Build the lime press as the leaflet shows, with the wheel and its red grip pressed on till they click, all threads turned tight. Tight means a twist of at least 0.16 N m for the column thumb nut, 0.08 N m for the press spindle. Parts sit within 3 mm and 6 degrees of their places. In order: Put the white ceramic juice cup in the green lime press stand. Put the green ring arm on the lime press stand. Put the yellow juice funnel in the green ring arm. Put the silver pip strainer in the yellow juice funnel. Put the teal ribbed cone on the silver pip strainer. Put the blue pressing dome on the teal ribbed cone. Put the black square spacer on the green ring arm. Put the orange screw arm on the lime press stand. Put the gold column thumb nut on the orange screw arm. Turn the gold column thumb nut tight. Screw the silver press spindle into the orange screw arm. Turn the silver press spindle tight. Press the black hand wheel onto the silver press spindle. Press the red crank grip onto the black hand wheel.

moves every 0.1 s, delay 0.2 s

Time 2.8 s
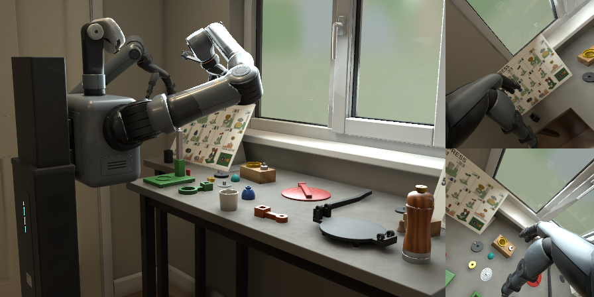C510 R500528685500600500580500560096t517487622i529606624m506607625r482607621e515510593 L438529763500600499421499439096t517513622i529394623m506393625r482393621e351539736

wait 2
Lr501511501
Lr504542495
Lr505563468
Lr504553450
Lr501526456
hold
Lr500501493
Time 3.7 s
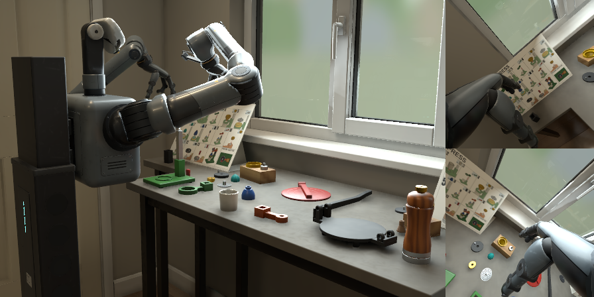C510 R500528685500600500580500560096t517487622i529606624m506607625r482607621e515510593 L438529763500600499421499439096t517513622i529394623m506393625r487455593e351539736

Lr500500495
R500499500 L500499500r500499496
R500495500e500496500 L500495500e500496500
R500491500e500491500 L500491500e500491500
R500486499e500486500 L500486500e500486500
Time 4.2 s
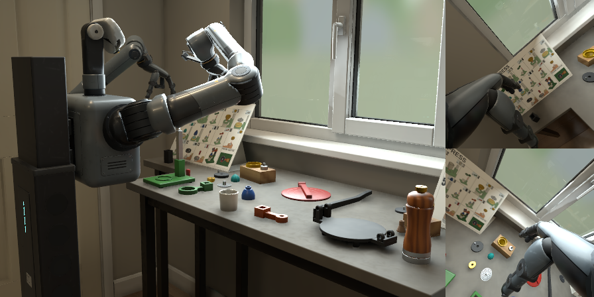C510 R500528685500600500580500560096t517487622i529606624m506607625r482607621e515510593 L438529763500600499421499439096t517513622i529394623m506393625r487460568e351539736

R500483499e500482500 L500483499e500483500
R500479500e500479500 L500479499e500479500
R500476500e499477501 L500476500e500477500
R499475500e499478501 L499475500e501476500
R500478500e500480501 L499478500e500479500
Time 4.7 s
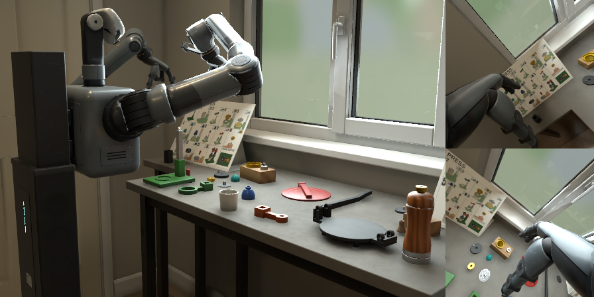C510 R500519685500600500580500560096t517487622i529606624m506607625r482607621e515502593 L439521763500600499421499439096t517513622i529394623m506393625r487460567e351531737

R500478500e500479500 L500478500e500479500
R500479500e500479500 L501479500e500479500
R500479499e500479500 L500479500e500479500
R500479499e500479500 L500479500e500479500
R500479500e500479500 L500479499e500480500
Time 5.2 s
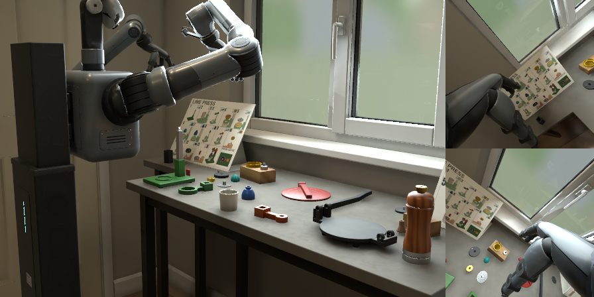C510 R500507685500600500580500560096t517487622i529606624m506607625r482607621e515490594 L438508763500600499421499439096t517513622i529394623m506393625r487460567e351518737

R500479500e500479500 L500479499e500479500
R500480500e500479500 L500480500e500480500
R500479500e500479500 L500479500e500479500
R500479500e500479500 L500479500e500479500
R499478500e500479500 L500478500e500479500
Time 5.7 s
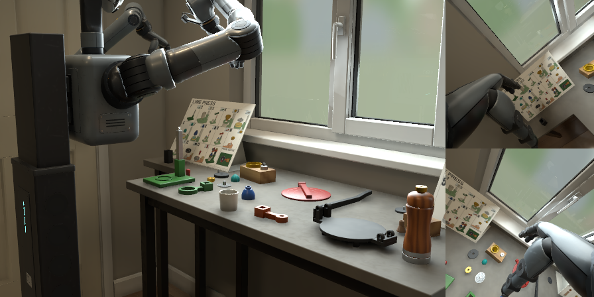C510 R500495685500600500580500560096t517487622i529606624m506607625r482607621e515479594 L438497763500600499421499439096t517513622i529394623m506393625r487460567e351507737

R499480499e500480500 L500480500e500480500
R500481500e500480499 L500481500e500481500
R501480500e500480500 L500480500e500480500
R500479500e500480500 L500479500e500479500
R500481500e500481500 L500481499e500481500
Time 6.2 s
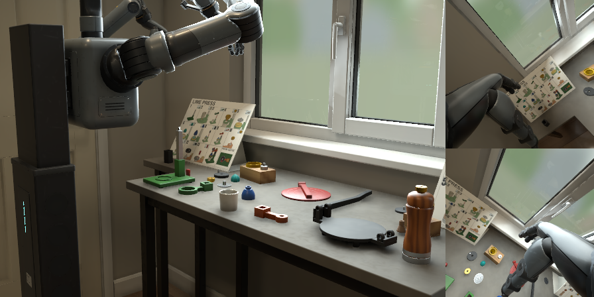C510 R500484685500600500580500560096t517487622i529606624m506607625r482607621e515467594 L438486763500600499421499439096t517513622i529394623m506393625r487460567e351496737

R500481500e500481500 L500481499e500482500
R500481499e500481500 L500481500e500481500
R499481499e500481500 L500481500e500481500
R500481500e500481500 L500481500e500481500
R500480500e500480500 L500480500e500481500
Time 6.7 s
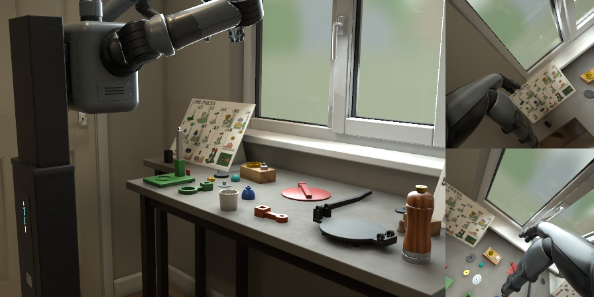C510 R500473685500600500580500560096t517487622i529606624m506607625r482607621e515457594 L438475763500600499421499439096t517513622i529394623m506393625r487460567e351485737

R500480500e500480500 L500480500e500480500
R500481500e500481500 L500481499e499481500
R500483500e501482500 L500483499e499482500
R500487499e501483499 L500487500e499486499
R500492500e501488499 L500491500e499491500
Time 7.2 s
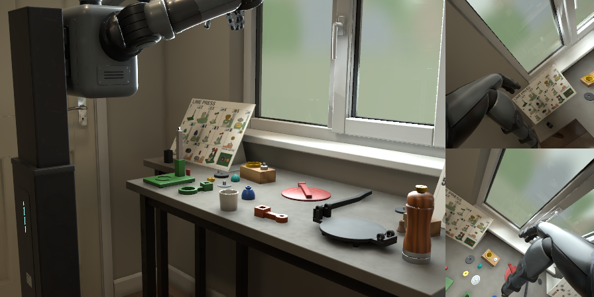C510 R500463685500600500580500560096t517487622i529606624m506607625r482607621e515446594 L439464763500600499421499439096t517513622i529394623m506393625r487460567e351475737

R500496500 L499496500
hold
hold
hold
hold
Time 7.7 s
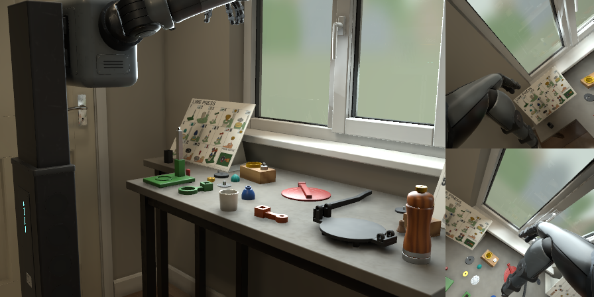C510 R500459685500600500580500560096t517487622i529606624m506607625r482607621e515441593 L438461763500600499421499439096t517513622i529394623m506393625r487460567e351471736

hold
B493500500
B479500500
B467500500
B464500500
B472500500
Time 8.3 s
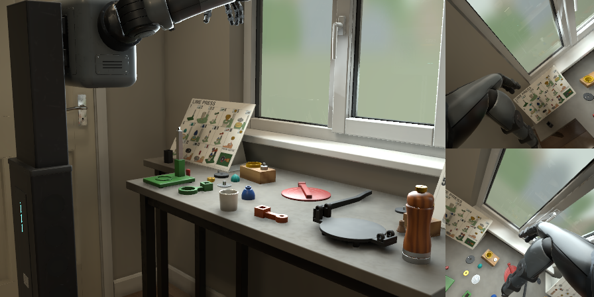C510 R499460684499600500580500560096t517487622i529606623m506607625r482607621e512441591 L437461762499600499421498439096t517513622i529394623m506393625r487460567e348471734

B487500499
B498500492
B502500478
R510505506 L510504506 B501500462
R501499496 L502498497 B500500449
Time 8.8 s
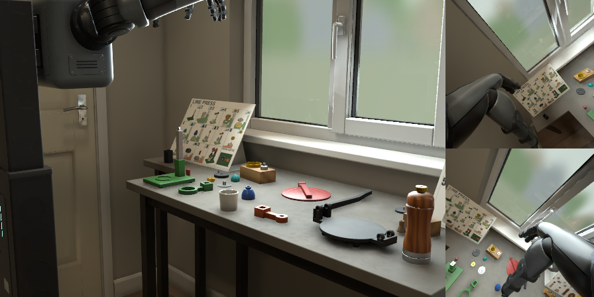C510 R486458674501600501580499560096t517487622i529606623m506607625r482607621e503441583 L425459752501600500420500439096t517513622i529394623m506393625r487460567e339471727

B500500440
B500500433
R500500498 L500500498 B500500427
B500500425
B500500426
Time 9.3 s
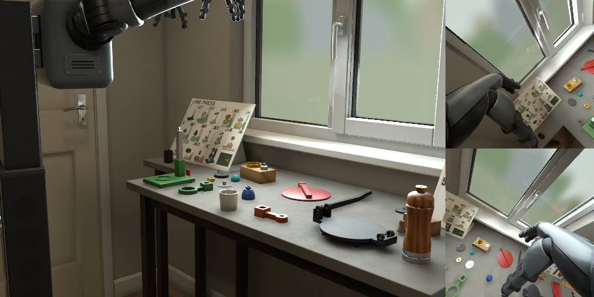C510 R500458653500600501590499543096t517487622i529606623m506607625r482607621e497441561 L454460741500600500410500456096t517513622i529394623m506393625r487460567e364470734

L501500500 B500500430
B500500436
B500500444
L498499500 B500500456
R500500503 B500500470
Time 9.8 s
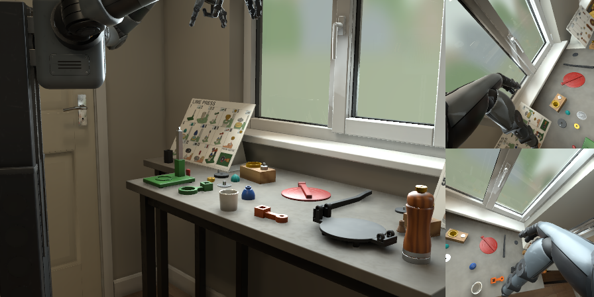C510 R510459622500600500598500518096t517487622i529606623m506607625r482607621e482441533 L490461719499600499402499481096t517513622i529394623m506393625r487460567e399470735

L500501505 B500500484
R500500504 L498501504
hold
L498499500
hold
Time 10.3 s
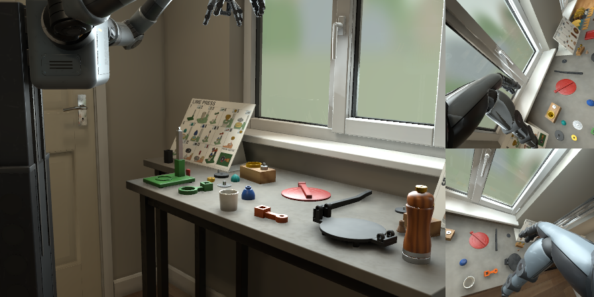C510 R511459609500600500600500508096t517487622i529606623m506607625r482607621e474441523 L501461708499600500400499491096t517513622i529394623m506393625r487460567e412470733

hold
hold
hold
hold
hold
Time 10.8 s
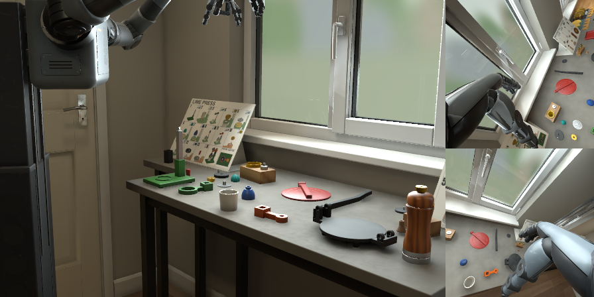C510 R511459609500600500600500508096t517487622i529606623m506607625r482607621e474441524 L500460708499600500400499491096t517513622i529394623m506393625r487460567e412470733

hold
L501510492500502500500t500495502i499505501m500506500
L503521484500504500500t500489502i499511501m500511500
L505531477500506500500t500489502i499511501m500512500
L506538472500508500500t500490500i499510500m500511500
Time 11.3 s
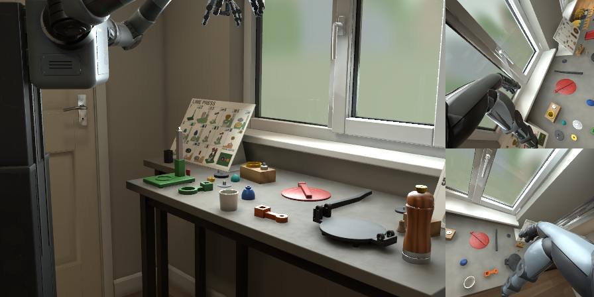C510 R511459610500600500600500508096t517487622i529606623m506607625r482607621e474441524 L500462707499600500400499492096t517512622i529395624m506394625r487460567e412471733

L505542468500509500500t500497500i500505500m500505500
L505542467500508500500t500498500i500504500m500504500
L505542467500508500500t500498500i500501500
L505542467500508500500t500488501i500505501m500506500r500500498
L505542467499508499500t500497500i500501500m500501500r500500499
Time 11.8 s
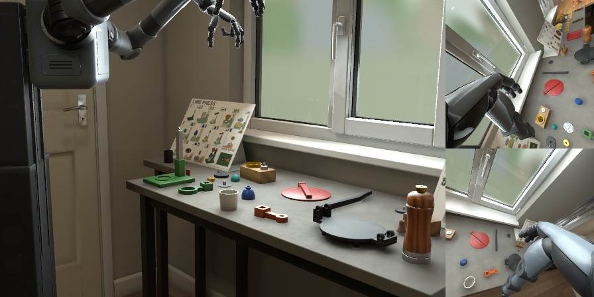C510 R511459610500600500600500508096t517487622i529606623m506607625r482607621e474441524 L503482692499600500400499506075t517500624i528409625m506408625r487460567e412481732

L504543467499508499500t500492500i500505500m500505500r500500499
L503543467500508500500t500504499i500498499m500498500r500500501
L503542467500508500500
L503542467499508499500
L502542467499508499500t500502500
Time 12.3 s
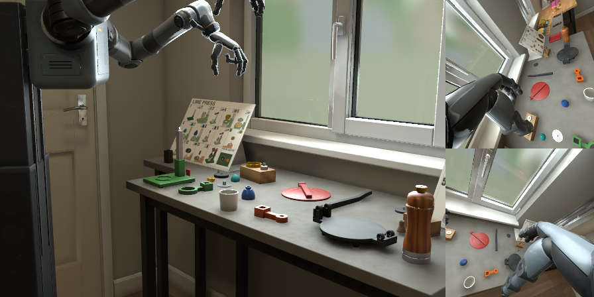C510 R511459610500600500600500508096t517487622i529606623m506607625r482607621e474441524 L505506674499600500402499521063t517492624i527413625m506413625r487460566e414489730

L501542467500508500500
L500542467500508500500
L500541467500508499500
L500541466499507499500
L500541466499507500500
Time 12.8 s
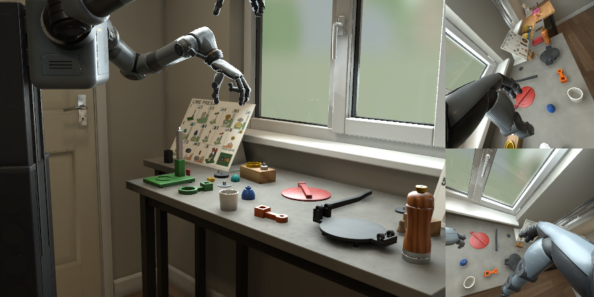C510 R511459610500600500600500508096t517487622i529606623m506607625r482607621e474441524 L506529656499600500406499535070t517497624i528410624m506410625r487460567e419501724

L499542466500508500500
L499542466500508499500
L499541466500508499500
L500541467500507500500
L500542467499507500500
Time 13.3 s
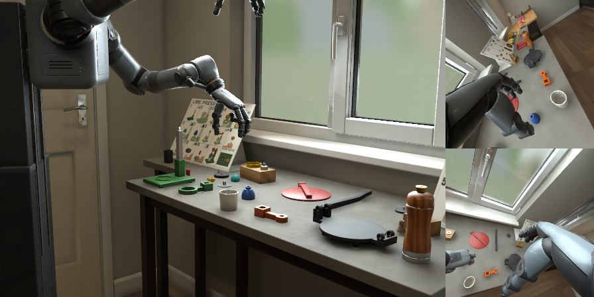C510 R511459610500600500600500508096t517487622i529606623m506607625r482607621e474441524 L506551637500600501413499549070t517497624i528410624m506410625r487460567e424513714

L500542468499507499500
L500539472500506499500
L499532481500504500500
L499523491
L500514497
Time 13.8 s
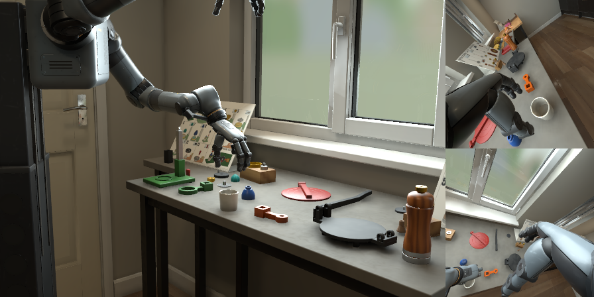C510 R511459609500600500600500508096t517487622i529606623m506607625r482607621e474441524 L506574619500600501420500560070t517497624i528410624m506410625r487460567e428523702

L500506499
hold
hold
hold
L499507498
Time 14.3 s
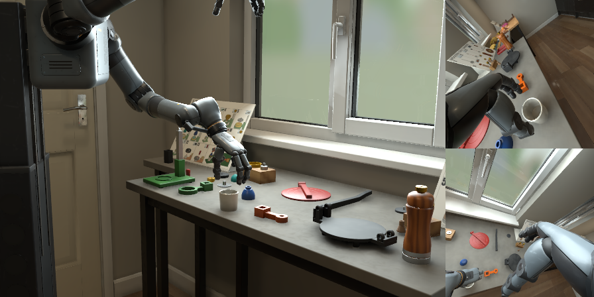C510 R511459610500600500600500508096t517487622i529606623m506607625r482607621e474441524 L506581617500600500421500561070t517497624i528410624m506410625r487460567e427526699

L497515495
L496519495499501499500
L497519496
L499516498
L500512499t500498500i500504500m500503500
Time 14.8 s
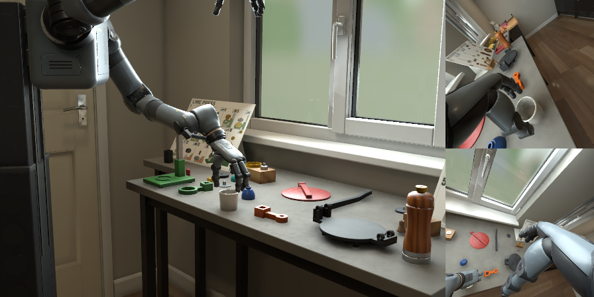C510 R511459609500600500600500508096t517487622i529606623m506607625r482607621e474441524 L505587615500600500421500562070t517497624i528410624m506410625r487460567e426527697

L500507500t500492500i499510500m500508500
L500504500t500488500i499513500m500512500
Lt500489500i499507500m500512500
Lt500491500i500499500m500505500
Lt500499500i500501500m500501500
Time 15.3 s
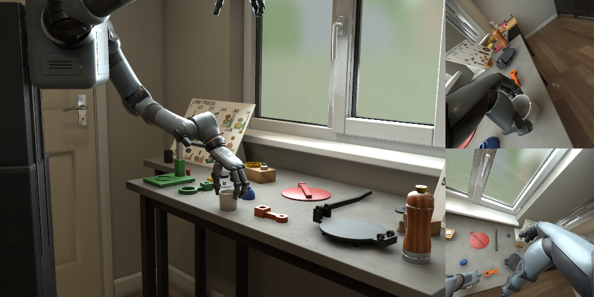C510 R511459609500600500600500508096t517487622i529606623m506607625r482607621e474441524 L505592615500600500421501562053t517489624i527420624m506419625r487460567e425529695

Lt500493499i500505500m500503499r500500498
Lt501488498i499508499m500507498r500500497
Lt501485498i499508499m500508498
Lt501484498i499509499m500510498r500500497
Lt501484498r500500497
hold
Lt501483498r500500497
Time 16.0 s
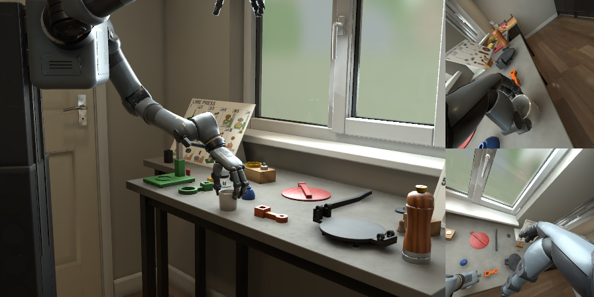C510 R511459609500600500600500508096t517487622i529606623m506607625r482607621e474441524 L505592615501600500421501562050t517487623i526422624m506421624r487460564e425529695

L500499500
L500494500
L499488500r500499497
L499486500
L500488500
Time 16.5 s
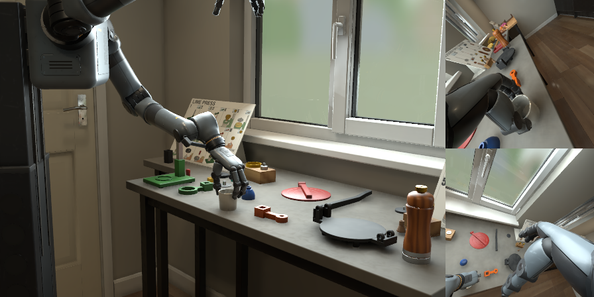C510 R511459609500600500600500508096t517487622i529606623m506607625r482607621e474441524 L505591615501600500421501562049t517487623i526422624m506421624r487460560e425529695

hold
L500498500r500499499
hold
hold
L500499500e497503497
Le488512488
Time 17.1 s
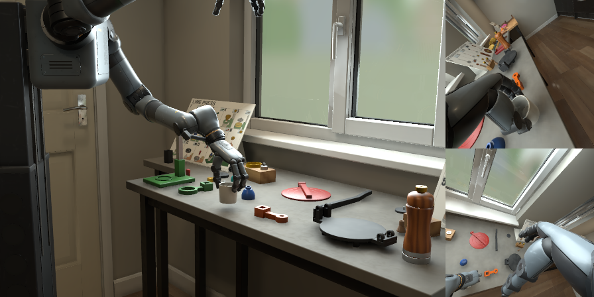C510 R511459609500600500600500508096t517487622i529606623m506607625r482607621e474441524 L504587615501600500421501562049t517487623i526423624m506421624r487458557e426528696

Le480519479
L500500500e477520474
Le478519471
Le483514476
hold
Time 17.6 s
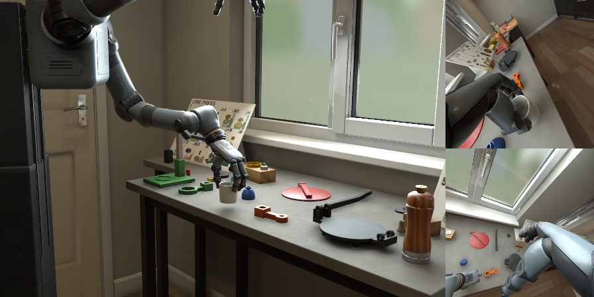C510 R511459610500600500600500508096t517487622i529606623m506607625r482607621e474441524 L505587615500600499421501562049t517487623i526423624m506421624r486458556e418534689

hold
hold
L494495510
L486490520500501500500
L479487530500503500500
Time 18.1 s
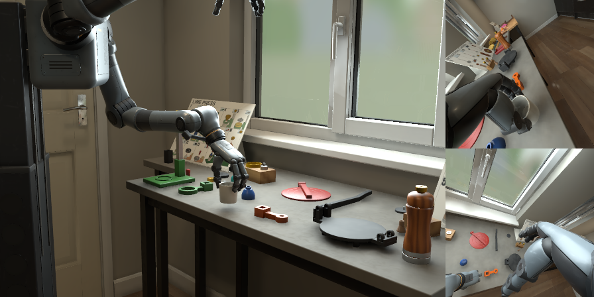C510 R511459610500600500600500508096t517487622i529606623m506607625r482607621e474441524 L505587615500600499421501562049t517487623i526423624m506421624r486458556e414538683

L475484537501504500500
L472483541500504500500
L471484542500504501500
L472486543500505501500
L472488544500506501500
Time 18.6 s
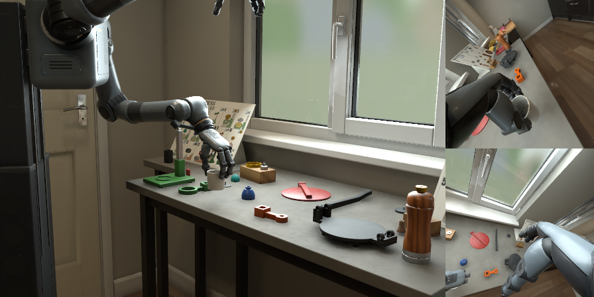C510 R511459610500600500600500508096t517487622i529606623m506607625r482607621e474441524 L494579631501600500424501565049t517487623i526423624m506421624r486458556e402533698

L472490544501506501500e469467532
L472493545501506501500
L471496544500505500500
L470499544500505500500
L469502543500505501500
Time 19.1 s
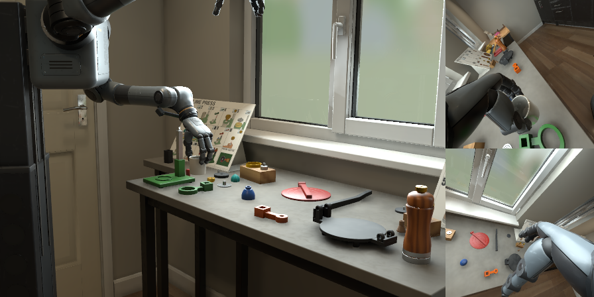C510 R511459610500600500600500508096t517487622i529606623m506607625r482607621e474441524 L478573655500600500431500573049t517487623i526423624m506421624r486458556e385516716

L468504542500504501500e477453515
L466505540501503501500e477456509
L465507538501503501500e477461504
L464511535e480468500
L467515531
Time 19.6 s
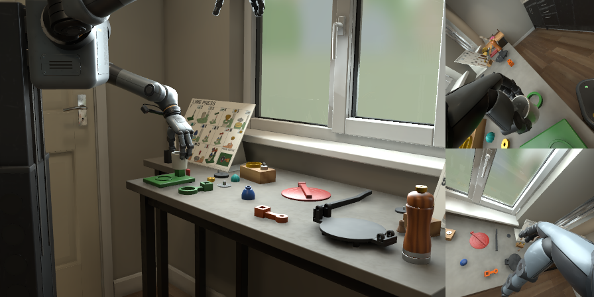C510 R511459610500600500600500508096t517487622i529606623m506607625r482607621e474441524 L461574679500600500437500578049t517487623i526423624m506421624r486458556e371491726

L479517520
L490517510
L497512503500501500500
L499506501
hold
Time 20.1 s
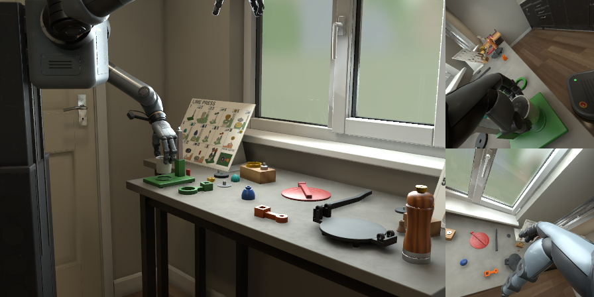C510 R511459610500600500600500508096t517487622i529606623m506607625r482607621e474441524 L447582692500600500438500579049t517487623i526423624m506421624r486458556e363483725

hold
hold
hold
hold
L500502500
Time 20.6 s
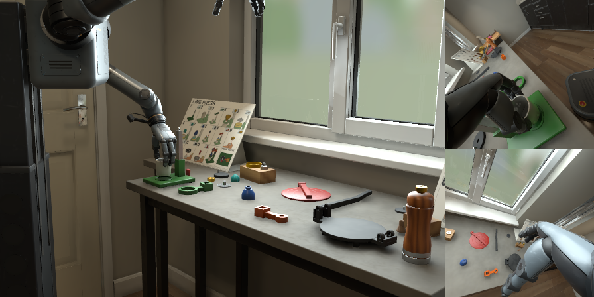C510 R511459610500600500600500508096t517487622i529606623m506607625r482607621e474441524 L447584692500600500439500579049t517487623i526423624m506421624r486458556e364484725

L500503500
L501504501
L501504501
L500504500500500501500
L500504500
L500503500
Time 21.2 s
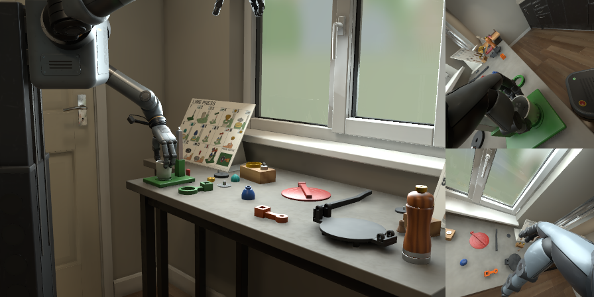C510 R511459610500600500600500508096t517487622i529606623m506607625r482607621e474441524 L447585692500600500439500579049t517487623i526423624m506421624r486458556e364485725

L499503500
L499503500
L499503500
L499503500
L500503500
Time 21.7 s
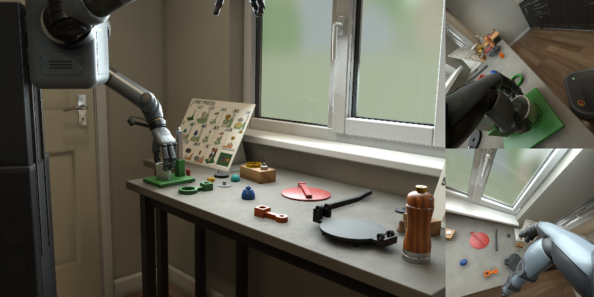C510 R511459610500600500600500508096t517487622i529606623m506607625r482607621e474441524 L447587692499600500439500579049t517487623i526423624m506421624r486458556e365486725

L500499500
hold
hold
hold
L500500500
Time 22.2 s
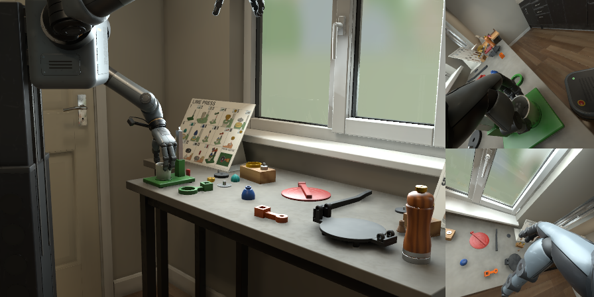C510 R511459610500600500600500508096t517487622i529606623m506607625r482607621e474441524 L447587692499600500439500579049t517487623i526423624m506421624r486458556e365486725

Lt500492499i500504499m500504499
Lt500501500i500501500m500501500
Li500499500m500499500
Lt500501500i500498500m500498500
Lt500501500i500497500m500497500
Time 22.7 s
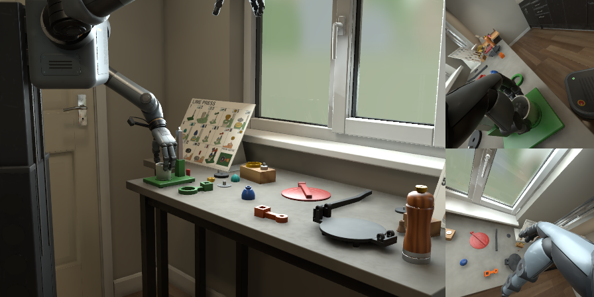C510 R511459609500600500600500508096t517487622i529606623m506607625r482607621e474441524 L447587692499600500439500579050t517488623i526423624m506421624r486458556e365486725

Lt500502500i500497500m500497500
Lt500507500i501492500m500493500r500501504
Lt500505500i501492500r500502506
Lt500503500r500502508
hold
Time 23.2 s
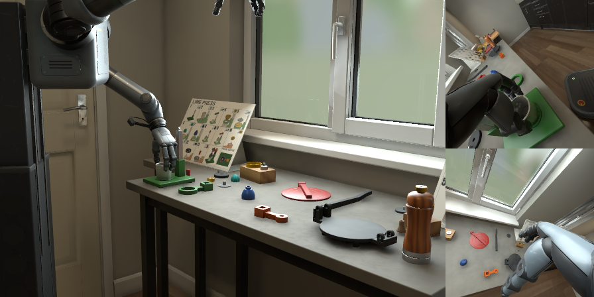C510 R511459610500600500600500508096t517487622i529606623m506607625r482607621e474441524 L447587692499600500439499579058t517492624i527418624m506417624r487458557e365486725

Lr500500504
hold
Lr500500502
hold
L500495499
L500485499
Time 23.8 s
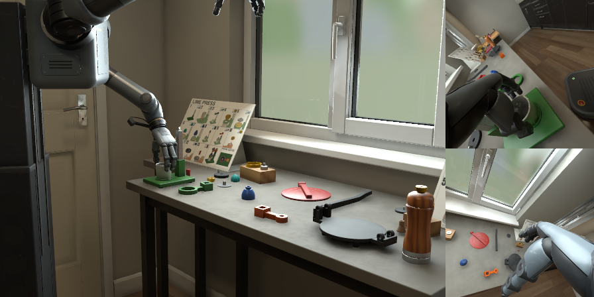C510 R511459610500600500600500508096t517487622i529606623m506607625r482607621e474441524 L447587692499600500439499579066t517495623i527412624m506412624r487460566e365486725

L504478494499501501500t500494500i499506500m500505500
L511477485497502503500
L521479476496503505500i499506500m500505500
L530482469495503507500t500499500i500501500m500501500
L537489470494504509500t501494500i500503500m500503500r500500499
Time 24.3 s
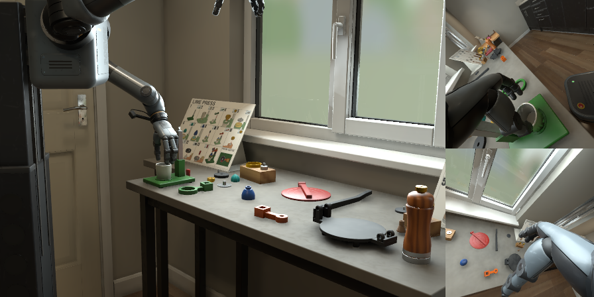C510 R511459610500600500600500508096t517487622i529606623m506607625r482607621e474441524 L449579689498600498440500580059t517491624i527416624m506416624r487460567e366483726

L542498475493505510500t500499500i500501500m500501500r500499500
L545505482492505511500t500494500i500504500m500504500r500500499
L545510488492505513500t500501500i500499500m500501500r500500501
L545513493492506513500i500499500
L546516495492506512500m500499500
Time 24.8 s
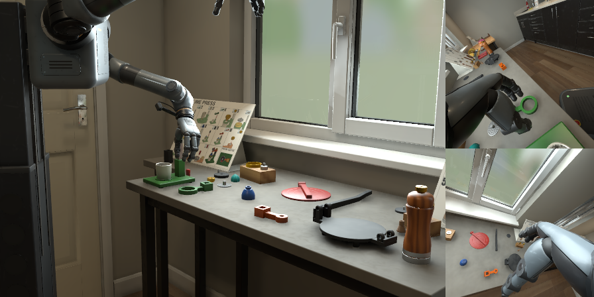C510 R511459609500600500600500508096t517487622i529606623m506607625r482607621e474441524 L468576675480597488447499585051t517487624i527420624m506419624r487459566e389498728

L539517495494504509500
L524517496497502505500
L511514498499501502500
L503508500
L501503501
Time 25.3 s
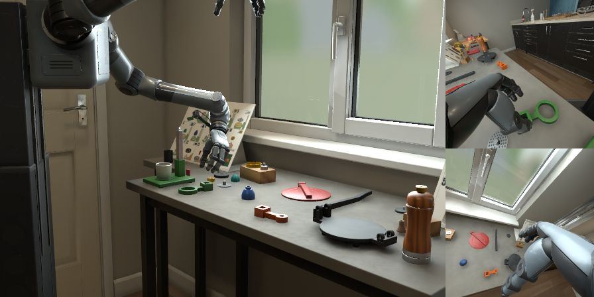C510 R512459609500600500600500508096t517487622i529606623m506607625r482607621e474441524 L488584671459589479455500589052t517488624i527419624m506419625r487460567e417513717

hold
hold
L500500500
hold
L499503500
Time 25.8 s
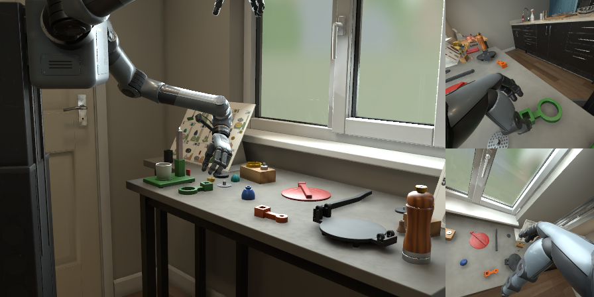C510 R511459610500600500600500508096t517487622i529606623m506607625r482607621e474441524 L489587671459589479455500589052t517488624i527419624m506419625r487460567e419514715

L497510501500499500500
L496516501
L497519500501499500500
L498518500501498500500
L498514500500499500500
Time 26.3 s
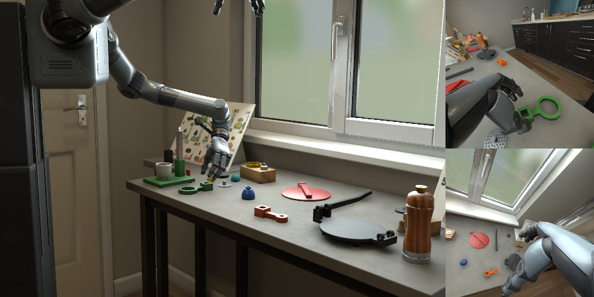C510 R511459610500600500600500508096t517487622i529606623m506607625r482607621e474441524 L488590671459589479454500589052t517488624i527419624m506419625r487460567e418516714

L499510500t500495500i500505500m500505500
L500506500t500489500i499511500m500511500
L500503500t500488500i499512500m500512500
L500501500t500489500i499511500m500512500
Lt500501500i500499500m500500499r500500499
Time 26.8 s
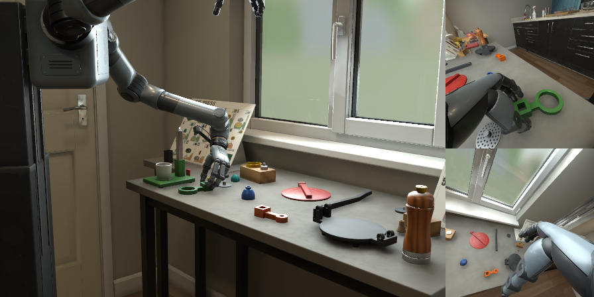C510 R511459610500600500600500508096t517487622i529606623m506607625r482607621e474441524 L487598672459589478453500588044t517484624i526424624m506424625r487460567e419518712

Lt501493498i500502499m500502498r500500498
Lt502482495i500506498m500506497r500500497
Lt502476493i499510497m500510496r500500497
Lt502479494i499510498r500500497
Lt502477493i499513497m500513496r500500497
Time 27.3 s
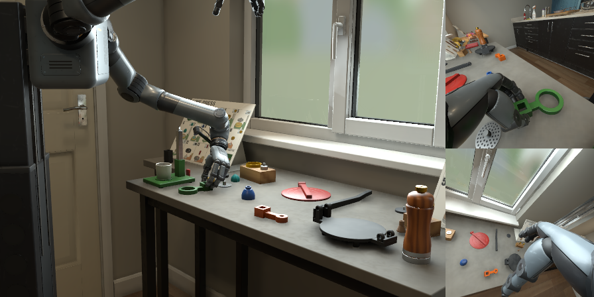C510 R511459609500600500600500508096t517487622i529606623m506607625r482607621e474441524 L487598672459589479453500588030t517476623i526430624m506430624r487460565e419518712

Lr500500497
Lr500500497
Lr500500497
hold
Lr500499498
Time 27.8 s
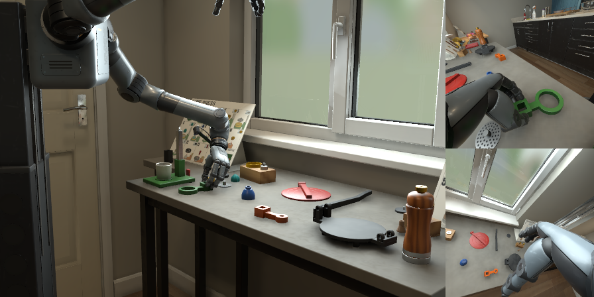C510 R511459609500600500600500508096t517487622i529606623m506607625r482607621e474441524 L487598672459589478453500588028t517476623i526431624m506431624r487460560e419518712

L500495500
L500485500
L498474503r500499499
L494465509500498500500
L490459515500496501500
L486455519500496501500
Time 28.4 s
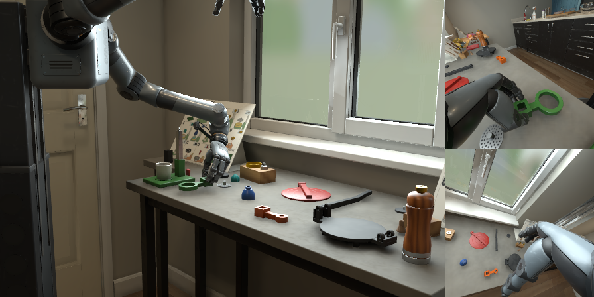C510 R511459609500600500600500508096t517487622i529606623m506607625r482607621e474441524 L487592672459589479453500588028t517476623i526431624m506431624r487458558e417516714

L484453520499496501500
L482453521499495501500e473467522
L481454522500495501500
L480455523500495500500
L479456523499495501500
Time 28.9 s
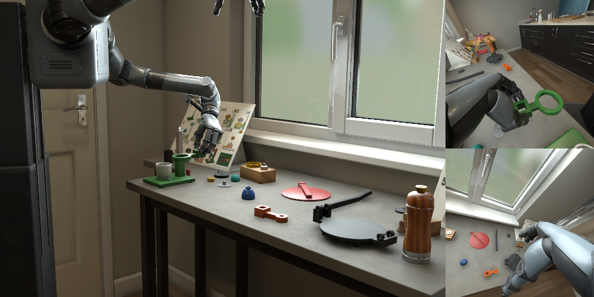C510 R511459610500600500600500508096t517487622i529606623m506607625r482607621e474441524 L480568682461589476446500584028t517476623i526431624m506431624r487458557e404502726

L479457525499496501500
L478463529500496501500
L475474533500497501500
L476488530499497501500
L484504520
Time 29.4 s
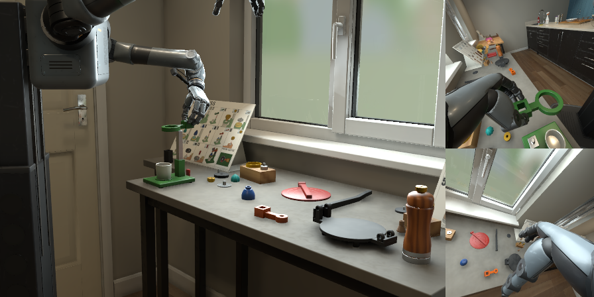C510 R511459610500600500600500508096t517487622i529606623m506607625r482607621e474441524 L469545695464589473439499579028t517476623i526431624m506431624r487458557e388482732

L493512511
L498509505
L500503502
hold
L499500500
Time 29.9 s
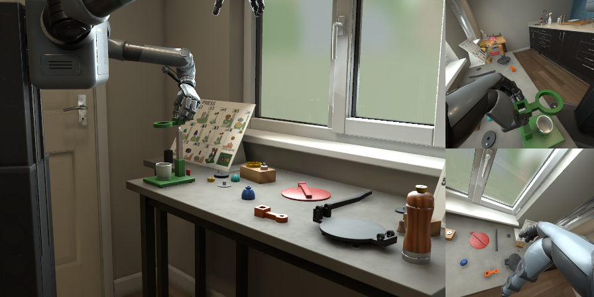C510 R511459610500600500600500508096t517487622i529606623m506607625r482607621e474441524 L462545705464589471436500577028t517476623i526431624m506431624r487458557e381480731

hold
hold
L500501500
L500502500
L500503500
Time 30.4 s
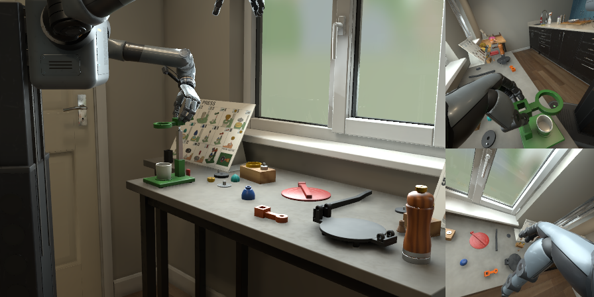C510 R511459610500600500600500508096t517487622i529606623m506607625r482607621e474441524 L462545705464589471436500577028t517476623i526431624m506431624r487458557e381481731

L500504500500500501500
L500504500
L500504500500501500500
L500505500499501500500
L500504500
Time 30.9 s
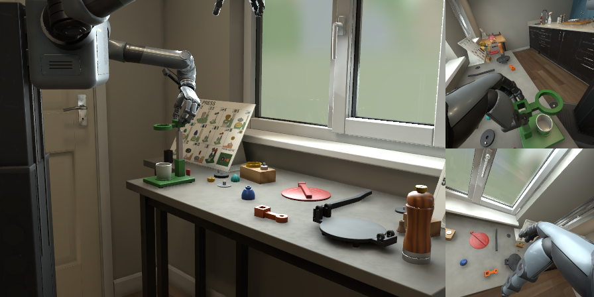C510 R511459610500600500600500508096t517487622i529606623m506607625r482607621e474441524 L462547705463588471436499577028t517476623i526431624m506431624r487458557e382481731

L500504499
L500504499
L500504500
L500504500
L500505500
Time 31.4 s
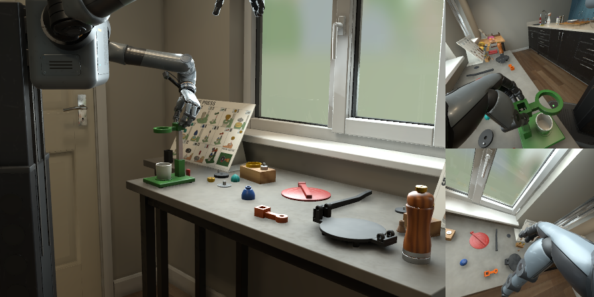C510 R511459610500600500600500508096t517487622i529606623m506607625r482607621e474441524 L462550705463588471437500578028t517476623i526431624m506431624r487458557e383483731

L500505500
L499504500
hold
hold
hold
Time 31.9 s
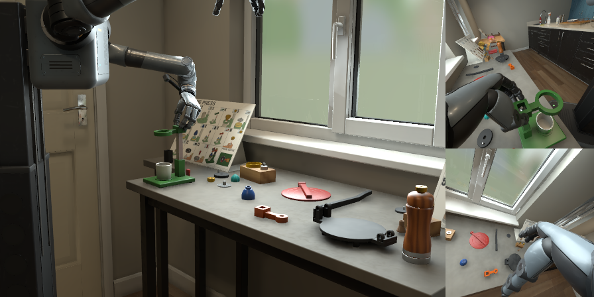C510 R511459609500600500600500508096t517487622i529606623m506607625r482607621e474441524 L462552705463588471437500578028t516475623i526431624m506431624r487458557e383485731

L500510501500500501500
L499520501
L499527501
L499529501
L499530501
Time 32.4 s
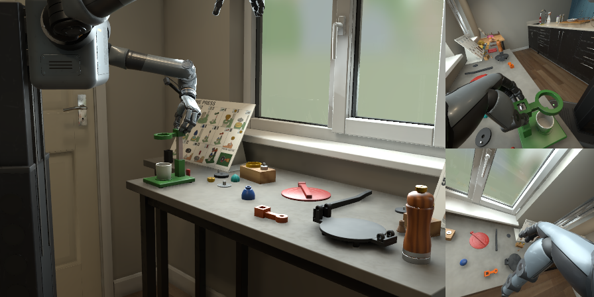C510 R511459609500600500600500508096t517487622i529606623m506607625r482607621e474441524 L462557705463588470437499578028t516475623i526431624m506431624r487458557e384487731

L499529501
L499528501
L499525501501500500500
L498517501
L499509501
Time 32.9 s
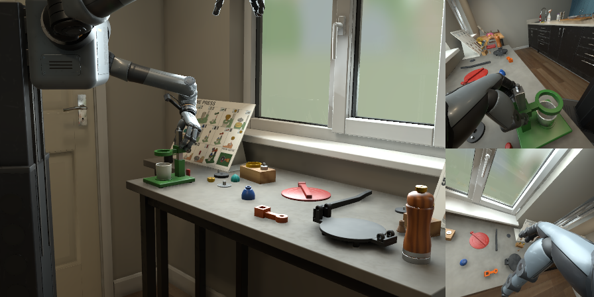C510 R511459609500600500600500508096t517487622i529606623m506607625r482607621e474441524 L462572705462588470437500578028t516475623i526431624m506431624r487458557e387496728

L498505501
hold
hold
L500500500
hold
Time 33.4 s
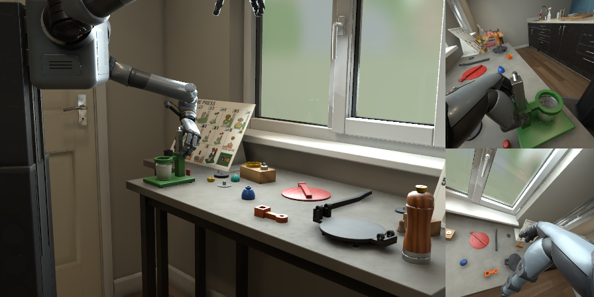C510 R511459609500600500600500508096t517487622i529606623m506607625r482607621e474441524 L462577705463588471437499578028t516475623i526431624m506431624r487458557e388499727

hold
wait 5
Lt503478493i499511497m500512496r500499499
Lt501489498i500506499m500506499
L499500501t500501500i500499500m500501500r500501500
L498500502m500499500r500501501
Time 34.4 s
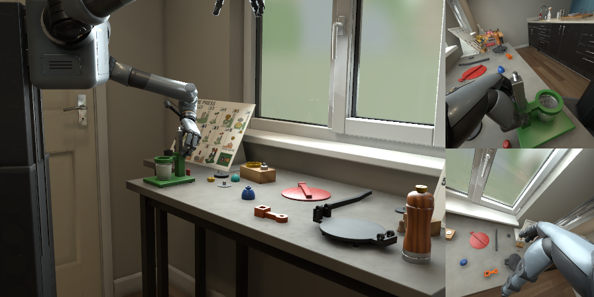C510 R511459609500600500600500508096t517487622i529606623m506607625r482607621e474441524 L462577705462588471437499578028t516475623i526431624m506431624r486457557e388499727

Lt500501500i500498500m500498500
Lt500502500i500499500m500498500
Lt500504500i500498500m500498500
Lt500507500i501493500m500494500r500501504
Li501493500m500493500r500501505
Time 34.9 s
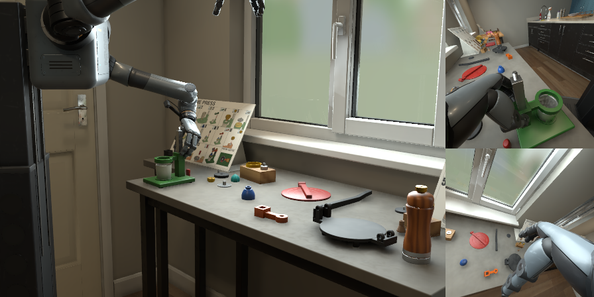C510 R511459609500600500600500508096t517487622i529606623m506607625r482607621e474441524 L462577705462588471437499578034t516478623i526427625m506427625r487458557e388499727

Lm500495500r500502506
Li500499500m500499500r500501505
Li500502500m500501500r500500504
Li500502500
Lm500501500
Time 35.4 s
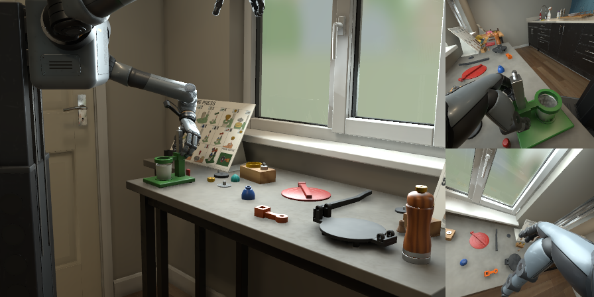C510 R511459610500600500600500508096t517487622i529606623m506607625r482607621e474441524 L461577705462588471437499578047t516484623i527420625m506421625r487460564e388499727

Lr500500501
L502494501
L506486504t501501500i500499500
L509480507t501507500i501494500m500494500
L511479508t501512500i501488500m500488500
L514483509501496498500t500512500i501489500m500488500
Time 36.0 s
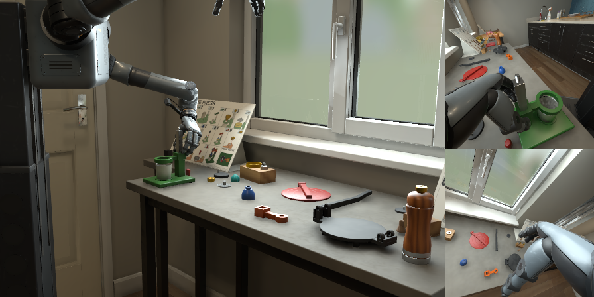C510 R511459610500600500600500508096t517487622i529606623m506607625r482607621e474441524 L463574706462588471437499578046t516484623i526422625m506422625r487460567e388498728

L517492508503490496500
L520498507505486495500
L523501505505484495500i500499500
L526502504505483495500
L528503503505483496500
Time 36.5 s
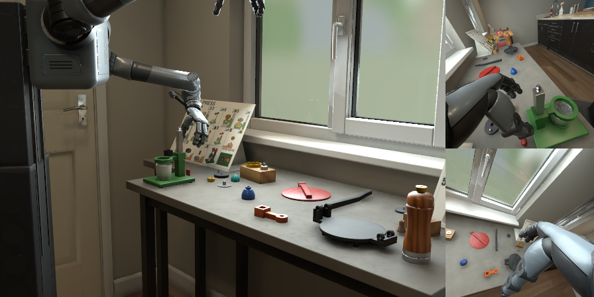C510 R511459610500600500600500508096t517487622i529606623m506607625r482607621e474441524 L471568710470591471428499569071t517497623i528410625m506409625r487460567e388496729

L528504503505483496500e503498501
L528503502505483497500
L528503502505482497500
L529503502506482497500
L529503501506482497500
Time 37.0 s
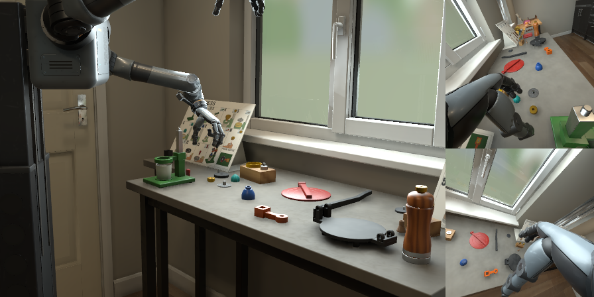C510 R511459610500600500600500508096t517487622i529606623m506607625r482607621e474441524 L486570712485595472410499544072t517498623i528409625m506409625r487460567e390495729

L529503501506483498500
L530504501506483498500
L531503502506482498500
L531503501506482499500
L531503501506483499500
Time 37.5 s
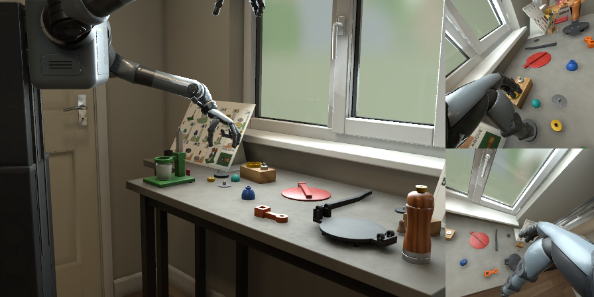C510 R511459610500600500600500508096t517487622i529606623m506607625r482607621e474441524 L503572714496598479401499512072t517498623i528409625m506409625r487460567e395498728

L531502501507483500500
L532502501507482501500
L531503501508483501500
L529504500508484501500
L521506500507488501500
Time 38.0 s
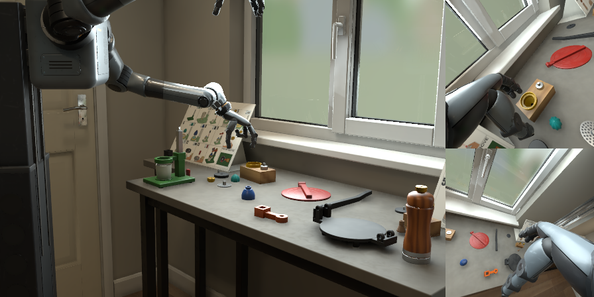C510 R511459610500600500600500508096t517487622i529606623m506607625r482607621e474441524 L520573715501599490402499480072t517498623i528409625m506409625r487460567e406511721

L511510499505494501500
L504510500
L502506500501499500500
hold
L500501500
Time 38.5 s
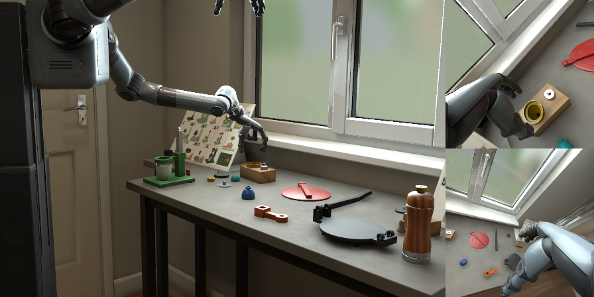C510 R511459609500600500600500508096t517487622i529606623m506607625r482607621e474441524 L529577715500600500407500463072t517498623i528409625m506409625r487460567e417518713

hold
hold
L500501500
L500507499
L500514498
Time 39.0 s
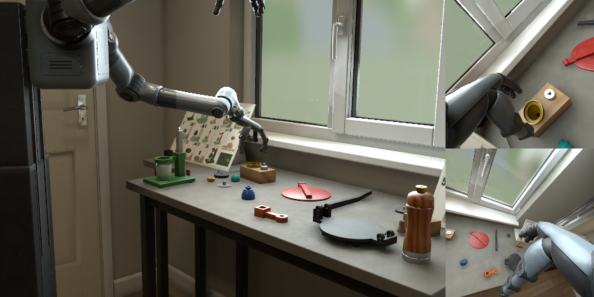C510 R511459609500600500600500508096t517487622i529606623m506607625r482607621e474441524 L529578715500600500407500462072t517498623i528409625m506409625r487460567e417518713

L501519497
L502520497
L501517499
L500513500t500495501i500503500m500503500
L500507500t500489501i499508500m500508500
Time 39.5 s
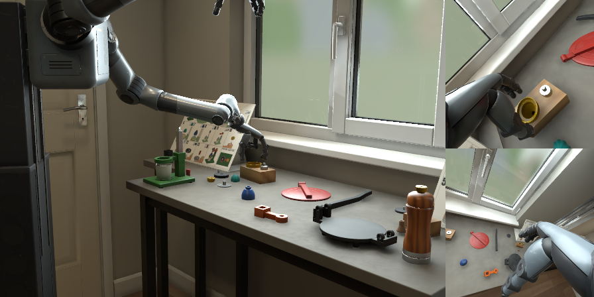C510 R511459610500600500600500508096t517487622i529606623m506607625r482607621e474441524 L530585715500600500407500462072t517498623i528409625m506409625r487460567e418521710

L500504499t500487500i499512500m500512500
Lt500490500i499512500m500512500
Lt500500499i500501500m500501500
Lt501495500i500502500m500501499r500500498
Lt501487499i500504500m500503499r500500497
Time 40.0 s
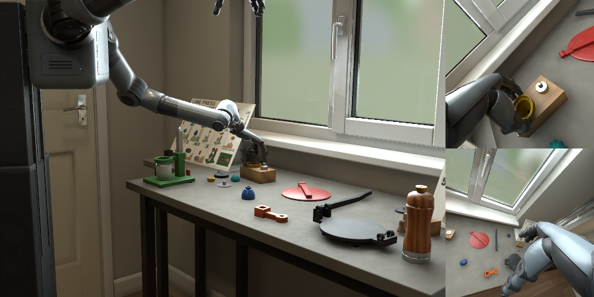C510 R511459610500600500600500508096t517487622i529606623m506607625r482607621e474441524 L530589714500600500407500462053t517488624i527418625m506419625r487460567e419522708

Lt501485499i500506500m500505499
Lt501484498i499510499m500508499r500500497
Lm500509498r500500497
hold
Lr500500497
Lt501484498m500508499
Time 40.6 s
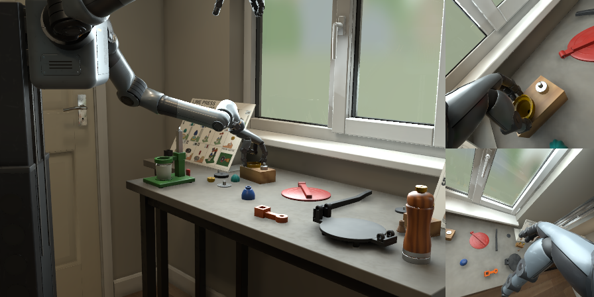C510 R511459610500600500600500508096t517487622i529606623m506607625r482607621e474441524 L530589714500600500407500462051t517487624i527419625m506419624r487460562e419522708

L500498500
L500490500r500499497
L499480500500499500500
L495474502500498500500
L488473505500495500500
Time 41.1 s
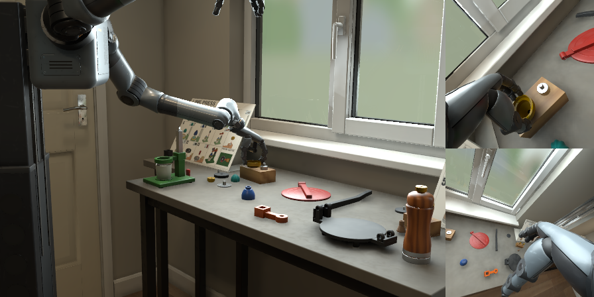C510 R511459610500600500600500508096t517487622i529606623m506607625r482607621e474441524 L530587715500600500407500462051t517487624i527419625m506419625r487459558e419521709

L477473512500490500500r500498499e478493514
L466473517500486500500
L459474520500483500500
L456477520499482501500
L453482518499482501500
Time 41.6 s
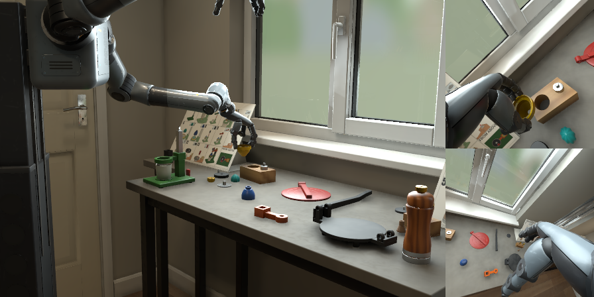C510 R511459609500600500600500508096t517487622i529606623m506607625r482607621e474442524 L518572720501600500415501447051t516487624i527419625m506419625r486457556e409518715

L451486514500482501500
L449490510500482501500e460495500
L447493507500482500500e459495497
L446497504500483501500e458497492
L446500501500484501500e459498488
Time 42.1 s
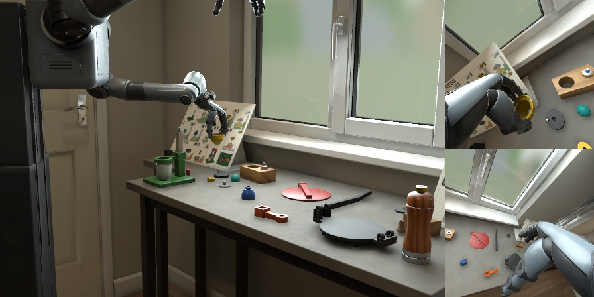C510 R511459610500600500600500508096t517487622i529606623m506607625r482607621e474441524 L492563728501600500438500422051t516487624i527419625m506419625r486457556e388516717

L446502496500484501500e460498484
L446503492500483501500e461498481
L448503486500482501500e464498479
L450503480500482501500e467500476
L456502473500482501500e473502476
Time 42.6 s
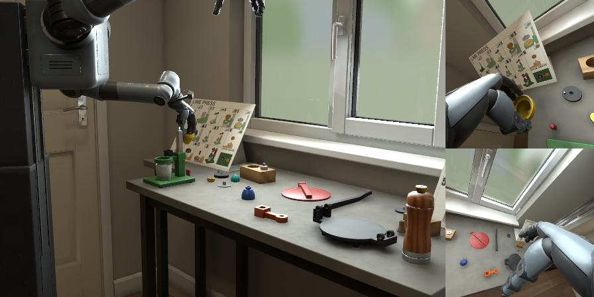C510 R511459610500600500600500508096t517487622i529606623m506607625r482607621e474441524 L463563727501600500465500406051t516487624i527419625m506419625r486457556e365514710

L462500467499481500500e481506476
L472498459499481500500e493513478
L483498454500482501500e506524477
L499501453500484501500e521538466
L512507456499488501500e529544454
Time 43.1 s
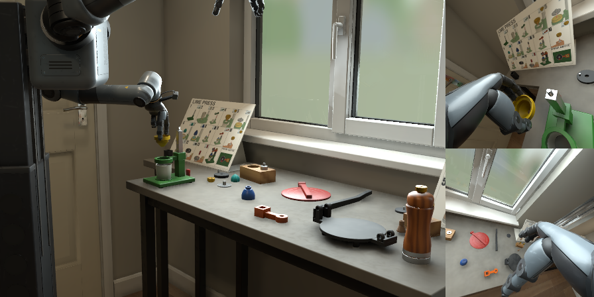C510 R511459610500600500600500508096t517487622i529606623m506607625r482607621e474442524 L443562709501600501498501400051t516487624i527419625m506419625r486457556e352516698

L514513469499493501500e523533458
L509515484e511517470
L504511494e503508480
L501506498e501504487
Le500501494
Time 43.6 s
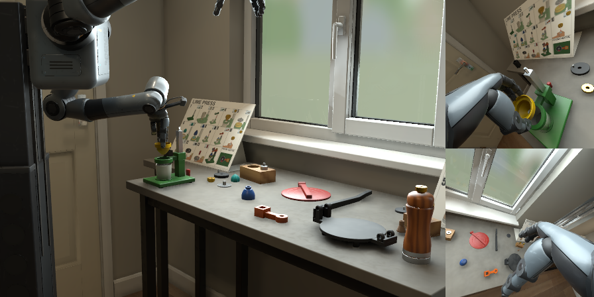C510 R511459609500600500600500508096t517487622i529606623m506607625r482607621e474441524 L447567693500600501513501401051t516487624i527419625m506419625r486457556e362532679

hold
hold
hold
L500500500
L500502500
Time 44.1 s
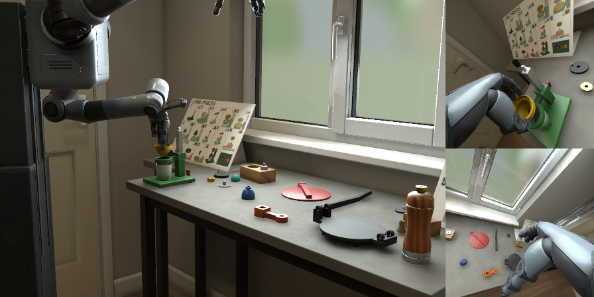C510 R511459609500600500600500508096t517487622i529606623m506607625r482607621e474441524 L447568693500600500513500401051t516487624i527419625m506419625r486457556e362533676

L500504500
L500505500
L500505500
L500505500
L500505499
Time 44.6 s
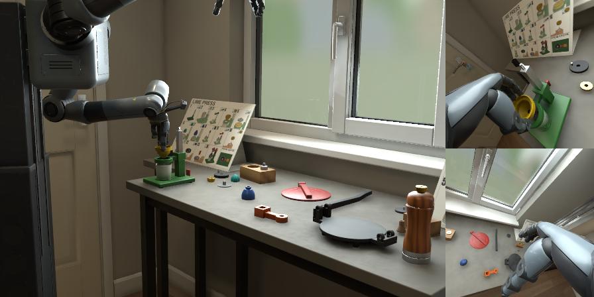C510 R511459610500600500600500508096t517487622i529606623m506607625r482607621e474441524 L447570693500600500513500401051t516487624i527419625m506419625r486457556e362533676

L500505499
L500505500
L500505500
L500505500
L500505500
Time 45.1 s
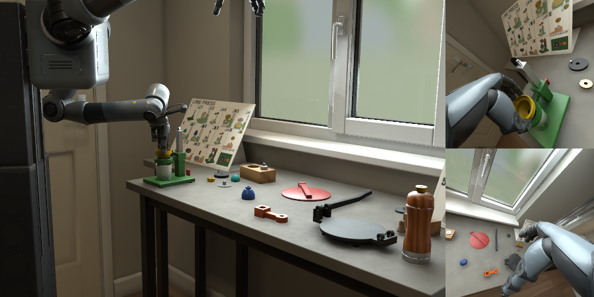C510 R511459609500600500600500508096t517487622i529606623m506607625r482607621e474441524 L448573693500600500513500401051t516487624i527419625m506419625r486457556e361533675

L500505500
L500505500
L500506500
L500506500
L500504500
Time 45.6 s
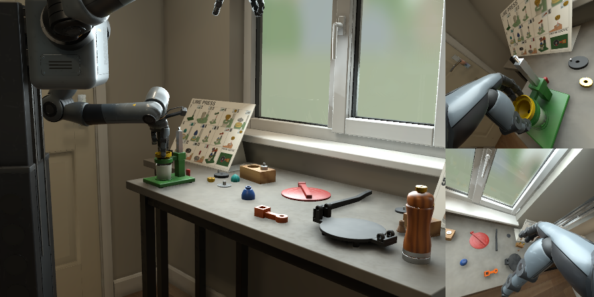C510 R511459609500600500600500508096t517487622i529606623m506607625r482607621e474441524 L447576693500600500513500401051t516487624i527419625m506419625r486457556e361533675

L500503500
L500503500
hold
hold
hold
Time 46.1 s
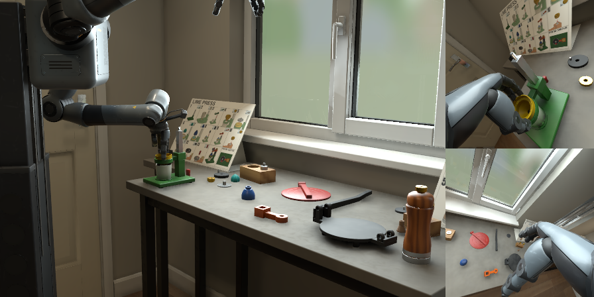C510 R511459609500600500600500508096t517487622i529606623m506607625r482607621e474441524 L448577693500600501513501401051t516487624i527419625m506419625r486457556e361533675

L500500500
hold
hold
hold
L500500500
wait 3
Lt501489499i500506500m500506499
L500502500t500497500i500502500m500502500
L500503500t500501500i500499500m500499500
Lt500501500i500499500m500498500
Lt500502500i500498500m500498500
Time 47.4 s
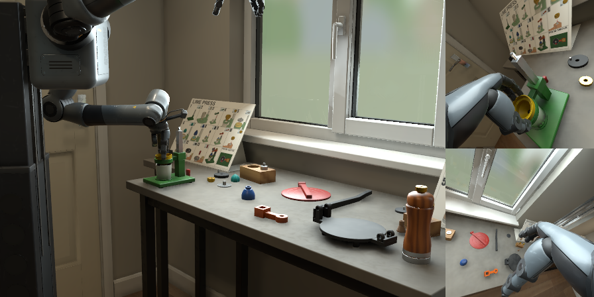C510 R511459609500600500600500508096t517487622i529606623m506607625r482607621e474441524 L448577693500600501513501401053t516488624i527419625m506419625r486457556e361533675

Lt500502500i500497500m500498500
Lt500506500i501494500m500494500r500501502
Lt501505500i500495500m500495500r500501505
Li500497500r500501505
Lr500501505
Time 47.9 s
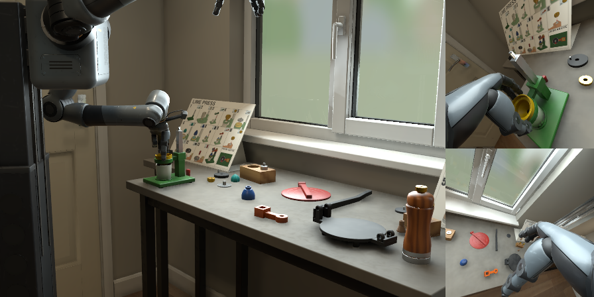C510 R511459610500600500600500508096t517487622i529606623m506607625r482607621e474441524 L448578693500600500513500401062t516492624i527413625m506414625r486457557e361533675

Lr500501505
Lr500501504
Lr500501504
Lr500501502
L500498500
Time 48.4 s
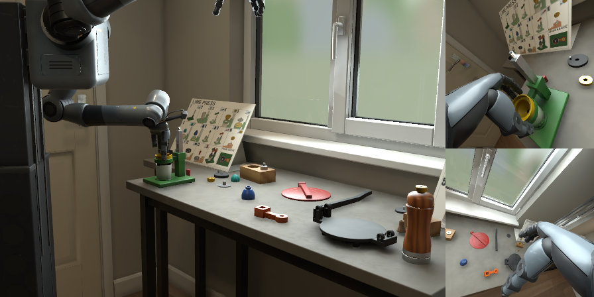C510 R511459610500600500600500508096t517487622i529606623m506607625r482607621e474441524 L448578693500600500513500401066t517495624i527412625m506412625r487459565e361533675

L500489500
L501481496t500497500i500503500m500503500
L507480485499503500500t500491500i499509500m500509500e507506487
L515484475500506500500t500488500i499512500m500512500e514510483
L526492470500508500500t500489500i499512500m500512500e525513490
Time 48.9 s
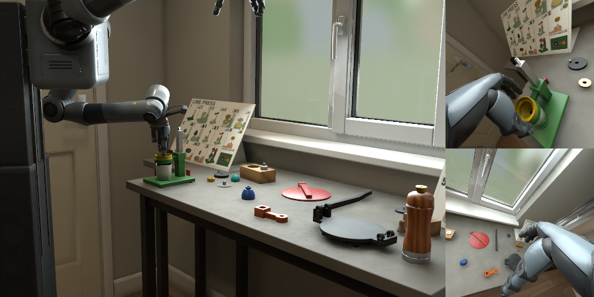C510 R511459610500600500600500508096t517487622i529606623m506607625r482607621e474441524 L448572691500600500512500401064t517494624i527413625m506414625r487460567e361533674

L535500471500509500500t500490500i499512500m500512500e534514497
L542509481500507500500t500491500i500505500m500505500e540513505
L545516492499506500500t500492500i499506500m500505500e542511507
L545520502499504500500t500500499i500503500e540508505
L545521507t501495499i499506499m500506499r500500498e538505503
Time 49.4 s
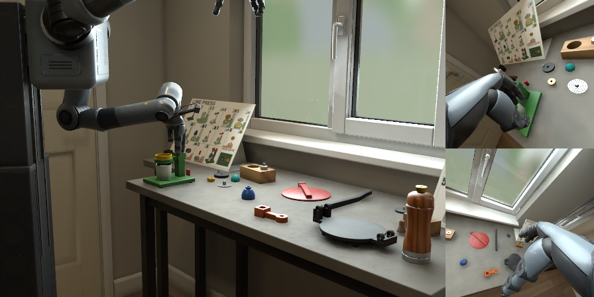C510 R511459609500600500600500508096t517487622i529606623m506607625r482607621e474441524 L465572678500600500498500400032t517478624i526429625m506429625r487460567e376540670

L544519511500502500500t500501500i500501500m500501500r500500501
L545517512500504500500t500494499i500503499m500502499r500500499
L545514509499505499500t500500501i500499500m500499500r500500501
L541513507499505499500t500498500i500501500m500502500
L526514504500504499500t501493498i500503499m500504499r500500498
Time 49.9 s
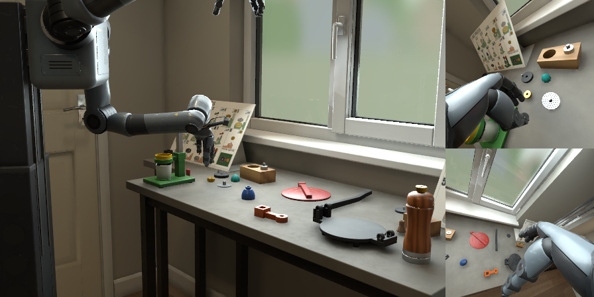C510 R511459609500600500600500508096t517487622i529606623m506607625r482607621e474441524 L490582682499600500492500400023t517474623i525434624m506433624r487460566e398542673

L512513502t500500501i500499500m500499500r500500501
L504509501500501499500t500501501r500500501
L501504501m500497501
hold
hold
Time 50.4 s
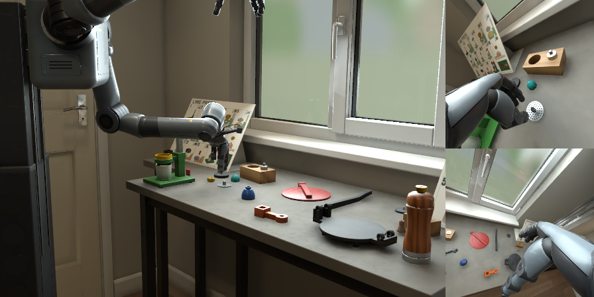C510 R511459609500600500600500508096t517487622i529606623m506607625r482607621e474441524 L500588684499600499487499401023t517473624i525434624m506433624r487460567e408541673

hold
L500500500
L500501500
L502507500
L504514500
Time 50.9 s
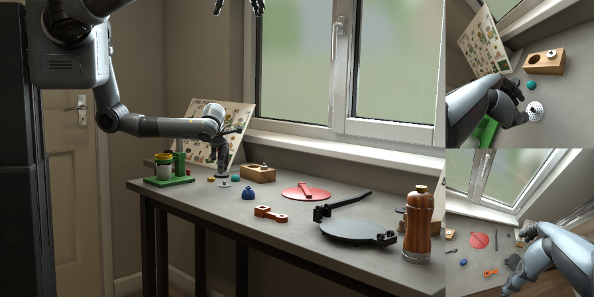C510 R511459609500600500600500508096t517487622i529606623m506607625r482607621e474441524 L500589684499600499487499401024t517473624i525433624m506433624r487460567e408541673

L504518500500501499500e503499503
L504519500
L502516500
L501511500t500495499i500502500m500503500
L500506500t500493499i500503500m500505500
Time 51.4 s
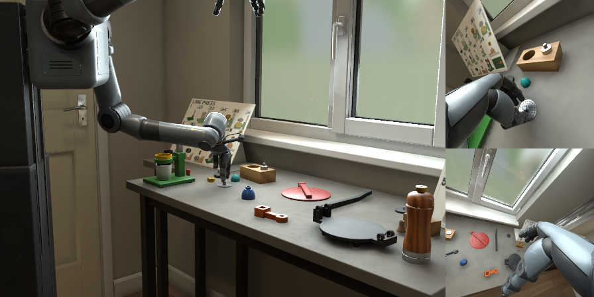C510 R511459610500600500600500508096t517487622i529606623m506607625r482607621e474441524 L502597684500600499486499401024t517473624i525433624m506433624r487460567e409541674

L500504500i500503500m500505500
Lt500496500i500503500m500505500
Lt500497500i500503500m500505500
Li500504500m500505500
Lt500497500i500504500m500505500
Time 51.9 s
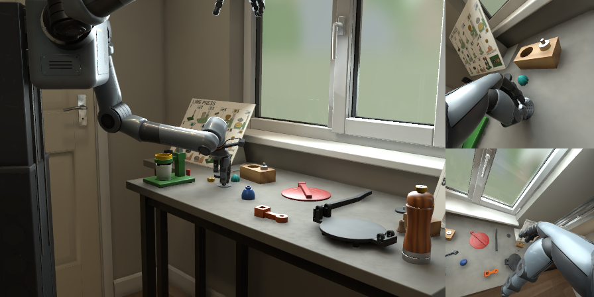C510 R511459609500600500600500508096t517487622i529606623m506607625r482607621e474441524 L502600684500600499486499401012t517466623i525437624m506439625r487460567e410541673

Lt500497500i500504500m500505500
Lt500497500i500504500m500505500
Lt499500500i500499500m500501500
Lt500496498i500501499m500501498r500500499
Lt501492497i500503499m500503498r500500497
Lm500503498
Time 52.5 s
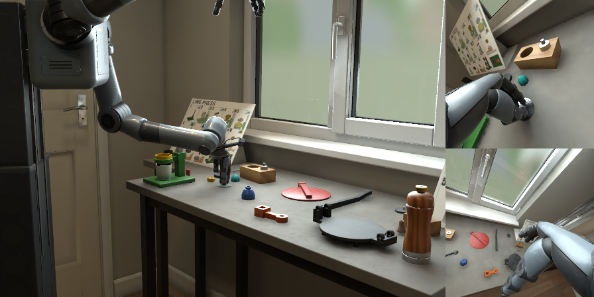C510 R511459609500600500600500508096t517487622i529606623m506607625r482607621e474441524 L502599684500600499486499401005t517464624i525441625m506445625r487460567e410541673

Lt501495499r500500497
Lr500500497
L499497500r500500497
L498488500t500494499r500500497
L494479499501500500500
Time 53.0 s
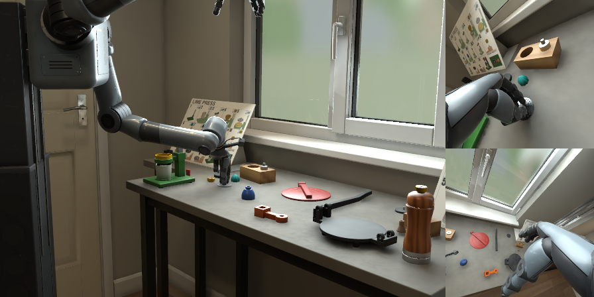C510 R511459609500600500600500508096t517487622i529606623m506607625r482607621e474441524 L502599684500600499486499401003t517463623i525441625m506446624r487460563e410541673

L481475496t500494498i500504498r500500497
L468473494500501500500
L460471494500502501500t501492497i500506498m500503499r500499498e463501505
L457469494500503501500m500504499e461499506
L455470492500503501500t501491498r500499499e459497505
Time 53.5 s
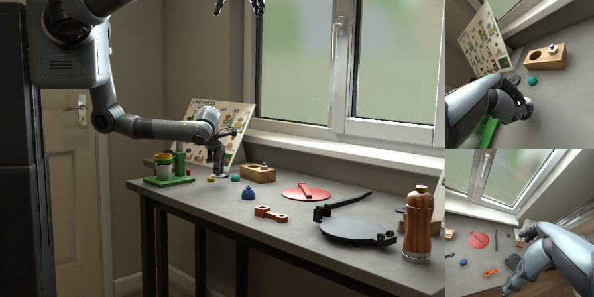C510 R511459609500600500600500508096t517487622i529606623m506607625r482607621e474441524 L495589683501600500486500401003t517462623i525441624m506446624r487460559e401542673

L454470492500503501500t501491497r500499499
L455471492500502501500r500499499
L455472495r500499499
L453477502500499500500e453487486
L453485512500497501500e449484475
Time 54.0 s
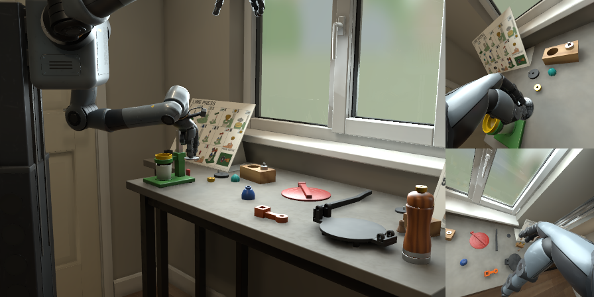C510 R511459610500600500600500508096t517487622i529606623m506607625r482607621e474441524 L471572679500600500481500402002t517462623i525441624m506446624r487458557e380540676

L460494526501496501500e456481484
L470503533501496501500e466482498
L483511526
L494514515500498500500
L499510506
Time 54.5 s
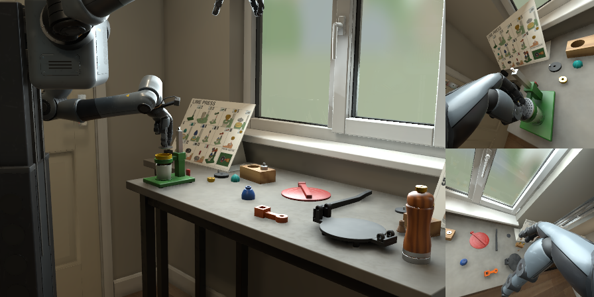C510 R511459609500600500600500508096t517487622i529606623m506607625r482607621e474441524 L449566688500600500485500401002t517462623i525441624m506446624r486457557e356531670

L500504501
hold
L499500500
hold
hold
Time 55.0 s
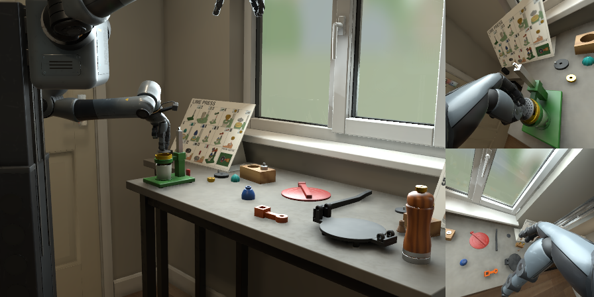C510 R511459609500600500600500508096t517487622i529606623m506607625r482607621e474441524 L447570692500600500487500401002t517462623i525441624m506446624r486457557e354529670

L500501500
L500502499
L500502499
L501502499500501500500
L501503500
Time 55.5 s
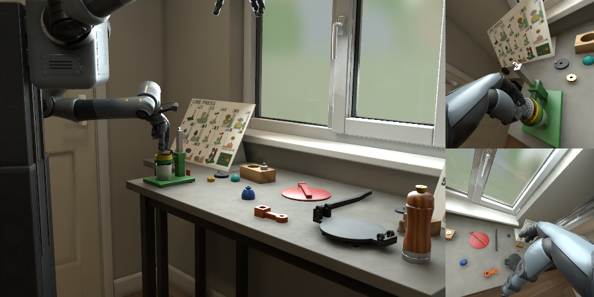C510 R511459610500600500600500508096t517487622i529606623m506607625r482607621e474441524 L447571692500600500487500401002t517462623i525441624m506446624r486457557e354529670

L500504500
L500505500
L500505500
L500505500
L500504500
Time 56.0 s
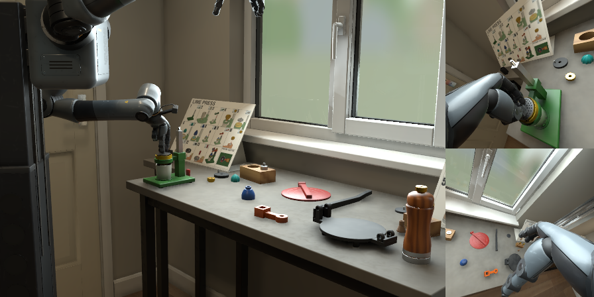C510 R511459610500600500600500508096t517487622i529606623m506607625r482607621e474441524 L447573692500600500486500401002t517462623i525441624m506446624r486457557e354529670

L500504500
L500503500
L500503500
hold
hold
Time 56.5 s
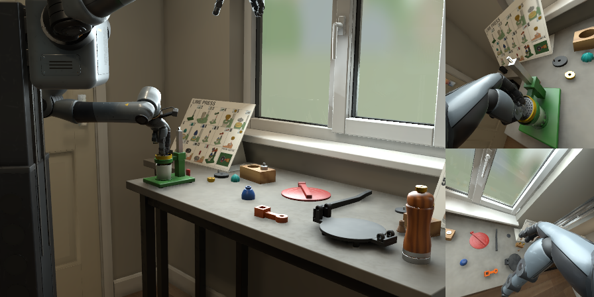C510 R511459610500600500600500508096t517487622i529606623m506607625r482607621e474441524 L447575692500600500486500401002t517462623i525441624m506446624r486457557e354529670

hold
Lt501494498i500504499
Lt500498500i500501500m500501500
Lt500501500i500499500m500499500
Lt500501500i500498500m500498500
Lt500502500i500498500m500497500
Lt500502500i500497500m500497500
Lt500503500i500497500m500496500
Li500497500
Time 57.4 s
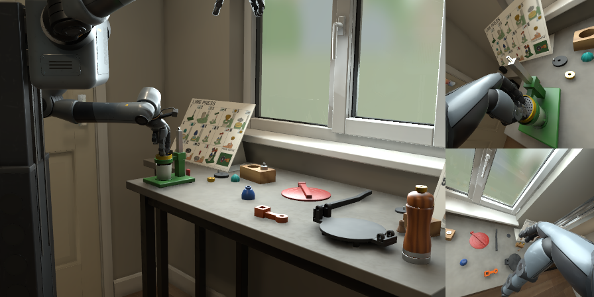C510 R511459609500600500600500508096t517487622i529606623m506607625r482607621e474441524 L447575692500600500486500401006t517464623i525439625m506445624r486457557e354529670

Li500497500m500499500
hold
Li500499500
Li500501500
L500497500
L499489500
L499481504t500504500i500497500m500494500r500501504
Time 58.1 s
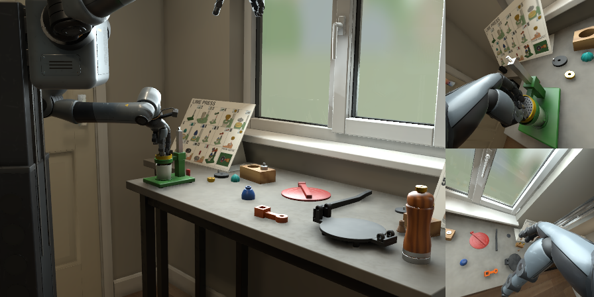C510 R511459609500600500600500508096t517487622i529606623m506607625r482607621e474441524 L447575692500600500486500401012t517467623i525435624m506442624r486457557e354529670

L498481517500498500500t500510500i501491500m500488500r500502506
L498485531500497500500t500515500i501486500m500483500r500502508
L500489543500496500500t500513500m500487500e505502512
L503491550500496500500i500495500m500492500r500500504e511504517
L509494551500496500500t500504500e519508518
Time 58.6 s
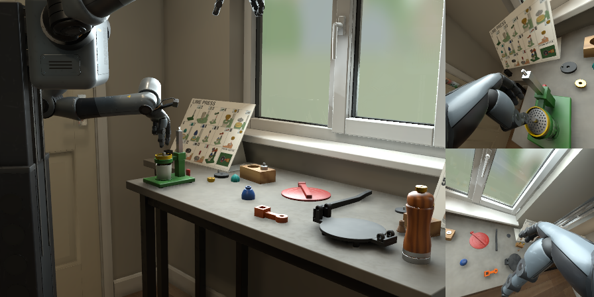C510 R511459609500600500600500508096t517487622i529606623m506607625r482607621e474441524 L447567701500600500489500401034t517478623i526425625m506428624r487460563e354529671

L518497547500495500500e529512519
L531501535501492500500r500500501e543516518
L542506521501490500500e553517514
L547511504501490500500e556515507
L547514489500490500500e553513500
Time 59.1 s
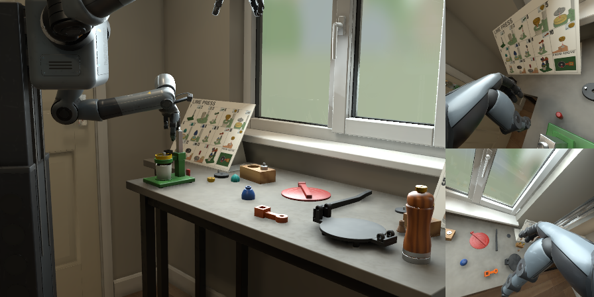C510 R511459610500600500600500508096t517487622i529606623m506607625r482607621e474442524 L457566724500600499501499400044t517483623i526423624m506423624r487460566e367535680

L546516480500491500500
L544516476501492500500
L543516474501491500500
L543516474500491500500
L544516475500491499500
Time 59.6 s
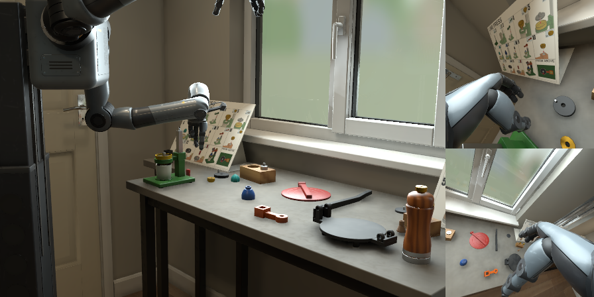C510 R511459609500600500600500508096t517487622i529606623m506607625r482607621e474441524 L482574717499600500518500402044t517483623i526423624m506423624r487460567e396541680

L544516476500491499500
L542516477499491500500
L538516479499493500500e541487490
L525516485500496499500
L512515492500498499500
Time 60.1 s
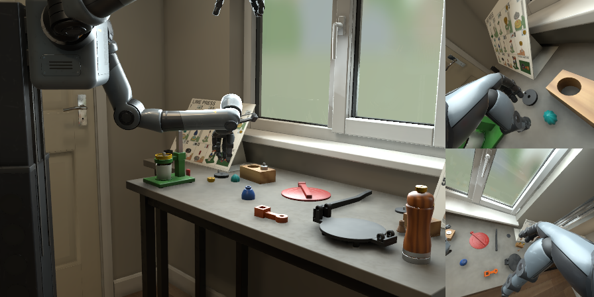C510 R511459609500600500600500508096t517487622i529606623m506607625r482607621e474441524 L505583703499600499535500406044t517484623i526423624m506423624r487460567e423538671

L504509496500499499500
L501504499
hold
hold
L501501501
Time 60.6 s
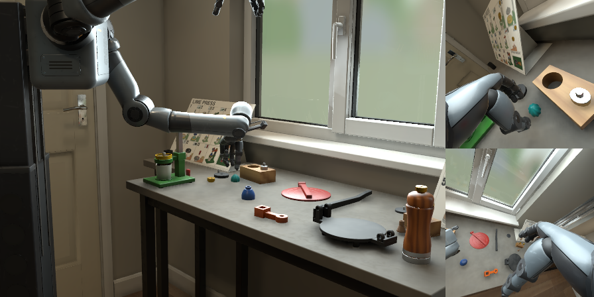C510 R511459610500600500600500508096t517487622i529606623m506607625r482607621e474441524 L510589700500600500538500407044t517484623i526423624m506423624r487460567e431535669

L504508502
L506515504
L505518504
L503519502
L502516501
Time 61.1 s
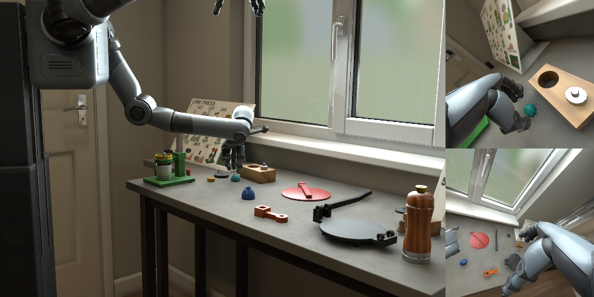C510 R511459609500600500600500508096t517487622i529606623m506607625r482607621e474441524 L512593701500600500538500407044t517484623i526423624m506423624r487460567e433534669

L500513500t500497500i500502500m500502500
L500508500t500492500i499508500m500508500
L500504500t500488500i499512500m500512500
L500502500t500489500i499511500m500512500
Lt501500500i500501500m500501500
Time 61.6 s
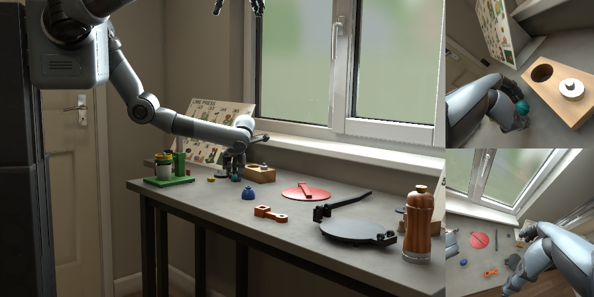C510 R511459609500600500600500508096t517487622i529606623m506607625r482607621e474441524 L513600702500600500538500407035t517479623i526427625m506427624r487460567e435533668

Lt501497499i500500499m500500499r500500499
Lt501492498i500502499m500501498r500500497
Lt500491498m500503499
Lt500491498i500505499m500505499r500500497
Li500506499r500500497
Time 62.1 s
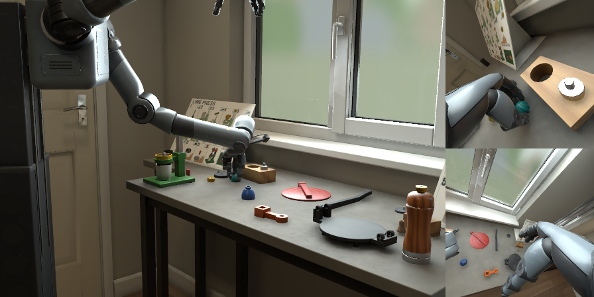C510 R511459609500600500600500508096t517487622i529606623m506607625r482607621e474441524 L513600701500600500538500407026t517474623i525432624m506432624r487460565e435533668

Lr500500497
Lt500491498r500500497
Lr500500497
L500499500
L499490499t501491498r500499497
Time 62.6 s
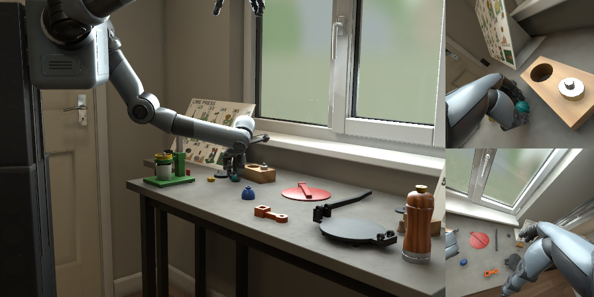C510 R511459609500600500600500508096t517487622i529606623m506607625r482607621e474441524 L513600701500600500538500407025t517474623i525433624m506432624r487459560e435533668

L496482498
L486480492500504500500
L474482486500509500500r500499499
L464482482500513500500
L459479480500514500500e447515501
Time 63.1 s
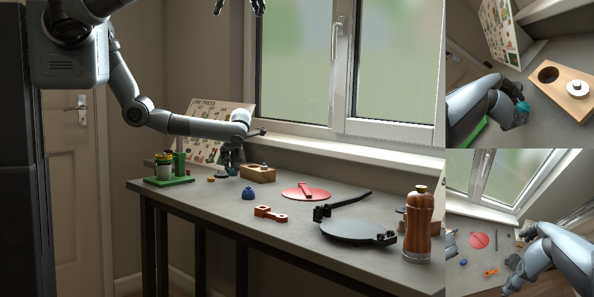C510 R511459610500600500600500508096t517487622i529606623m506607625r482607621e474441524 L509593699500600500534500406025t517474623i525433624m506432624r487459557e430536668

L459476479501514500500e449510502
L461475479501513501500e453506501
L461474480500512501500e456503501
L462473480500512501500
L461475479500512501500
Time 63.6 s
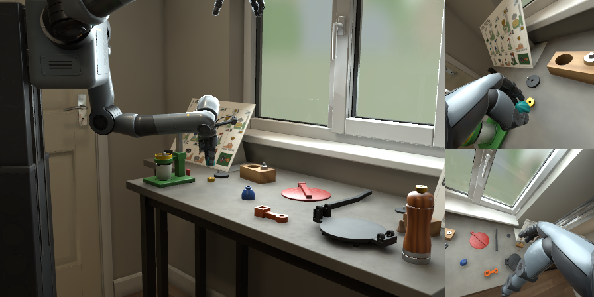C510 R511459610500600500600500508096t517487622i529606623m506607625r482607621e474441524 L488581689501600501510501400025t517474623i525433624m506432624r486458557e403543668

L460477479500511501500
L457480481500510501500
L455484486500509500500e452488508
L454490499499507500500e448483503
L456496513e447478495
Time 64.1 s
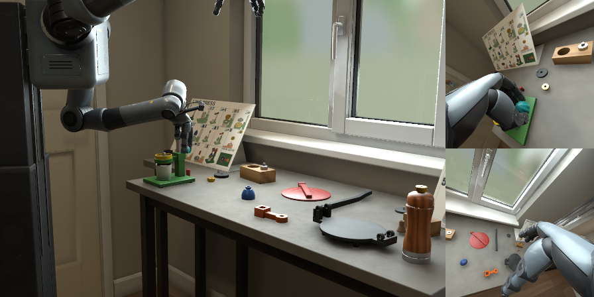C510 R511459609500600500600500508096t517487622i529606623m506607625r482607621e474441524 L466568679501600501489501401025t517474623i525433624m506432624r486458557e380541669

L464498527500500501500e457478498
L475500533501498501500e471482505
L487506526e484489505
L495511514500499500500e492495502
L499509505500499500500e497499501
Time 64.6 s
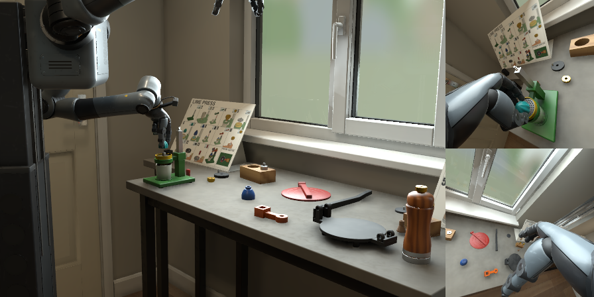C510 R511459609500600500600500508096t517487622i529606623m506607625r482607621e474441524 L448566689500600500486500401025t517474623i525433624m506432624r486458557e356531670

L499504502
L500501500
L500501500
hold
hold
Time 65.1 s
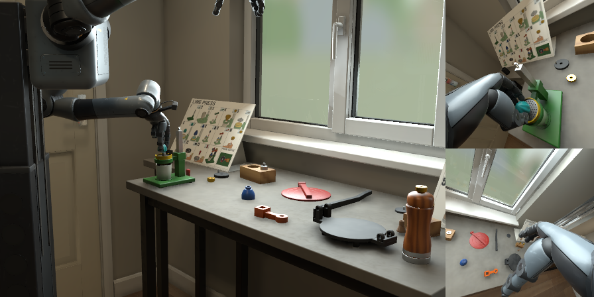C510 R511459609500600500600500508096t517487622i529606623m506607625r482607621e474441524 L447570692500600500487500401025t517474623i525433624m506432624r486458557e354529671

hold
L501500500
L502501501
L502502502
L502503502500501500500
L502503502
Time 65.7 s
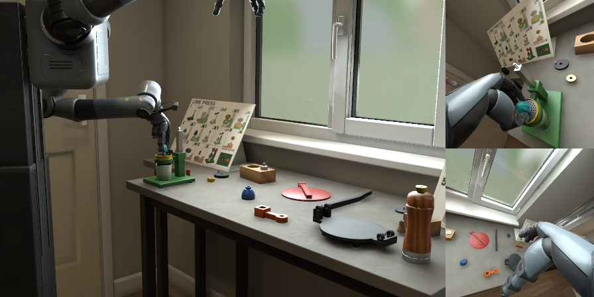C510 R511459609500600500600500508096t517487622i529606623m506607625r482607621e474441524 L448570692500600500487500401025t517474623i525433624m506432624r486458557e354529671

L501504501
L500505500
L499505499
L499505500
L500504500
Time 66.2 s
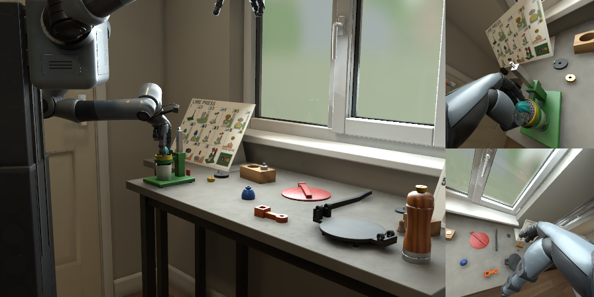C510 R511459609500600500600500508096t517487622i529606623m506607625r482607621e474441524 L448572693500600500486500401025t517474623i525433624m506432624r486458557e355530671

L500504500
L500504500
L500503500
L500503500
hold
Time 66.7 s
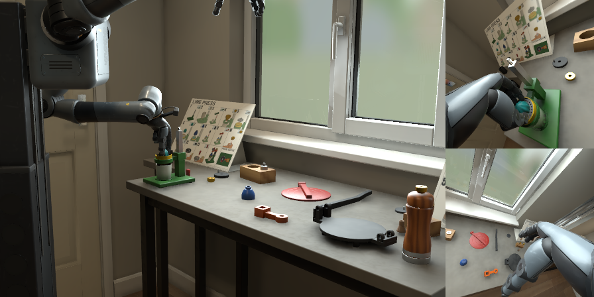C510 R511459609500600500600500508096t517487622i529606623m506607625r482607621e474441524 L448575693500600500486500401025t517474623i525433624m506432624r486458557e354529671

L500500500
hold
hold
hold
hold
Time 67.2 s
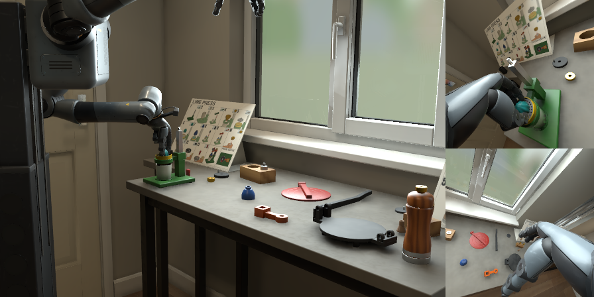C510 R511459609500600500600500508096t517487622i529606623m506607625r482607621e474441524 L448575693500600500486500401025t517474623i525433624m506432624r486458557e354529671

Lt501492498i500504499m500504499r500499500
Lt500497500i500502500m500502500
Lt500501500i500499500m500499500r500501500
Lt500501500r500501500
Lt500502500i500498500m500498500
Lt500502500i500498500
hold
Lt500503500i500497500m500499500
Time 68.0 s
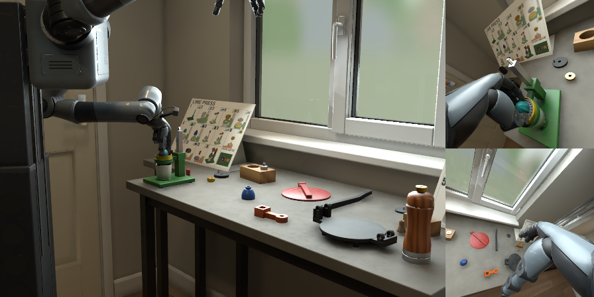C510 R511459609500600500600500508096t517487622i529606623m506607625r482607621e474441524 L448575693500600500486500401027t517475623i525432624m506431625r487458557e354529671

L500500500
L500492500
L500482499t500505501i500496501m500498500
L502476489t500508501i501492501m500492500r500501503
L505477476500502500500t500512500i501488500m500488500r500501505
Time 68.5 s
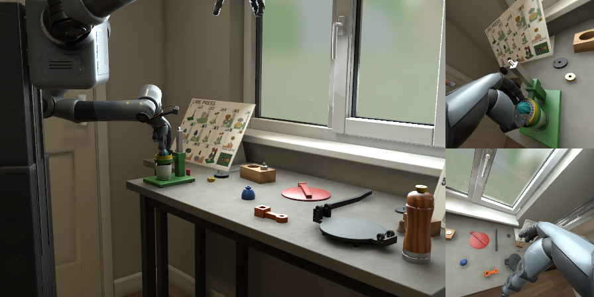C510 R511459610500600500600500508096t517487622i529606623m506607625r482607621e474441524 L448572693500600500486500401031t517477623i526430624m506430625r487458557e354529671

L516485467500504500500r500502506e519513488
L528495463500505500500m500494500r500501506
L539505467500506501500r500500505
L546511475500506501500
L549513482500506500500r500500502
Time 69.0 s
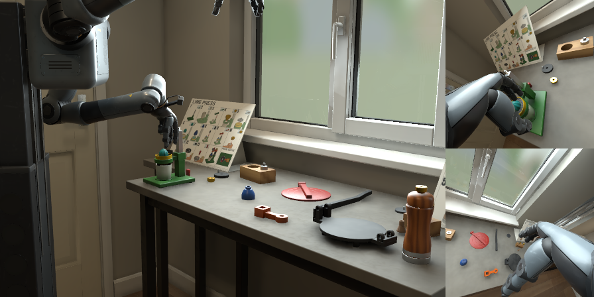C510 R511459609500600500600500508096t517487622i529606623m506607625r482607621e474441524 L457565678501600500480501402055t516489623i527417625m506418625r487460564e362535666

L550513483499506499500e546512498
L550511481499505499500e547509497
L550508480500504499500e547505493
L549507477500504499500e546501490
L547507475500504500500e544499489
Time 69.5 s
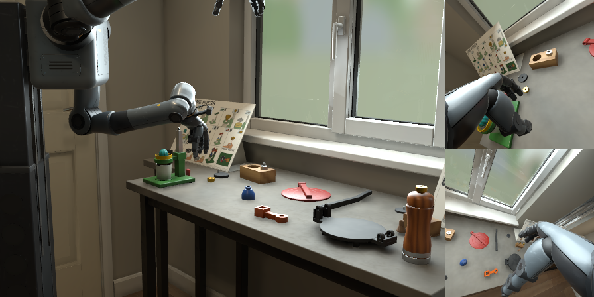C510 R511459610500600500600500508096t517487622i529606623m506607625r482607621e474442524 L483571667500600500470500404056t516490623i527417624m506417625r487460566e388543663

L546510472499504500500e543496488
L544513471499503499500e541494488
L541516471500503499500e540491493
L537518471500503499500e539489500
L528518478499502499500e530490502
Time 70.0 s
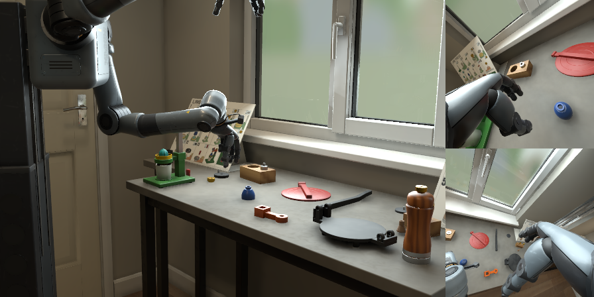C510 R511459609500600500600500508096t517487622i529606623m506607625r482607621e474441524 L509577652499600500464500407056t516490623i527417624m506417625r487460566e413542657

L517516488
L507511495499501499500
L502505497
L500502499
hold
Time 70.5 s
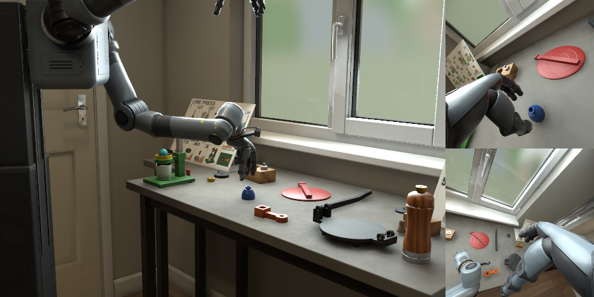C510 R511459609500600500600500508096t517487622i529606623m506607625r482607621e474441524 L519584644500600500462500408056t516490623i527417624m506417625r487460566e427537656

hold
L502508500
L504516499500500501500e507498503
L503520499e509497508
L502520499e508497510
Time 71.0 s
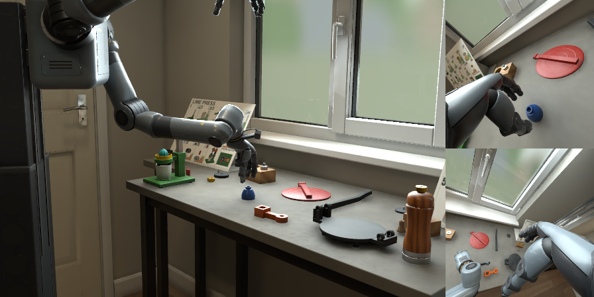C510 R511459609500600500600500508096t517487622i529606623m506607625r482607621e474441524 L520587644500600500462500408056t516490623i527417624m506417625r487460566e427537656

L501519500e506497509
L500518500e504498504
L500515501
L500511500t500496500i500503500m500503500
L500507499t500491500i499508500m500508500
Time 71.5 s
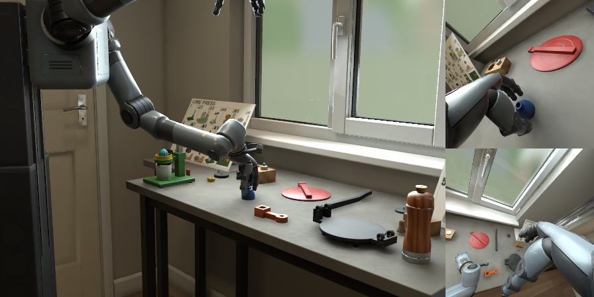C510 R511459610500600500600500508096t517487622i529606623m506607625r482607621e474441524 L521598643499600500462500408056t516490623i527417624m506417625r487460566e431536659

L500504499t500487500i499512500m500512500
Lt500499500i500502500m500502500
Lt501496500i500501500m500501500r500500499
Lt501492499i500502500m500502499r500500497
Lt501488498i500506499m500506498
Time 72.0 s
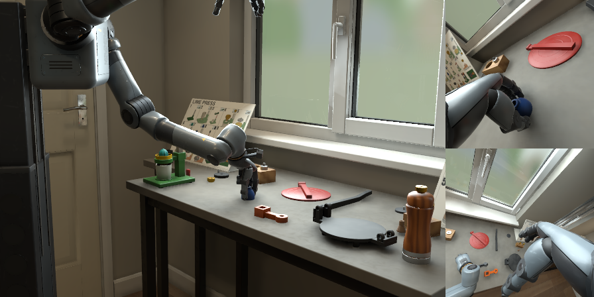C510 R511459609500600500600500508096t517487622i529606623m506607625r482607621e474441524 L521600643500600500461500408041t516482623i526425625m506425625r487460566e431535659

Lr500500497
Lt501490499i499507499m500506499r500500497
Lr500500497
Lr500500497
Lt501489498r500500497
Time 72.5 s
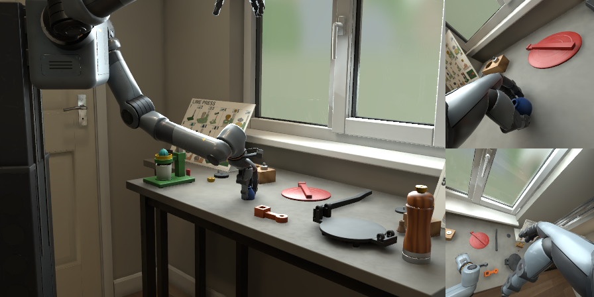C510 R511459609500600500600500508096t517487622i529606623m506607625r482607621e474441524 L521600643500600500461500408037t517479623i526426624m506426624r487460562e431535659

hold
L499498500
L499489501r500499498e500500508
L496480503e499500515
L485476507e488505519
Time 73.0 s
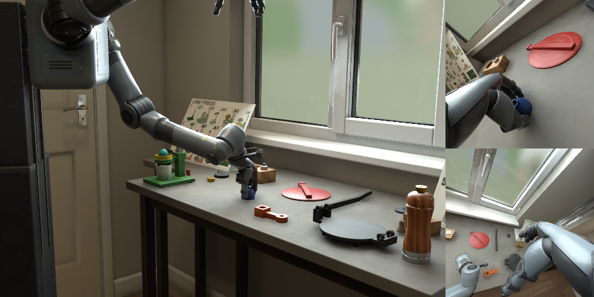C510 R511459609500600500600500508096t517487622i529606623m506607625r482607621e474441524 L521600643500600500461500408037t517479623i526426625m506426625r487460559e431535659

L472477513r500498499
L462481519
L457485522500499500500
L455484523500495500500
L455480523500491500500
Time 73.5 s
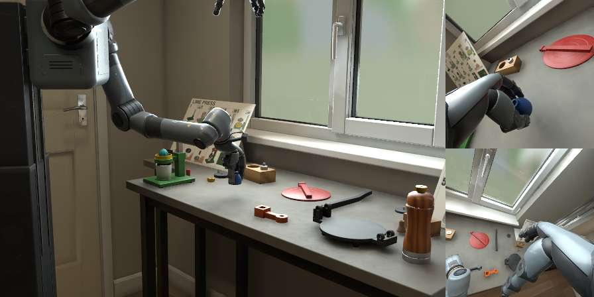C510 R511459609500600500600500508096t517487622i529606623m506607625r482607621e474441524 L508588650500600500461500408037t517479623i526426625m506426625r486457556e421539669

L455480522500489501500
L455482522501488501500
L454483523501487501500e459501496
L455484526500488501500e455501486
L456484529500488501500e456498489
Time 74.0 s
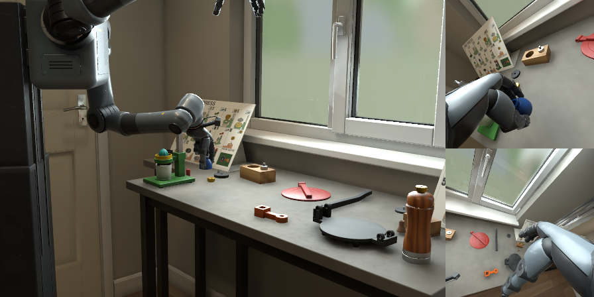C510 R511459609500600500600500508096t517487622i529606623m506607625r482607621e474441524 L484578662501600500478500402037t517479623i526426625m506426625r486457556e399542676

L458484531501488501500e460494493
L459485533501488500500e461492490
L461486535501489500500e464491493
L463486536501490501500
L466488535501491501500
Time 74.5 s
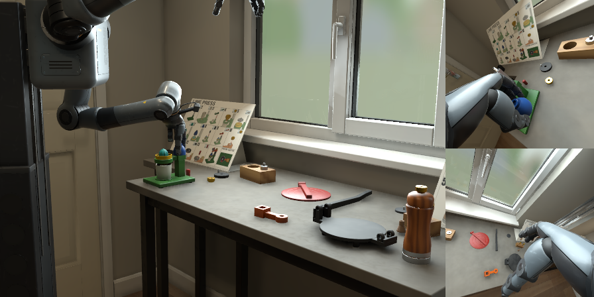C510 R511459609500600500600500508096t517487622i529606623m506607625r482607621e474441524 L461569678501600499499499400037t517479623i526426625m506426625r486457556e376540671

L475497526500493501500
L485505516500495500500
L493506508501497500500
L497503503
hold
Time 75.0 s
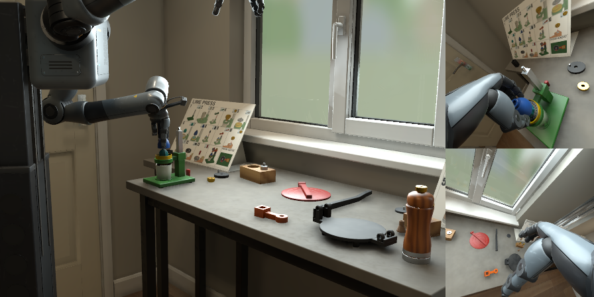C510 R511459610500600500600500508096t517487622i529606623m506607625r482607621e474441524 L447567692500600499512499401037t517479623i526426625m506426625r486457556e362534670

hold
hold
L500502501
L500504501
L500505500
L501505500
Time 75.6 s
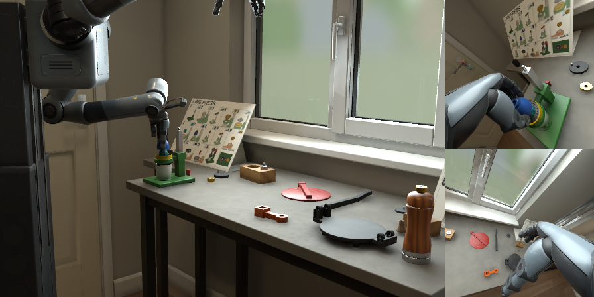C510 R511459610500600500600500508096t517487622i529606623m506607625r482607621e474441524 L447568692500600500513500401037t517479623i526426625m506426625r486457556e362534670

L501505500
L500505501
L500505500
L500505500
L500505500
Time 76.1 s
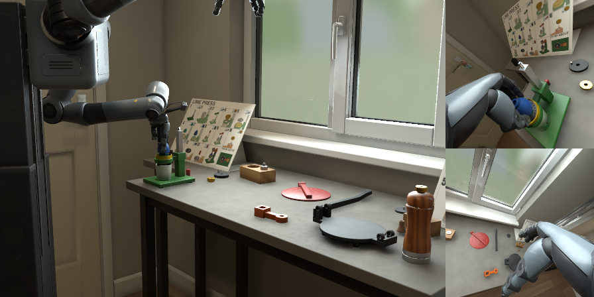C510 R511459609500600500600500508096t517487622i529606623m506607625r482607621e474441524 L448571693500600500513500401037t517479623i526426625m506426625r486457556e361534670

L499505500
L500505500
L500505500
L500504500
L500504500
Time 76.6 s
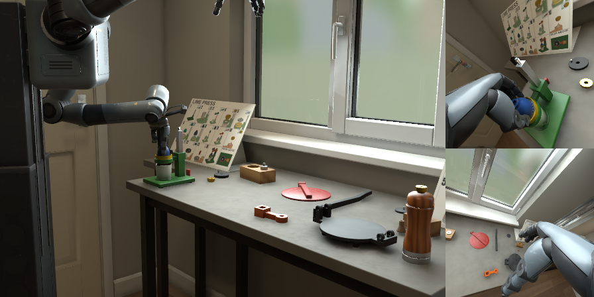C510 R511459609500600500600500508096t517487622i529606623m506607625r482607621e474441524 L448574693500600500513500401037t517479623i526426625m506426625r486457556e361534670

L500500500500500500500
hold
hold
hold
hold
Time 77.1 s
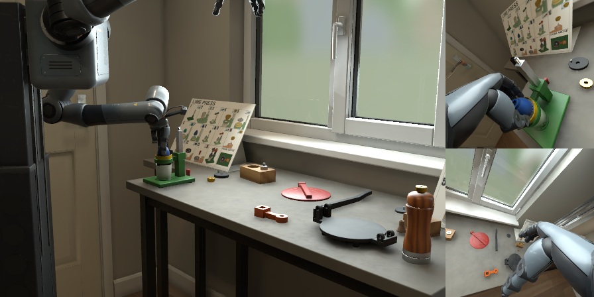C510 R511459609500600500600500508096t517487622i529606623m506607625r482607621e474442524 L448574693500600501513500401037t517479623i526426625m506426624r486457556e361534669

Lt501490498i500505499
Lt500496500i500502500m500502500
Lt500501500i500499500m500499500
Lt500501500
Lt500501500i500498500m500498500
Lt500502500i500498500m500497500
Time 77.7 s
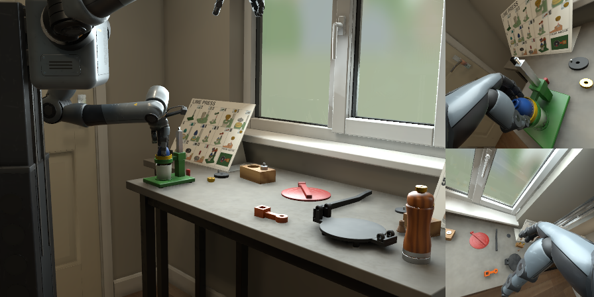C510 R511459609500600500600500508096t517487622i529606623m506607625r482607621e474441524 L448574693500600500513500401039t517481624i526425625m506426624r486457556e361534669

Lt500504500i500496500m500495500
Lt500504500m500494500r500502504
Lm500495500r500501505
Lm500498500r500500506
Lm500501500r500501506
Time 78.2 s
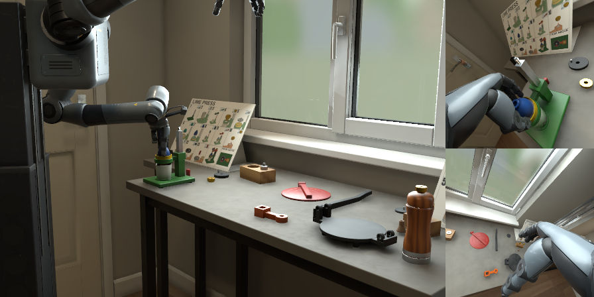C510 R511459609500600500600500508096t517487622i529606623m506607625r482607621e474441524 L448574693500600500513500401048t517485624i526421625m506420624r487458558e361534669

Lr500501505
hold
hold
L500499500r500500501
L500492500
L500483500t500499500i500501500m500501500
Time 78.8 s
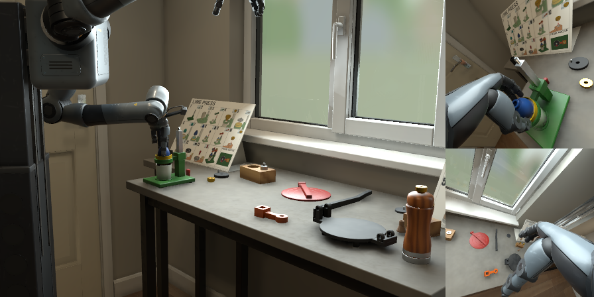C510 R511459609500600500600500508096t517487622i529606623m506607625r482607621e474441524 L448574693500600500513500401049t517486624i527421625m506420624r487459566e361534669

L500476502t500498500
L500473506t501494500i500503500m500502500r500500499
L500475518500502500500t500498500m500502500r500501500e505502499
L501479534500504500500t500497500e503501502
L500491545500506500500t500501500m500501500r500500501
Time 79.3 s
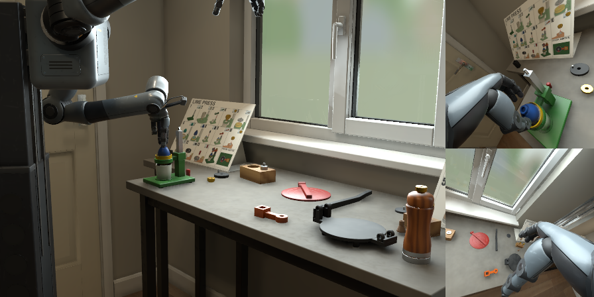C510 R511459609500600500600500508096t517487622i529606623m506607625r482607621e474441524 L448565694500600500513500401046t517484624i526422625m506421624r487459566e362535670

L498505550501508500500
L497513552501510500500
L496516552501511500500
L495514551501512500500e486486521
L495511552501513500500e486484524
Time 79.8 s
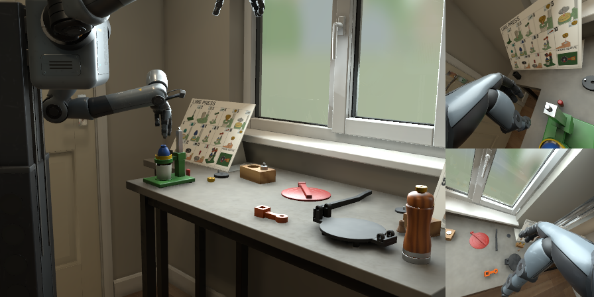C510 R511459610500600500600500508096t517487622i529606623m506607625r482607621e474441524 L447562717500600500500500400043t517483624i526424625m506423624r487460567e360532675

L494509553500514499500
L494508553500515499500
L494508553501515500500
L494510553501515500500e496483526
L494511553501515500500e498482528
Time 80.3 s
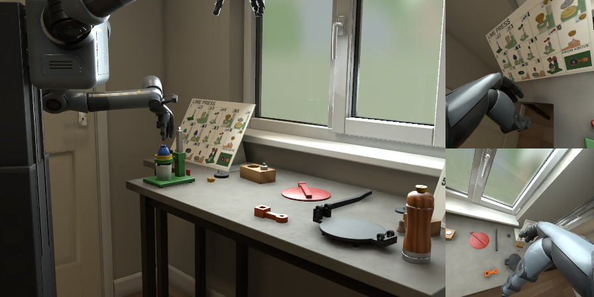C510 R511459610500600500600500508096t517487622i529606623m506607625r482607621e474441524 L445568745500600499475499403043t517483624i526424625m506423624r487460567e355525687

L494512553501515500500e502482528
L494512552501514499500e506482527
L494513550500514499500e509483527
L495515537500510500500e511489521
L497515521501505500500
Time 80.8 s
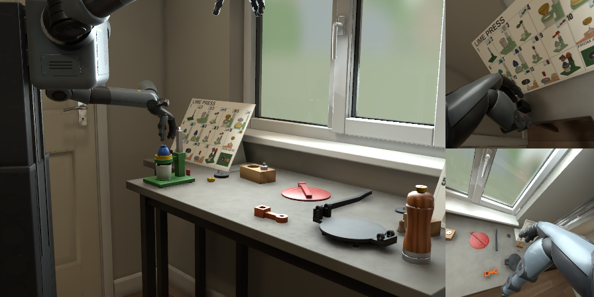C510 R511459610500600500600500508096t517487622i529606623m506607625r482607621e474441524 L442574774500600499450499414043t517483624i526424625m506423624r487460567e356515702

L498512509501503499500
L499507503
hold
L500501500
hold
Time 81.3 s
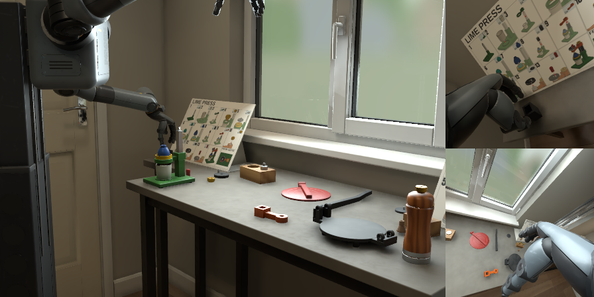C510 R511459610500600500600500508096t517487622i529606623m506607625r482607621e474441524 L440581785500600499440500420043t517483624i526424625m506423624r487460567e360513708

hold
L501508502
L501516504500499501500
L501520504
L502521503
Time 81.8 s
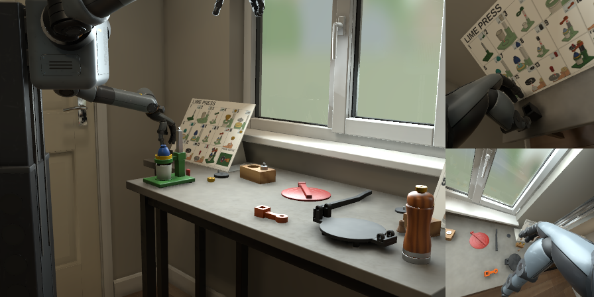C510 R511459610500600500600500508096t517487622i529606623m506607625r482607621e474441524 L441582785500600500440500420043t517483624i526424625m506423624r487460567e361514708

L501517502501500500500
L500513500t500497500i500503500m500502500
L499508499t500492500i499508500m500508500
L500504500t500488500i499512500m500512500
Lt500488500i499512500m500512500
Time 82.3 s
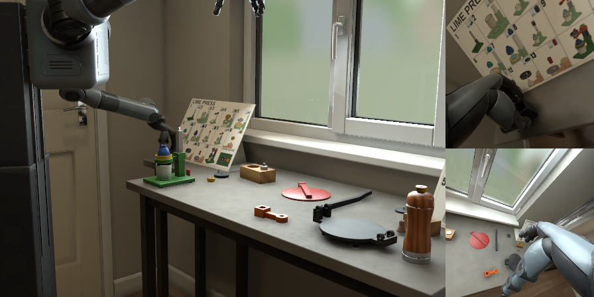C510 R511459610500600500600500508096t517487622i529606623m506607625r482607621e474441524 L441592787499600500441500419043t517483624i526424625m506423624r487460567e365518707

L500500500t500498500i500501500m500501500
Lt501494498i500502499m500501499r500500498
Lt501487496i500504498m500503498r500500497
Lt501485496i499507498m500506498
Lm500506498r500500497
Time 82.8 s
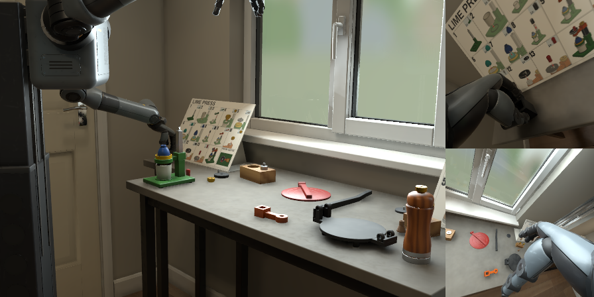C510 R511459610500600500600500508096t517487622i529606623m506607625r482607621e474441524 L441593787499600500441500419026t517474624i525432625m506432625r487460567e366518707

Lt501486496i499510497m500508497r500500497
Lt502486496r500500497
Li499509498r500500497
hold
L500498500m500507498r500500497
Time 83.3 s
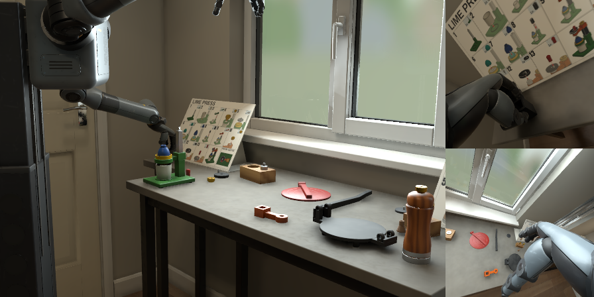C510 R511459610500600500600500508096t517487622i529606623m506607625r482607621e474441524 L441593787499600500441500419023t516473623i525433624m506433624r487460562e366518707

L500490499
L501480497
L507476487500504500500r500499498
L513476476500508500500
L519475467500510500500
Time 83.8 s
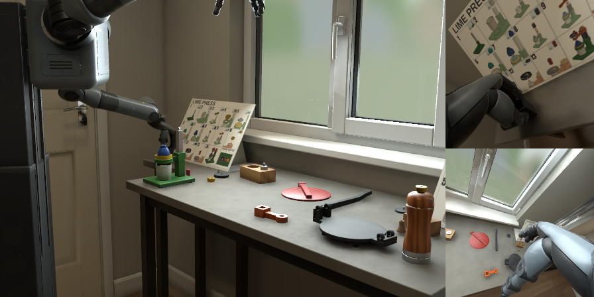C510 R511459610500600500600500508096t517487622i529606623m506607625r482607621e474441524 L441589786499600500441500419023t517473623i525433625m506433624r487460558e364517707

L522475462499512500500r500498499
L523475460499513500500
L523475460500513500500e492488504
L523475460500513500500e494488506
L523475460499512500500e497489507
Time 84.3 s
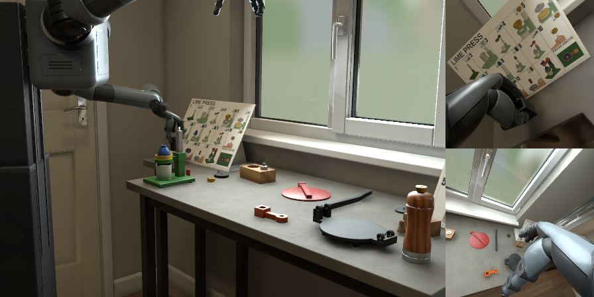C510 R511459609500600500600500508096t517487622i529606623m506607625r482607621e474441524 L451575769500600501427500432023t517473623i525433625m506433624r486457556e357512707

L523475460499512500500
L523475460499513500500
L522476460499513500500
L522475460499513500500
L523475460500513500500
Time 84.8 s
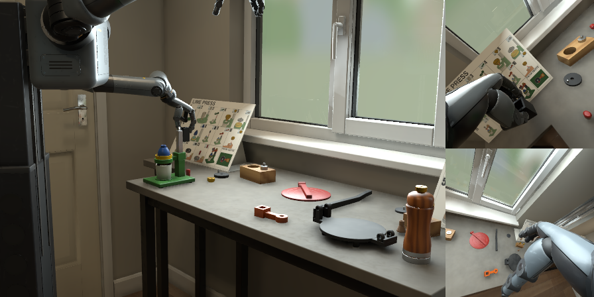C510 R511459610500600500600500508096t517487622i529606623m506607625r482607621e474441524 L464562747500600501413500451023t517473623i525433625m506433624r486457556e356507710

L523475460500512500500
L522475460499512500500
L522475461499512500500
L521475462500512500500
L519477464500512500500e521491515
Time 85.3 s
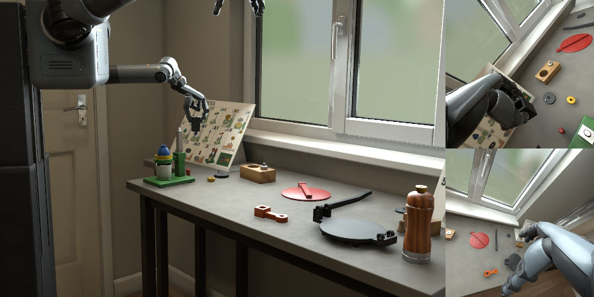C510 R511459610500600500600500508096t517487622i529606623m506607625r482607621e474441524 L476548726500600500404500473023t517473623i525433625m506433624r486457556e363503717

L514483472499509499500e517492511
L509489482499505499500
L505494491
L502497496500501500500
hold
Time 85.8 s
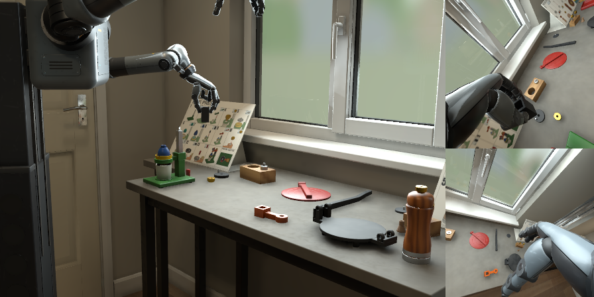C510 R511459609500600500600500508096t517487622i529606623m506607625r482607621e474442524 L485538709500600500400500490023t517473623i525433625m506433624r486457556e372500723

hold
hold
B502500497
L500499500 B506500487
B512500473
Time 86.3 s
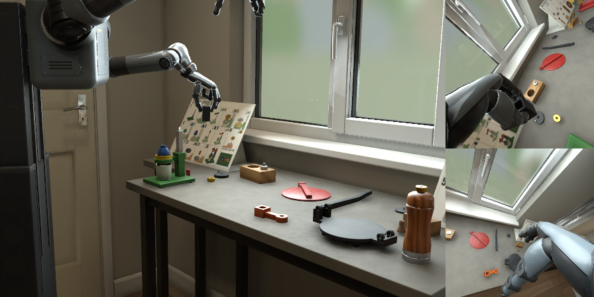C510 R511459609500600500600500508096t517487622i529606623m506607625r482607621e474441524 L486537708500600500400500491023t517473623i525433625m506433624r486457556e373500723

R503501498 L503500499 B519499458
L504501497 B525499446
L505501497500501501500 B529498436
R502501497 B532498430
B534497426
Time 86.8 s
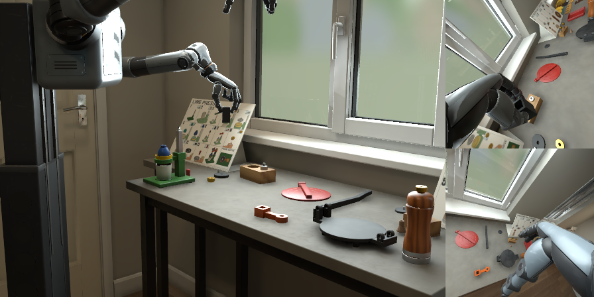C510 R520459593500600500600500495096t517487622i529606623m506607625r482607621e473442514 L508537694501600500400501505023t517473623i525433625m506433624r486457556e394500724

L498499499 B536497425
B535497426
B533498431
B530498438
B526498447
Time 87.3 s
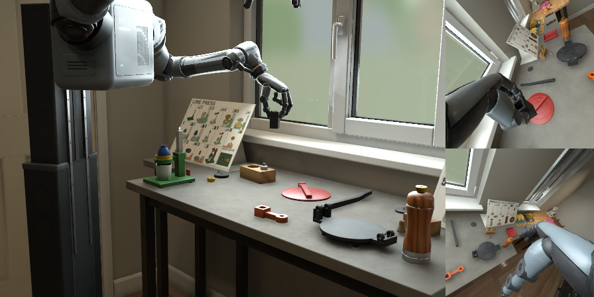C510 R530459555500600500595500467096t517487622i529606623m506607625r482607621e463442493 L547537655500600500405500533023t517473623i525433625m506433624r486457556e446500716

B520499457
L498499502 B514499472
R498499503 B507499486
R499499504 L498499504499499499500 B502499498
B500499507
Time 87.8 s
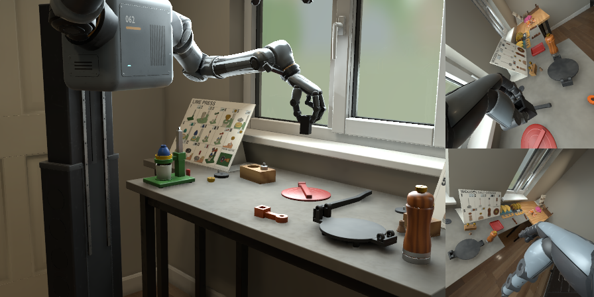C510 R532459531500600500588500452096t517487622i529606623m506607625r482607621e454442480 L565537627500600500412500548023t517473623i525433625m506433624r486457556e478499703

B500499513
B500499519
R501500499 B500499525
R501500500 L500500500 B500499532
B500499538
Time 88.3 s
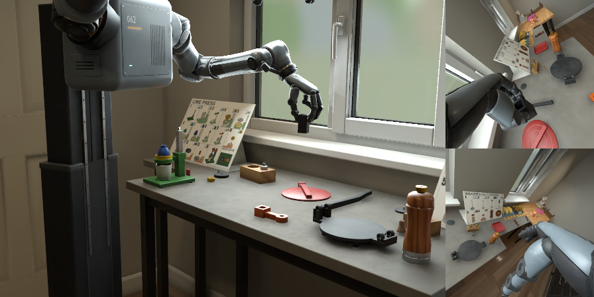C510 R534459536500600500590500456096t517487622i529606623m506607625r482607621e458442481 L563537634501600499410501543023t517473623i525433625m506433624r486457556e475500704

L499500502 B500499544
B500499549
R500500501 B500499554
B500499558
R500500500 B500499563
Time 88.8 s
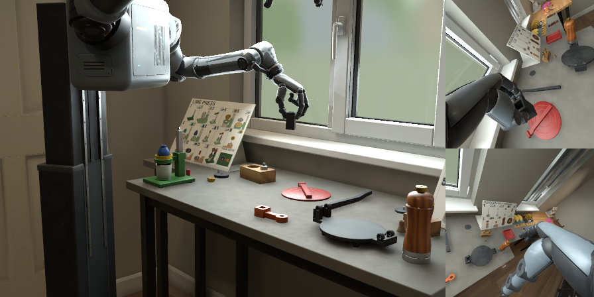C510 R542459555500600500596500471096t517487622i529606623m506607625r482607621e474441488 L555537656501600499404501528023t517473623i525433625m506433624r486457556e458500711

B500499567
B501499572
L499500501 B501499575
R500500501 B500499579
B500499581
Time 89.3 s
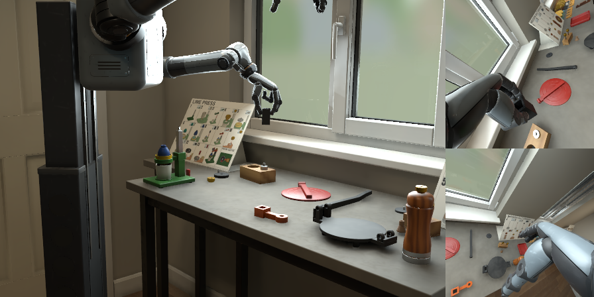C510 R549459586500600500600500495096t517487622i529606623m506607625r482607621e499441503 L536537687501600500400501504023t517473623i525433625m506433624r486457556e429500716

L499499500 B501499582
B501499584
B501499586
B501499587
B501499586
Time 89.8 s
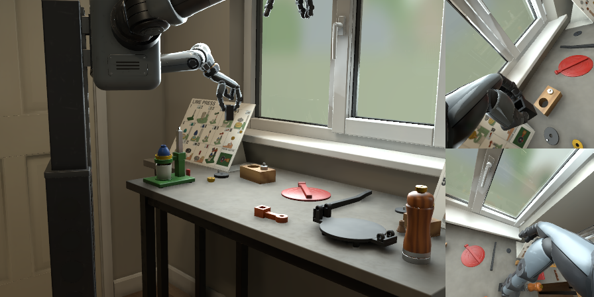C510 R546459625500600500597500526096t517487622i529606623m506607625r482607621e523441531 L503537717501600500404501473023t517473623i525433625m506433624r486457556e393500712

B501499586
B501499584
B501499584
B501499582
B501499579
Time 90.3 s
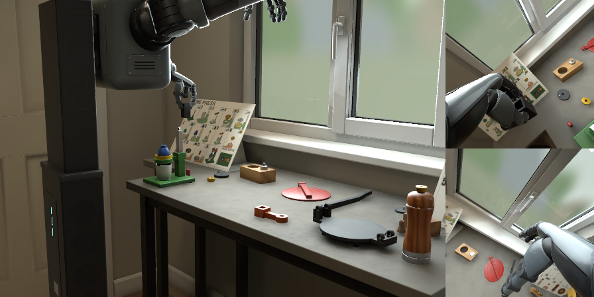C510 R530459663500600500583500555096t517487622i529606623m506607625r482607621e539441566 L460537737501600500417501444023t517473623i525433625m506433624r486457556e358500697

B501499575
L500499499500500501500 B501499572
B501499569
B501499564
B501499560
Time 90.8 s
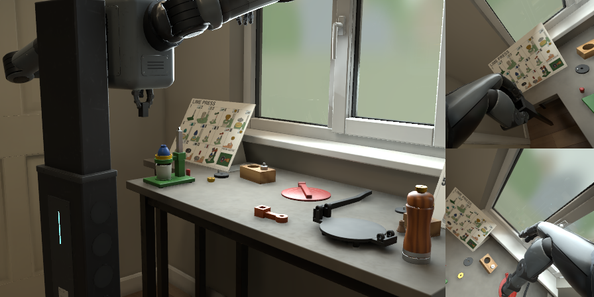C510 R507459690500600500564500577096t517487622i529606623m506607625r482607621e542441601 L419537742500600500436500423023t517473623i525433625m506433624r486457556e331500674

B501498555
R501499499 B501498550
L501500500 B501498544
R501500499 B501498538
B500498532
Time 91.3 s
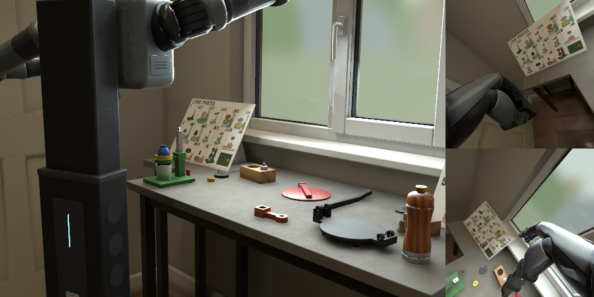C510 R485459706500600500547500588096t517487622i529606623m506607625r482607621e538441627 L388537738500600500454500411023t517473623i525433625m506433624r486457556e316500653

B500498526
R501500499 B500498520
B501498513
R502500499 L502500500 B500498508
R502500500
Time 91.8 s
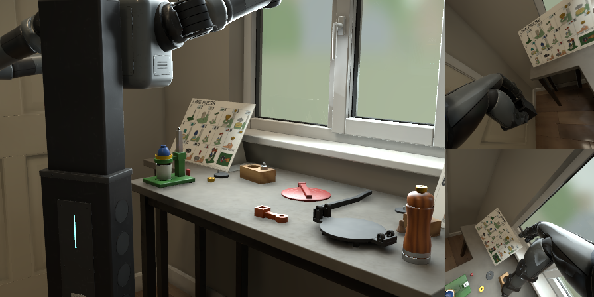C510 R474459712500600500537500593096t517487622i529606623m506607625r482607621e534441640 L374537733500600500463500407023t517473623i525433625m506433624r486457556e311500640

hold
hold
hold
hold
L511500499500502500500 B500500500
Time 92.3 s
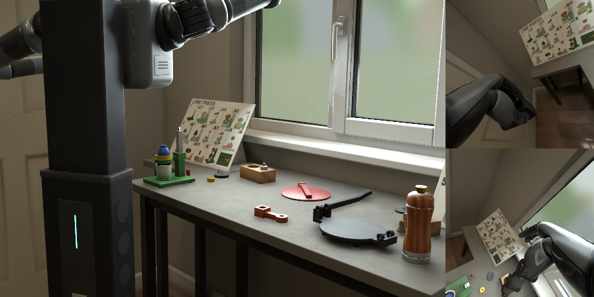C510 R473459712500600500537500593096t517487622i529606623m506607625r482607621e534442642 L373537733500600500464500407023t517473623i525433625m506433624r486457556e310500639

L524500498500504500500
L537499497500506500500
L545499496500507500500
L549499495500508500500
L550499494500508500500
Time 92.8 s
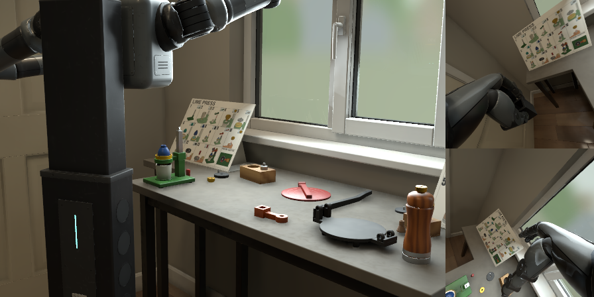C510 R473459712500600500537500593096t517487622i529606623m506607625r482607621e534441642 L385537732500600500458500409023t517473623i525433625m506433624r486457556e311500645

L550499492500508500500
L551498489500509499500
L550498487500509499500
L549498485500509499500
L548498483500509500500
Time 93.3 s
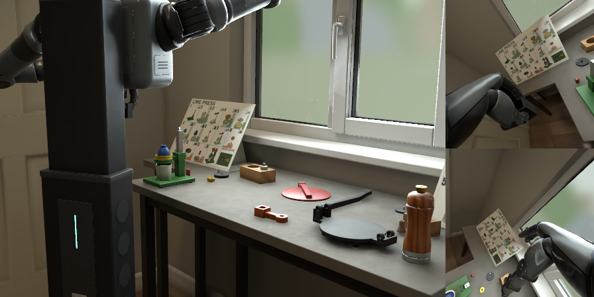C510 R473459712500600500537500593096t517487622i529606623m506607625r482607621e534441642 L412537728499600500444500417023t517473623i525433625m506433624r486457556e319504663

L547497481499509500500
L546496479499508499500
L545495478500508499500
L545494477500508500500
L544495476500508500500
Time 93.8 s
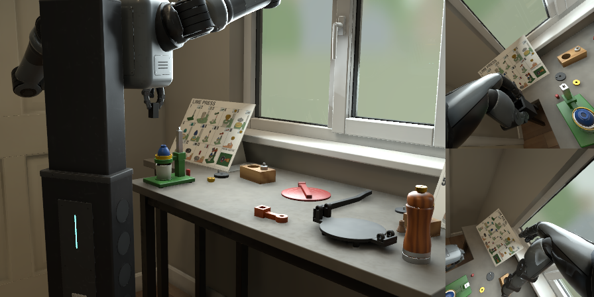C510 R473459712500600500537500593096t517487622i529606623m506607625r482607621e534441642 L438536718499600499432499427023t517473623i525433625m506433624r486457556e336511677

L541500475500508500500
L536506475500507499500
L522512483500504499500
L509514492
L502511497
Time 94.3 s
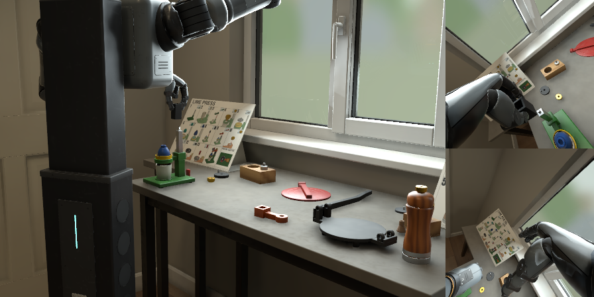C510 R473459712500600500537500593096t517487622i529606623m506607625r482607621e534441642 L460536705499600500422499437023t517473623i525433625m506433624r486457556e355517686

L500505499
L500502500
hold
Lt502487497i499509497
hold
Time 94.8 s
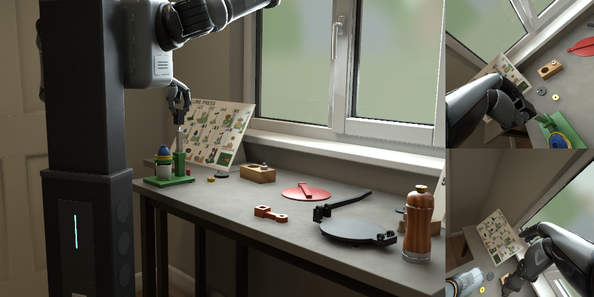C510 R473459712500600500537500593096t517487622i529606623m506607625r482607621e534441642 L461540704499600500422499437023t517473623i525433625m506433624r486457556e356519685

Lt501485496i499508498
L499501500
L499504500
L500505499500500499500
L500505499
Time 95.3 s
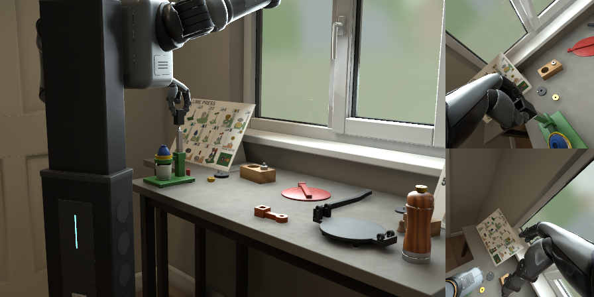C510 R473459712500600500537500593096t517487622i529606623m506607625r482607621e534442642 L461540704499600500422499437023t517473623i525434624m506433624r486457556e356519684

L499505500
L499505500500500499500
L500505500
L500505500
L500505500
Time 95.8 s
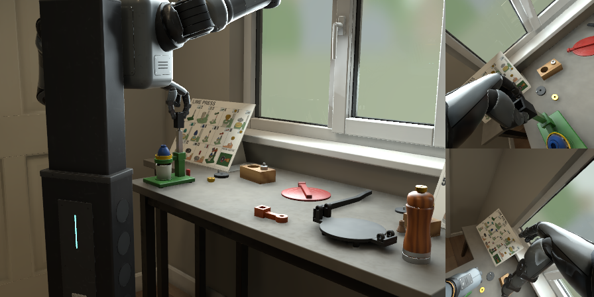C510 R473459712500600500537500593096t517487622i529606623m506607625r482607621e534442642 L461543704501600500422501437023t516473623i525434625m506433624r486457556e354520683

L500505500
L500505499
L500505499
L500504500
L500504500
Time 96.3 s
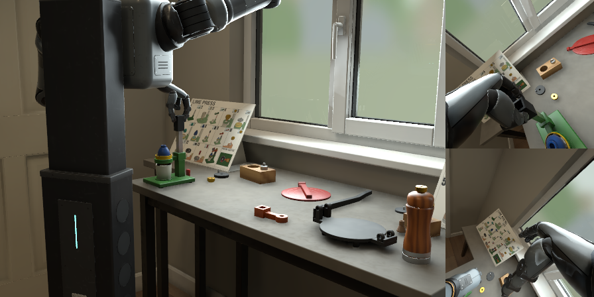C510 R473459712500600500537500593096t517487622i529606623m506607625r482607621e534441642 L461546704501600500422501437023t516473623i525434625m506433624r486457556e354520682

hold
hold
hold
L499510499501500500500
L499521499
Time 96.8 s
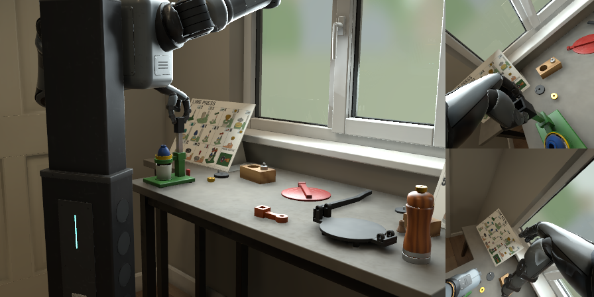C510 R473459712500600500537500593096t517487622i529606623m506607625r482607621e534442642 L461548704501600500422501437023t516473623i525434625m506433624r486457556e353521681

L499527499
L500529499
L499528499500499499500
L499525498
L499517499500500500500
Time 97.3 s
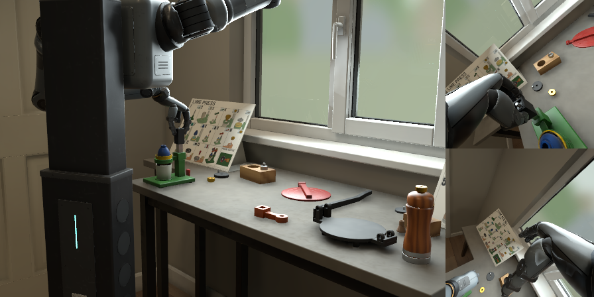C510 R473459712500600500537500593096t517487622i529606623m506607625r482607621e534441642 L461559704501600501422501437023t517473623i525433625m506433624r486457556e352523678

L499511499
hold
hold
hold
hold
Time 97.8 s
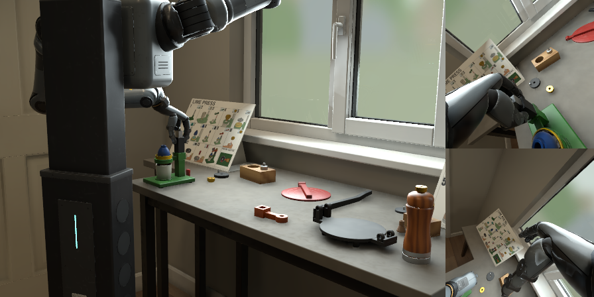C510 R473459712500600500537500593096t517487622i529606623m506607625r482607621e534441642 L461566704502600501423502437023t516472623i525433625m506433624r486457556e352525675

Rr501492501
Rr503463497
Rr505438472
Rr504445451
Rr502471454
Rr500493474
hold
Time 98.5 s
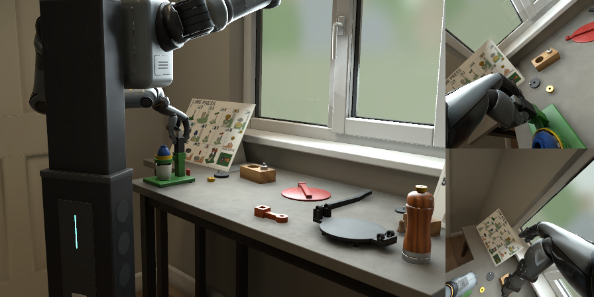C510 R473459712500600500537500593096t517487622i529606623m506607625r487542586e534441642 L461566704502600501423502437023t516472623i525433625m506433624r486457556e352525675

Rr500500494
hold
R497501499500500502500
R492503499500499505500
R487505498499499509500e502503499
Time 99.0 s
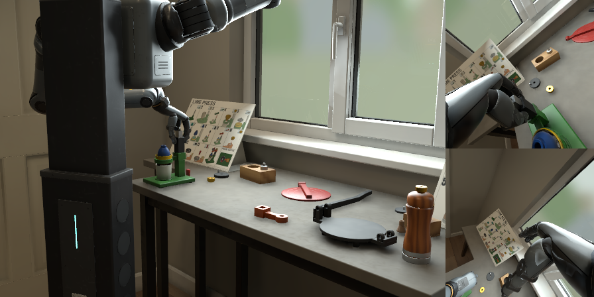C510 R473459712499600500537500593096t517487622i529606623m506607625r487540567e534441642 L461566704502600501423502437023t516472623i525433625m506433624r486457556e352525675

R482506497499498513500e503504498
R477506496499498517500e505508498
R473505494497499521500e505511499
R469503491496500526500e506511497
R465500490494501530500e508514496
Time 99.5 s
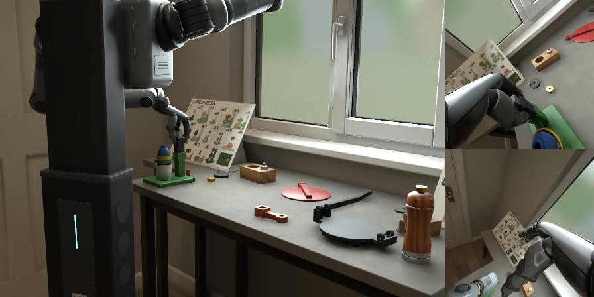C510 R463462711477597498533510594096t517487622i529606623m506607625r487540567e535444641 L461566704502600501423502437023t516472623i525433625m506433624r486457556e352525675

R463495488492502534500e508516496
R462488487489504538500e508518496
R464479487486507542500e509519494
R469471488482509546500e509522493
R477463492478511548500e510522491
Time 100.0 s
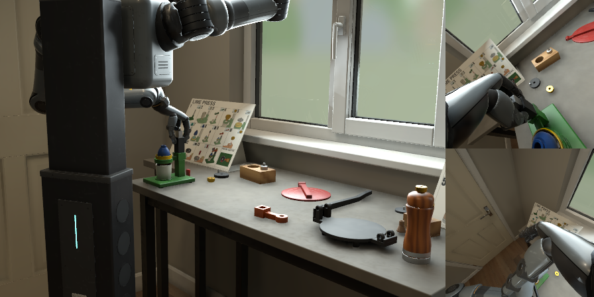C510 R442458705425565489522540589096t517487622i529606623m506607625r487540567e539451640 L461566704502600501423502437023t516472623i525433625m506433624r486457556e352525675

R488457499474512550500e510523490
R498454506471514552500e509526490
R508458512469515552500e507530491
R517464517468514552500e504534493
R527470520466513554500
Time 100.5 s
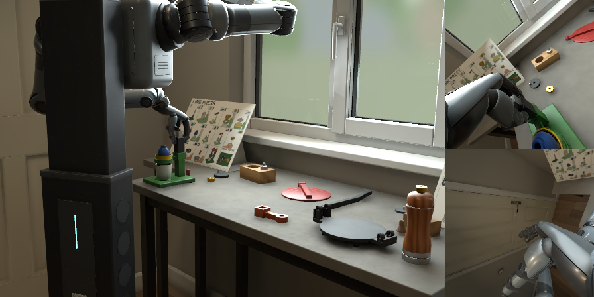C510 R434434705403476501482578559096t517487622i529606623m506607625r487540567e543463635 L461566704502600501423502437023t516472623i525433625m506433624r486457556e352525675

R538479522465513555500
R548489524464512555500
R557501525463511556500
R563515524463511558500
R566530521464512558500e496538482
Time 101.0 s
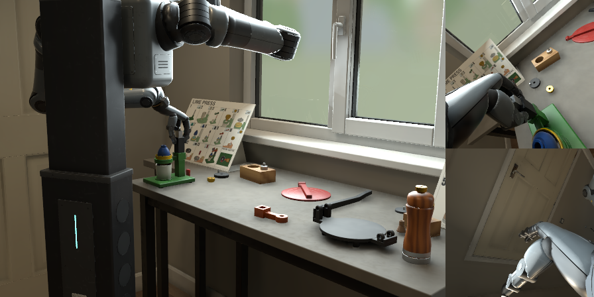C510 R455420719467424556419553524096t517487622i529606623m506607625r487540567e545481630 L461566704502600501423502437023t516472623i525433625m506433624r486457556e352525675

R567542516466512558500e495536479
R566550508469513557500e493536478
R565555500473516556500e491535477
R563558491477519554500e489533476
R559560483480521552500e488531475
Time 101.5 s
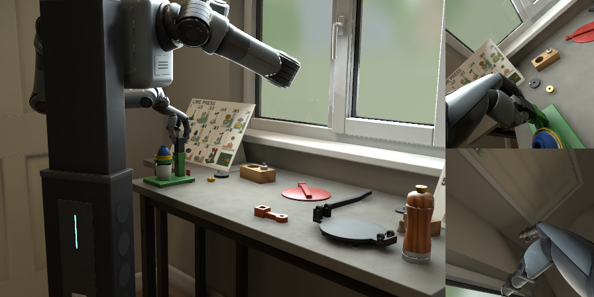C510 R494442728542481589412470536096t517487622i529606623m506607625r487540567e543500619 L461566704502600501423502437023t516472623i525433625m506433624r486457556e352525675

R554562475482523550500e487528475
R548562469484525547500e487525475
R542564465485526543500e487521475
R538567463486528541500e487518475
R534567460486530538500e489514476
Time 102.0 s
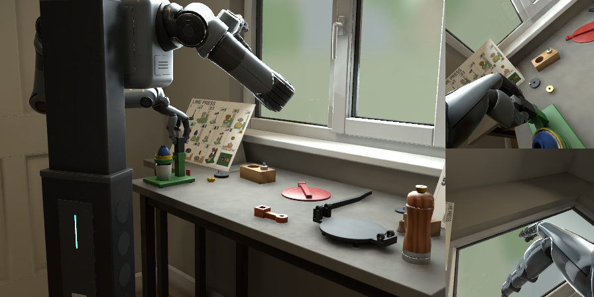C510 R524478716554558561485435575096t517487622i529606623m506607625r487540567e537516605 L461566704502600501423502437023t516472623i525433625m506433624r486457556e352525675

R529564458487531534500e490511477
R523557458488530529500e491509479
R517550458489529524500e491507481
R513543459490527520500e492506483
R510535462491524516500e493504485
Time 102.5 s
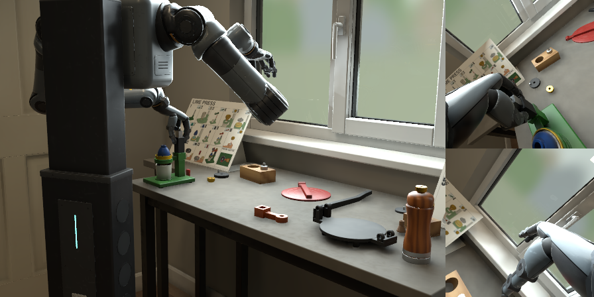C510 R539513693524595522560468573096t517487622i529606623m506607625r487540567e531523591 L461566704502600501423502437023t516472623i525433625m506433624r486457556e352525675

R507528466492521513500e494503488
R505522472493517510500e495502490
R503516478494514507500e497501493
R502511484496510504500e498501495
R501506491498506502500e499501497
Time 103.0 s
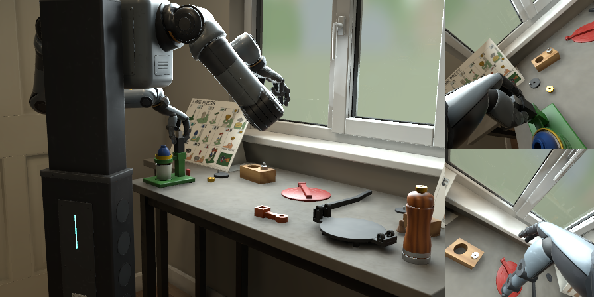C510 R542530674503600503589496546096t517487622i529606623m506607625r487540567e527526582 L461566704502600501423502437023t516472623i525433625m506433624r486457556e352525675

R500502496
R500500499499500500500
hold
hold
R498507492500504500500t500505501i500496501m500495500 Lt501493499i500505499m500505499
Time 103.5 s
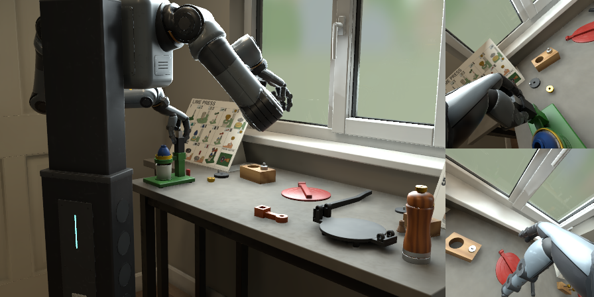C510 R542533671500600500592500539096t517487622i529606623m506607625r487540567e526526580 L461566704502600501423502437023t516472623i525433625m506433624r486457556e352525675

R497516484500509499500t500510502i499490501m500489500 Lt500499500i500501500m500501500
R496524476501513499500t500513502i499489501m500488500 Lt500501500i500499500m500499500
R495529470501515498500t500512501i499488500m500488500 Lt500501500i500498500m500498500
R494532467500517498500i499488500m500488500 Lt500502500i500498500m500498500
R494532466500518498500i499488500m500488500 L500499499t500503500i500498500m500498500
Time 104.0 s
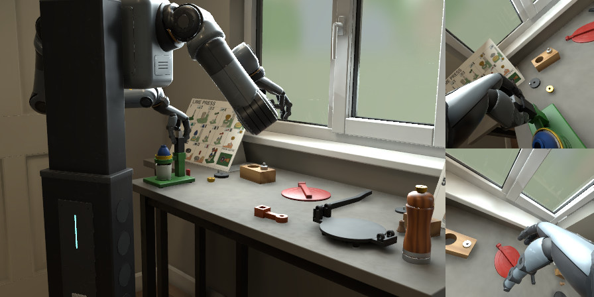C510 R541540663501600501597499525083t517497624i528595625m506596625r487540567e522528575 L461566704502600501423502437026t516474623i525431625m506431625r486457556e352525675

R493532465500518498500i500495500m500494500e478499472 L500491500t500506500i501495500m500495500r500501503
R493530464500518499500t500502498i500495500m500495500e478497473 L500482500m500495499r500503506
R493529461499518499500t500508499m500497500e476497474 L500475500m500497500r500502507
R492528460499518498500t500502500i500498500m500498500e474497475 L500473500i500500499r500502507
R491528459499518498500t500513500i499492500m500491499r500500498e473495475 L499472500m500501500
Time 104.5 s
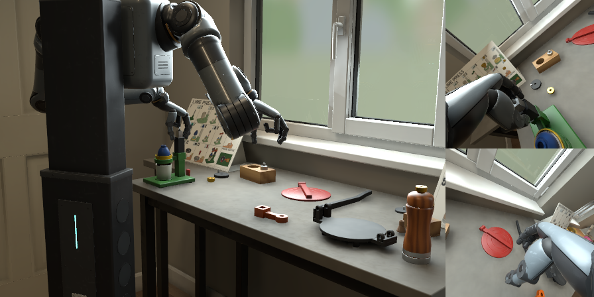C510 R538557644504600500600496492062t517504624i527583625m506583625r487540567e510528558 L461561703501600501423502437037t516479623i526426625m506425624r487459560e352524676

R491527459499518498500t500503500i500499500m500499500r500500501e473493476 L497473502r500500503
R490525457499518498500t500507500i500497500m500497500r500501500e472491477 L486477507500502501500
R490524456499518499500t500499500i500504500m500504501r500500501e472489478 L474482511500505501500r500500501
R489522455499518499500m500502500e472488480 L463487515500507500500
R488519455498518498500e472487482 L456490516499508500500
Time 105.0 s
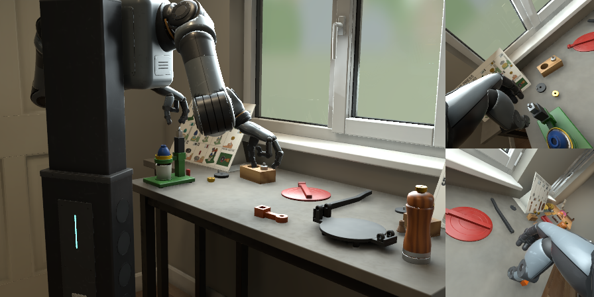C510 R533572621507600497591492459048t517514624i526578625m506579624r487541566e495524545 L457547705501600501421501438037t516480623i526426624m506426624r487460566e350520680

R489518455498518498500e473487484 L453492516499508501500
R490517459498516498500e476488487 L453492516500508501500
R494516472499511499500 L453492515500508500500
R497515486499505500500 L453492513500507501500
R499510495499502500500 L454492511499507501500
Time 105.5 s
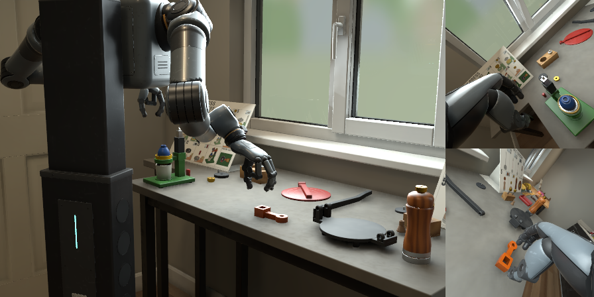C510 R527582597509599492574488434052t517513624i527581625m506581624r487540567e480517535 L432542714501600501413501451037t516480623i526426624m506426624r487460566e328504675

R500505499 L457492510499506501500
L467493507500504501500
L478496504500502501500e491468491
R500500500 L488498502e496480496
L495499501499500500500e498494497
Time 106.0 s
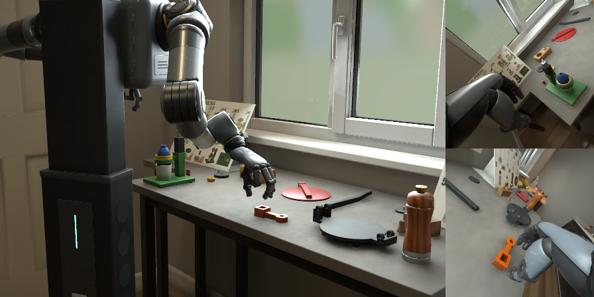C510 R527586595509599492572488431052t517513624i527581625m506581624r487540567e478517535 L411538719500600501408500460037t516480623i526426624m506426624r487460566e312480665

Le500498500
hold
hold
hold
R503507503500501500500
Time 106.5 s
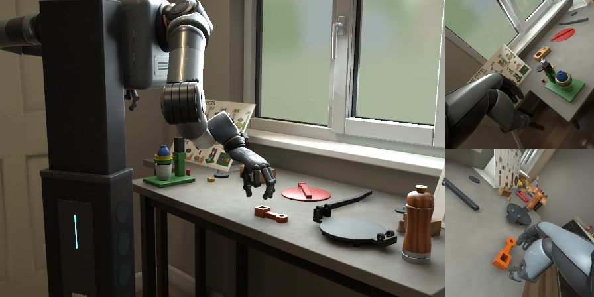C510 R527586595509599492572488431052t517513624i527581625m506581624r487540567e478518535 L409537720500600500408500461037t516480623i526426624m506426624r487460566e311474664

R505514506
R506518507500501500500
R506519506e506508510
R504516504e506505508
R501512502t500503500i500497500m500497500
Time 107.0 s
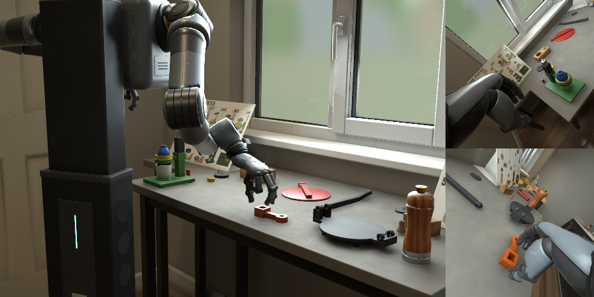C510 R529592597509599491571488430052t517513624i527581625m506581624r487540567e479521538 L409537720500600500408500461037t516480623i526426624m506426624r487460566e311474664

R500508500t500509500i499492500m500492500
R500505500t500512500i499488500m500488500
R500502500t500512500i499488500m500488500
Rt500500499i500499500m500499500
Rt500506498i500498499m500499499r500500498
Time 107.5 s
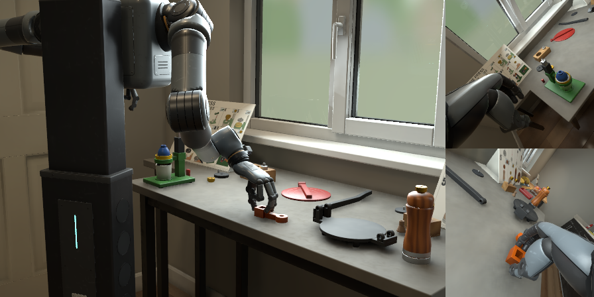C510 R530597598509599491571487430035t517522624i526573625m506573625r487540567e480523540 L409537719500600500408500461037t516480623i526426624m506426624r487460566e311474664

Rt501516495i500494497m500495497r500500497
Rt502523493i499489497m500491496
Rt502520494r500500497
Rt502522494i499487498m500488497r500500497
Ri499486497
Rt502522494m500487497r500500497
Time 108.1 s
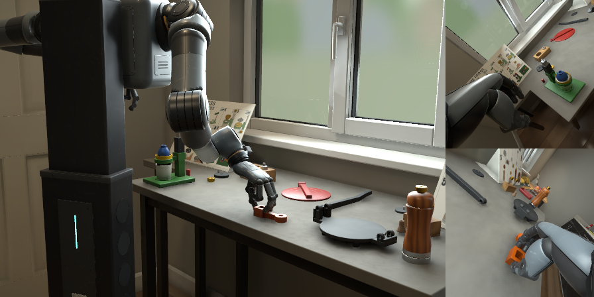C510 R530597598509599491571488430029t517525623i526571624m506571623r487540564e480523540 L409537720500600500408500461037t516480623i526426624m506426624r487460566e311474664

Rt502523493
hold
Rm500488496r500501497
R500499500
R500490501
R501480504500499500500
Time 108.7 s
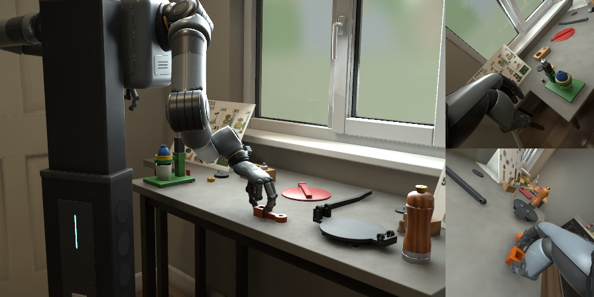C510 R530597598509599491571488430029t517525623i526570624m506570624r487541558e480523540 L409537720500600500408500461037t516480623i526426624m506426624r487460566e311474664

R502475514500493500500t503523493r500502499
R504475524500486500500e517499499
R505477532500483500500e523501503
R505479537500481500500e524503507 L500500500
R506481539500481500500e524505511
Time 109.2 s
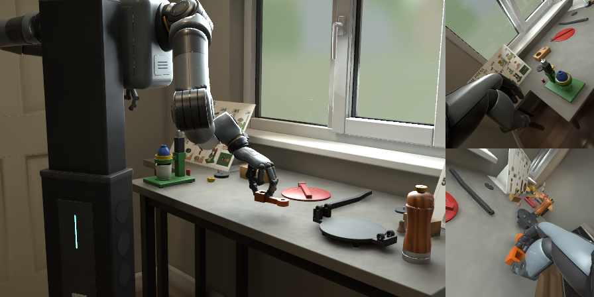C510 R531586606510599492580488441029t517525623i526570624m506570624r486543556e483522539 L408537720500600500408500461037t516480623i526426624m506426624r487460566e311474664

R505484540500481500500e525507513
R505487541501481500500e525507516
R504490542501481500500e524507517
R504493543501481500500e523506520
R504495543500481500500e523505521
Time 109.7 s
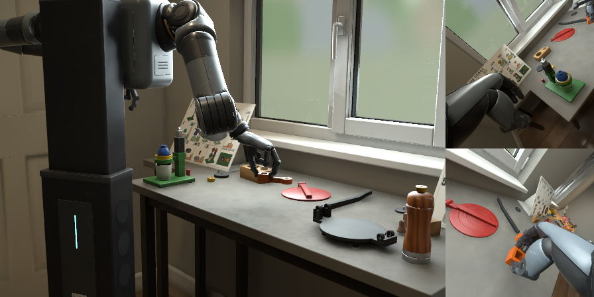C510 R534578628512599497595488472029t517525623i526570624m506570624r486543556e497525546 L408537720500600500408500461037t516480623i526426624m506426624r487460566e311474664

R504497542500481500500e522504521
R504497542501481500500e521503520
R503498540501481500500e520501518
R502499539501481500500e519500518
R502500537501481500500e518498516
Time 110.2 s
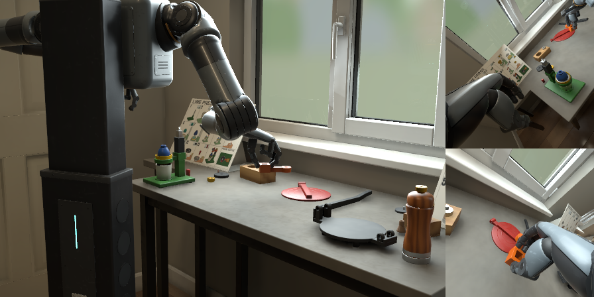C510 R536576651512599501599488507029t517525623i526570624m506570624r486543556e509528557 L409537720500600500408500461037t516480623i526426624m506426624r487460566e311474664

R501499534501481500500e517497514
R500498531501481500500e517495512
R499498529501480500500
R499497526501481500500
R498496523501481500500
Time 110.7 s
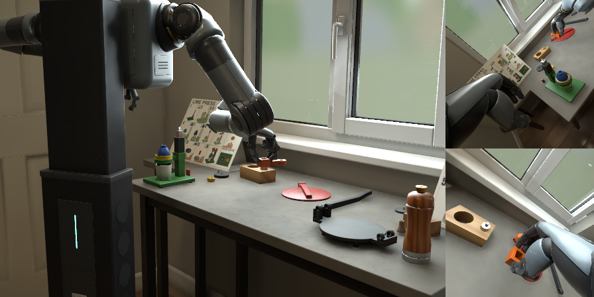C510 R537575670511599505590487542029t517525623i526570624m506570624r486543556e519527566 L409537720500600500408500461037t516480623i526426624m506426624r487460566e311474664

R498495521501481500500
R497494519500481500500
R497493517500481500500
R496493515501481501500e517484503
R496492513501481501500e518482503
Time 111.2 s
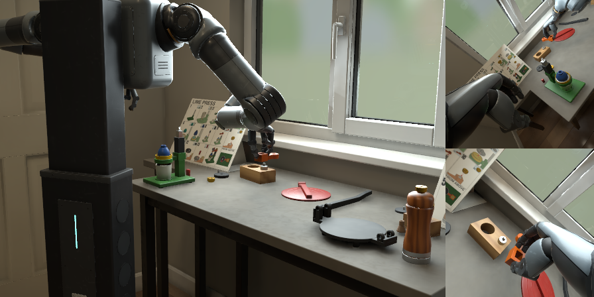C510 R535573683509599509569487571029t517525623i526570624m506570624r486543556e527523571 L408537720500600500408500461037t516480623i526426624m506426624r487460566e311474664

R496492512501481500500e517482503
R495492511501481500500
R494491509500481501500
R494491508500481501500
R495491507500482500500t504524493
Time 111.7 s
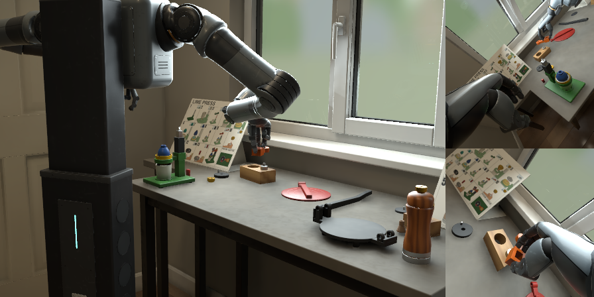C510 R533569690505599512539487591029t517525623i526570624m506570624r486543556e536514573 L409537720500600500408500461037t516480623i526426624m506426624r487460566e311474664

R495491507501482500500
R494491506501481500500
R493492506500481500500
R493492506500481501500
R494493505500481501500
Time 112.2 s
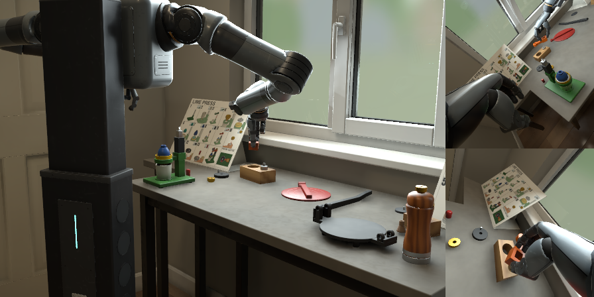C510 R530564694501599514505486599029t518525623i526570624m506570624r486543556e544502577 L409537720500600500408500461037t516480623i526426624m506426624r487460566e311474664

R494493505500481500500
R493493505500481500500
R493493505500481501500
R493494505500481501500
R493495506500481500500
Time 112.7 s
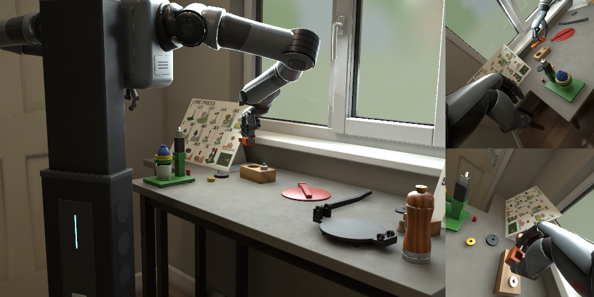C510 R525561697496599513470486594029t518525623i526570624m506570624r486543556e551487585 L409537720500600500408500461037t516480623i526426624m506426624r487460566e311474664

R491495506500481500500
R489494506500481500500
R489494505499481500500
R489493505500480501500
R488493505500480501500
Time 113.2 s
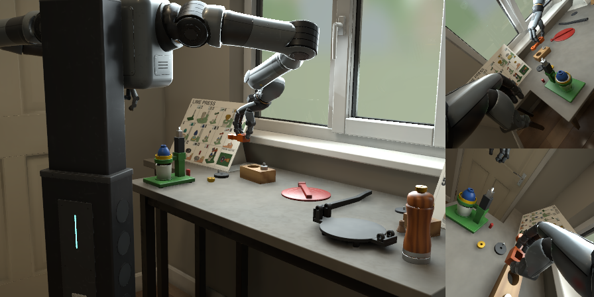C510 R521558700492599511439487578029t518525623i526570624m506570624r486543556e553480595 L409537720500600500408500461037t516480623i526426624m506426624r487460566e311474664

R487494505500481500500
R486493505500481500500
R485492504500481500500
R483491504500481500500
R482491504500481500500e495503523
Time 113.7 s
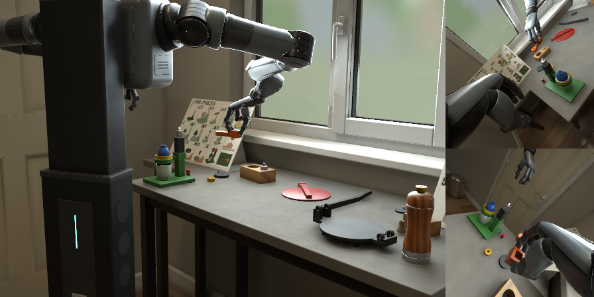C510 R514555703488599507415486551029t518525623i526570624m506570624r486543556e552486604 L409537720500600500408500461037t516480623i526426624m506426624r487460566e311474664

R480490503500481500500
R478488503500481500500t502524493
R476487502500481500500
R475486501500481500500
R473486500500481500500
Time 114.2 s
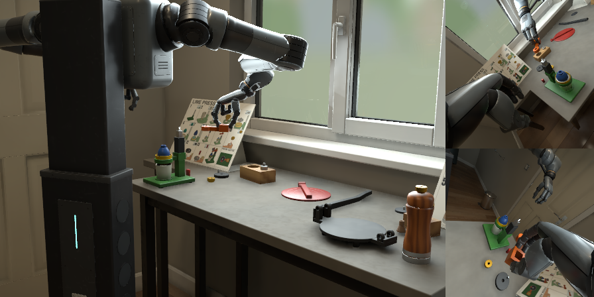C510 R503549705487599503403487518029t517525623i526570624m506570624r486543556e549488616 L409537720500600500408500461037t516480623i526426624m506426624r487460566e311474664

R472485500499482500500
R470485500499481500500
R469486499500481501500e487497526
R467488499500481501500
R467490499500481500500
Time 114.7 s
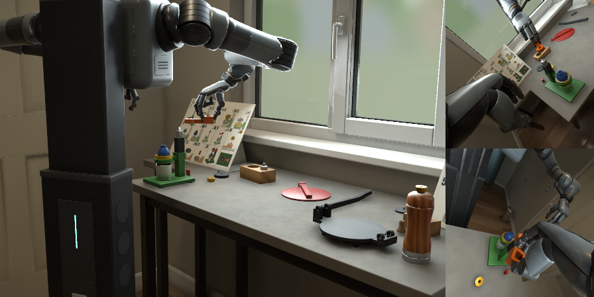C510 R487542705487599497403487482029t517525623i526570624m506570624r486543556e543489629 L409537720500600500408500461037t516480623i526426624m506426624r487460566e311474664

R466494499500481500500
R467497499500482500500
R468503499500482500500
R471509500500483500500
R480514500500489500500
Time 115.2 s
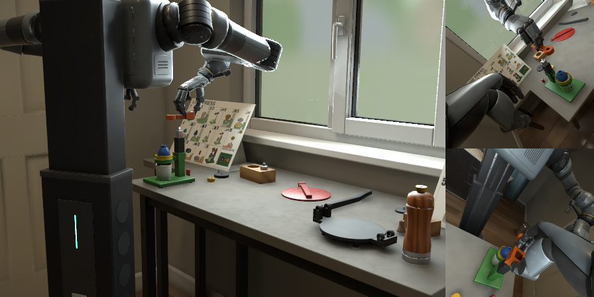C510 R469539704488599493415486449029t517525623i526570624m506570624r486543556e533489643 L408537720500600500408500461037t516480623i526426624m506426624r487460566e311474664

R491515500500495500500e491502507
R497511500e497501502
R500504500
R500501499
hold
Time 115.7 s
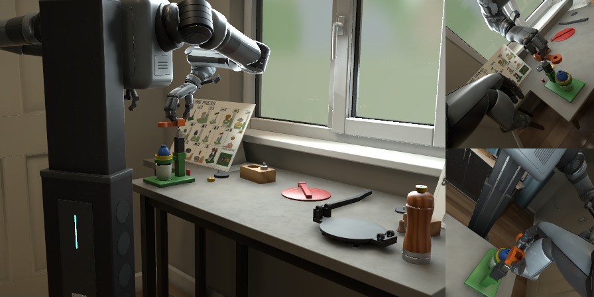C510 R462545704490599491423486438029t517525623i526570624m506570624r486543556e525491650 L408537720500600500408500461037t516480623i526426624m506426624r487460566e311474664

hold
hold
R500500500
R501502500501500500500
R501504500
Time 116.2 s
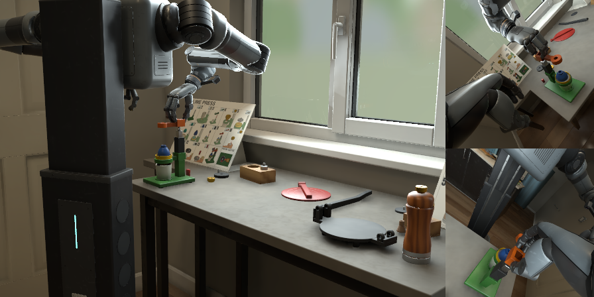C510 R462545704490599491423486438029t517525623i526570624m506570624r486543556e525492650 L408537720500600500408500461037t516480623i526426624m506426624r487460566e311474664

R500505500501499500500
R500505500502499500500
R500505500
R501504500501500499500
R500504500
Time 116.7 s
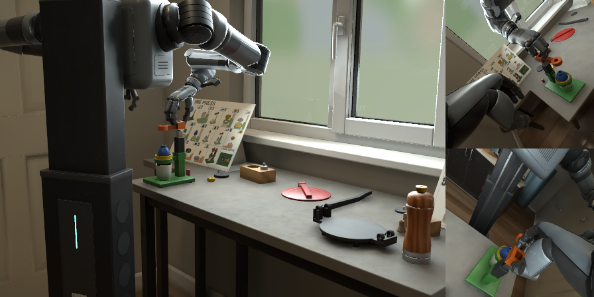C510 R462548704490599494424488437029t517525623i526570624m506570624r486543556e525493650 L408537720500600500408500461037t516480623i526426624m506426624r487460566e311474664

R500504500501500500500
R500505500
R500504500
R500504500
R500504500
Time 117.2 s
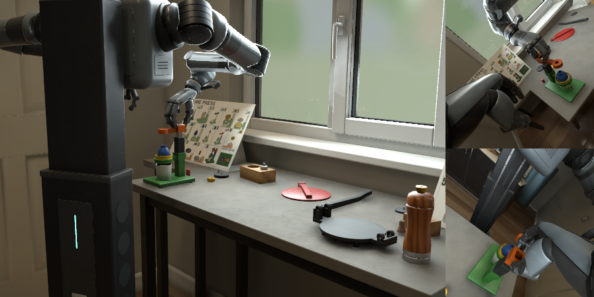C510 R462551705490599495423489437029t517525623i526570624m506570624r486543556e525494649 L408537720500600500408500461037t516480623i526426624m506426624r487460566e311474664

R500503500
hold
hold
hold
R500505500
R500510500499500499500
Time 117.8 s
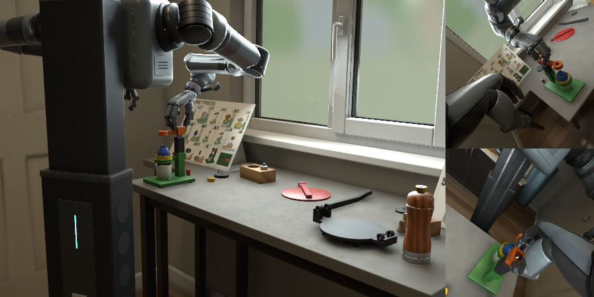C510 R462552705490599495423489437029t517525623i526570624m506570624r486543556e524494650 L408537720500600500408500461037t516480623i526426624m506426624r487460566e311474664

R500510500
R500506500
hold
hold
R500500500
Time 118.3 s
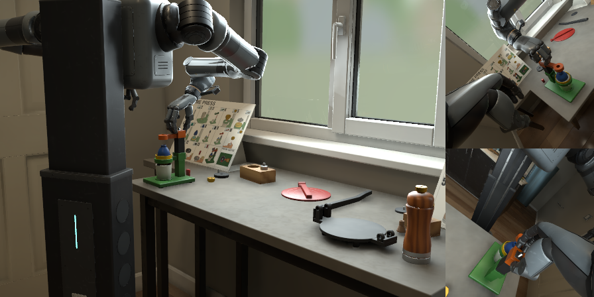C510 R462556705491599494423489437029t517525623i526570624m506570624r486543556e523496650 L408537720500600500408500461037t516480623i526426624m506426624r487460566e311474664

hold
hold
hold
hold
hold
hold
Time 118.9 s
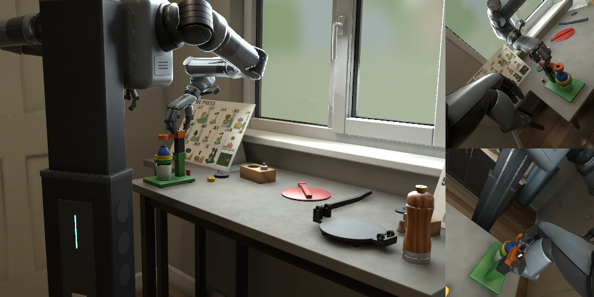C510 R462556705491599494423490437029t517524623i526570624m506570624r486543556e523496650 L408537720500600500408500461037t516480623i526426624m506426624r487460566e311474664

hold
Rt501517496i499491498m500492498
R500501500t500505499i500497499m500498499
R500502500t500499500i500501500m500501500
Rt500499500i500502500
Rt500498500i500502500m500502500
Rt500498500i500502500m500503500
Rt500493500i501506500m500507500r500499502
Rt500494500i501507500m500507500r500498506
Rt500496500i501507500m500507501r500497506
Ri500505500r500498507
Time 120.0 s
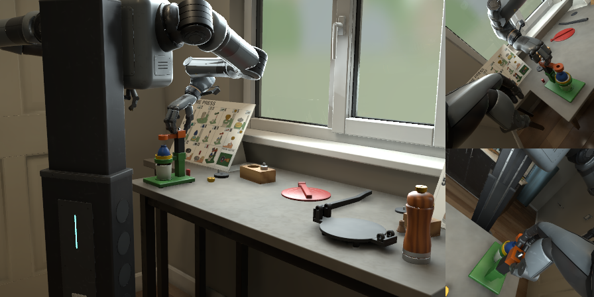C510 R462556705491599494423489437037t517521623i526573624m506574624r486543556e523496650 L408537720500600500408500461037t516480623i526426624m506426624r487460566e311474664

Ri500501500m500503501r500499505
Ri500498500m500503501
Ri500497500m500502501r500500502
hold
R500499500
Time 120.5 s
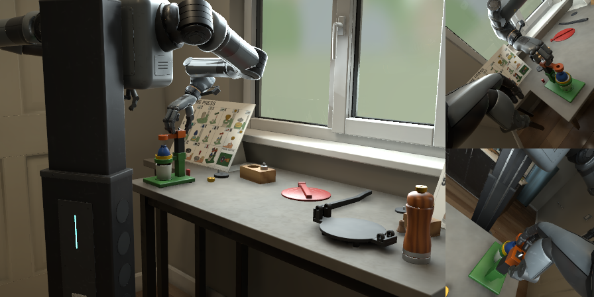C510 R462556705491599494423489437047t517516623i527580624m506579624r487540566e523496650 L408537720500600500408500461037t516480623i526426624m506426624r487460566e311474664

R500491499m500501501
R503483497t500502500i500498500m500497500
R511483488501504499500t500504500m500497499
R519489479501508499500t501512499i500494500m500493498r500501498
R526499471501512499500t500502500i500499500m500498499r500501500
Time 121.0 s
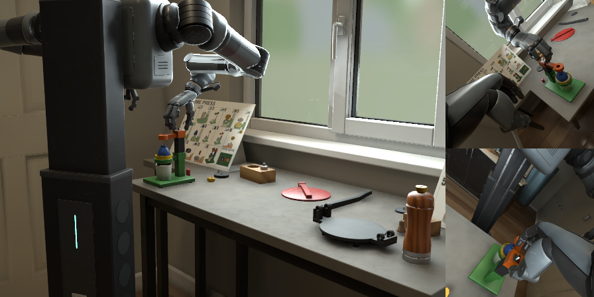C510 R463551704492599494423490437044t517517623i526577624m506579625r487540566e524495649 L408537720500600500408500461037t516480623i526426624m506426624r487460566e311474664

R531509469501515498500t500509498i500495499m500494499r500500498
R531519477501515497500t499494501i500502500m500501501r500500501e527498461
R529527488501515497500m500501501e518499470
R525534499500515497500
R522539507500514497500t500497500
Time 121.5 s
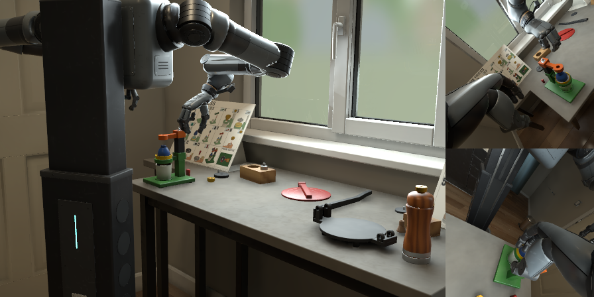C510 R478555691495600499410495458034t517523623i526573624m506574624r487541565e541494630 L409537719500600500408500461037t516480623i526426624m506426624r487460566e311474664

R519542513501512498500
R515543516501511499500
R510541519500509499500
R506537520501508498500
R502529514501505498500
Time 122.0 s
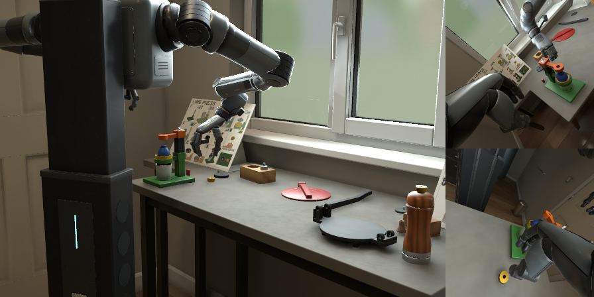C510 R489577696498600500402498481041t517518623i526575624m506575625r487541566e541500625 L409537719500600500408500461037t516480623i526426624m506426624r487460566e311474664

R500520507501502499500
R500510503
R500504501
hold
hold
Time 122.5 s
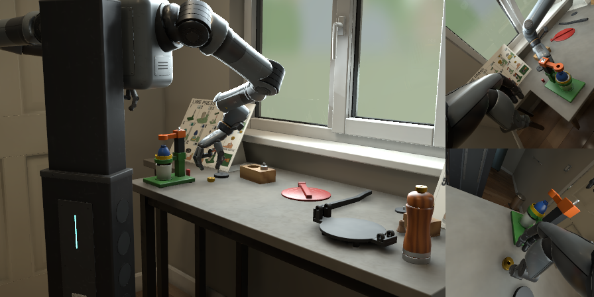C510 R490589701500600500401500487041t517518623i526575624m506575625r487541566e534506630 L408537720500600500408500461037t516480623i526426624m506426624r487460566e311474664

R500502501500501500500
R504510502e496501504
R507519503e492504507
R506521503
R503519501
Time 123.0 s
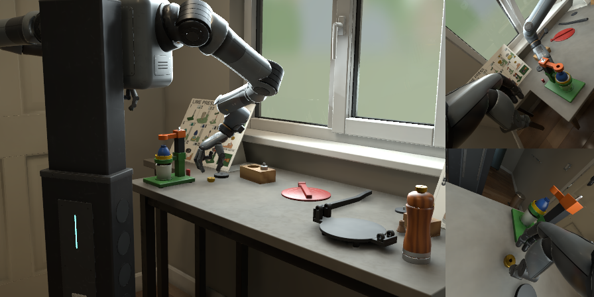C510 R491592702500600500401500488041t517518623i526575624m506575625r487541566e533507630 L408537719500600500408500461037t516480623i526426624m506426624r487460566e311474664

R501512500
R501506500
hold
hold
hold
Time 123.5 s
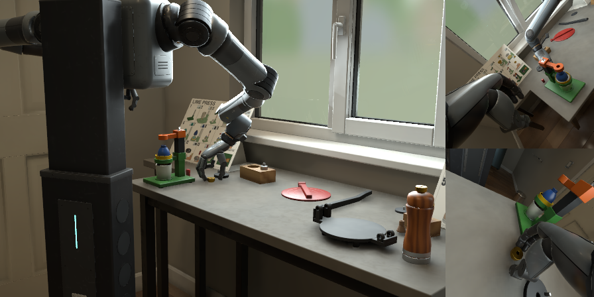C510 R493599703500600500401500487041t517518623i526575624m506575625r487541566e529510633 L408537720500600500408500461037t516480623i526426624m506426624r487460566e311474664

R500500500
R500501500
R500503500
R500503499
R500503499
R500500500
hold
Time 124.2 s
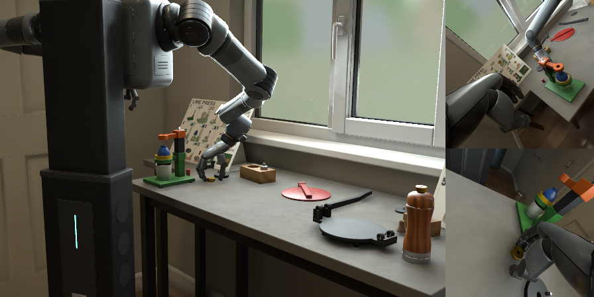C510 R493600703500600500401500488041t517518623i526575624m506575625r487541566e529510633 L408537719500600500408500461037t516480623i526426624m506426624r487460566e311474664

hold
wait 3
R500499500t500505500i500496500m500495500
Rt500511500i499490500m500489500
R500499500t500512500i499489500m500488500
Rt500501500i500501500m500500499
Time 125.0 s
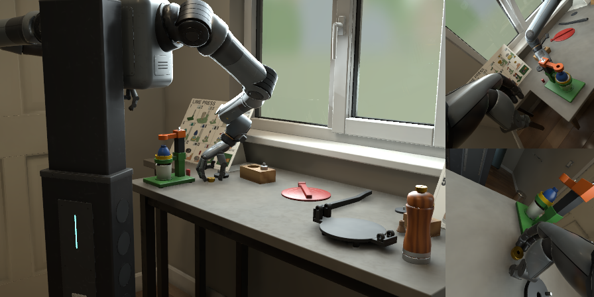C510 R493600703500600500401500487040t517519623i526575624m506575625r487541566e529510633 L408537720500600500408500461037t516480623i526426624m506426624r487460566e311474664

Rt501508498i500497499m500497498r500500499
Rt502514496i499493498m500495498r500500497
Rt502518495i499490498m500491498
Ri499490498r500500497
Ri499489498m500494498r500500497
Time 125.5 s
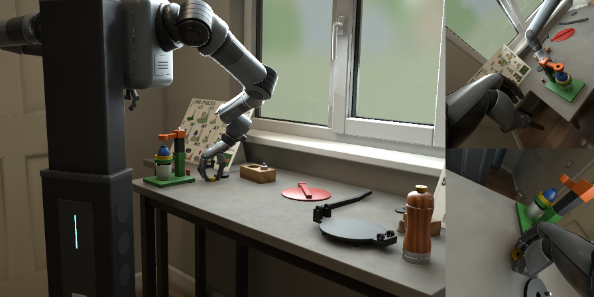C510 R493600703500600500401500487021t517529623i525569624m506565623r487541565e529510633 L408537720500600500408500461037t516480623i526426624m506426624r487460566e311474664

Rt501509498i499492498m500497499
Rr500500497
hold
R500498499t501511497r500501497
R500489499
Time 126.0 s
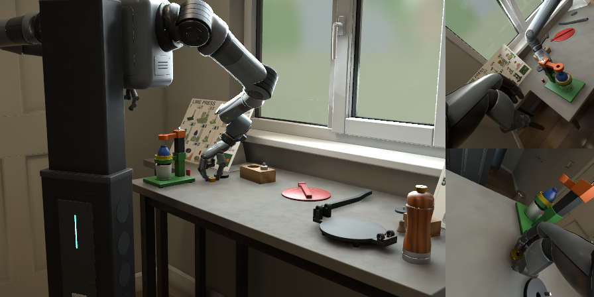C510 R493600703500600500401500487020t517529623i525568625m506563624r487541561e529510633 L408537720500600500408500461037t516480623i526426624m506426624r487460566e311474664

R499478500500499500500
R495469502500494500500r500501498
R492463503499488500500
R492457505499483500500t502513496i499492498m500496498
R494452505500482500500t502515496i499491498m500495498e503479516
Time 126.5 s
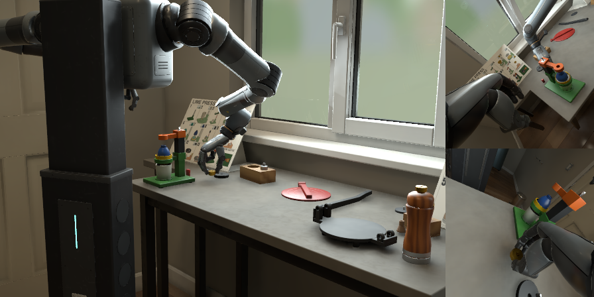C510 R492591703500600501401500484020t516529623i525567624m506563624r487542558e532507632 L409537719500600500408500461037t516480623i526426624m506426624r487460566e311474664

R494449502500481500500t502516495e505475513
R493447498499481500500
R487447495499482500500i499490497
R479450493499483500500
R470456495499483500500
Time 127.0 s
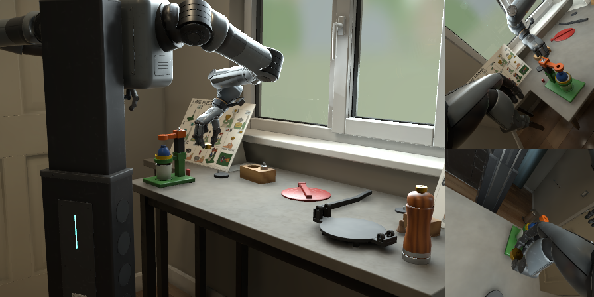C510 R488566704500600500412500453019t517530623i525568625m506563623r486543556e535496638 L408537720500600500408500461037t516480623i526426624m506426624r487460566e311474664

R462463500499484501500
R457475507499484500500
R457488511499485500500e468494531
R471502508500490500500
R488512504500495500500
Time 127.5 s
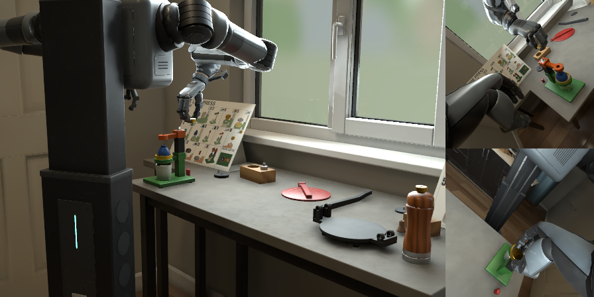C510 R471544703500600500431500428019t517530623i525568625m506563623r486543556e528489648 L409537719500600500408500461037t516480623i526426624m506426624r487460566e311474664

R497511500
R500505499
hold
hold
hold
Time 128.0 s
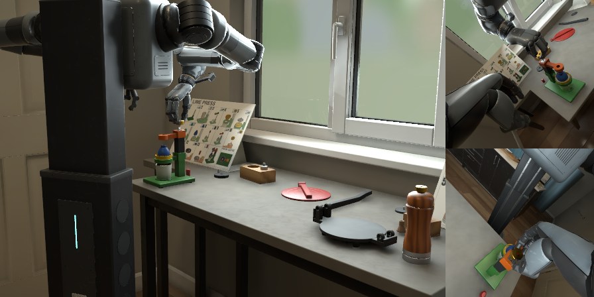C510 R462547706500600499439500421019t516530623i525568624m506563623r486543556e521490654 L409537720500600500408500461037t516480623i526426624m506426624r487460566e311474664

R499501500
R499503500
R499504499501500500500
R499504499
R499504500
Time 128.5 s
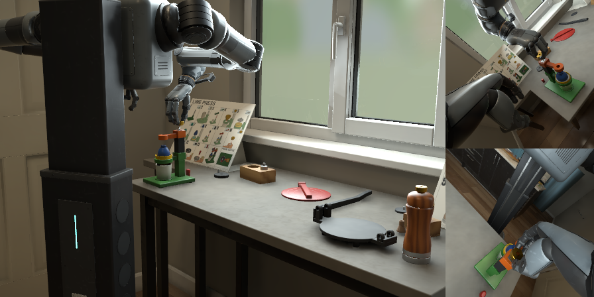C510 R462548706500600499439500421019t516530623i525568624m506563623r486543556e521490654 L408537720500600500408500461037t516480623i526426624m506426624r487460566e311474664

R499505500
R500505500
R500499500
hold
hold
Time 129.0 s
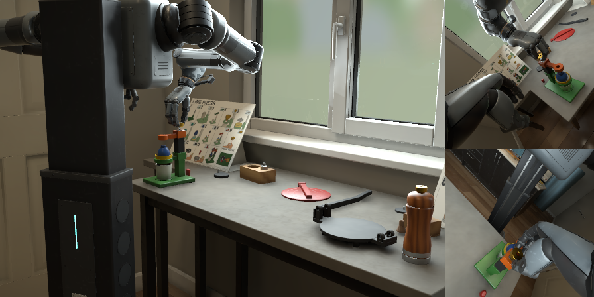C510 R462549706500600501439501421019t516530623i525567624m506563623r486543556e520491654 L408537719500600500408500461037t516480623i526426624m506426624r487460566e311474664

hold
hold
R500497500
R500494500
R500494500
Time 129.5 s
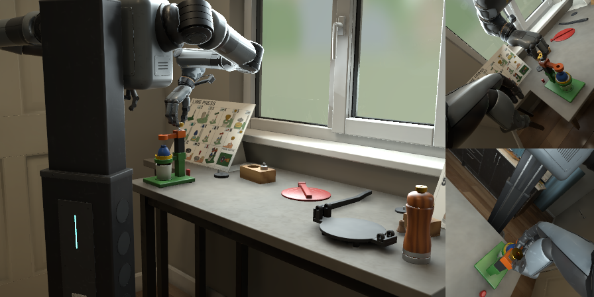C510 R462549706500600500439500421019t516530623i525567624m506563623r486543556e520491654 L408537720500600500408500461037t516480623i526426624m506426624r487460566e311474664

R500497500
hold
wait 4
R500501499
R500503499
R500504500
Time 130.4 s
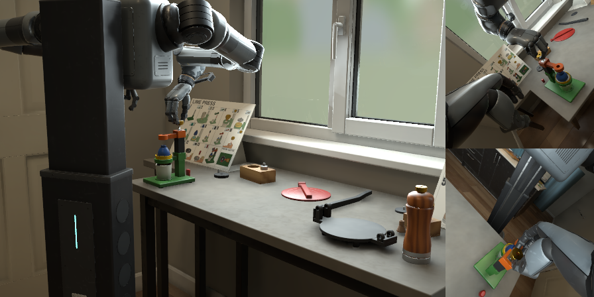C510 R462547706500600500439500421019t516530623i525567624m506563623r486543556e521490654 L408537720500600500408500461037t516480623i526426624m506426624r487460566e311474664

R500504500
R500504500
R500504500
R500504500
R500500500
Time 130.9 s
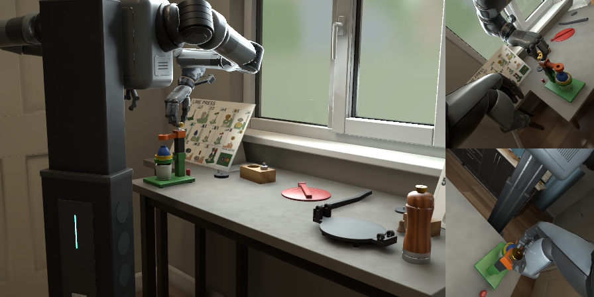C510 R462549706500600500439500421019t516530623i525567624m506563623r486543556e520491654 L408537720500600500408500461037t516480623i526426624m506426624r487460566e311474664

hold
hold
R500500500
hold
R500500500500505500500
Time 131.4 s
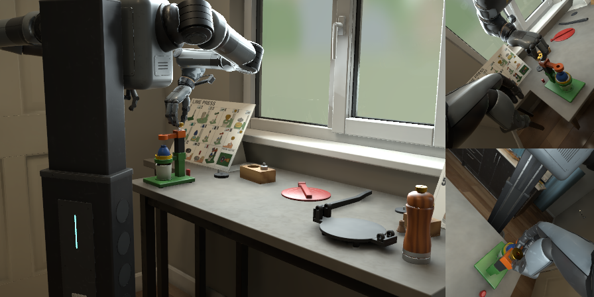C510 R462549706500600500439500421019t516530623i525567624m506563623r486543556e520491654 L408537720500600500408500461037t516480623i526426624m506426624r487460566e311474664

R500501500500525500500
R500502500500545500500
R502503499500554500500e536507463
R502504499501556500500
R501503500501556500500
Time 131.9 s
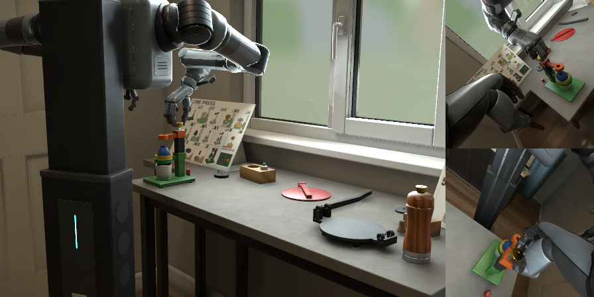C510 R461549706501600500415501447019t516530623i525567624m506563623r486543556e527493648 L408537720500600500408500461037t516480623i526426624m506426624r487460566e311474664

R500501501501551500500
R500500501501531501500
hold
R499500501
hold
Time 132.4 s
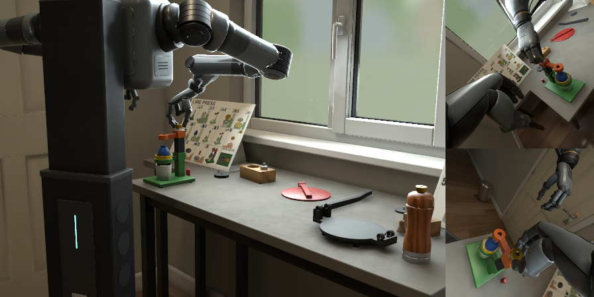C510 R463550706501600500405501532019t517530623i525568624m506563623r486543556e540495631 L409537719500600500408500461037t516480623i526426624m506426624r487460566e311474664

hold
R499500501500503500500
R500500501500522500500e501516485
R500500500500542499500
R500499500501552500500e494533474
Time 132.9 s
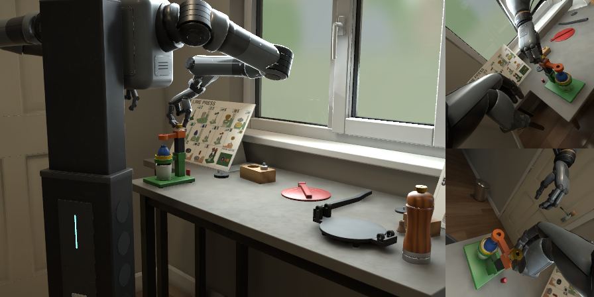C510 R463550706500600500406500535019t517529623i525567624m506562623r486543556e540495630 L409537719500600500408500461037t516480623i526426624m506426624r487460566e311474664

R499499501501555500500
R499498502501556500500i499492498
R499498503501556499500
R499498503501556499500
R499498503501554498500t502515496i500495499m500498499
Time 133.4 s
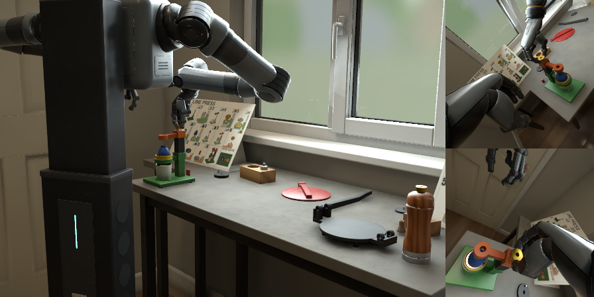C510 R463551705499600499469501595020t516528623i525566624m506562623r486543556e535513619 L409537719500600500408500461037t516480623i526426624m506426624r487460566e311474664

R500498503501536498500t501506499i500499500m500499500
R500498503501515499500t501500500i500501500m500501500
Rt502500500i500502500m500501500
Rt502501500i500504500m500502500
Rt502501499i500504500m500503500
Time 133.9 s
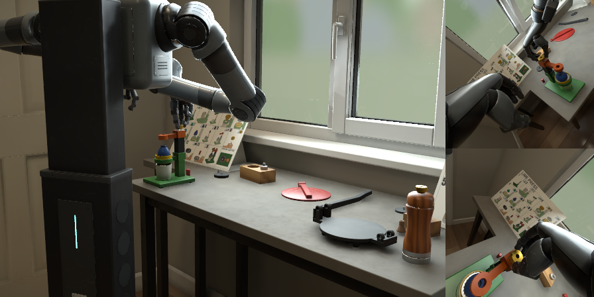C510 R463551705500600500541500591022t513525624i525565624m506562623r486543556e519525624 L408537719500600500408500461037t516480623i526426624m506426624r487460566e311474664

R499499501499499499500t502499499i501505500m500507500r500500501
Rt503499499m500507501r500499505
Rt504499500m500506501r500497506
R500500500500497500500m500504501r500498507
R500500499500479500500i500501501r500499505e520489493
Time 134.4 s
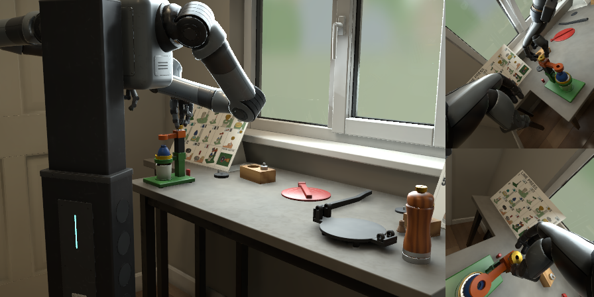C510 R463550705500600500541500591033t515521623i526571624m506568623r487542558e519525624 L408537720500600500408500461037t516480623i526426624m506426624r487460566e311474664

R500501498500458501500r500500504
R500501498499447501500
R500500498499444501500t499501501e538463492
R501500500500444501500t499500500r500500501
R501500501500444501500
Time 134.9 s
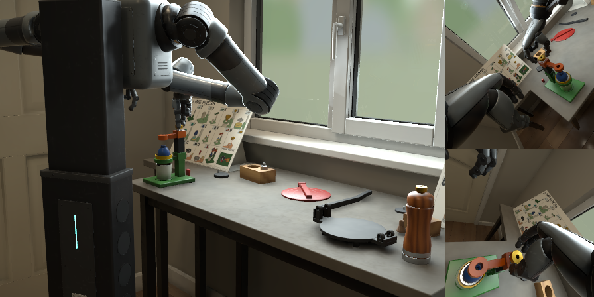C510 R462551705501600499491501600036t518520623i526573625m506572624r487540566e531518620 L408537720500600500408500461037t516480623i526426624m506426624r487460566e311474664

R501500502500445501500
R501499502499447502500
R501499502499447502500
R500498501499445502500
R499498501499443501500
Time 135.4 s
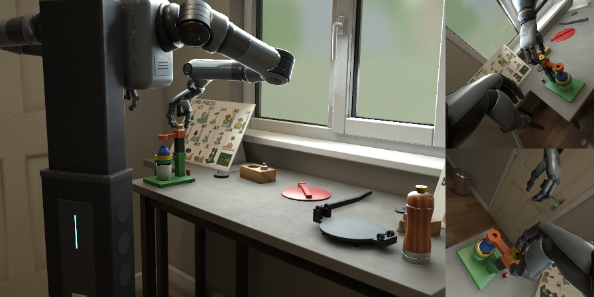C510 R463551706501600500410501544036t517521623i526573625m506572624r487540567e541497628 L408537720500600500408500461037t516480623i526426624m506426624r487460566e311474664

R498498501499443501500
R499499500499444501500
R499499500499446500500i500499499
R500499499499463500500
R500499499499484499500
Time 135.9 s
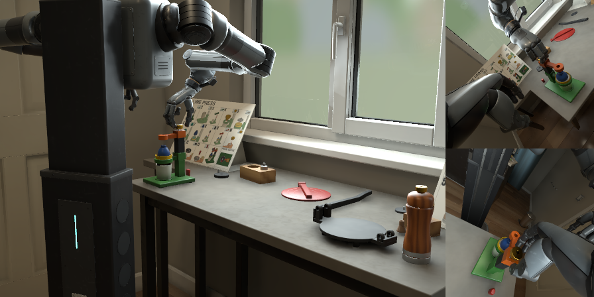C510 R463550706500600501416500446036t517520623i526573625m506572624r487540567e527494648 L408537720500600500408500461037t516480623i526426624m506426624r487460566e311474664

R501500499500496499500i500498500
hold
R501500500
hold
Rt500501500m500499500
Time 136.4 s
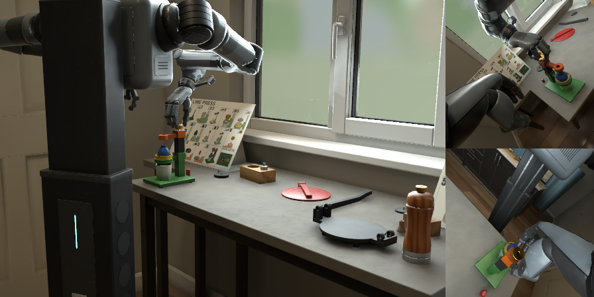C510 R462550706500600500439500421036t517521623i526573625m506572624r487540567e520492654 L408537719500600500408500461037t516480623i526426624m506426624r487460566e311474664

R500500499t500507500i500499500m500494500
R501500498t500511500i500499500m500489500
R502500499500501500500t500511500i500501500m500493500
R502500500500503500500t500500499i500498500m500500499
R502501500500520500500t501503498i500495499m500498498r500500498
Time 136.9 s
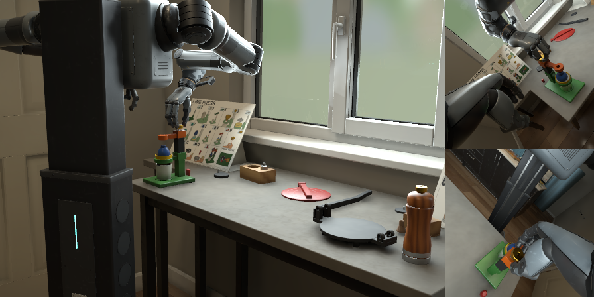C510 R462550706500600500439500421028t517526623i526572625m506569625r487540567e520492654 L408537720500600500408500461037t516480623i526426624m506426624r487460566e311474664

R502501500500541500500t501509496i499491498m500494496r500500497e528506475
R503501500500552500500t501512496
R502500499500555500500t501512497i499490498m500493498r500500497
R501500499500556500500r500500497
R501500499500556499500
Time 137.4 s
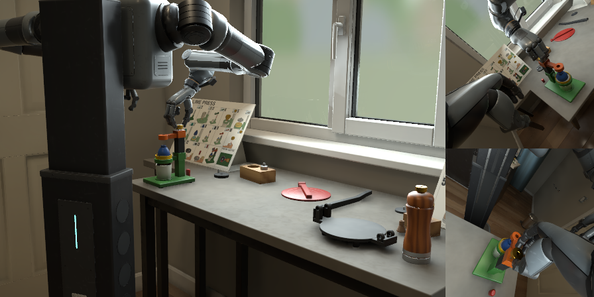C510 R463550706501600500408500461021t517531622i526570624m506566623r487540564e530495644 L408537720500600500408500461037t516480623i526426624m506426624r487460566e311474664

R501501499501554499500r500500497
R501501499501551500500t502512497
R500500499501551501500t502513496i499490498r500500497
R499500500501552500500
R499500500501553499500
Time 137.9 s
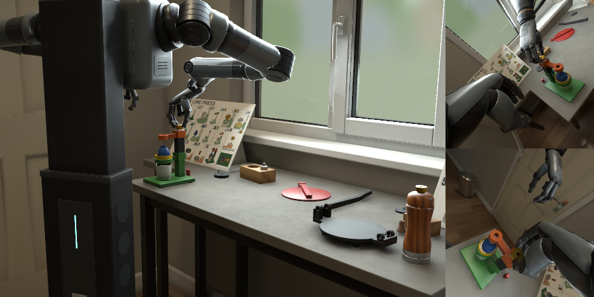C510 R463550705501600499417502556020t517531622i526569624m506565623r487540560e542497626 L408537719500600500408500461037t516480623i526426624m506426624r487460566e311474664

R499500500501555499500t503514496r500501499
R499500500502556499500
R499500500501556499500
R499499500501544499500t501508498i500496499m500498499
R499499500501523499500t499500500i500501500m500501500r500499500
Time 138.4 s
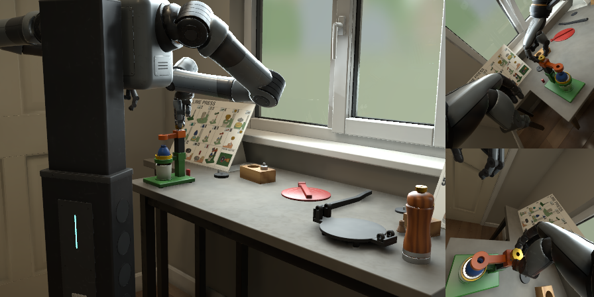C510 R463550704500600499502501600020t517530622i525568624m506564623r487541558e531516621 L408537719500600500408500461037t516480623i526426624m506426624r487460566e311474664

Rt500499500m500501500
Rt501499500i500502500m500502500
R500500500500487499500t501499500i500502500m500502500
R500501501499465500500t501498500i500503500m500503500e531479489
R501501501499450501500t500497500
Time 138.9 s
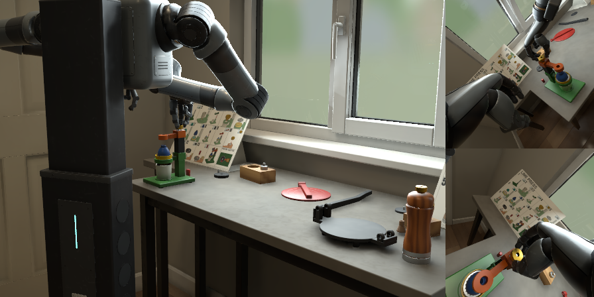C510 R463550704500600500542500591024t516528623i526570624m506566623r487540558e521523625 L409537720500600500408500461037t516480623i526426624m506426624r487460566e311474664

R502500501500445501500i500501500m500502500
R503500501500444501500i500499500m500501500
R502499502500446502500t500498500i500499500m500502500r500500503
R501499502499447502500t500497500r500500505
R501500502499449501500m500502501r500500505
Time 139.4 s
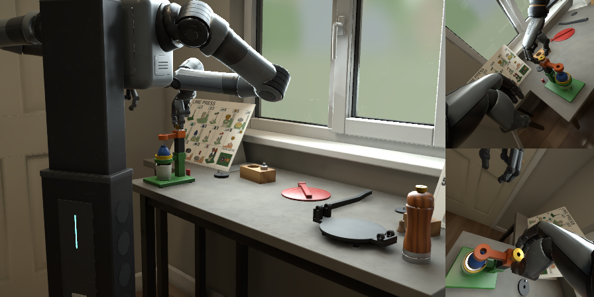C510 R463551704501600499458501591030t516525623i526572624m506569623r487540558e538508621 L409537719500600500408500461037t516480623i526426624m506426624r487460566e311474664

R501499503500449501500t500498501i500501500r500500505
R500499502499448502500m500501501
R500498501499447502500
R499498500499445502500
R499498500499444501500
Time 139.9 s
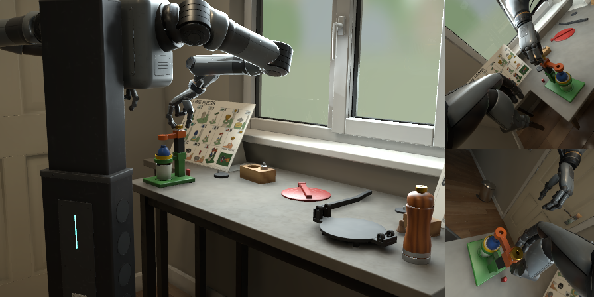C510 R463551706502600500402501518034t516522623i526573625m506572624r487540565e540492633 L408537720500600500408500461037t516480623i526426624m506426624r487460566e311474664

R499499500499444500500i500498500
R499499500499449500500
R499499500499469500500
hold
hold
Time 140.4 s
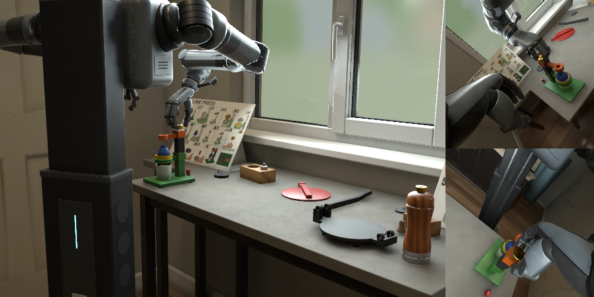C510 R463551706500600501432500427035t516522624i526573625m506572625r487540565e523491652 L408537720500600500408500461037t516480623i526426624m506426624r487460566e311474664

Rt501504500i500496500m500496500r500500502
Rt501510500i499491500m500491500
Rt501502500i500498500m500499500
Rt500504499i500499499m500498499r500500499
Rt501508497i500497498m500497497r500500497
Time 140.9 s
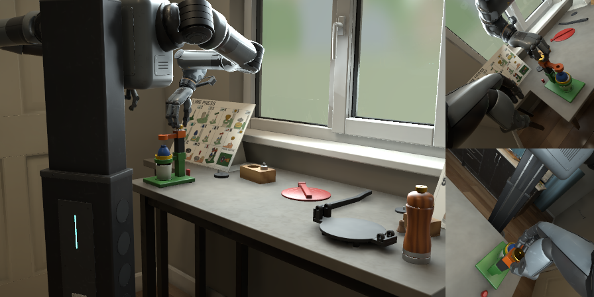C510 R463550705500600500439500421029t517525624i526570625m506570625r487540566e521491654 L409537719500600500408500461037t516480623i526426624m506426624r487460566e311474664

Rt501515495i499493498m500493497
Rr500500497
Rt501512496i499490498m500491497r500500497
Rr500500497
Rr500500497
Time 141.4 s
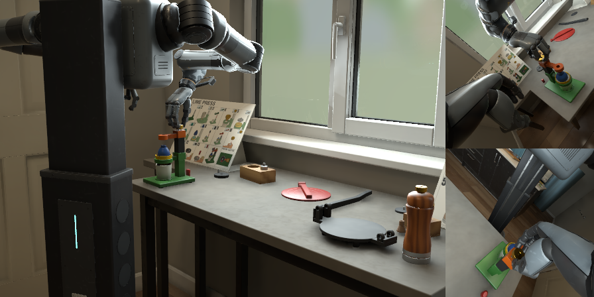C510 R463551705500600500439500421022t517531622i526570624m506569624r487540564e521491654 L409537720500600500408500461037t516480623i526426624m506426624r487460566e311474664

R501499501500506500500t501512497r500500497
R501500501500526500500e519501486
R501500500500546499500r500501498
R501500500501555500500
R501500501501555500500
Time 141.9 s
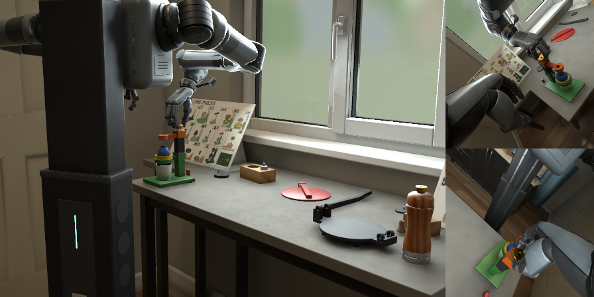C510 R463551705500600499427500432022t517531622i526569624m506569624r487540559e524491651 L408537720500600500408500461037t516480623i526426624m506426624r487460566e311474664

R501501501501555500500m500492498r500501499e530498463
R501501502501554500500
R500501502501552500500e515513465
R500501502501551500500t500513496r500501499e505527468
R501501502501552500500
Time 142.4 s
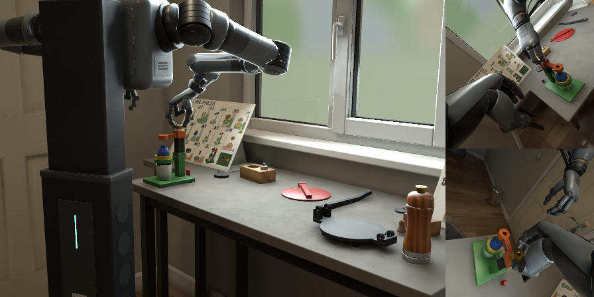C510 R463550705501600499403501526022t518530623i525569624m506568624r487542558e541492632 L408537719500600500408500461037t516480623i526426624m506426624r487460566e311474664

R501501502501553500500
R500500501501554500500
R501500501501556499500
R501500501501557499500
R501500500501556498500i500494499m500495498e460530518
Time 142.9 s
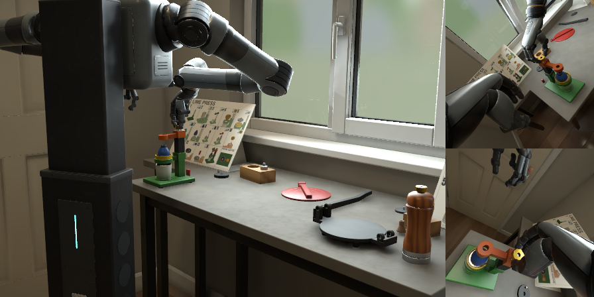C510 R462550704500600499465501594022t517529623i525567624m506567624r486543557e538509621 L408537719500600500408500461037t516480623i526426624m506426624r487460566e311474664

R501500500501540498500t500506498i500498499m500498499
R502500500501518499500t500499500i500501500m500501500
hold
R502500499500499500500t501499500i500502500m500502500
R501500500499482500500t500499500i500502500m500503500e517489496
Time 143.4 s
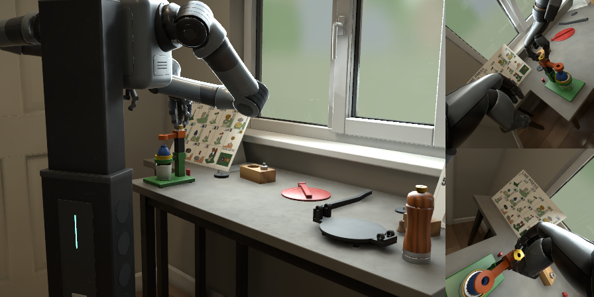C510 R462551704500600500542500591023t517528623i525567624m506567624r486543557e522522626 L408537720500600500408500461037t516480623i526426624m506426624r487460566e311474664

R500501501499460500500t500498500i500503500m500504500
R501501501500448500500t500498500
R502500500500444501500i500501500m500501500e537461488
R501499500500444502500t499497500m500501500r500499504
R501499501500446502500i500501500r500499505
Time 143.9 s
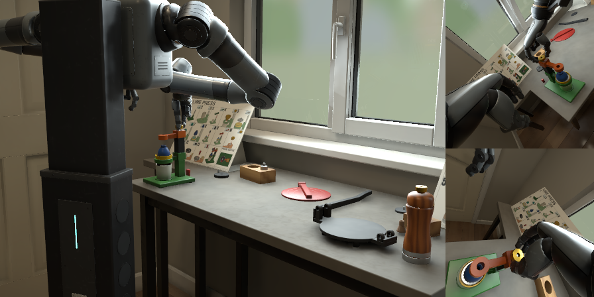C510 R463551704501600499496501600030t518525623i526571624m506571624r486543557e533514622 L408537720500600500408500461037t516480623i526426624m506426624r487460566e311474664

R501499502499447502500t499497500r500499505
R500499503499449502500r500499505
R500498502500451502500r500499504
R500498501500449502500
R499497501499446502500
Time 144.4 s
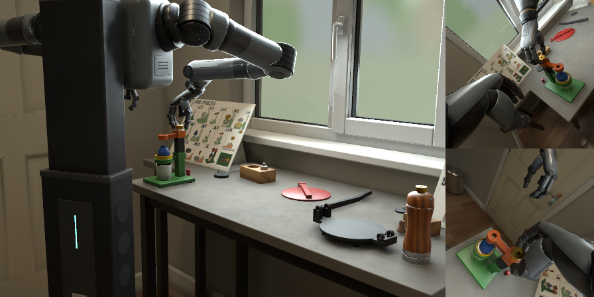C510 R463551705502600499414502551035t517522623i526573624m506572624r487541562e543493628 L408537720500600500408500461037t516480623i526426624m506426624r487460566e311474664

R498497501499445502500
R498498501499444501500i500498500
R498499501499444501500i500497500
R498499500499451501500
R499499499500472500500
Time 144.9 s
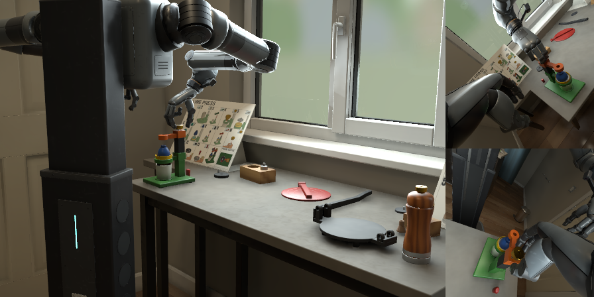C510 R463551706501600500410501456035t517521623i526574624m506572624r487540565e530490646 L408537720500600500408500461037t516480623i526426624m506426624r487460566e311474664

R500499499500490500500
Ri500498500
hold
hold
hold
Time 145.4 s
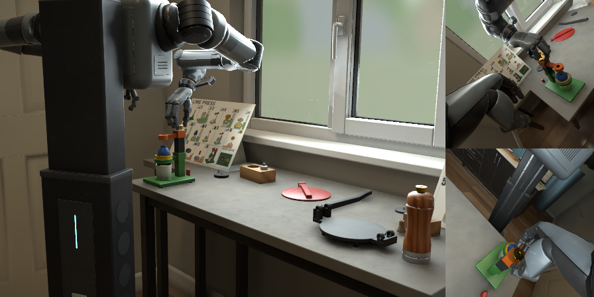C510 R463551705500600500439500421035t517521623i526572625m506572624r487540565e521490654 L408537719500600500408500461037t516480623i526426624m506426624r487460566e311474664

Rt500503500m500501500r500500502
Rt500508500
R500500500500501500500t500511500
R499500500500505500500t500499500i500499500m500499500
R500500500501524499500t501501499i500496499m500496499r500500498
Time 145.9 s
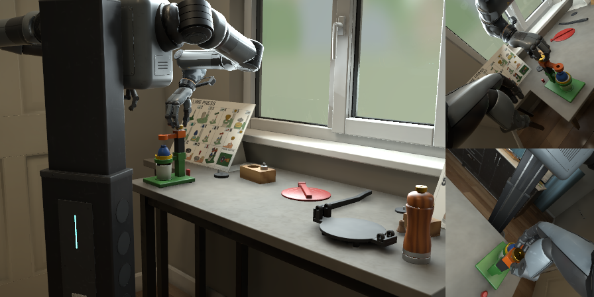C510 R463551705500600500439500421032t517524623i526571625m506573624r487540566e521490654 L408537720500600500408500461037t516480623i526426624m506426624r487460566e311474664

R500500500501544499500t501506498i499493499m500493499r500500497e532502473
R501500500501553500500t501513496i499490498m500492498
R502500499501556501500r500500497
R501500499501555500500t502512497i499489498m500494499r500500497
R501501500500553500500e526496465
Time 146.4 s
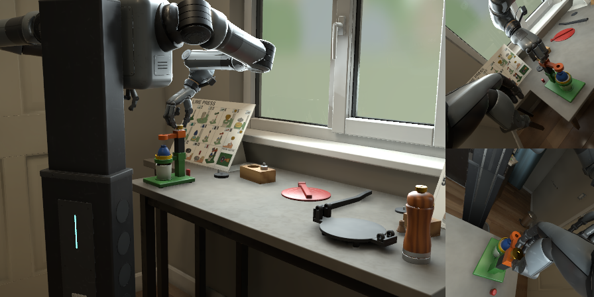C510 R463551706502600500407501464022t517530622i526569625m506568623r487541564e531491645 L408537720500600500408500461037t516480623i526426624m506426624r487460566e311474664

R500501500500552500500t502512497i499488498r500500497e518508466
R500501500501550500500t502513496e508523468
R500501500502550500500r500500497
R499501500502552500500i499490497m500497499r500501497
R499500500501553500500
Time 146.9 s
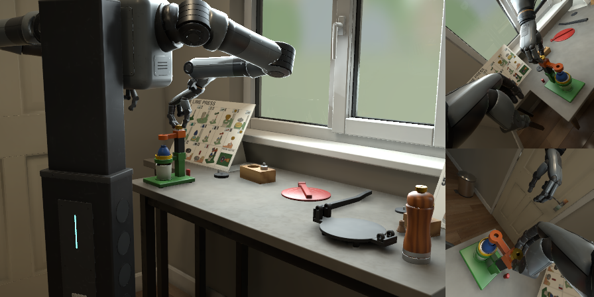C510 R463551705501600499418502557020t517530623i525568625m506565623r487541560e542495627 L408537719500600500408500461037t516480623i526426624m506426624r487460566e311474664

R499500500501555500500
R498500500501556499500t502515496r500501499
R498500499501556499500e461533518
R499499499501544499500t502508498i500495499m500498499e469519520
R499499500500523498500t501500500i500499500m500499500r500499501
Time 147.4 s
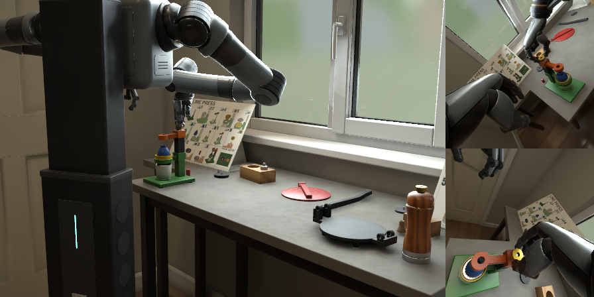C510 R463551704500600499503501600021t516529622i525567625m506565623r487542557e532515622 L408537719500600500408500461037t516480623i526426624m506426624r487460566e311474664

Rt501499500i500501500m500501500
R500500500500500500500t501498500i500502500
R500500500500487500500t501498500i500502500m500502500
R500500501500465500500t501498500i500503500m500503500
R501500501500450500500t500497500m500504500e539469483
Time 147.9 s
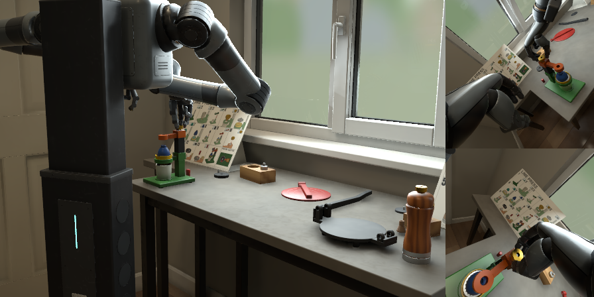C510 R462551704500600500542500591024t516527623i526569625m506567624r487541558e524520627 L408537720500600500408500461037t516480623i526426624m506426624r487460566e311474664

R502500501500445501500t500497500r500500501
R502500501500445501500t500497501r500499504
R502500502499445501500t500497501m500502501r500499506
R502500502499447501500r500499506
R501499503499450502500r500500505
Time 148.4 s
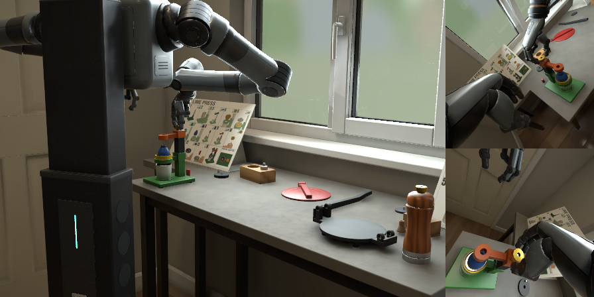C510 R463551704502600500459501591032t517524623i526572625m506571624r487541559e540505622 L409537719500600500408500461037t516480623i526426624m506426624r487460566e311474664

R501499503499452502500
R500498502500451502500
R500497501500449502500r500500501
R499498501499447501500
R499498501499445500500
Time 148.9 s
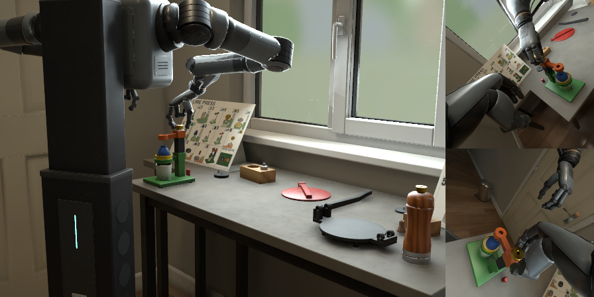C510 R463551706501600501402501521034t516522624i526572625m506572625r487540566e541489634 L408537720500600500408500461037t516480623i526426624m506426624r487460566e311474664

R499499500499444500500
R499499500499446500500
R499499500499464500500
R500499500499486499500
hold
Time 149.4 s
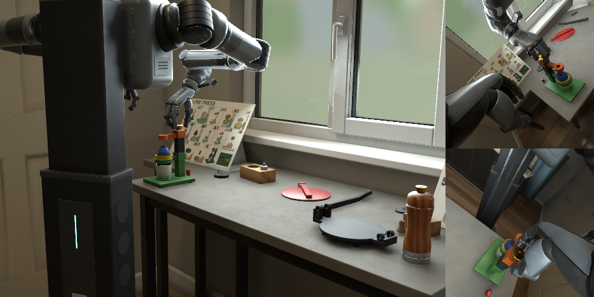C510 R463551706500600501429500429035t516521624i526573625m506572625r487540567e524489652 L408537720500600500408500461037t516480623i526426624m506426624r487460566e311474664

Rt500503500i500497500m500498500
Rt500508500i499491500m500492500
Rt500506500i499493500m500494500
Rt501504499i500498499m500498499r500500499
R501500501500500500500t501507498i500497498m500497498r500500497
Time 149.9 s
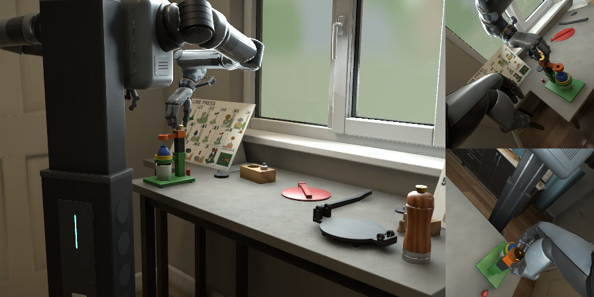C510 R463551706500600500439500421031t516524624i526571625m506571625r487540567e521489655 L409537719500600500408500461037t516480623i526426624m506426624r487460566e311474664

Rt502513496i500494498m500494497
Rt501513496i499493498r500500497
R500500501500501500500t501513496i499490498m500490497r500500497
R500500501500504500500i499489498r500500497e503497499
R500500501500522500500r500500497e516498489
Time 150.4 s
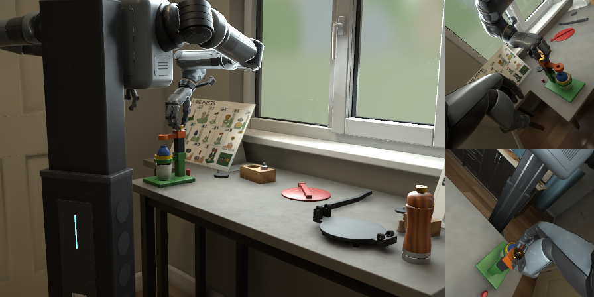C510 R462551705500600500439500421022t517531622i526569624m506569624r487540564e521489655 L409537720500600500408500461037t516480623i526426624m506426624r487460566e311474664

R501500501501542499500r500500497
R501500501501553500500
R501501501501556500500r500501498
R501501501501555500500e532496463
R501501502501553500500
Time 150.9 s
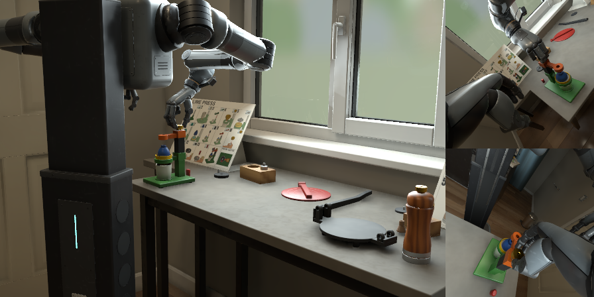C510 R463551705501600500408501462021t518531622i525568625m506568624r487540559e531490646 L409537719500600500408500461037t516480623i526426624m506426624r487460566e311474664

R501502502501551500500m500492497r500501499e518505468
R501501502501549500500e509522469
R501501502501549500500
R501501501501551500500
R500501501501553500500
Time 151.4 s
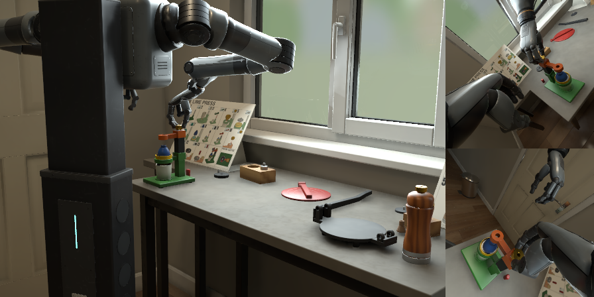C510 R463551705501600499416501554021t518530623i525567625m506567624r487542557e543492628 L408537719500600500408500461037t516480623i526426624m506426624r487460566e311474664

R500500501501555499500
R500500501501556499500t500515496i500493498m500494498r500501499
R501500500501557499500
R501500499501548499500t500510498i500496499m500496499e466524519
R501500499501527498500t501502500i500499500m500499500r500499501
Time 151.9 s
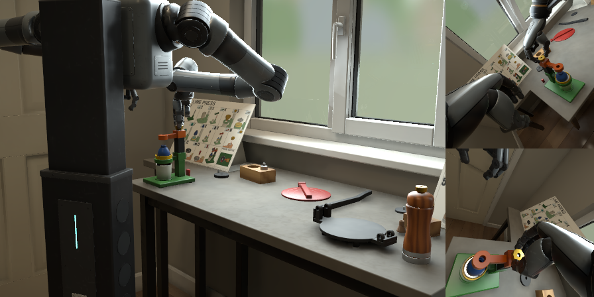C510 R462551704500600499498501600021t517529623i525566624m506567624r487542557e534512623 L408537719500600500408500461037t516480623i526426624m506426624r487460566e311474664

Rt501499500i500501500m500500499
Rt501498500m500501500
R501500499500491500500t500498500i500502500m500502500
R501501500500469500500t500498500i500502500m500503500
R501501501499452501500t500497500i500503500m500503500e538469483
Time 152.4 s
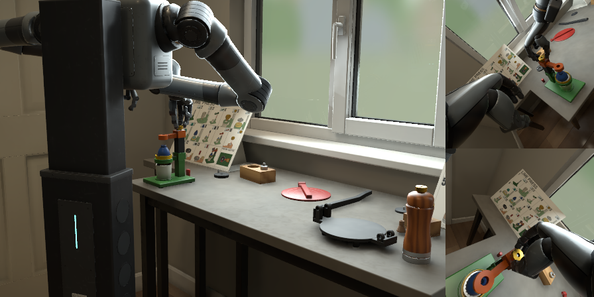C510 R462551704500600500542500591025t517527623i525569625m506568624r487542557e525519628 L408537720500600500408500461037t516480623i526426624m506426624r487460566e311474664

R501500501499445501500
R501499501500444502500t500497500i500502500r500499503
R501499501500446502500m500501500r500499505
R501499502500449502500t500498500r500499505
R500499502500451502500r500499506
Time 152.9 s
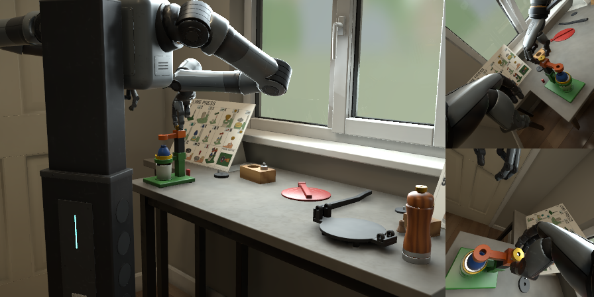C510 R463552704501600499463501593032t517524623i526572625m506571624r487541558e540504623 L409537719500600500408500461037t516480623i526426624m506426624r487460566e311474664

R500498503500452502500
R500498502499452501500t500499500r500500503
R499498501499450501500
R498497501500447502500
R498497501499445502500
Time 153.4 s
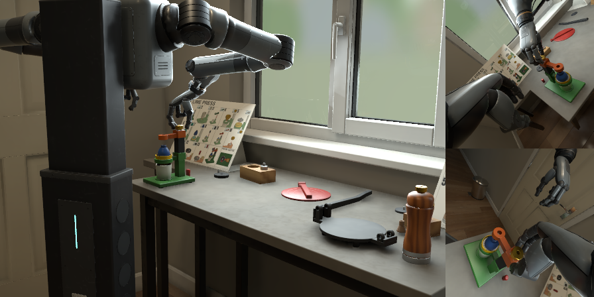C510 R463552705502600500404502528034t517522623i526573625m506572624r487540566e542487633 L408537720500600500408500461037t516480623i526426624m506426624r487460566e311474664

R498498500499444501500
R498499501499444501500e460497537
R498499500499456501500
R499498500499478500500
R500499499500494500500
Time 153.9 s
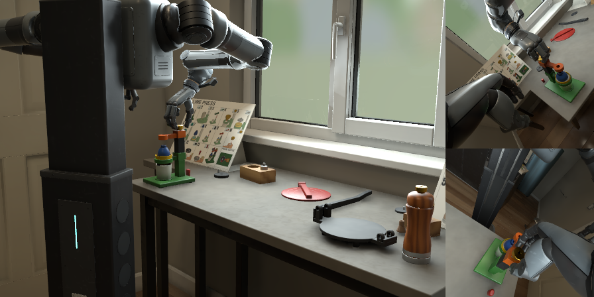C510 R463551706500600500425501434035t517521623i526573625m506572624r487540566e525488652 L408537720500600500408500461037t516480623i526426624m506426624r487460566e311474664

hold
hold
hold
hold
Rm500500501
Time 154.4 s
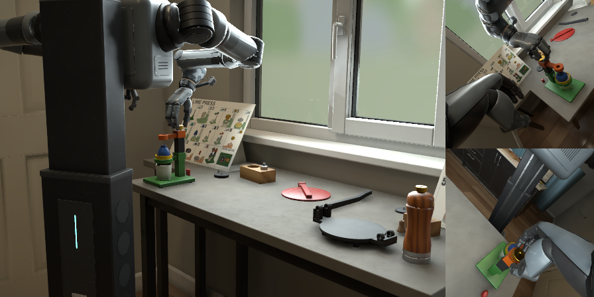C510 R463551705500600500439500421035t517521623i526573625m506572624r487540566e521487655 L409537719500600500408500461037t516480623i526426624m506426624r487460566e311474664

Rt500502501i500497500m500498501r500500501
R499500500t500507500i499491500m500492500
R498500501500501500500t500511500i499493500m500488500
Rt500503499i500498499m500499499r500500499
R500500502500505500500t500505498i500497498m500499498r500500497
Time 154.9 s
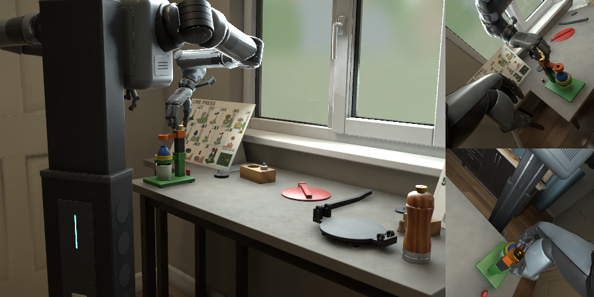C510 R462551705500600500439500421031t517523624i526571625m506570625r487540567e521487655 L409537719500600500408500461037t516480623i526426624m506426624r487460566e311474664

R501500502500524500500t501511496i500493497m500497496
R501500501501544500500t501512496m500495497r500500497e532502474
R502500499501553500500t501513496i499490498m500494498r500500497
R501500498501555500500t501512497m500495499r500500497
R500501499500554500500i499489498r500500497e531494465
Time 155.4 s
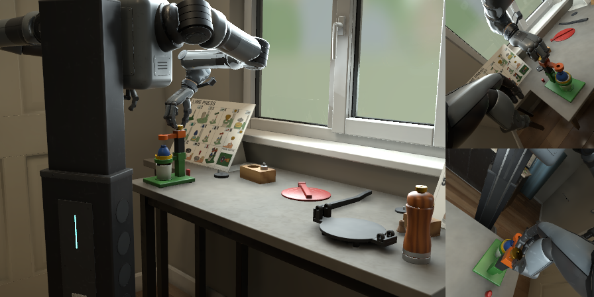C510 R462551706501600500416501446020t517531622i526569624m506565622r487540564e528488650 L408538720500600500408500461037t516480623i526426624m506426624r487460566e311474664

R500501500500552500500i499490498r500500497
R500501499500549500500t503514496i499490498m500495499e518505469
R499501499501546500500r500501497e510522470
R498501499501547500500
R498501499501548500500
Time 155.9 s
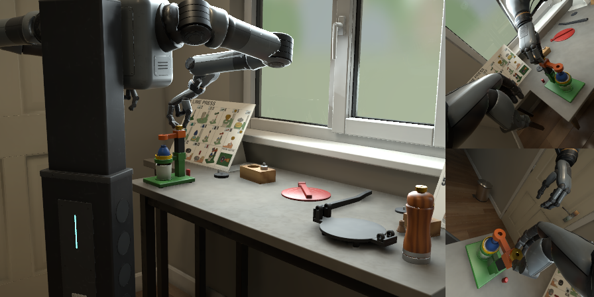C510 R463551705501600499408501540020t516530623i525568624m506563623r487540559e542487632 L408537719500600500408500461037t516480623i526426624m506426624r487460566e311474664

R497501499501550500500t503516496r500501499
R497501499501553499500
R496500499501555499500
R496500499501556499500
R496500499500549499500t504511497i500495499m500497499e464525522
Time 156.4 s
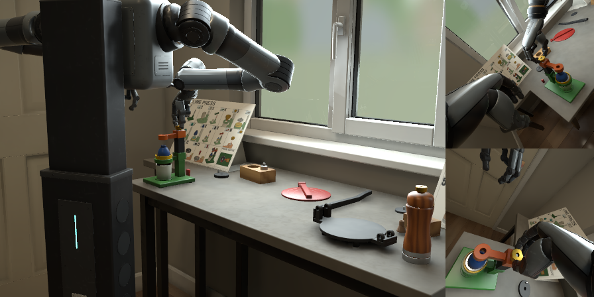C510 R463551704499600499476501597020t515529623i525567624m506563623r487542557e539506623 L409537719500600500408500461037t516480623i526426624m506426624r487460566e311474664

R497500499500529498500t501502500i500499500m500499500e478510518
R497500500500510498500t500499500i500501500m500500499
Rt500498500i500501500m500501500
R498500500499492500500t501498500i500502500m500502500
R499501500499471500500t501498500i500502500m500502500
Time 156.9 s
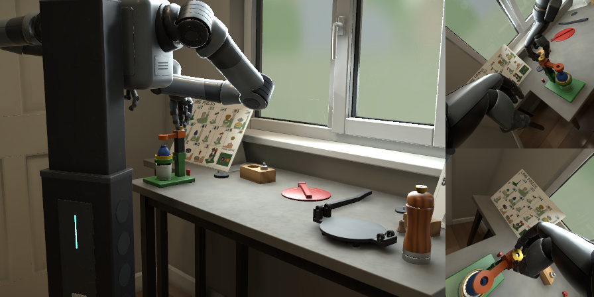C510 R462551704500600500542500591022t514528623i525568625m506565624r487542557e526517629 L409537720500600500408500461037t516480623i526426624m506426624r487460566e311474664

R500501501500453500500t501495500i500504500m500505500r500499502e535471484
R501501501500445500500t501495500m500506500r500499505
R502500501500444500500t501496500i500502500r500499505
R502500501499447501500m500502501r500499506
R502500502499449501500r500499505
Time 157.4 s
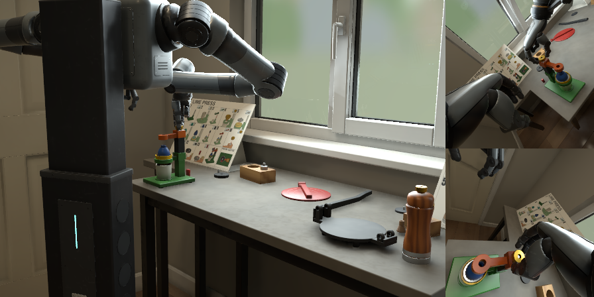C510 R462551704501600500484500599032t515523623i526572625m506570624r487541559e537506625 L408537719500600500408500461037t516480623i526426624m506426624r487460566e311474664

R502500503500452501500t501499501
R502500503500455501500r500500502
R502499502499455501500t501500500r500500501
R500499501499453501500
R499498500499450501500
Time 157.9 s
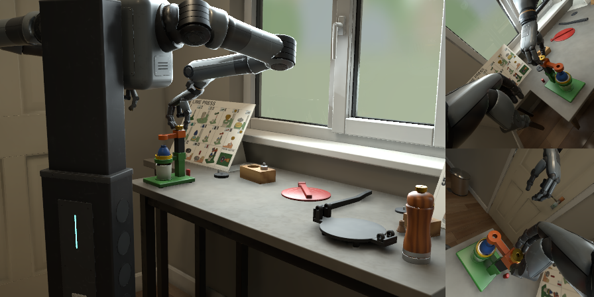C510 R462551706501600500412501547036t516521624i526573625m506573625r487540566e543487631 L408537720500600500408500461037t516480623i526426624m506426624r487460566e311474664

R499499500499447501500
R499499501499444501500
R498499500499443500500e460498538
R498499500499451500500
R499499500499471500500
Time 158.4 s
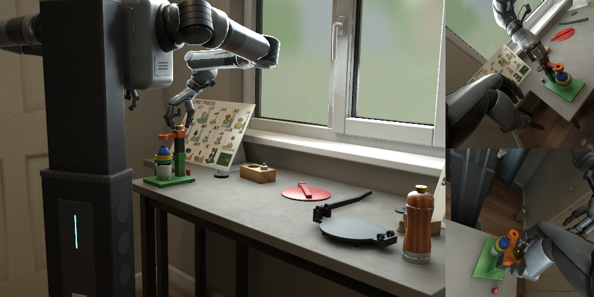C510 R463551706500600501410500457035t517521623i526573625m506573625r487540566e530487647 L409537720500600500408500461037t516480623i526426624m506426624r487460566e311474664

R501499499499490499500
hold
R501500499t500503500m500496500
Rt500509500m500490500
Rt500511500m500489500
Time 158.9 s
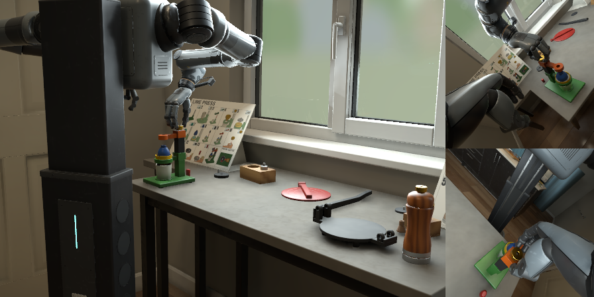C510 R462551706500600500439500421035t517521623i526573625m506573625r487540566e521486656 L408537720500600500408500461037t516480623i526426624m506426624r487460566e311474664

Rt500501500i500497500m500499499
Rt501503498i500495499m500499497r500501498
Rt501508497i499493499m500498497r500500497
Rt500504499i500496499m500499499
R501500500500501500500r500500497
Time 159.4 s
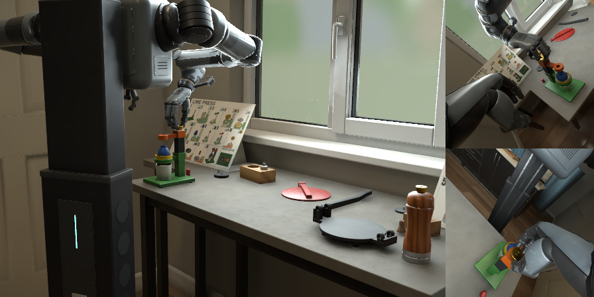C510 R462551706500600500439500421025t517528623i526571625m506567624r487540566e520486656 L408537720500600500408500461037t516480623i526426624m506426624r487460566e311474664

R501500500500508500500t501503499i500495499m500498499r500500497
R501500500500528500500t501506498i500494499m500497499
R501500499501546500500t501508498i499493499m500496499r500500497e534500473
R502500499501554500500t501506499i500495499m500498500
R501500499500555500500t501508498i500494498m500498499r500501497
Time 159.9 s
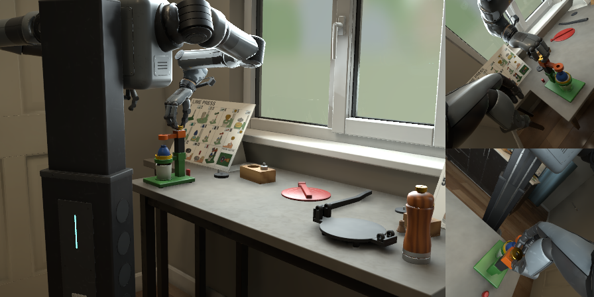C510 R462551706501600500425500434023t517529622i526570624m506566623r487540561e524487653 L408537720500600500408500461037t516480623i526426624m506426624r487460566e311474664

R500501499500552500500t502509497i499493498m500497499
R500501499501549500500t502511497m500496499r500501498
R499501499501547500500i499493499r500501499e517502472
R498501499500546500500t501514497i499490499m500495499r500501499e508528470
R497501499500546500500t501514496r500501499e499543472
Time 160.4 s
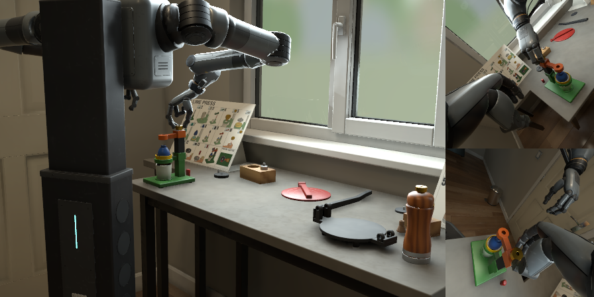C510 R463551706501600500403501526022t517529622i526570624m506565623r487541558e541485635 L409537719500600500408500461037t516480623i526426624m506426624r487460566e311474664

R497501499501549500500t502516496
R497501499501551500500
R497500499501553499500
R497500500501555499500
R497500500500556499500t505516496e462535518
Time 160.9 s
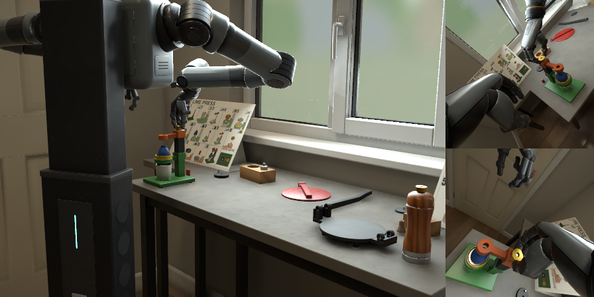C510 R463551705500600499459501591021t515528623i525568625m506564623r486543556e541503622 L409537719500600500408500461037t516480623i526426624m506426624r487460566e311474664

R497500499500548499500t503510498i500495499m500497499e466522523
R497500500500527499500t501502500i500499500m500499500
R497500500500509499500t500499500i500501500m500501500
Rt500499500i500502500m500501500
R498500500499490499500t500498500i500502500m500502500
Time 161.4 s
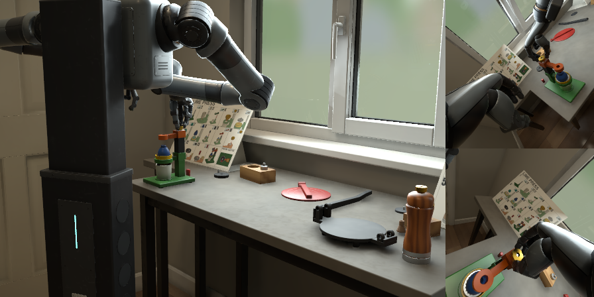C510 R462551704499600500541500591022t514528623i525568625m506565624r486543556e526517628 L408537720500600500408500461037t516480623i526426624m506426624r487460566e311474664

R499501501499468499500t500497500i500503500m500502500
R500501501499451500500t501495500i500504500m500505500r500499503e536470484
R501501501499445501500t502496500i500502500m500506500r500499505
R502500501500445501500t502497500r500499505
R502500501500447501500m500502500r500499506
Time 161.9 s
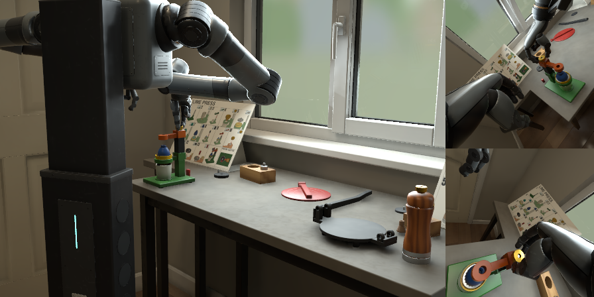C510 R462551704500600500503500600030t515524623i526572625m506569624r486542557e534511625 L408537720500600500408500461037t516480623i526426624m506426624r487460566e311474664

R502501502499449501500r500499505
R502500503499452501500r500499504
R502499503500455501500r500500503
R501499502500455501500
R500499501499453501500r500500501
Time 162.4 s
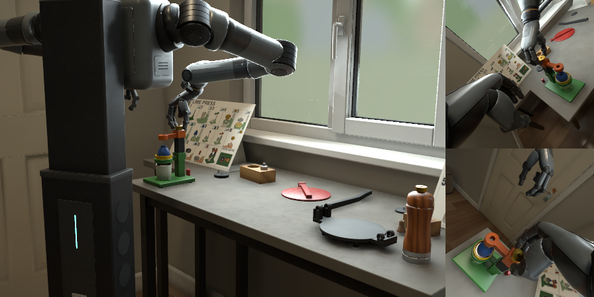C510 R462551705501600500419501559035t517522623i526573625m506573624r487540565e543490628 L408537719500600500408500461037t516480623i526426624m506426624r487460566e311474664

R499498501499449501500
R498498501499447501500
R498499500499445500500
R498499500499444500500e460497538
R498499500499452500500
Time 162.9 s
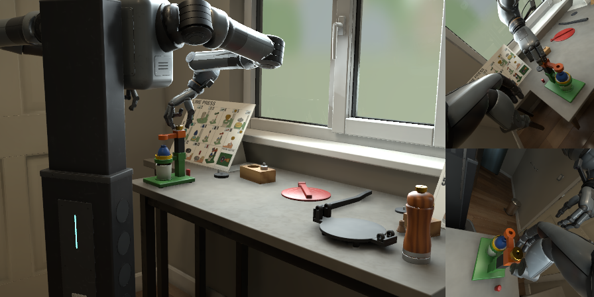C510 R463551706500600501403500474035t517522623i526573625m506573624r487540567e534488643 L409537719500600500408500461037t516480623i526426624m506426624r487460566e311474664

R499499499499473500500
R500499499499491499500i500499499
hold
hold
hold
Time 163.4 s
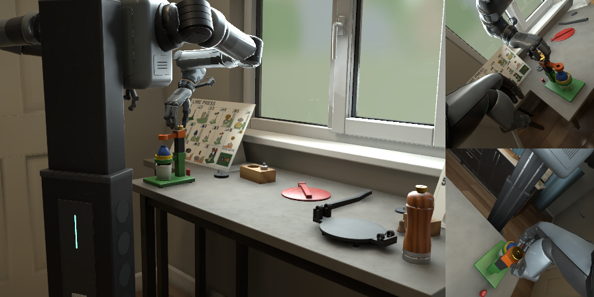C510 R462551706500600500438500421035t517522623i526573625m506573624r487540567e521487655 L408537720500600500408500461037t516480623i526426624m506426624r487460566e311474664

hold
hold
R501500499t500501500m500499500
R501500498t500506500i499494500m500493500
R501500498500501501500t500511500i499490500m500489500
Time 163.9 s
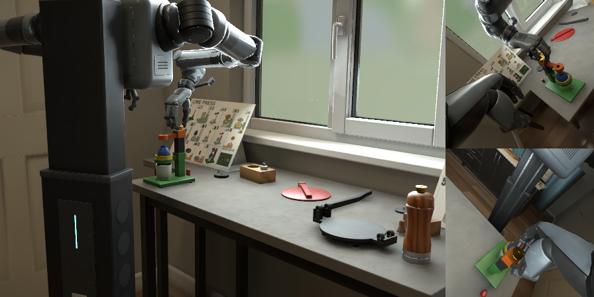C510 R462551706500600500439500421035t517522623i526573624m506573624r487540567e520487656 L408537720500600500408500461037t516480623i526426624m506426624r487460566e311474664

R500500499499505501500i499490500m500489500
R501500500500524500500t500499500i500501500m500501500
R501501501500544499500t501505498i500500499m500500498r500500498e532501474
R502501500500554499500t502513496i500496498m500497497r500500497
R502501499500555500500t502515495i499493498m500494497
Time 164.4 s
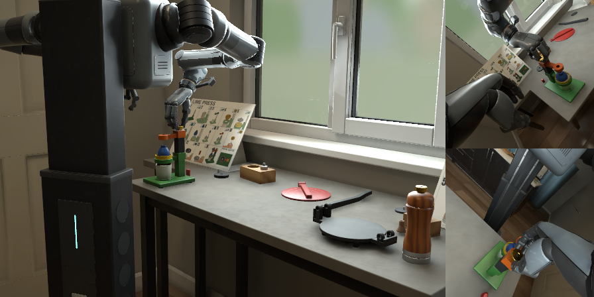C510 R462551705500600500427500431024t516527624i525568625m506566625r487540567e524487653 L408537719500600500408500461037t516480623i526426624m506426624r487460566e311474664

R501500499500553500500t502515496i499490498m500492498r500500497e531493465
R500500499500550500500i499489498r500500497
R499501499501548500500e519501470
R499501499501546500500r500500497e510527467
R499500499501547500500e501542469
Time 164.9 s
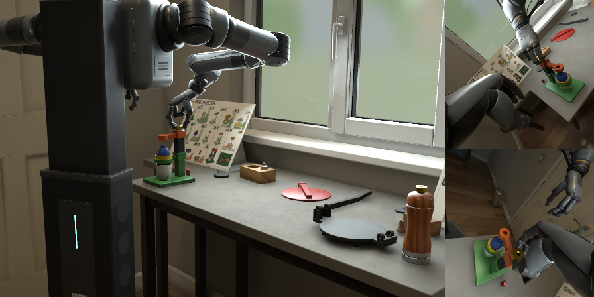C510 R463551705501600499402501521021t516530623i526569624m506565624r487540563e541485636 L409537719500600500408500461037t516480623i526426624m506426624r487460566e311474664

R499500499501551500500
R498500499501553500500r500501497
R498500499501554499500
R498499499501555499500
R498499499501556499500e462536515
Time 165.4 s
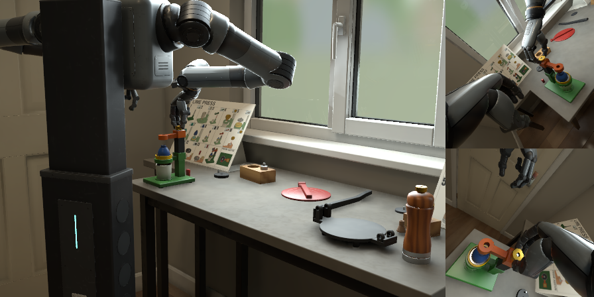C510 R463551704500600499457501590021t515529623i525568625m506565624r487541559e541503622 L409537719500600500408500461037t516480623i526426624m506426624r487460566e311474664

R498499498500550499500t503510498i500494499m500496499r500501499e465524521
R498499498500529499500t501502500i500499500m500499500r500501500
R498499499500510499500t500499500i500501500m500501500r500500501
Rt500498500r500499501
R499499499500493499500t500498500i500502500m500501500
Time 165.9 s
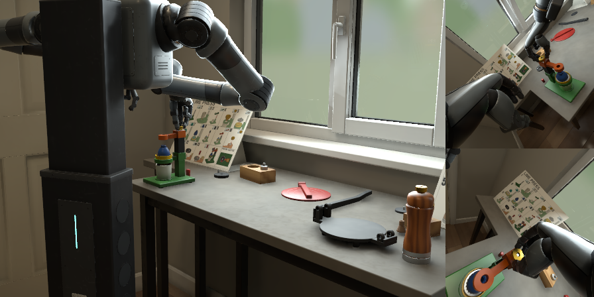C510 R462551704499600500540501592022t515529623i525568625m506566625r487542557e525518628 L408537720500600500408500461037t516480623i526426624m506426624r487460566e311474664

R500500500500471500500t500497500i500502500m500502500
R500500501500457501500t500495500i500504499m500505499r500499502e534473485
R501499500500464501500t501495500i500503499m500505499r500499505
R501499500500476501500i500501500m500504500r500499506
R500500501500481501500m500501500r500500506
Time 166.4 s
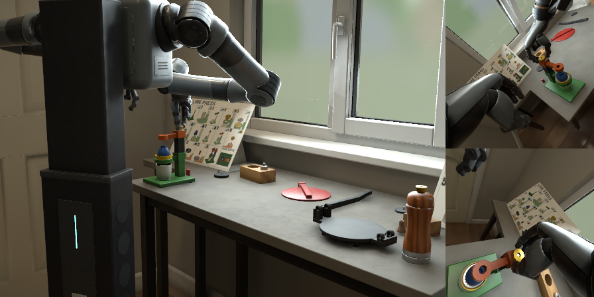C510 R462551704500600499507501600029t515525623i526572625m506569625r487541558e533512625 L408537720500600500408500461037t516480623i526426624m506426624r487460566e311474664

R500500501500481500500r500500504
R501500501500482500500
R501500501500478501500
R501501501500466501500m500500501r500500501
R502501501499455500500
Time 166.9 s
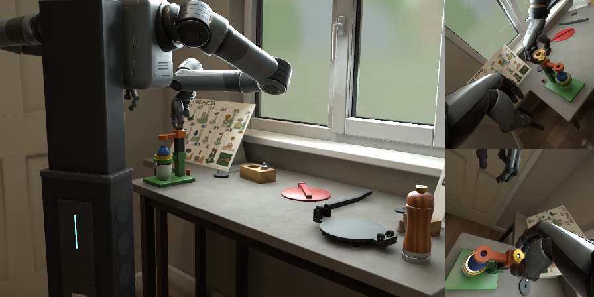C510 R462551704500600499468501595035t516522623i526573625m506573624r487540566e539505622 L408537720500600500408500461037t516480623i526426624m506426624r487460566e311474664

R502500502499452501500
R501499502500454501500
R500499502500453501500
R500499501499450501500
R499498500499448501500
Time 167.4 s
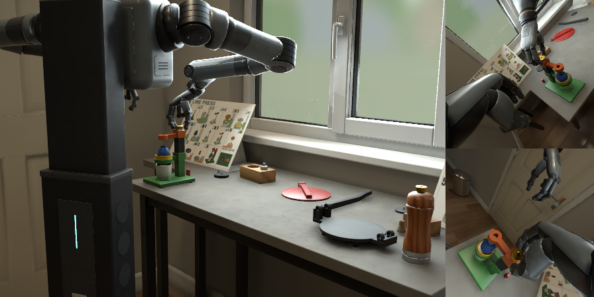C510 R463552705501600500411501546035t516522623i526573625m506573625r487540567e543489630 L409537720500600500408500461037t516480623i526426624m506426624r487460566e311474664

R498498500499446501500
R498499500499444501500
R499499500499444500500e460497538
R499499500499455500500
R499499499499477499500
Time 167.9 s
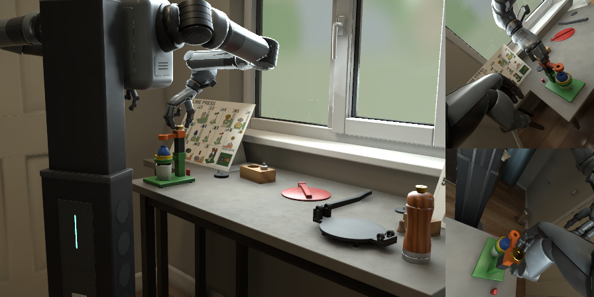C510 R462551706499600501412500453035t516522623i526573625m506573625r487540567e530489648 L409537720500600500408500461037t516480623i526426624m506426624r487460566e311474664

R500500499499493499500
hold
R501500499t501504501i499494500m500494500
Rt501510501i499489500m500489500
Rt500508501i499491500m500492500
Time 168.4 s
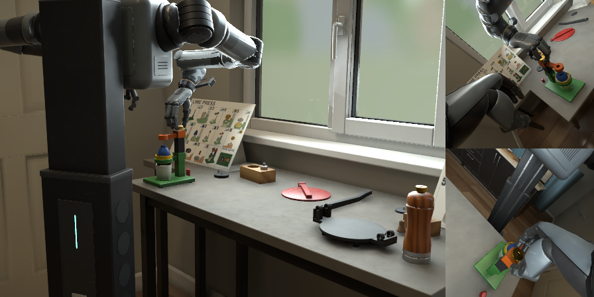C510 R462551706499600500439499421035t516522623i526573625m506573625r487540567e521488655 L408537719500600500408500461037t516480623i526426624m506426624r487460566e311474664

Rt500503499i500498499m500499499r500500499
Rt501506497i500497498m500498497r500500497
Rt502514494i500494497m500495496
Ri499492497r500500497
Rt501514496i499489497m500491497r500500497
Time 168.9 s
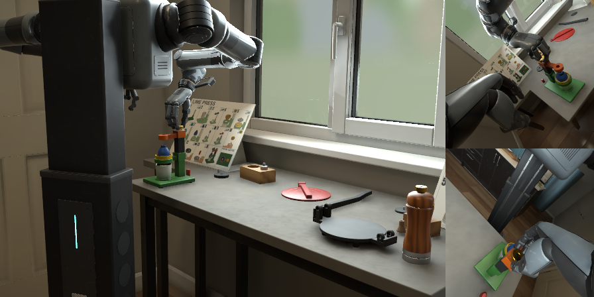C510 R462551705500600499439499421024t517528624i525568625m506567625r487540566e521488655 L408537719500600500408500461037t516480623i526426624m506426624r487460566e311474664

R500499500500511500500r500500497
R501499500500531499500t501511497i499490498m500493498r500500497
R501499500501547499500t502513497m500493498r500500497e534500472
R501500500501552500500t502514496i499490498
R501500500500553500500r500501498
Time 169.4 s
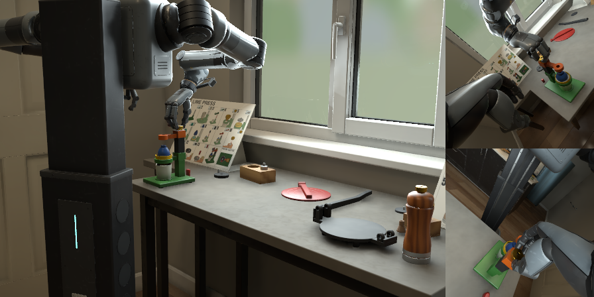C510 R462551705500600499424500435021t517529622i525568624m506565624r487540561e525488652 L408537720500600500408500461037t516480623i526426624m506426624r487460566e311474664

R501500500500554500500r500501498
R501501500500552499500
R500501500500549500500e517505470
R500500500501546500500t501515496r500501499e509519472
R500500499501546500500
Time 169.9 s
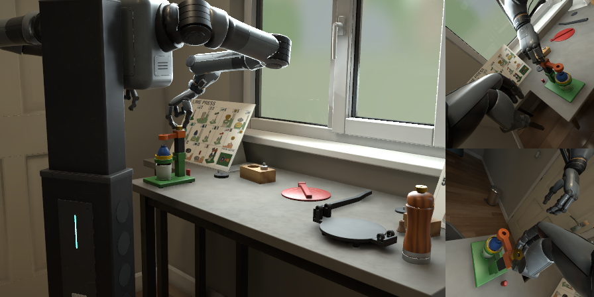C510 R463551705501600499404501527021t517529623i525567625m506565624r487541557e541487634 L408537719500600500408500461037t516480623i526426624m506426624r487460566e311474664

R499500499501547500500
R499500499501549499500
R499500499501551499500
R499499499500553499500
R498499499500550499500t502513496i499493498m500495498r500501500
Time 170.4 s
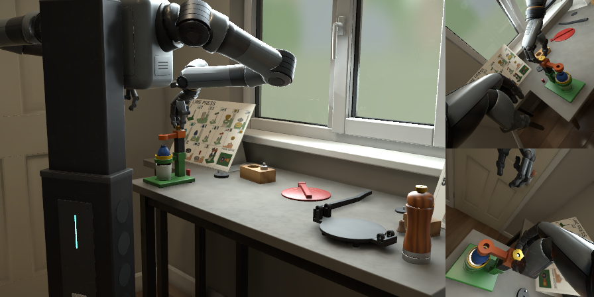C510 R462551704500600499459501591021t516529623i525567624m506564624r487542557e541501623 L408537719500600500408500461037t516480623i526426624m506426624r487460566e311474664

R498499499500533499500t501505499i500497499m500498499
R499499499500514499500t500499500i500501500m500501500r500499500
R499499499500503499500i500501500m500501500r500499500
R500499499500497499500t501498500i500502500m500501500
R500500500500479500500t501498500i500502500m500502500
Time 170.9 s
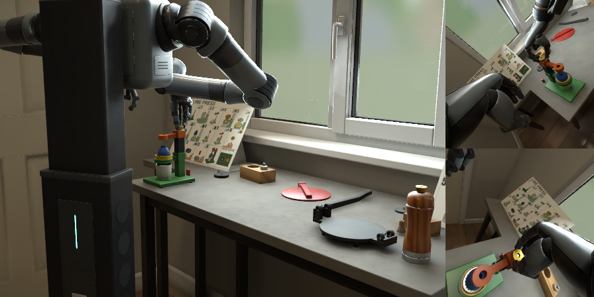C510 R462551704499600500527500596023t516527623i525567625m506566624r486543557e529516626 L408537720500600500408500461037t516480623i526426624m506426624r487460566e311474664

R500501500499460500500t500495500i500504500m500505500r500500501e530473489
R501500501499450500500t500496500m500506500r500499505
R502500501500447501500t500496500m500504500r500500506
R502500502500449502500r500499505
R502500502500452502500r500499505
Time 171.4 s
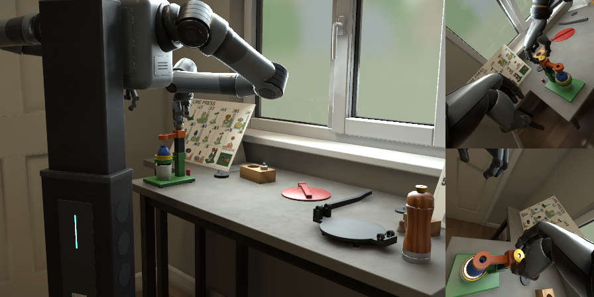C510 R462551704501600499479501598032t516523623i526572625m506571624r487542558e538507624 L408537719500600500408500461037t516480623i526426624m506426624r487460566e311474664

R501499502499453501500r500499504
R501499502499454501500
R500499501499453502500r500500502
R500499501500450502500
R499498501500448502500
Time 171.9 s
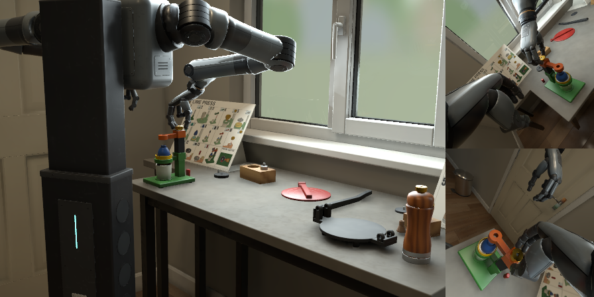C510 R463551705501600500410501544035t516521623i526573625m506573624r487540566e543488631 L408537720500600500408500461037t516480623i526426624m506426624r487460566e311474664

R498498500499447501500
R498498500499457501500
R499499500499477501500
hold
hold
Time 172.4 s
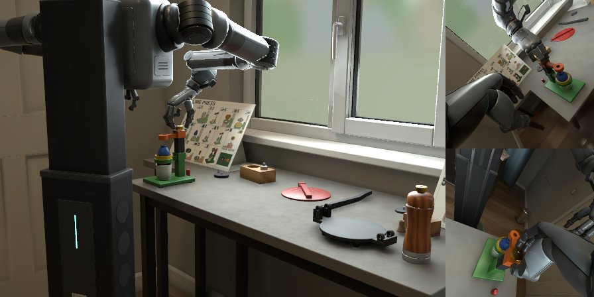C510 R462551706500600500409500458035t516521623i526573625m506573624r487540567e531489647 L408537720500600500408500461037t516480623i526426624m506426624r487460566e311474664

hold
hold
hold
hold
R500499501t501502500i500498500m500498500
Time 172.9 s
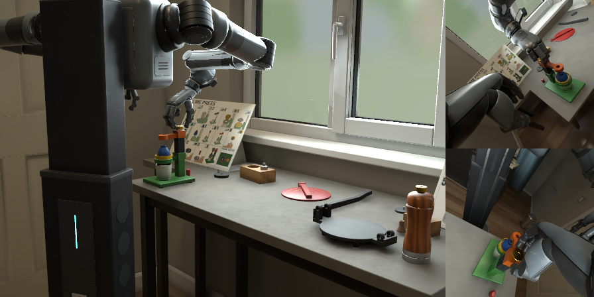C510 R463551705499600500412499452035t516521623i526573625m506573624r487540567e529489648 L409537719500600500408500461037t516480623i526426624m506426624r487460566e311474664

Rt501507500i499492500m500493500
R501499500500501499500t500511500i499488500m500488500
Rt500505500i500497500m500495500
R501500501501501499500t500504499i500497499m500500499r500500499
R502501501t502515495i499492496m500496496r500500497
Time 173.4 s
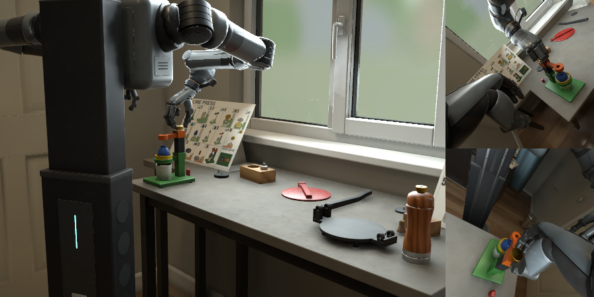C510 R462551706500600499412499453025t517527623i526569625m506567625r487540567e529488648 L408537719500600500408500461037t516480623i526426624m506426624r487460566e311474664

R502501501500506500500t503526490i499485495m500489494
R501500500500511500500t503525490i499484495m500488495r500500497
R501499500500513500500t504526490i498480494m500486495r500500497e509497492
R501499500500514500500r500500497
R501500500500514500500t504523492i499482495m500488496r500500497
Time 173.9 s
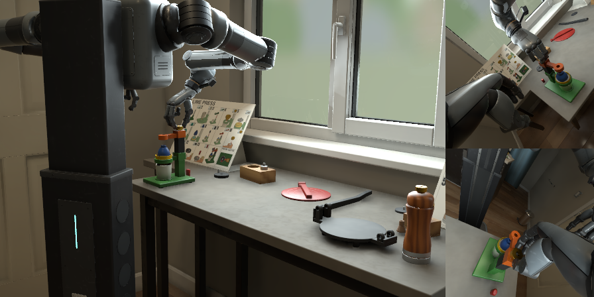C510 R462551706501600500408501461019t516532622i526569624m506566623r487540564e531489646 L408537720500600500408500461037t516480623i526426624m506426624r487460566e311474664

R501500500501513500500t504526489i498481494m500487495r500500497
R501500500501513500500t504527489
R501500500500514500500t504524491i499483495m500489496r500501497
R501500500500514500500t504523492m500490496
R501500500500513500500t504524491m500489496
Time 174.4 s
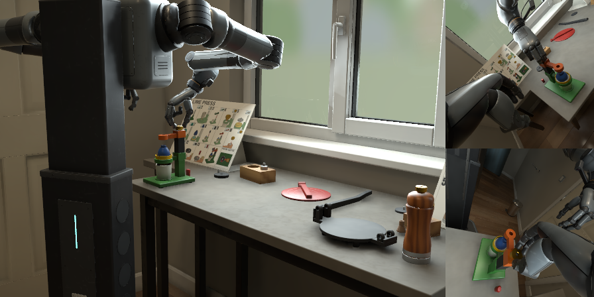C510 R462551706501600500401501484019t516531622i525568625m506564623r487540559e536488641 L408537719500600500408500461037t516480623i526426624m506426624r487460566e311474664

R500500500500513500500t503523491r500501499e507496492
R500500500500513500500t503520493i499485496m500491497
R500500500500513500500t503518494i499486496m500493497r500501499
R500501500500514500500
R500501500500514500500r500501500
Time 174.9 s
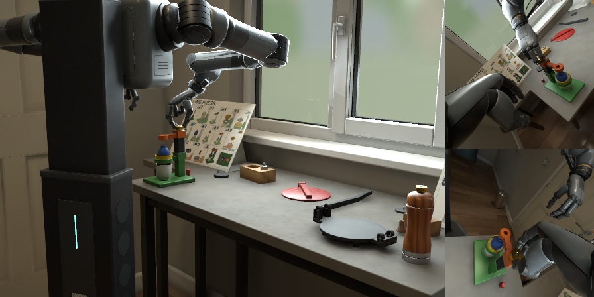C510 R463551706501600500400501510019t517531622i525568625m506564624r487542557e539486637 L408537719500600500408500461037t516480623i526426624m506426624r487460566e311474664

R500500500501513500500t503520493m500492497
R500500500501513500500t503524491i499484495m500491496
R500500500500513500500t502519493i499487496m500493497
R500500500500513500500
R500500500500513500500
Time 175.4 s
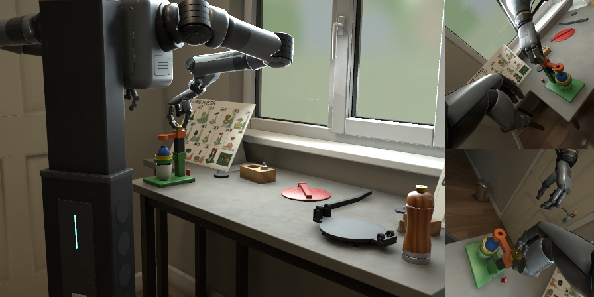C510 R463551705501600500406501534019t517530623i525568625m506564624r486543557e542486632 L409537719500600500408500461037t516480623i526426624m506426624r487460566e311474664

R500500500500513500500t503519494
R500500500501514500500
R500500500501514500500e502504494
R500500500500513500500
R499500501500513500500
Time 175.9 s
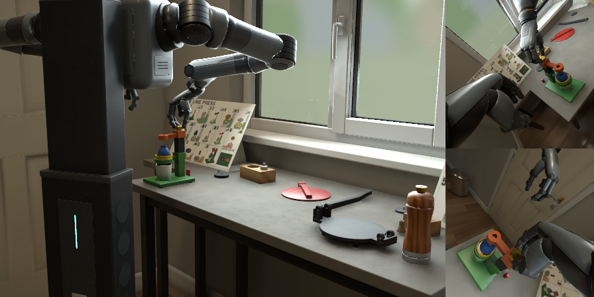C510 R463551705500600500417500556020t517530623i525567624m506564623r486543557e544488629 L408537719500600500408500461037t516480623i526426624m506426624r487460566e311474664

R499500501500513500500
R500500500500513500500t503522493i499487497
R499500500501513500500t503525491i499486496m500492497
R499500500501513500500t503524491
R499500501500513500500t504525491
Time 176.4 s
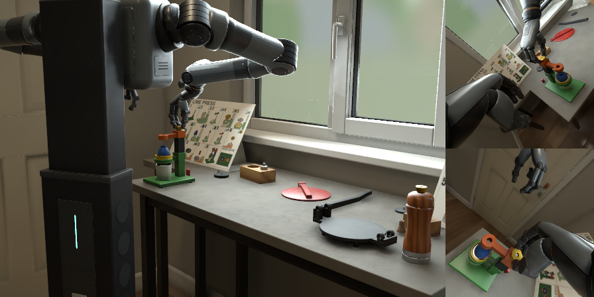C510 R463551705500600500434500575020t517529623i525567624m506563623r486543557e544492626 L409537719500600500408500461037t516480623i526426624m506426624r487460566e311474664

R499500501500514499500t505528489i499484495m500490496
R499500501500514499500t505529488i499483494m500489495
R499500501500513500500
R499500500500513500500m500490496
R499500500501513500500
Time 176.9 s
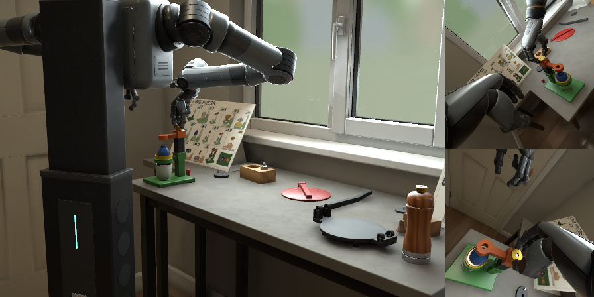C510 R463551705501600500455500589019t516530623i525567625m506563623r486543557e542498624 L409537719500600500408500461037t516480623i526426624m506426624r487460566e311474664

R499500501501513500500
R499500501500513500500
R499500501500513499500
R499500501500513499500
R499500500500513500500
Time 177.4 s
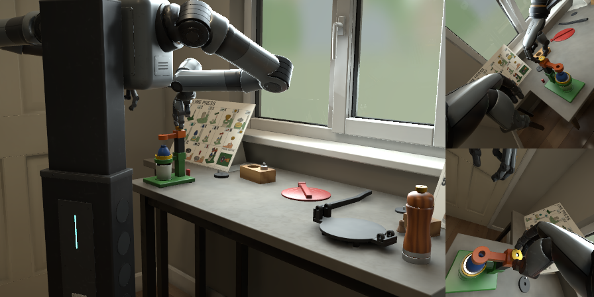C510 R463551704500600500478500598019t516530623i525567624m506563624r486543557e539504623 L409537719500600500408500461037t516480623i526426624m506426624r487460566e311474664

R499500500500513500500e493506505
R499500500500513500500
R498500500500513499500
R498500500500513499500
R498500500500513500500
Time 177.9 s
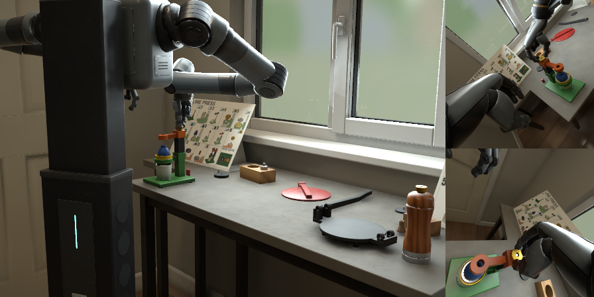C510 R463551704500600500503500600019t516530622i525567624m506563624r486543557e536508625 L409537719500600500408500461037t516480623i526426624m506426624r487460566e311474664

R499499500500513500500t507529488
R499499500500513499500
R498500500500513499500
R498500500500514500500
R498499500500514500500
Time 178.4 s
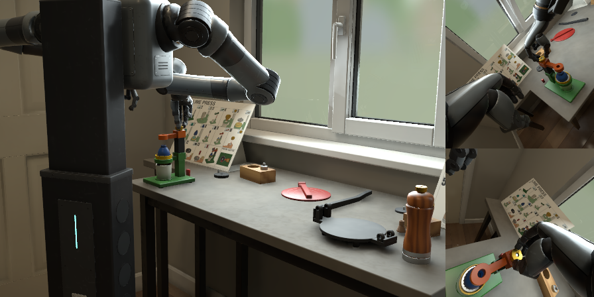C510 R463551704500600500527500596019t515530622i525567624m506564624r486543557e530513628 L409537720500600500408500461037t516480623i526426624m506426624r487460566e311474664

R498499500500513500500e489505508
R499499500500512499500
R499499500500508499500
hold
Rt510529488m500487495
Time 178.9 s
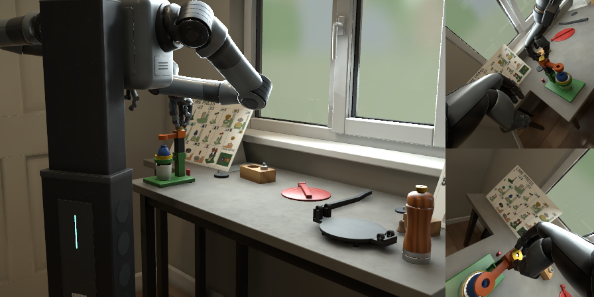C510 R462551704500600501550499587019t514530622i525567624m506564624r486543557e524517631 L409537720500600500408500461037t516480623i526426624m506426624r487460566e311474664

hold
hold
hold
R499500500500501500500t506515496i499491498m500493498
Rt499500500i500499500m500499500
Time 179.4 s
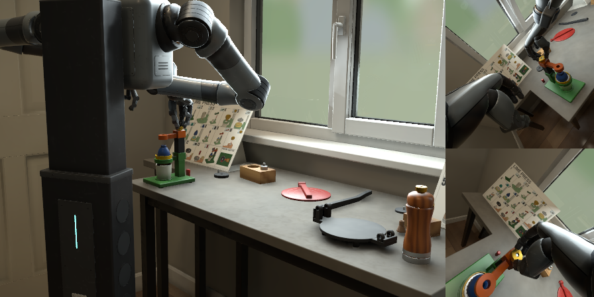C510 R462551704501600500552499586019t514530622i525567624m506565624r486543557e523517631 L409537720500600500408500461037t516480623i526426624m506426624r487460566e311474664

Rt500499500i500501500m500501500
R499500500500497500500t500499500i500502500m500501500
R500500500499479500500t501499500i500502500m500502500
R501500500499460500500t501498500i500503500m500502500
R502500501500451501500t502493500i500505500m500506499r500499504e538469482
R502500501500449501500t503493501i500503500r500499505
R502500501499449501500t503495501i500501500m500504500r500499505
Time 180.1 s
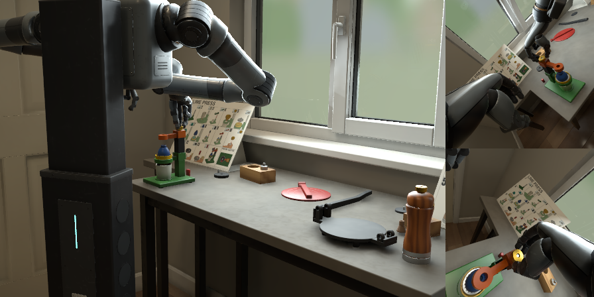C510 R462551704501600499524500597026t514527623i526570625m506568625r486543557e530513628 L408537720500600500408500461037t516480623i526426624m506426624r487460566e311474664

R501500502499450501500r500499505e522459499
R501500502500453502500r500499505
R501500502499455502500r500499504
R502500502499456501500
R502499502499456501500
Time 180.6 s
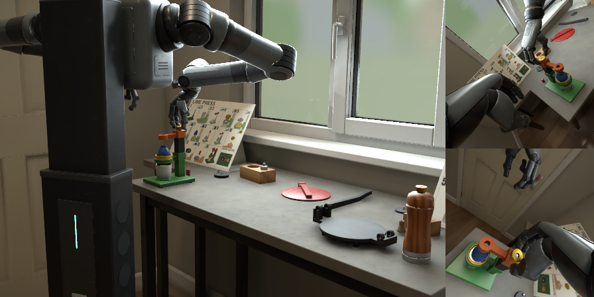C510 R462551705502600500437501577036t517520624i526573625m506573625r487541564e544493626 L408537720500600500408500461037t516480623i526426624m506426624r487460566e311474664

R500499501499454501500
R499498501499451501500
R499498500499449501500
R499499500499449501500
R499500500499449501500
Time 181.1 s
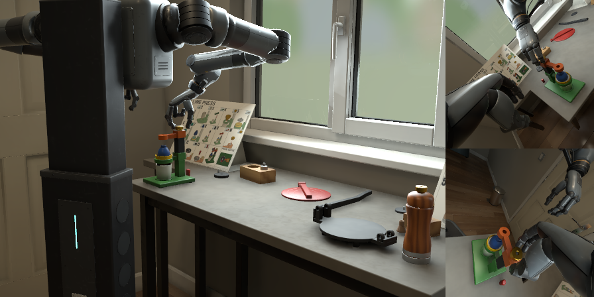C510 R463551706501600501400501504036t517520624i526573625m506573625r487541566e539484639 L409537720500600500408500461037t516480623i526426624m506426624r487460566e311474664

R499499500499449500500
R499499500499458500500e468496527
R499499500499478499500
hold
hold
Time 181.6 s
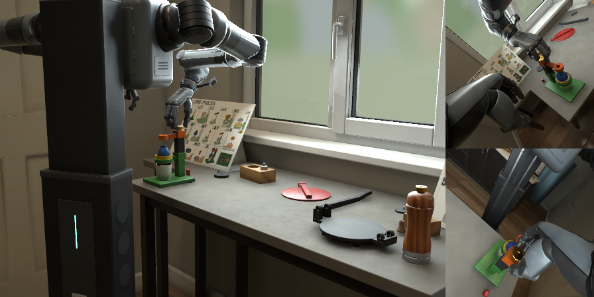C510 R462551706500600501434500425036t517520624i526573625m506573625r487541566e522486655 L408537720500600500408500461037t516480623i526426624m506426624r487460566e311474664

hold
hold
R500501500t500506500i499494500m500495500
R501501499t500511500i499489500m500489500
R502500499500501500500t500504500i500498500m500496500
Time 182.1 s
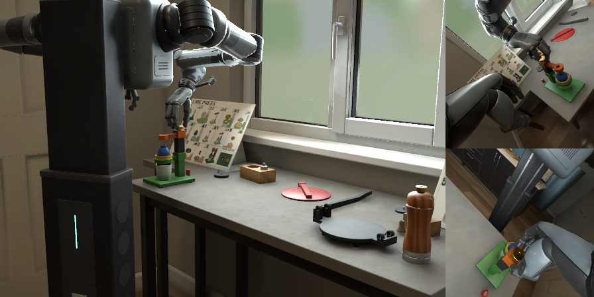C510 R462551706501600500438501421036t517520624i526573625m506573625r487541566e521485656 L409537719500600500408500461037t516480623i526426624m506426624r487460566e311474664

R502500500t501506498i500497498m500499498r500500499
Rt502515495i499493497m500495496r500500497
R502501501499501501500t503526489i499486495m500488494
R501500501499506501500t503525490i499485496m500487495r500500497
R501499501500511500500t503525490i499482495m500484494r500500497
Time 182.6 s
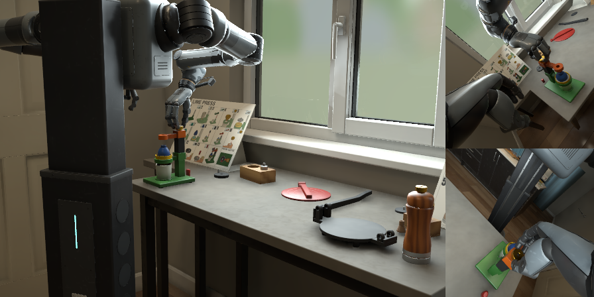C510 R462551705501600500438501422023t517530622i526569624m506569624r487541565e521485656 L408537719500600500408500461037t516480623i526426624m506426624r487460566e311474664

R501499500501514500500t502521492i499484496m500485495
R500500501501514500500t504524490i499483495m500483494r500500497
R500500502500514500500t505525490m500484494
R500500502500514500500t507525490r500501497
R500500502500511500500
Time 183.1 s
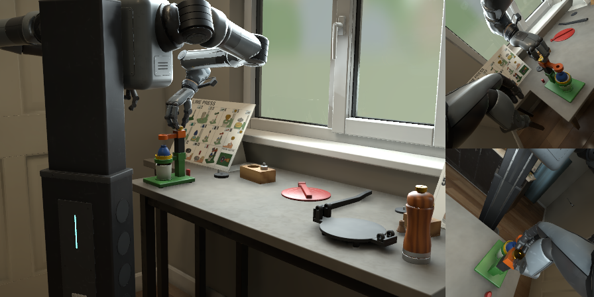C510 R463551705500600500425500434020t514532622i525567624m506569624r487541561e525486652 L409537719500600500408500461037t516480623i526426624m506426624r487460566e311474664

R500500503500508500500
R500500501500500500500t509525490r500501498
hold
hold
hold
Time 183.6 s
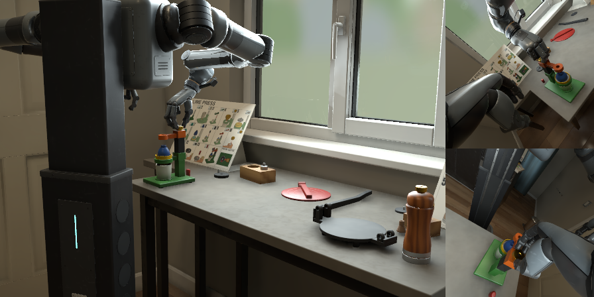C510 R463551705500600499416500445020t513532622i525567624m506569624r487542558e528486650 L409537719500600500408500461037t516480623i526426624m506426624r487460566e311474664

hold
Rt509524490i499485495
Rt504512496i499493498m500493497
Rt499500500i500501500m500500501
R500500501t500499500m500501500
Rt500499500i500502500m500501500
Rt501498500i500502500m500502499
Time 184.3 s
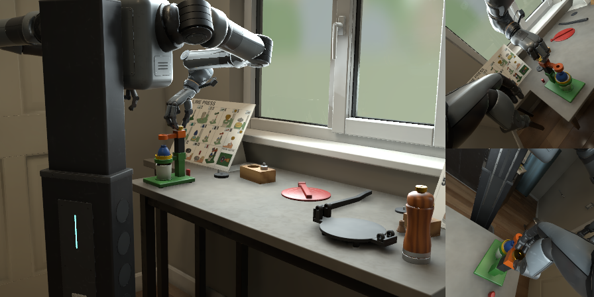C510 R463551705500600499417500444022t513530622i525568624m506570625r486542556e528486650 L408537719500600500408500461037t516480623i526426624m506426624r487460566e311474664

Rt501497500i500503500m500503500
Rt501497500m500503500
Rt500498500i500502500m500501500
Ri500501500m500499500
Rm500497500
R500494499t501496501i500499500m500498500r500499504
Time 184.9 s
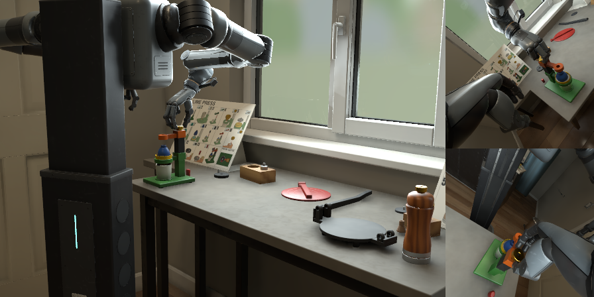C510 R463551705500600499417500444030t514527622i526572624m506573624r486542556e528487650 L408537720500600500408500461037t516480623i526426624m506426624r487460566e311474664

R501484499t502495501m500500501r500498506
R509479498500501500500t502493501i500502500m500503500r500498508
R520479496500504500500m500503500
R533486494500507500500r500500504
R544495494500510500500t501499500e524490476
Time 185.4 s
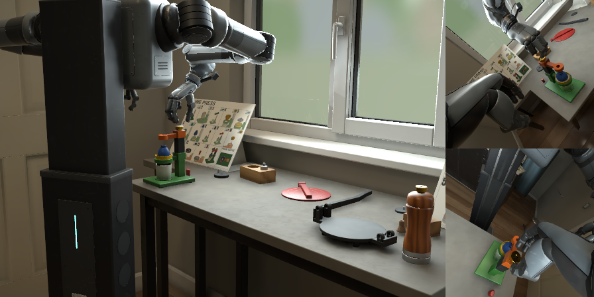C510 R465545705500600499416500446036t516521623i526573624m506573625r487540563e530484649 L408537720500600500408500461037t516480623i526426624m506426624r487460566e311474664

R548505496499512500500r500500502
R548513498500513500500
R546519500500513500500
R545522500500514500500
R544524499500514500500
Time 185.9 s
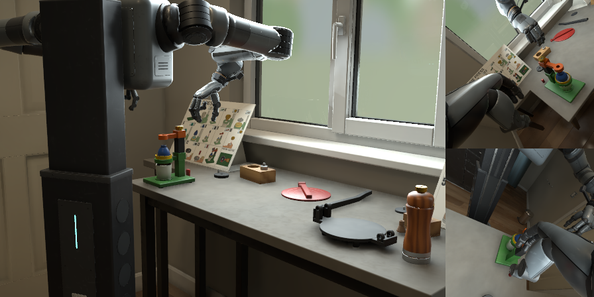C510 R489546702500600500407500464039t517520623i526574625m506574624r487540567e542481636 L409537719500600500408500461037t516480623i526426624m506426624r487460566e311474664

R545524499500514500500e508503483
R545524499500513500500e506502486
R544524498500513500500
R542525498500513499500
R543525499501512499500
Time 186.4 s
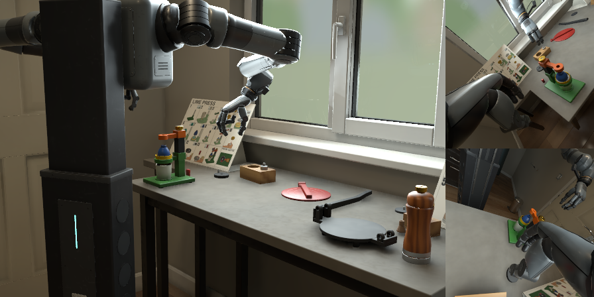C510 R514559702499600499401499489039t517520623i526574625m506574624r487540567e546484626 L409537719500600500408500461037t516480623i526426624m506426624r487460566e311474664

R542525498501511499500
R540524498500511500500
R531522499500509500500
R517519499501505499500
R507513500501502499500
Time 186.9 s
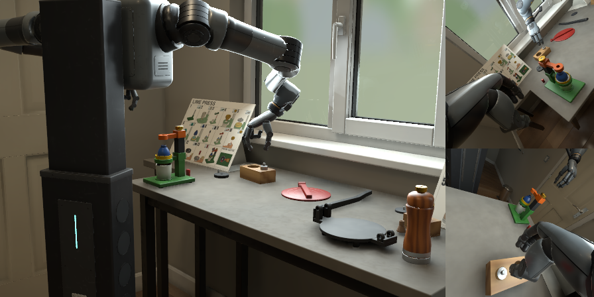C510 R536572701499600500401499511039t517520623i526574625m506574624r487540567e546489623 L409537719500600500408500461037t516480623i526426624m506426624r487460566e311474664

R502507500e498501503
R501502500e500498503
hold
hold
hold
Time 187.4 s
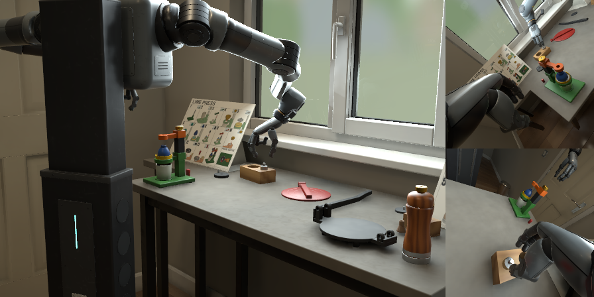C510 R539577701500600500401500514039t517520623i526574625m506574624r487540567e545492624 L408537720500600500408500461037t516480623i526426624m506426624r487460566e311474664

R501501500
R503507501
R506513502499500500500
R505517502
R503518502
R501516500
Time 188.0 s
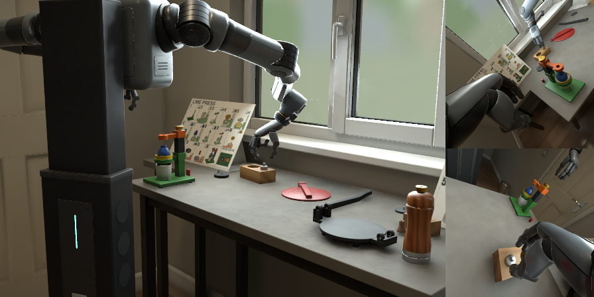C510 R541580701500600500401500514039t517520623i526574625m506574624r487540567e543493626 L408537719500600500408500461037t516480623i526426624m506426624r487460566e311474664

R500511500t500502500i500498500m500498500
R500507500t500507500i499492500m500492500
R500504500t500511500i499489500m500488500
R500502500t500510500i499494500m500488500
Rt500498500i500500499m500501500
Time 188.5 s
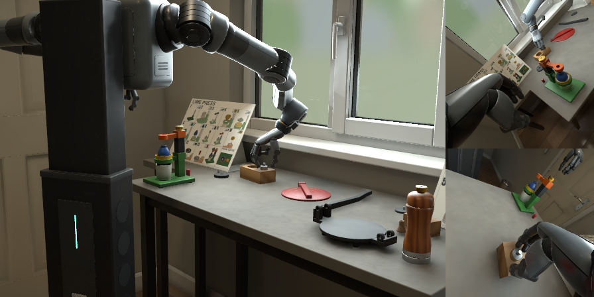C510 R542587701500600499401500514034t517522623i526572625m506572624r487540567e540498630 L408537720500600500408500461037t516480623i526426624m506426624r487460566e311474664

Rt501501499i500499499m500502499r500500499
Rt501507498i500495499m500499498r500500497
Rt501510497i500494499m500496498
Rt500507498m500497499r500500497
Rt500507498i499493498m500496499r500500497
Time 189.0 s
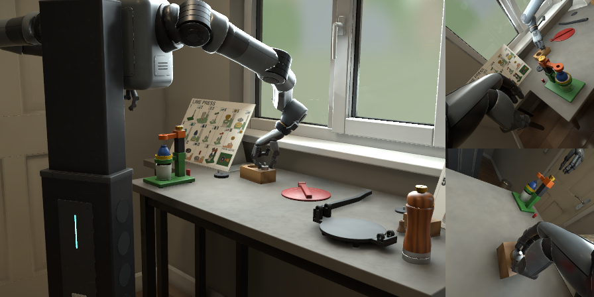C510 R542588701500600499401500514023t517528623i525568624m506566624r487540566e539498630 L408537720500600500408500461037t516480623i526426624m506426624r487460566e311474664

Ri499493499r500500497
Rr500500497
Rt501508498r500500497
R501498500t501509498
R501491500r500501497
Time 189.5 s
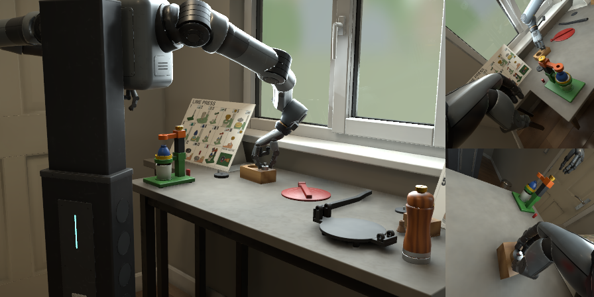C510 R542588701500600499401500514021t517529622i525567625m506565624r487540561e539498630 L408537720500600500408500461037t516480623i526426624m506426624r487460566e311474664

R500481500t502510498i499492498m500495499
R500475499t502511498
R498473499500499500500i499491498r500501499e511482492
R490473496500497500500t502514497m500495498r500502499e511484489
R481475494500494500500t502514496e510486487
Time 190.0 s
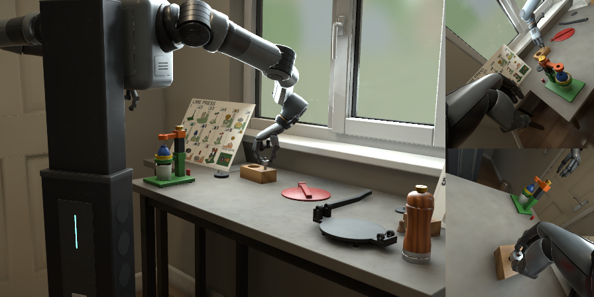C510 R542581701500600500401500514020t517529623i525567625m506564624r487541557e543495627 L409537720500600500408500461037t516480623i526426624m506426624r487460566e311474664

R469475491500490501500t502515496i499490498m500494498e509486488
R461474489500487501500i499490497e508486491
R457474490500486500500e505488496
R456475491499485500500e502490500
R455476492499485501500e500492505
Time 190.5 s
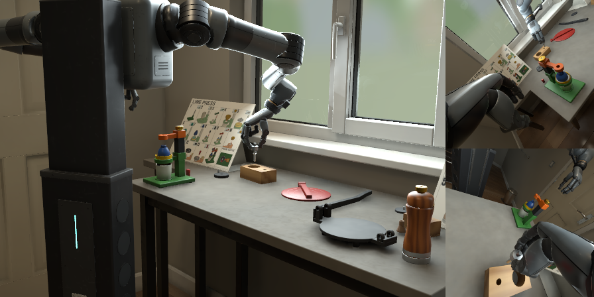C510 R529567698500600500400500500020t517529623i525567625m506564624r486543556e548486620 L409537720500600500408500461037t516480623i526426624m506426624r487460566e311474664

R454477492500485501500e499493508
R454478492500484500500
R454479493500484500500
R454479494499483501500
R454480495499482501500
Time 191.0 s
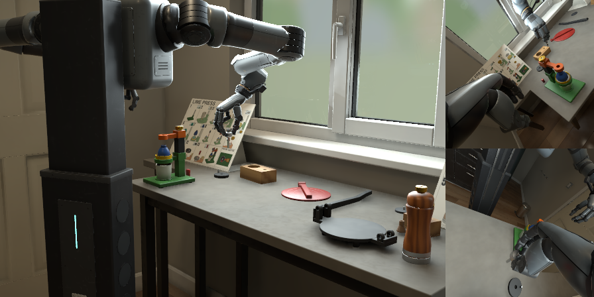C510 R505554693501600500404501471020t517529623i525566625m506563624r486543556e548481622 L409537720500600500408500461037t516480623i526426624m506426624r487460566e311474664

R456481496500483500500
R457482495500483500500e487498524
R458483495500482501500e484496527
R458483496500482501500
R459484497500482500500
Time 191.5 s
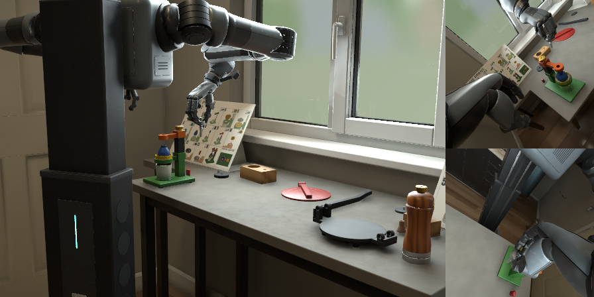C510 R480544691501600500418501442020t517529623i525566625m506563624r486543556e543481634 L408537720500600500408500461037t516480623i526426624m506426624r487460566e311474664

R460487498500483500500
R463490500500483500500
R467493504500482500500
R474499509500483500500
R481505513500485500500e471500521
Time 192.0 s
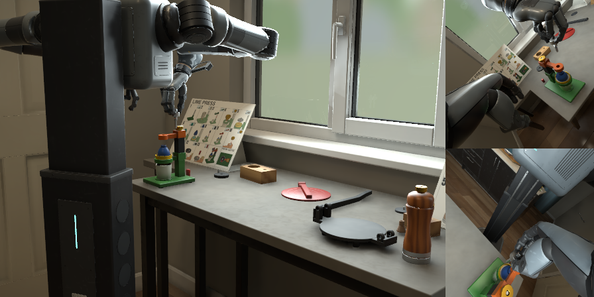C510 R458536690500600500442500419020t517529623i525566625m506563624r486543556e530481649 L408537720500600500408500461037t516480623i526426624m506426624r487460566e311474664

R490511511500490501500e480502513
R497514506e490503506
R500511501e497504501
R501505499501500500500
hold
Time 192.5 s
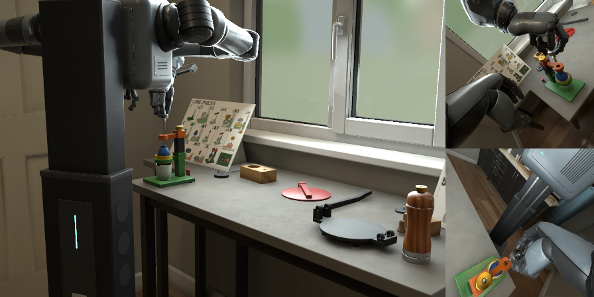C510 R449540695500600500462500408020t517529623i525566625m506563624r486543556e518482659 L408537720500600500408500461037t516480623i526426624m506426624r487460566e311474664

R500500500
hold
hold
hold
R499500499
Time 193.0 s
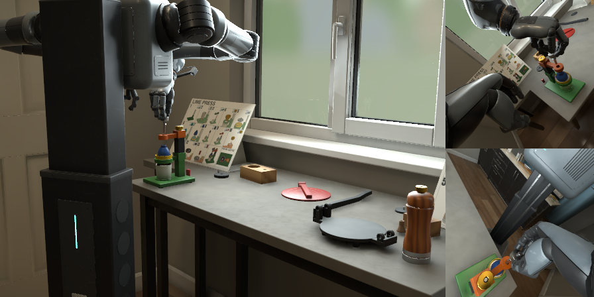C510 R449541694500600501462500408020t517529623i525566625m506563624r486543556e518483658 L408537720500600500408500461037t516480623i526426624m506426624r487460566e311474664

R497501499
R496501499499500500500
R496501500
R498503500
R499504500
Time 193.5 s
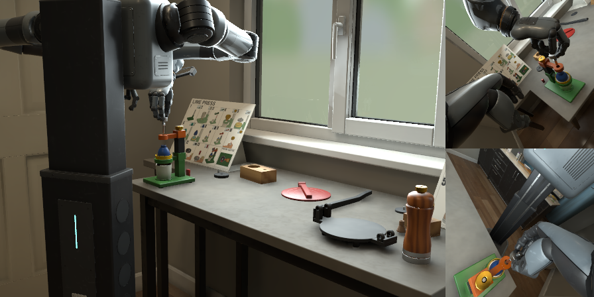C510 R448542694500600500462500408020t517529623i525566625m506563624r486543556e517483659 L408537720500600500408500461037t516480623i526426624m506426624r487460566e311474664

R500505499
R500505500
R500505500
R500504500
R500504500
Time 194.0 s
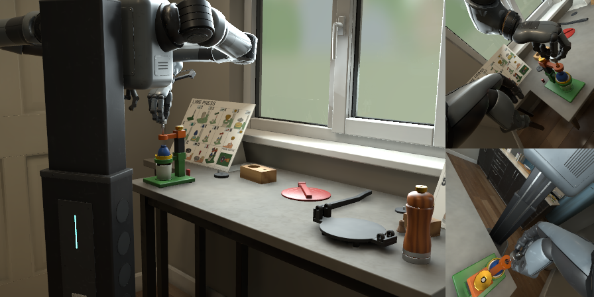C510 R448544694500600500462500408020t517529623i525566625m506563624r486543556e516484659 L408537720500600500408500461037t516480623i526426624m506426624r487460566e311474664

R500505500
R501505499
R501505499
R500505500
R500505500
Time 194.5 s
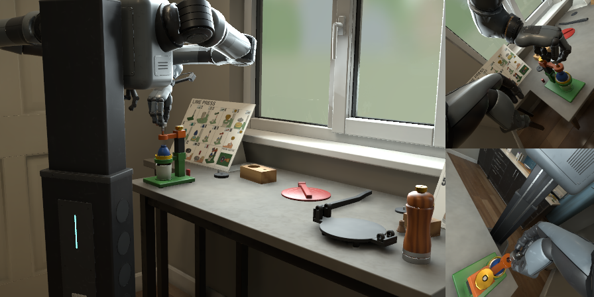C510 R448547694500600500462500408020t517529623i525566625m506563624r486543556e516486659 L408537720500600500408500461037t516480623i526426624m506426624r487460566e311474664

R500504500
R500504500
R500503500
R500503500
hold
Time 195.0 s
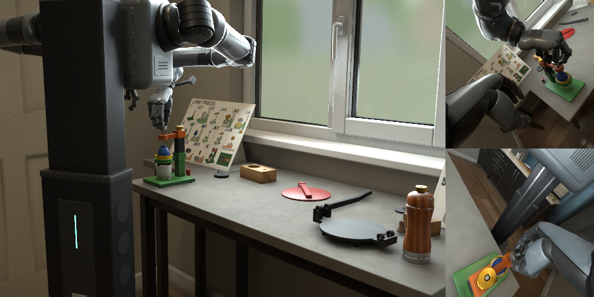C510 R448550694500600500462500408020t517529623i525566625m506563624r486543556e515487659 L408537720500600500408500461037t516480623i526426624m506426624r487460566e311474664

hold
hold
R501501501500523499500
R501501502500546499500
R502501501500555500500e540502470
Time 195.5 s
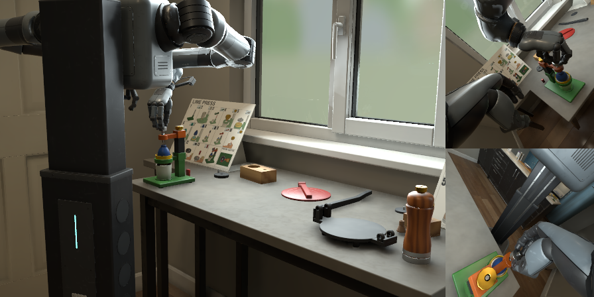C510 R447550694500600500458500409020t517529623i525567625m506564624r486543556e515487659 L408537719500600500408500461037t516480623i526426624m506426624r487460566e311474664

R502502501501556500500
R501502502501556500500
R500502502501552500500
R500502502500533501500
hold
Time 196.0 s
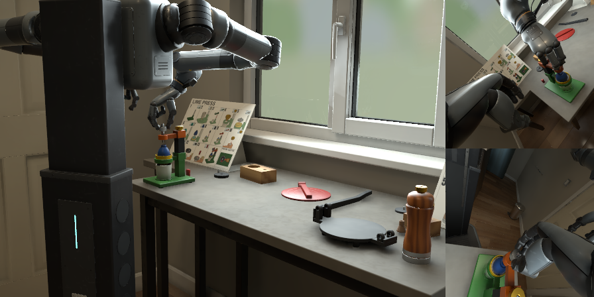C510 R448550695501600500401501487019t518530623i525567625m506564624r486543556e534488644 L409537719500600500408500461037t516480623i526426624m506426624r487460566e311474664

hold
Rt500514496m500494498
hold
hold
R501502502500520499500
R502502502500540499500
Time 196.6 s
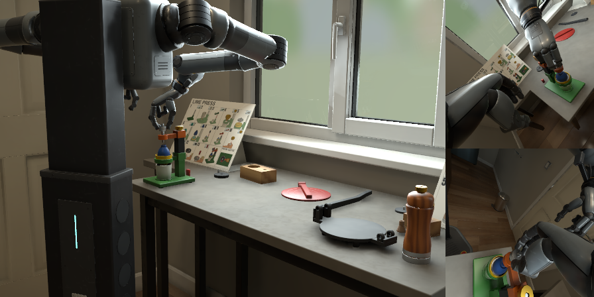C510 R448550695500600499400500507019t517529623i525567625m506563624r486543556e538488638 L408537719500600500408500461037t516480623i526426624m506426624r487460566e311474664

R502502501501548500500
R502502502501550500500
R502502503501552500500
R501502503501555499500
R502502504501557499500
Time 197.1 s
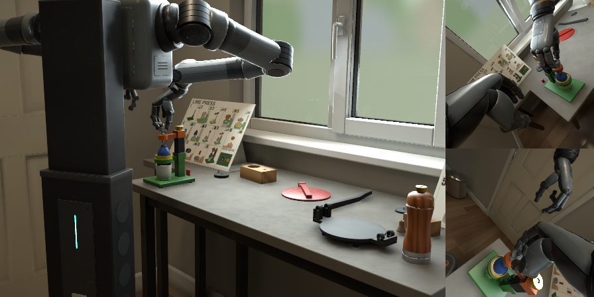C510 R449550694500600499424501565019t517529623i525566625m506563624r486543556e541495629 L408537719500600500408500461037t516480623i526426624m506426624r487460566e311474664

R503501504501557499500
R503501504501545498500t500508498i500496499m500498499
R503501503501524498500t500501500i500501500m500501500
Rt501501500i500503500m500502500
R502502502501500499500t501501499i500504500m500503500
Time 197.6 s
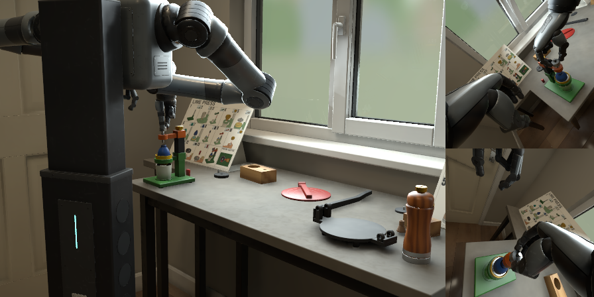C510 R449551694499600499510501599020t516526624i525564624m506561624r486543556e526517628 L408537719500600500408500461037t516480623i526426624m506426624r487460566e311474664

R501502502t501501499i500504500m500503500
Rt500500499i500503500m500504500
Rt500499499i500503500m500504500
hold
Rt500501500i500501500
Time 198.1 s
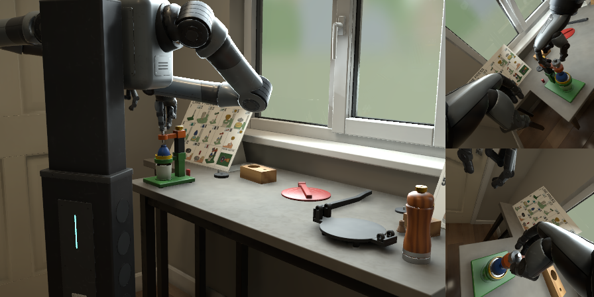C510 R449551695500600500516500599029t517522623i526569624m506565624r486543556e525518628 L409537719500600500408500461037t516480623i526426624m506426624r487460566e311474664

hold
R500500500500496500500
R500500499499477500500t501503500
R500500498499456500500e535469490
R501499498499446501500
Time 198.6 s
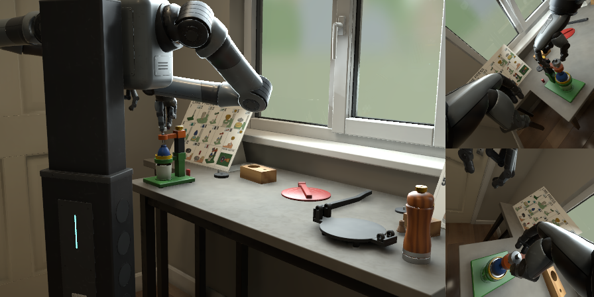C510 R449551695501600500514500599032t516521623i526570624m506568624r486543556e525518628 L408537719500600500408500461037t516480623i526426624m506426624r487460566e311474664

R501499498499445502500
R500499498499446502500m500502500r500499502e522451510
R500499500500448501500t500499500r500499505
R500499502500451501500m500503500r500499505
R500499502499453501500r500499505
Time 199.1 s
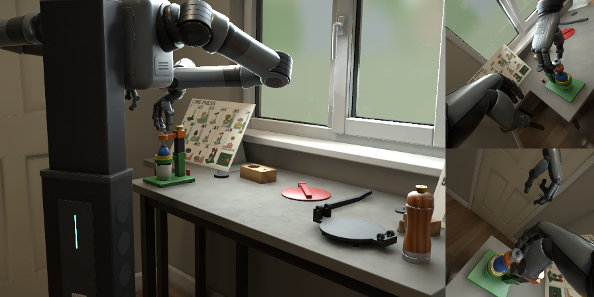C510 R449551694502600499429502571030t517523623i526570624m506568624r486543557e541497628 L409537719500600500408500461037t516480623i526426624m506426624r487460566e311474664

R500499501498452501500
R499499500498449501500r500499502
R498498499498447502500
R498498500499445501500i500499500
R499499500499444501500m500500501
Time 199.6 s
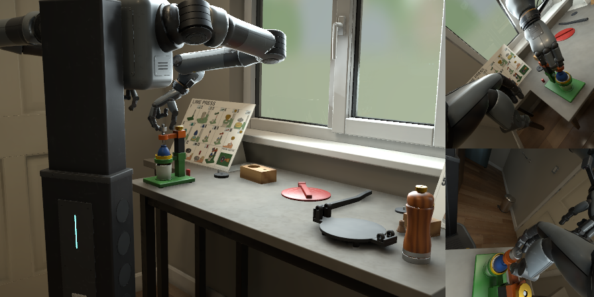C510 R449551695502600501401502488033t517522623i526572624m506571624r487541563e536484643 L408537720500600500408500461037t516480623i526426624m506426624r487460566e311474664

R499499500499443500500
R498499500499452500500i500498500e463495526
R499499500499474499500
R500499500499492499500i500498500
R501500499i500497500
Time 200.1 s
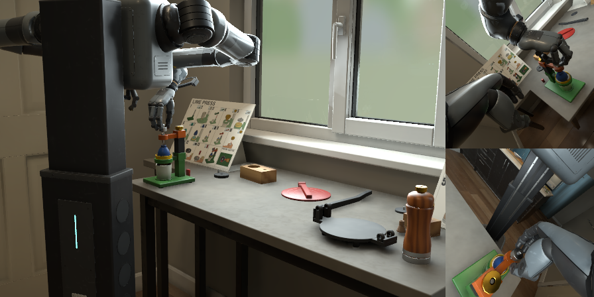C510 R448551695499600501455500411033t517522623i526572625m506571625r487541563e517485658 L408537720500600500408500461037t516480623i526426624m506426624r487460566e311474664

hold
hold
hold
R500500500t500503500m500495500r500499503
R501501499t500509501i500499500m500490500
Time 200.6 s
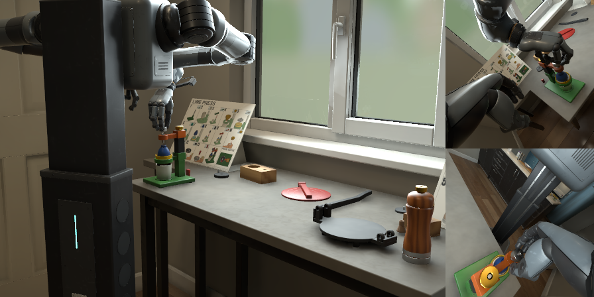C510 R448551695500600500462500408033t517522623i526571625m506571625r487541563e515485660 L409537719500600500408500461037t516480623i526426624m506426624r487460566e311474664

Rt500511501m500489500r500500503
R501500500500505500500t500503500i500498500m500499499
R502501501501524500500t500500498i500497499m500499498r500500499
R502501501501541500500t501505497i500494499m500496497r500500497
R503500500500538500500t501511496i499492498m500493497
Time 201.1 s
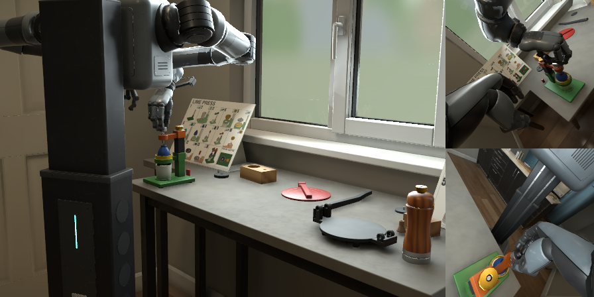C510 R448551694500600500459500409023t517529624i526569625m506566626r487540567e516485659 L408537719500600500408500461037t516480623i526426624m506426624r487460566e311474664

R503500500500527500500r500500497
R501500501500521500500t501511497i499491498m500491497r500500497e515497488
R500500501500519500500
R501500501500518500500r500500497
R502501500501521500500r500500497
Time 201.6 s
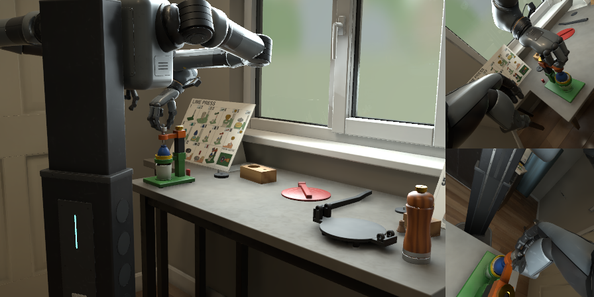C510 R449551694500600500416500446020t517530622i525568624m506566624r487540563e528486650 L408537719500600500408500461037t516480623i526426624m506426624r487460566e311474664

R503501500501533500500
R503501500501546499500r500501497
R503501501501549499500
R502501501501546500500
R502501501501546501500m500493498r500501499
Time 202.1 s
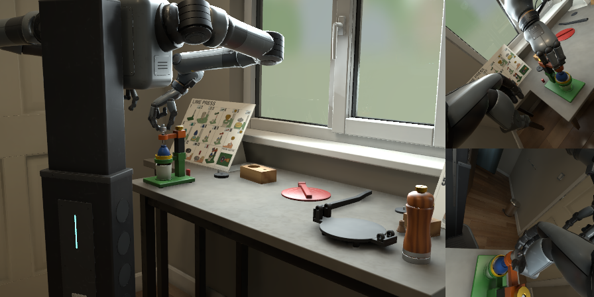C510 R449551694501600500400501498020t517530622i525567625m506566624r487540559e538484640 L408537719500600500408500461037t516480623i526426624m506426624r487460566e311474664

R501501500501547500500
R501501500501548500500
R501500501501552500500
R501500501501555499500
R500500501501556499500
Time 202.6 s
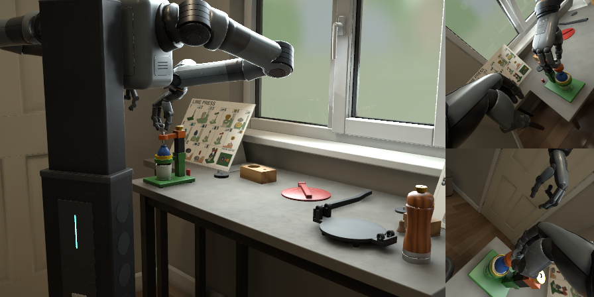C510 R449551693500600499433501574020t518530623i525567625m506565624r487542557e541496628 L408537719500600500408500461037t516480623i526426624m506426624r487460566e311474664

R500500500501551499500t500508498i500495499m500496499r500501500e463537511
R501500500501531499500t500503500i500499500m500499500r500501500
R501500500501511499500t501500500i500501500m500501500r500499500
Rt500499500i500502500m500502500r500499500
R501500500500494500500i500503500m500503500
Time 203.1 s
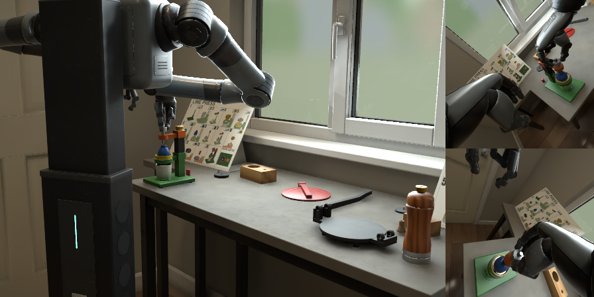C510 R449551693500600500515500599021t517528623i525566625m506565624r486543557e527516629 L408537720500600500408500461037t516480623i526426624m506426624r487460566e311474664

R501500501499473500500t500499500i500503500m500503500
R501500501499454500500t500498500e535466491
R501500501500446500500
R501500501500445501500t500499499m500501500
R501500500499447502500t500499500m500502500r500499504
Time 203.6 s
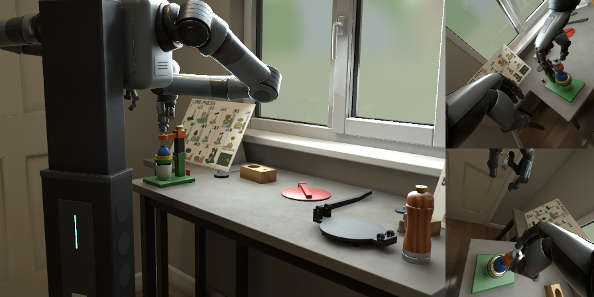C510 R449551694501600500481501598027t518526623i526570625m506568624r487542557e534509627 L408537720500600500408500461037t516480623i526426624m506426624r487460566e311474664

R501500501499450502500t499499500m500502500r500499505
R500499502499453501500t499498501m500502500r500499505
R500499502499455501500r500500504
R500499501499454501500r500500503
R499498500499451501500
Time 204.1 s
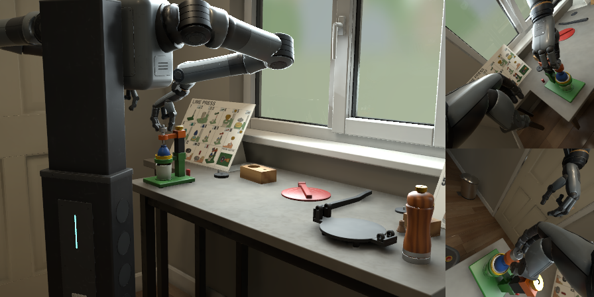C510 R449552694502600500409501540031t517524623i526571625m506570624r487541561e542485634 L408537720500600500408500461037t516480623i526426624m506426624r487460566e311474664

R499498499499448501500
R498498500499445501500i500498500
R498499500498443501500e460505534
R498499501498444500500i500497500
R498499500499451500500e462497526
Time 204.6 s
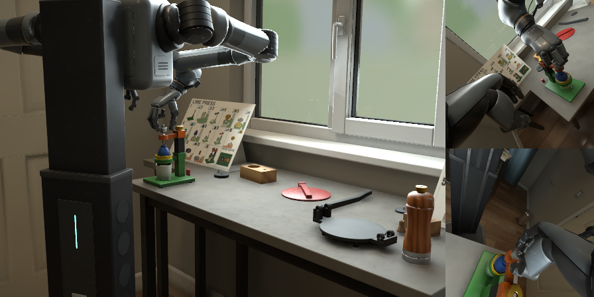C510 R449552695501600501413501451033t517523624i526572625m506571624r487541564e530483649 L409537719500600500408500461037t516480623i526426624m506426624r487460566e311474664

R499499500499472500500i500498499
R500499500500491500500i500498499
R501500499
Rt500505500i500499500m500496500r500500503
Rt500510500i500501500m500491500
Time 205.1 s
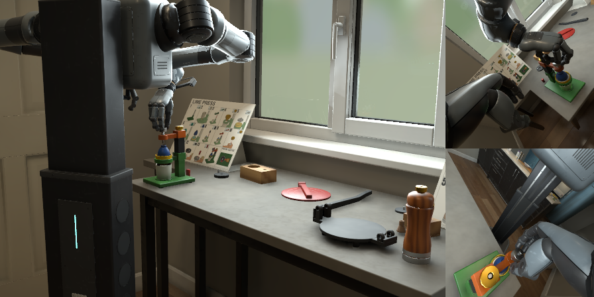C510 R448551695500600500462500408032t517523624i526571624m506571624r487541564e516483660 L408537720500600500408500461037t516480623i526426624m506426624r487460566e311474664

Rt500502500i500501500m500499500
Rt500503499i500498500m500499499r500500499
Rt501506497i500495499m500497497r500500497
Rt501511497i499493499m500495498
Rt501509497m500495498r500500497
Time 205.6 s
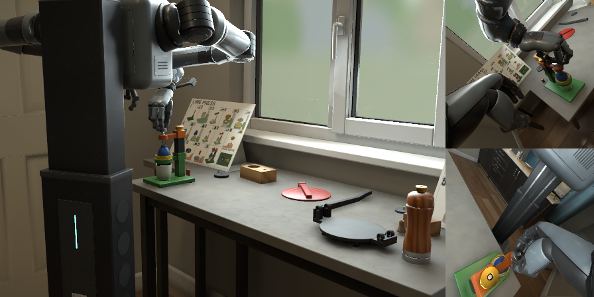C510 R448551694500600500462500408026t517528624i526570624m506569625r487541567e516483660 L408537719500600500408500461037t516480623i526426624m506426624r487460566e311474664

R500500500t501504499i500497499m500497499r500500497
Rt501505499i500495499m500495499
Rt501506499r500500497
R501500500500508500500r500500497
R501500500500529500500
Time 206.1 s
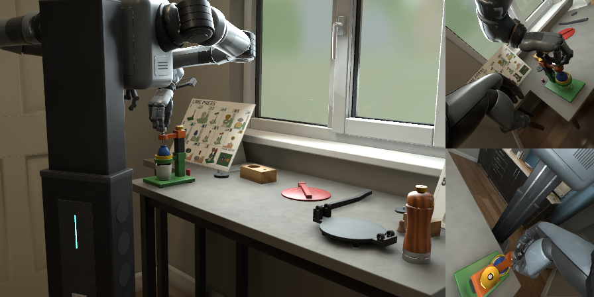C510 R448551695500600500462500408021t517531622i525569624m506568624r487541562e516483660 L408537719500600500408500461037t516480623i526426624m506426624r487460566e311474664

R502501500500547499500t501508498i500495499m500495499r500501497e535499477
R502501499500554500500t501509497i500494499
R502501499500554500500t501510497i499493499m500494498
R502501500501553500500t501511497i499492499m500493498r500501499
R502502501501551500500i499492498e528488471
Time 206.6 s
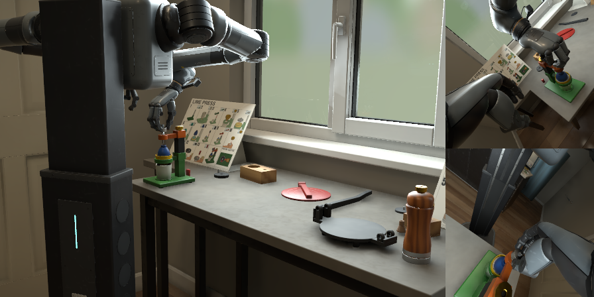C510 R449551694501600500417501445021t517531623i525568624m506568624r487541558e528483651 L408537719500600500408500461037t516480623i526426624m506426624r487460566e311474664

R502502501501548500500e522495473
R501501501501546500500t500510497e517515471
R501502501501545500500
R501501501501547500500
R501501501501549500500
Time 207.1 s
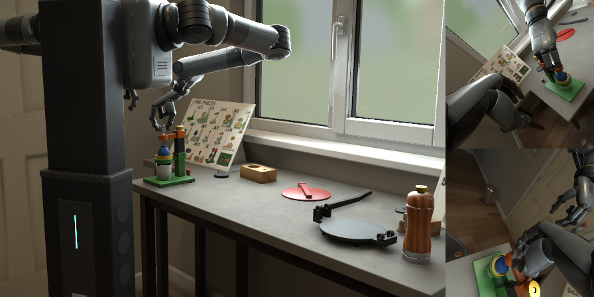C510 R449551694501600500406501533020t518531623i525568624m506567624r486542557e541483636 L408537719500600500408500461037t516480623i526426624m506426624r487460566e311474664

R501501501501553500500
R501500501501555499500
R501500501501556499500
R501500501501549499500t500508498i500495499m500497499
R501500501501529499500t500502500i500499500m500499500
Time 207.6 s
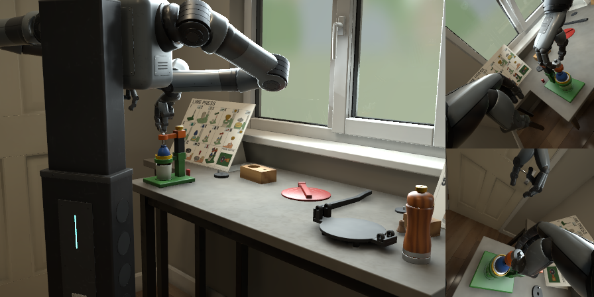C510 R449552693500600499470501595020t518530623i525567624m506566624r486542557e537505627 L408537719500600500408500461037t516480623i526426624m506426624r487460566e311474664

R501500501501510499500t500499500i500501500m500501500
Ri500502500m500502500
R502501500500492500500t500499499i500503500m500503500
R501501501499471500500i500503500m500503500
R501501501499452500500i500502500e536463491
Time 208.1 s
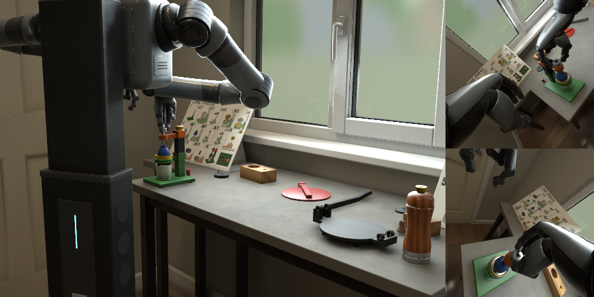C510 R449552693500600500517500599024t518527623i525568624m506567624r486542557e526516629 L408537719500600500408500461037t516480623i526426624m506426624r487460566e311474664

R501500501500445500500i500499500
R501499500500445501500i500499500
R500500500499447502500t500499500m500501500r500500501
R500500501499450502500t500498501r500499503
R501499501499453501500
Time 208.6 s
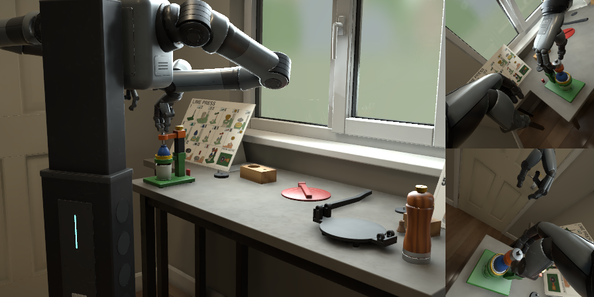C510 R449552694502600500442501581027t517527622i526570624m506570624r486542557e540499627 L409537719500600500408500461037t516480623i526426624m506426624r487460566e311474664

R501498501499456501500
R500498501499456502500
R499498500499453502500
R499498500499449501500
R498498500499446501500i500497500
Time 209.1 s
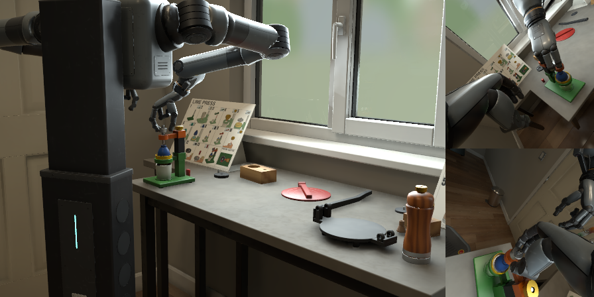C510 R449552695502600500400502509030t517525623i526572625m506571624r487541560e539480640 L408537720500600500408500461037t516480623i526426624m506426624r487460566e311474664

R498498500499445501500
R498499501499444501500i500496500e458501532
R498499501499449501500i500497499
R498499500499469500500
hold
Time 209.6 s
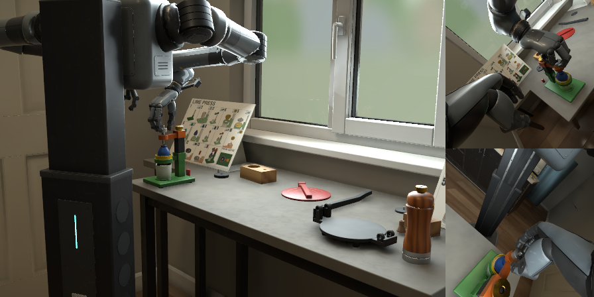C510 R449552695500600501438501422030t517525623i526571625m506571624r487541560e522483656 L408537720500600500408500461037t516480623i526426624m506426624r487460566e311474664

R501500500500498500500
hold
hold
hold
Rt499503500i500501500m500497500r500499507
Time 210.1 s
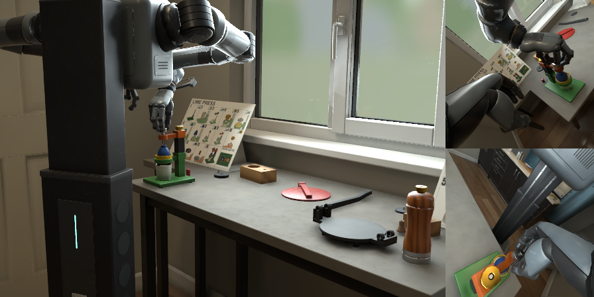C510 R449552694500600500462500408029t517525623i526569624m506571624r487541560e515483660 L409537719500600500408500461037t516480623i526426624m506426624r487460566e311474664

R499499501t499508500i500502500m500492500
R499499501500501500500m500491500
R500500501501505500500t500502499i500499500m500500499
R501501501501524500500t501505498i500495500m500499498r500500498e518500490
R502501500500544500500t502510496i499493499m500496497r500500497
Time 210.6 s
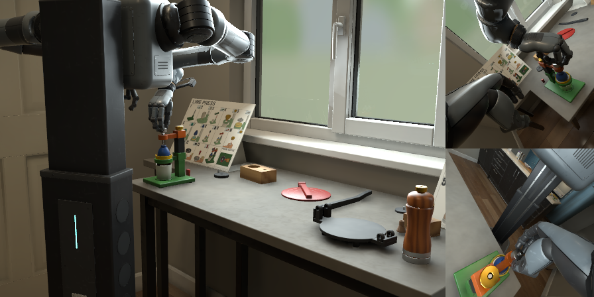C510 R448552695500600500461500408023t516530624i526571624m506568625r487540566e515483660 L408537719500600500408500461037t516480623i526426624m506426624r487460566e311474664

R503501499500554500500e541497471
R502500499500553500500t501511497i499492498m500493498r500500497
R501500499500539501500t501510497i499491498r500500497
R500500500500525501500
R500500500500518500500r500500497
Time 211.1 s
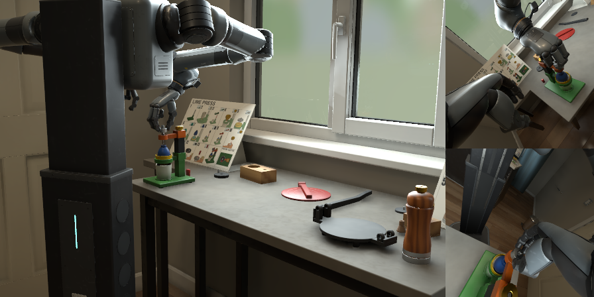C510 R449552695501600500409501458020t517532622i526570624m506567624r487540563e530482649 L409537719500600500408500461037t516480623i526426624m506426624r487460566e311474664

R500500500501517500500t501508498i499493499m500496499
R501500500501517500500t501506499i500495500m500498500r500501497e509493491
R501500500500517500500i500495499
R501501501500522500500r500501498
R501502500501531499500t501508498i499493499m500496499r500501499e512506482
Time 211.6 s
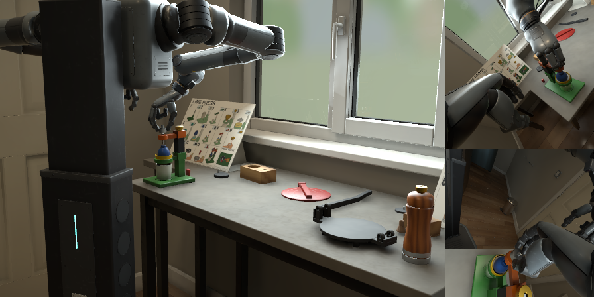C510 R449552695500600500400500495020t517531623i526569625m506566624r487541559e537480642 L408537720500600500408500461037t516480623i526426624m506426624r487460566e311474664

R501501500501539499500i500494499m500497499r500501499e512522475
R500501500501543500500t500510497i499493498m500496498r500501499
R500501500501545500500t500511497i499492498
R500501500501548500500
R499500501501552500500
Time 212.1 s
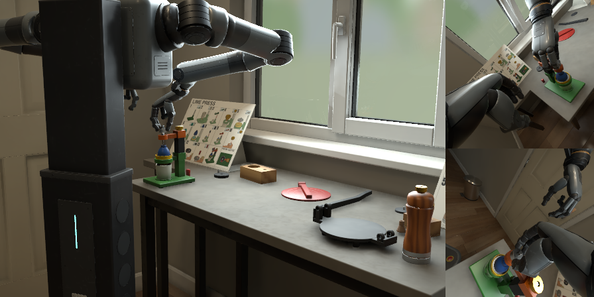C510 R449552694501600500415501552020t517531623i525569625m506566624r486542557e542486633 L408537719500600500408500461037t516480623i526426624m506426624r487460566e311474664

R499500501501555499500m500497499
R500500501501556499500
R500500501501546499500t501507498i500496499m500498499
R500500501501525499500t500501500i500499500m500499500
R501500501t500499500i500501500m500501500
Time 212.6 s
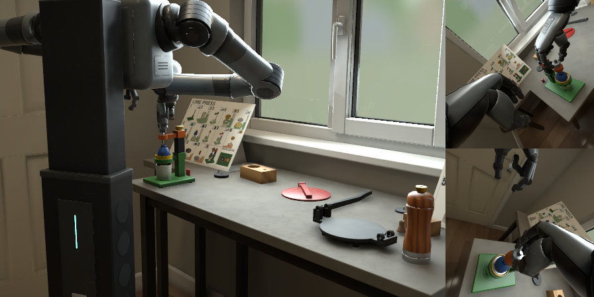C510 R448552693499600500494500600020t516530623i525568624m506566624r486543556e532511628 L408537719500600500408500461037t516480623i526426624m506426624r487460566e311474664

Rt501499500i500502500m500502500
R501500501499489499500t501499500i500503500m500503500e510490500
R501501501499467499500t501499500i500504500m500504500
R501501501500451500500i500502500m500502500
R502501501500445501500t500500499i500499500e534455495
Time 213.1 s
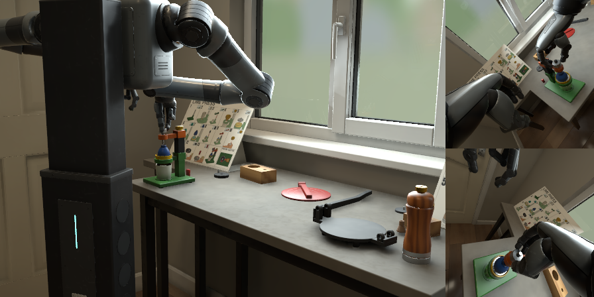C510 R448552694500600500510500599025t516527623i526569624m506567624r486543556e528514630 L408537719500600500408500461037t516480623i526426624m506426624r487460566e311474664

R502500501499445501500
R502500501499448501500
R501499501499451501500t500498500r500499504
R501499501499454501500i500501500m500501500r500499505
R501499502499456501500r500499504
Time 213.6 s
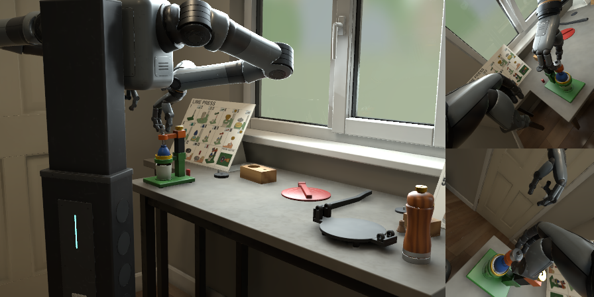C510 R449553694501600500425501566028t516526623i526570624m506570624r486543556e542492630 L409537719500600500408500461037t516480623i526426624m506426624r487460566e311474664

R500500501499455501500r500499502
R499499500499452501500t500499500i500499500
R498498499499448501500
R498498500499446501500i500498500
R498499500499444500500i500497500e460505533
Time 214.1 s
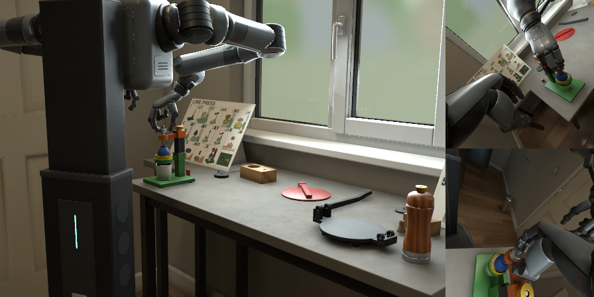C510 R449553695501600501401501487031t516524623i526572625m506570624r487541561e536480644 L408537720500600500408500461037t516480623i526426624m506426624r487460566e311474664

R498499500499444500500
R499499500499452500500
R499499500499473500500i500496499
R500500499499491499500
R501500499
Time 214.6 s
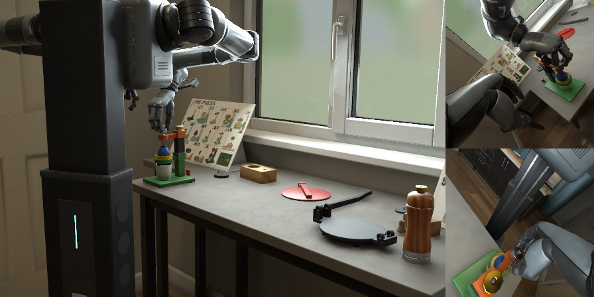C510 R448552695500600501455501411031t516524623i526572625m506570624r487541561e517483659 L408537720500600500408500461037t516480623i526426624m506426624r487460566e311474664

Rt501503501i500499500m500497501r500499505
Rt501508501i500501500m500492501
Rt501510500m500489500
Rt500500499i500498500m500500499
Rt500502498i500496499m500500498r500501499
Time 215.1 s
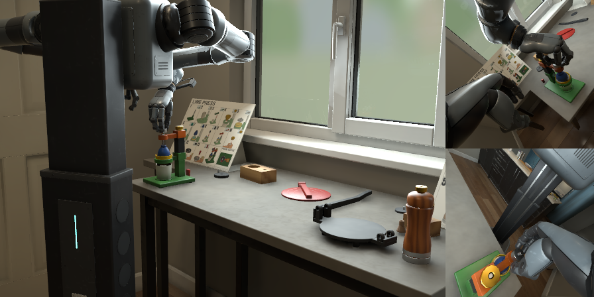C510 R448552695500600500462500408027t517526624i526570625m506569625r487540565e515483660 L409537719500600500408500461037t516480623i526426624m506426624r487460566e311474664

Rt501508497i499493499m500497497r500500497
Rt501507498i500495499m500497498
R501500500500501500500i500495499m500496499r500500497
R501500500500510500500t501506499i500494499r500500497e508497496
R501500500500531500500t501508498i499493499m500495499
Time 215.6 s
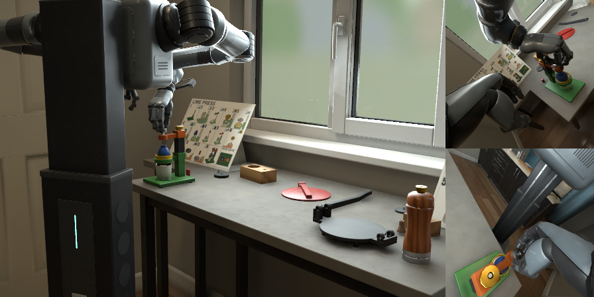C510 R448552695501600500462500408021t517531622i526569624m506568624r487540564e515483660 L408537720500600500408500461037t516480623i526426624m506426624r487460566e311474664

R502501500501548500500m500495498r500500497
R502501499501554500500t501511497i499491498m500493498e541497470
R502501500501554500500r500501497
R502501500501554500500
R502501501501551500500r500501498e528486472
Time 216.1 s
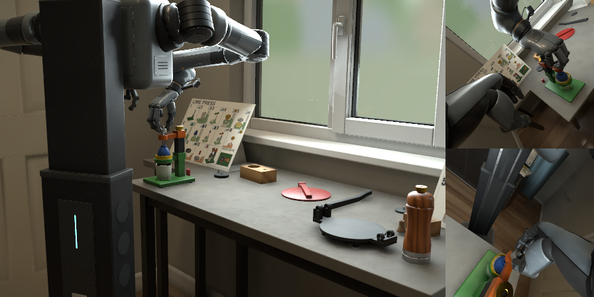C510 R449552695501600500416501446020t517531622i525569625m506567624r487540560e528482652 L409537719500600500408500461037t516480623i526426624m506426624r487460566e311474664

R501502501501547501500r500501499e522494474
R501501501501544501500r500501499e517518471
R501501500501544501500
R500501501501545500500
R500501501501547500500
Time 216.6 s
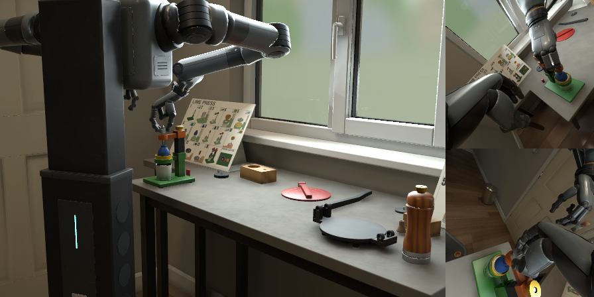C510 R449552694501600500406501533020t518531623i525568624m506566624r487542557e541481637 L408537719500600500408500461037t516480623i526426624m506426624r487460566e311474664

R500501501501551500500
R500500501501554500500
R500500501502556499500
R500500501502551499500t500509498i500495499m500497499e463539511
R500500501501531499500t500503500i500499500m500499500
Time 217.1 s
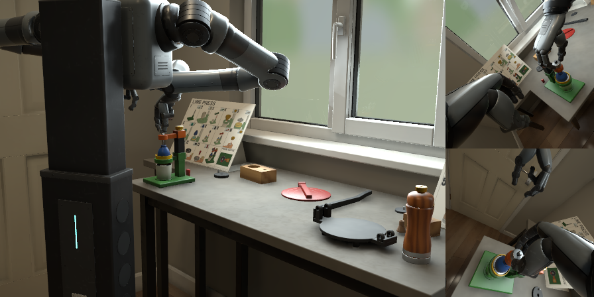C510 R449552693500600499468501595020t518530623i525567624m506565624r487542557e537504627 L408537719500600500408500461037t516480623i526426624m506426624r487460566e311474664

R501500501500512499500t501500500i500501500m500501500
Rt501500500i500502500m500502500
R502500500500495500500t501499499i500503500m500503500
R501501501500474500500t500499499i500503500m500503500
R501501502500454500500i500502500e534465490
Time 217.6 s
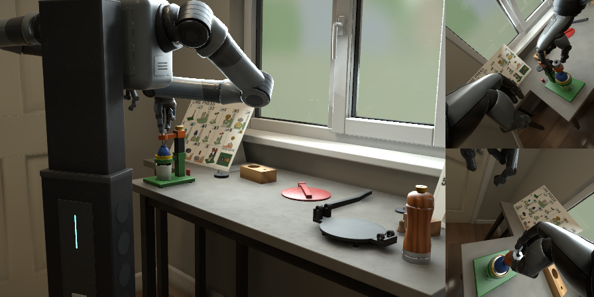C510 R448552693500600500516500599023t518527623i525568624m506566624r487542557e527515630 L408537720500600500408500461037t516480623i526426624m506426624r487460566e311474664

R501500501500445500500i500499500
R502500501499445501500i500499500
R501500501499448502500
R500499501499452502500t500498500m500501500r500499503
R500499501499455501500
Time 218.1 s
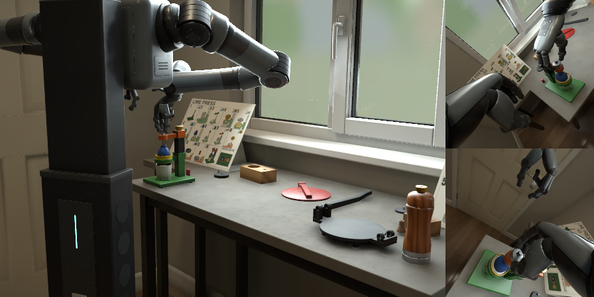C510 R449553694502600500443501582027t518526623i526570624m506569624r487542557e540498628 L409537719500600500408500461037t516480623i526426624m506426624r487460566e311474664

R501499501500458501500
R500499501500458501500
R500499500499455501500
R499498500498450501500i500499500
R498498500498447501500
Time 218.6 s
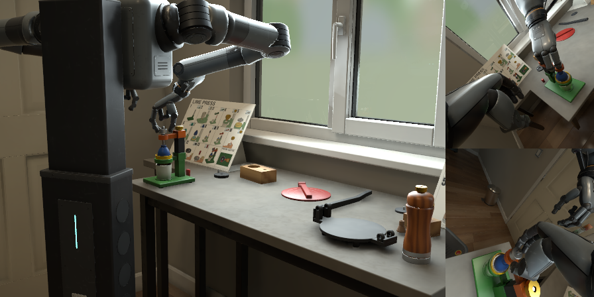C510 R449553695501600501401501513030t518524623i526571625m506570624r487541560e539479640 L408537720500600500408500461037t516480623i526426624m506426624r487460566e311474664

R498499500499445500500e462507533
R498499500499444500500i500497499
R498499500499445500500
R499499500499462500500e470498519
R500499500499484499500i500497499
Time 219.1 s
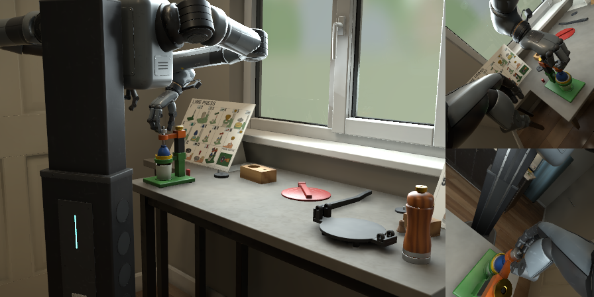C510 R449553695500600501433501426031t518524623i526572625m506570624r487541560e522482656 L408537720500600500408500461037t516480623i526426624m506426624r487460566e311474664

Ri500497500
hold
hold
hold
R500501500t499499501i500499500m500499501r500499507
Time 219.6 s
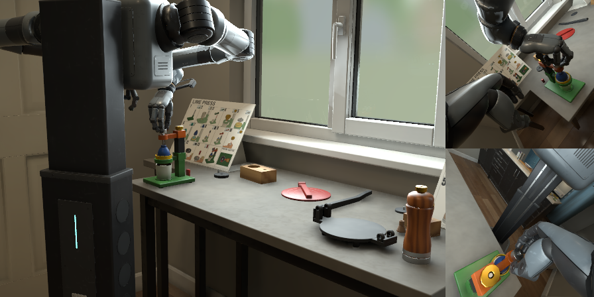C510 R448553695500600500462500408030t518524623i526570624m506570624r487541560e515482661 L409537719500600500408500461037t516480623i526426624m506426624r487460566e311474664

Rt499504501i500501500m500494501
R501501500500501500500t499510501m500489500
R501501500501505500500t500503500i500499500m500498499
R501501500501524500500t500501499i500497499m500499498r500500499
R502501500500544500500t501504498i500494499m500497497r500500497e534500478
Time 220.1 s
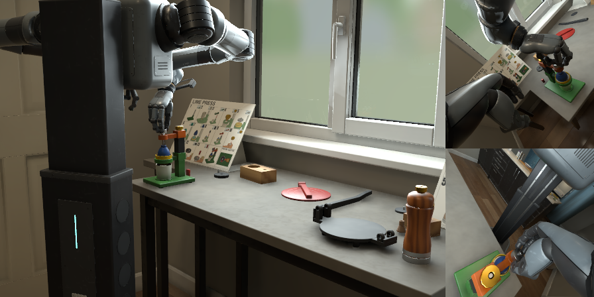C510 R448553695500600500461500408026t517527624i526571625m506567626r487540566e515482661 L408537719500600500408500461037t516480623i526426624m506426624r487460566e311474664

R503501500500553500500t501511496i499492498m500494497
R503500500501556501500t501510497r500500497
R502500500501555500500t501510497i499491498m500492498r500500497e536488469
R502501500501552500500t501509498
R502501501501548500500r500500497
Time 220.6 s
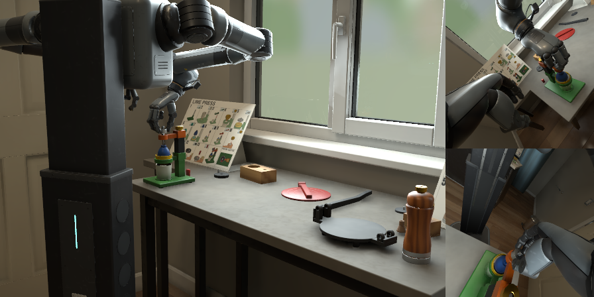C510 R449553695501600500409501459020t517531622i526569624m506567624r487540563e530481649 L408537719500600500408500461037t516480623i526426624m506426624r487460566e311474664

R501500501501544501500r500500497e518510473
R501500501501542501500m500494498e514529471
R501500500501544501500r500501498
R501500500501545500500
R500500501501549500500
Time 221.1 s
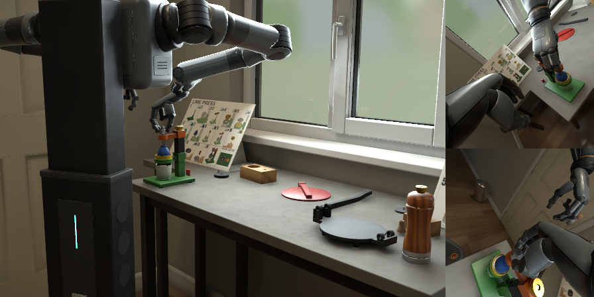C510 R449553694501600500410501543020t518530623i525568624m506565624r487540559e542483635 L408537719500600500408500461037t516480623i526426624m506426624r487460566e311474664

R500500501501554500500t500511497r500501499
R500499501502555500500
R500499501502555499500t500510497i500494499m500496499r500501499
R500499501501540499500t500505499i500498500m500498500
R500500501500518499500t501500500i500501500m500501500r500499501e485510508
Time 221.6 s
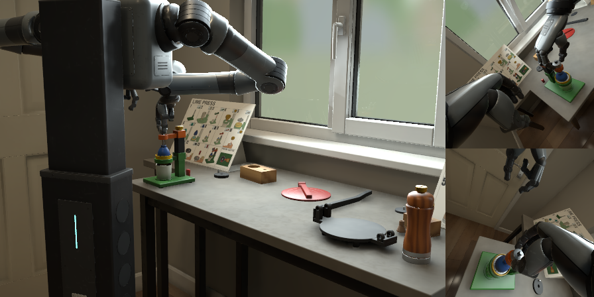C510 R449553693500600500481500598020t517530623i525567624m506565624r487542557e535507628 L408537719500600500408500461037t516480623i526426624m506426624r487460566e311474664

Rt501500500i500502500r500499501
R501500500500499500500t501499500i500502500m500502500
R501500500500493500500t500499500i500503500m500503500
R501500500500486500500t500499500
R500500500500482500500i500500499
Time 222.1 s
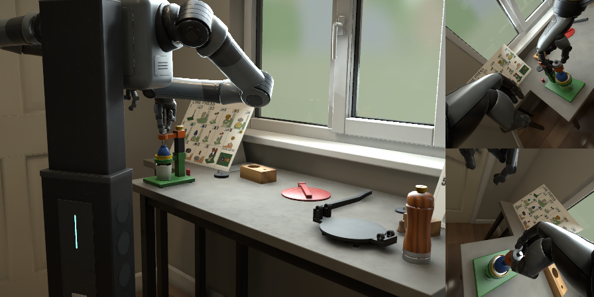C510 R449553693500600500517500599024t518527623i526569624m506566624r487541558e527515630 L408537720500600500408500461037t516480623i526426624m506426624r487460566e311474664

R500500501500481500500i500498500
R501500501500481500500t500500499
R501500500500482501500
R500499500500482501500
R500499500500482500500e512483499
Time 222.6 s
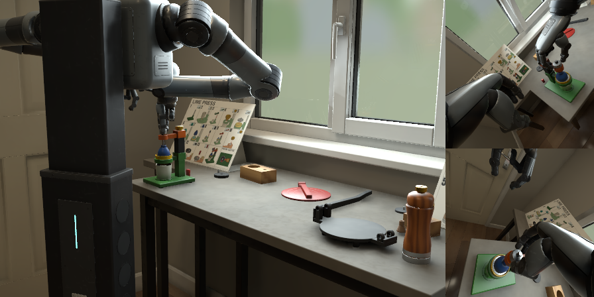C510 R449553694501600500486500599027t518525623i526569624m506568624r487541558e534509628 L408537720500600500408500461037t516480623i526426624m506426624r487460566e311474664

R500500500500482500500
R501500501500482501500t500499501m500501500
R501500501500482501500
R501500500500481500500i500501500r500500501
R500501499499473500500t500499500m500501500r500499504
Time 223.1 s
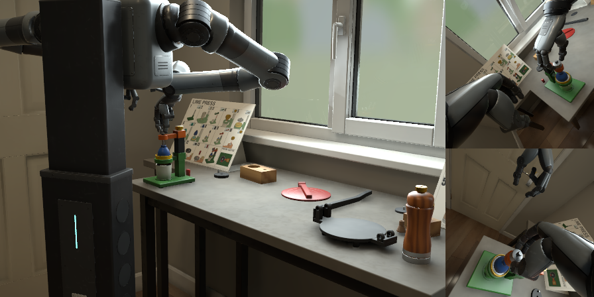C510 R449553694500600501453500589027t518525623i525569624m506568624r487541558e539501627 L408537720500600500408500461037t516480623i526426624m506426624r487460566e311474664

R500501500499462500500i500501500m500501500r500499505
R501501501499457500500i500501500
R502500502499458500500
R501499502499459500500
R500499501499457500500
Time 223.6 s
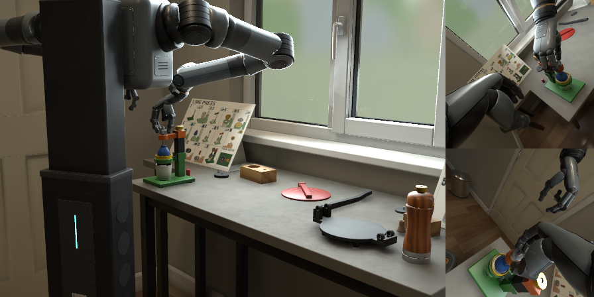C510 R449554694501600501412501548030t518524623i526570624m506570624r487540562e542484634 L409537719500600500408500461037t516480623i526426624m506426624r487460566e311474664

R499499499499453501500
R499499499498450501500i500498500
R499499500498447500500
R499499500499445500500i500497500e461506532
R498499500499444499500
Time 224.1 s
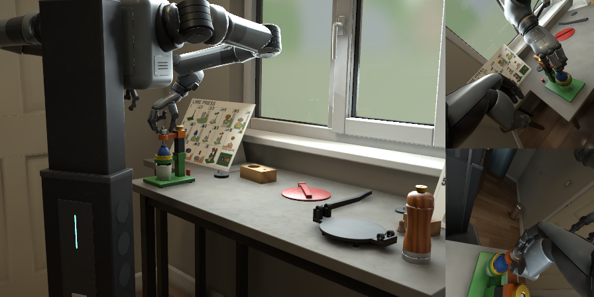C510 R449553695500600501405500468031t518524623i526572625m506570624r487540563e533480648 L408537719500600500408500461037t516480623i526426624m506426624r487460566e311474664

R499499500499453499500
R500500500499474499500i500497499
R501500500500492499500
Ri500497499
Rt499503500i500499500m500496500r500500504
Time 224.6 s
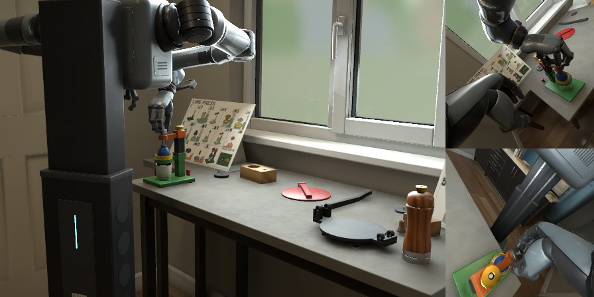C510 R448553695499600500460500408030t518524623i526571625m506570624r487540563e515482660 L408537720500600500408500461037t516480623i526426624m506426624r487460566e311474664

Rt499509500i500501500m500491500
Rt499500500m500501500
Rt500503499i500498500m500500499r500500499
Rt501506498i500495499m500498498r500500497
Rt502512497i499493499m500494498
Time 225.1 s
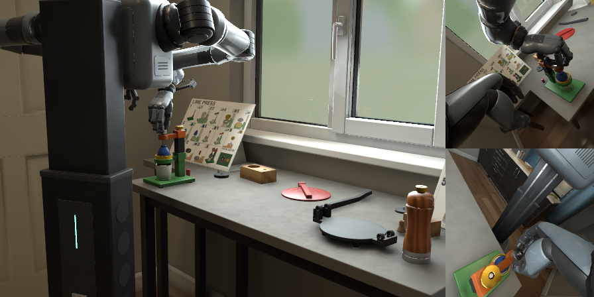C510 R448553695500600501461500408024t517529623i526571624m506568625r487540567e515482660 L408537719500600500408500461037t516480623i526426624m506426624r487460566e311474664

Rr500500497
Rt501509497i499491498m500493498r500500497
Rt501508498i499492499
R501500500500501500500t500505499i500494499m500496499r500500497
R501500500500510500500t501507499i500494499m500495499e507497497
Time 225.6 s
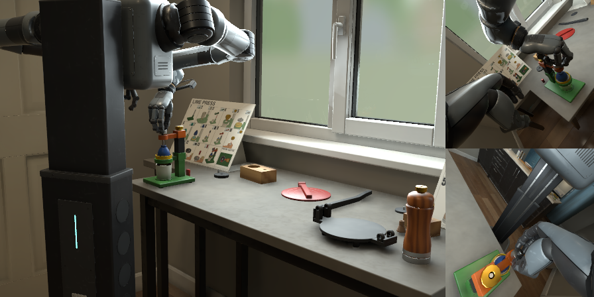C510 R448553695500600501461500408021t517532622i526569624m506567624r487540562e515482660 L408537719500600500408500461037t516480623i526426624m506426624r487460566e311474664

R502501500500530500500t501509498i499493499r500500497
R502501500500547500500t501511497i499492498m500494498
R502501499500555500500r500501498e540496471
R502501500500555500500
R502502500501553500500r500501499
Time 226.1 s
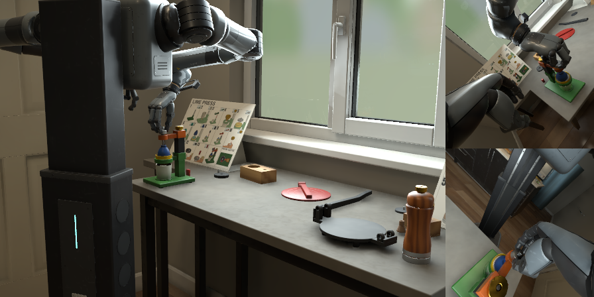C510 R448553695500600500428501430020t517531623i526569625m506567624r487540558e524482655 L408537720500600500408500461037t516480623i526426624m506426624r487460566e311474664

R502502501501549500500
R502502501501545500500r500501499
R501501501500540500500
R501501501500539501500
R500502501501541501500
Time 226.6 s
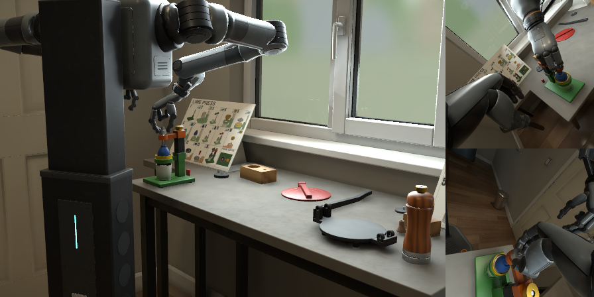C510 R449553694501600500401501516020t517532622i526569624m506567624r487542557e539476641 L408537719500600500408500461037t516480623i526426624m506426624r487460566e311474664

R500501500501543500500
R500501501501547500500
R500501501501553500500
R500500501502556499500
R500500501501556499500i500494499m500496499r500501500e465544510
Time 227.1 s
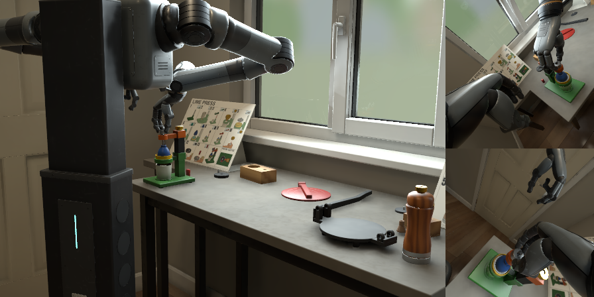C510 R449554693500600499441501581020t517531623i525568624m506566624r486542556e541493630 L408537719500600500408500461037t516480623i526426624m506426624r487460566e311474664

R500500501501542499500t501505499i500497500m500498500
R501500502501521499500t500501500i500501500m500501500r500499500
Rt500499500r500499500
Rt500499500i500503500m500502500
R501500501500485500500t500499500i500503500m500503500
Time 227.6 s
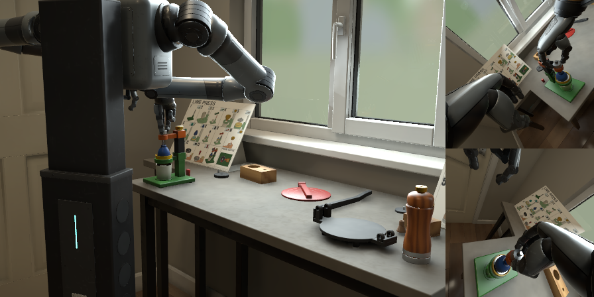C510 R448554693500600500516500599022t517529623i525568625m506566624r486543556e528512632 L408537720500600500408500461037t516480623i526426624m506426624r487460566e311474664

R501501502500462500500i500502500e528471491
R502501501500449500500t500500499i500499500
R502500501500445501500i500499500
R501499500499447501500t500501499e519449507
R500499501499451501500t500498500r500500502
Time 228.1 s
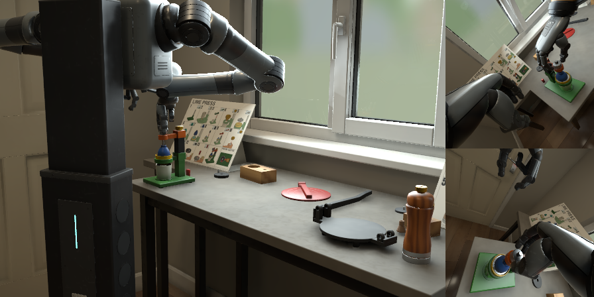C510 R449554694501600500471500596028t517526623i526571624m506569624r487542556e537502630 L408537720500600500408500461037t516480623i526426624m506426624r487460566e311473664

R500499502499455501500r500499503
R501499502500459501500
R501499501500462501500
R501499500499461501500e485490521
R499498500499456500500e483516518
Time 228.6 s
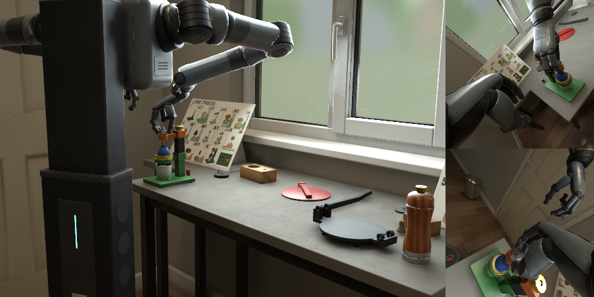C510 R449554695501600501408501538028t517525623i526571624m506569624r487541559e541476638 L408537720500600500408500461037t516480623i526426624m506426624r487460566e311474664

R498498499499451501500
R499499500498447501500
R498499501499445500500i500497499
R498499500499445500500e459504531
R498499500499447500500
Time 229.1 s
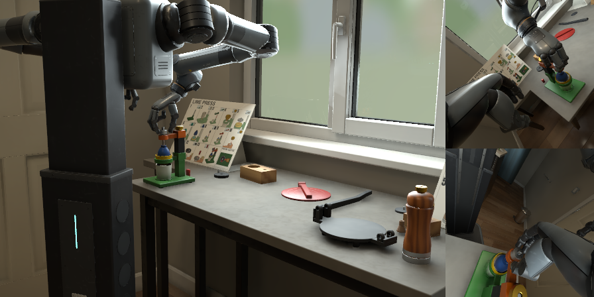C510 R449554695500600501410501457029t517525623i526572625m506569624r487541559e530480650 L409537719500600500408500461037t516480623i526426624m506426624r487460566e311473664

R499499500499464499500
hold
Ri500498500
R502499500500500500500
hold
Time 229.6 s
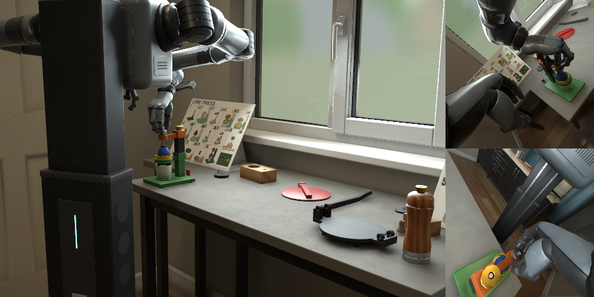C510 R448554695500600500461500408029t517525623i526570624m506569624r487541559e515482661 L408537720500600500408500461037t516480623i526426624m506426624r487460566e311473664

R500500501
Rt500500501i500500501m500502501r500499507
Rt500505501i500501501
R501499500t500507501m500501501
Rt500502499i500498499m500498499
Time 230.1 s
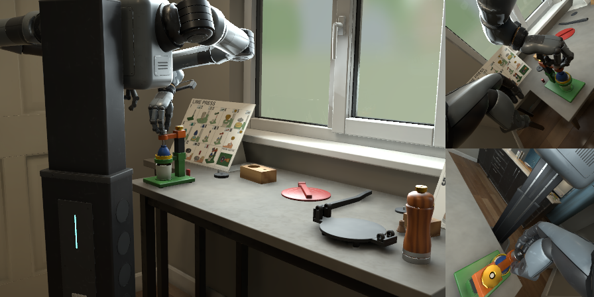C510 R448554695500600500461500408029t517525623i526570624m506570624r487541561e515482661 L408537720500600500408500461037t516480623i526426624m506426624r487460566e311473664

R500500500500504500500t501508497i499492498m500492498r500501498
R500500500501522500500t501512496i499489498m500489497r500500497e516497492
R501500500501542500500t501513497i499490498
R502500500500552500500r500500497
R502501500500555500500m500493498r500500497e539492470
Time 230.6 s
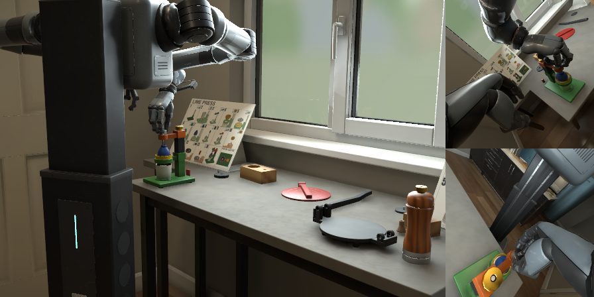C510 R448554695501600500449501414021t517531622i525568624m506568624r487541564e518481659 L408537720500600500408500461037t516480623i526426624m506426624r487460566e311474664

R502501500501553500500
R502501501501550500500r500500497
R502502502501547500500
R502501502501543501500e518503476
R502501501501540501500r500501498
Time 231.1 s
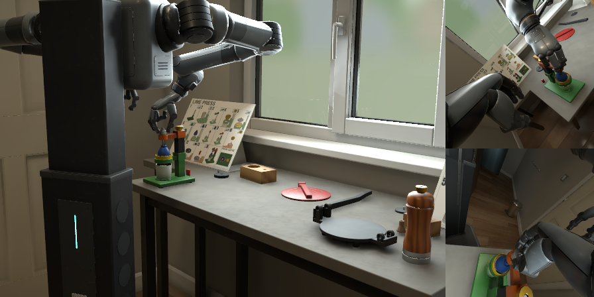C510 R449554694501600500400501493020t517532623i525568625m506567624r487540560e536476645 L408537719500600500408500461037t516480623i526426624m506426624r487460566e311473664

R501501501500542501500e510536473
R501501501501545500500
R501501501501548500500r500501499
R501501502501552499500
R501500502501555499500
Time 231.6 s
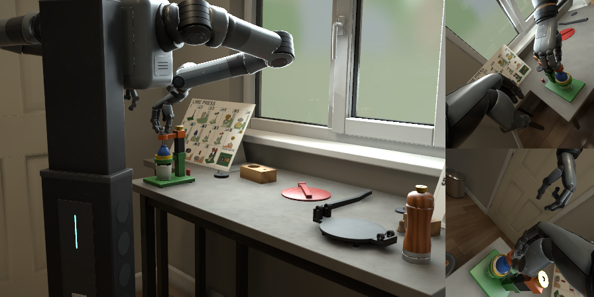C510 R449554693500600499425501566020t518531623i525568625m506567624r487541558e542488632 L408537719500600500408500461037t516480623i526426624m506426624r487460566e311473664

R501500502502556499500e467544507
R501500502502546499500t500507498i500496499m500497499
R502500501501525499500t500501500i500501500m500501500
R502500501t501500500i500502500
Rt500499500i500503500m500502500
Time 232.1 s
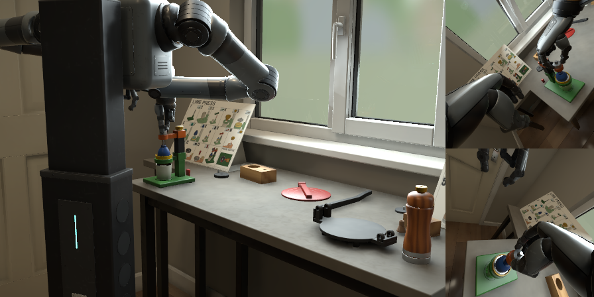C510 R448554693500600500509500600020t517530623i525567624m506566624r487542557e529512631 L408537719500600500408500461037t516480623i526426624m506426624r487460566e311473664

R502500501500489500500i500503500m500503500
R501501501500467500500t499499499i500503500m500504500
R501501501500450500500m500502500e535460491
R501500501499444500500i500500501
R502500501499446501500i500499500
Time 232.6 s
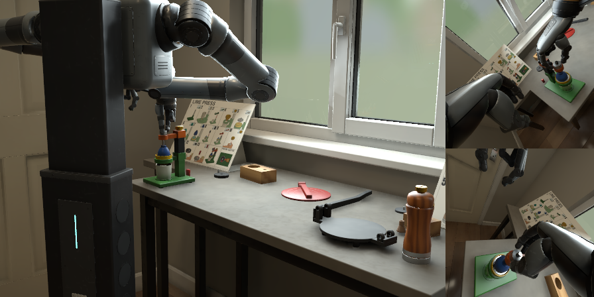C510 R449554694500600500495500600028t518526624i526571624m506569624r487542557e532509629 L408537720500600500408500461037t516480623i526426624m506426624r487460566e311473664

R501500501499450501500t500498500i500499500r500499503
R500499501499454501500t500497500m500501500r500499505
R500499501499457502500t500497501r500499505
R501499501500460502500
R501499501500461501500
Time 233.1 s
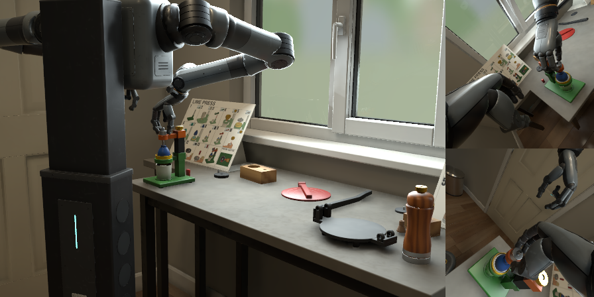C510 R449554694502600500416502553029t517525623i526571625m506570624r487541559e542484634 L409537720500600500408500461037t516480623i526426624m506426624r487460566e311473664

R499499500499457500500e483508520
R498498500499451501500
R498498500499447501500
R498498501499445501500
R498499501499444500500
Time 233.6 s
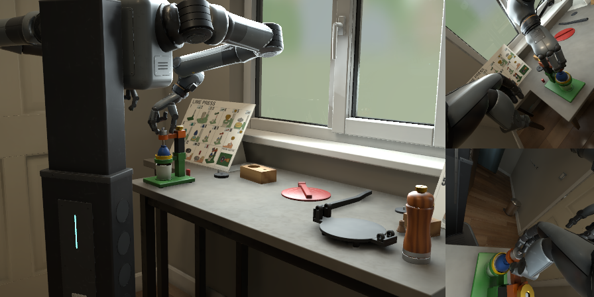C510 R449554695501600501403501477032t517523624i526572625m506571624r487541562e534479646 L408537719500600500408500461037t516480623i526426624m506426624r487460566e311473664

R498499500499446499500i500498499e457500529
R499499500499463499500
R500499500500485500500i500498499
R501500500500497500500
Rt499502500i500501501m500499501r500499505
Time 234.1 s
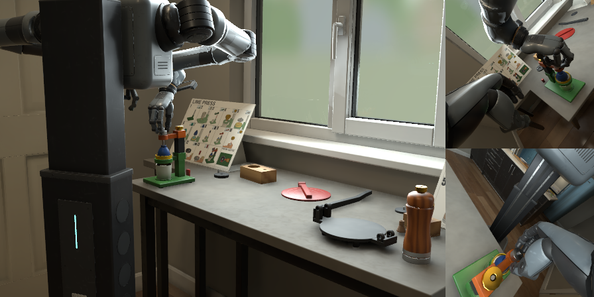C510 R448554695500600500459500409032t517523624i526571624m506571624r487541562e515482660 L408537720500600500408500461037t516480623i526426624m506426624r487460566e311473664

Rt499508500m500494501
Rt500511500m500489501
Rt500502499i500499499m500499499r500500501
Rt501503498i500496499m500499498r500500498
Rt501507497i500494499m500497497r500500497
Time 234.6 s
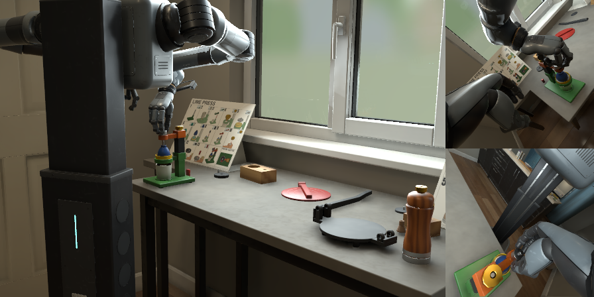C510 R448554695500600500462500408025t517529624i526572625m506569626r487540567e515482660 L409537720500600500408500461037t516480623i526426624m506426624r487460566e311473664

R501500500m500496498r500500497
Rt501507498i500494499m500495498r500500497
R500500500500502500500t500506499r500500497
R501500500500514500500r500500497
R501500500501530500500r500500497e523499487
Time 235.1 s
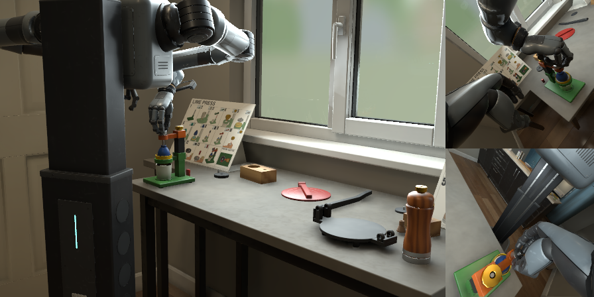C510 R448554695500600500461500408021t517531622i526570624m506568624r487540564e515482660 L408537720500600500408500461037t516480623i526426624m506426624r487460566e311473664

R502500499501538500500t501508498i500494499m500495499r500500497
R502500499500539500500t501507498i500495499
R501500500500528500500t501503499i500498499m500498499r500500501
R500500501500513500500t500499500i500501500m500500499e509498493
Rt500498500i500501500m500501500
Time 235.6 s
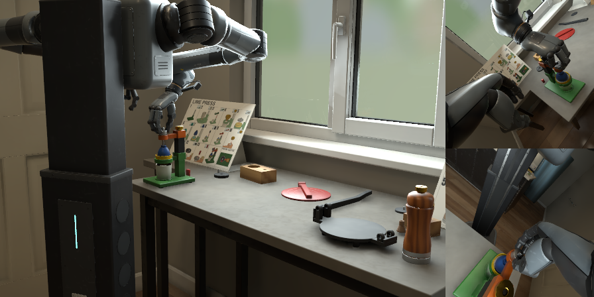C510 R449554695501600500421501438021t516531623i526569624m506568624r487540559e526482653 L409537719500600500408500461037t516480623i526426624m506426624r487460566e311473664

R500500501500498501500t500498500i500502500m500502500
R500500500500489501500t500498500i500502500m500502500
R500500500500481500500t500498500
R500500500500484500500t500498500
R499500500t500496500i500499500r500500502
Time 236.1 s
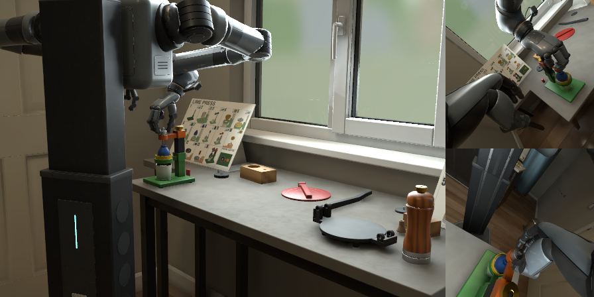C510 R449554695500600500419500442026t516529623i526572624m506570624r487540561e527482652 L408537720500600500408500461037t516480623i526426624m506426624r487460566e311473664

Ri500498500r500500504
Rt500496500r500500504
Rt500497500i500499500r500500503
hold
Rt501500501i500499500m500499501r500500502
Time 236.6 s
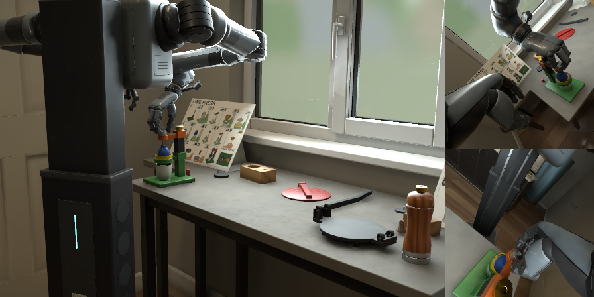C510 R449554695500600500428500431030t516525623i526571624m506571624r487540564e524483654 L408537720500600500408500461037t516480623i526426624m506426624r487460566e311473664

Rt501506501i499493500m500494501
R501499500t500510500i499494500m500489500
Rt500504500i500499500m500497500
R502500501500501499500t500503499i500498499m500499498r500500499
Rt501510496i500494498m500495496r500500497e500496501
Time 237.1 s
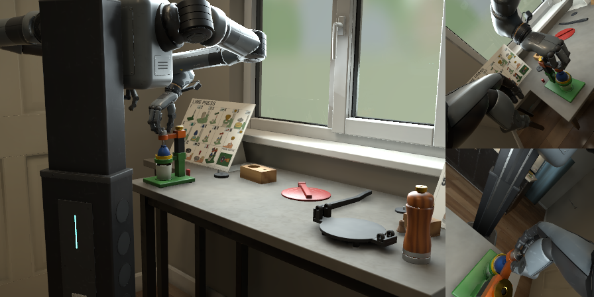C510 R448554695500600500428500431024t517528624i526569625m506567625r487540567e524483654 L408537720500600500408500461037t516480623i526426624m506426624r487460566e311473664

Rt502518493i499489497m500491495
R501500501500505500500t502516494r500500497
R501500500500510500500t502517495i499487497m500489497r500500497
R501499500500513500500r500500497
R501499500500513500500r500500497
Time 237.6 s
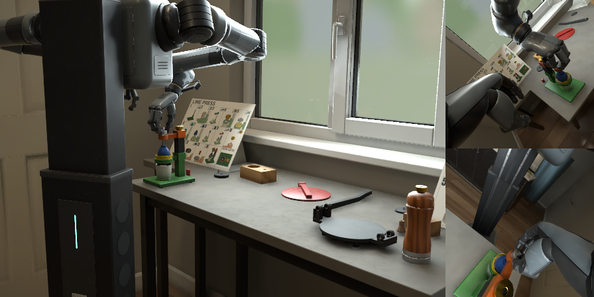C510 R449554695501600500425500434020t517532622i526569624m506567624r487540564e524482654 L408537720500600500408500461037t516480623i526426624m506426624r487460566e311473664

R501500500500513500500r500500497
R502500501500514500500
R502500501500514500500t502518494m500490496r500501498e510496492
R502500500501514500500
R501500500501514500500
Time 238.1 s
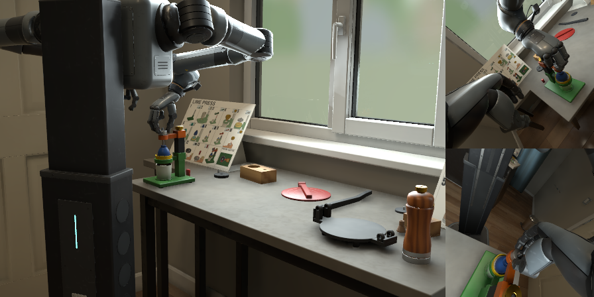C510 R449554694500600499412500453019t517531623i525568625m506566624r487540559e529482650 L408537719500600500408500461037t516480623i526426624m506426624r487460566e311473664

R501500501500513500500r500501499
R501500501500513500500
R501500501500514500500
R502500500500514500500r500501499e508493493
R502500500501513500500
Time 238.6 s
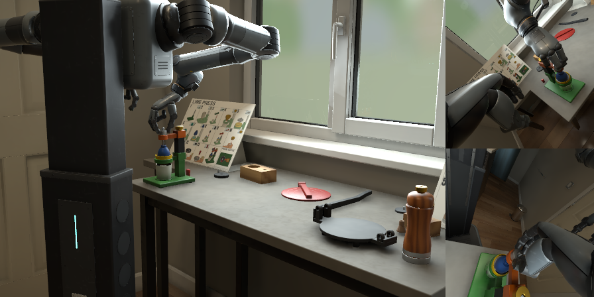C510 R449554694500600500403500476019t517532622i525568625m506566624r487542558e534480646 L408537719500600500408500461037t516480623i526426624m506426624r487460566e311473664

R501500501501514500500
R501500501500514500500
R502500501500514500500
R502500501500513500500
R502500501500513499500
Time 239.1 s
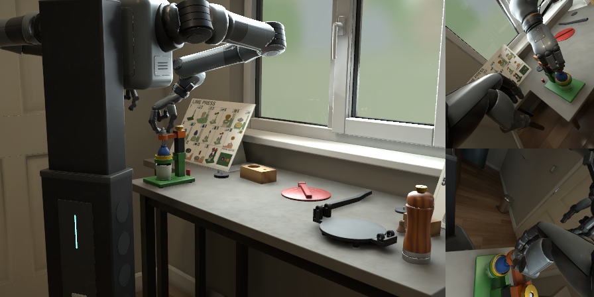C510 R449554694500600500400500502019t517532622i525568625m506566624r486543557e537478643 L408537719500600500408500461037t516480623i526426624m506426624r487460566e311473664

R502500501500514499500
R502500501501514500500
R501500501501514500500
R501500501501514500500
R501500501500513500500
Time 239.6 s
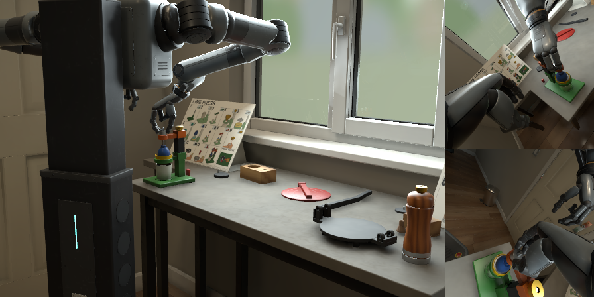C510 R449554694500600500404500526019t517531623i525568625m506566624r486543557e540477639 L408537719500600500408500461037t516480623i526426624m506426624r487460566e311473664

R502500501500513500500
R502500501500514500500
R501500501501514499500
R501500502501514499500
R501500502500514500500
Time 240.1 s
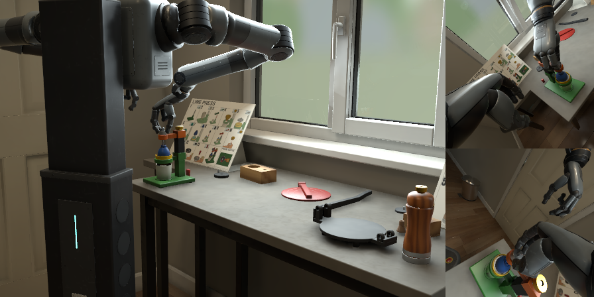C510 R449554694500600499413500549019t517531623i525568625m506566624r486543557e542482635 L408537719500600500408500461037t516480623i526426624m506426624r487460566e311473664

R502500502500513500500
R502500501500513500500e500509495
R502500501500514499500
R501500501501514499500
R501500502501513500500
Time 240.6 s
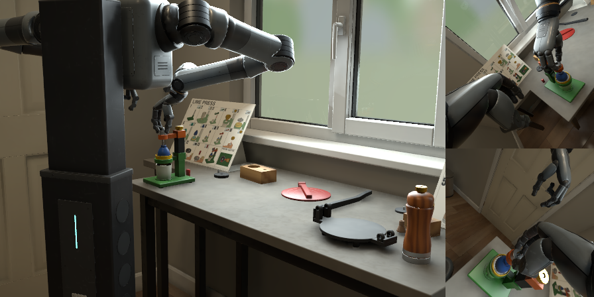C510 R449554694500600500428500569019t517531623i525568625m506566624r486543557e542489631 L408537719500600500408500461037t516480623i526426624m506426624r487460566e311473664

R502500502500513500500
R502500501500514499500
R502500501500514499500
R502500502500514499500
R502500502500514499500
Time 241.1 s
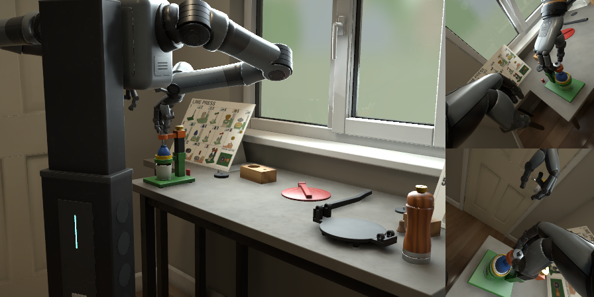C510 R449554693500600500447500585019t517531623i525568625m506565624r486543557e541496629 L408537719500600500408500461037t516480623i526426624m506426624r487460566e311473664

R502500501500513500500
R502500501501510500500
R502500501501507499500
R502500501500506499500
R502500502500505499500
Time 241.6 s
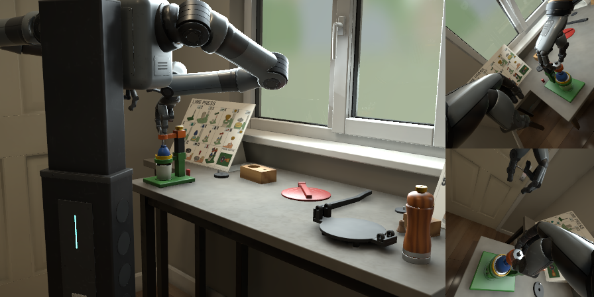C510 R449554693499600500468500595019t516531623i525567625m506565624r486543557e538502628 L408537719500600500408500461037t516480623i526426624m506426624r487460566e311473664

R502500502500505500500
R503500501500505500500
R503499501500505499500t505519494
R502500501500505499500
R502500501500505500500
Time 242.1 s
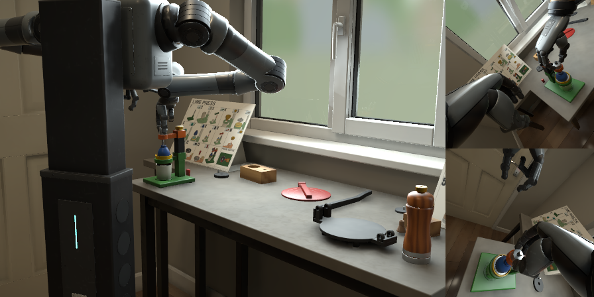C510 R448554693499600500477500597019t515531623i525567624m506565624r486543557e536504629 L408537719500600500408500461037t516480623i526426624m506426624r487460566e311473664

R502499501500505500500
R502499501500505499500
R502500501500505499500
R502500501500505499500
R501500500500500500500
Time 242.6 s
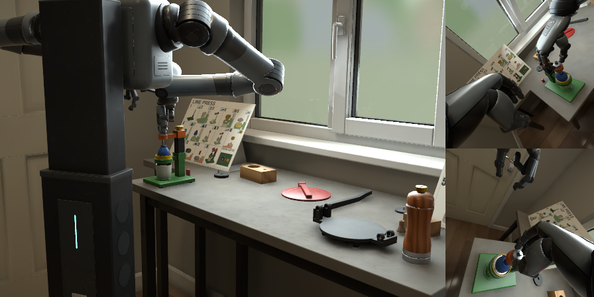C510 R448554693500600500485500599019t516530623i525567624m506565624r486543557e535506629 L408537719500600500408500461037t516480623i526426624m506426624r487460566e311473664

hold
hold
hold
hold
R501499501t504517494i499490497m500493497
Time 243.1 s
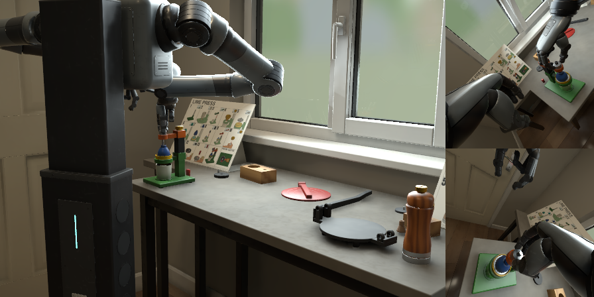C510 R448554693500600500486500599019t516530623i525567624m506565624r486543557e535507629 L408537720500600500408500461037t516480623i526426624m506426624r487460566e311473664

R502499501500501500500t502508498i500496499m500497499
Rt500499500i500501500m500501500
R501499501500500500500
Rt500499500i500502500m500502500
Rt500499500i500502500m500502500
Rt500497500i500504500m500504500
Ri500502500
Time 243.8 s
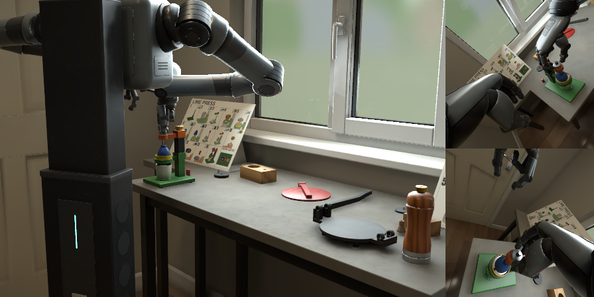C510 R449554694500600500486500599024t516528623i526569625m506567624r486543557e535507629 L408537720500600500408500461037t516480623i526426624m506426624r487460566e311473664

Ri500501500
Rt500498500m500501500r500499502
Rt500498500m500501500r500499505
Rt500498500r500498506
Rm500501500r500498506
R500496499t501499500r500499505
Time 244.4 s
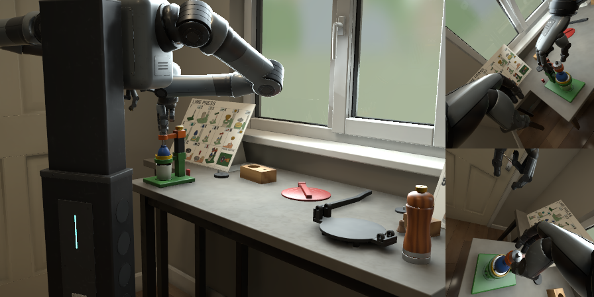C510 R449554694500600500486500599031t516524623i526572625m506570624r487542559e535507629 L408537720500600500408500461037t516480623i526426624m506426624r487460566e311473664

R500488500r500500504
R500483500
R500484500t500499500
R501487500
hold
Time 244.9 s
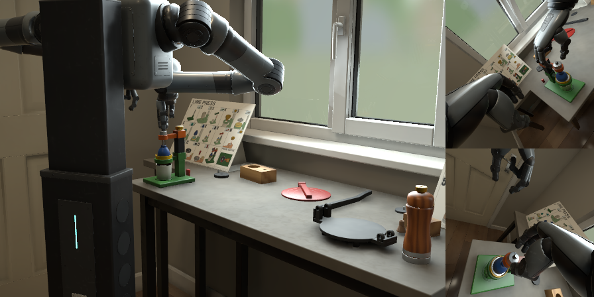C510 R449549694500600500486500599032t517523623i526572625m506571624r487540566e535505630 L408537720500600500408500461037t516480623i526426624m506426624r487460566e311473664

R500498500500500499500
R500500500
hold
Re499505497
Re493520489
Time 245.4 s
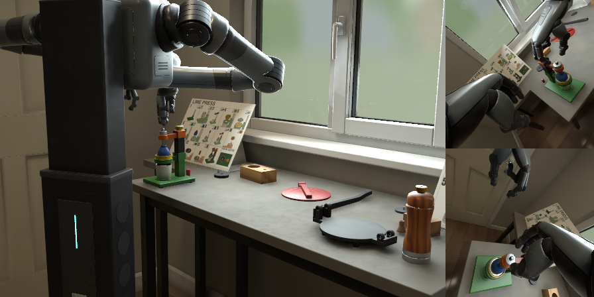C510 R449546694500600500486500599033t517522623i526572625m506571624r487540567e535504631 L408537720500600500408500461037t516480623i526426624m506426624r487460566e311473664

R499499500e486533482
Re481537480
Re478537479
Re474535478
Re471532478
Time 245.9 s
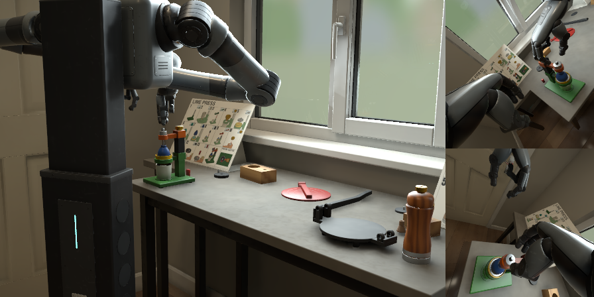C510 R449546694500600500486500599033t517522623i526572625m506571624r487540567e530516625 L408537720500600500408500461037t516480623i526426624m506426624r487460566e311473664

R499500500e469530478
Re471525482
R500499500
hold
hold
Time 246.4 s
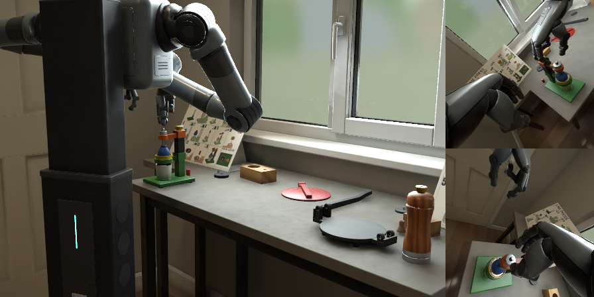C510 R449546694500600499486501599033t517522623i526572625m506571624r487540567e514533614 L408537720500600500408500461037t516480623i526426624m506426624r487460566e311473664

hold
hold
R510494498500496501500
R523487497500492501500
R537486498500489500500
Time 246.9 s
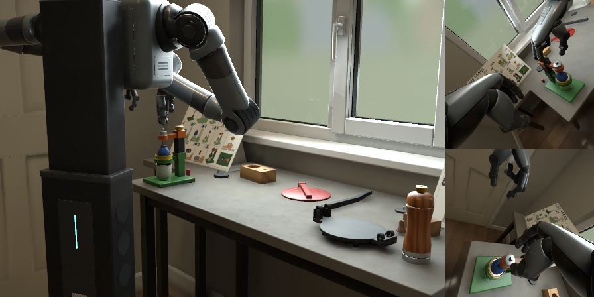C510 R449546694501600500486500599033t517522623i526572625m506571624r487540567e513533613 L409537720500600500408500461037t516480623i526426624m506426624r487460566e311473664

R548488500500486500500
R553493500500485501500
R554496497500484501500e529479469
R554498492500484500500
R553499488500485500500
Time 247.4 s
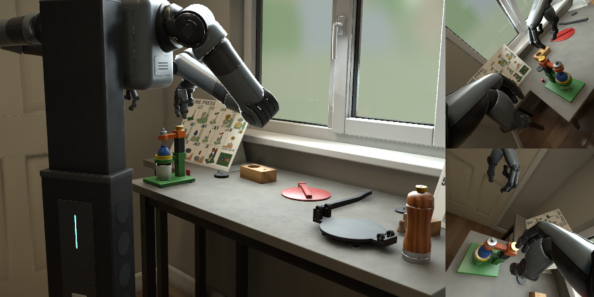C510 R469540693500600500465500594033t517522623i526572625m506571624r487540567e528526603 L409537720500600500408500461037t516480623i526426624m506426624r487460566e311473664

R552499484500485500500
R551498481500485500500e515477469
R550498480500485500500e510480472
R546498480499486500500e507483478
R536499485499489500500
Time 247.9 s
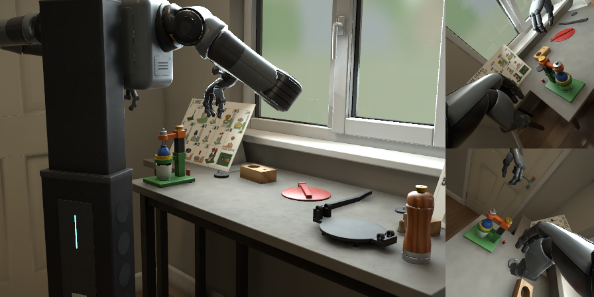C510 R498539686500600501440499580033t517522623i526572625m506571624r487540567e540513585 L409537720500600500408500461037t516480623i526426624m506426624r487460566e311473664

R524499490499492500500
R513500494
R506500498499498500500
hold
hold
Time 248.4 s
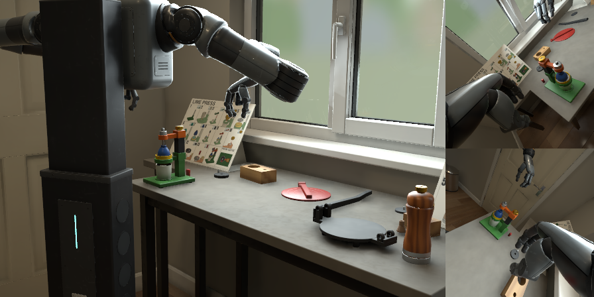C510 R515538679500600501426499568033t517522623i526571625m506571624r487540567e542507577 L409537720500600500408500461037t516480623i526426624m506426624r487460566e311473664

hold
B500500495
B500500482
R500501499 B500500464
L502500500 B500500447
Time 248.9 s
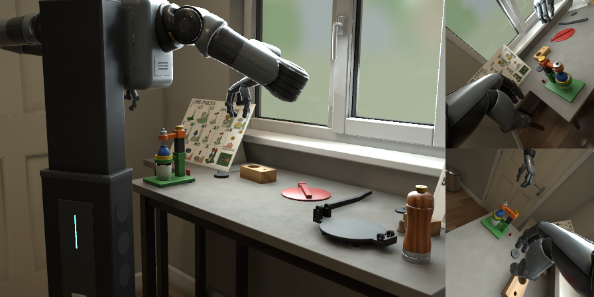C510 R516538678500600500426500568033t517522623i526572625m506571624r487540567e542507577 L409537720500600500408500461037t516480623i526426624m506426624r487460566e311473664

R502500498 B500500439
B500500438
R501500499 B500500445
B500500458
B500500476
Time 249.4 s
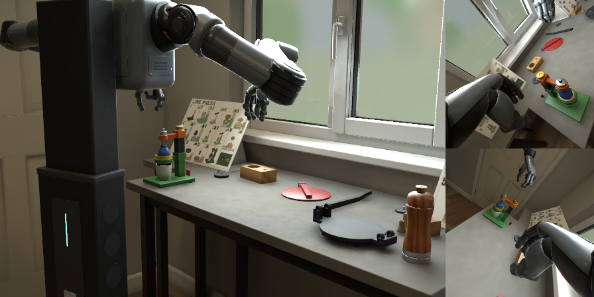C510 R531538657500600500441500581033t517522623i526571625m506571624r487540567e536507555 L435537720500600500402500481037t516480623i526426624m506426624r487460566e326474684

R498500502
L498500501
hold
hold
hold
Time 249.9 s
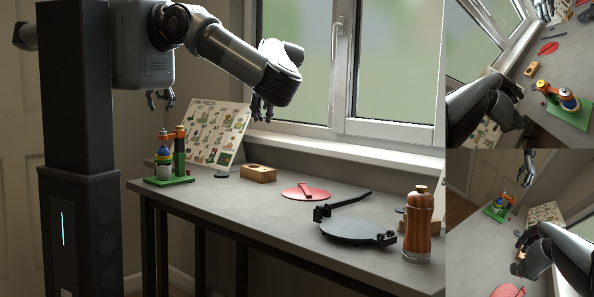C510 R534538650500600500446500584033t517522623i526571625m506571624r487540567e533507546 L442537719500600500401500487037t516480623i526426624m506426624r487460566e334474692

hold
hold
hold
L505504503500496500500t500506500i501495500m500495500
L512509505500492500500t500512500i501489500m500489500
L518513508500487500500t500516500i501484500m500484500
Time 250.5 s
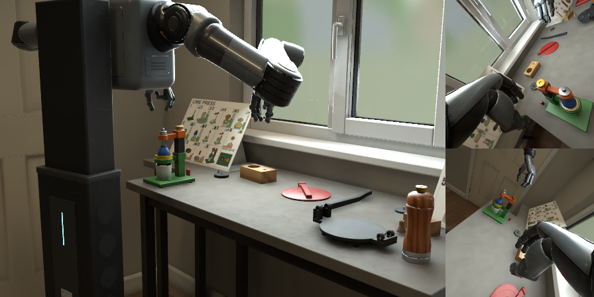C510 R534538651500600500446500584033t517522623i526571625m506571624r487540567e533507546 L442537719500600500401500486037t516480623i526426624m506426624r487460566e333473691

L521515509500484500500m500488500
L522517509500483500500i501493500
L523517509501482499500
L524517509501482499500
L524517510501482500500
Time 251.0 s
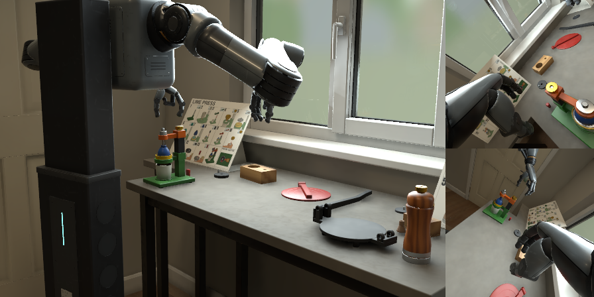C510 R534538651500600500446500584033t517522623i526571625m506571624r487540567e533507546 L451545723499600499407499463069t516496624i528410624m506410624r487460566e341492695

L525518510501482500500
L526518509500482500500
L526518506500482500500
L525518504501482499500
L524519501501482499500
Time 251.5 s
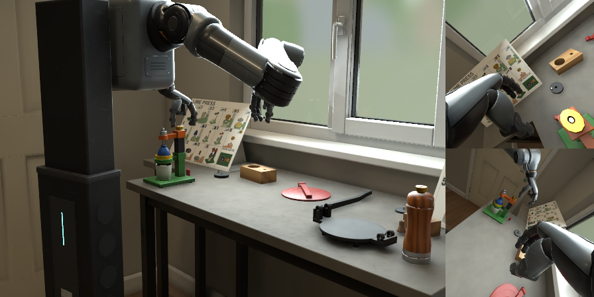C510 R534538651500600500446500584033t517522623i526571625m506571624r487540567e533507546 L464554728500600499424499435071t516497623i528409624m506409624r487460566e357512696

L523519499500482500500
L523519496500482500500
L522520494501482500500
L521520492501482500500
L520520491500482500500
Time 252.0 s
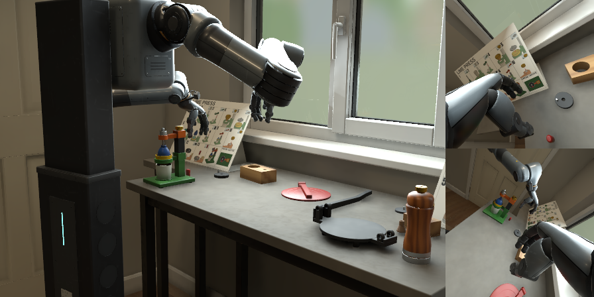C510 R534538651500600500446500584033t517522623i526571625m506571624r487540567e533507546 L477565728500600499450499413071t516497623i528409624m506409624r487460566e376524693

L520519490500482500500
L519519490500482500500e533507489
L518520490500483500500e532505489
L518519491500483500500e533504487
L518520491500483500500e534502486
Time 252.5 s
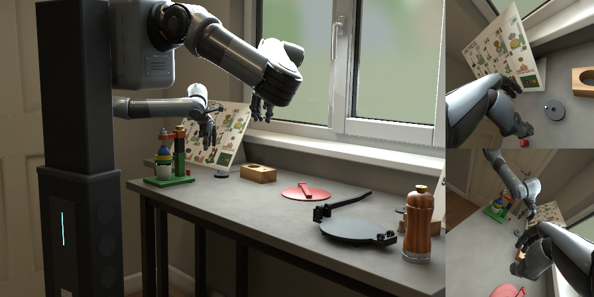C510 R534538651500600500446500584033t517522623i526571625m506571624r487540567e533507546 L489575723500600499482499402071t516497623i528409624m506409624r487460566e394531686

L517520492501484500500
L511518494501489500500
L505516497500495500500
L502510500
L501505500500500499500
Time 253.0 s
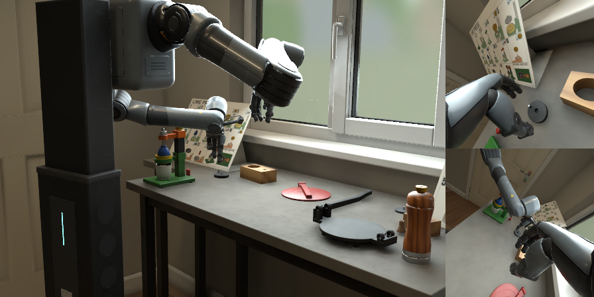C510 R534538650500600500446500584033t517522623i526571625m506571624r487540567e533507546 L497586718499600500511500401071t516497623i528409624m506409624r487460566e411532679

hold
hold
hold
L502507502
L504515503
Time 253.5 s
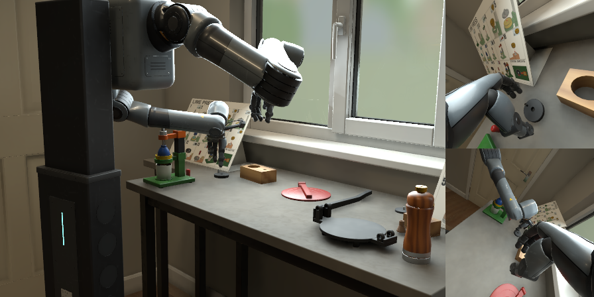C510 R534538651500600500446500584033t517522623i526571625m506571624r487540567e533507546 L498589718500600500512500401071t516497623i528409624m506409624r487460566e412532678

L505519503
L504519502
L502516501
L500512500
L499508500
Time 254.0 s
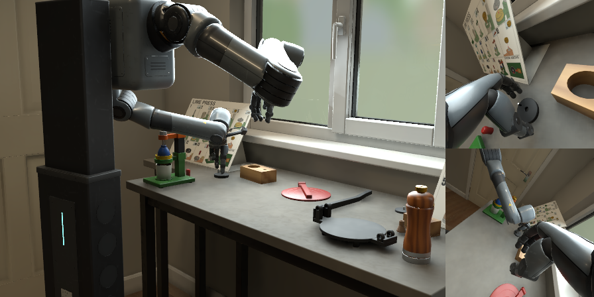C510 R534538651500600500446500584033t517522623i526571625m506571624r487540567e533507546 L500596719500600500512500401071t516497623i528409624m506409624r487460566e415531677

L499504500
L500502500
hold
hold
hold
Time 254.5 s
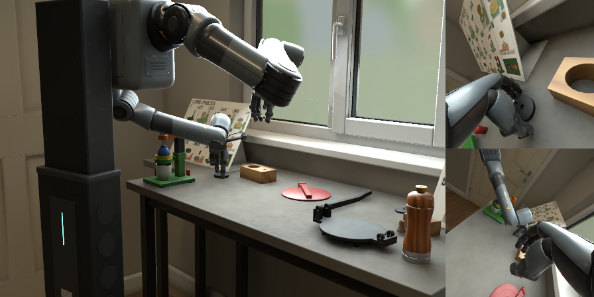C510 R534538651500600500446500584033t517522623i526571625m506571624r487540567e533507546 L500600720500600500512500401071t516497623i528409624m506409624r487460566e416531676

hold
L500501500
L500503500
L500503500
L499503500
L500500500
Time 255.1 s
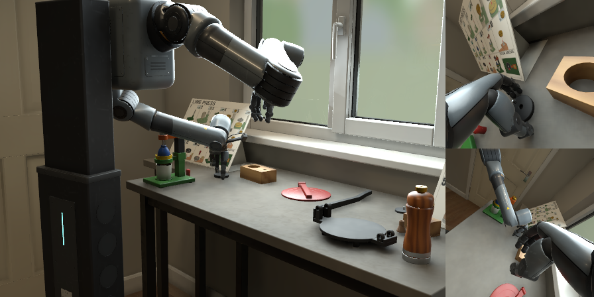C510 R534538651500600500446500584033t517522623i526571625m506571624r487540567e533507546 L500601719500600500512500401071t516497623i528409624m506410624r487460566e417531676

hold
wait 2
L499500500
hold
Lt501494500i499506500m500505500
Lt501489500i499512500m500510500
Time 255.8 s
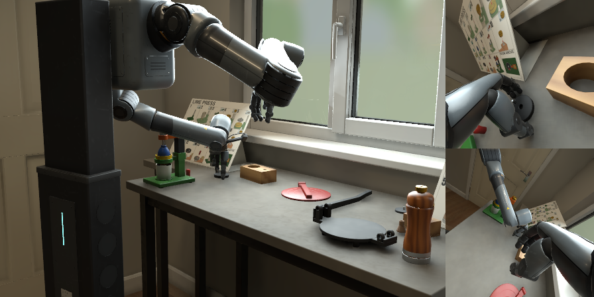C510 R534538650500600500446500584033t517522623i526571625m506571624r487540567e533507546 L500601719500600500512500401071t516497623i528409624m506409624r487460566e417531676

L500499500t500487500i499513500m500512500
Lt500488500i499512500m500512500
Lt500499500i500501500m500504500
Lt501489499i500506500m500503499r500500498
Lt502477496i499510499m500507498r500500497
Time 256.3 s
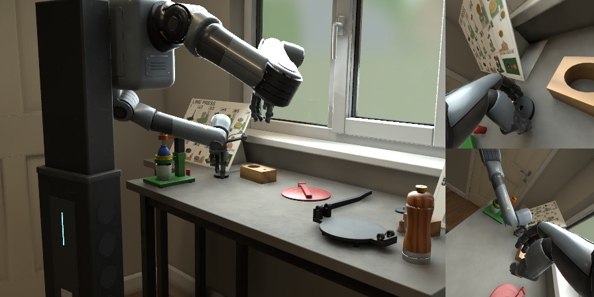C510 R534538651500600500446500584033t517522623i526571625m506571624r487540567e533507546 L500601719500600500512500401050t516487624i527421625m506421625r487460566e416531676

Lt503471494i499514498m500510497
Lr500500497
Lt503471494i499518497m500514497r500500497
hold
Lr500500497
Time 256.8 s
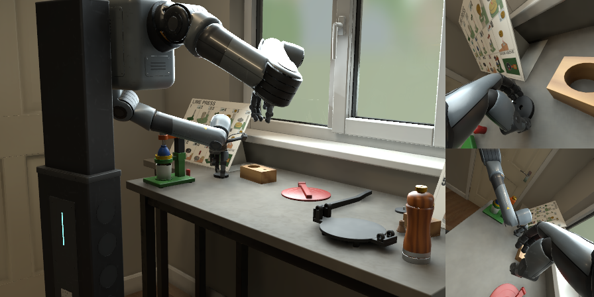C510 R534538651500600500446500584033t517522623i526571625m506571624r487540567e533507546 L500601719500600500512500401048t517485623i527420625m506421624r487460563e416531676

Lt503471493
hold
Lr500499498
hold
hold
Lr500499499
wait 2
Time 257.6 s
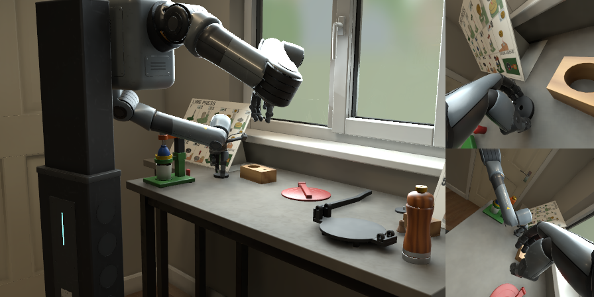C510 R534538651500600500446500584033t517522623i526571625m506571624r487540567e533507546 L500601719500600500512500401047t517485623i526421625m506422624r487458558e416531676

L499489500r500499499
L498478499
L496473497500506500500
L494471496500513500500
L492468495500517500500
L491466494500518501500
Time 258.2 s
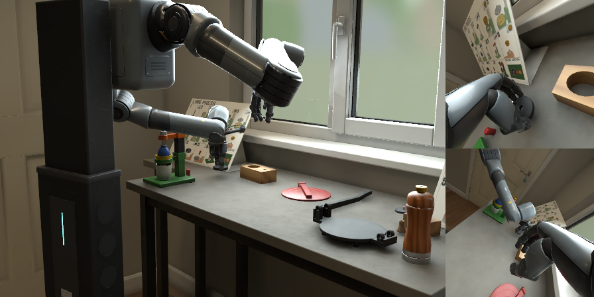C510 R534539651500600500446500584033t517522623i526571625m506571624r487540567e533507546 L499592719500600500506500400047t517485623i526421625m506422625r486457557e413532677

L491466494500519501500e473497515
L491467494500519500500e474495516
L491469494500518500500e476494514
L490469495500518500500
L490470495499519501500
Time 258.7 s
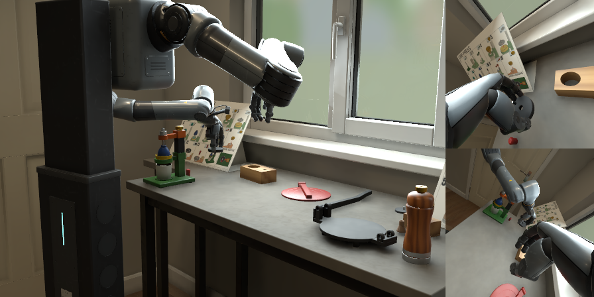C510 R534538651500600500446500584033t517522623i526571625m506571624r487540567e533507546 L494573716500600500472501404047t517485623i526421625m506422625r486457556e398532684

L490472496499519501500
L490473496500518500500
L490475496500518500500
L490477496500519500500
L490480495500519500500
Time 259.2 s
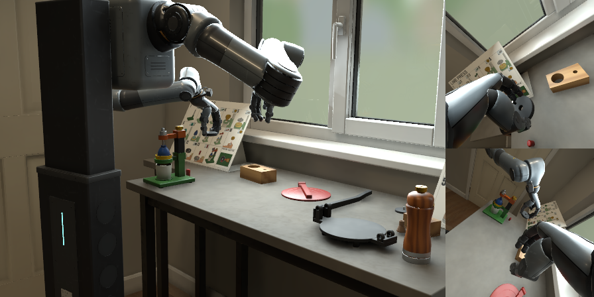C510 R534538651500600500446500584033t517522623i526571625m506571624r487540567e533507546 L489558713500600500441500420047t517485623i526421625m506422625r486457556e386527691

L490482495500518500500
L490483495499518500500
L489485495499519501500e482483511
L489487495500519501500e482483511
L489488495500518500500e483484508
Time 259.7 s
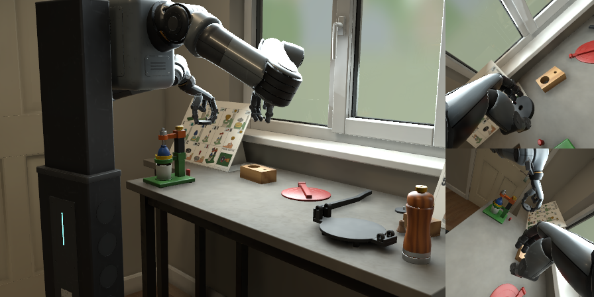C510 R534538651500600500446500584033t517522623i526571625m506571624r487540567e533507546 L483548711500600500416500445047t517485623i526421625m506422625r486457556e375521696

L490489495499518500500
L489491495499519500500
L488493495500518500500
L488494494500518500500
L488495494500518500500
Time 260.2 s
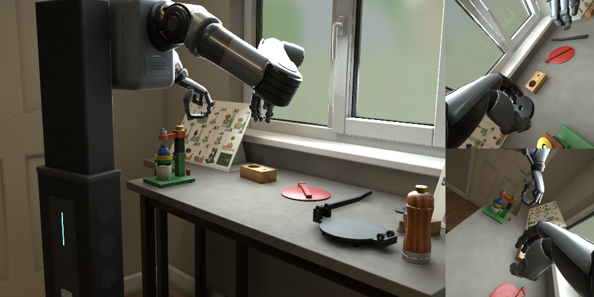C510 R534538651500600500446500584033t517522623i526571625m506571624r487540567e533507546 L477542708500600500402500478047t517485623i526421625m506422625r486457556e366512700

L488496494500519500500
L487497494499519501500
L487497494499518501500t504471493
L487498494500518500500
L487499494500519500500
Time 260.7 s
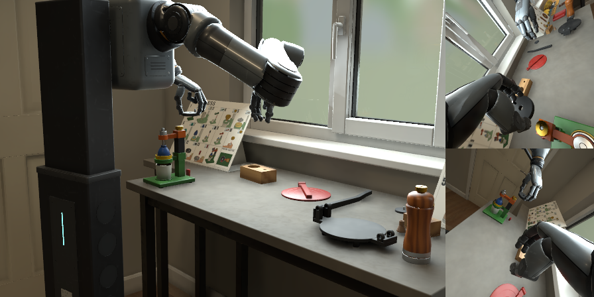C510 R534538651500600500446500584033t517522623i526571625m506571624r487540567e533507546 L471540705500600500401500513047t517485623i526421625m506422625r486457556e359504702

L486499493500519500500
L487500494500518500500
L487501494500518501500
L488500494500519501500
L488501494499519501500
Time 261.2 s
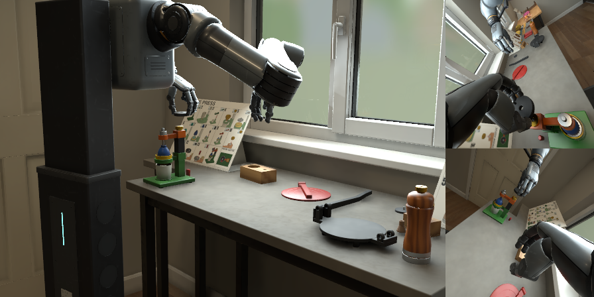C510 R534538651500600500446500584033t517522623i526571625m506571624r487540567e533507546 L463539701500600501411500546047t518485623i526421625m506422624r486457556e355499703

L488502494499518501500
L488501494500518500500
L489501495500519500500
L489501495500519501500
L490502494500518501500
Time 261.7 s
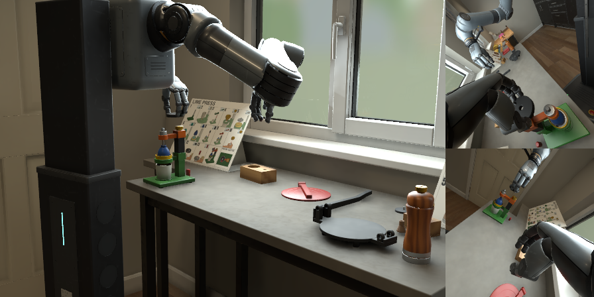C510 R534538651500600500446500584033t517522623i526571625m506571624r487540567e533507546 L457540698500600500433500574047t518485623i526421625m506422624r486457556e356497704

L491502494500518500500
L491502494500519500500
L491502495500519501500
L492503495500518501500
L494504496500516500500
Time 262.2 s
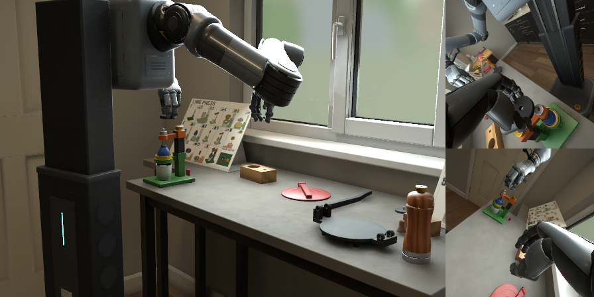C510 R534538651500600500446500584033t517522623i526571625m506571624r487540567e533507546 L452541695500600500463500593047t518485623i526421625m506422624r486457556e358497705

L496508497500510500500
L498512499500504501500t502471493
L498510499
L499505499
hold
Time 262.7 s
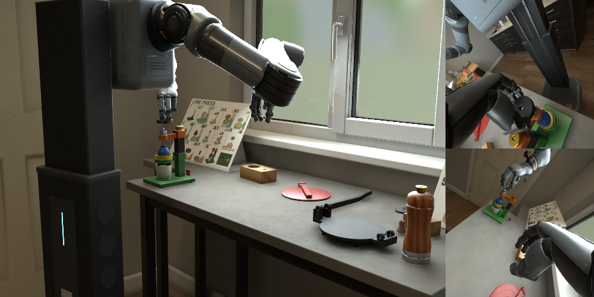C510 R534538651500600500446500584033t517522623i526571625m506571624r487540567e533507546 L449545693499600500482500598047t518485623i526421625m506422624r486457556e362499706

hold
L500500500
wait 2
L499502500500501499500
L499503500
L498504500500501500500
L498504499500501500500
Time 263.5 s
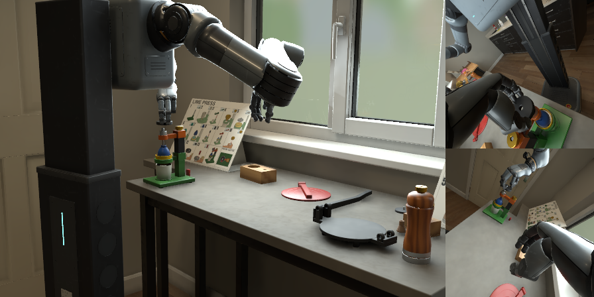C510 R534538651500600500446500584033t517522623i526571625m506571624r487540567e533507546 L449546693500600500482500598047t517485623i526421625m506422625r486457556e361500706

L498504499
L498504499500501500500
L499505500
L500506500
L500506500
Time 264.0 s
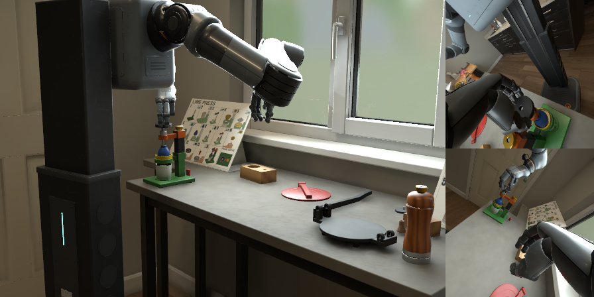C510 R534538651500600500446500584033t517522623i526571625m506571624r487540567e533507546 L448549693500600500484500599047t517485623i526421625m506422625r486457556e361500705

L500506500
L500500500
hold
hold
hold
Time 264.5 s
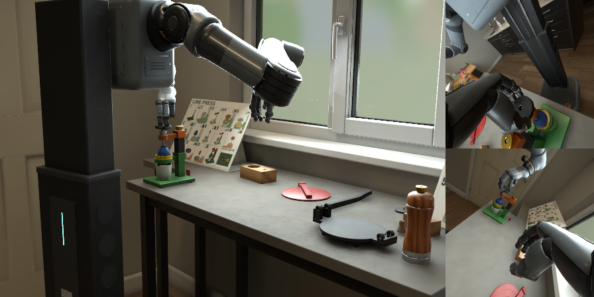C510 R534538650500600500446500584033t517522623i526571625m506571624r487540567e533507546 L448550693500600500485500599047t517485623i526421625m506422624r486457556e361501705

hold
hold
L500502501
hold
L500502500
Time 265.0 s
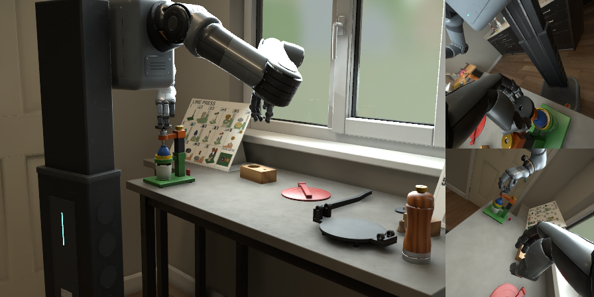C510 R534538650500600500446500584033t517522623i526571625m506571624r487540567e533507546 L448550693500600500484500599047t517485623i526421625m506422624r486457556e361501705

L500503500
L500502501
L500501500
hold
L500500500
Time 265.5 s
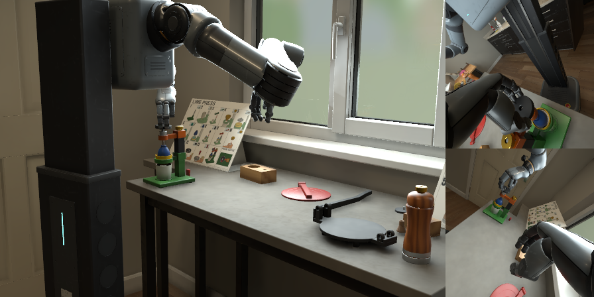C510 R534538650500600500446500584033t517522623i526571625m506571624r487540567e533507546 L448550693500600500485500599047t517485623i526421625m506422624r486457556e361501705

L499499501
L499500501
L500500501
L501499501
L501500501
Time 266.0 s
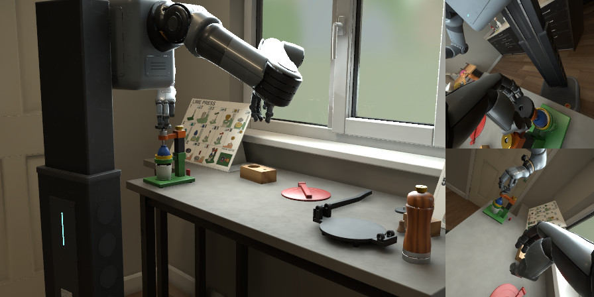C510 R534538651500600500446500584033t517522623i526571625m506571624r487540567e533507546 L448550693500600500484500599047t517485623i526421625m506422624r486457556e361500705

L501502500
L501503500
L500503500
hold
L500502499
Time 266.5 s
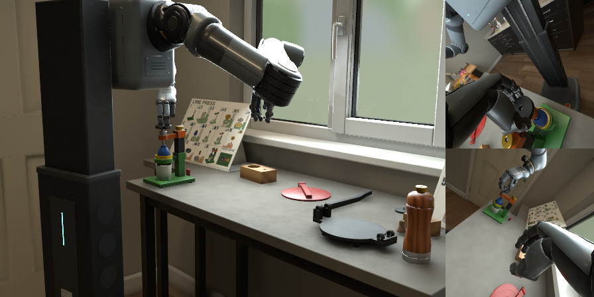C510 R534538650500600500446500584033t517522623i526571625m506571624r487540567e533507546 L448550693500600500484500599047t517485623i526421625m506422624r486457556e361501705

L501501498
hold
hold
L499500497
L500500497
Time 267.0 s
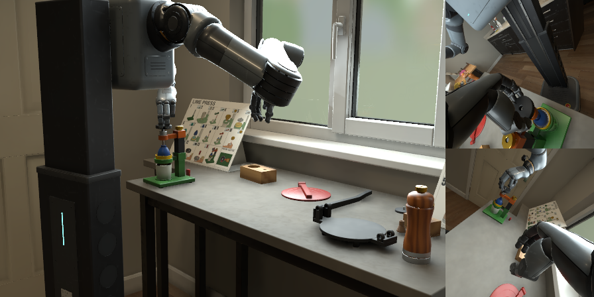C510 R534538651500600500446500584033t517522623i526571625m506571624r487540567e533507546 L448550693500600500484500599047t517485623i526421625m506422624r486457556e361501705

L499499499
L498499500
L499501500
L500502500
L500503500
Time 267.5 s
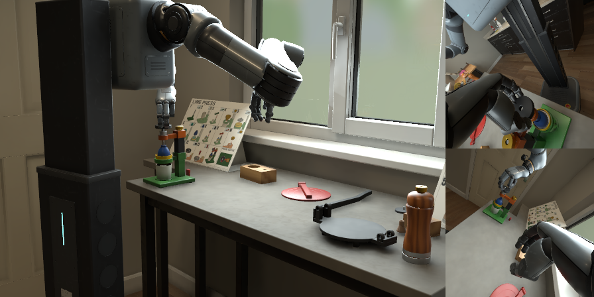C510 R534538651500600500446500584033t517522623i526571625m506571624r487540567e533507546 L448549692500600500484500599047t517485623i526421625m506422624r486457556e361501705

hold
L500503500
L500503501
L499501502
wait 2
L499499501
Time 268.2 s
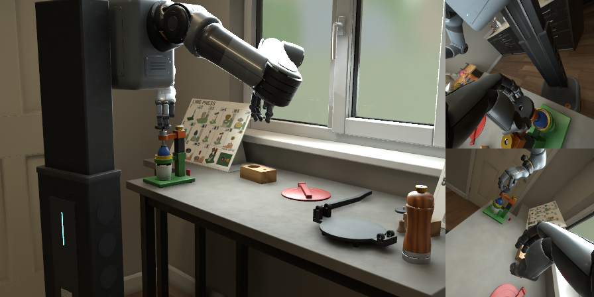C510 R534538650500600500446500584033t517522623i526571625m506571624r487540567e533507546 L448550692500600500484500599047t517485623i526421625m506422624r486457556e361501705

L499499501
L500501500
L500503500
L500503501
L500503501
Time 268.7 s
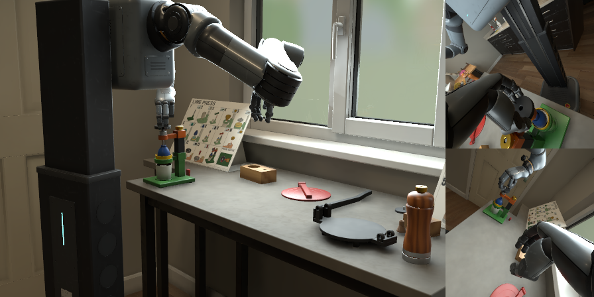C510 R534538650500600500446500584033t517522623i526571625m506571624r487540567e533507546 L447550693500600500484500599047t517485623i526421625m506422625r486457556e360501705

L500504500
L500505500
L500504500
L500504501
L500505501
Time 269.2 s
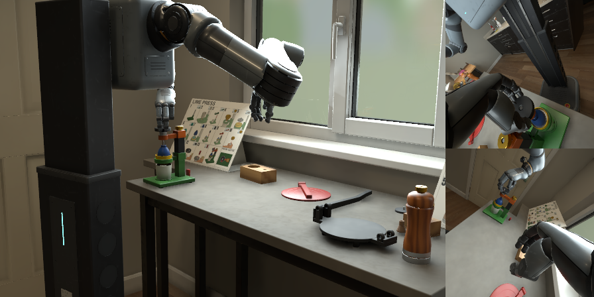C510 R534538650500600500446500584033t517522623i526571625m506571624r487540567e533507546 L447552693500600500484500599047t517485623i526421625m506422624r486457556e360501705

L500505500
L500506500
L500505501499500499500
hold
hold
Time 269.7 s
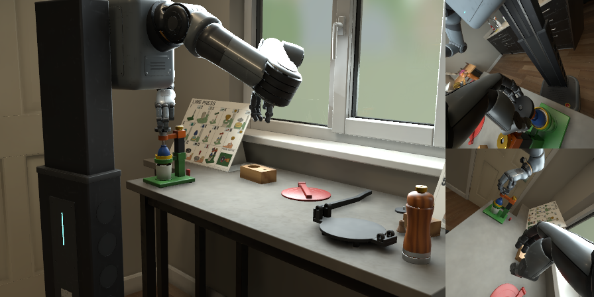C510 R534538650500600500446500584033t517522623i526571625m506571624r487540567e533507546 L447552693501600500484500599047t517485623i526421625m506422624r486457556e360502704

L499505501
L499504501
hold
L499503500500500500500
hold
hold
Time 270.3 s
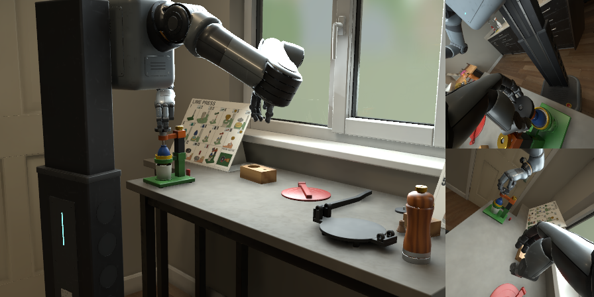C510 R534538650500600500446500584033t517522623i526571625m506571624r487540567e533507546 L447552693502600500484500599047t517485623i526421625m506422624r486457556e360501704

hold
hold
L500500500500500500500
hold
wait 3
Lt502467492i499518497m500515496
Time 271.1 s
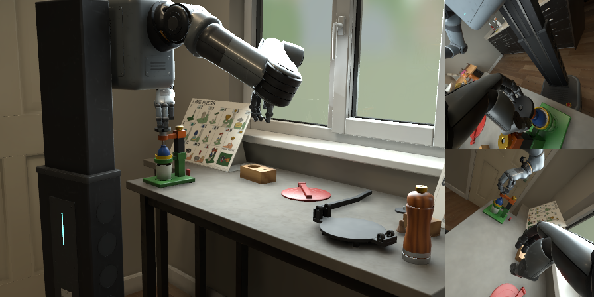C510 R534538650500600500446500584033t517522623i526571625m506571624r487540567e533507546 L447552693502600500484500599047t517485623i526421625m506422624r486457556e360501704

Lt503464490i498520496m500516495
Lt503463490
L500503500m500517495
L500505500
L500506500
L500508501
L500509501
L500511501
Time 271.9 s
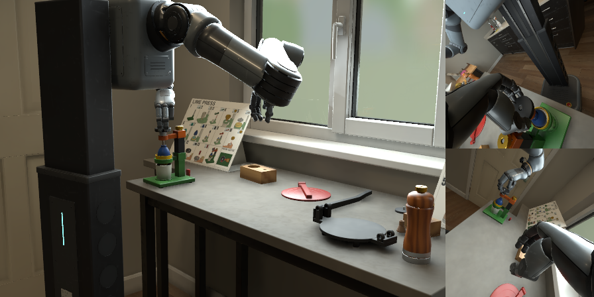C510 R534538650500600500446500584033t517522623i526571625m506571624r487540567e533507546 L447552693502600501484500599047t517485623i526422624m506422624r486457556e360501704

L500512501
L500513501
L501501502
L501500502
hold
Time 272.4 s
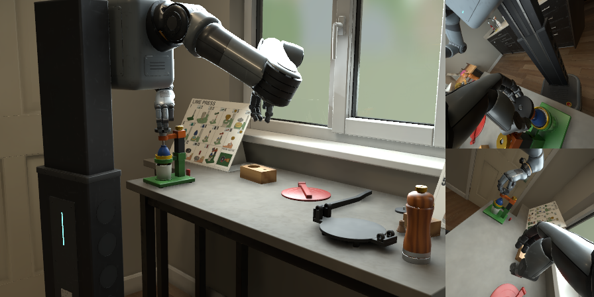C510 R534538650500600500446500584033t517522623i526571625m506571624r487540567e533507546 L447553692503600501484499599047t517485623i526422624m506423624r486457556e360502704

hold
hold
hold
L500502501
L500501501
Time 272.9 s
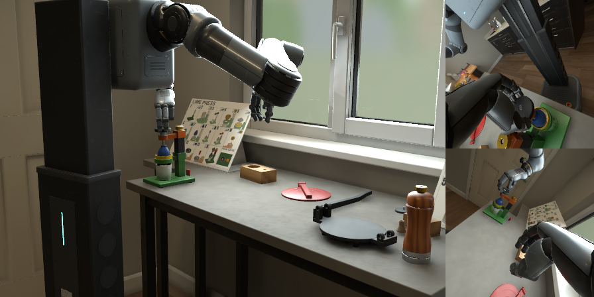C510 R534538650500600500446500584033t517522623i526571625m506571624r487540567e533507546 L447553693502600500484500599047t517485623i526422624m506422624r486457556e360502704

L500500501
L500499501
L501498501
L501497501
L500496500
L500496500
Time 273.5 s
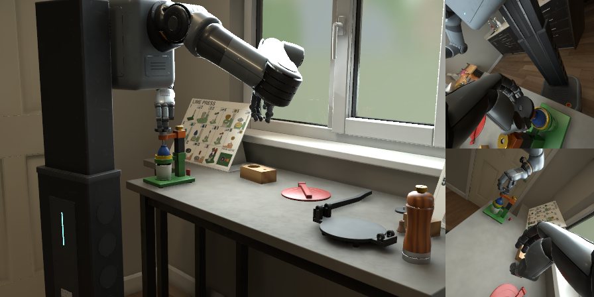C510 R534538650500600500446500584033t517522623i526571625m506571624r487540567e533507546 L447552693502600500484500599047t517485624i526422624m506422624r486457556e360501704

L500496500
L500495500
L500494500t503465490m500516495
L500500499
hold
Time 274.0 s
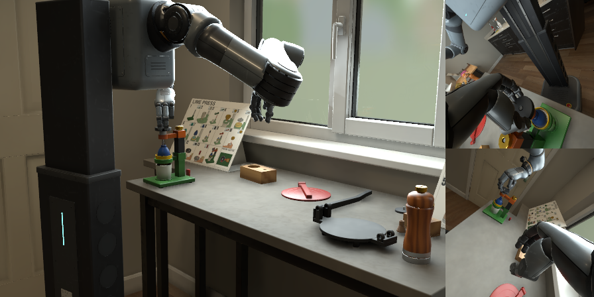C510 R534538651500600500446500584033t517522623i526571625m506571624r487540567e533507546 L447551693502600500484501599047t517485624i526421624m506422625r486457556e360501704

hold
hold
hold
hold
L500499500t502478496i499512498m500510497
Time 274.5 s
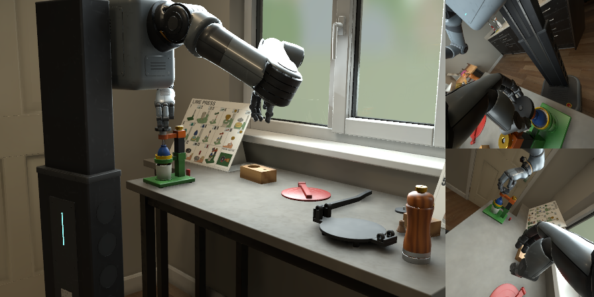C510 R534538651500600500446500584033t517522623i526571625m506571624r487540567e533507546 L447552693502600500484500599047t516485624i526421624m506422624r486457556e360501704

Lt500496500i500502500m500502500
Lt500501500i500499500m500499500
Lt500501500i500499500m500499500
Lt500501500i500498500m500498500
Lt500502500i500498500m500498500
Lt500508499i501493500m500493500r500501503
Li501491500m500492500r500501505
Lt500505500i501494500m500495500r500501505
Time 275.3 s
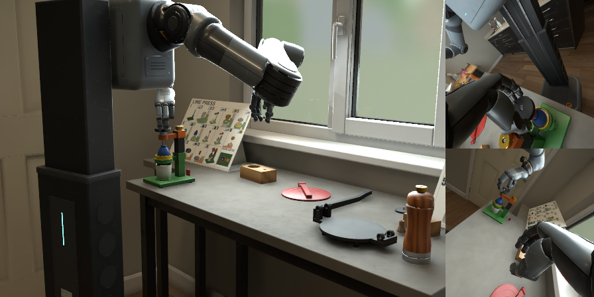C510 R534538651500600500446500584033t517522623i526571625m506571624r487540567e533507546 L447551693502600500484500599054t516489624i527418625m506419625r486457557e360501704

Lt500501500i500499500r500501506
Li500503500r500501505
Lt500499500r500501504
hold
Lr500500501
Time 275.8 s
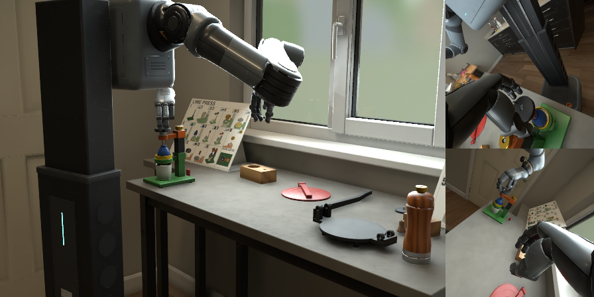C510 R534538651500600500446500584033t517522623i526571625m506571624r487540567e533507546 L447551693502600500484500599066t516494623i527412625m506412625r487459565e360501704

L500496500
L500487500
L505481502500499500500t500495500i500505500m500504500
L516481508500496500500t500489500i499510500m500510500
L527485514500492500500t500487500i499512500m500512500
L536489520500489500500t500488500i499512500m500512500
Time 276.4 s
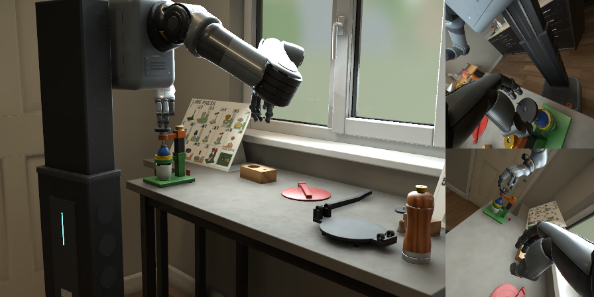C510 R534538651500600500446500584033t517522623i526571625m506571624r487540567e533507546 L448547693502600500484500599063t517493623i527414625m506413625r487460566e360500705

L540495523500487500500t500491500i500505500m500506500
L540505522500486500500t500498500i500505500m500506500
L536516520500484500500t500498500i500502500
L528528518500483500500m500502499
L519537516500483500500t501491498i500505499m500505498r500500498
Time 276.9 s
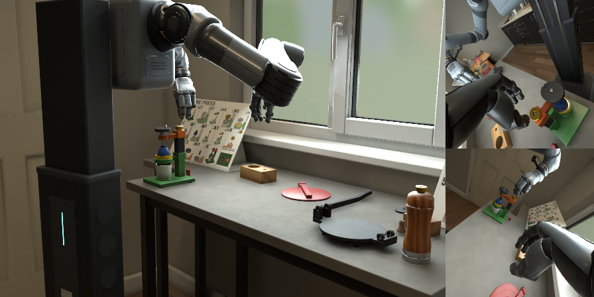C510 R534538651500600500446500584033t517522623i526571625m506571624r487540567e533507546 L467543703501600500464500593034t517478623i526428625m506427625r487460566e375502709

L509543517501483499500t500498500i500501500m500500499r500500501
L501546518501483499500m500499500r500500501
L493546518500484500500t500503501i500498500m500498501
L487545516500485500500
L484543513501486499500i500499500
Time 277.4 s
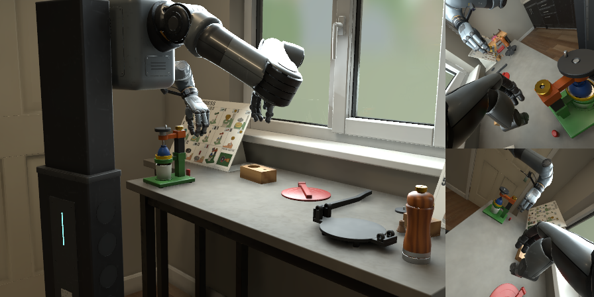C510 R534538651500600500446500584033t517522623i526571625m506571624r487540567e533507546 L476562713500600500437500578027t517475623i525431625m506431624r487460567e380509706

L484538510501488499500
L489529506501493500500
L495519502
L499510500500499500500
L500504500
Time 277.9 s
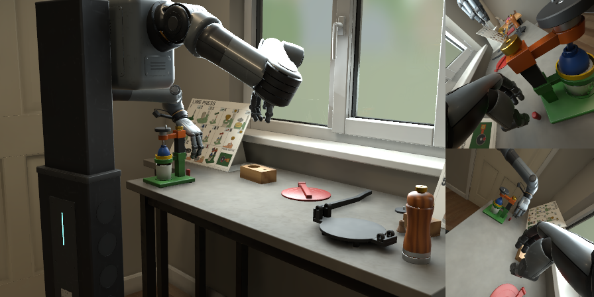C510 R534538651500600500446500584033t517522623i526571625m506571624r487540567e533507546 L469583719500600500421500562030t517476623i526430625m506430624r487460567e374516700

hold
hold
L497508500
L495516501
L496520500
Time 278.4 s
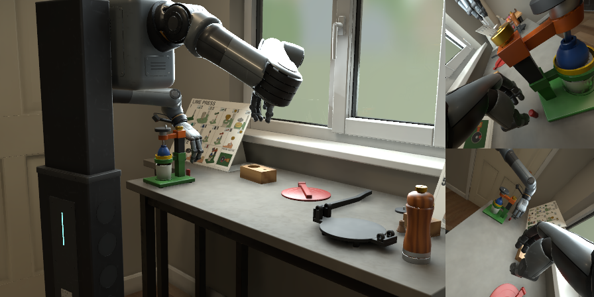C510 R534538651500600500446500584033t517522623i526571625m506571624r487540567e533507546 L469586719500600500421500561030t517476623i526430625m506430624r487460567e374516700

L497520500
L498517500
L499512500t500497500i500502500m500502500
L500508500t500495500i500505500m500505500
L500505500
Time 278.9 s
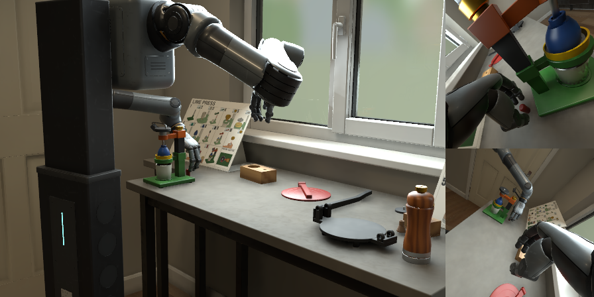C510 R534538651500600500446500584033t517522623i526571625m506571624r487540567e533507546 L467596719500600500421500561030t517476623i526430625m506430624r487460567e376519698

Lt500496500i500505500m500505500
Lt500496500i500505500m500505500
Li500505500m500505500
Lt500496500i500505500m500505500
Lt500496500i500505500m500505500
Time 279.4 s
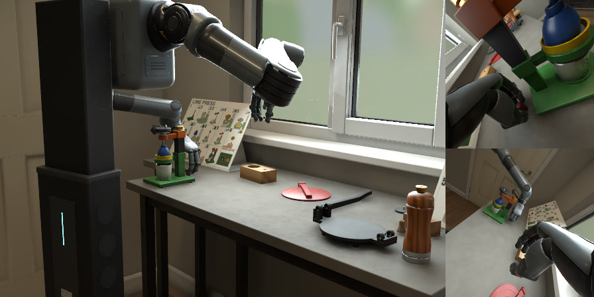C510 R534538651500600500446500584033t517522623i526571625m506571624r487540567e533507546 L467598719500600500421500561018t517470623i525436625m506437624r487460567e377520697

Lt500501500i500505500m500505500
Lt500495499i500502499m500502499
Lt501485495i500506497m500505497r500500497
Lt503474491i499509496m500508495
Lt503475490i499511496m500511495r500500497
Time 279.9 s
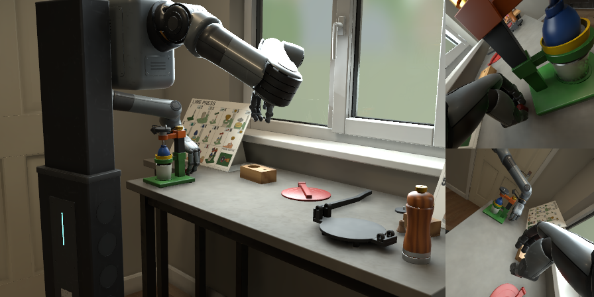C510 R534538651500600500446500584033t517522623i526571625m506571624r487540567e533507546 L467598719500600500421500561011t517469624i525442625m506442625r487460567e377520697

Li499513495m500512494r500500497
Lr500500497
L500498500m500513494r500500497
L500489500r500500497e495494505
L500478500501501500500
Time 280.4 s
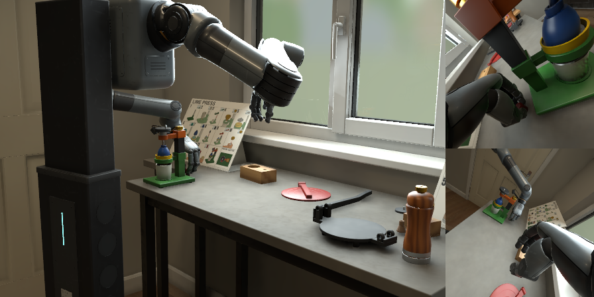C510 R534538651500600500446500584033t517522623i526571625m506571624r487540567e533507546 L467598719500600500421500561007t517465623i525441624m506441624r487459562e377520697

L499466500500503500500r500499497
L497458501500505500500
L496451504500506500500
L496448505500507500500r500499499
L496446506500508500500
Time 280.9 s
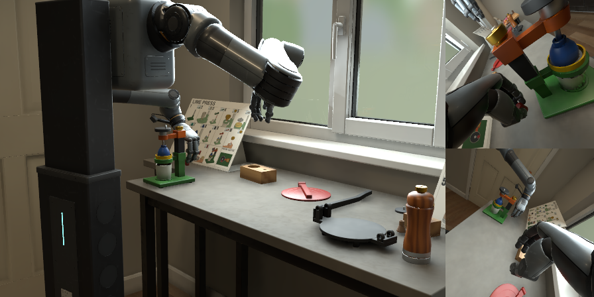C510 R534538651500600500446500584033t517522623i526571625m506571624r487540567e533507546 L466584720500600501423500564007t517465623i525441624m506441624r487459558e372515701

L496446504499509500500
L494447499499510501500
L491448492500511501500
L488455480500512501500
L486463468499512500500e487485502
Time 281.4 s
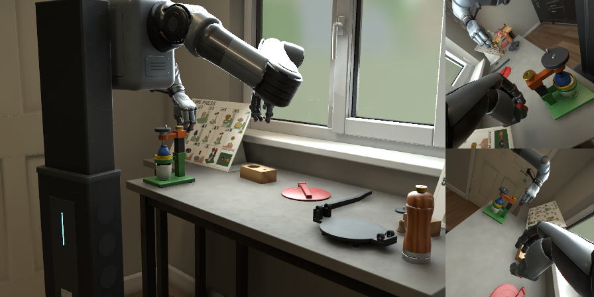C510 R534538651500600500446500584033t517522623i526571625m506571624r487540567e533507546 L464556721501600501434500575007t517465623i525441624m506441624r487458557e369504707

L483474458499512500500e484488499
L482484453499512501500e483492496
L482493451499512501500
L484500454499510500500
L489508468499507500500
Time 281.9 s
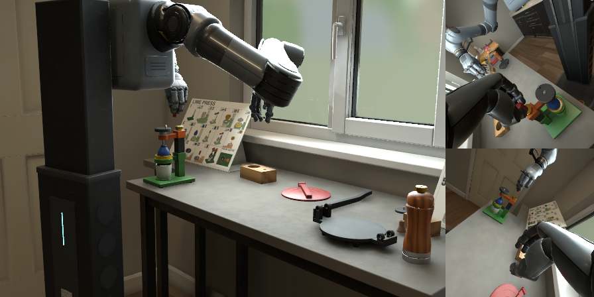C510 R534538651500600500446500584033t517522623i526571625m506571624r487540567e533507546 L456538704501600501452499588007t517465623i525441624m506441624r487458557e362497707

L495513484
L499511494
L500506498
L500502499500501500500
hold
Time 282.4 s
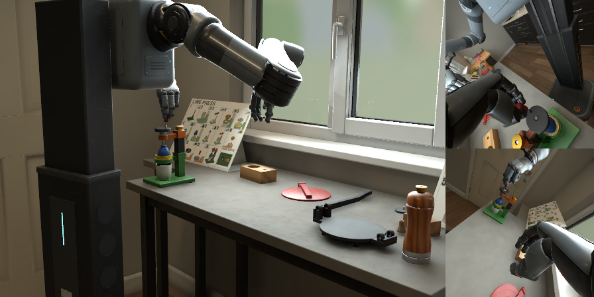C510 R534538651500600500446500584033t517522623i526571625m506571624r487540567e533507546 L451541689500600501462500592007t517465623i525441624m506441624r487458557e357498704

hold
hold
L499500501
L498501501499499500500
L497502501499499501500
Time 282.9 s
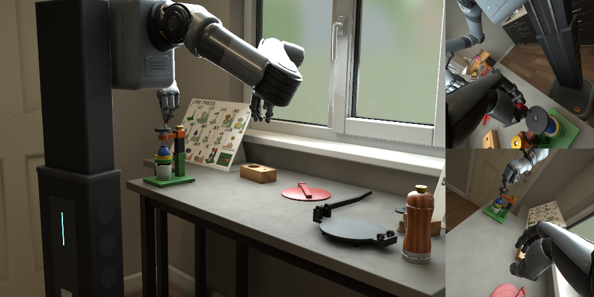C510 R534538650500600500446500584033t517522623i526571625m506571624r487540567e533507546 L451542689500600501463500593007t517465623i525441624m506441624r487458557e358498704

L497503501
L499504500
L500505500
L500505500
L500505500
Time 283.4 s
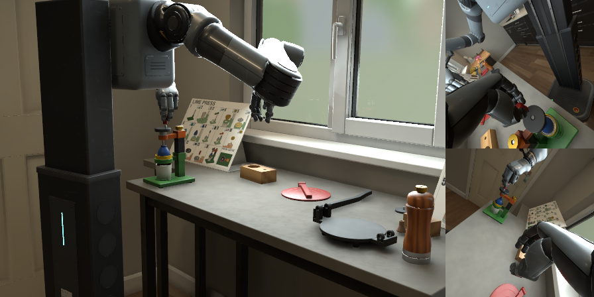C510 R534538651500600500446500584033t517522623i526571625m506571624r487540567e533507546 L450543689500600500462500592007t517465623i525441624m506441624r487458557e357499704

L500507500
L500500500
L500499501
hold
hold
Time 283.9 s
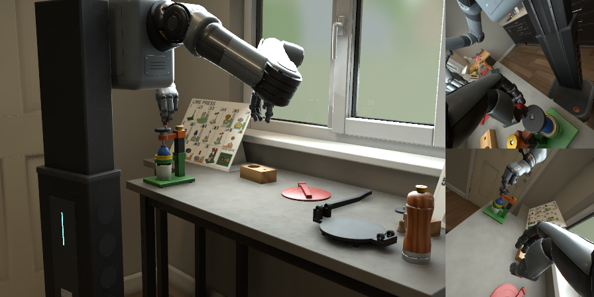C510 R534538650500600500446500584033t517522623i526571625m506571624r487540567e533507546 L450544689500600500462500592007t517465623i525441624m506442624r486458557e357499704

hold
hold
L500502500
hold
L500503500
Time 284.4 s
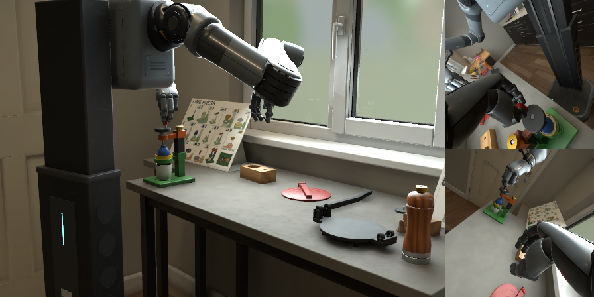C510 R534538650500600500446500584033t517522623i526571625m506571624r487540567e533507546 L450544689500600500462500592007t517465623i525441624m506442624r487458557e357499704

hold
hold
L500501500
hold
L500501500
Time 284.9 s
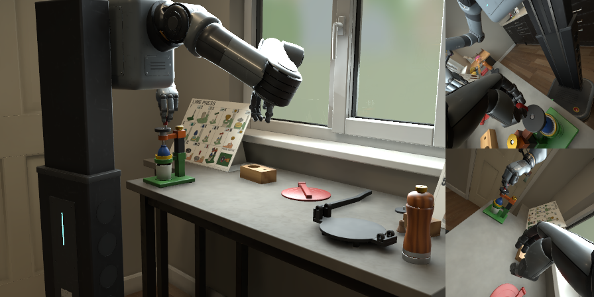C510 R534538650500600500446500584033t517522623i526571625m506571624r487540567e533507546 L450544689500600500462500592007t517465623i525441624m506442624r486458557e357499704

L499500500
L498500501
L499500501
L502499501
hold
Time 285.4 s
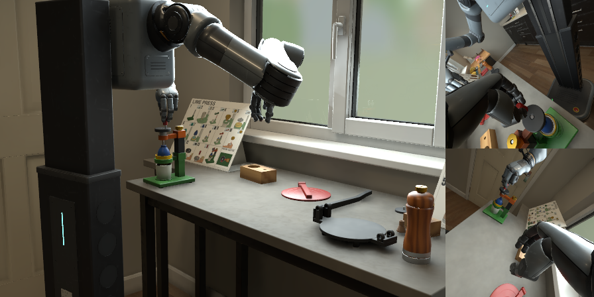C510 R534538650500600500446500584033t517522623i526571625m506571624r487540567e533507546 L450544690500600500462500592007t517465623i525441624m506442624r486458557e357499704

L501502500
L500503500
L500503500
L499504500
L499503499
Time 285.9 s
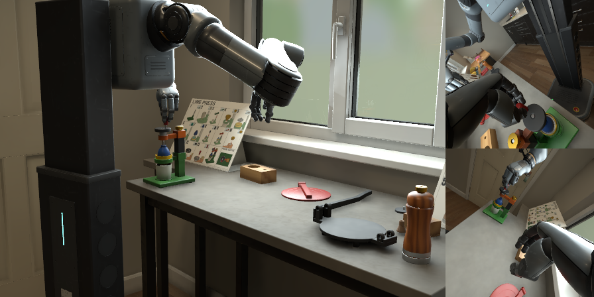C510 R534538650500600500446500584033t517522623i526571625m506571624r487540567e533507546 L450544690500600500462500592007t517465623i525441624m506442624r487458557e357499704

L500501499
hold
L500502500
L500503500
hold
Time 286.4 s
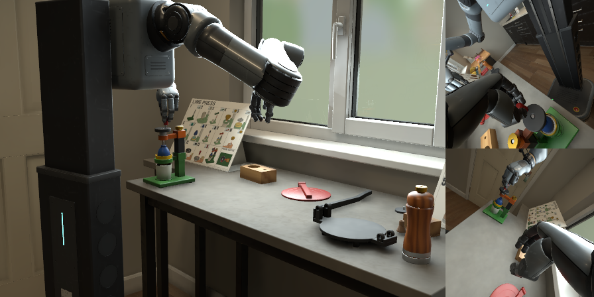C510 R534538651500600500446500584033t517522623i526571625m506571624r487540567e533507546 L450544690500600500462500592007t517465623i525441624m506442624r486458557e357499704

L500504500
L500503499
L499502498
L499502499
hold
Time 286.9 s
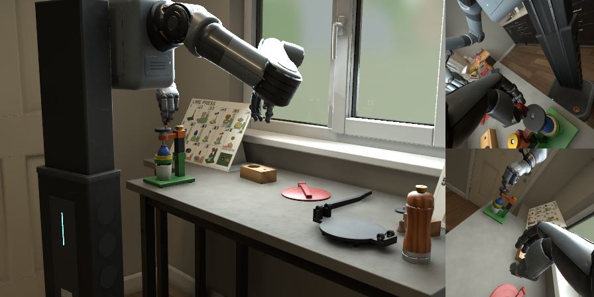C510 R534538650500600500446500584033t517522623i526571625m506571624r487540567e533507546 L450544690500600500462500592007t517465623i525441624m506442624r487458557e357499704

L500503500
hold
L499504499
L499503498
L499502499
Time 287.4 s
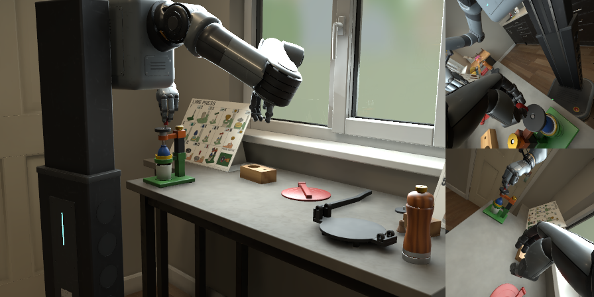C510 R534538650500600500446500584033t517522623i526571625m506571624r487540567e533507546 L450544690500600500462500592007t517465623i525441624m506442624r486458557e357499704

L499502500
hold
L499503500
hold
L499504500
L498503499
L498502500
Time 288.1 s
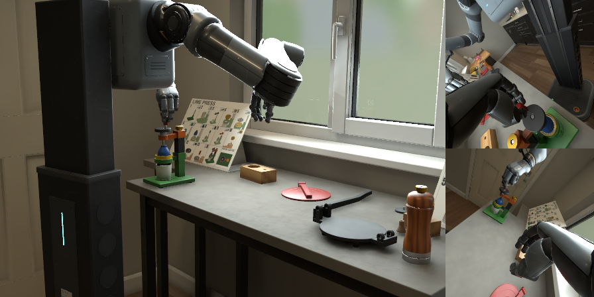C510 R534538650500600500446500584033t517522623i526571625m506571624r487540567e533507546 L450544689500600500462500592007t517465623i525442624m506442624r487458557e357499704

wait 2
L499503500
L499504500
Lt503476491m500511495r500499499
L498503501
L499502500
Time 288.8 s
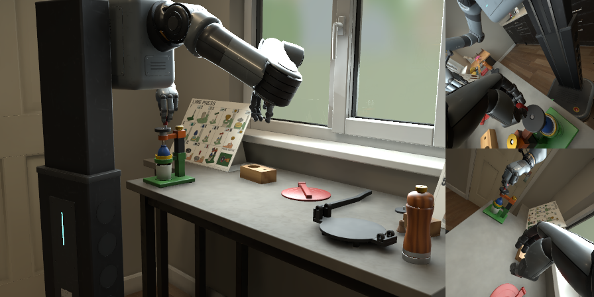C510 R534538650500600500446500584033t517522623i526571625m506571624r487540567e533507546 L450544689500600500462500592007t517465623i525442624m506442624r486458557e357499704

hold
L499503500
hold
L499504500
L499503500
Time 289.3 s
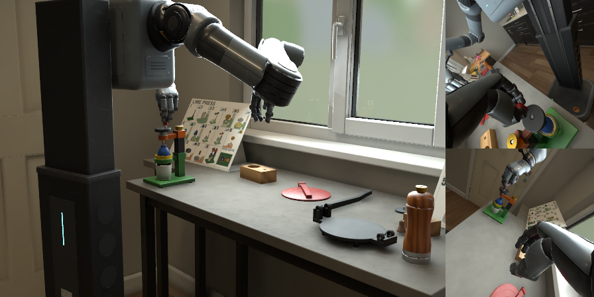C510 R534538650500600500446500584033t517522623i526571625m506571624r487540567e533507546 L450544689500600500462500592007t517465623i525441624m506442624r486457556e356499704

L499502502
L498502502
L499501502
L501500502
L501501501
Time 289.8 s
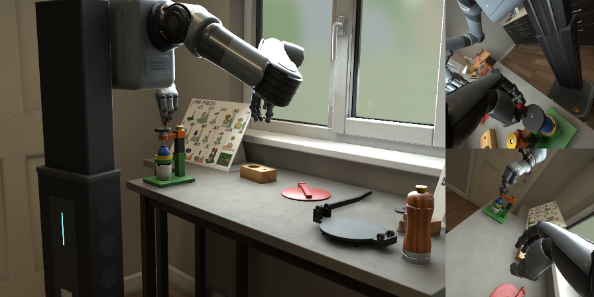C510 R534538650500600500446500584033t517522623i526571625m506571624r487540567e533507546 L450544690500600500462500592007t517465623i525441624m506442624r486457556e356499704

hold
L501500500
L502500500
L502502500
hold
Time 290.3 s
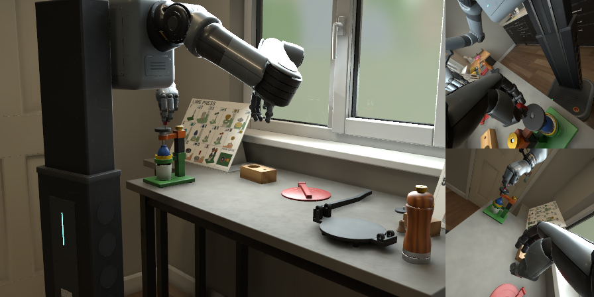C510 R534538650500600500446500584033t517522623i526571625m506571624r487540567e533507546 L450544690500600500462500592007t517465623i525441624m506442624r486457556e357499704

L500503499
hold
L500502500
L501501499
L501501498
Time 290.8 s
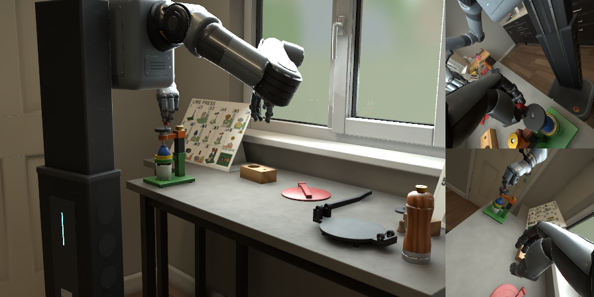C510 R534538650500600500446500584033t517522623i526571625m506571624r487540567e533507546 L451544690500600500462500592007t517465623i525441624m506442624r486457556e357499704

L500500498
L500500498
L500501498
L500502498
L500502499
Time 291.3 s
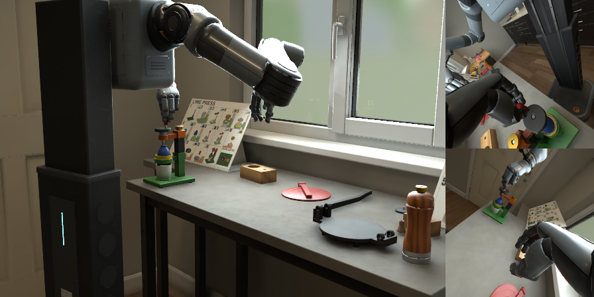C510 R534538651500600500446500584033t517522623i526571625m506571624r487540567e533507546 L451544689500600500462500592007t517465623i525441624m506442624r486457556e357499704

L500503500
hold
L499501500
L499500499
L499501499
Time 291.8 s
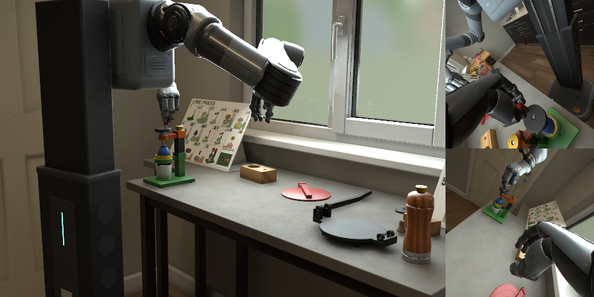C510 R534538650500600500446500584033t517522623i526571625m506571624r487540567e533507546 L451544689500600500462500592007t517465623i525441624m506442624r486457556e358499704

L499500498
L498500498
L498501500
L499502500
L500502500
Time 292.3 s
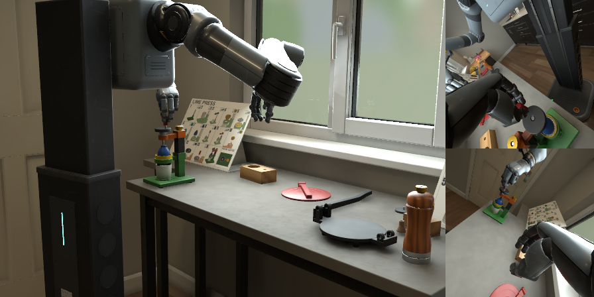C510 R534538651500600500446500584033t517522623i526571625m506571624r487540567e533507546 L450544689500600500462500592007t517465623i525441624m506442624r486457556e357499704

L500502500
L499502500
L499502499
L500503499
L500503500
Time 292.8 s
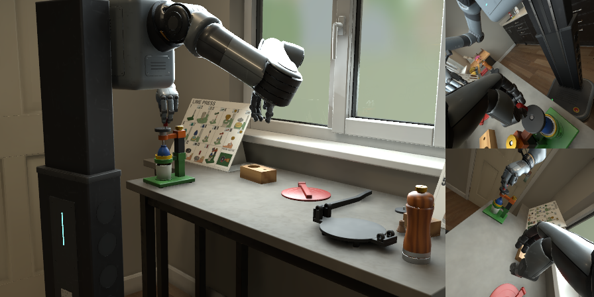C510 R534538651500600500446500584033t517522623i526571625m506571624r487540567e533507546 L450545689500600500462500592007t517465623i525441624m506442624r486457556e357499704

L500504500501500499500
L500505499
L500504499
L500504500
L500505500
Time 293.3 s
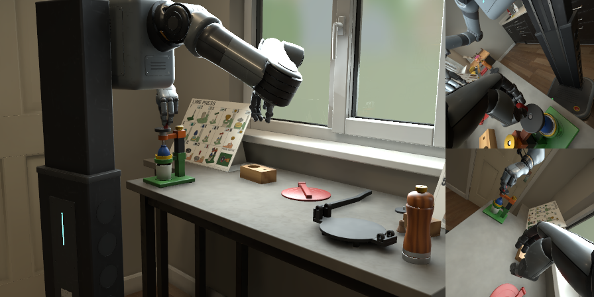C510 R534538651500600500446500584033t517522623i526571625m506571624r487540567e533507546 L450547689501600501462499592007t517465623i525441624m506442624r486457556e356500703

L500505500
L500505501501500500500
L499505501
hold
hold
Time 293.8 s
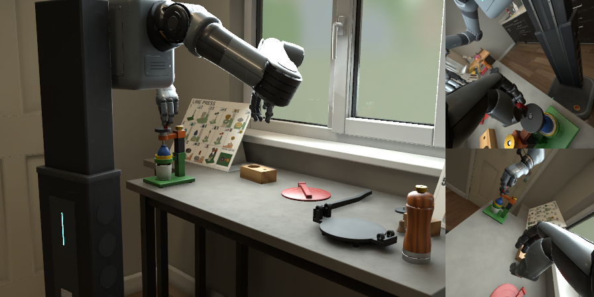C510 R534538650500600500446500584033t517522623i526571625m506571624r487540567e533507546 L450547689501600502462499592007t517465623i525441624m506442624r486457556e356500703

hold
L500500501
L500500501500500500500
hold
hold
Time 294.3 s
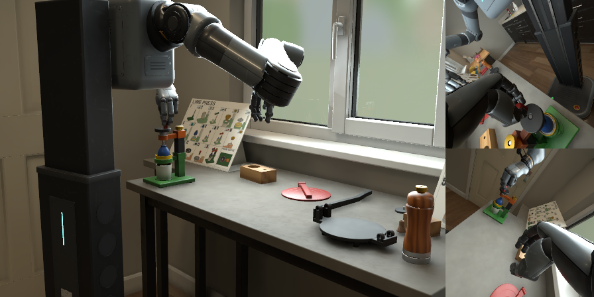C510 R534538650500600500446500584033t517522623i526571625m506571624r487540567e533507546 L450547689501600502462499592007t517465623i525441624m506442624r486457556e356500703

hold
hold
L500503501
L500505501
L500507501
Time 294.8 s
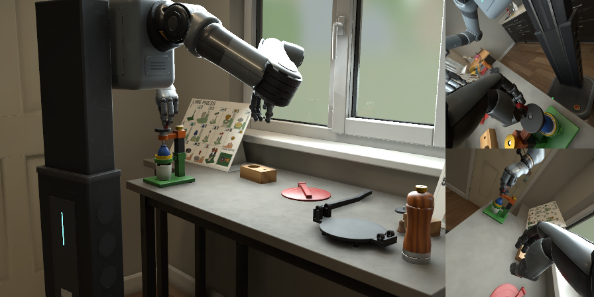C510 R534538650500600500446500584033t517522623i526571625m506571624r487540567e533507546 L450547689501600502462499592007t517465623i525441624m506442624r486457556e356500703

L500508501
L500510501
L500511501
L501500501
hold
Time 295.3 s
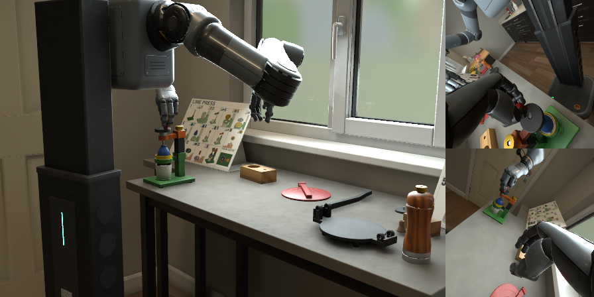C510 R534538650500600500446500584033t517522623i526571625m506571624r487540567e533507546 L450548689502600502462499592007t517465623i525442624m506442624r486457556e356500703

L500502501
hold
hold
hold
hold
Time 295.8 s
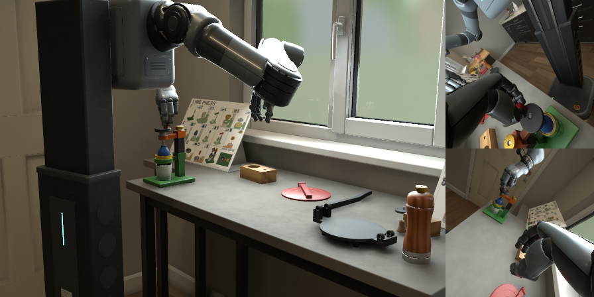C510 R534538650500600500446500584033t517522623i526571625m506571624r487540567e533507546 L450547689501600502462499592007t517465623i525441624m506442624r486457556e356500703

L500501501
L500499500
L500498500
L500498500
L500497500
L500496500
L500496500
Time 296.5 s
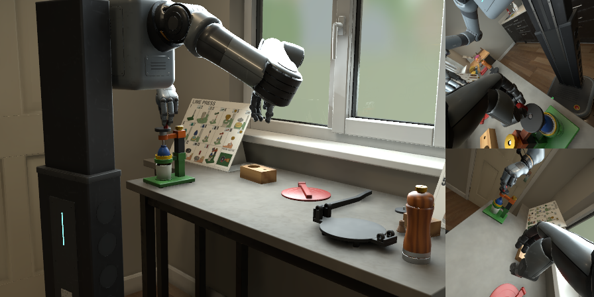C510 R534538651500600500446500584033t517522623i526571625m506571624r487540567e533507546 L450547689501600502462499592007t517465623i525441624m506442624r486457556e356500703

L500495500
L500494499
L500500499
Lm500513493
L499499499
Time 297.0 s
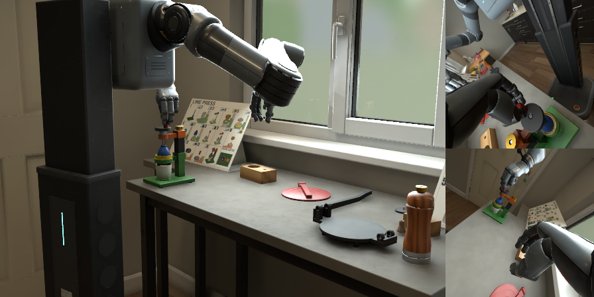C510 R534538651500600500446500584033t517522623i526571625m506571624r487540567e533507546 L450546689501600502462499592007t517465623i525441624m506441625r486457556e356500703

hold
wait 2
Lt502480492i499511496m500510495
Lt501491497i500505498m500504498
Lt500501500i500499500m500499500
Lt500501500i500499500
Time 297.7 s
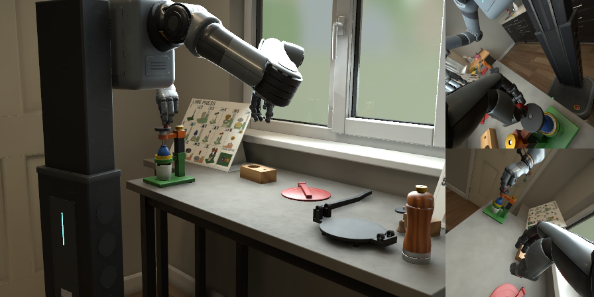C510 R534538651500600500446500584033t517522623i526571625m506571624r487540567e533507546 L450546689501600502462499592008t517465623i525441624m506441625r486457556e356500703

Lt500501500i500498500m500498500
Lt500502500i500498500m500498500
Lt500504500i500496500m500495500r500500501
L500499500t500508500i501493500m500492499r500501504
Lt500506500i501494500m500494500r500503506
Li500497500r500503507
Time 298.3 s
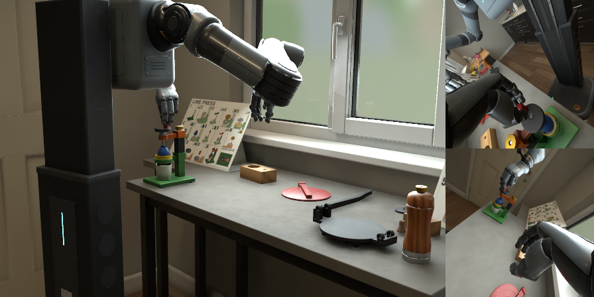C510 R534538651500600500446500584033t517522623i526571625m506571624r487540567e533507546 L450546689501600502462499592017t517470623i525437625m506437625r486457557e356500703

Lr500502506
Lr500500504
Lr500500503
hold
hold
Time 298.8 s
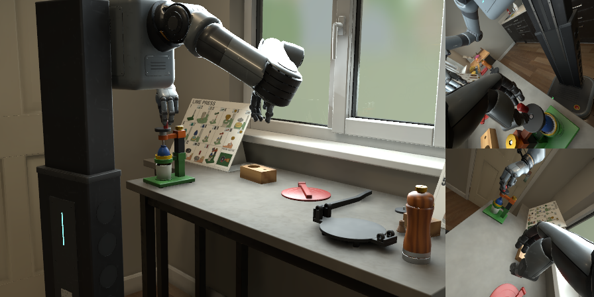C510 R534538651500600500446500584033t517522623i526571625m506571624r487540567e533507546 L450546689501600502462499592026t517475623i525432625m506432625r487460566e356500703

L500492500
L500483500
L499481505500497500500
L497484511500493500500
L496489516499488500500
L496493520499484500500
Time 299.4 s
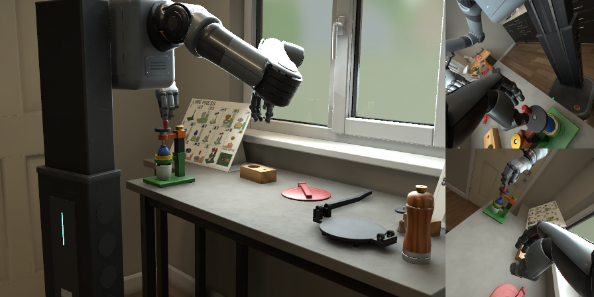C510 R534538651500600500446500584033t517522623i526571625m506571624r487540567e533507546 L450540690501600502460498592026t517475623i525432625m506432625r487460567e356497704

L495496521499483500500
L495498522500483500500
L495499522500482500500
L494499521500482500500
L493499520500483500500
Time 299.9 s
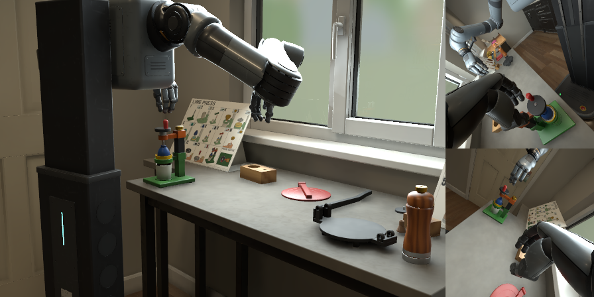C510 R534538651500600500446500584033t517522623i526571625m506571624r487540567e533507546 L448537700501600501436499577026t517475623i525432625m506432625r487460567e349493701

L493500519500483500500
L494501518499483500500
L494501517499483500500
L495501516500483500500
L495502514500484500500
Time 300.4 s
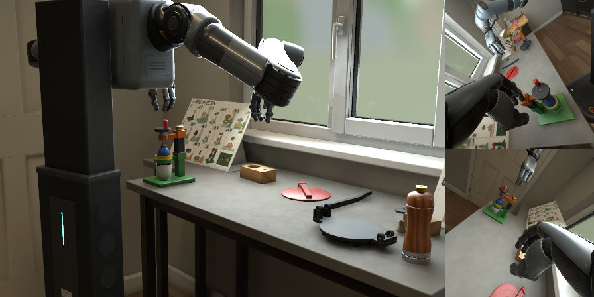C510 R534538651500600500446500584033t517522623i526571625m506571624r487540567e533507546 L444537711500600500415500552026t517475623i525432625m506432625r487460567e342488697

L496501511500488500500
L497501508500492500500
L498500505501495500500
L499500503500497500500
L500500501500499500500
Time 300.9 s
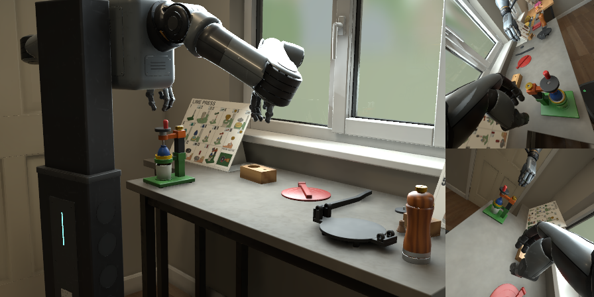C510 R534538651500600500446500584033t517522623i526571625m506571624r487540567e533507546 L442537718500600500404500529026t517475623i525432625m506432625r487460567e338485694

hold
hold
hold
hold
hold
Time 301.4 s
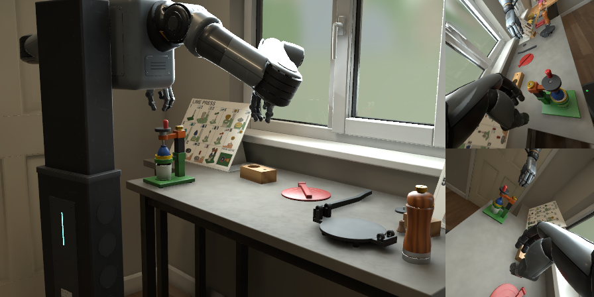C510 R534538651500600500446500584033t517522623i526571625m506571624r487540567e533507546 L442537719500600500404500526026t517475623i525432625m506432625r487460567e337485694

hold
hold
hold
hold
hold
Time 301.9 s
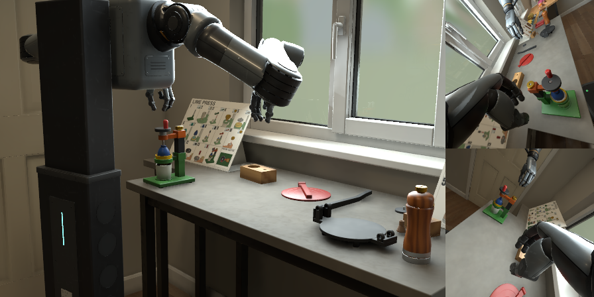C510 R534538651500600500446500584033t517522623i526571625m506571624r487540567e533507546 L442537719500600500404500527026t517475623i525432625m506432625r487460567e337485694

done
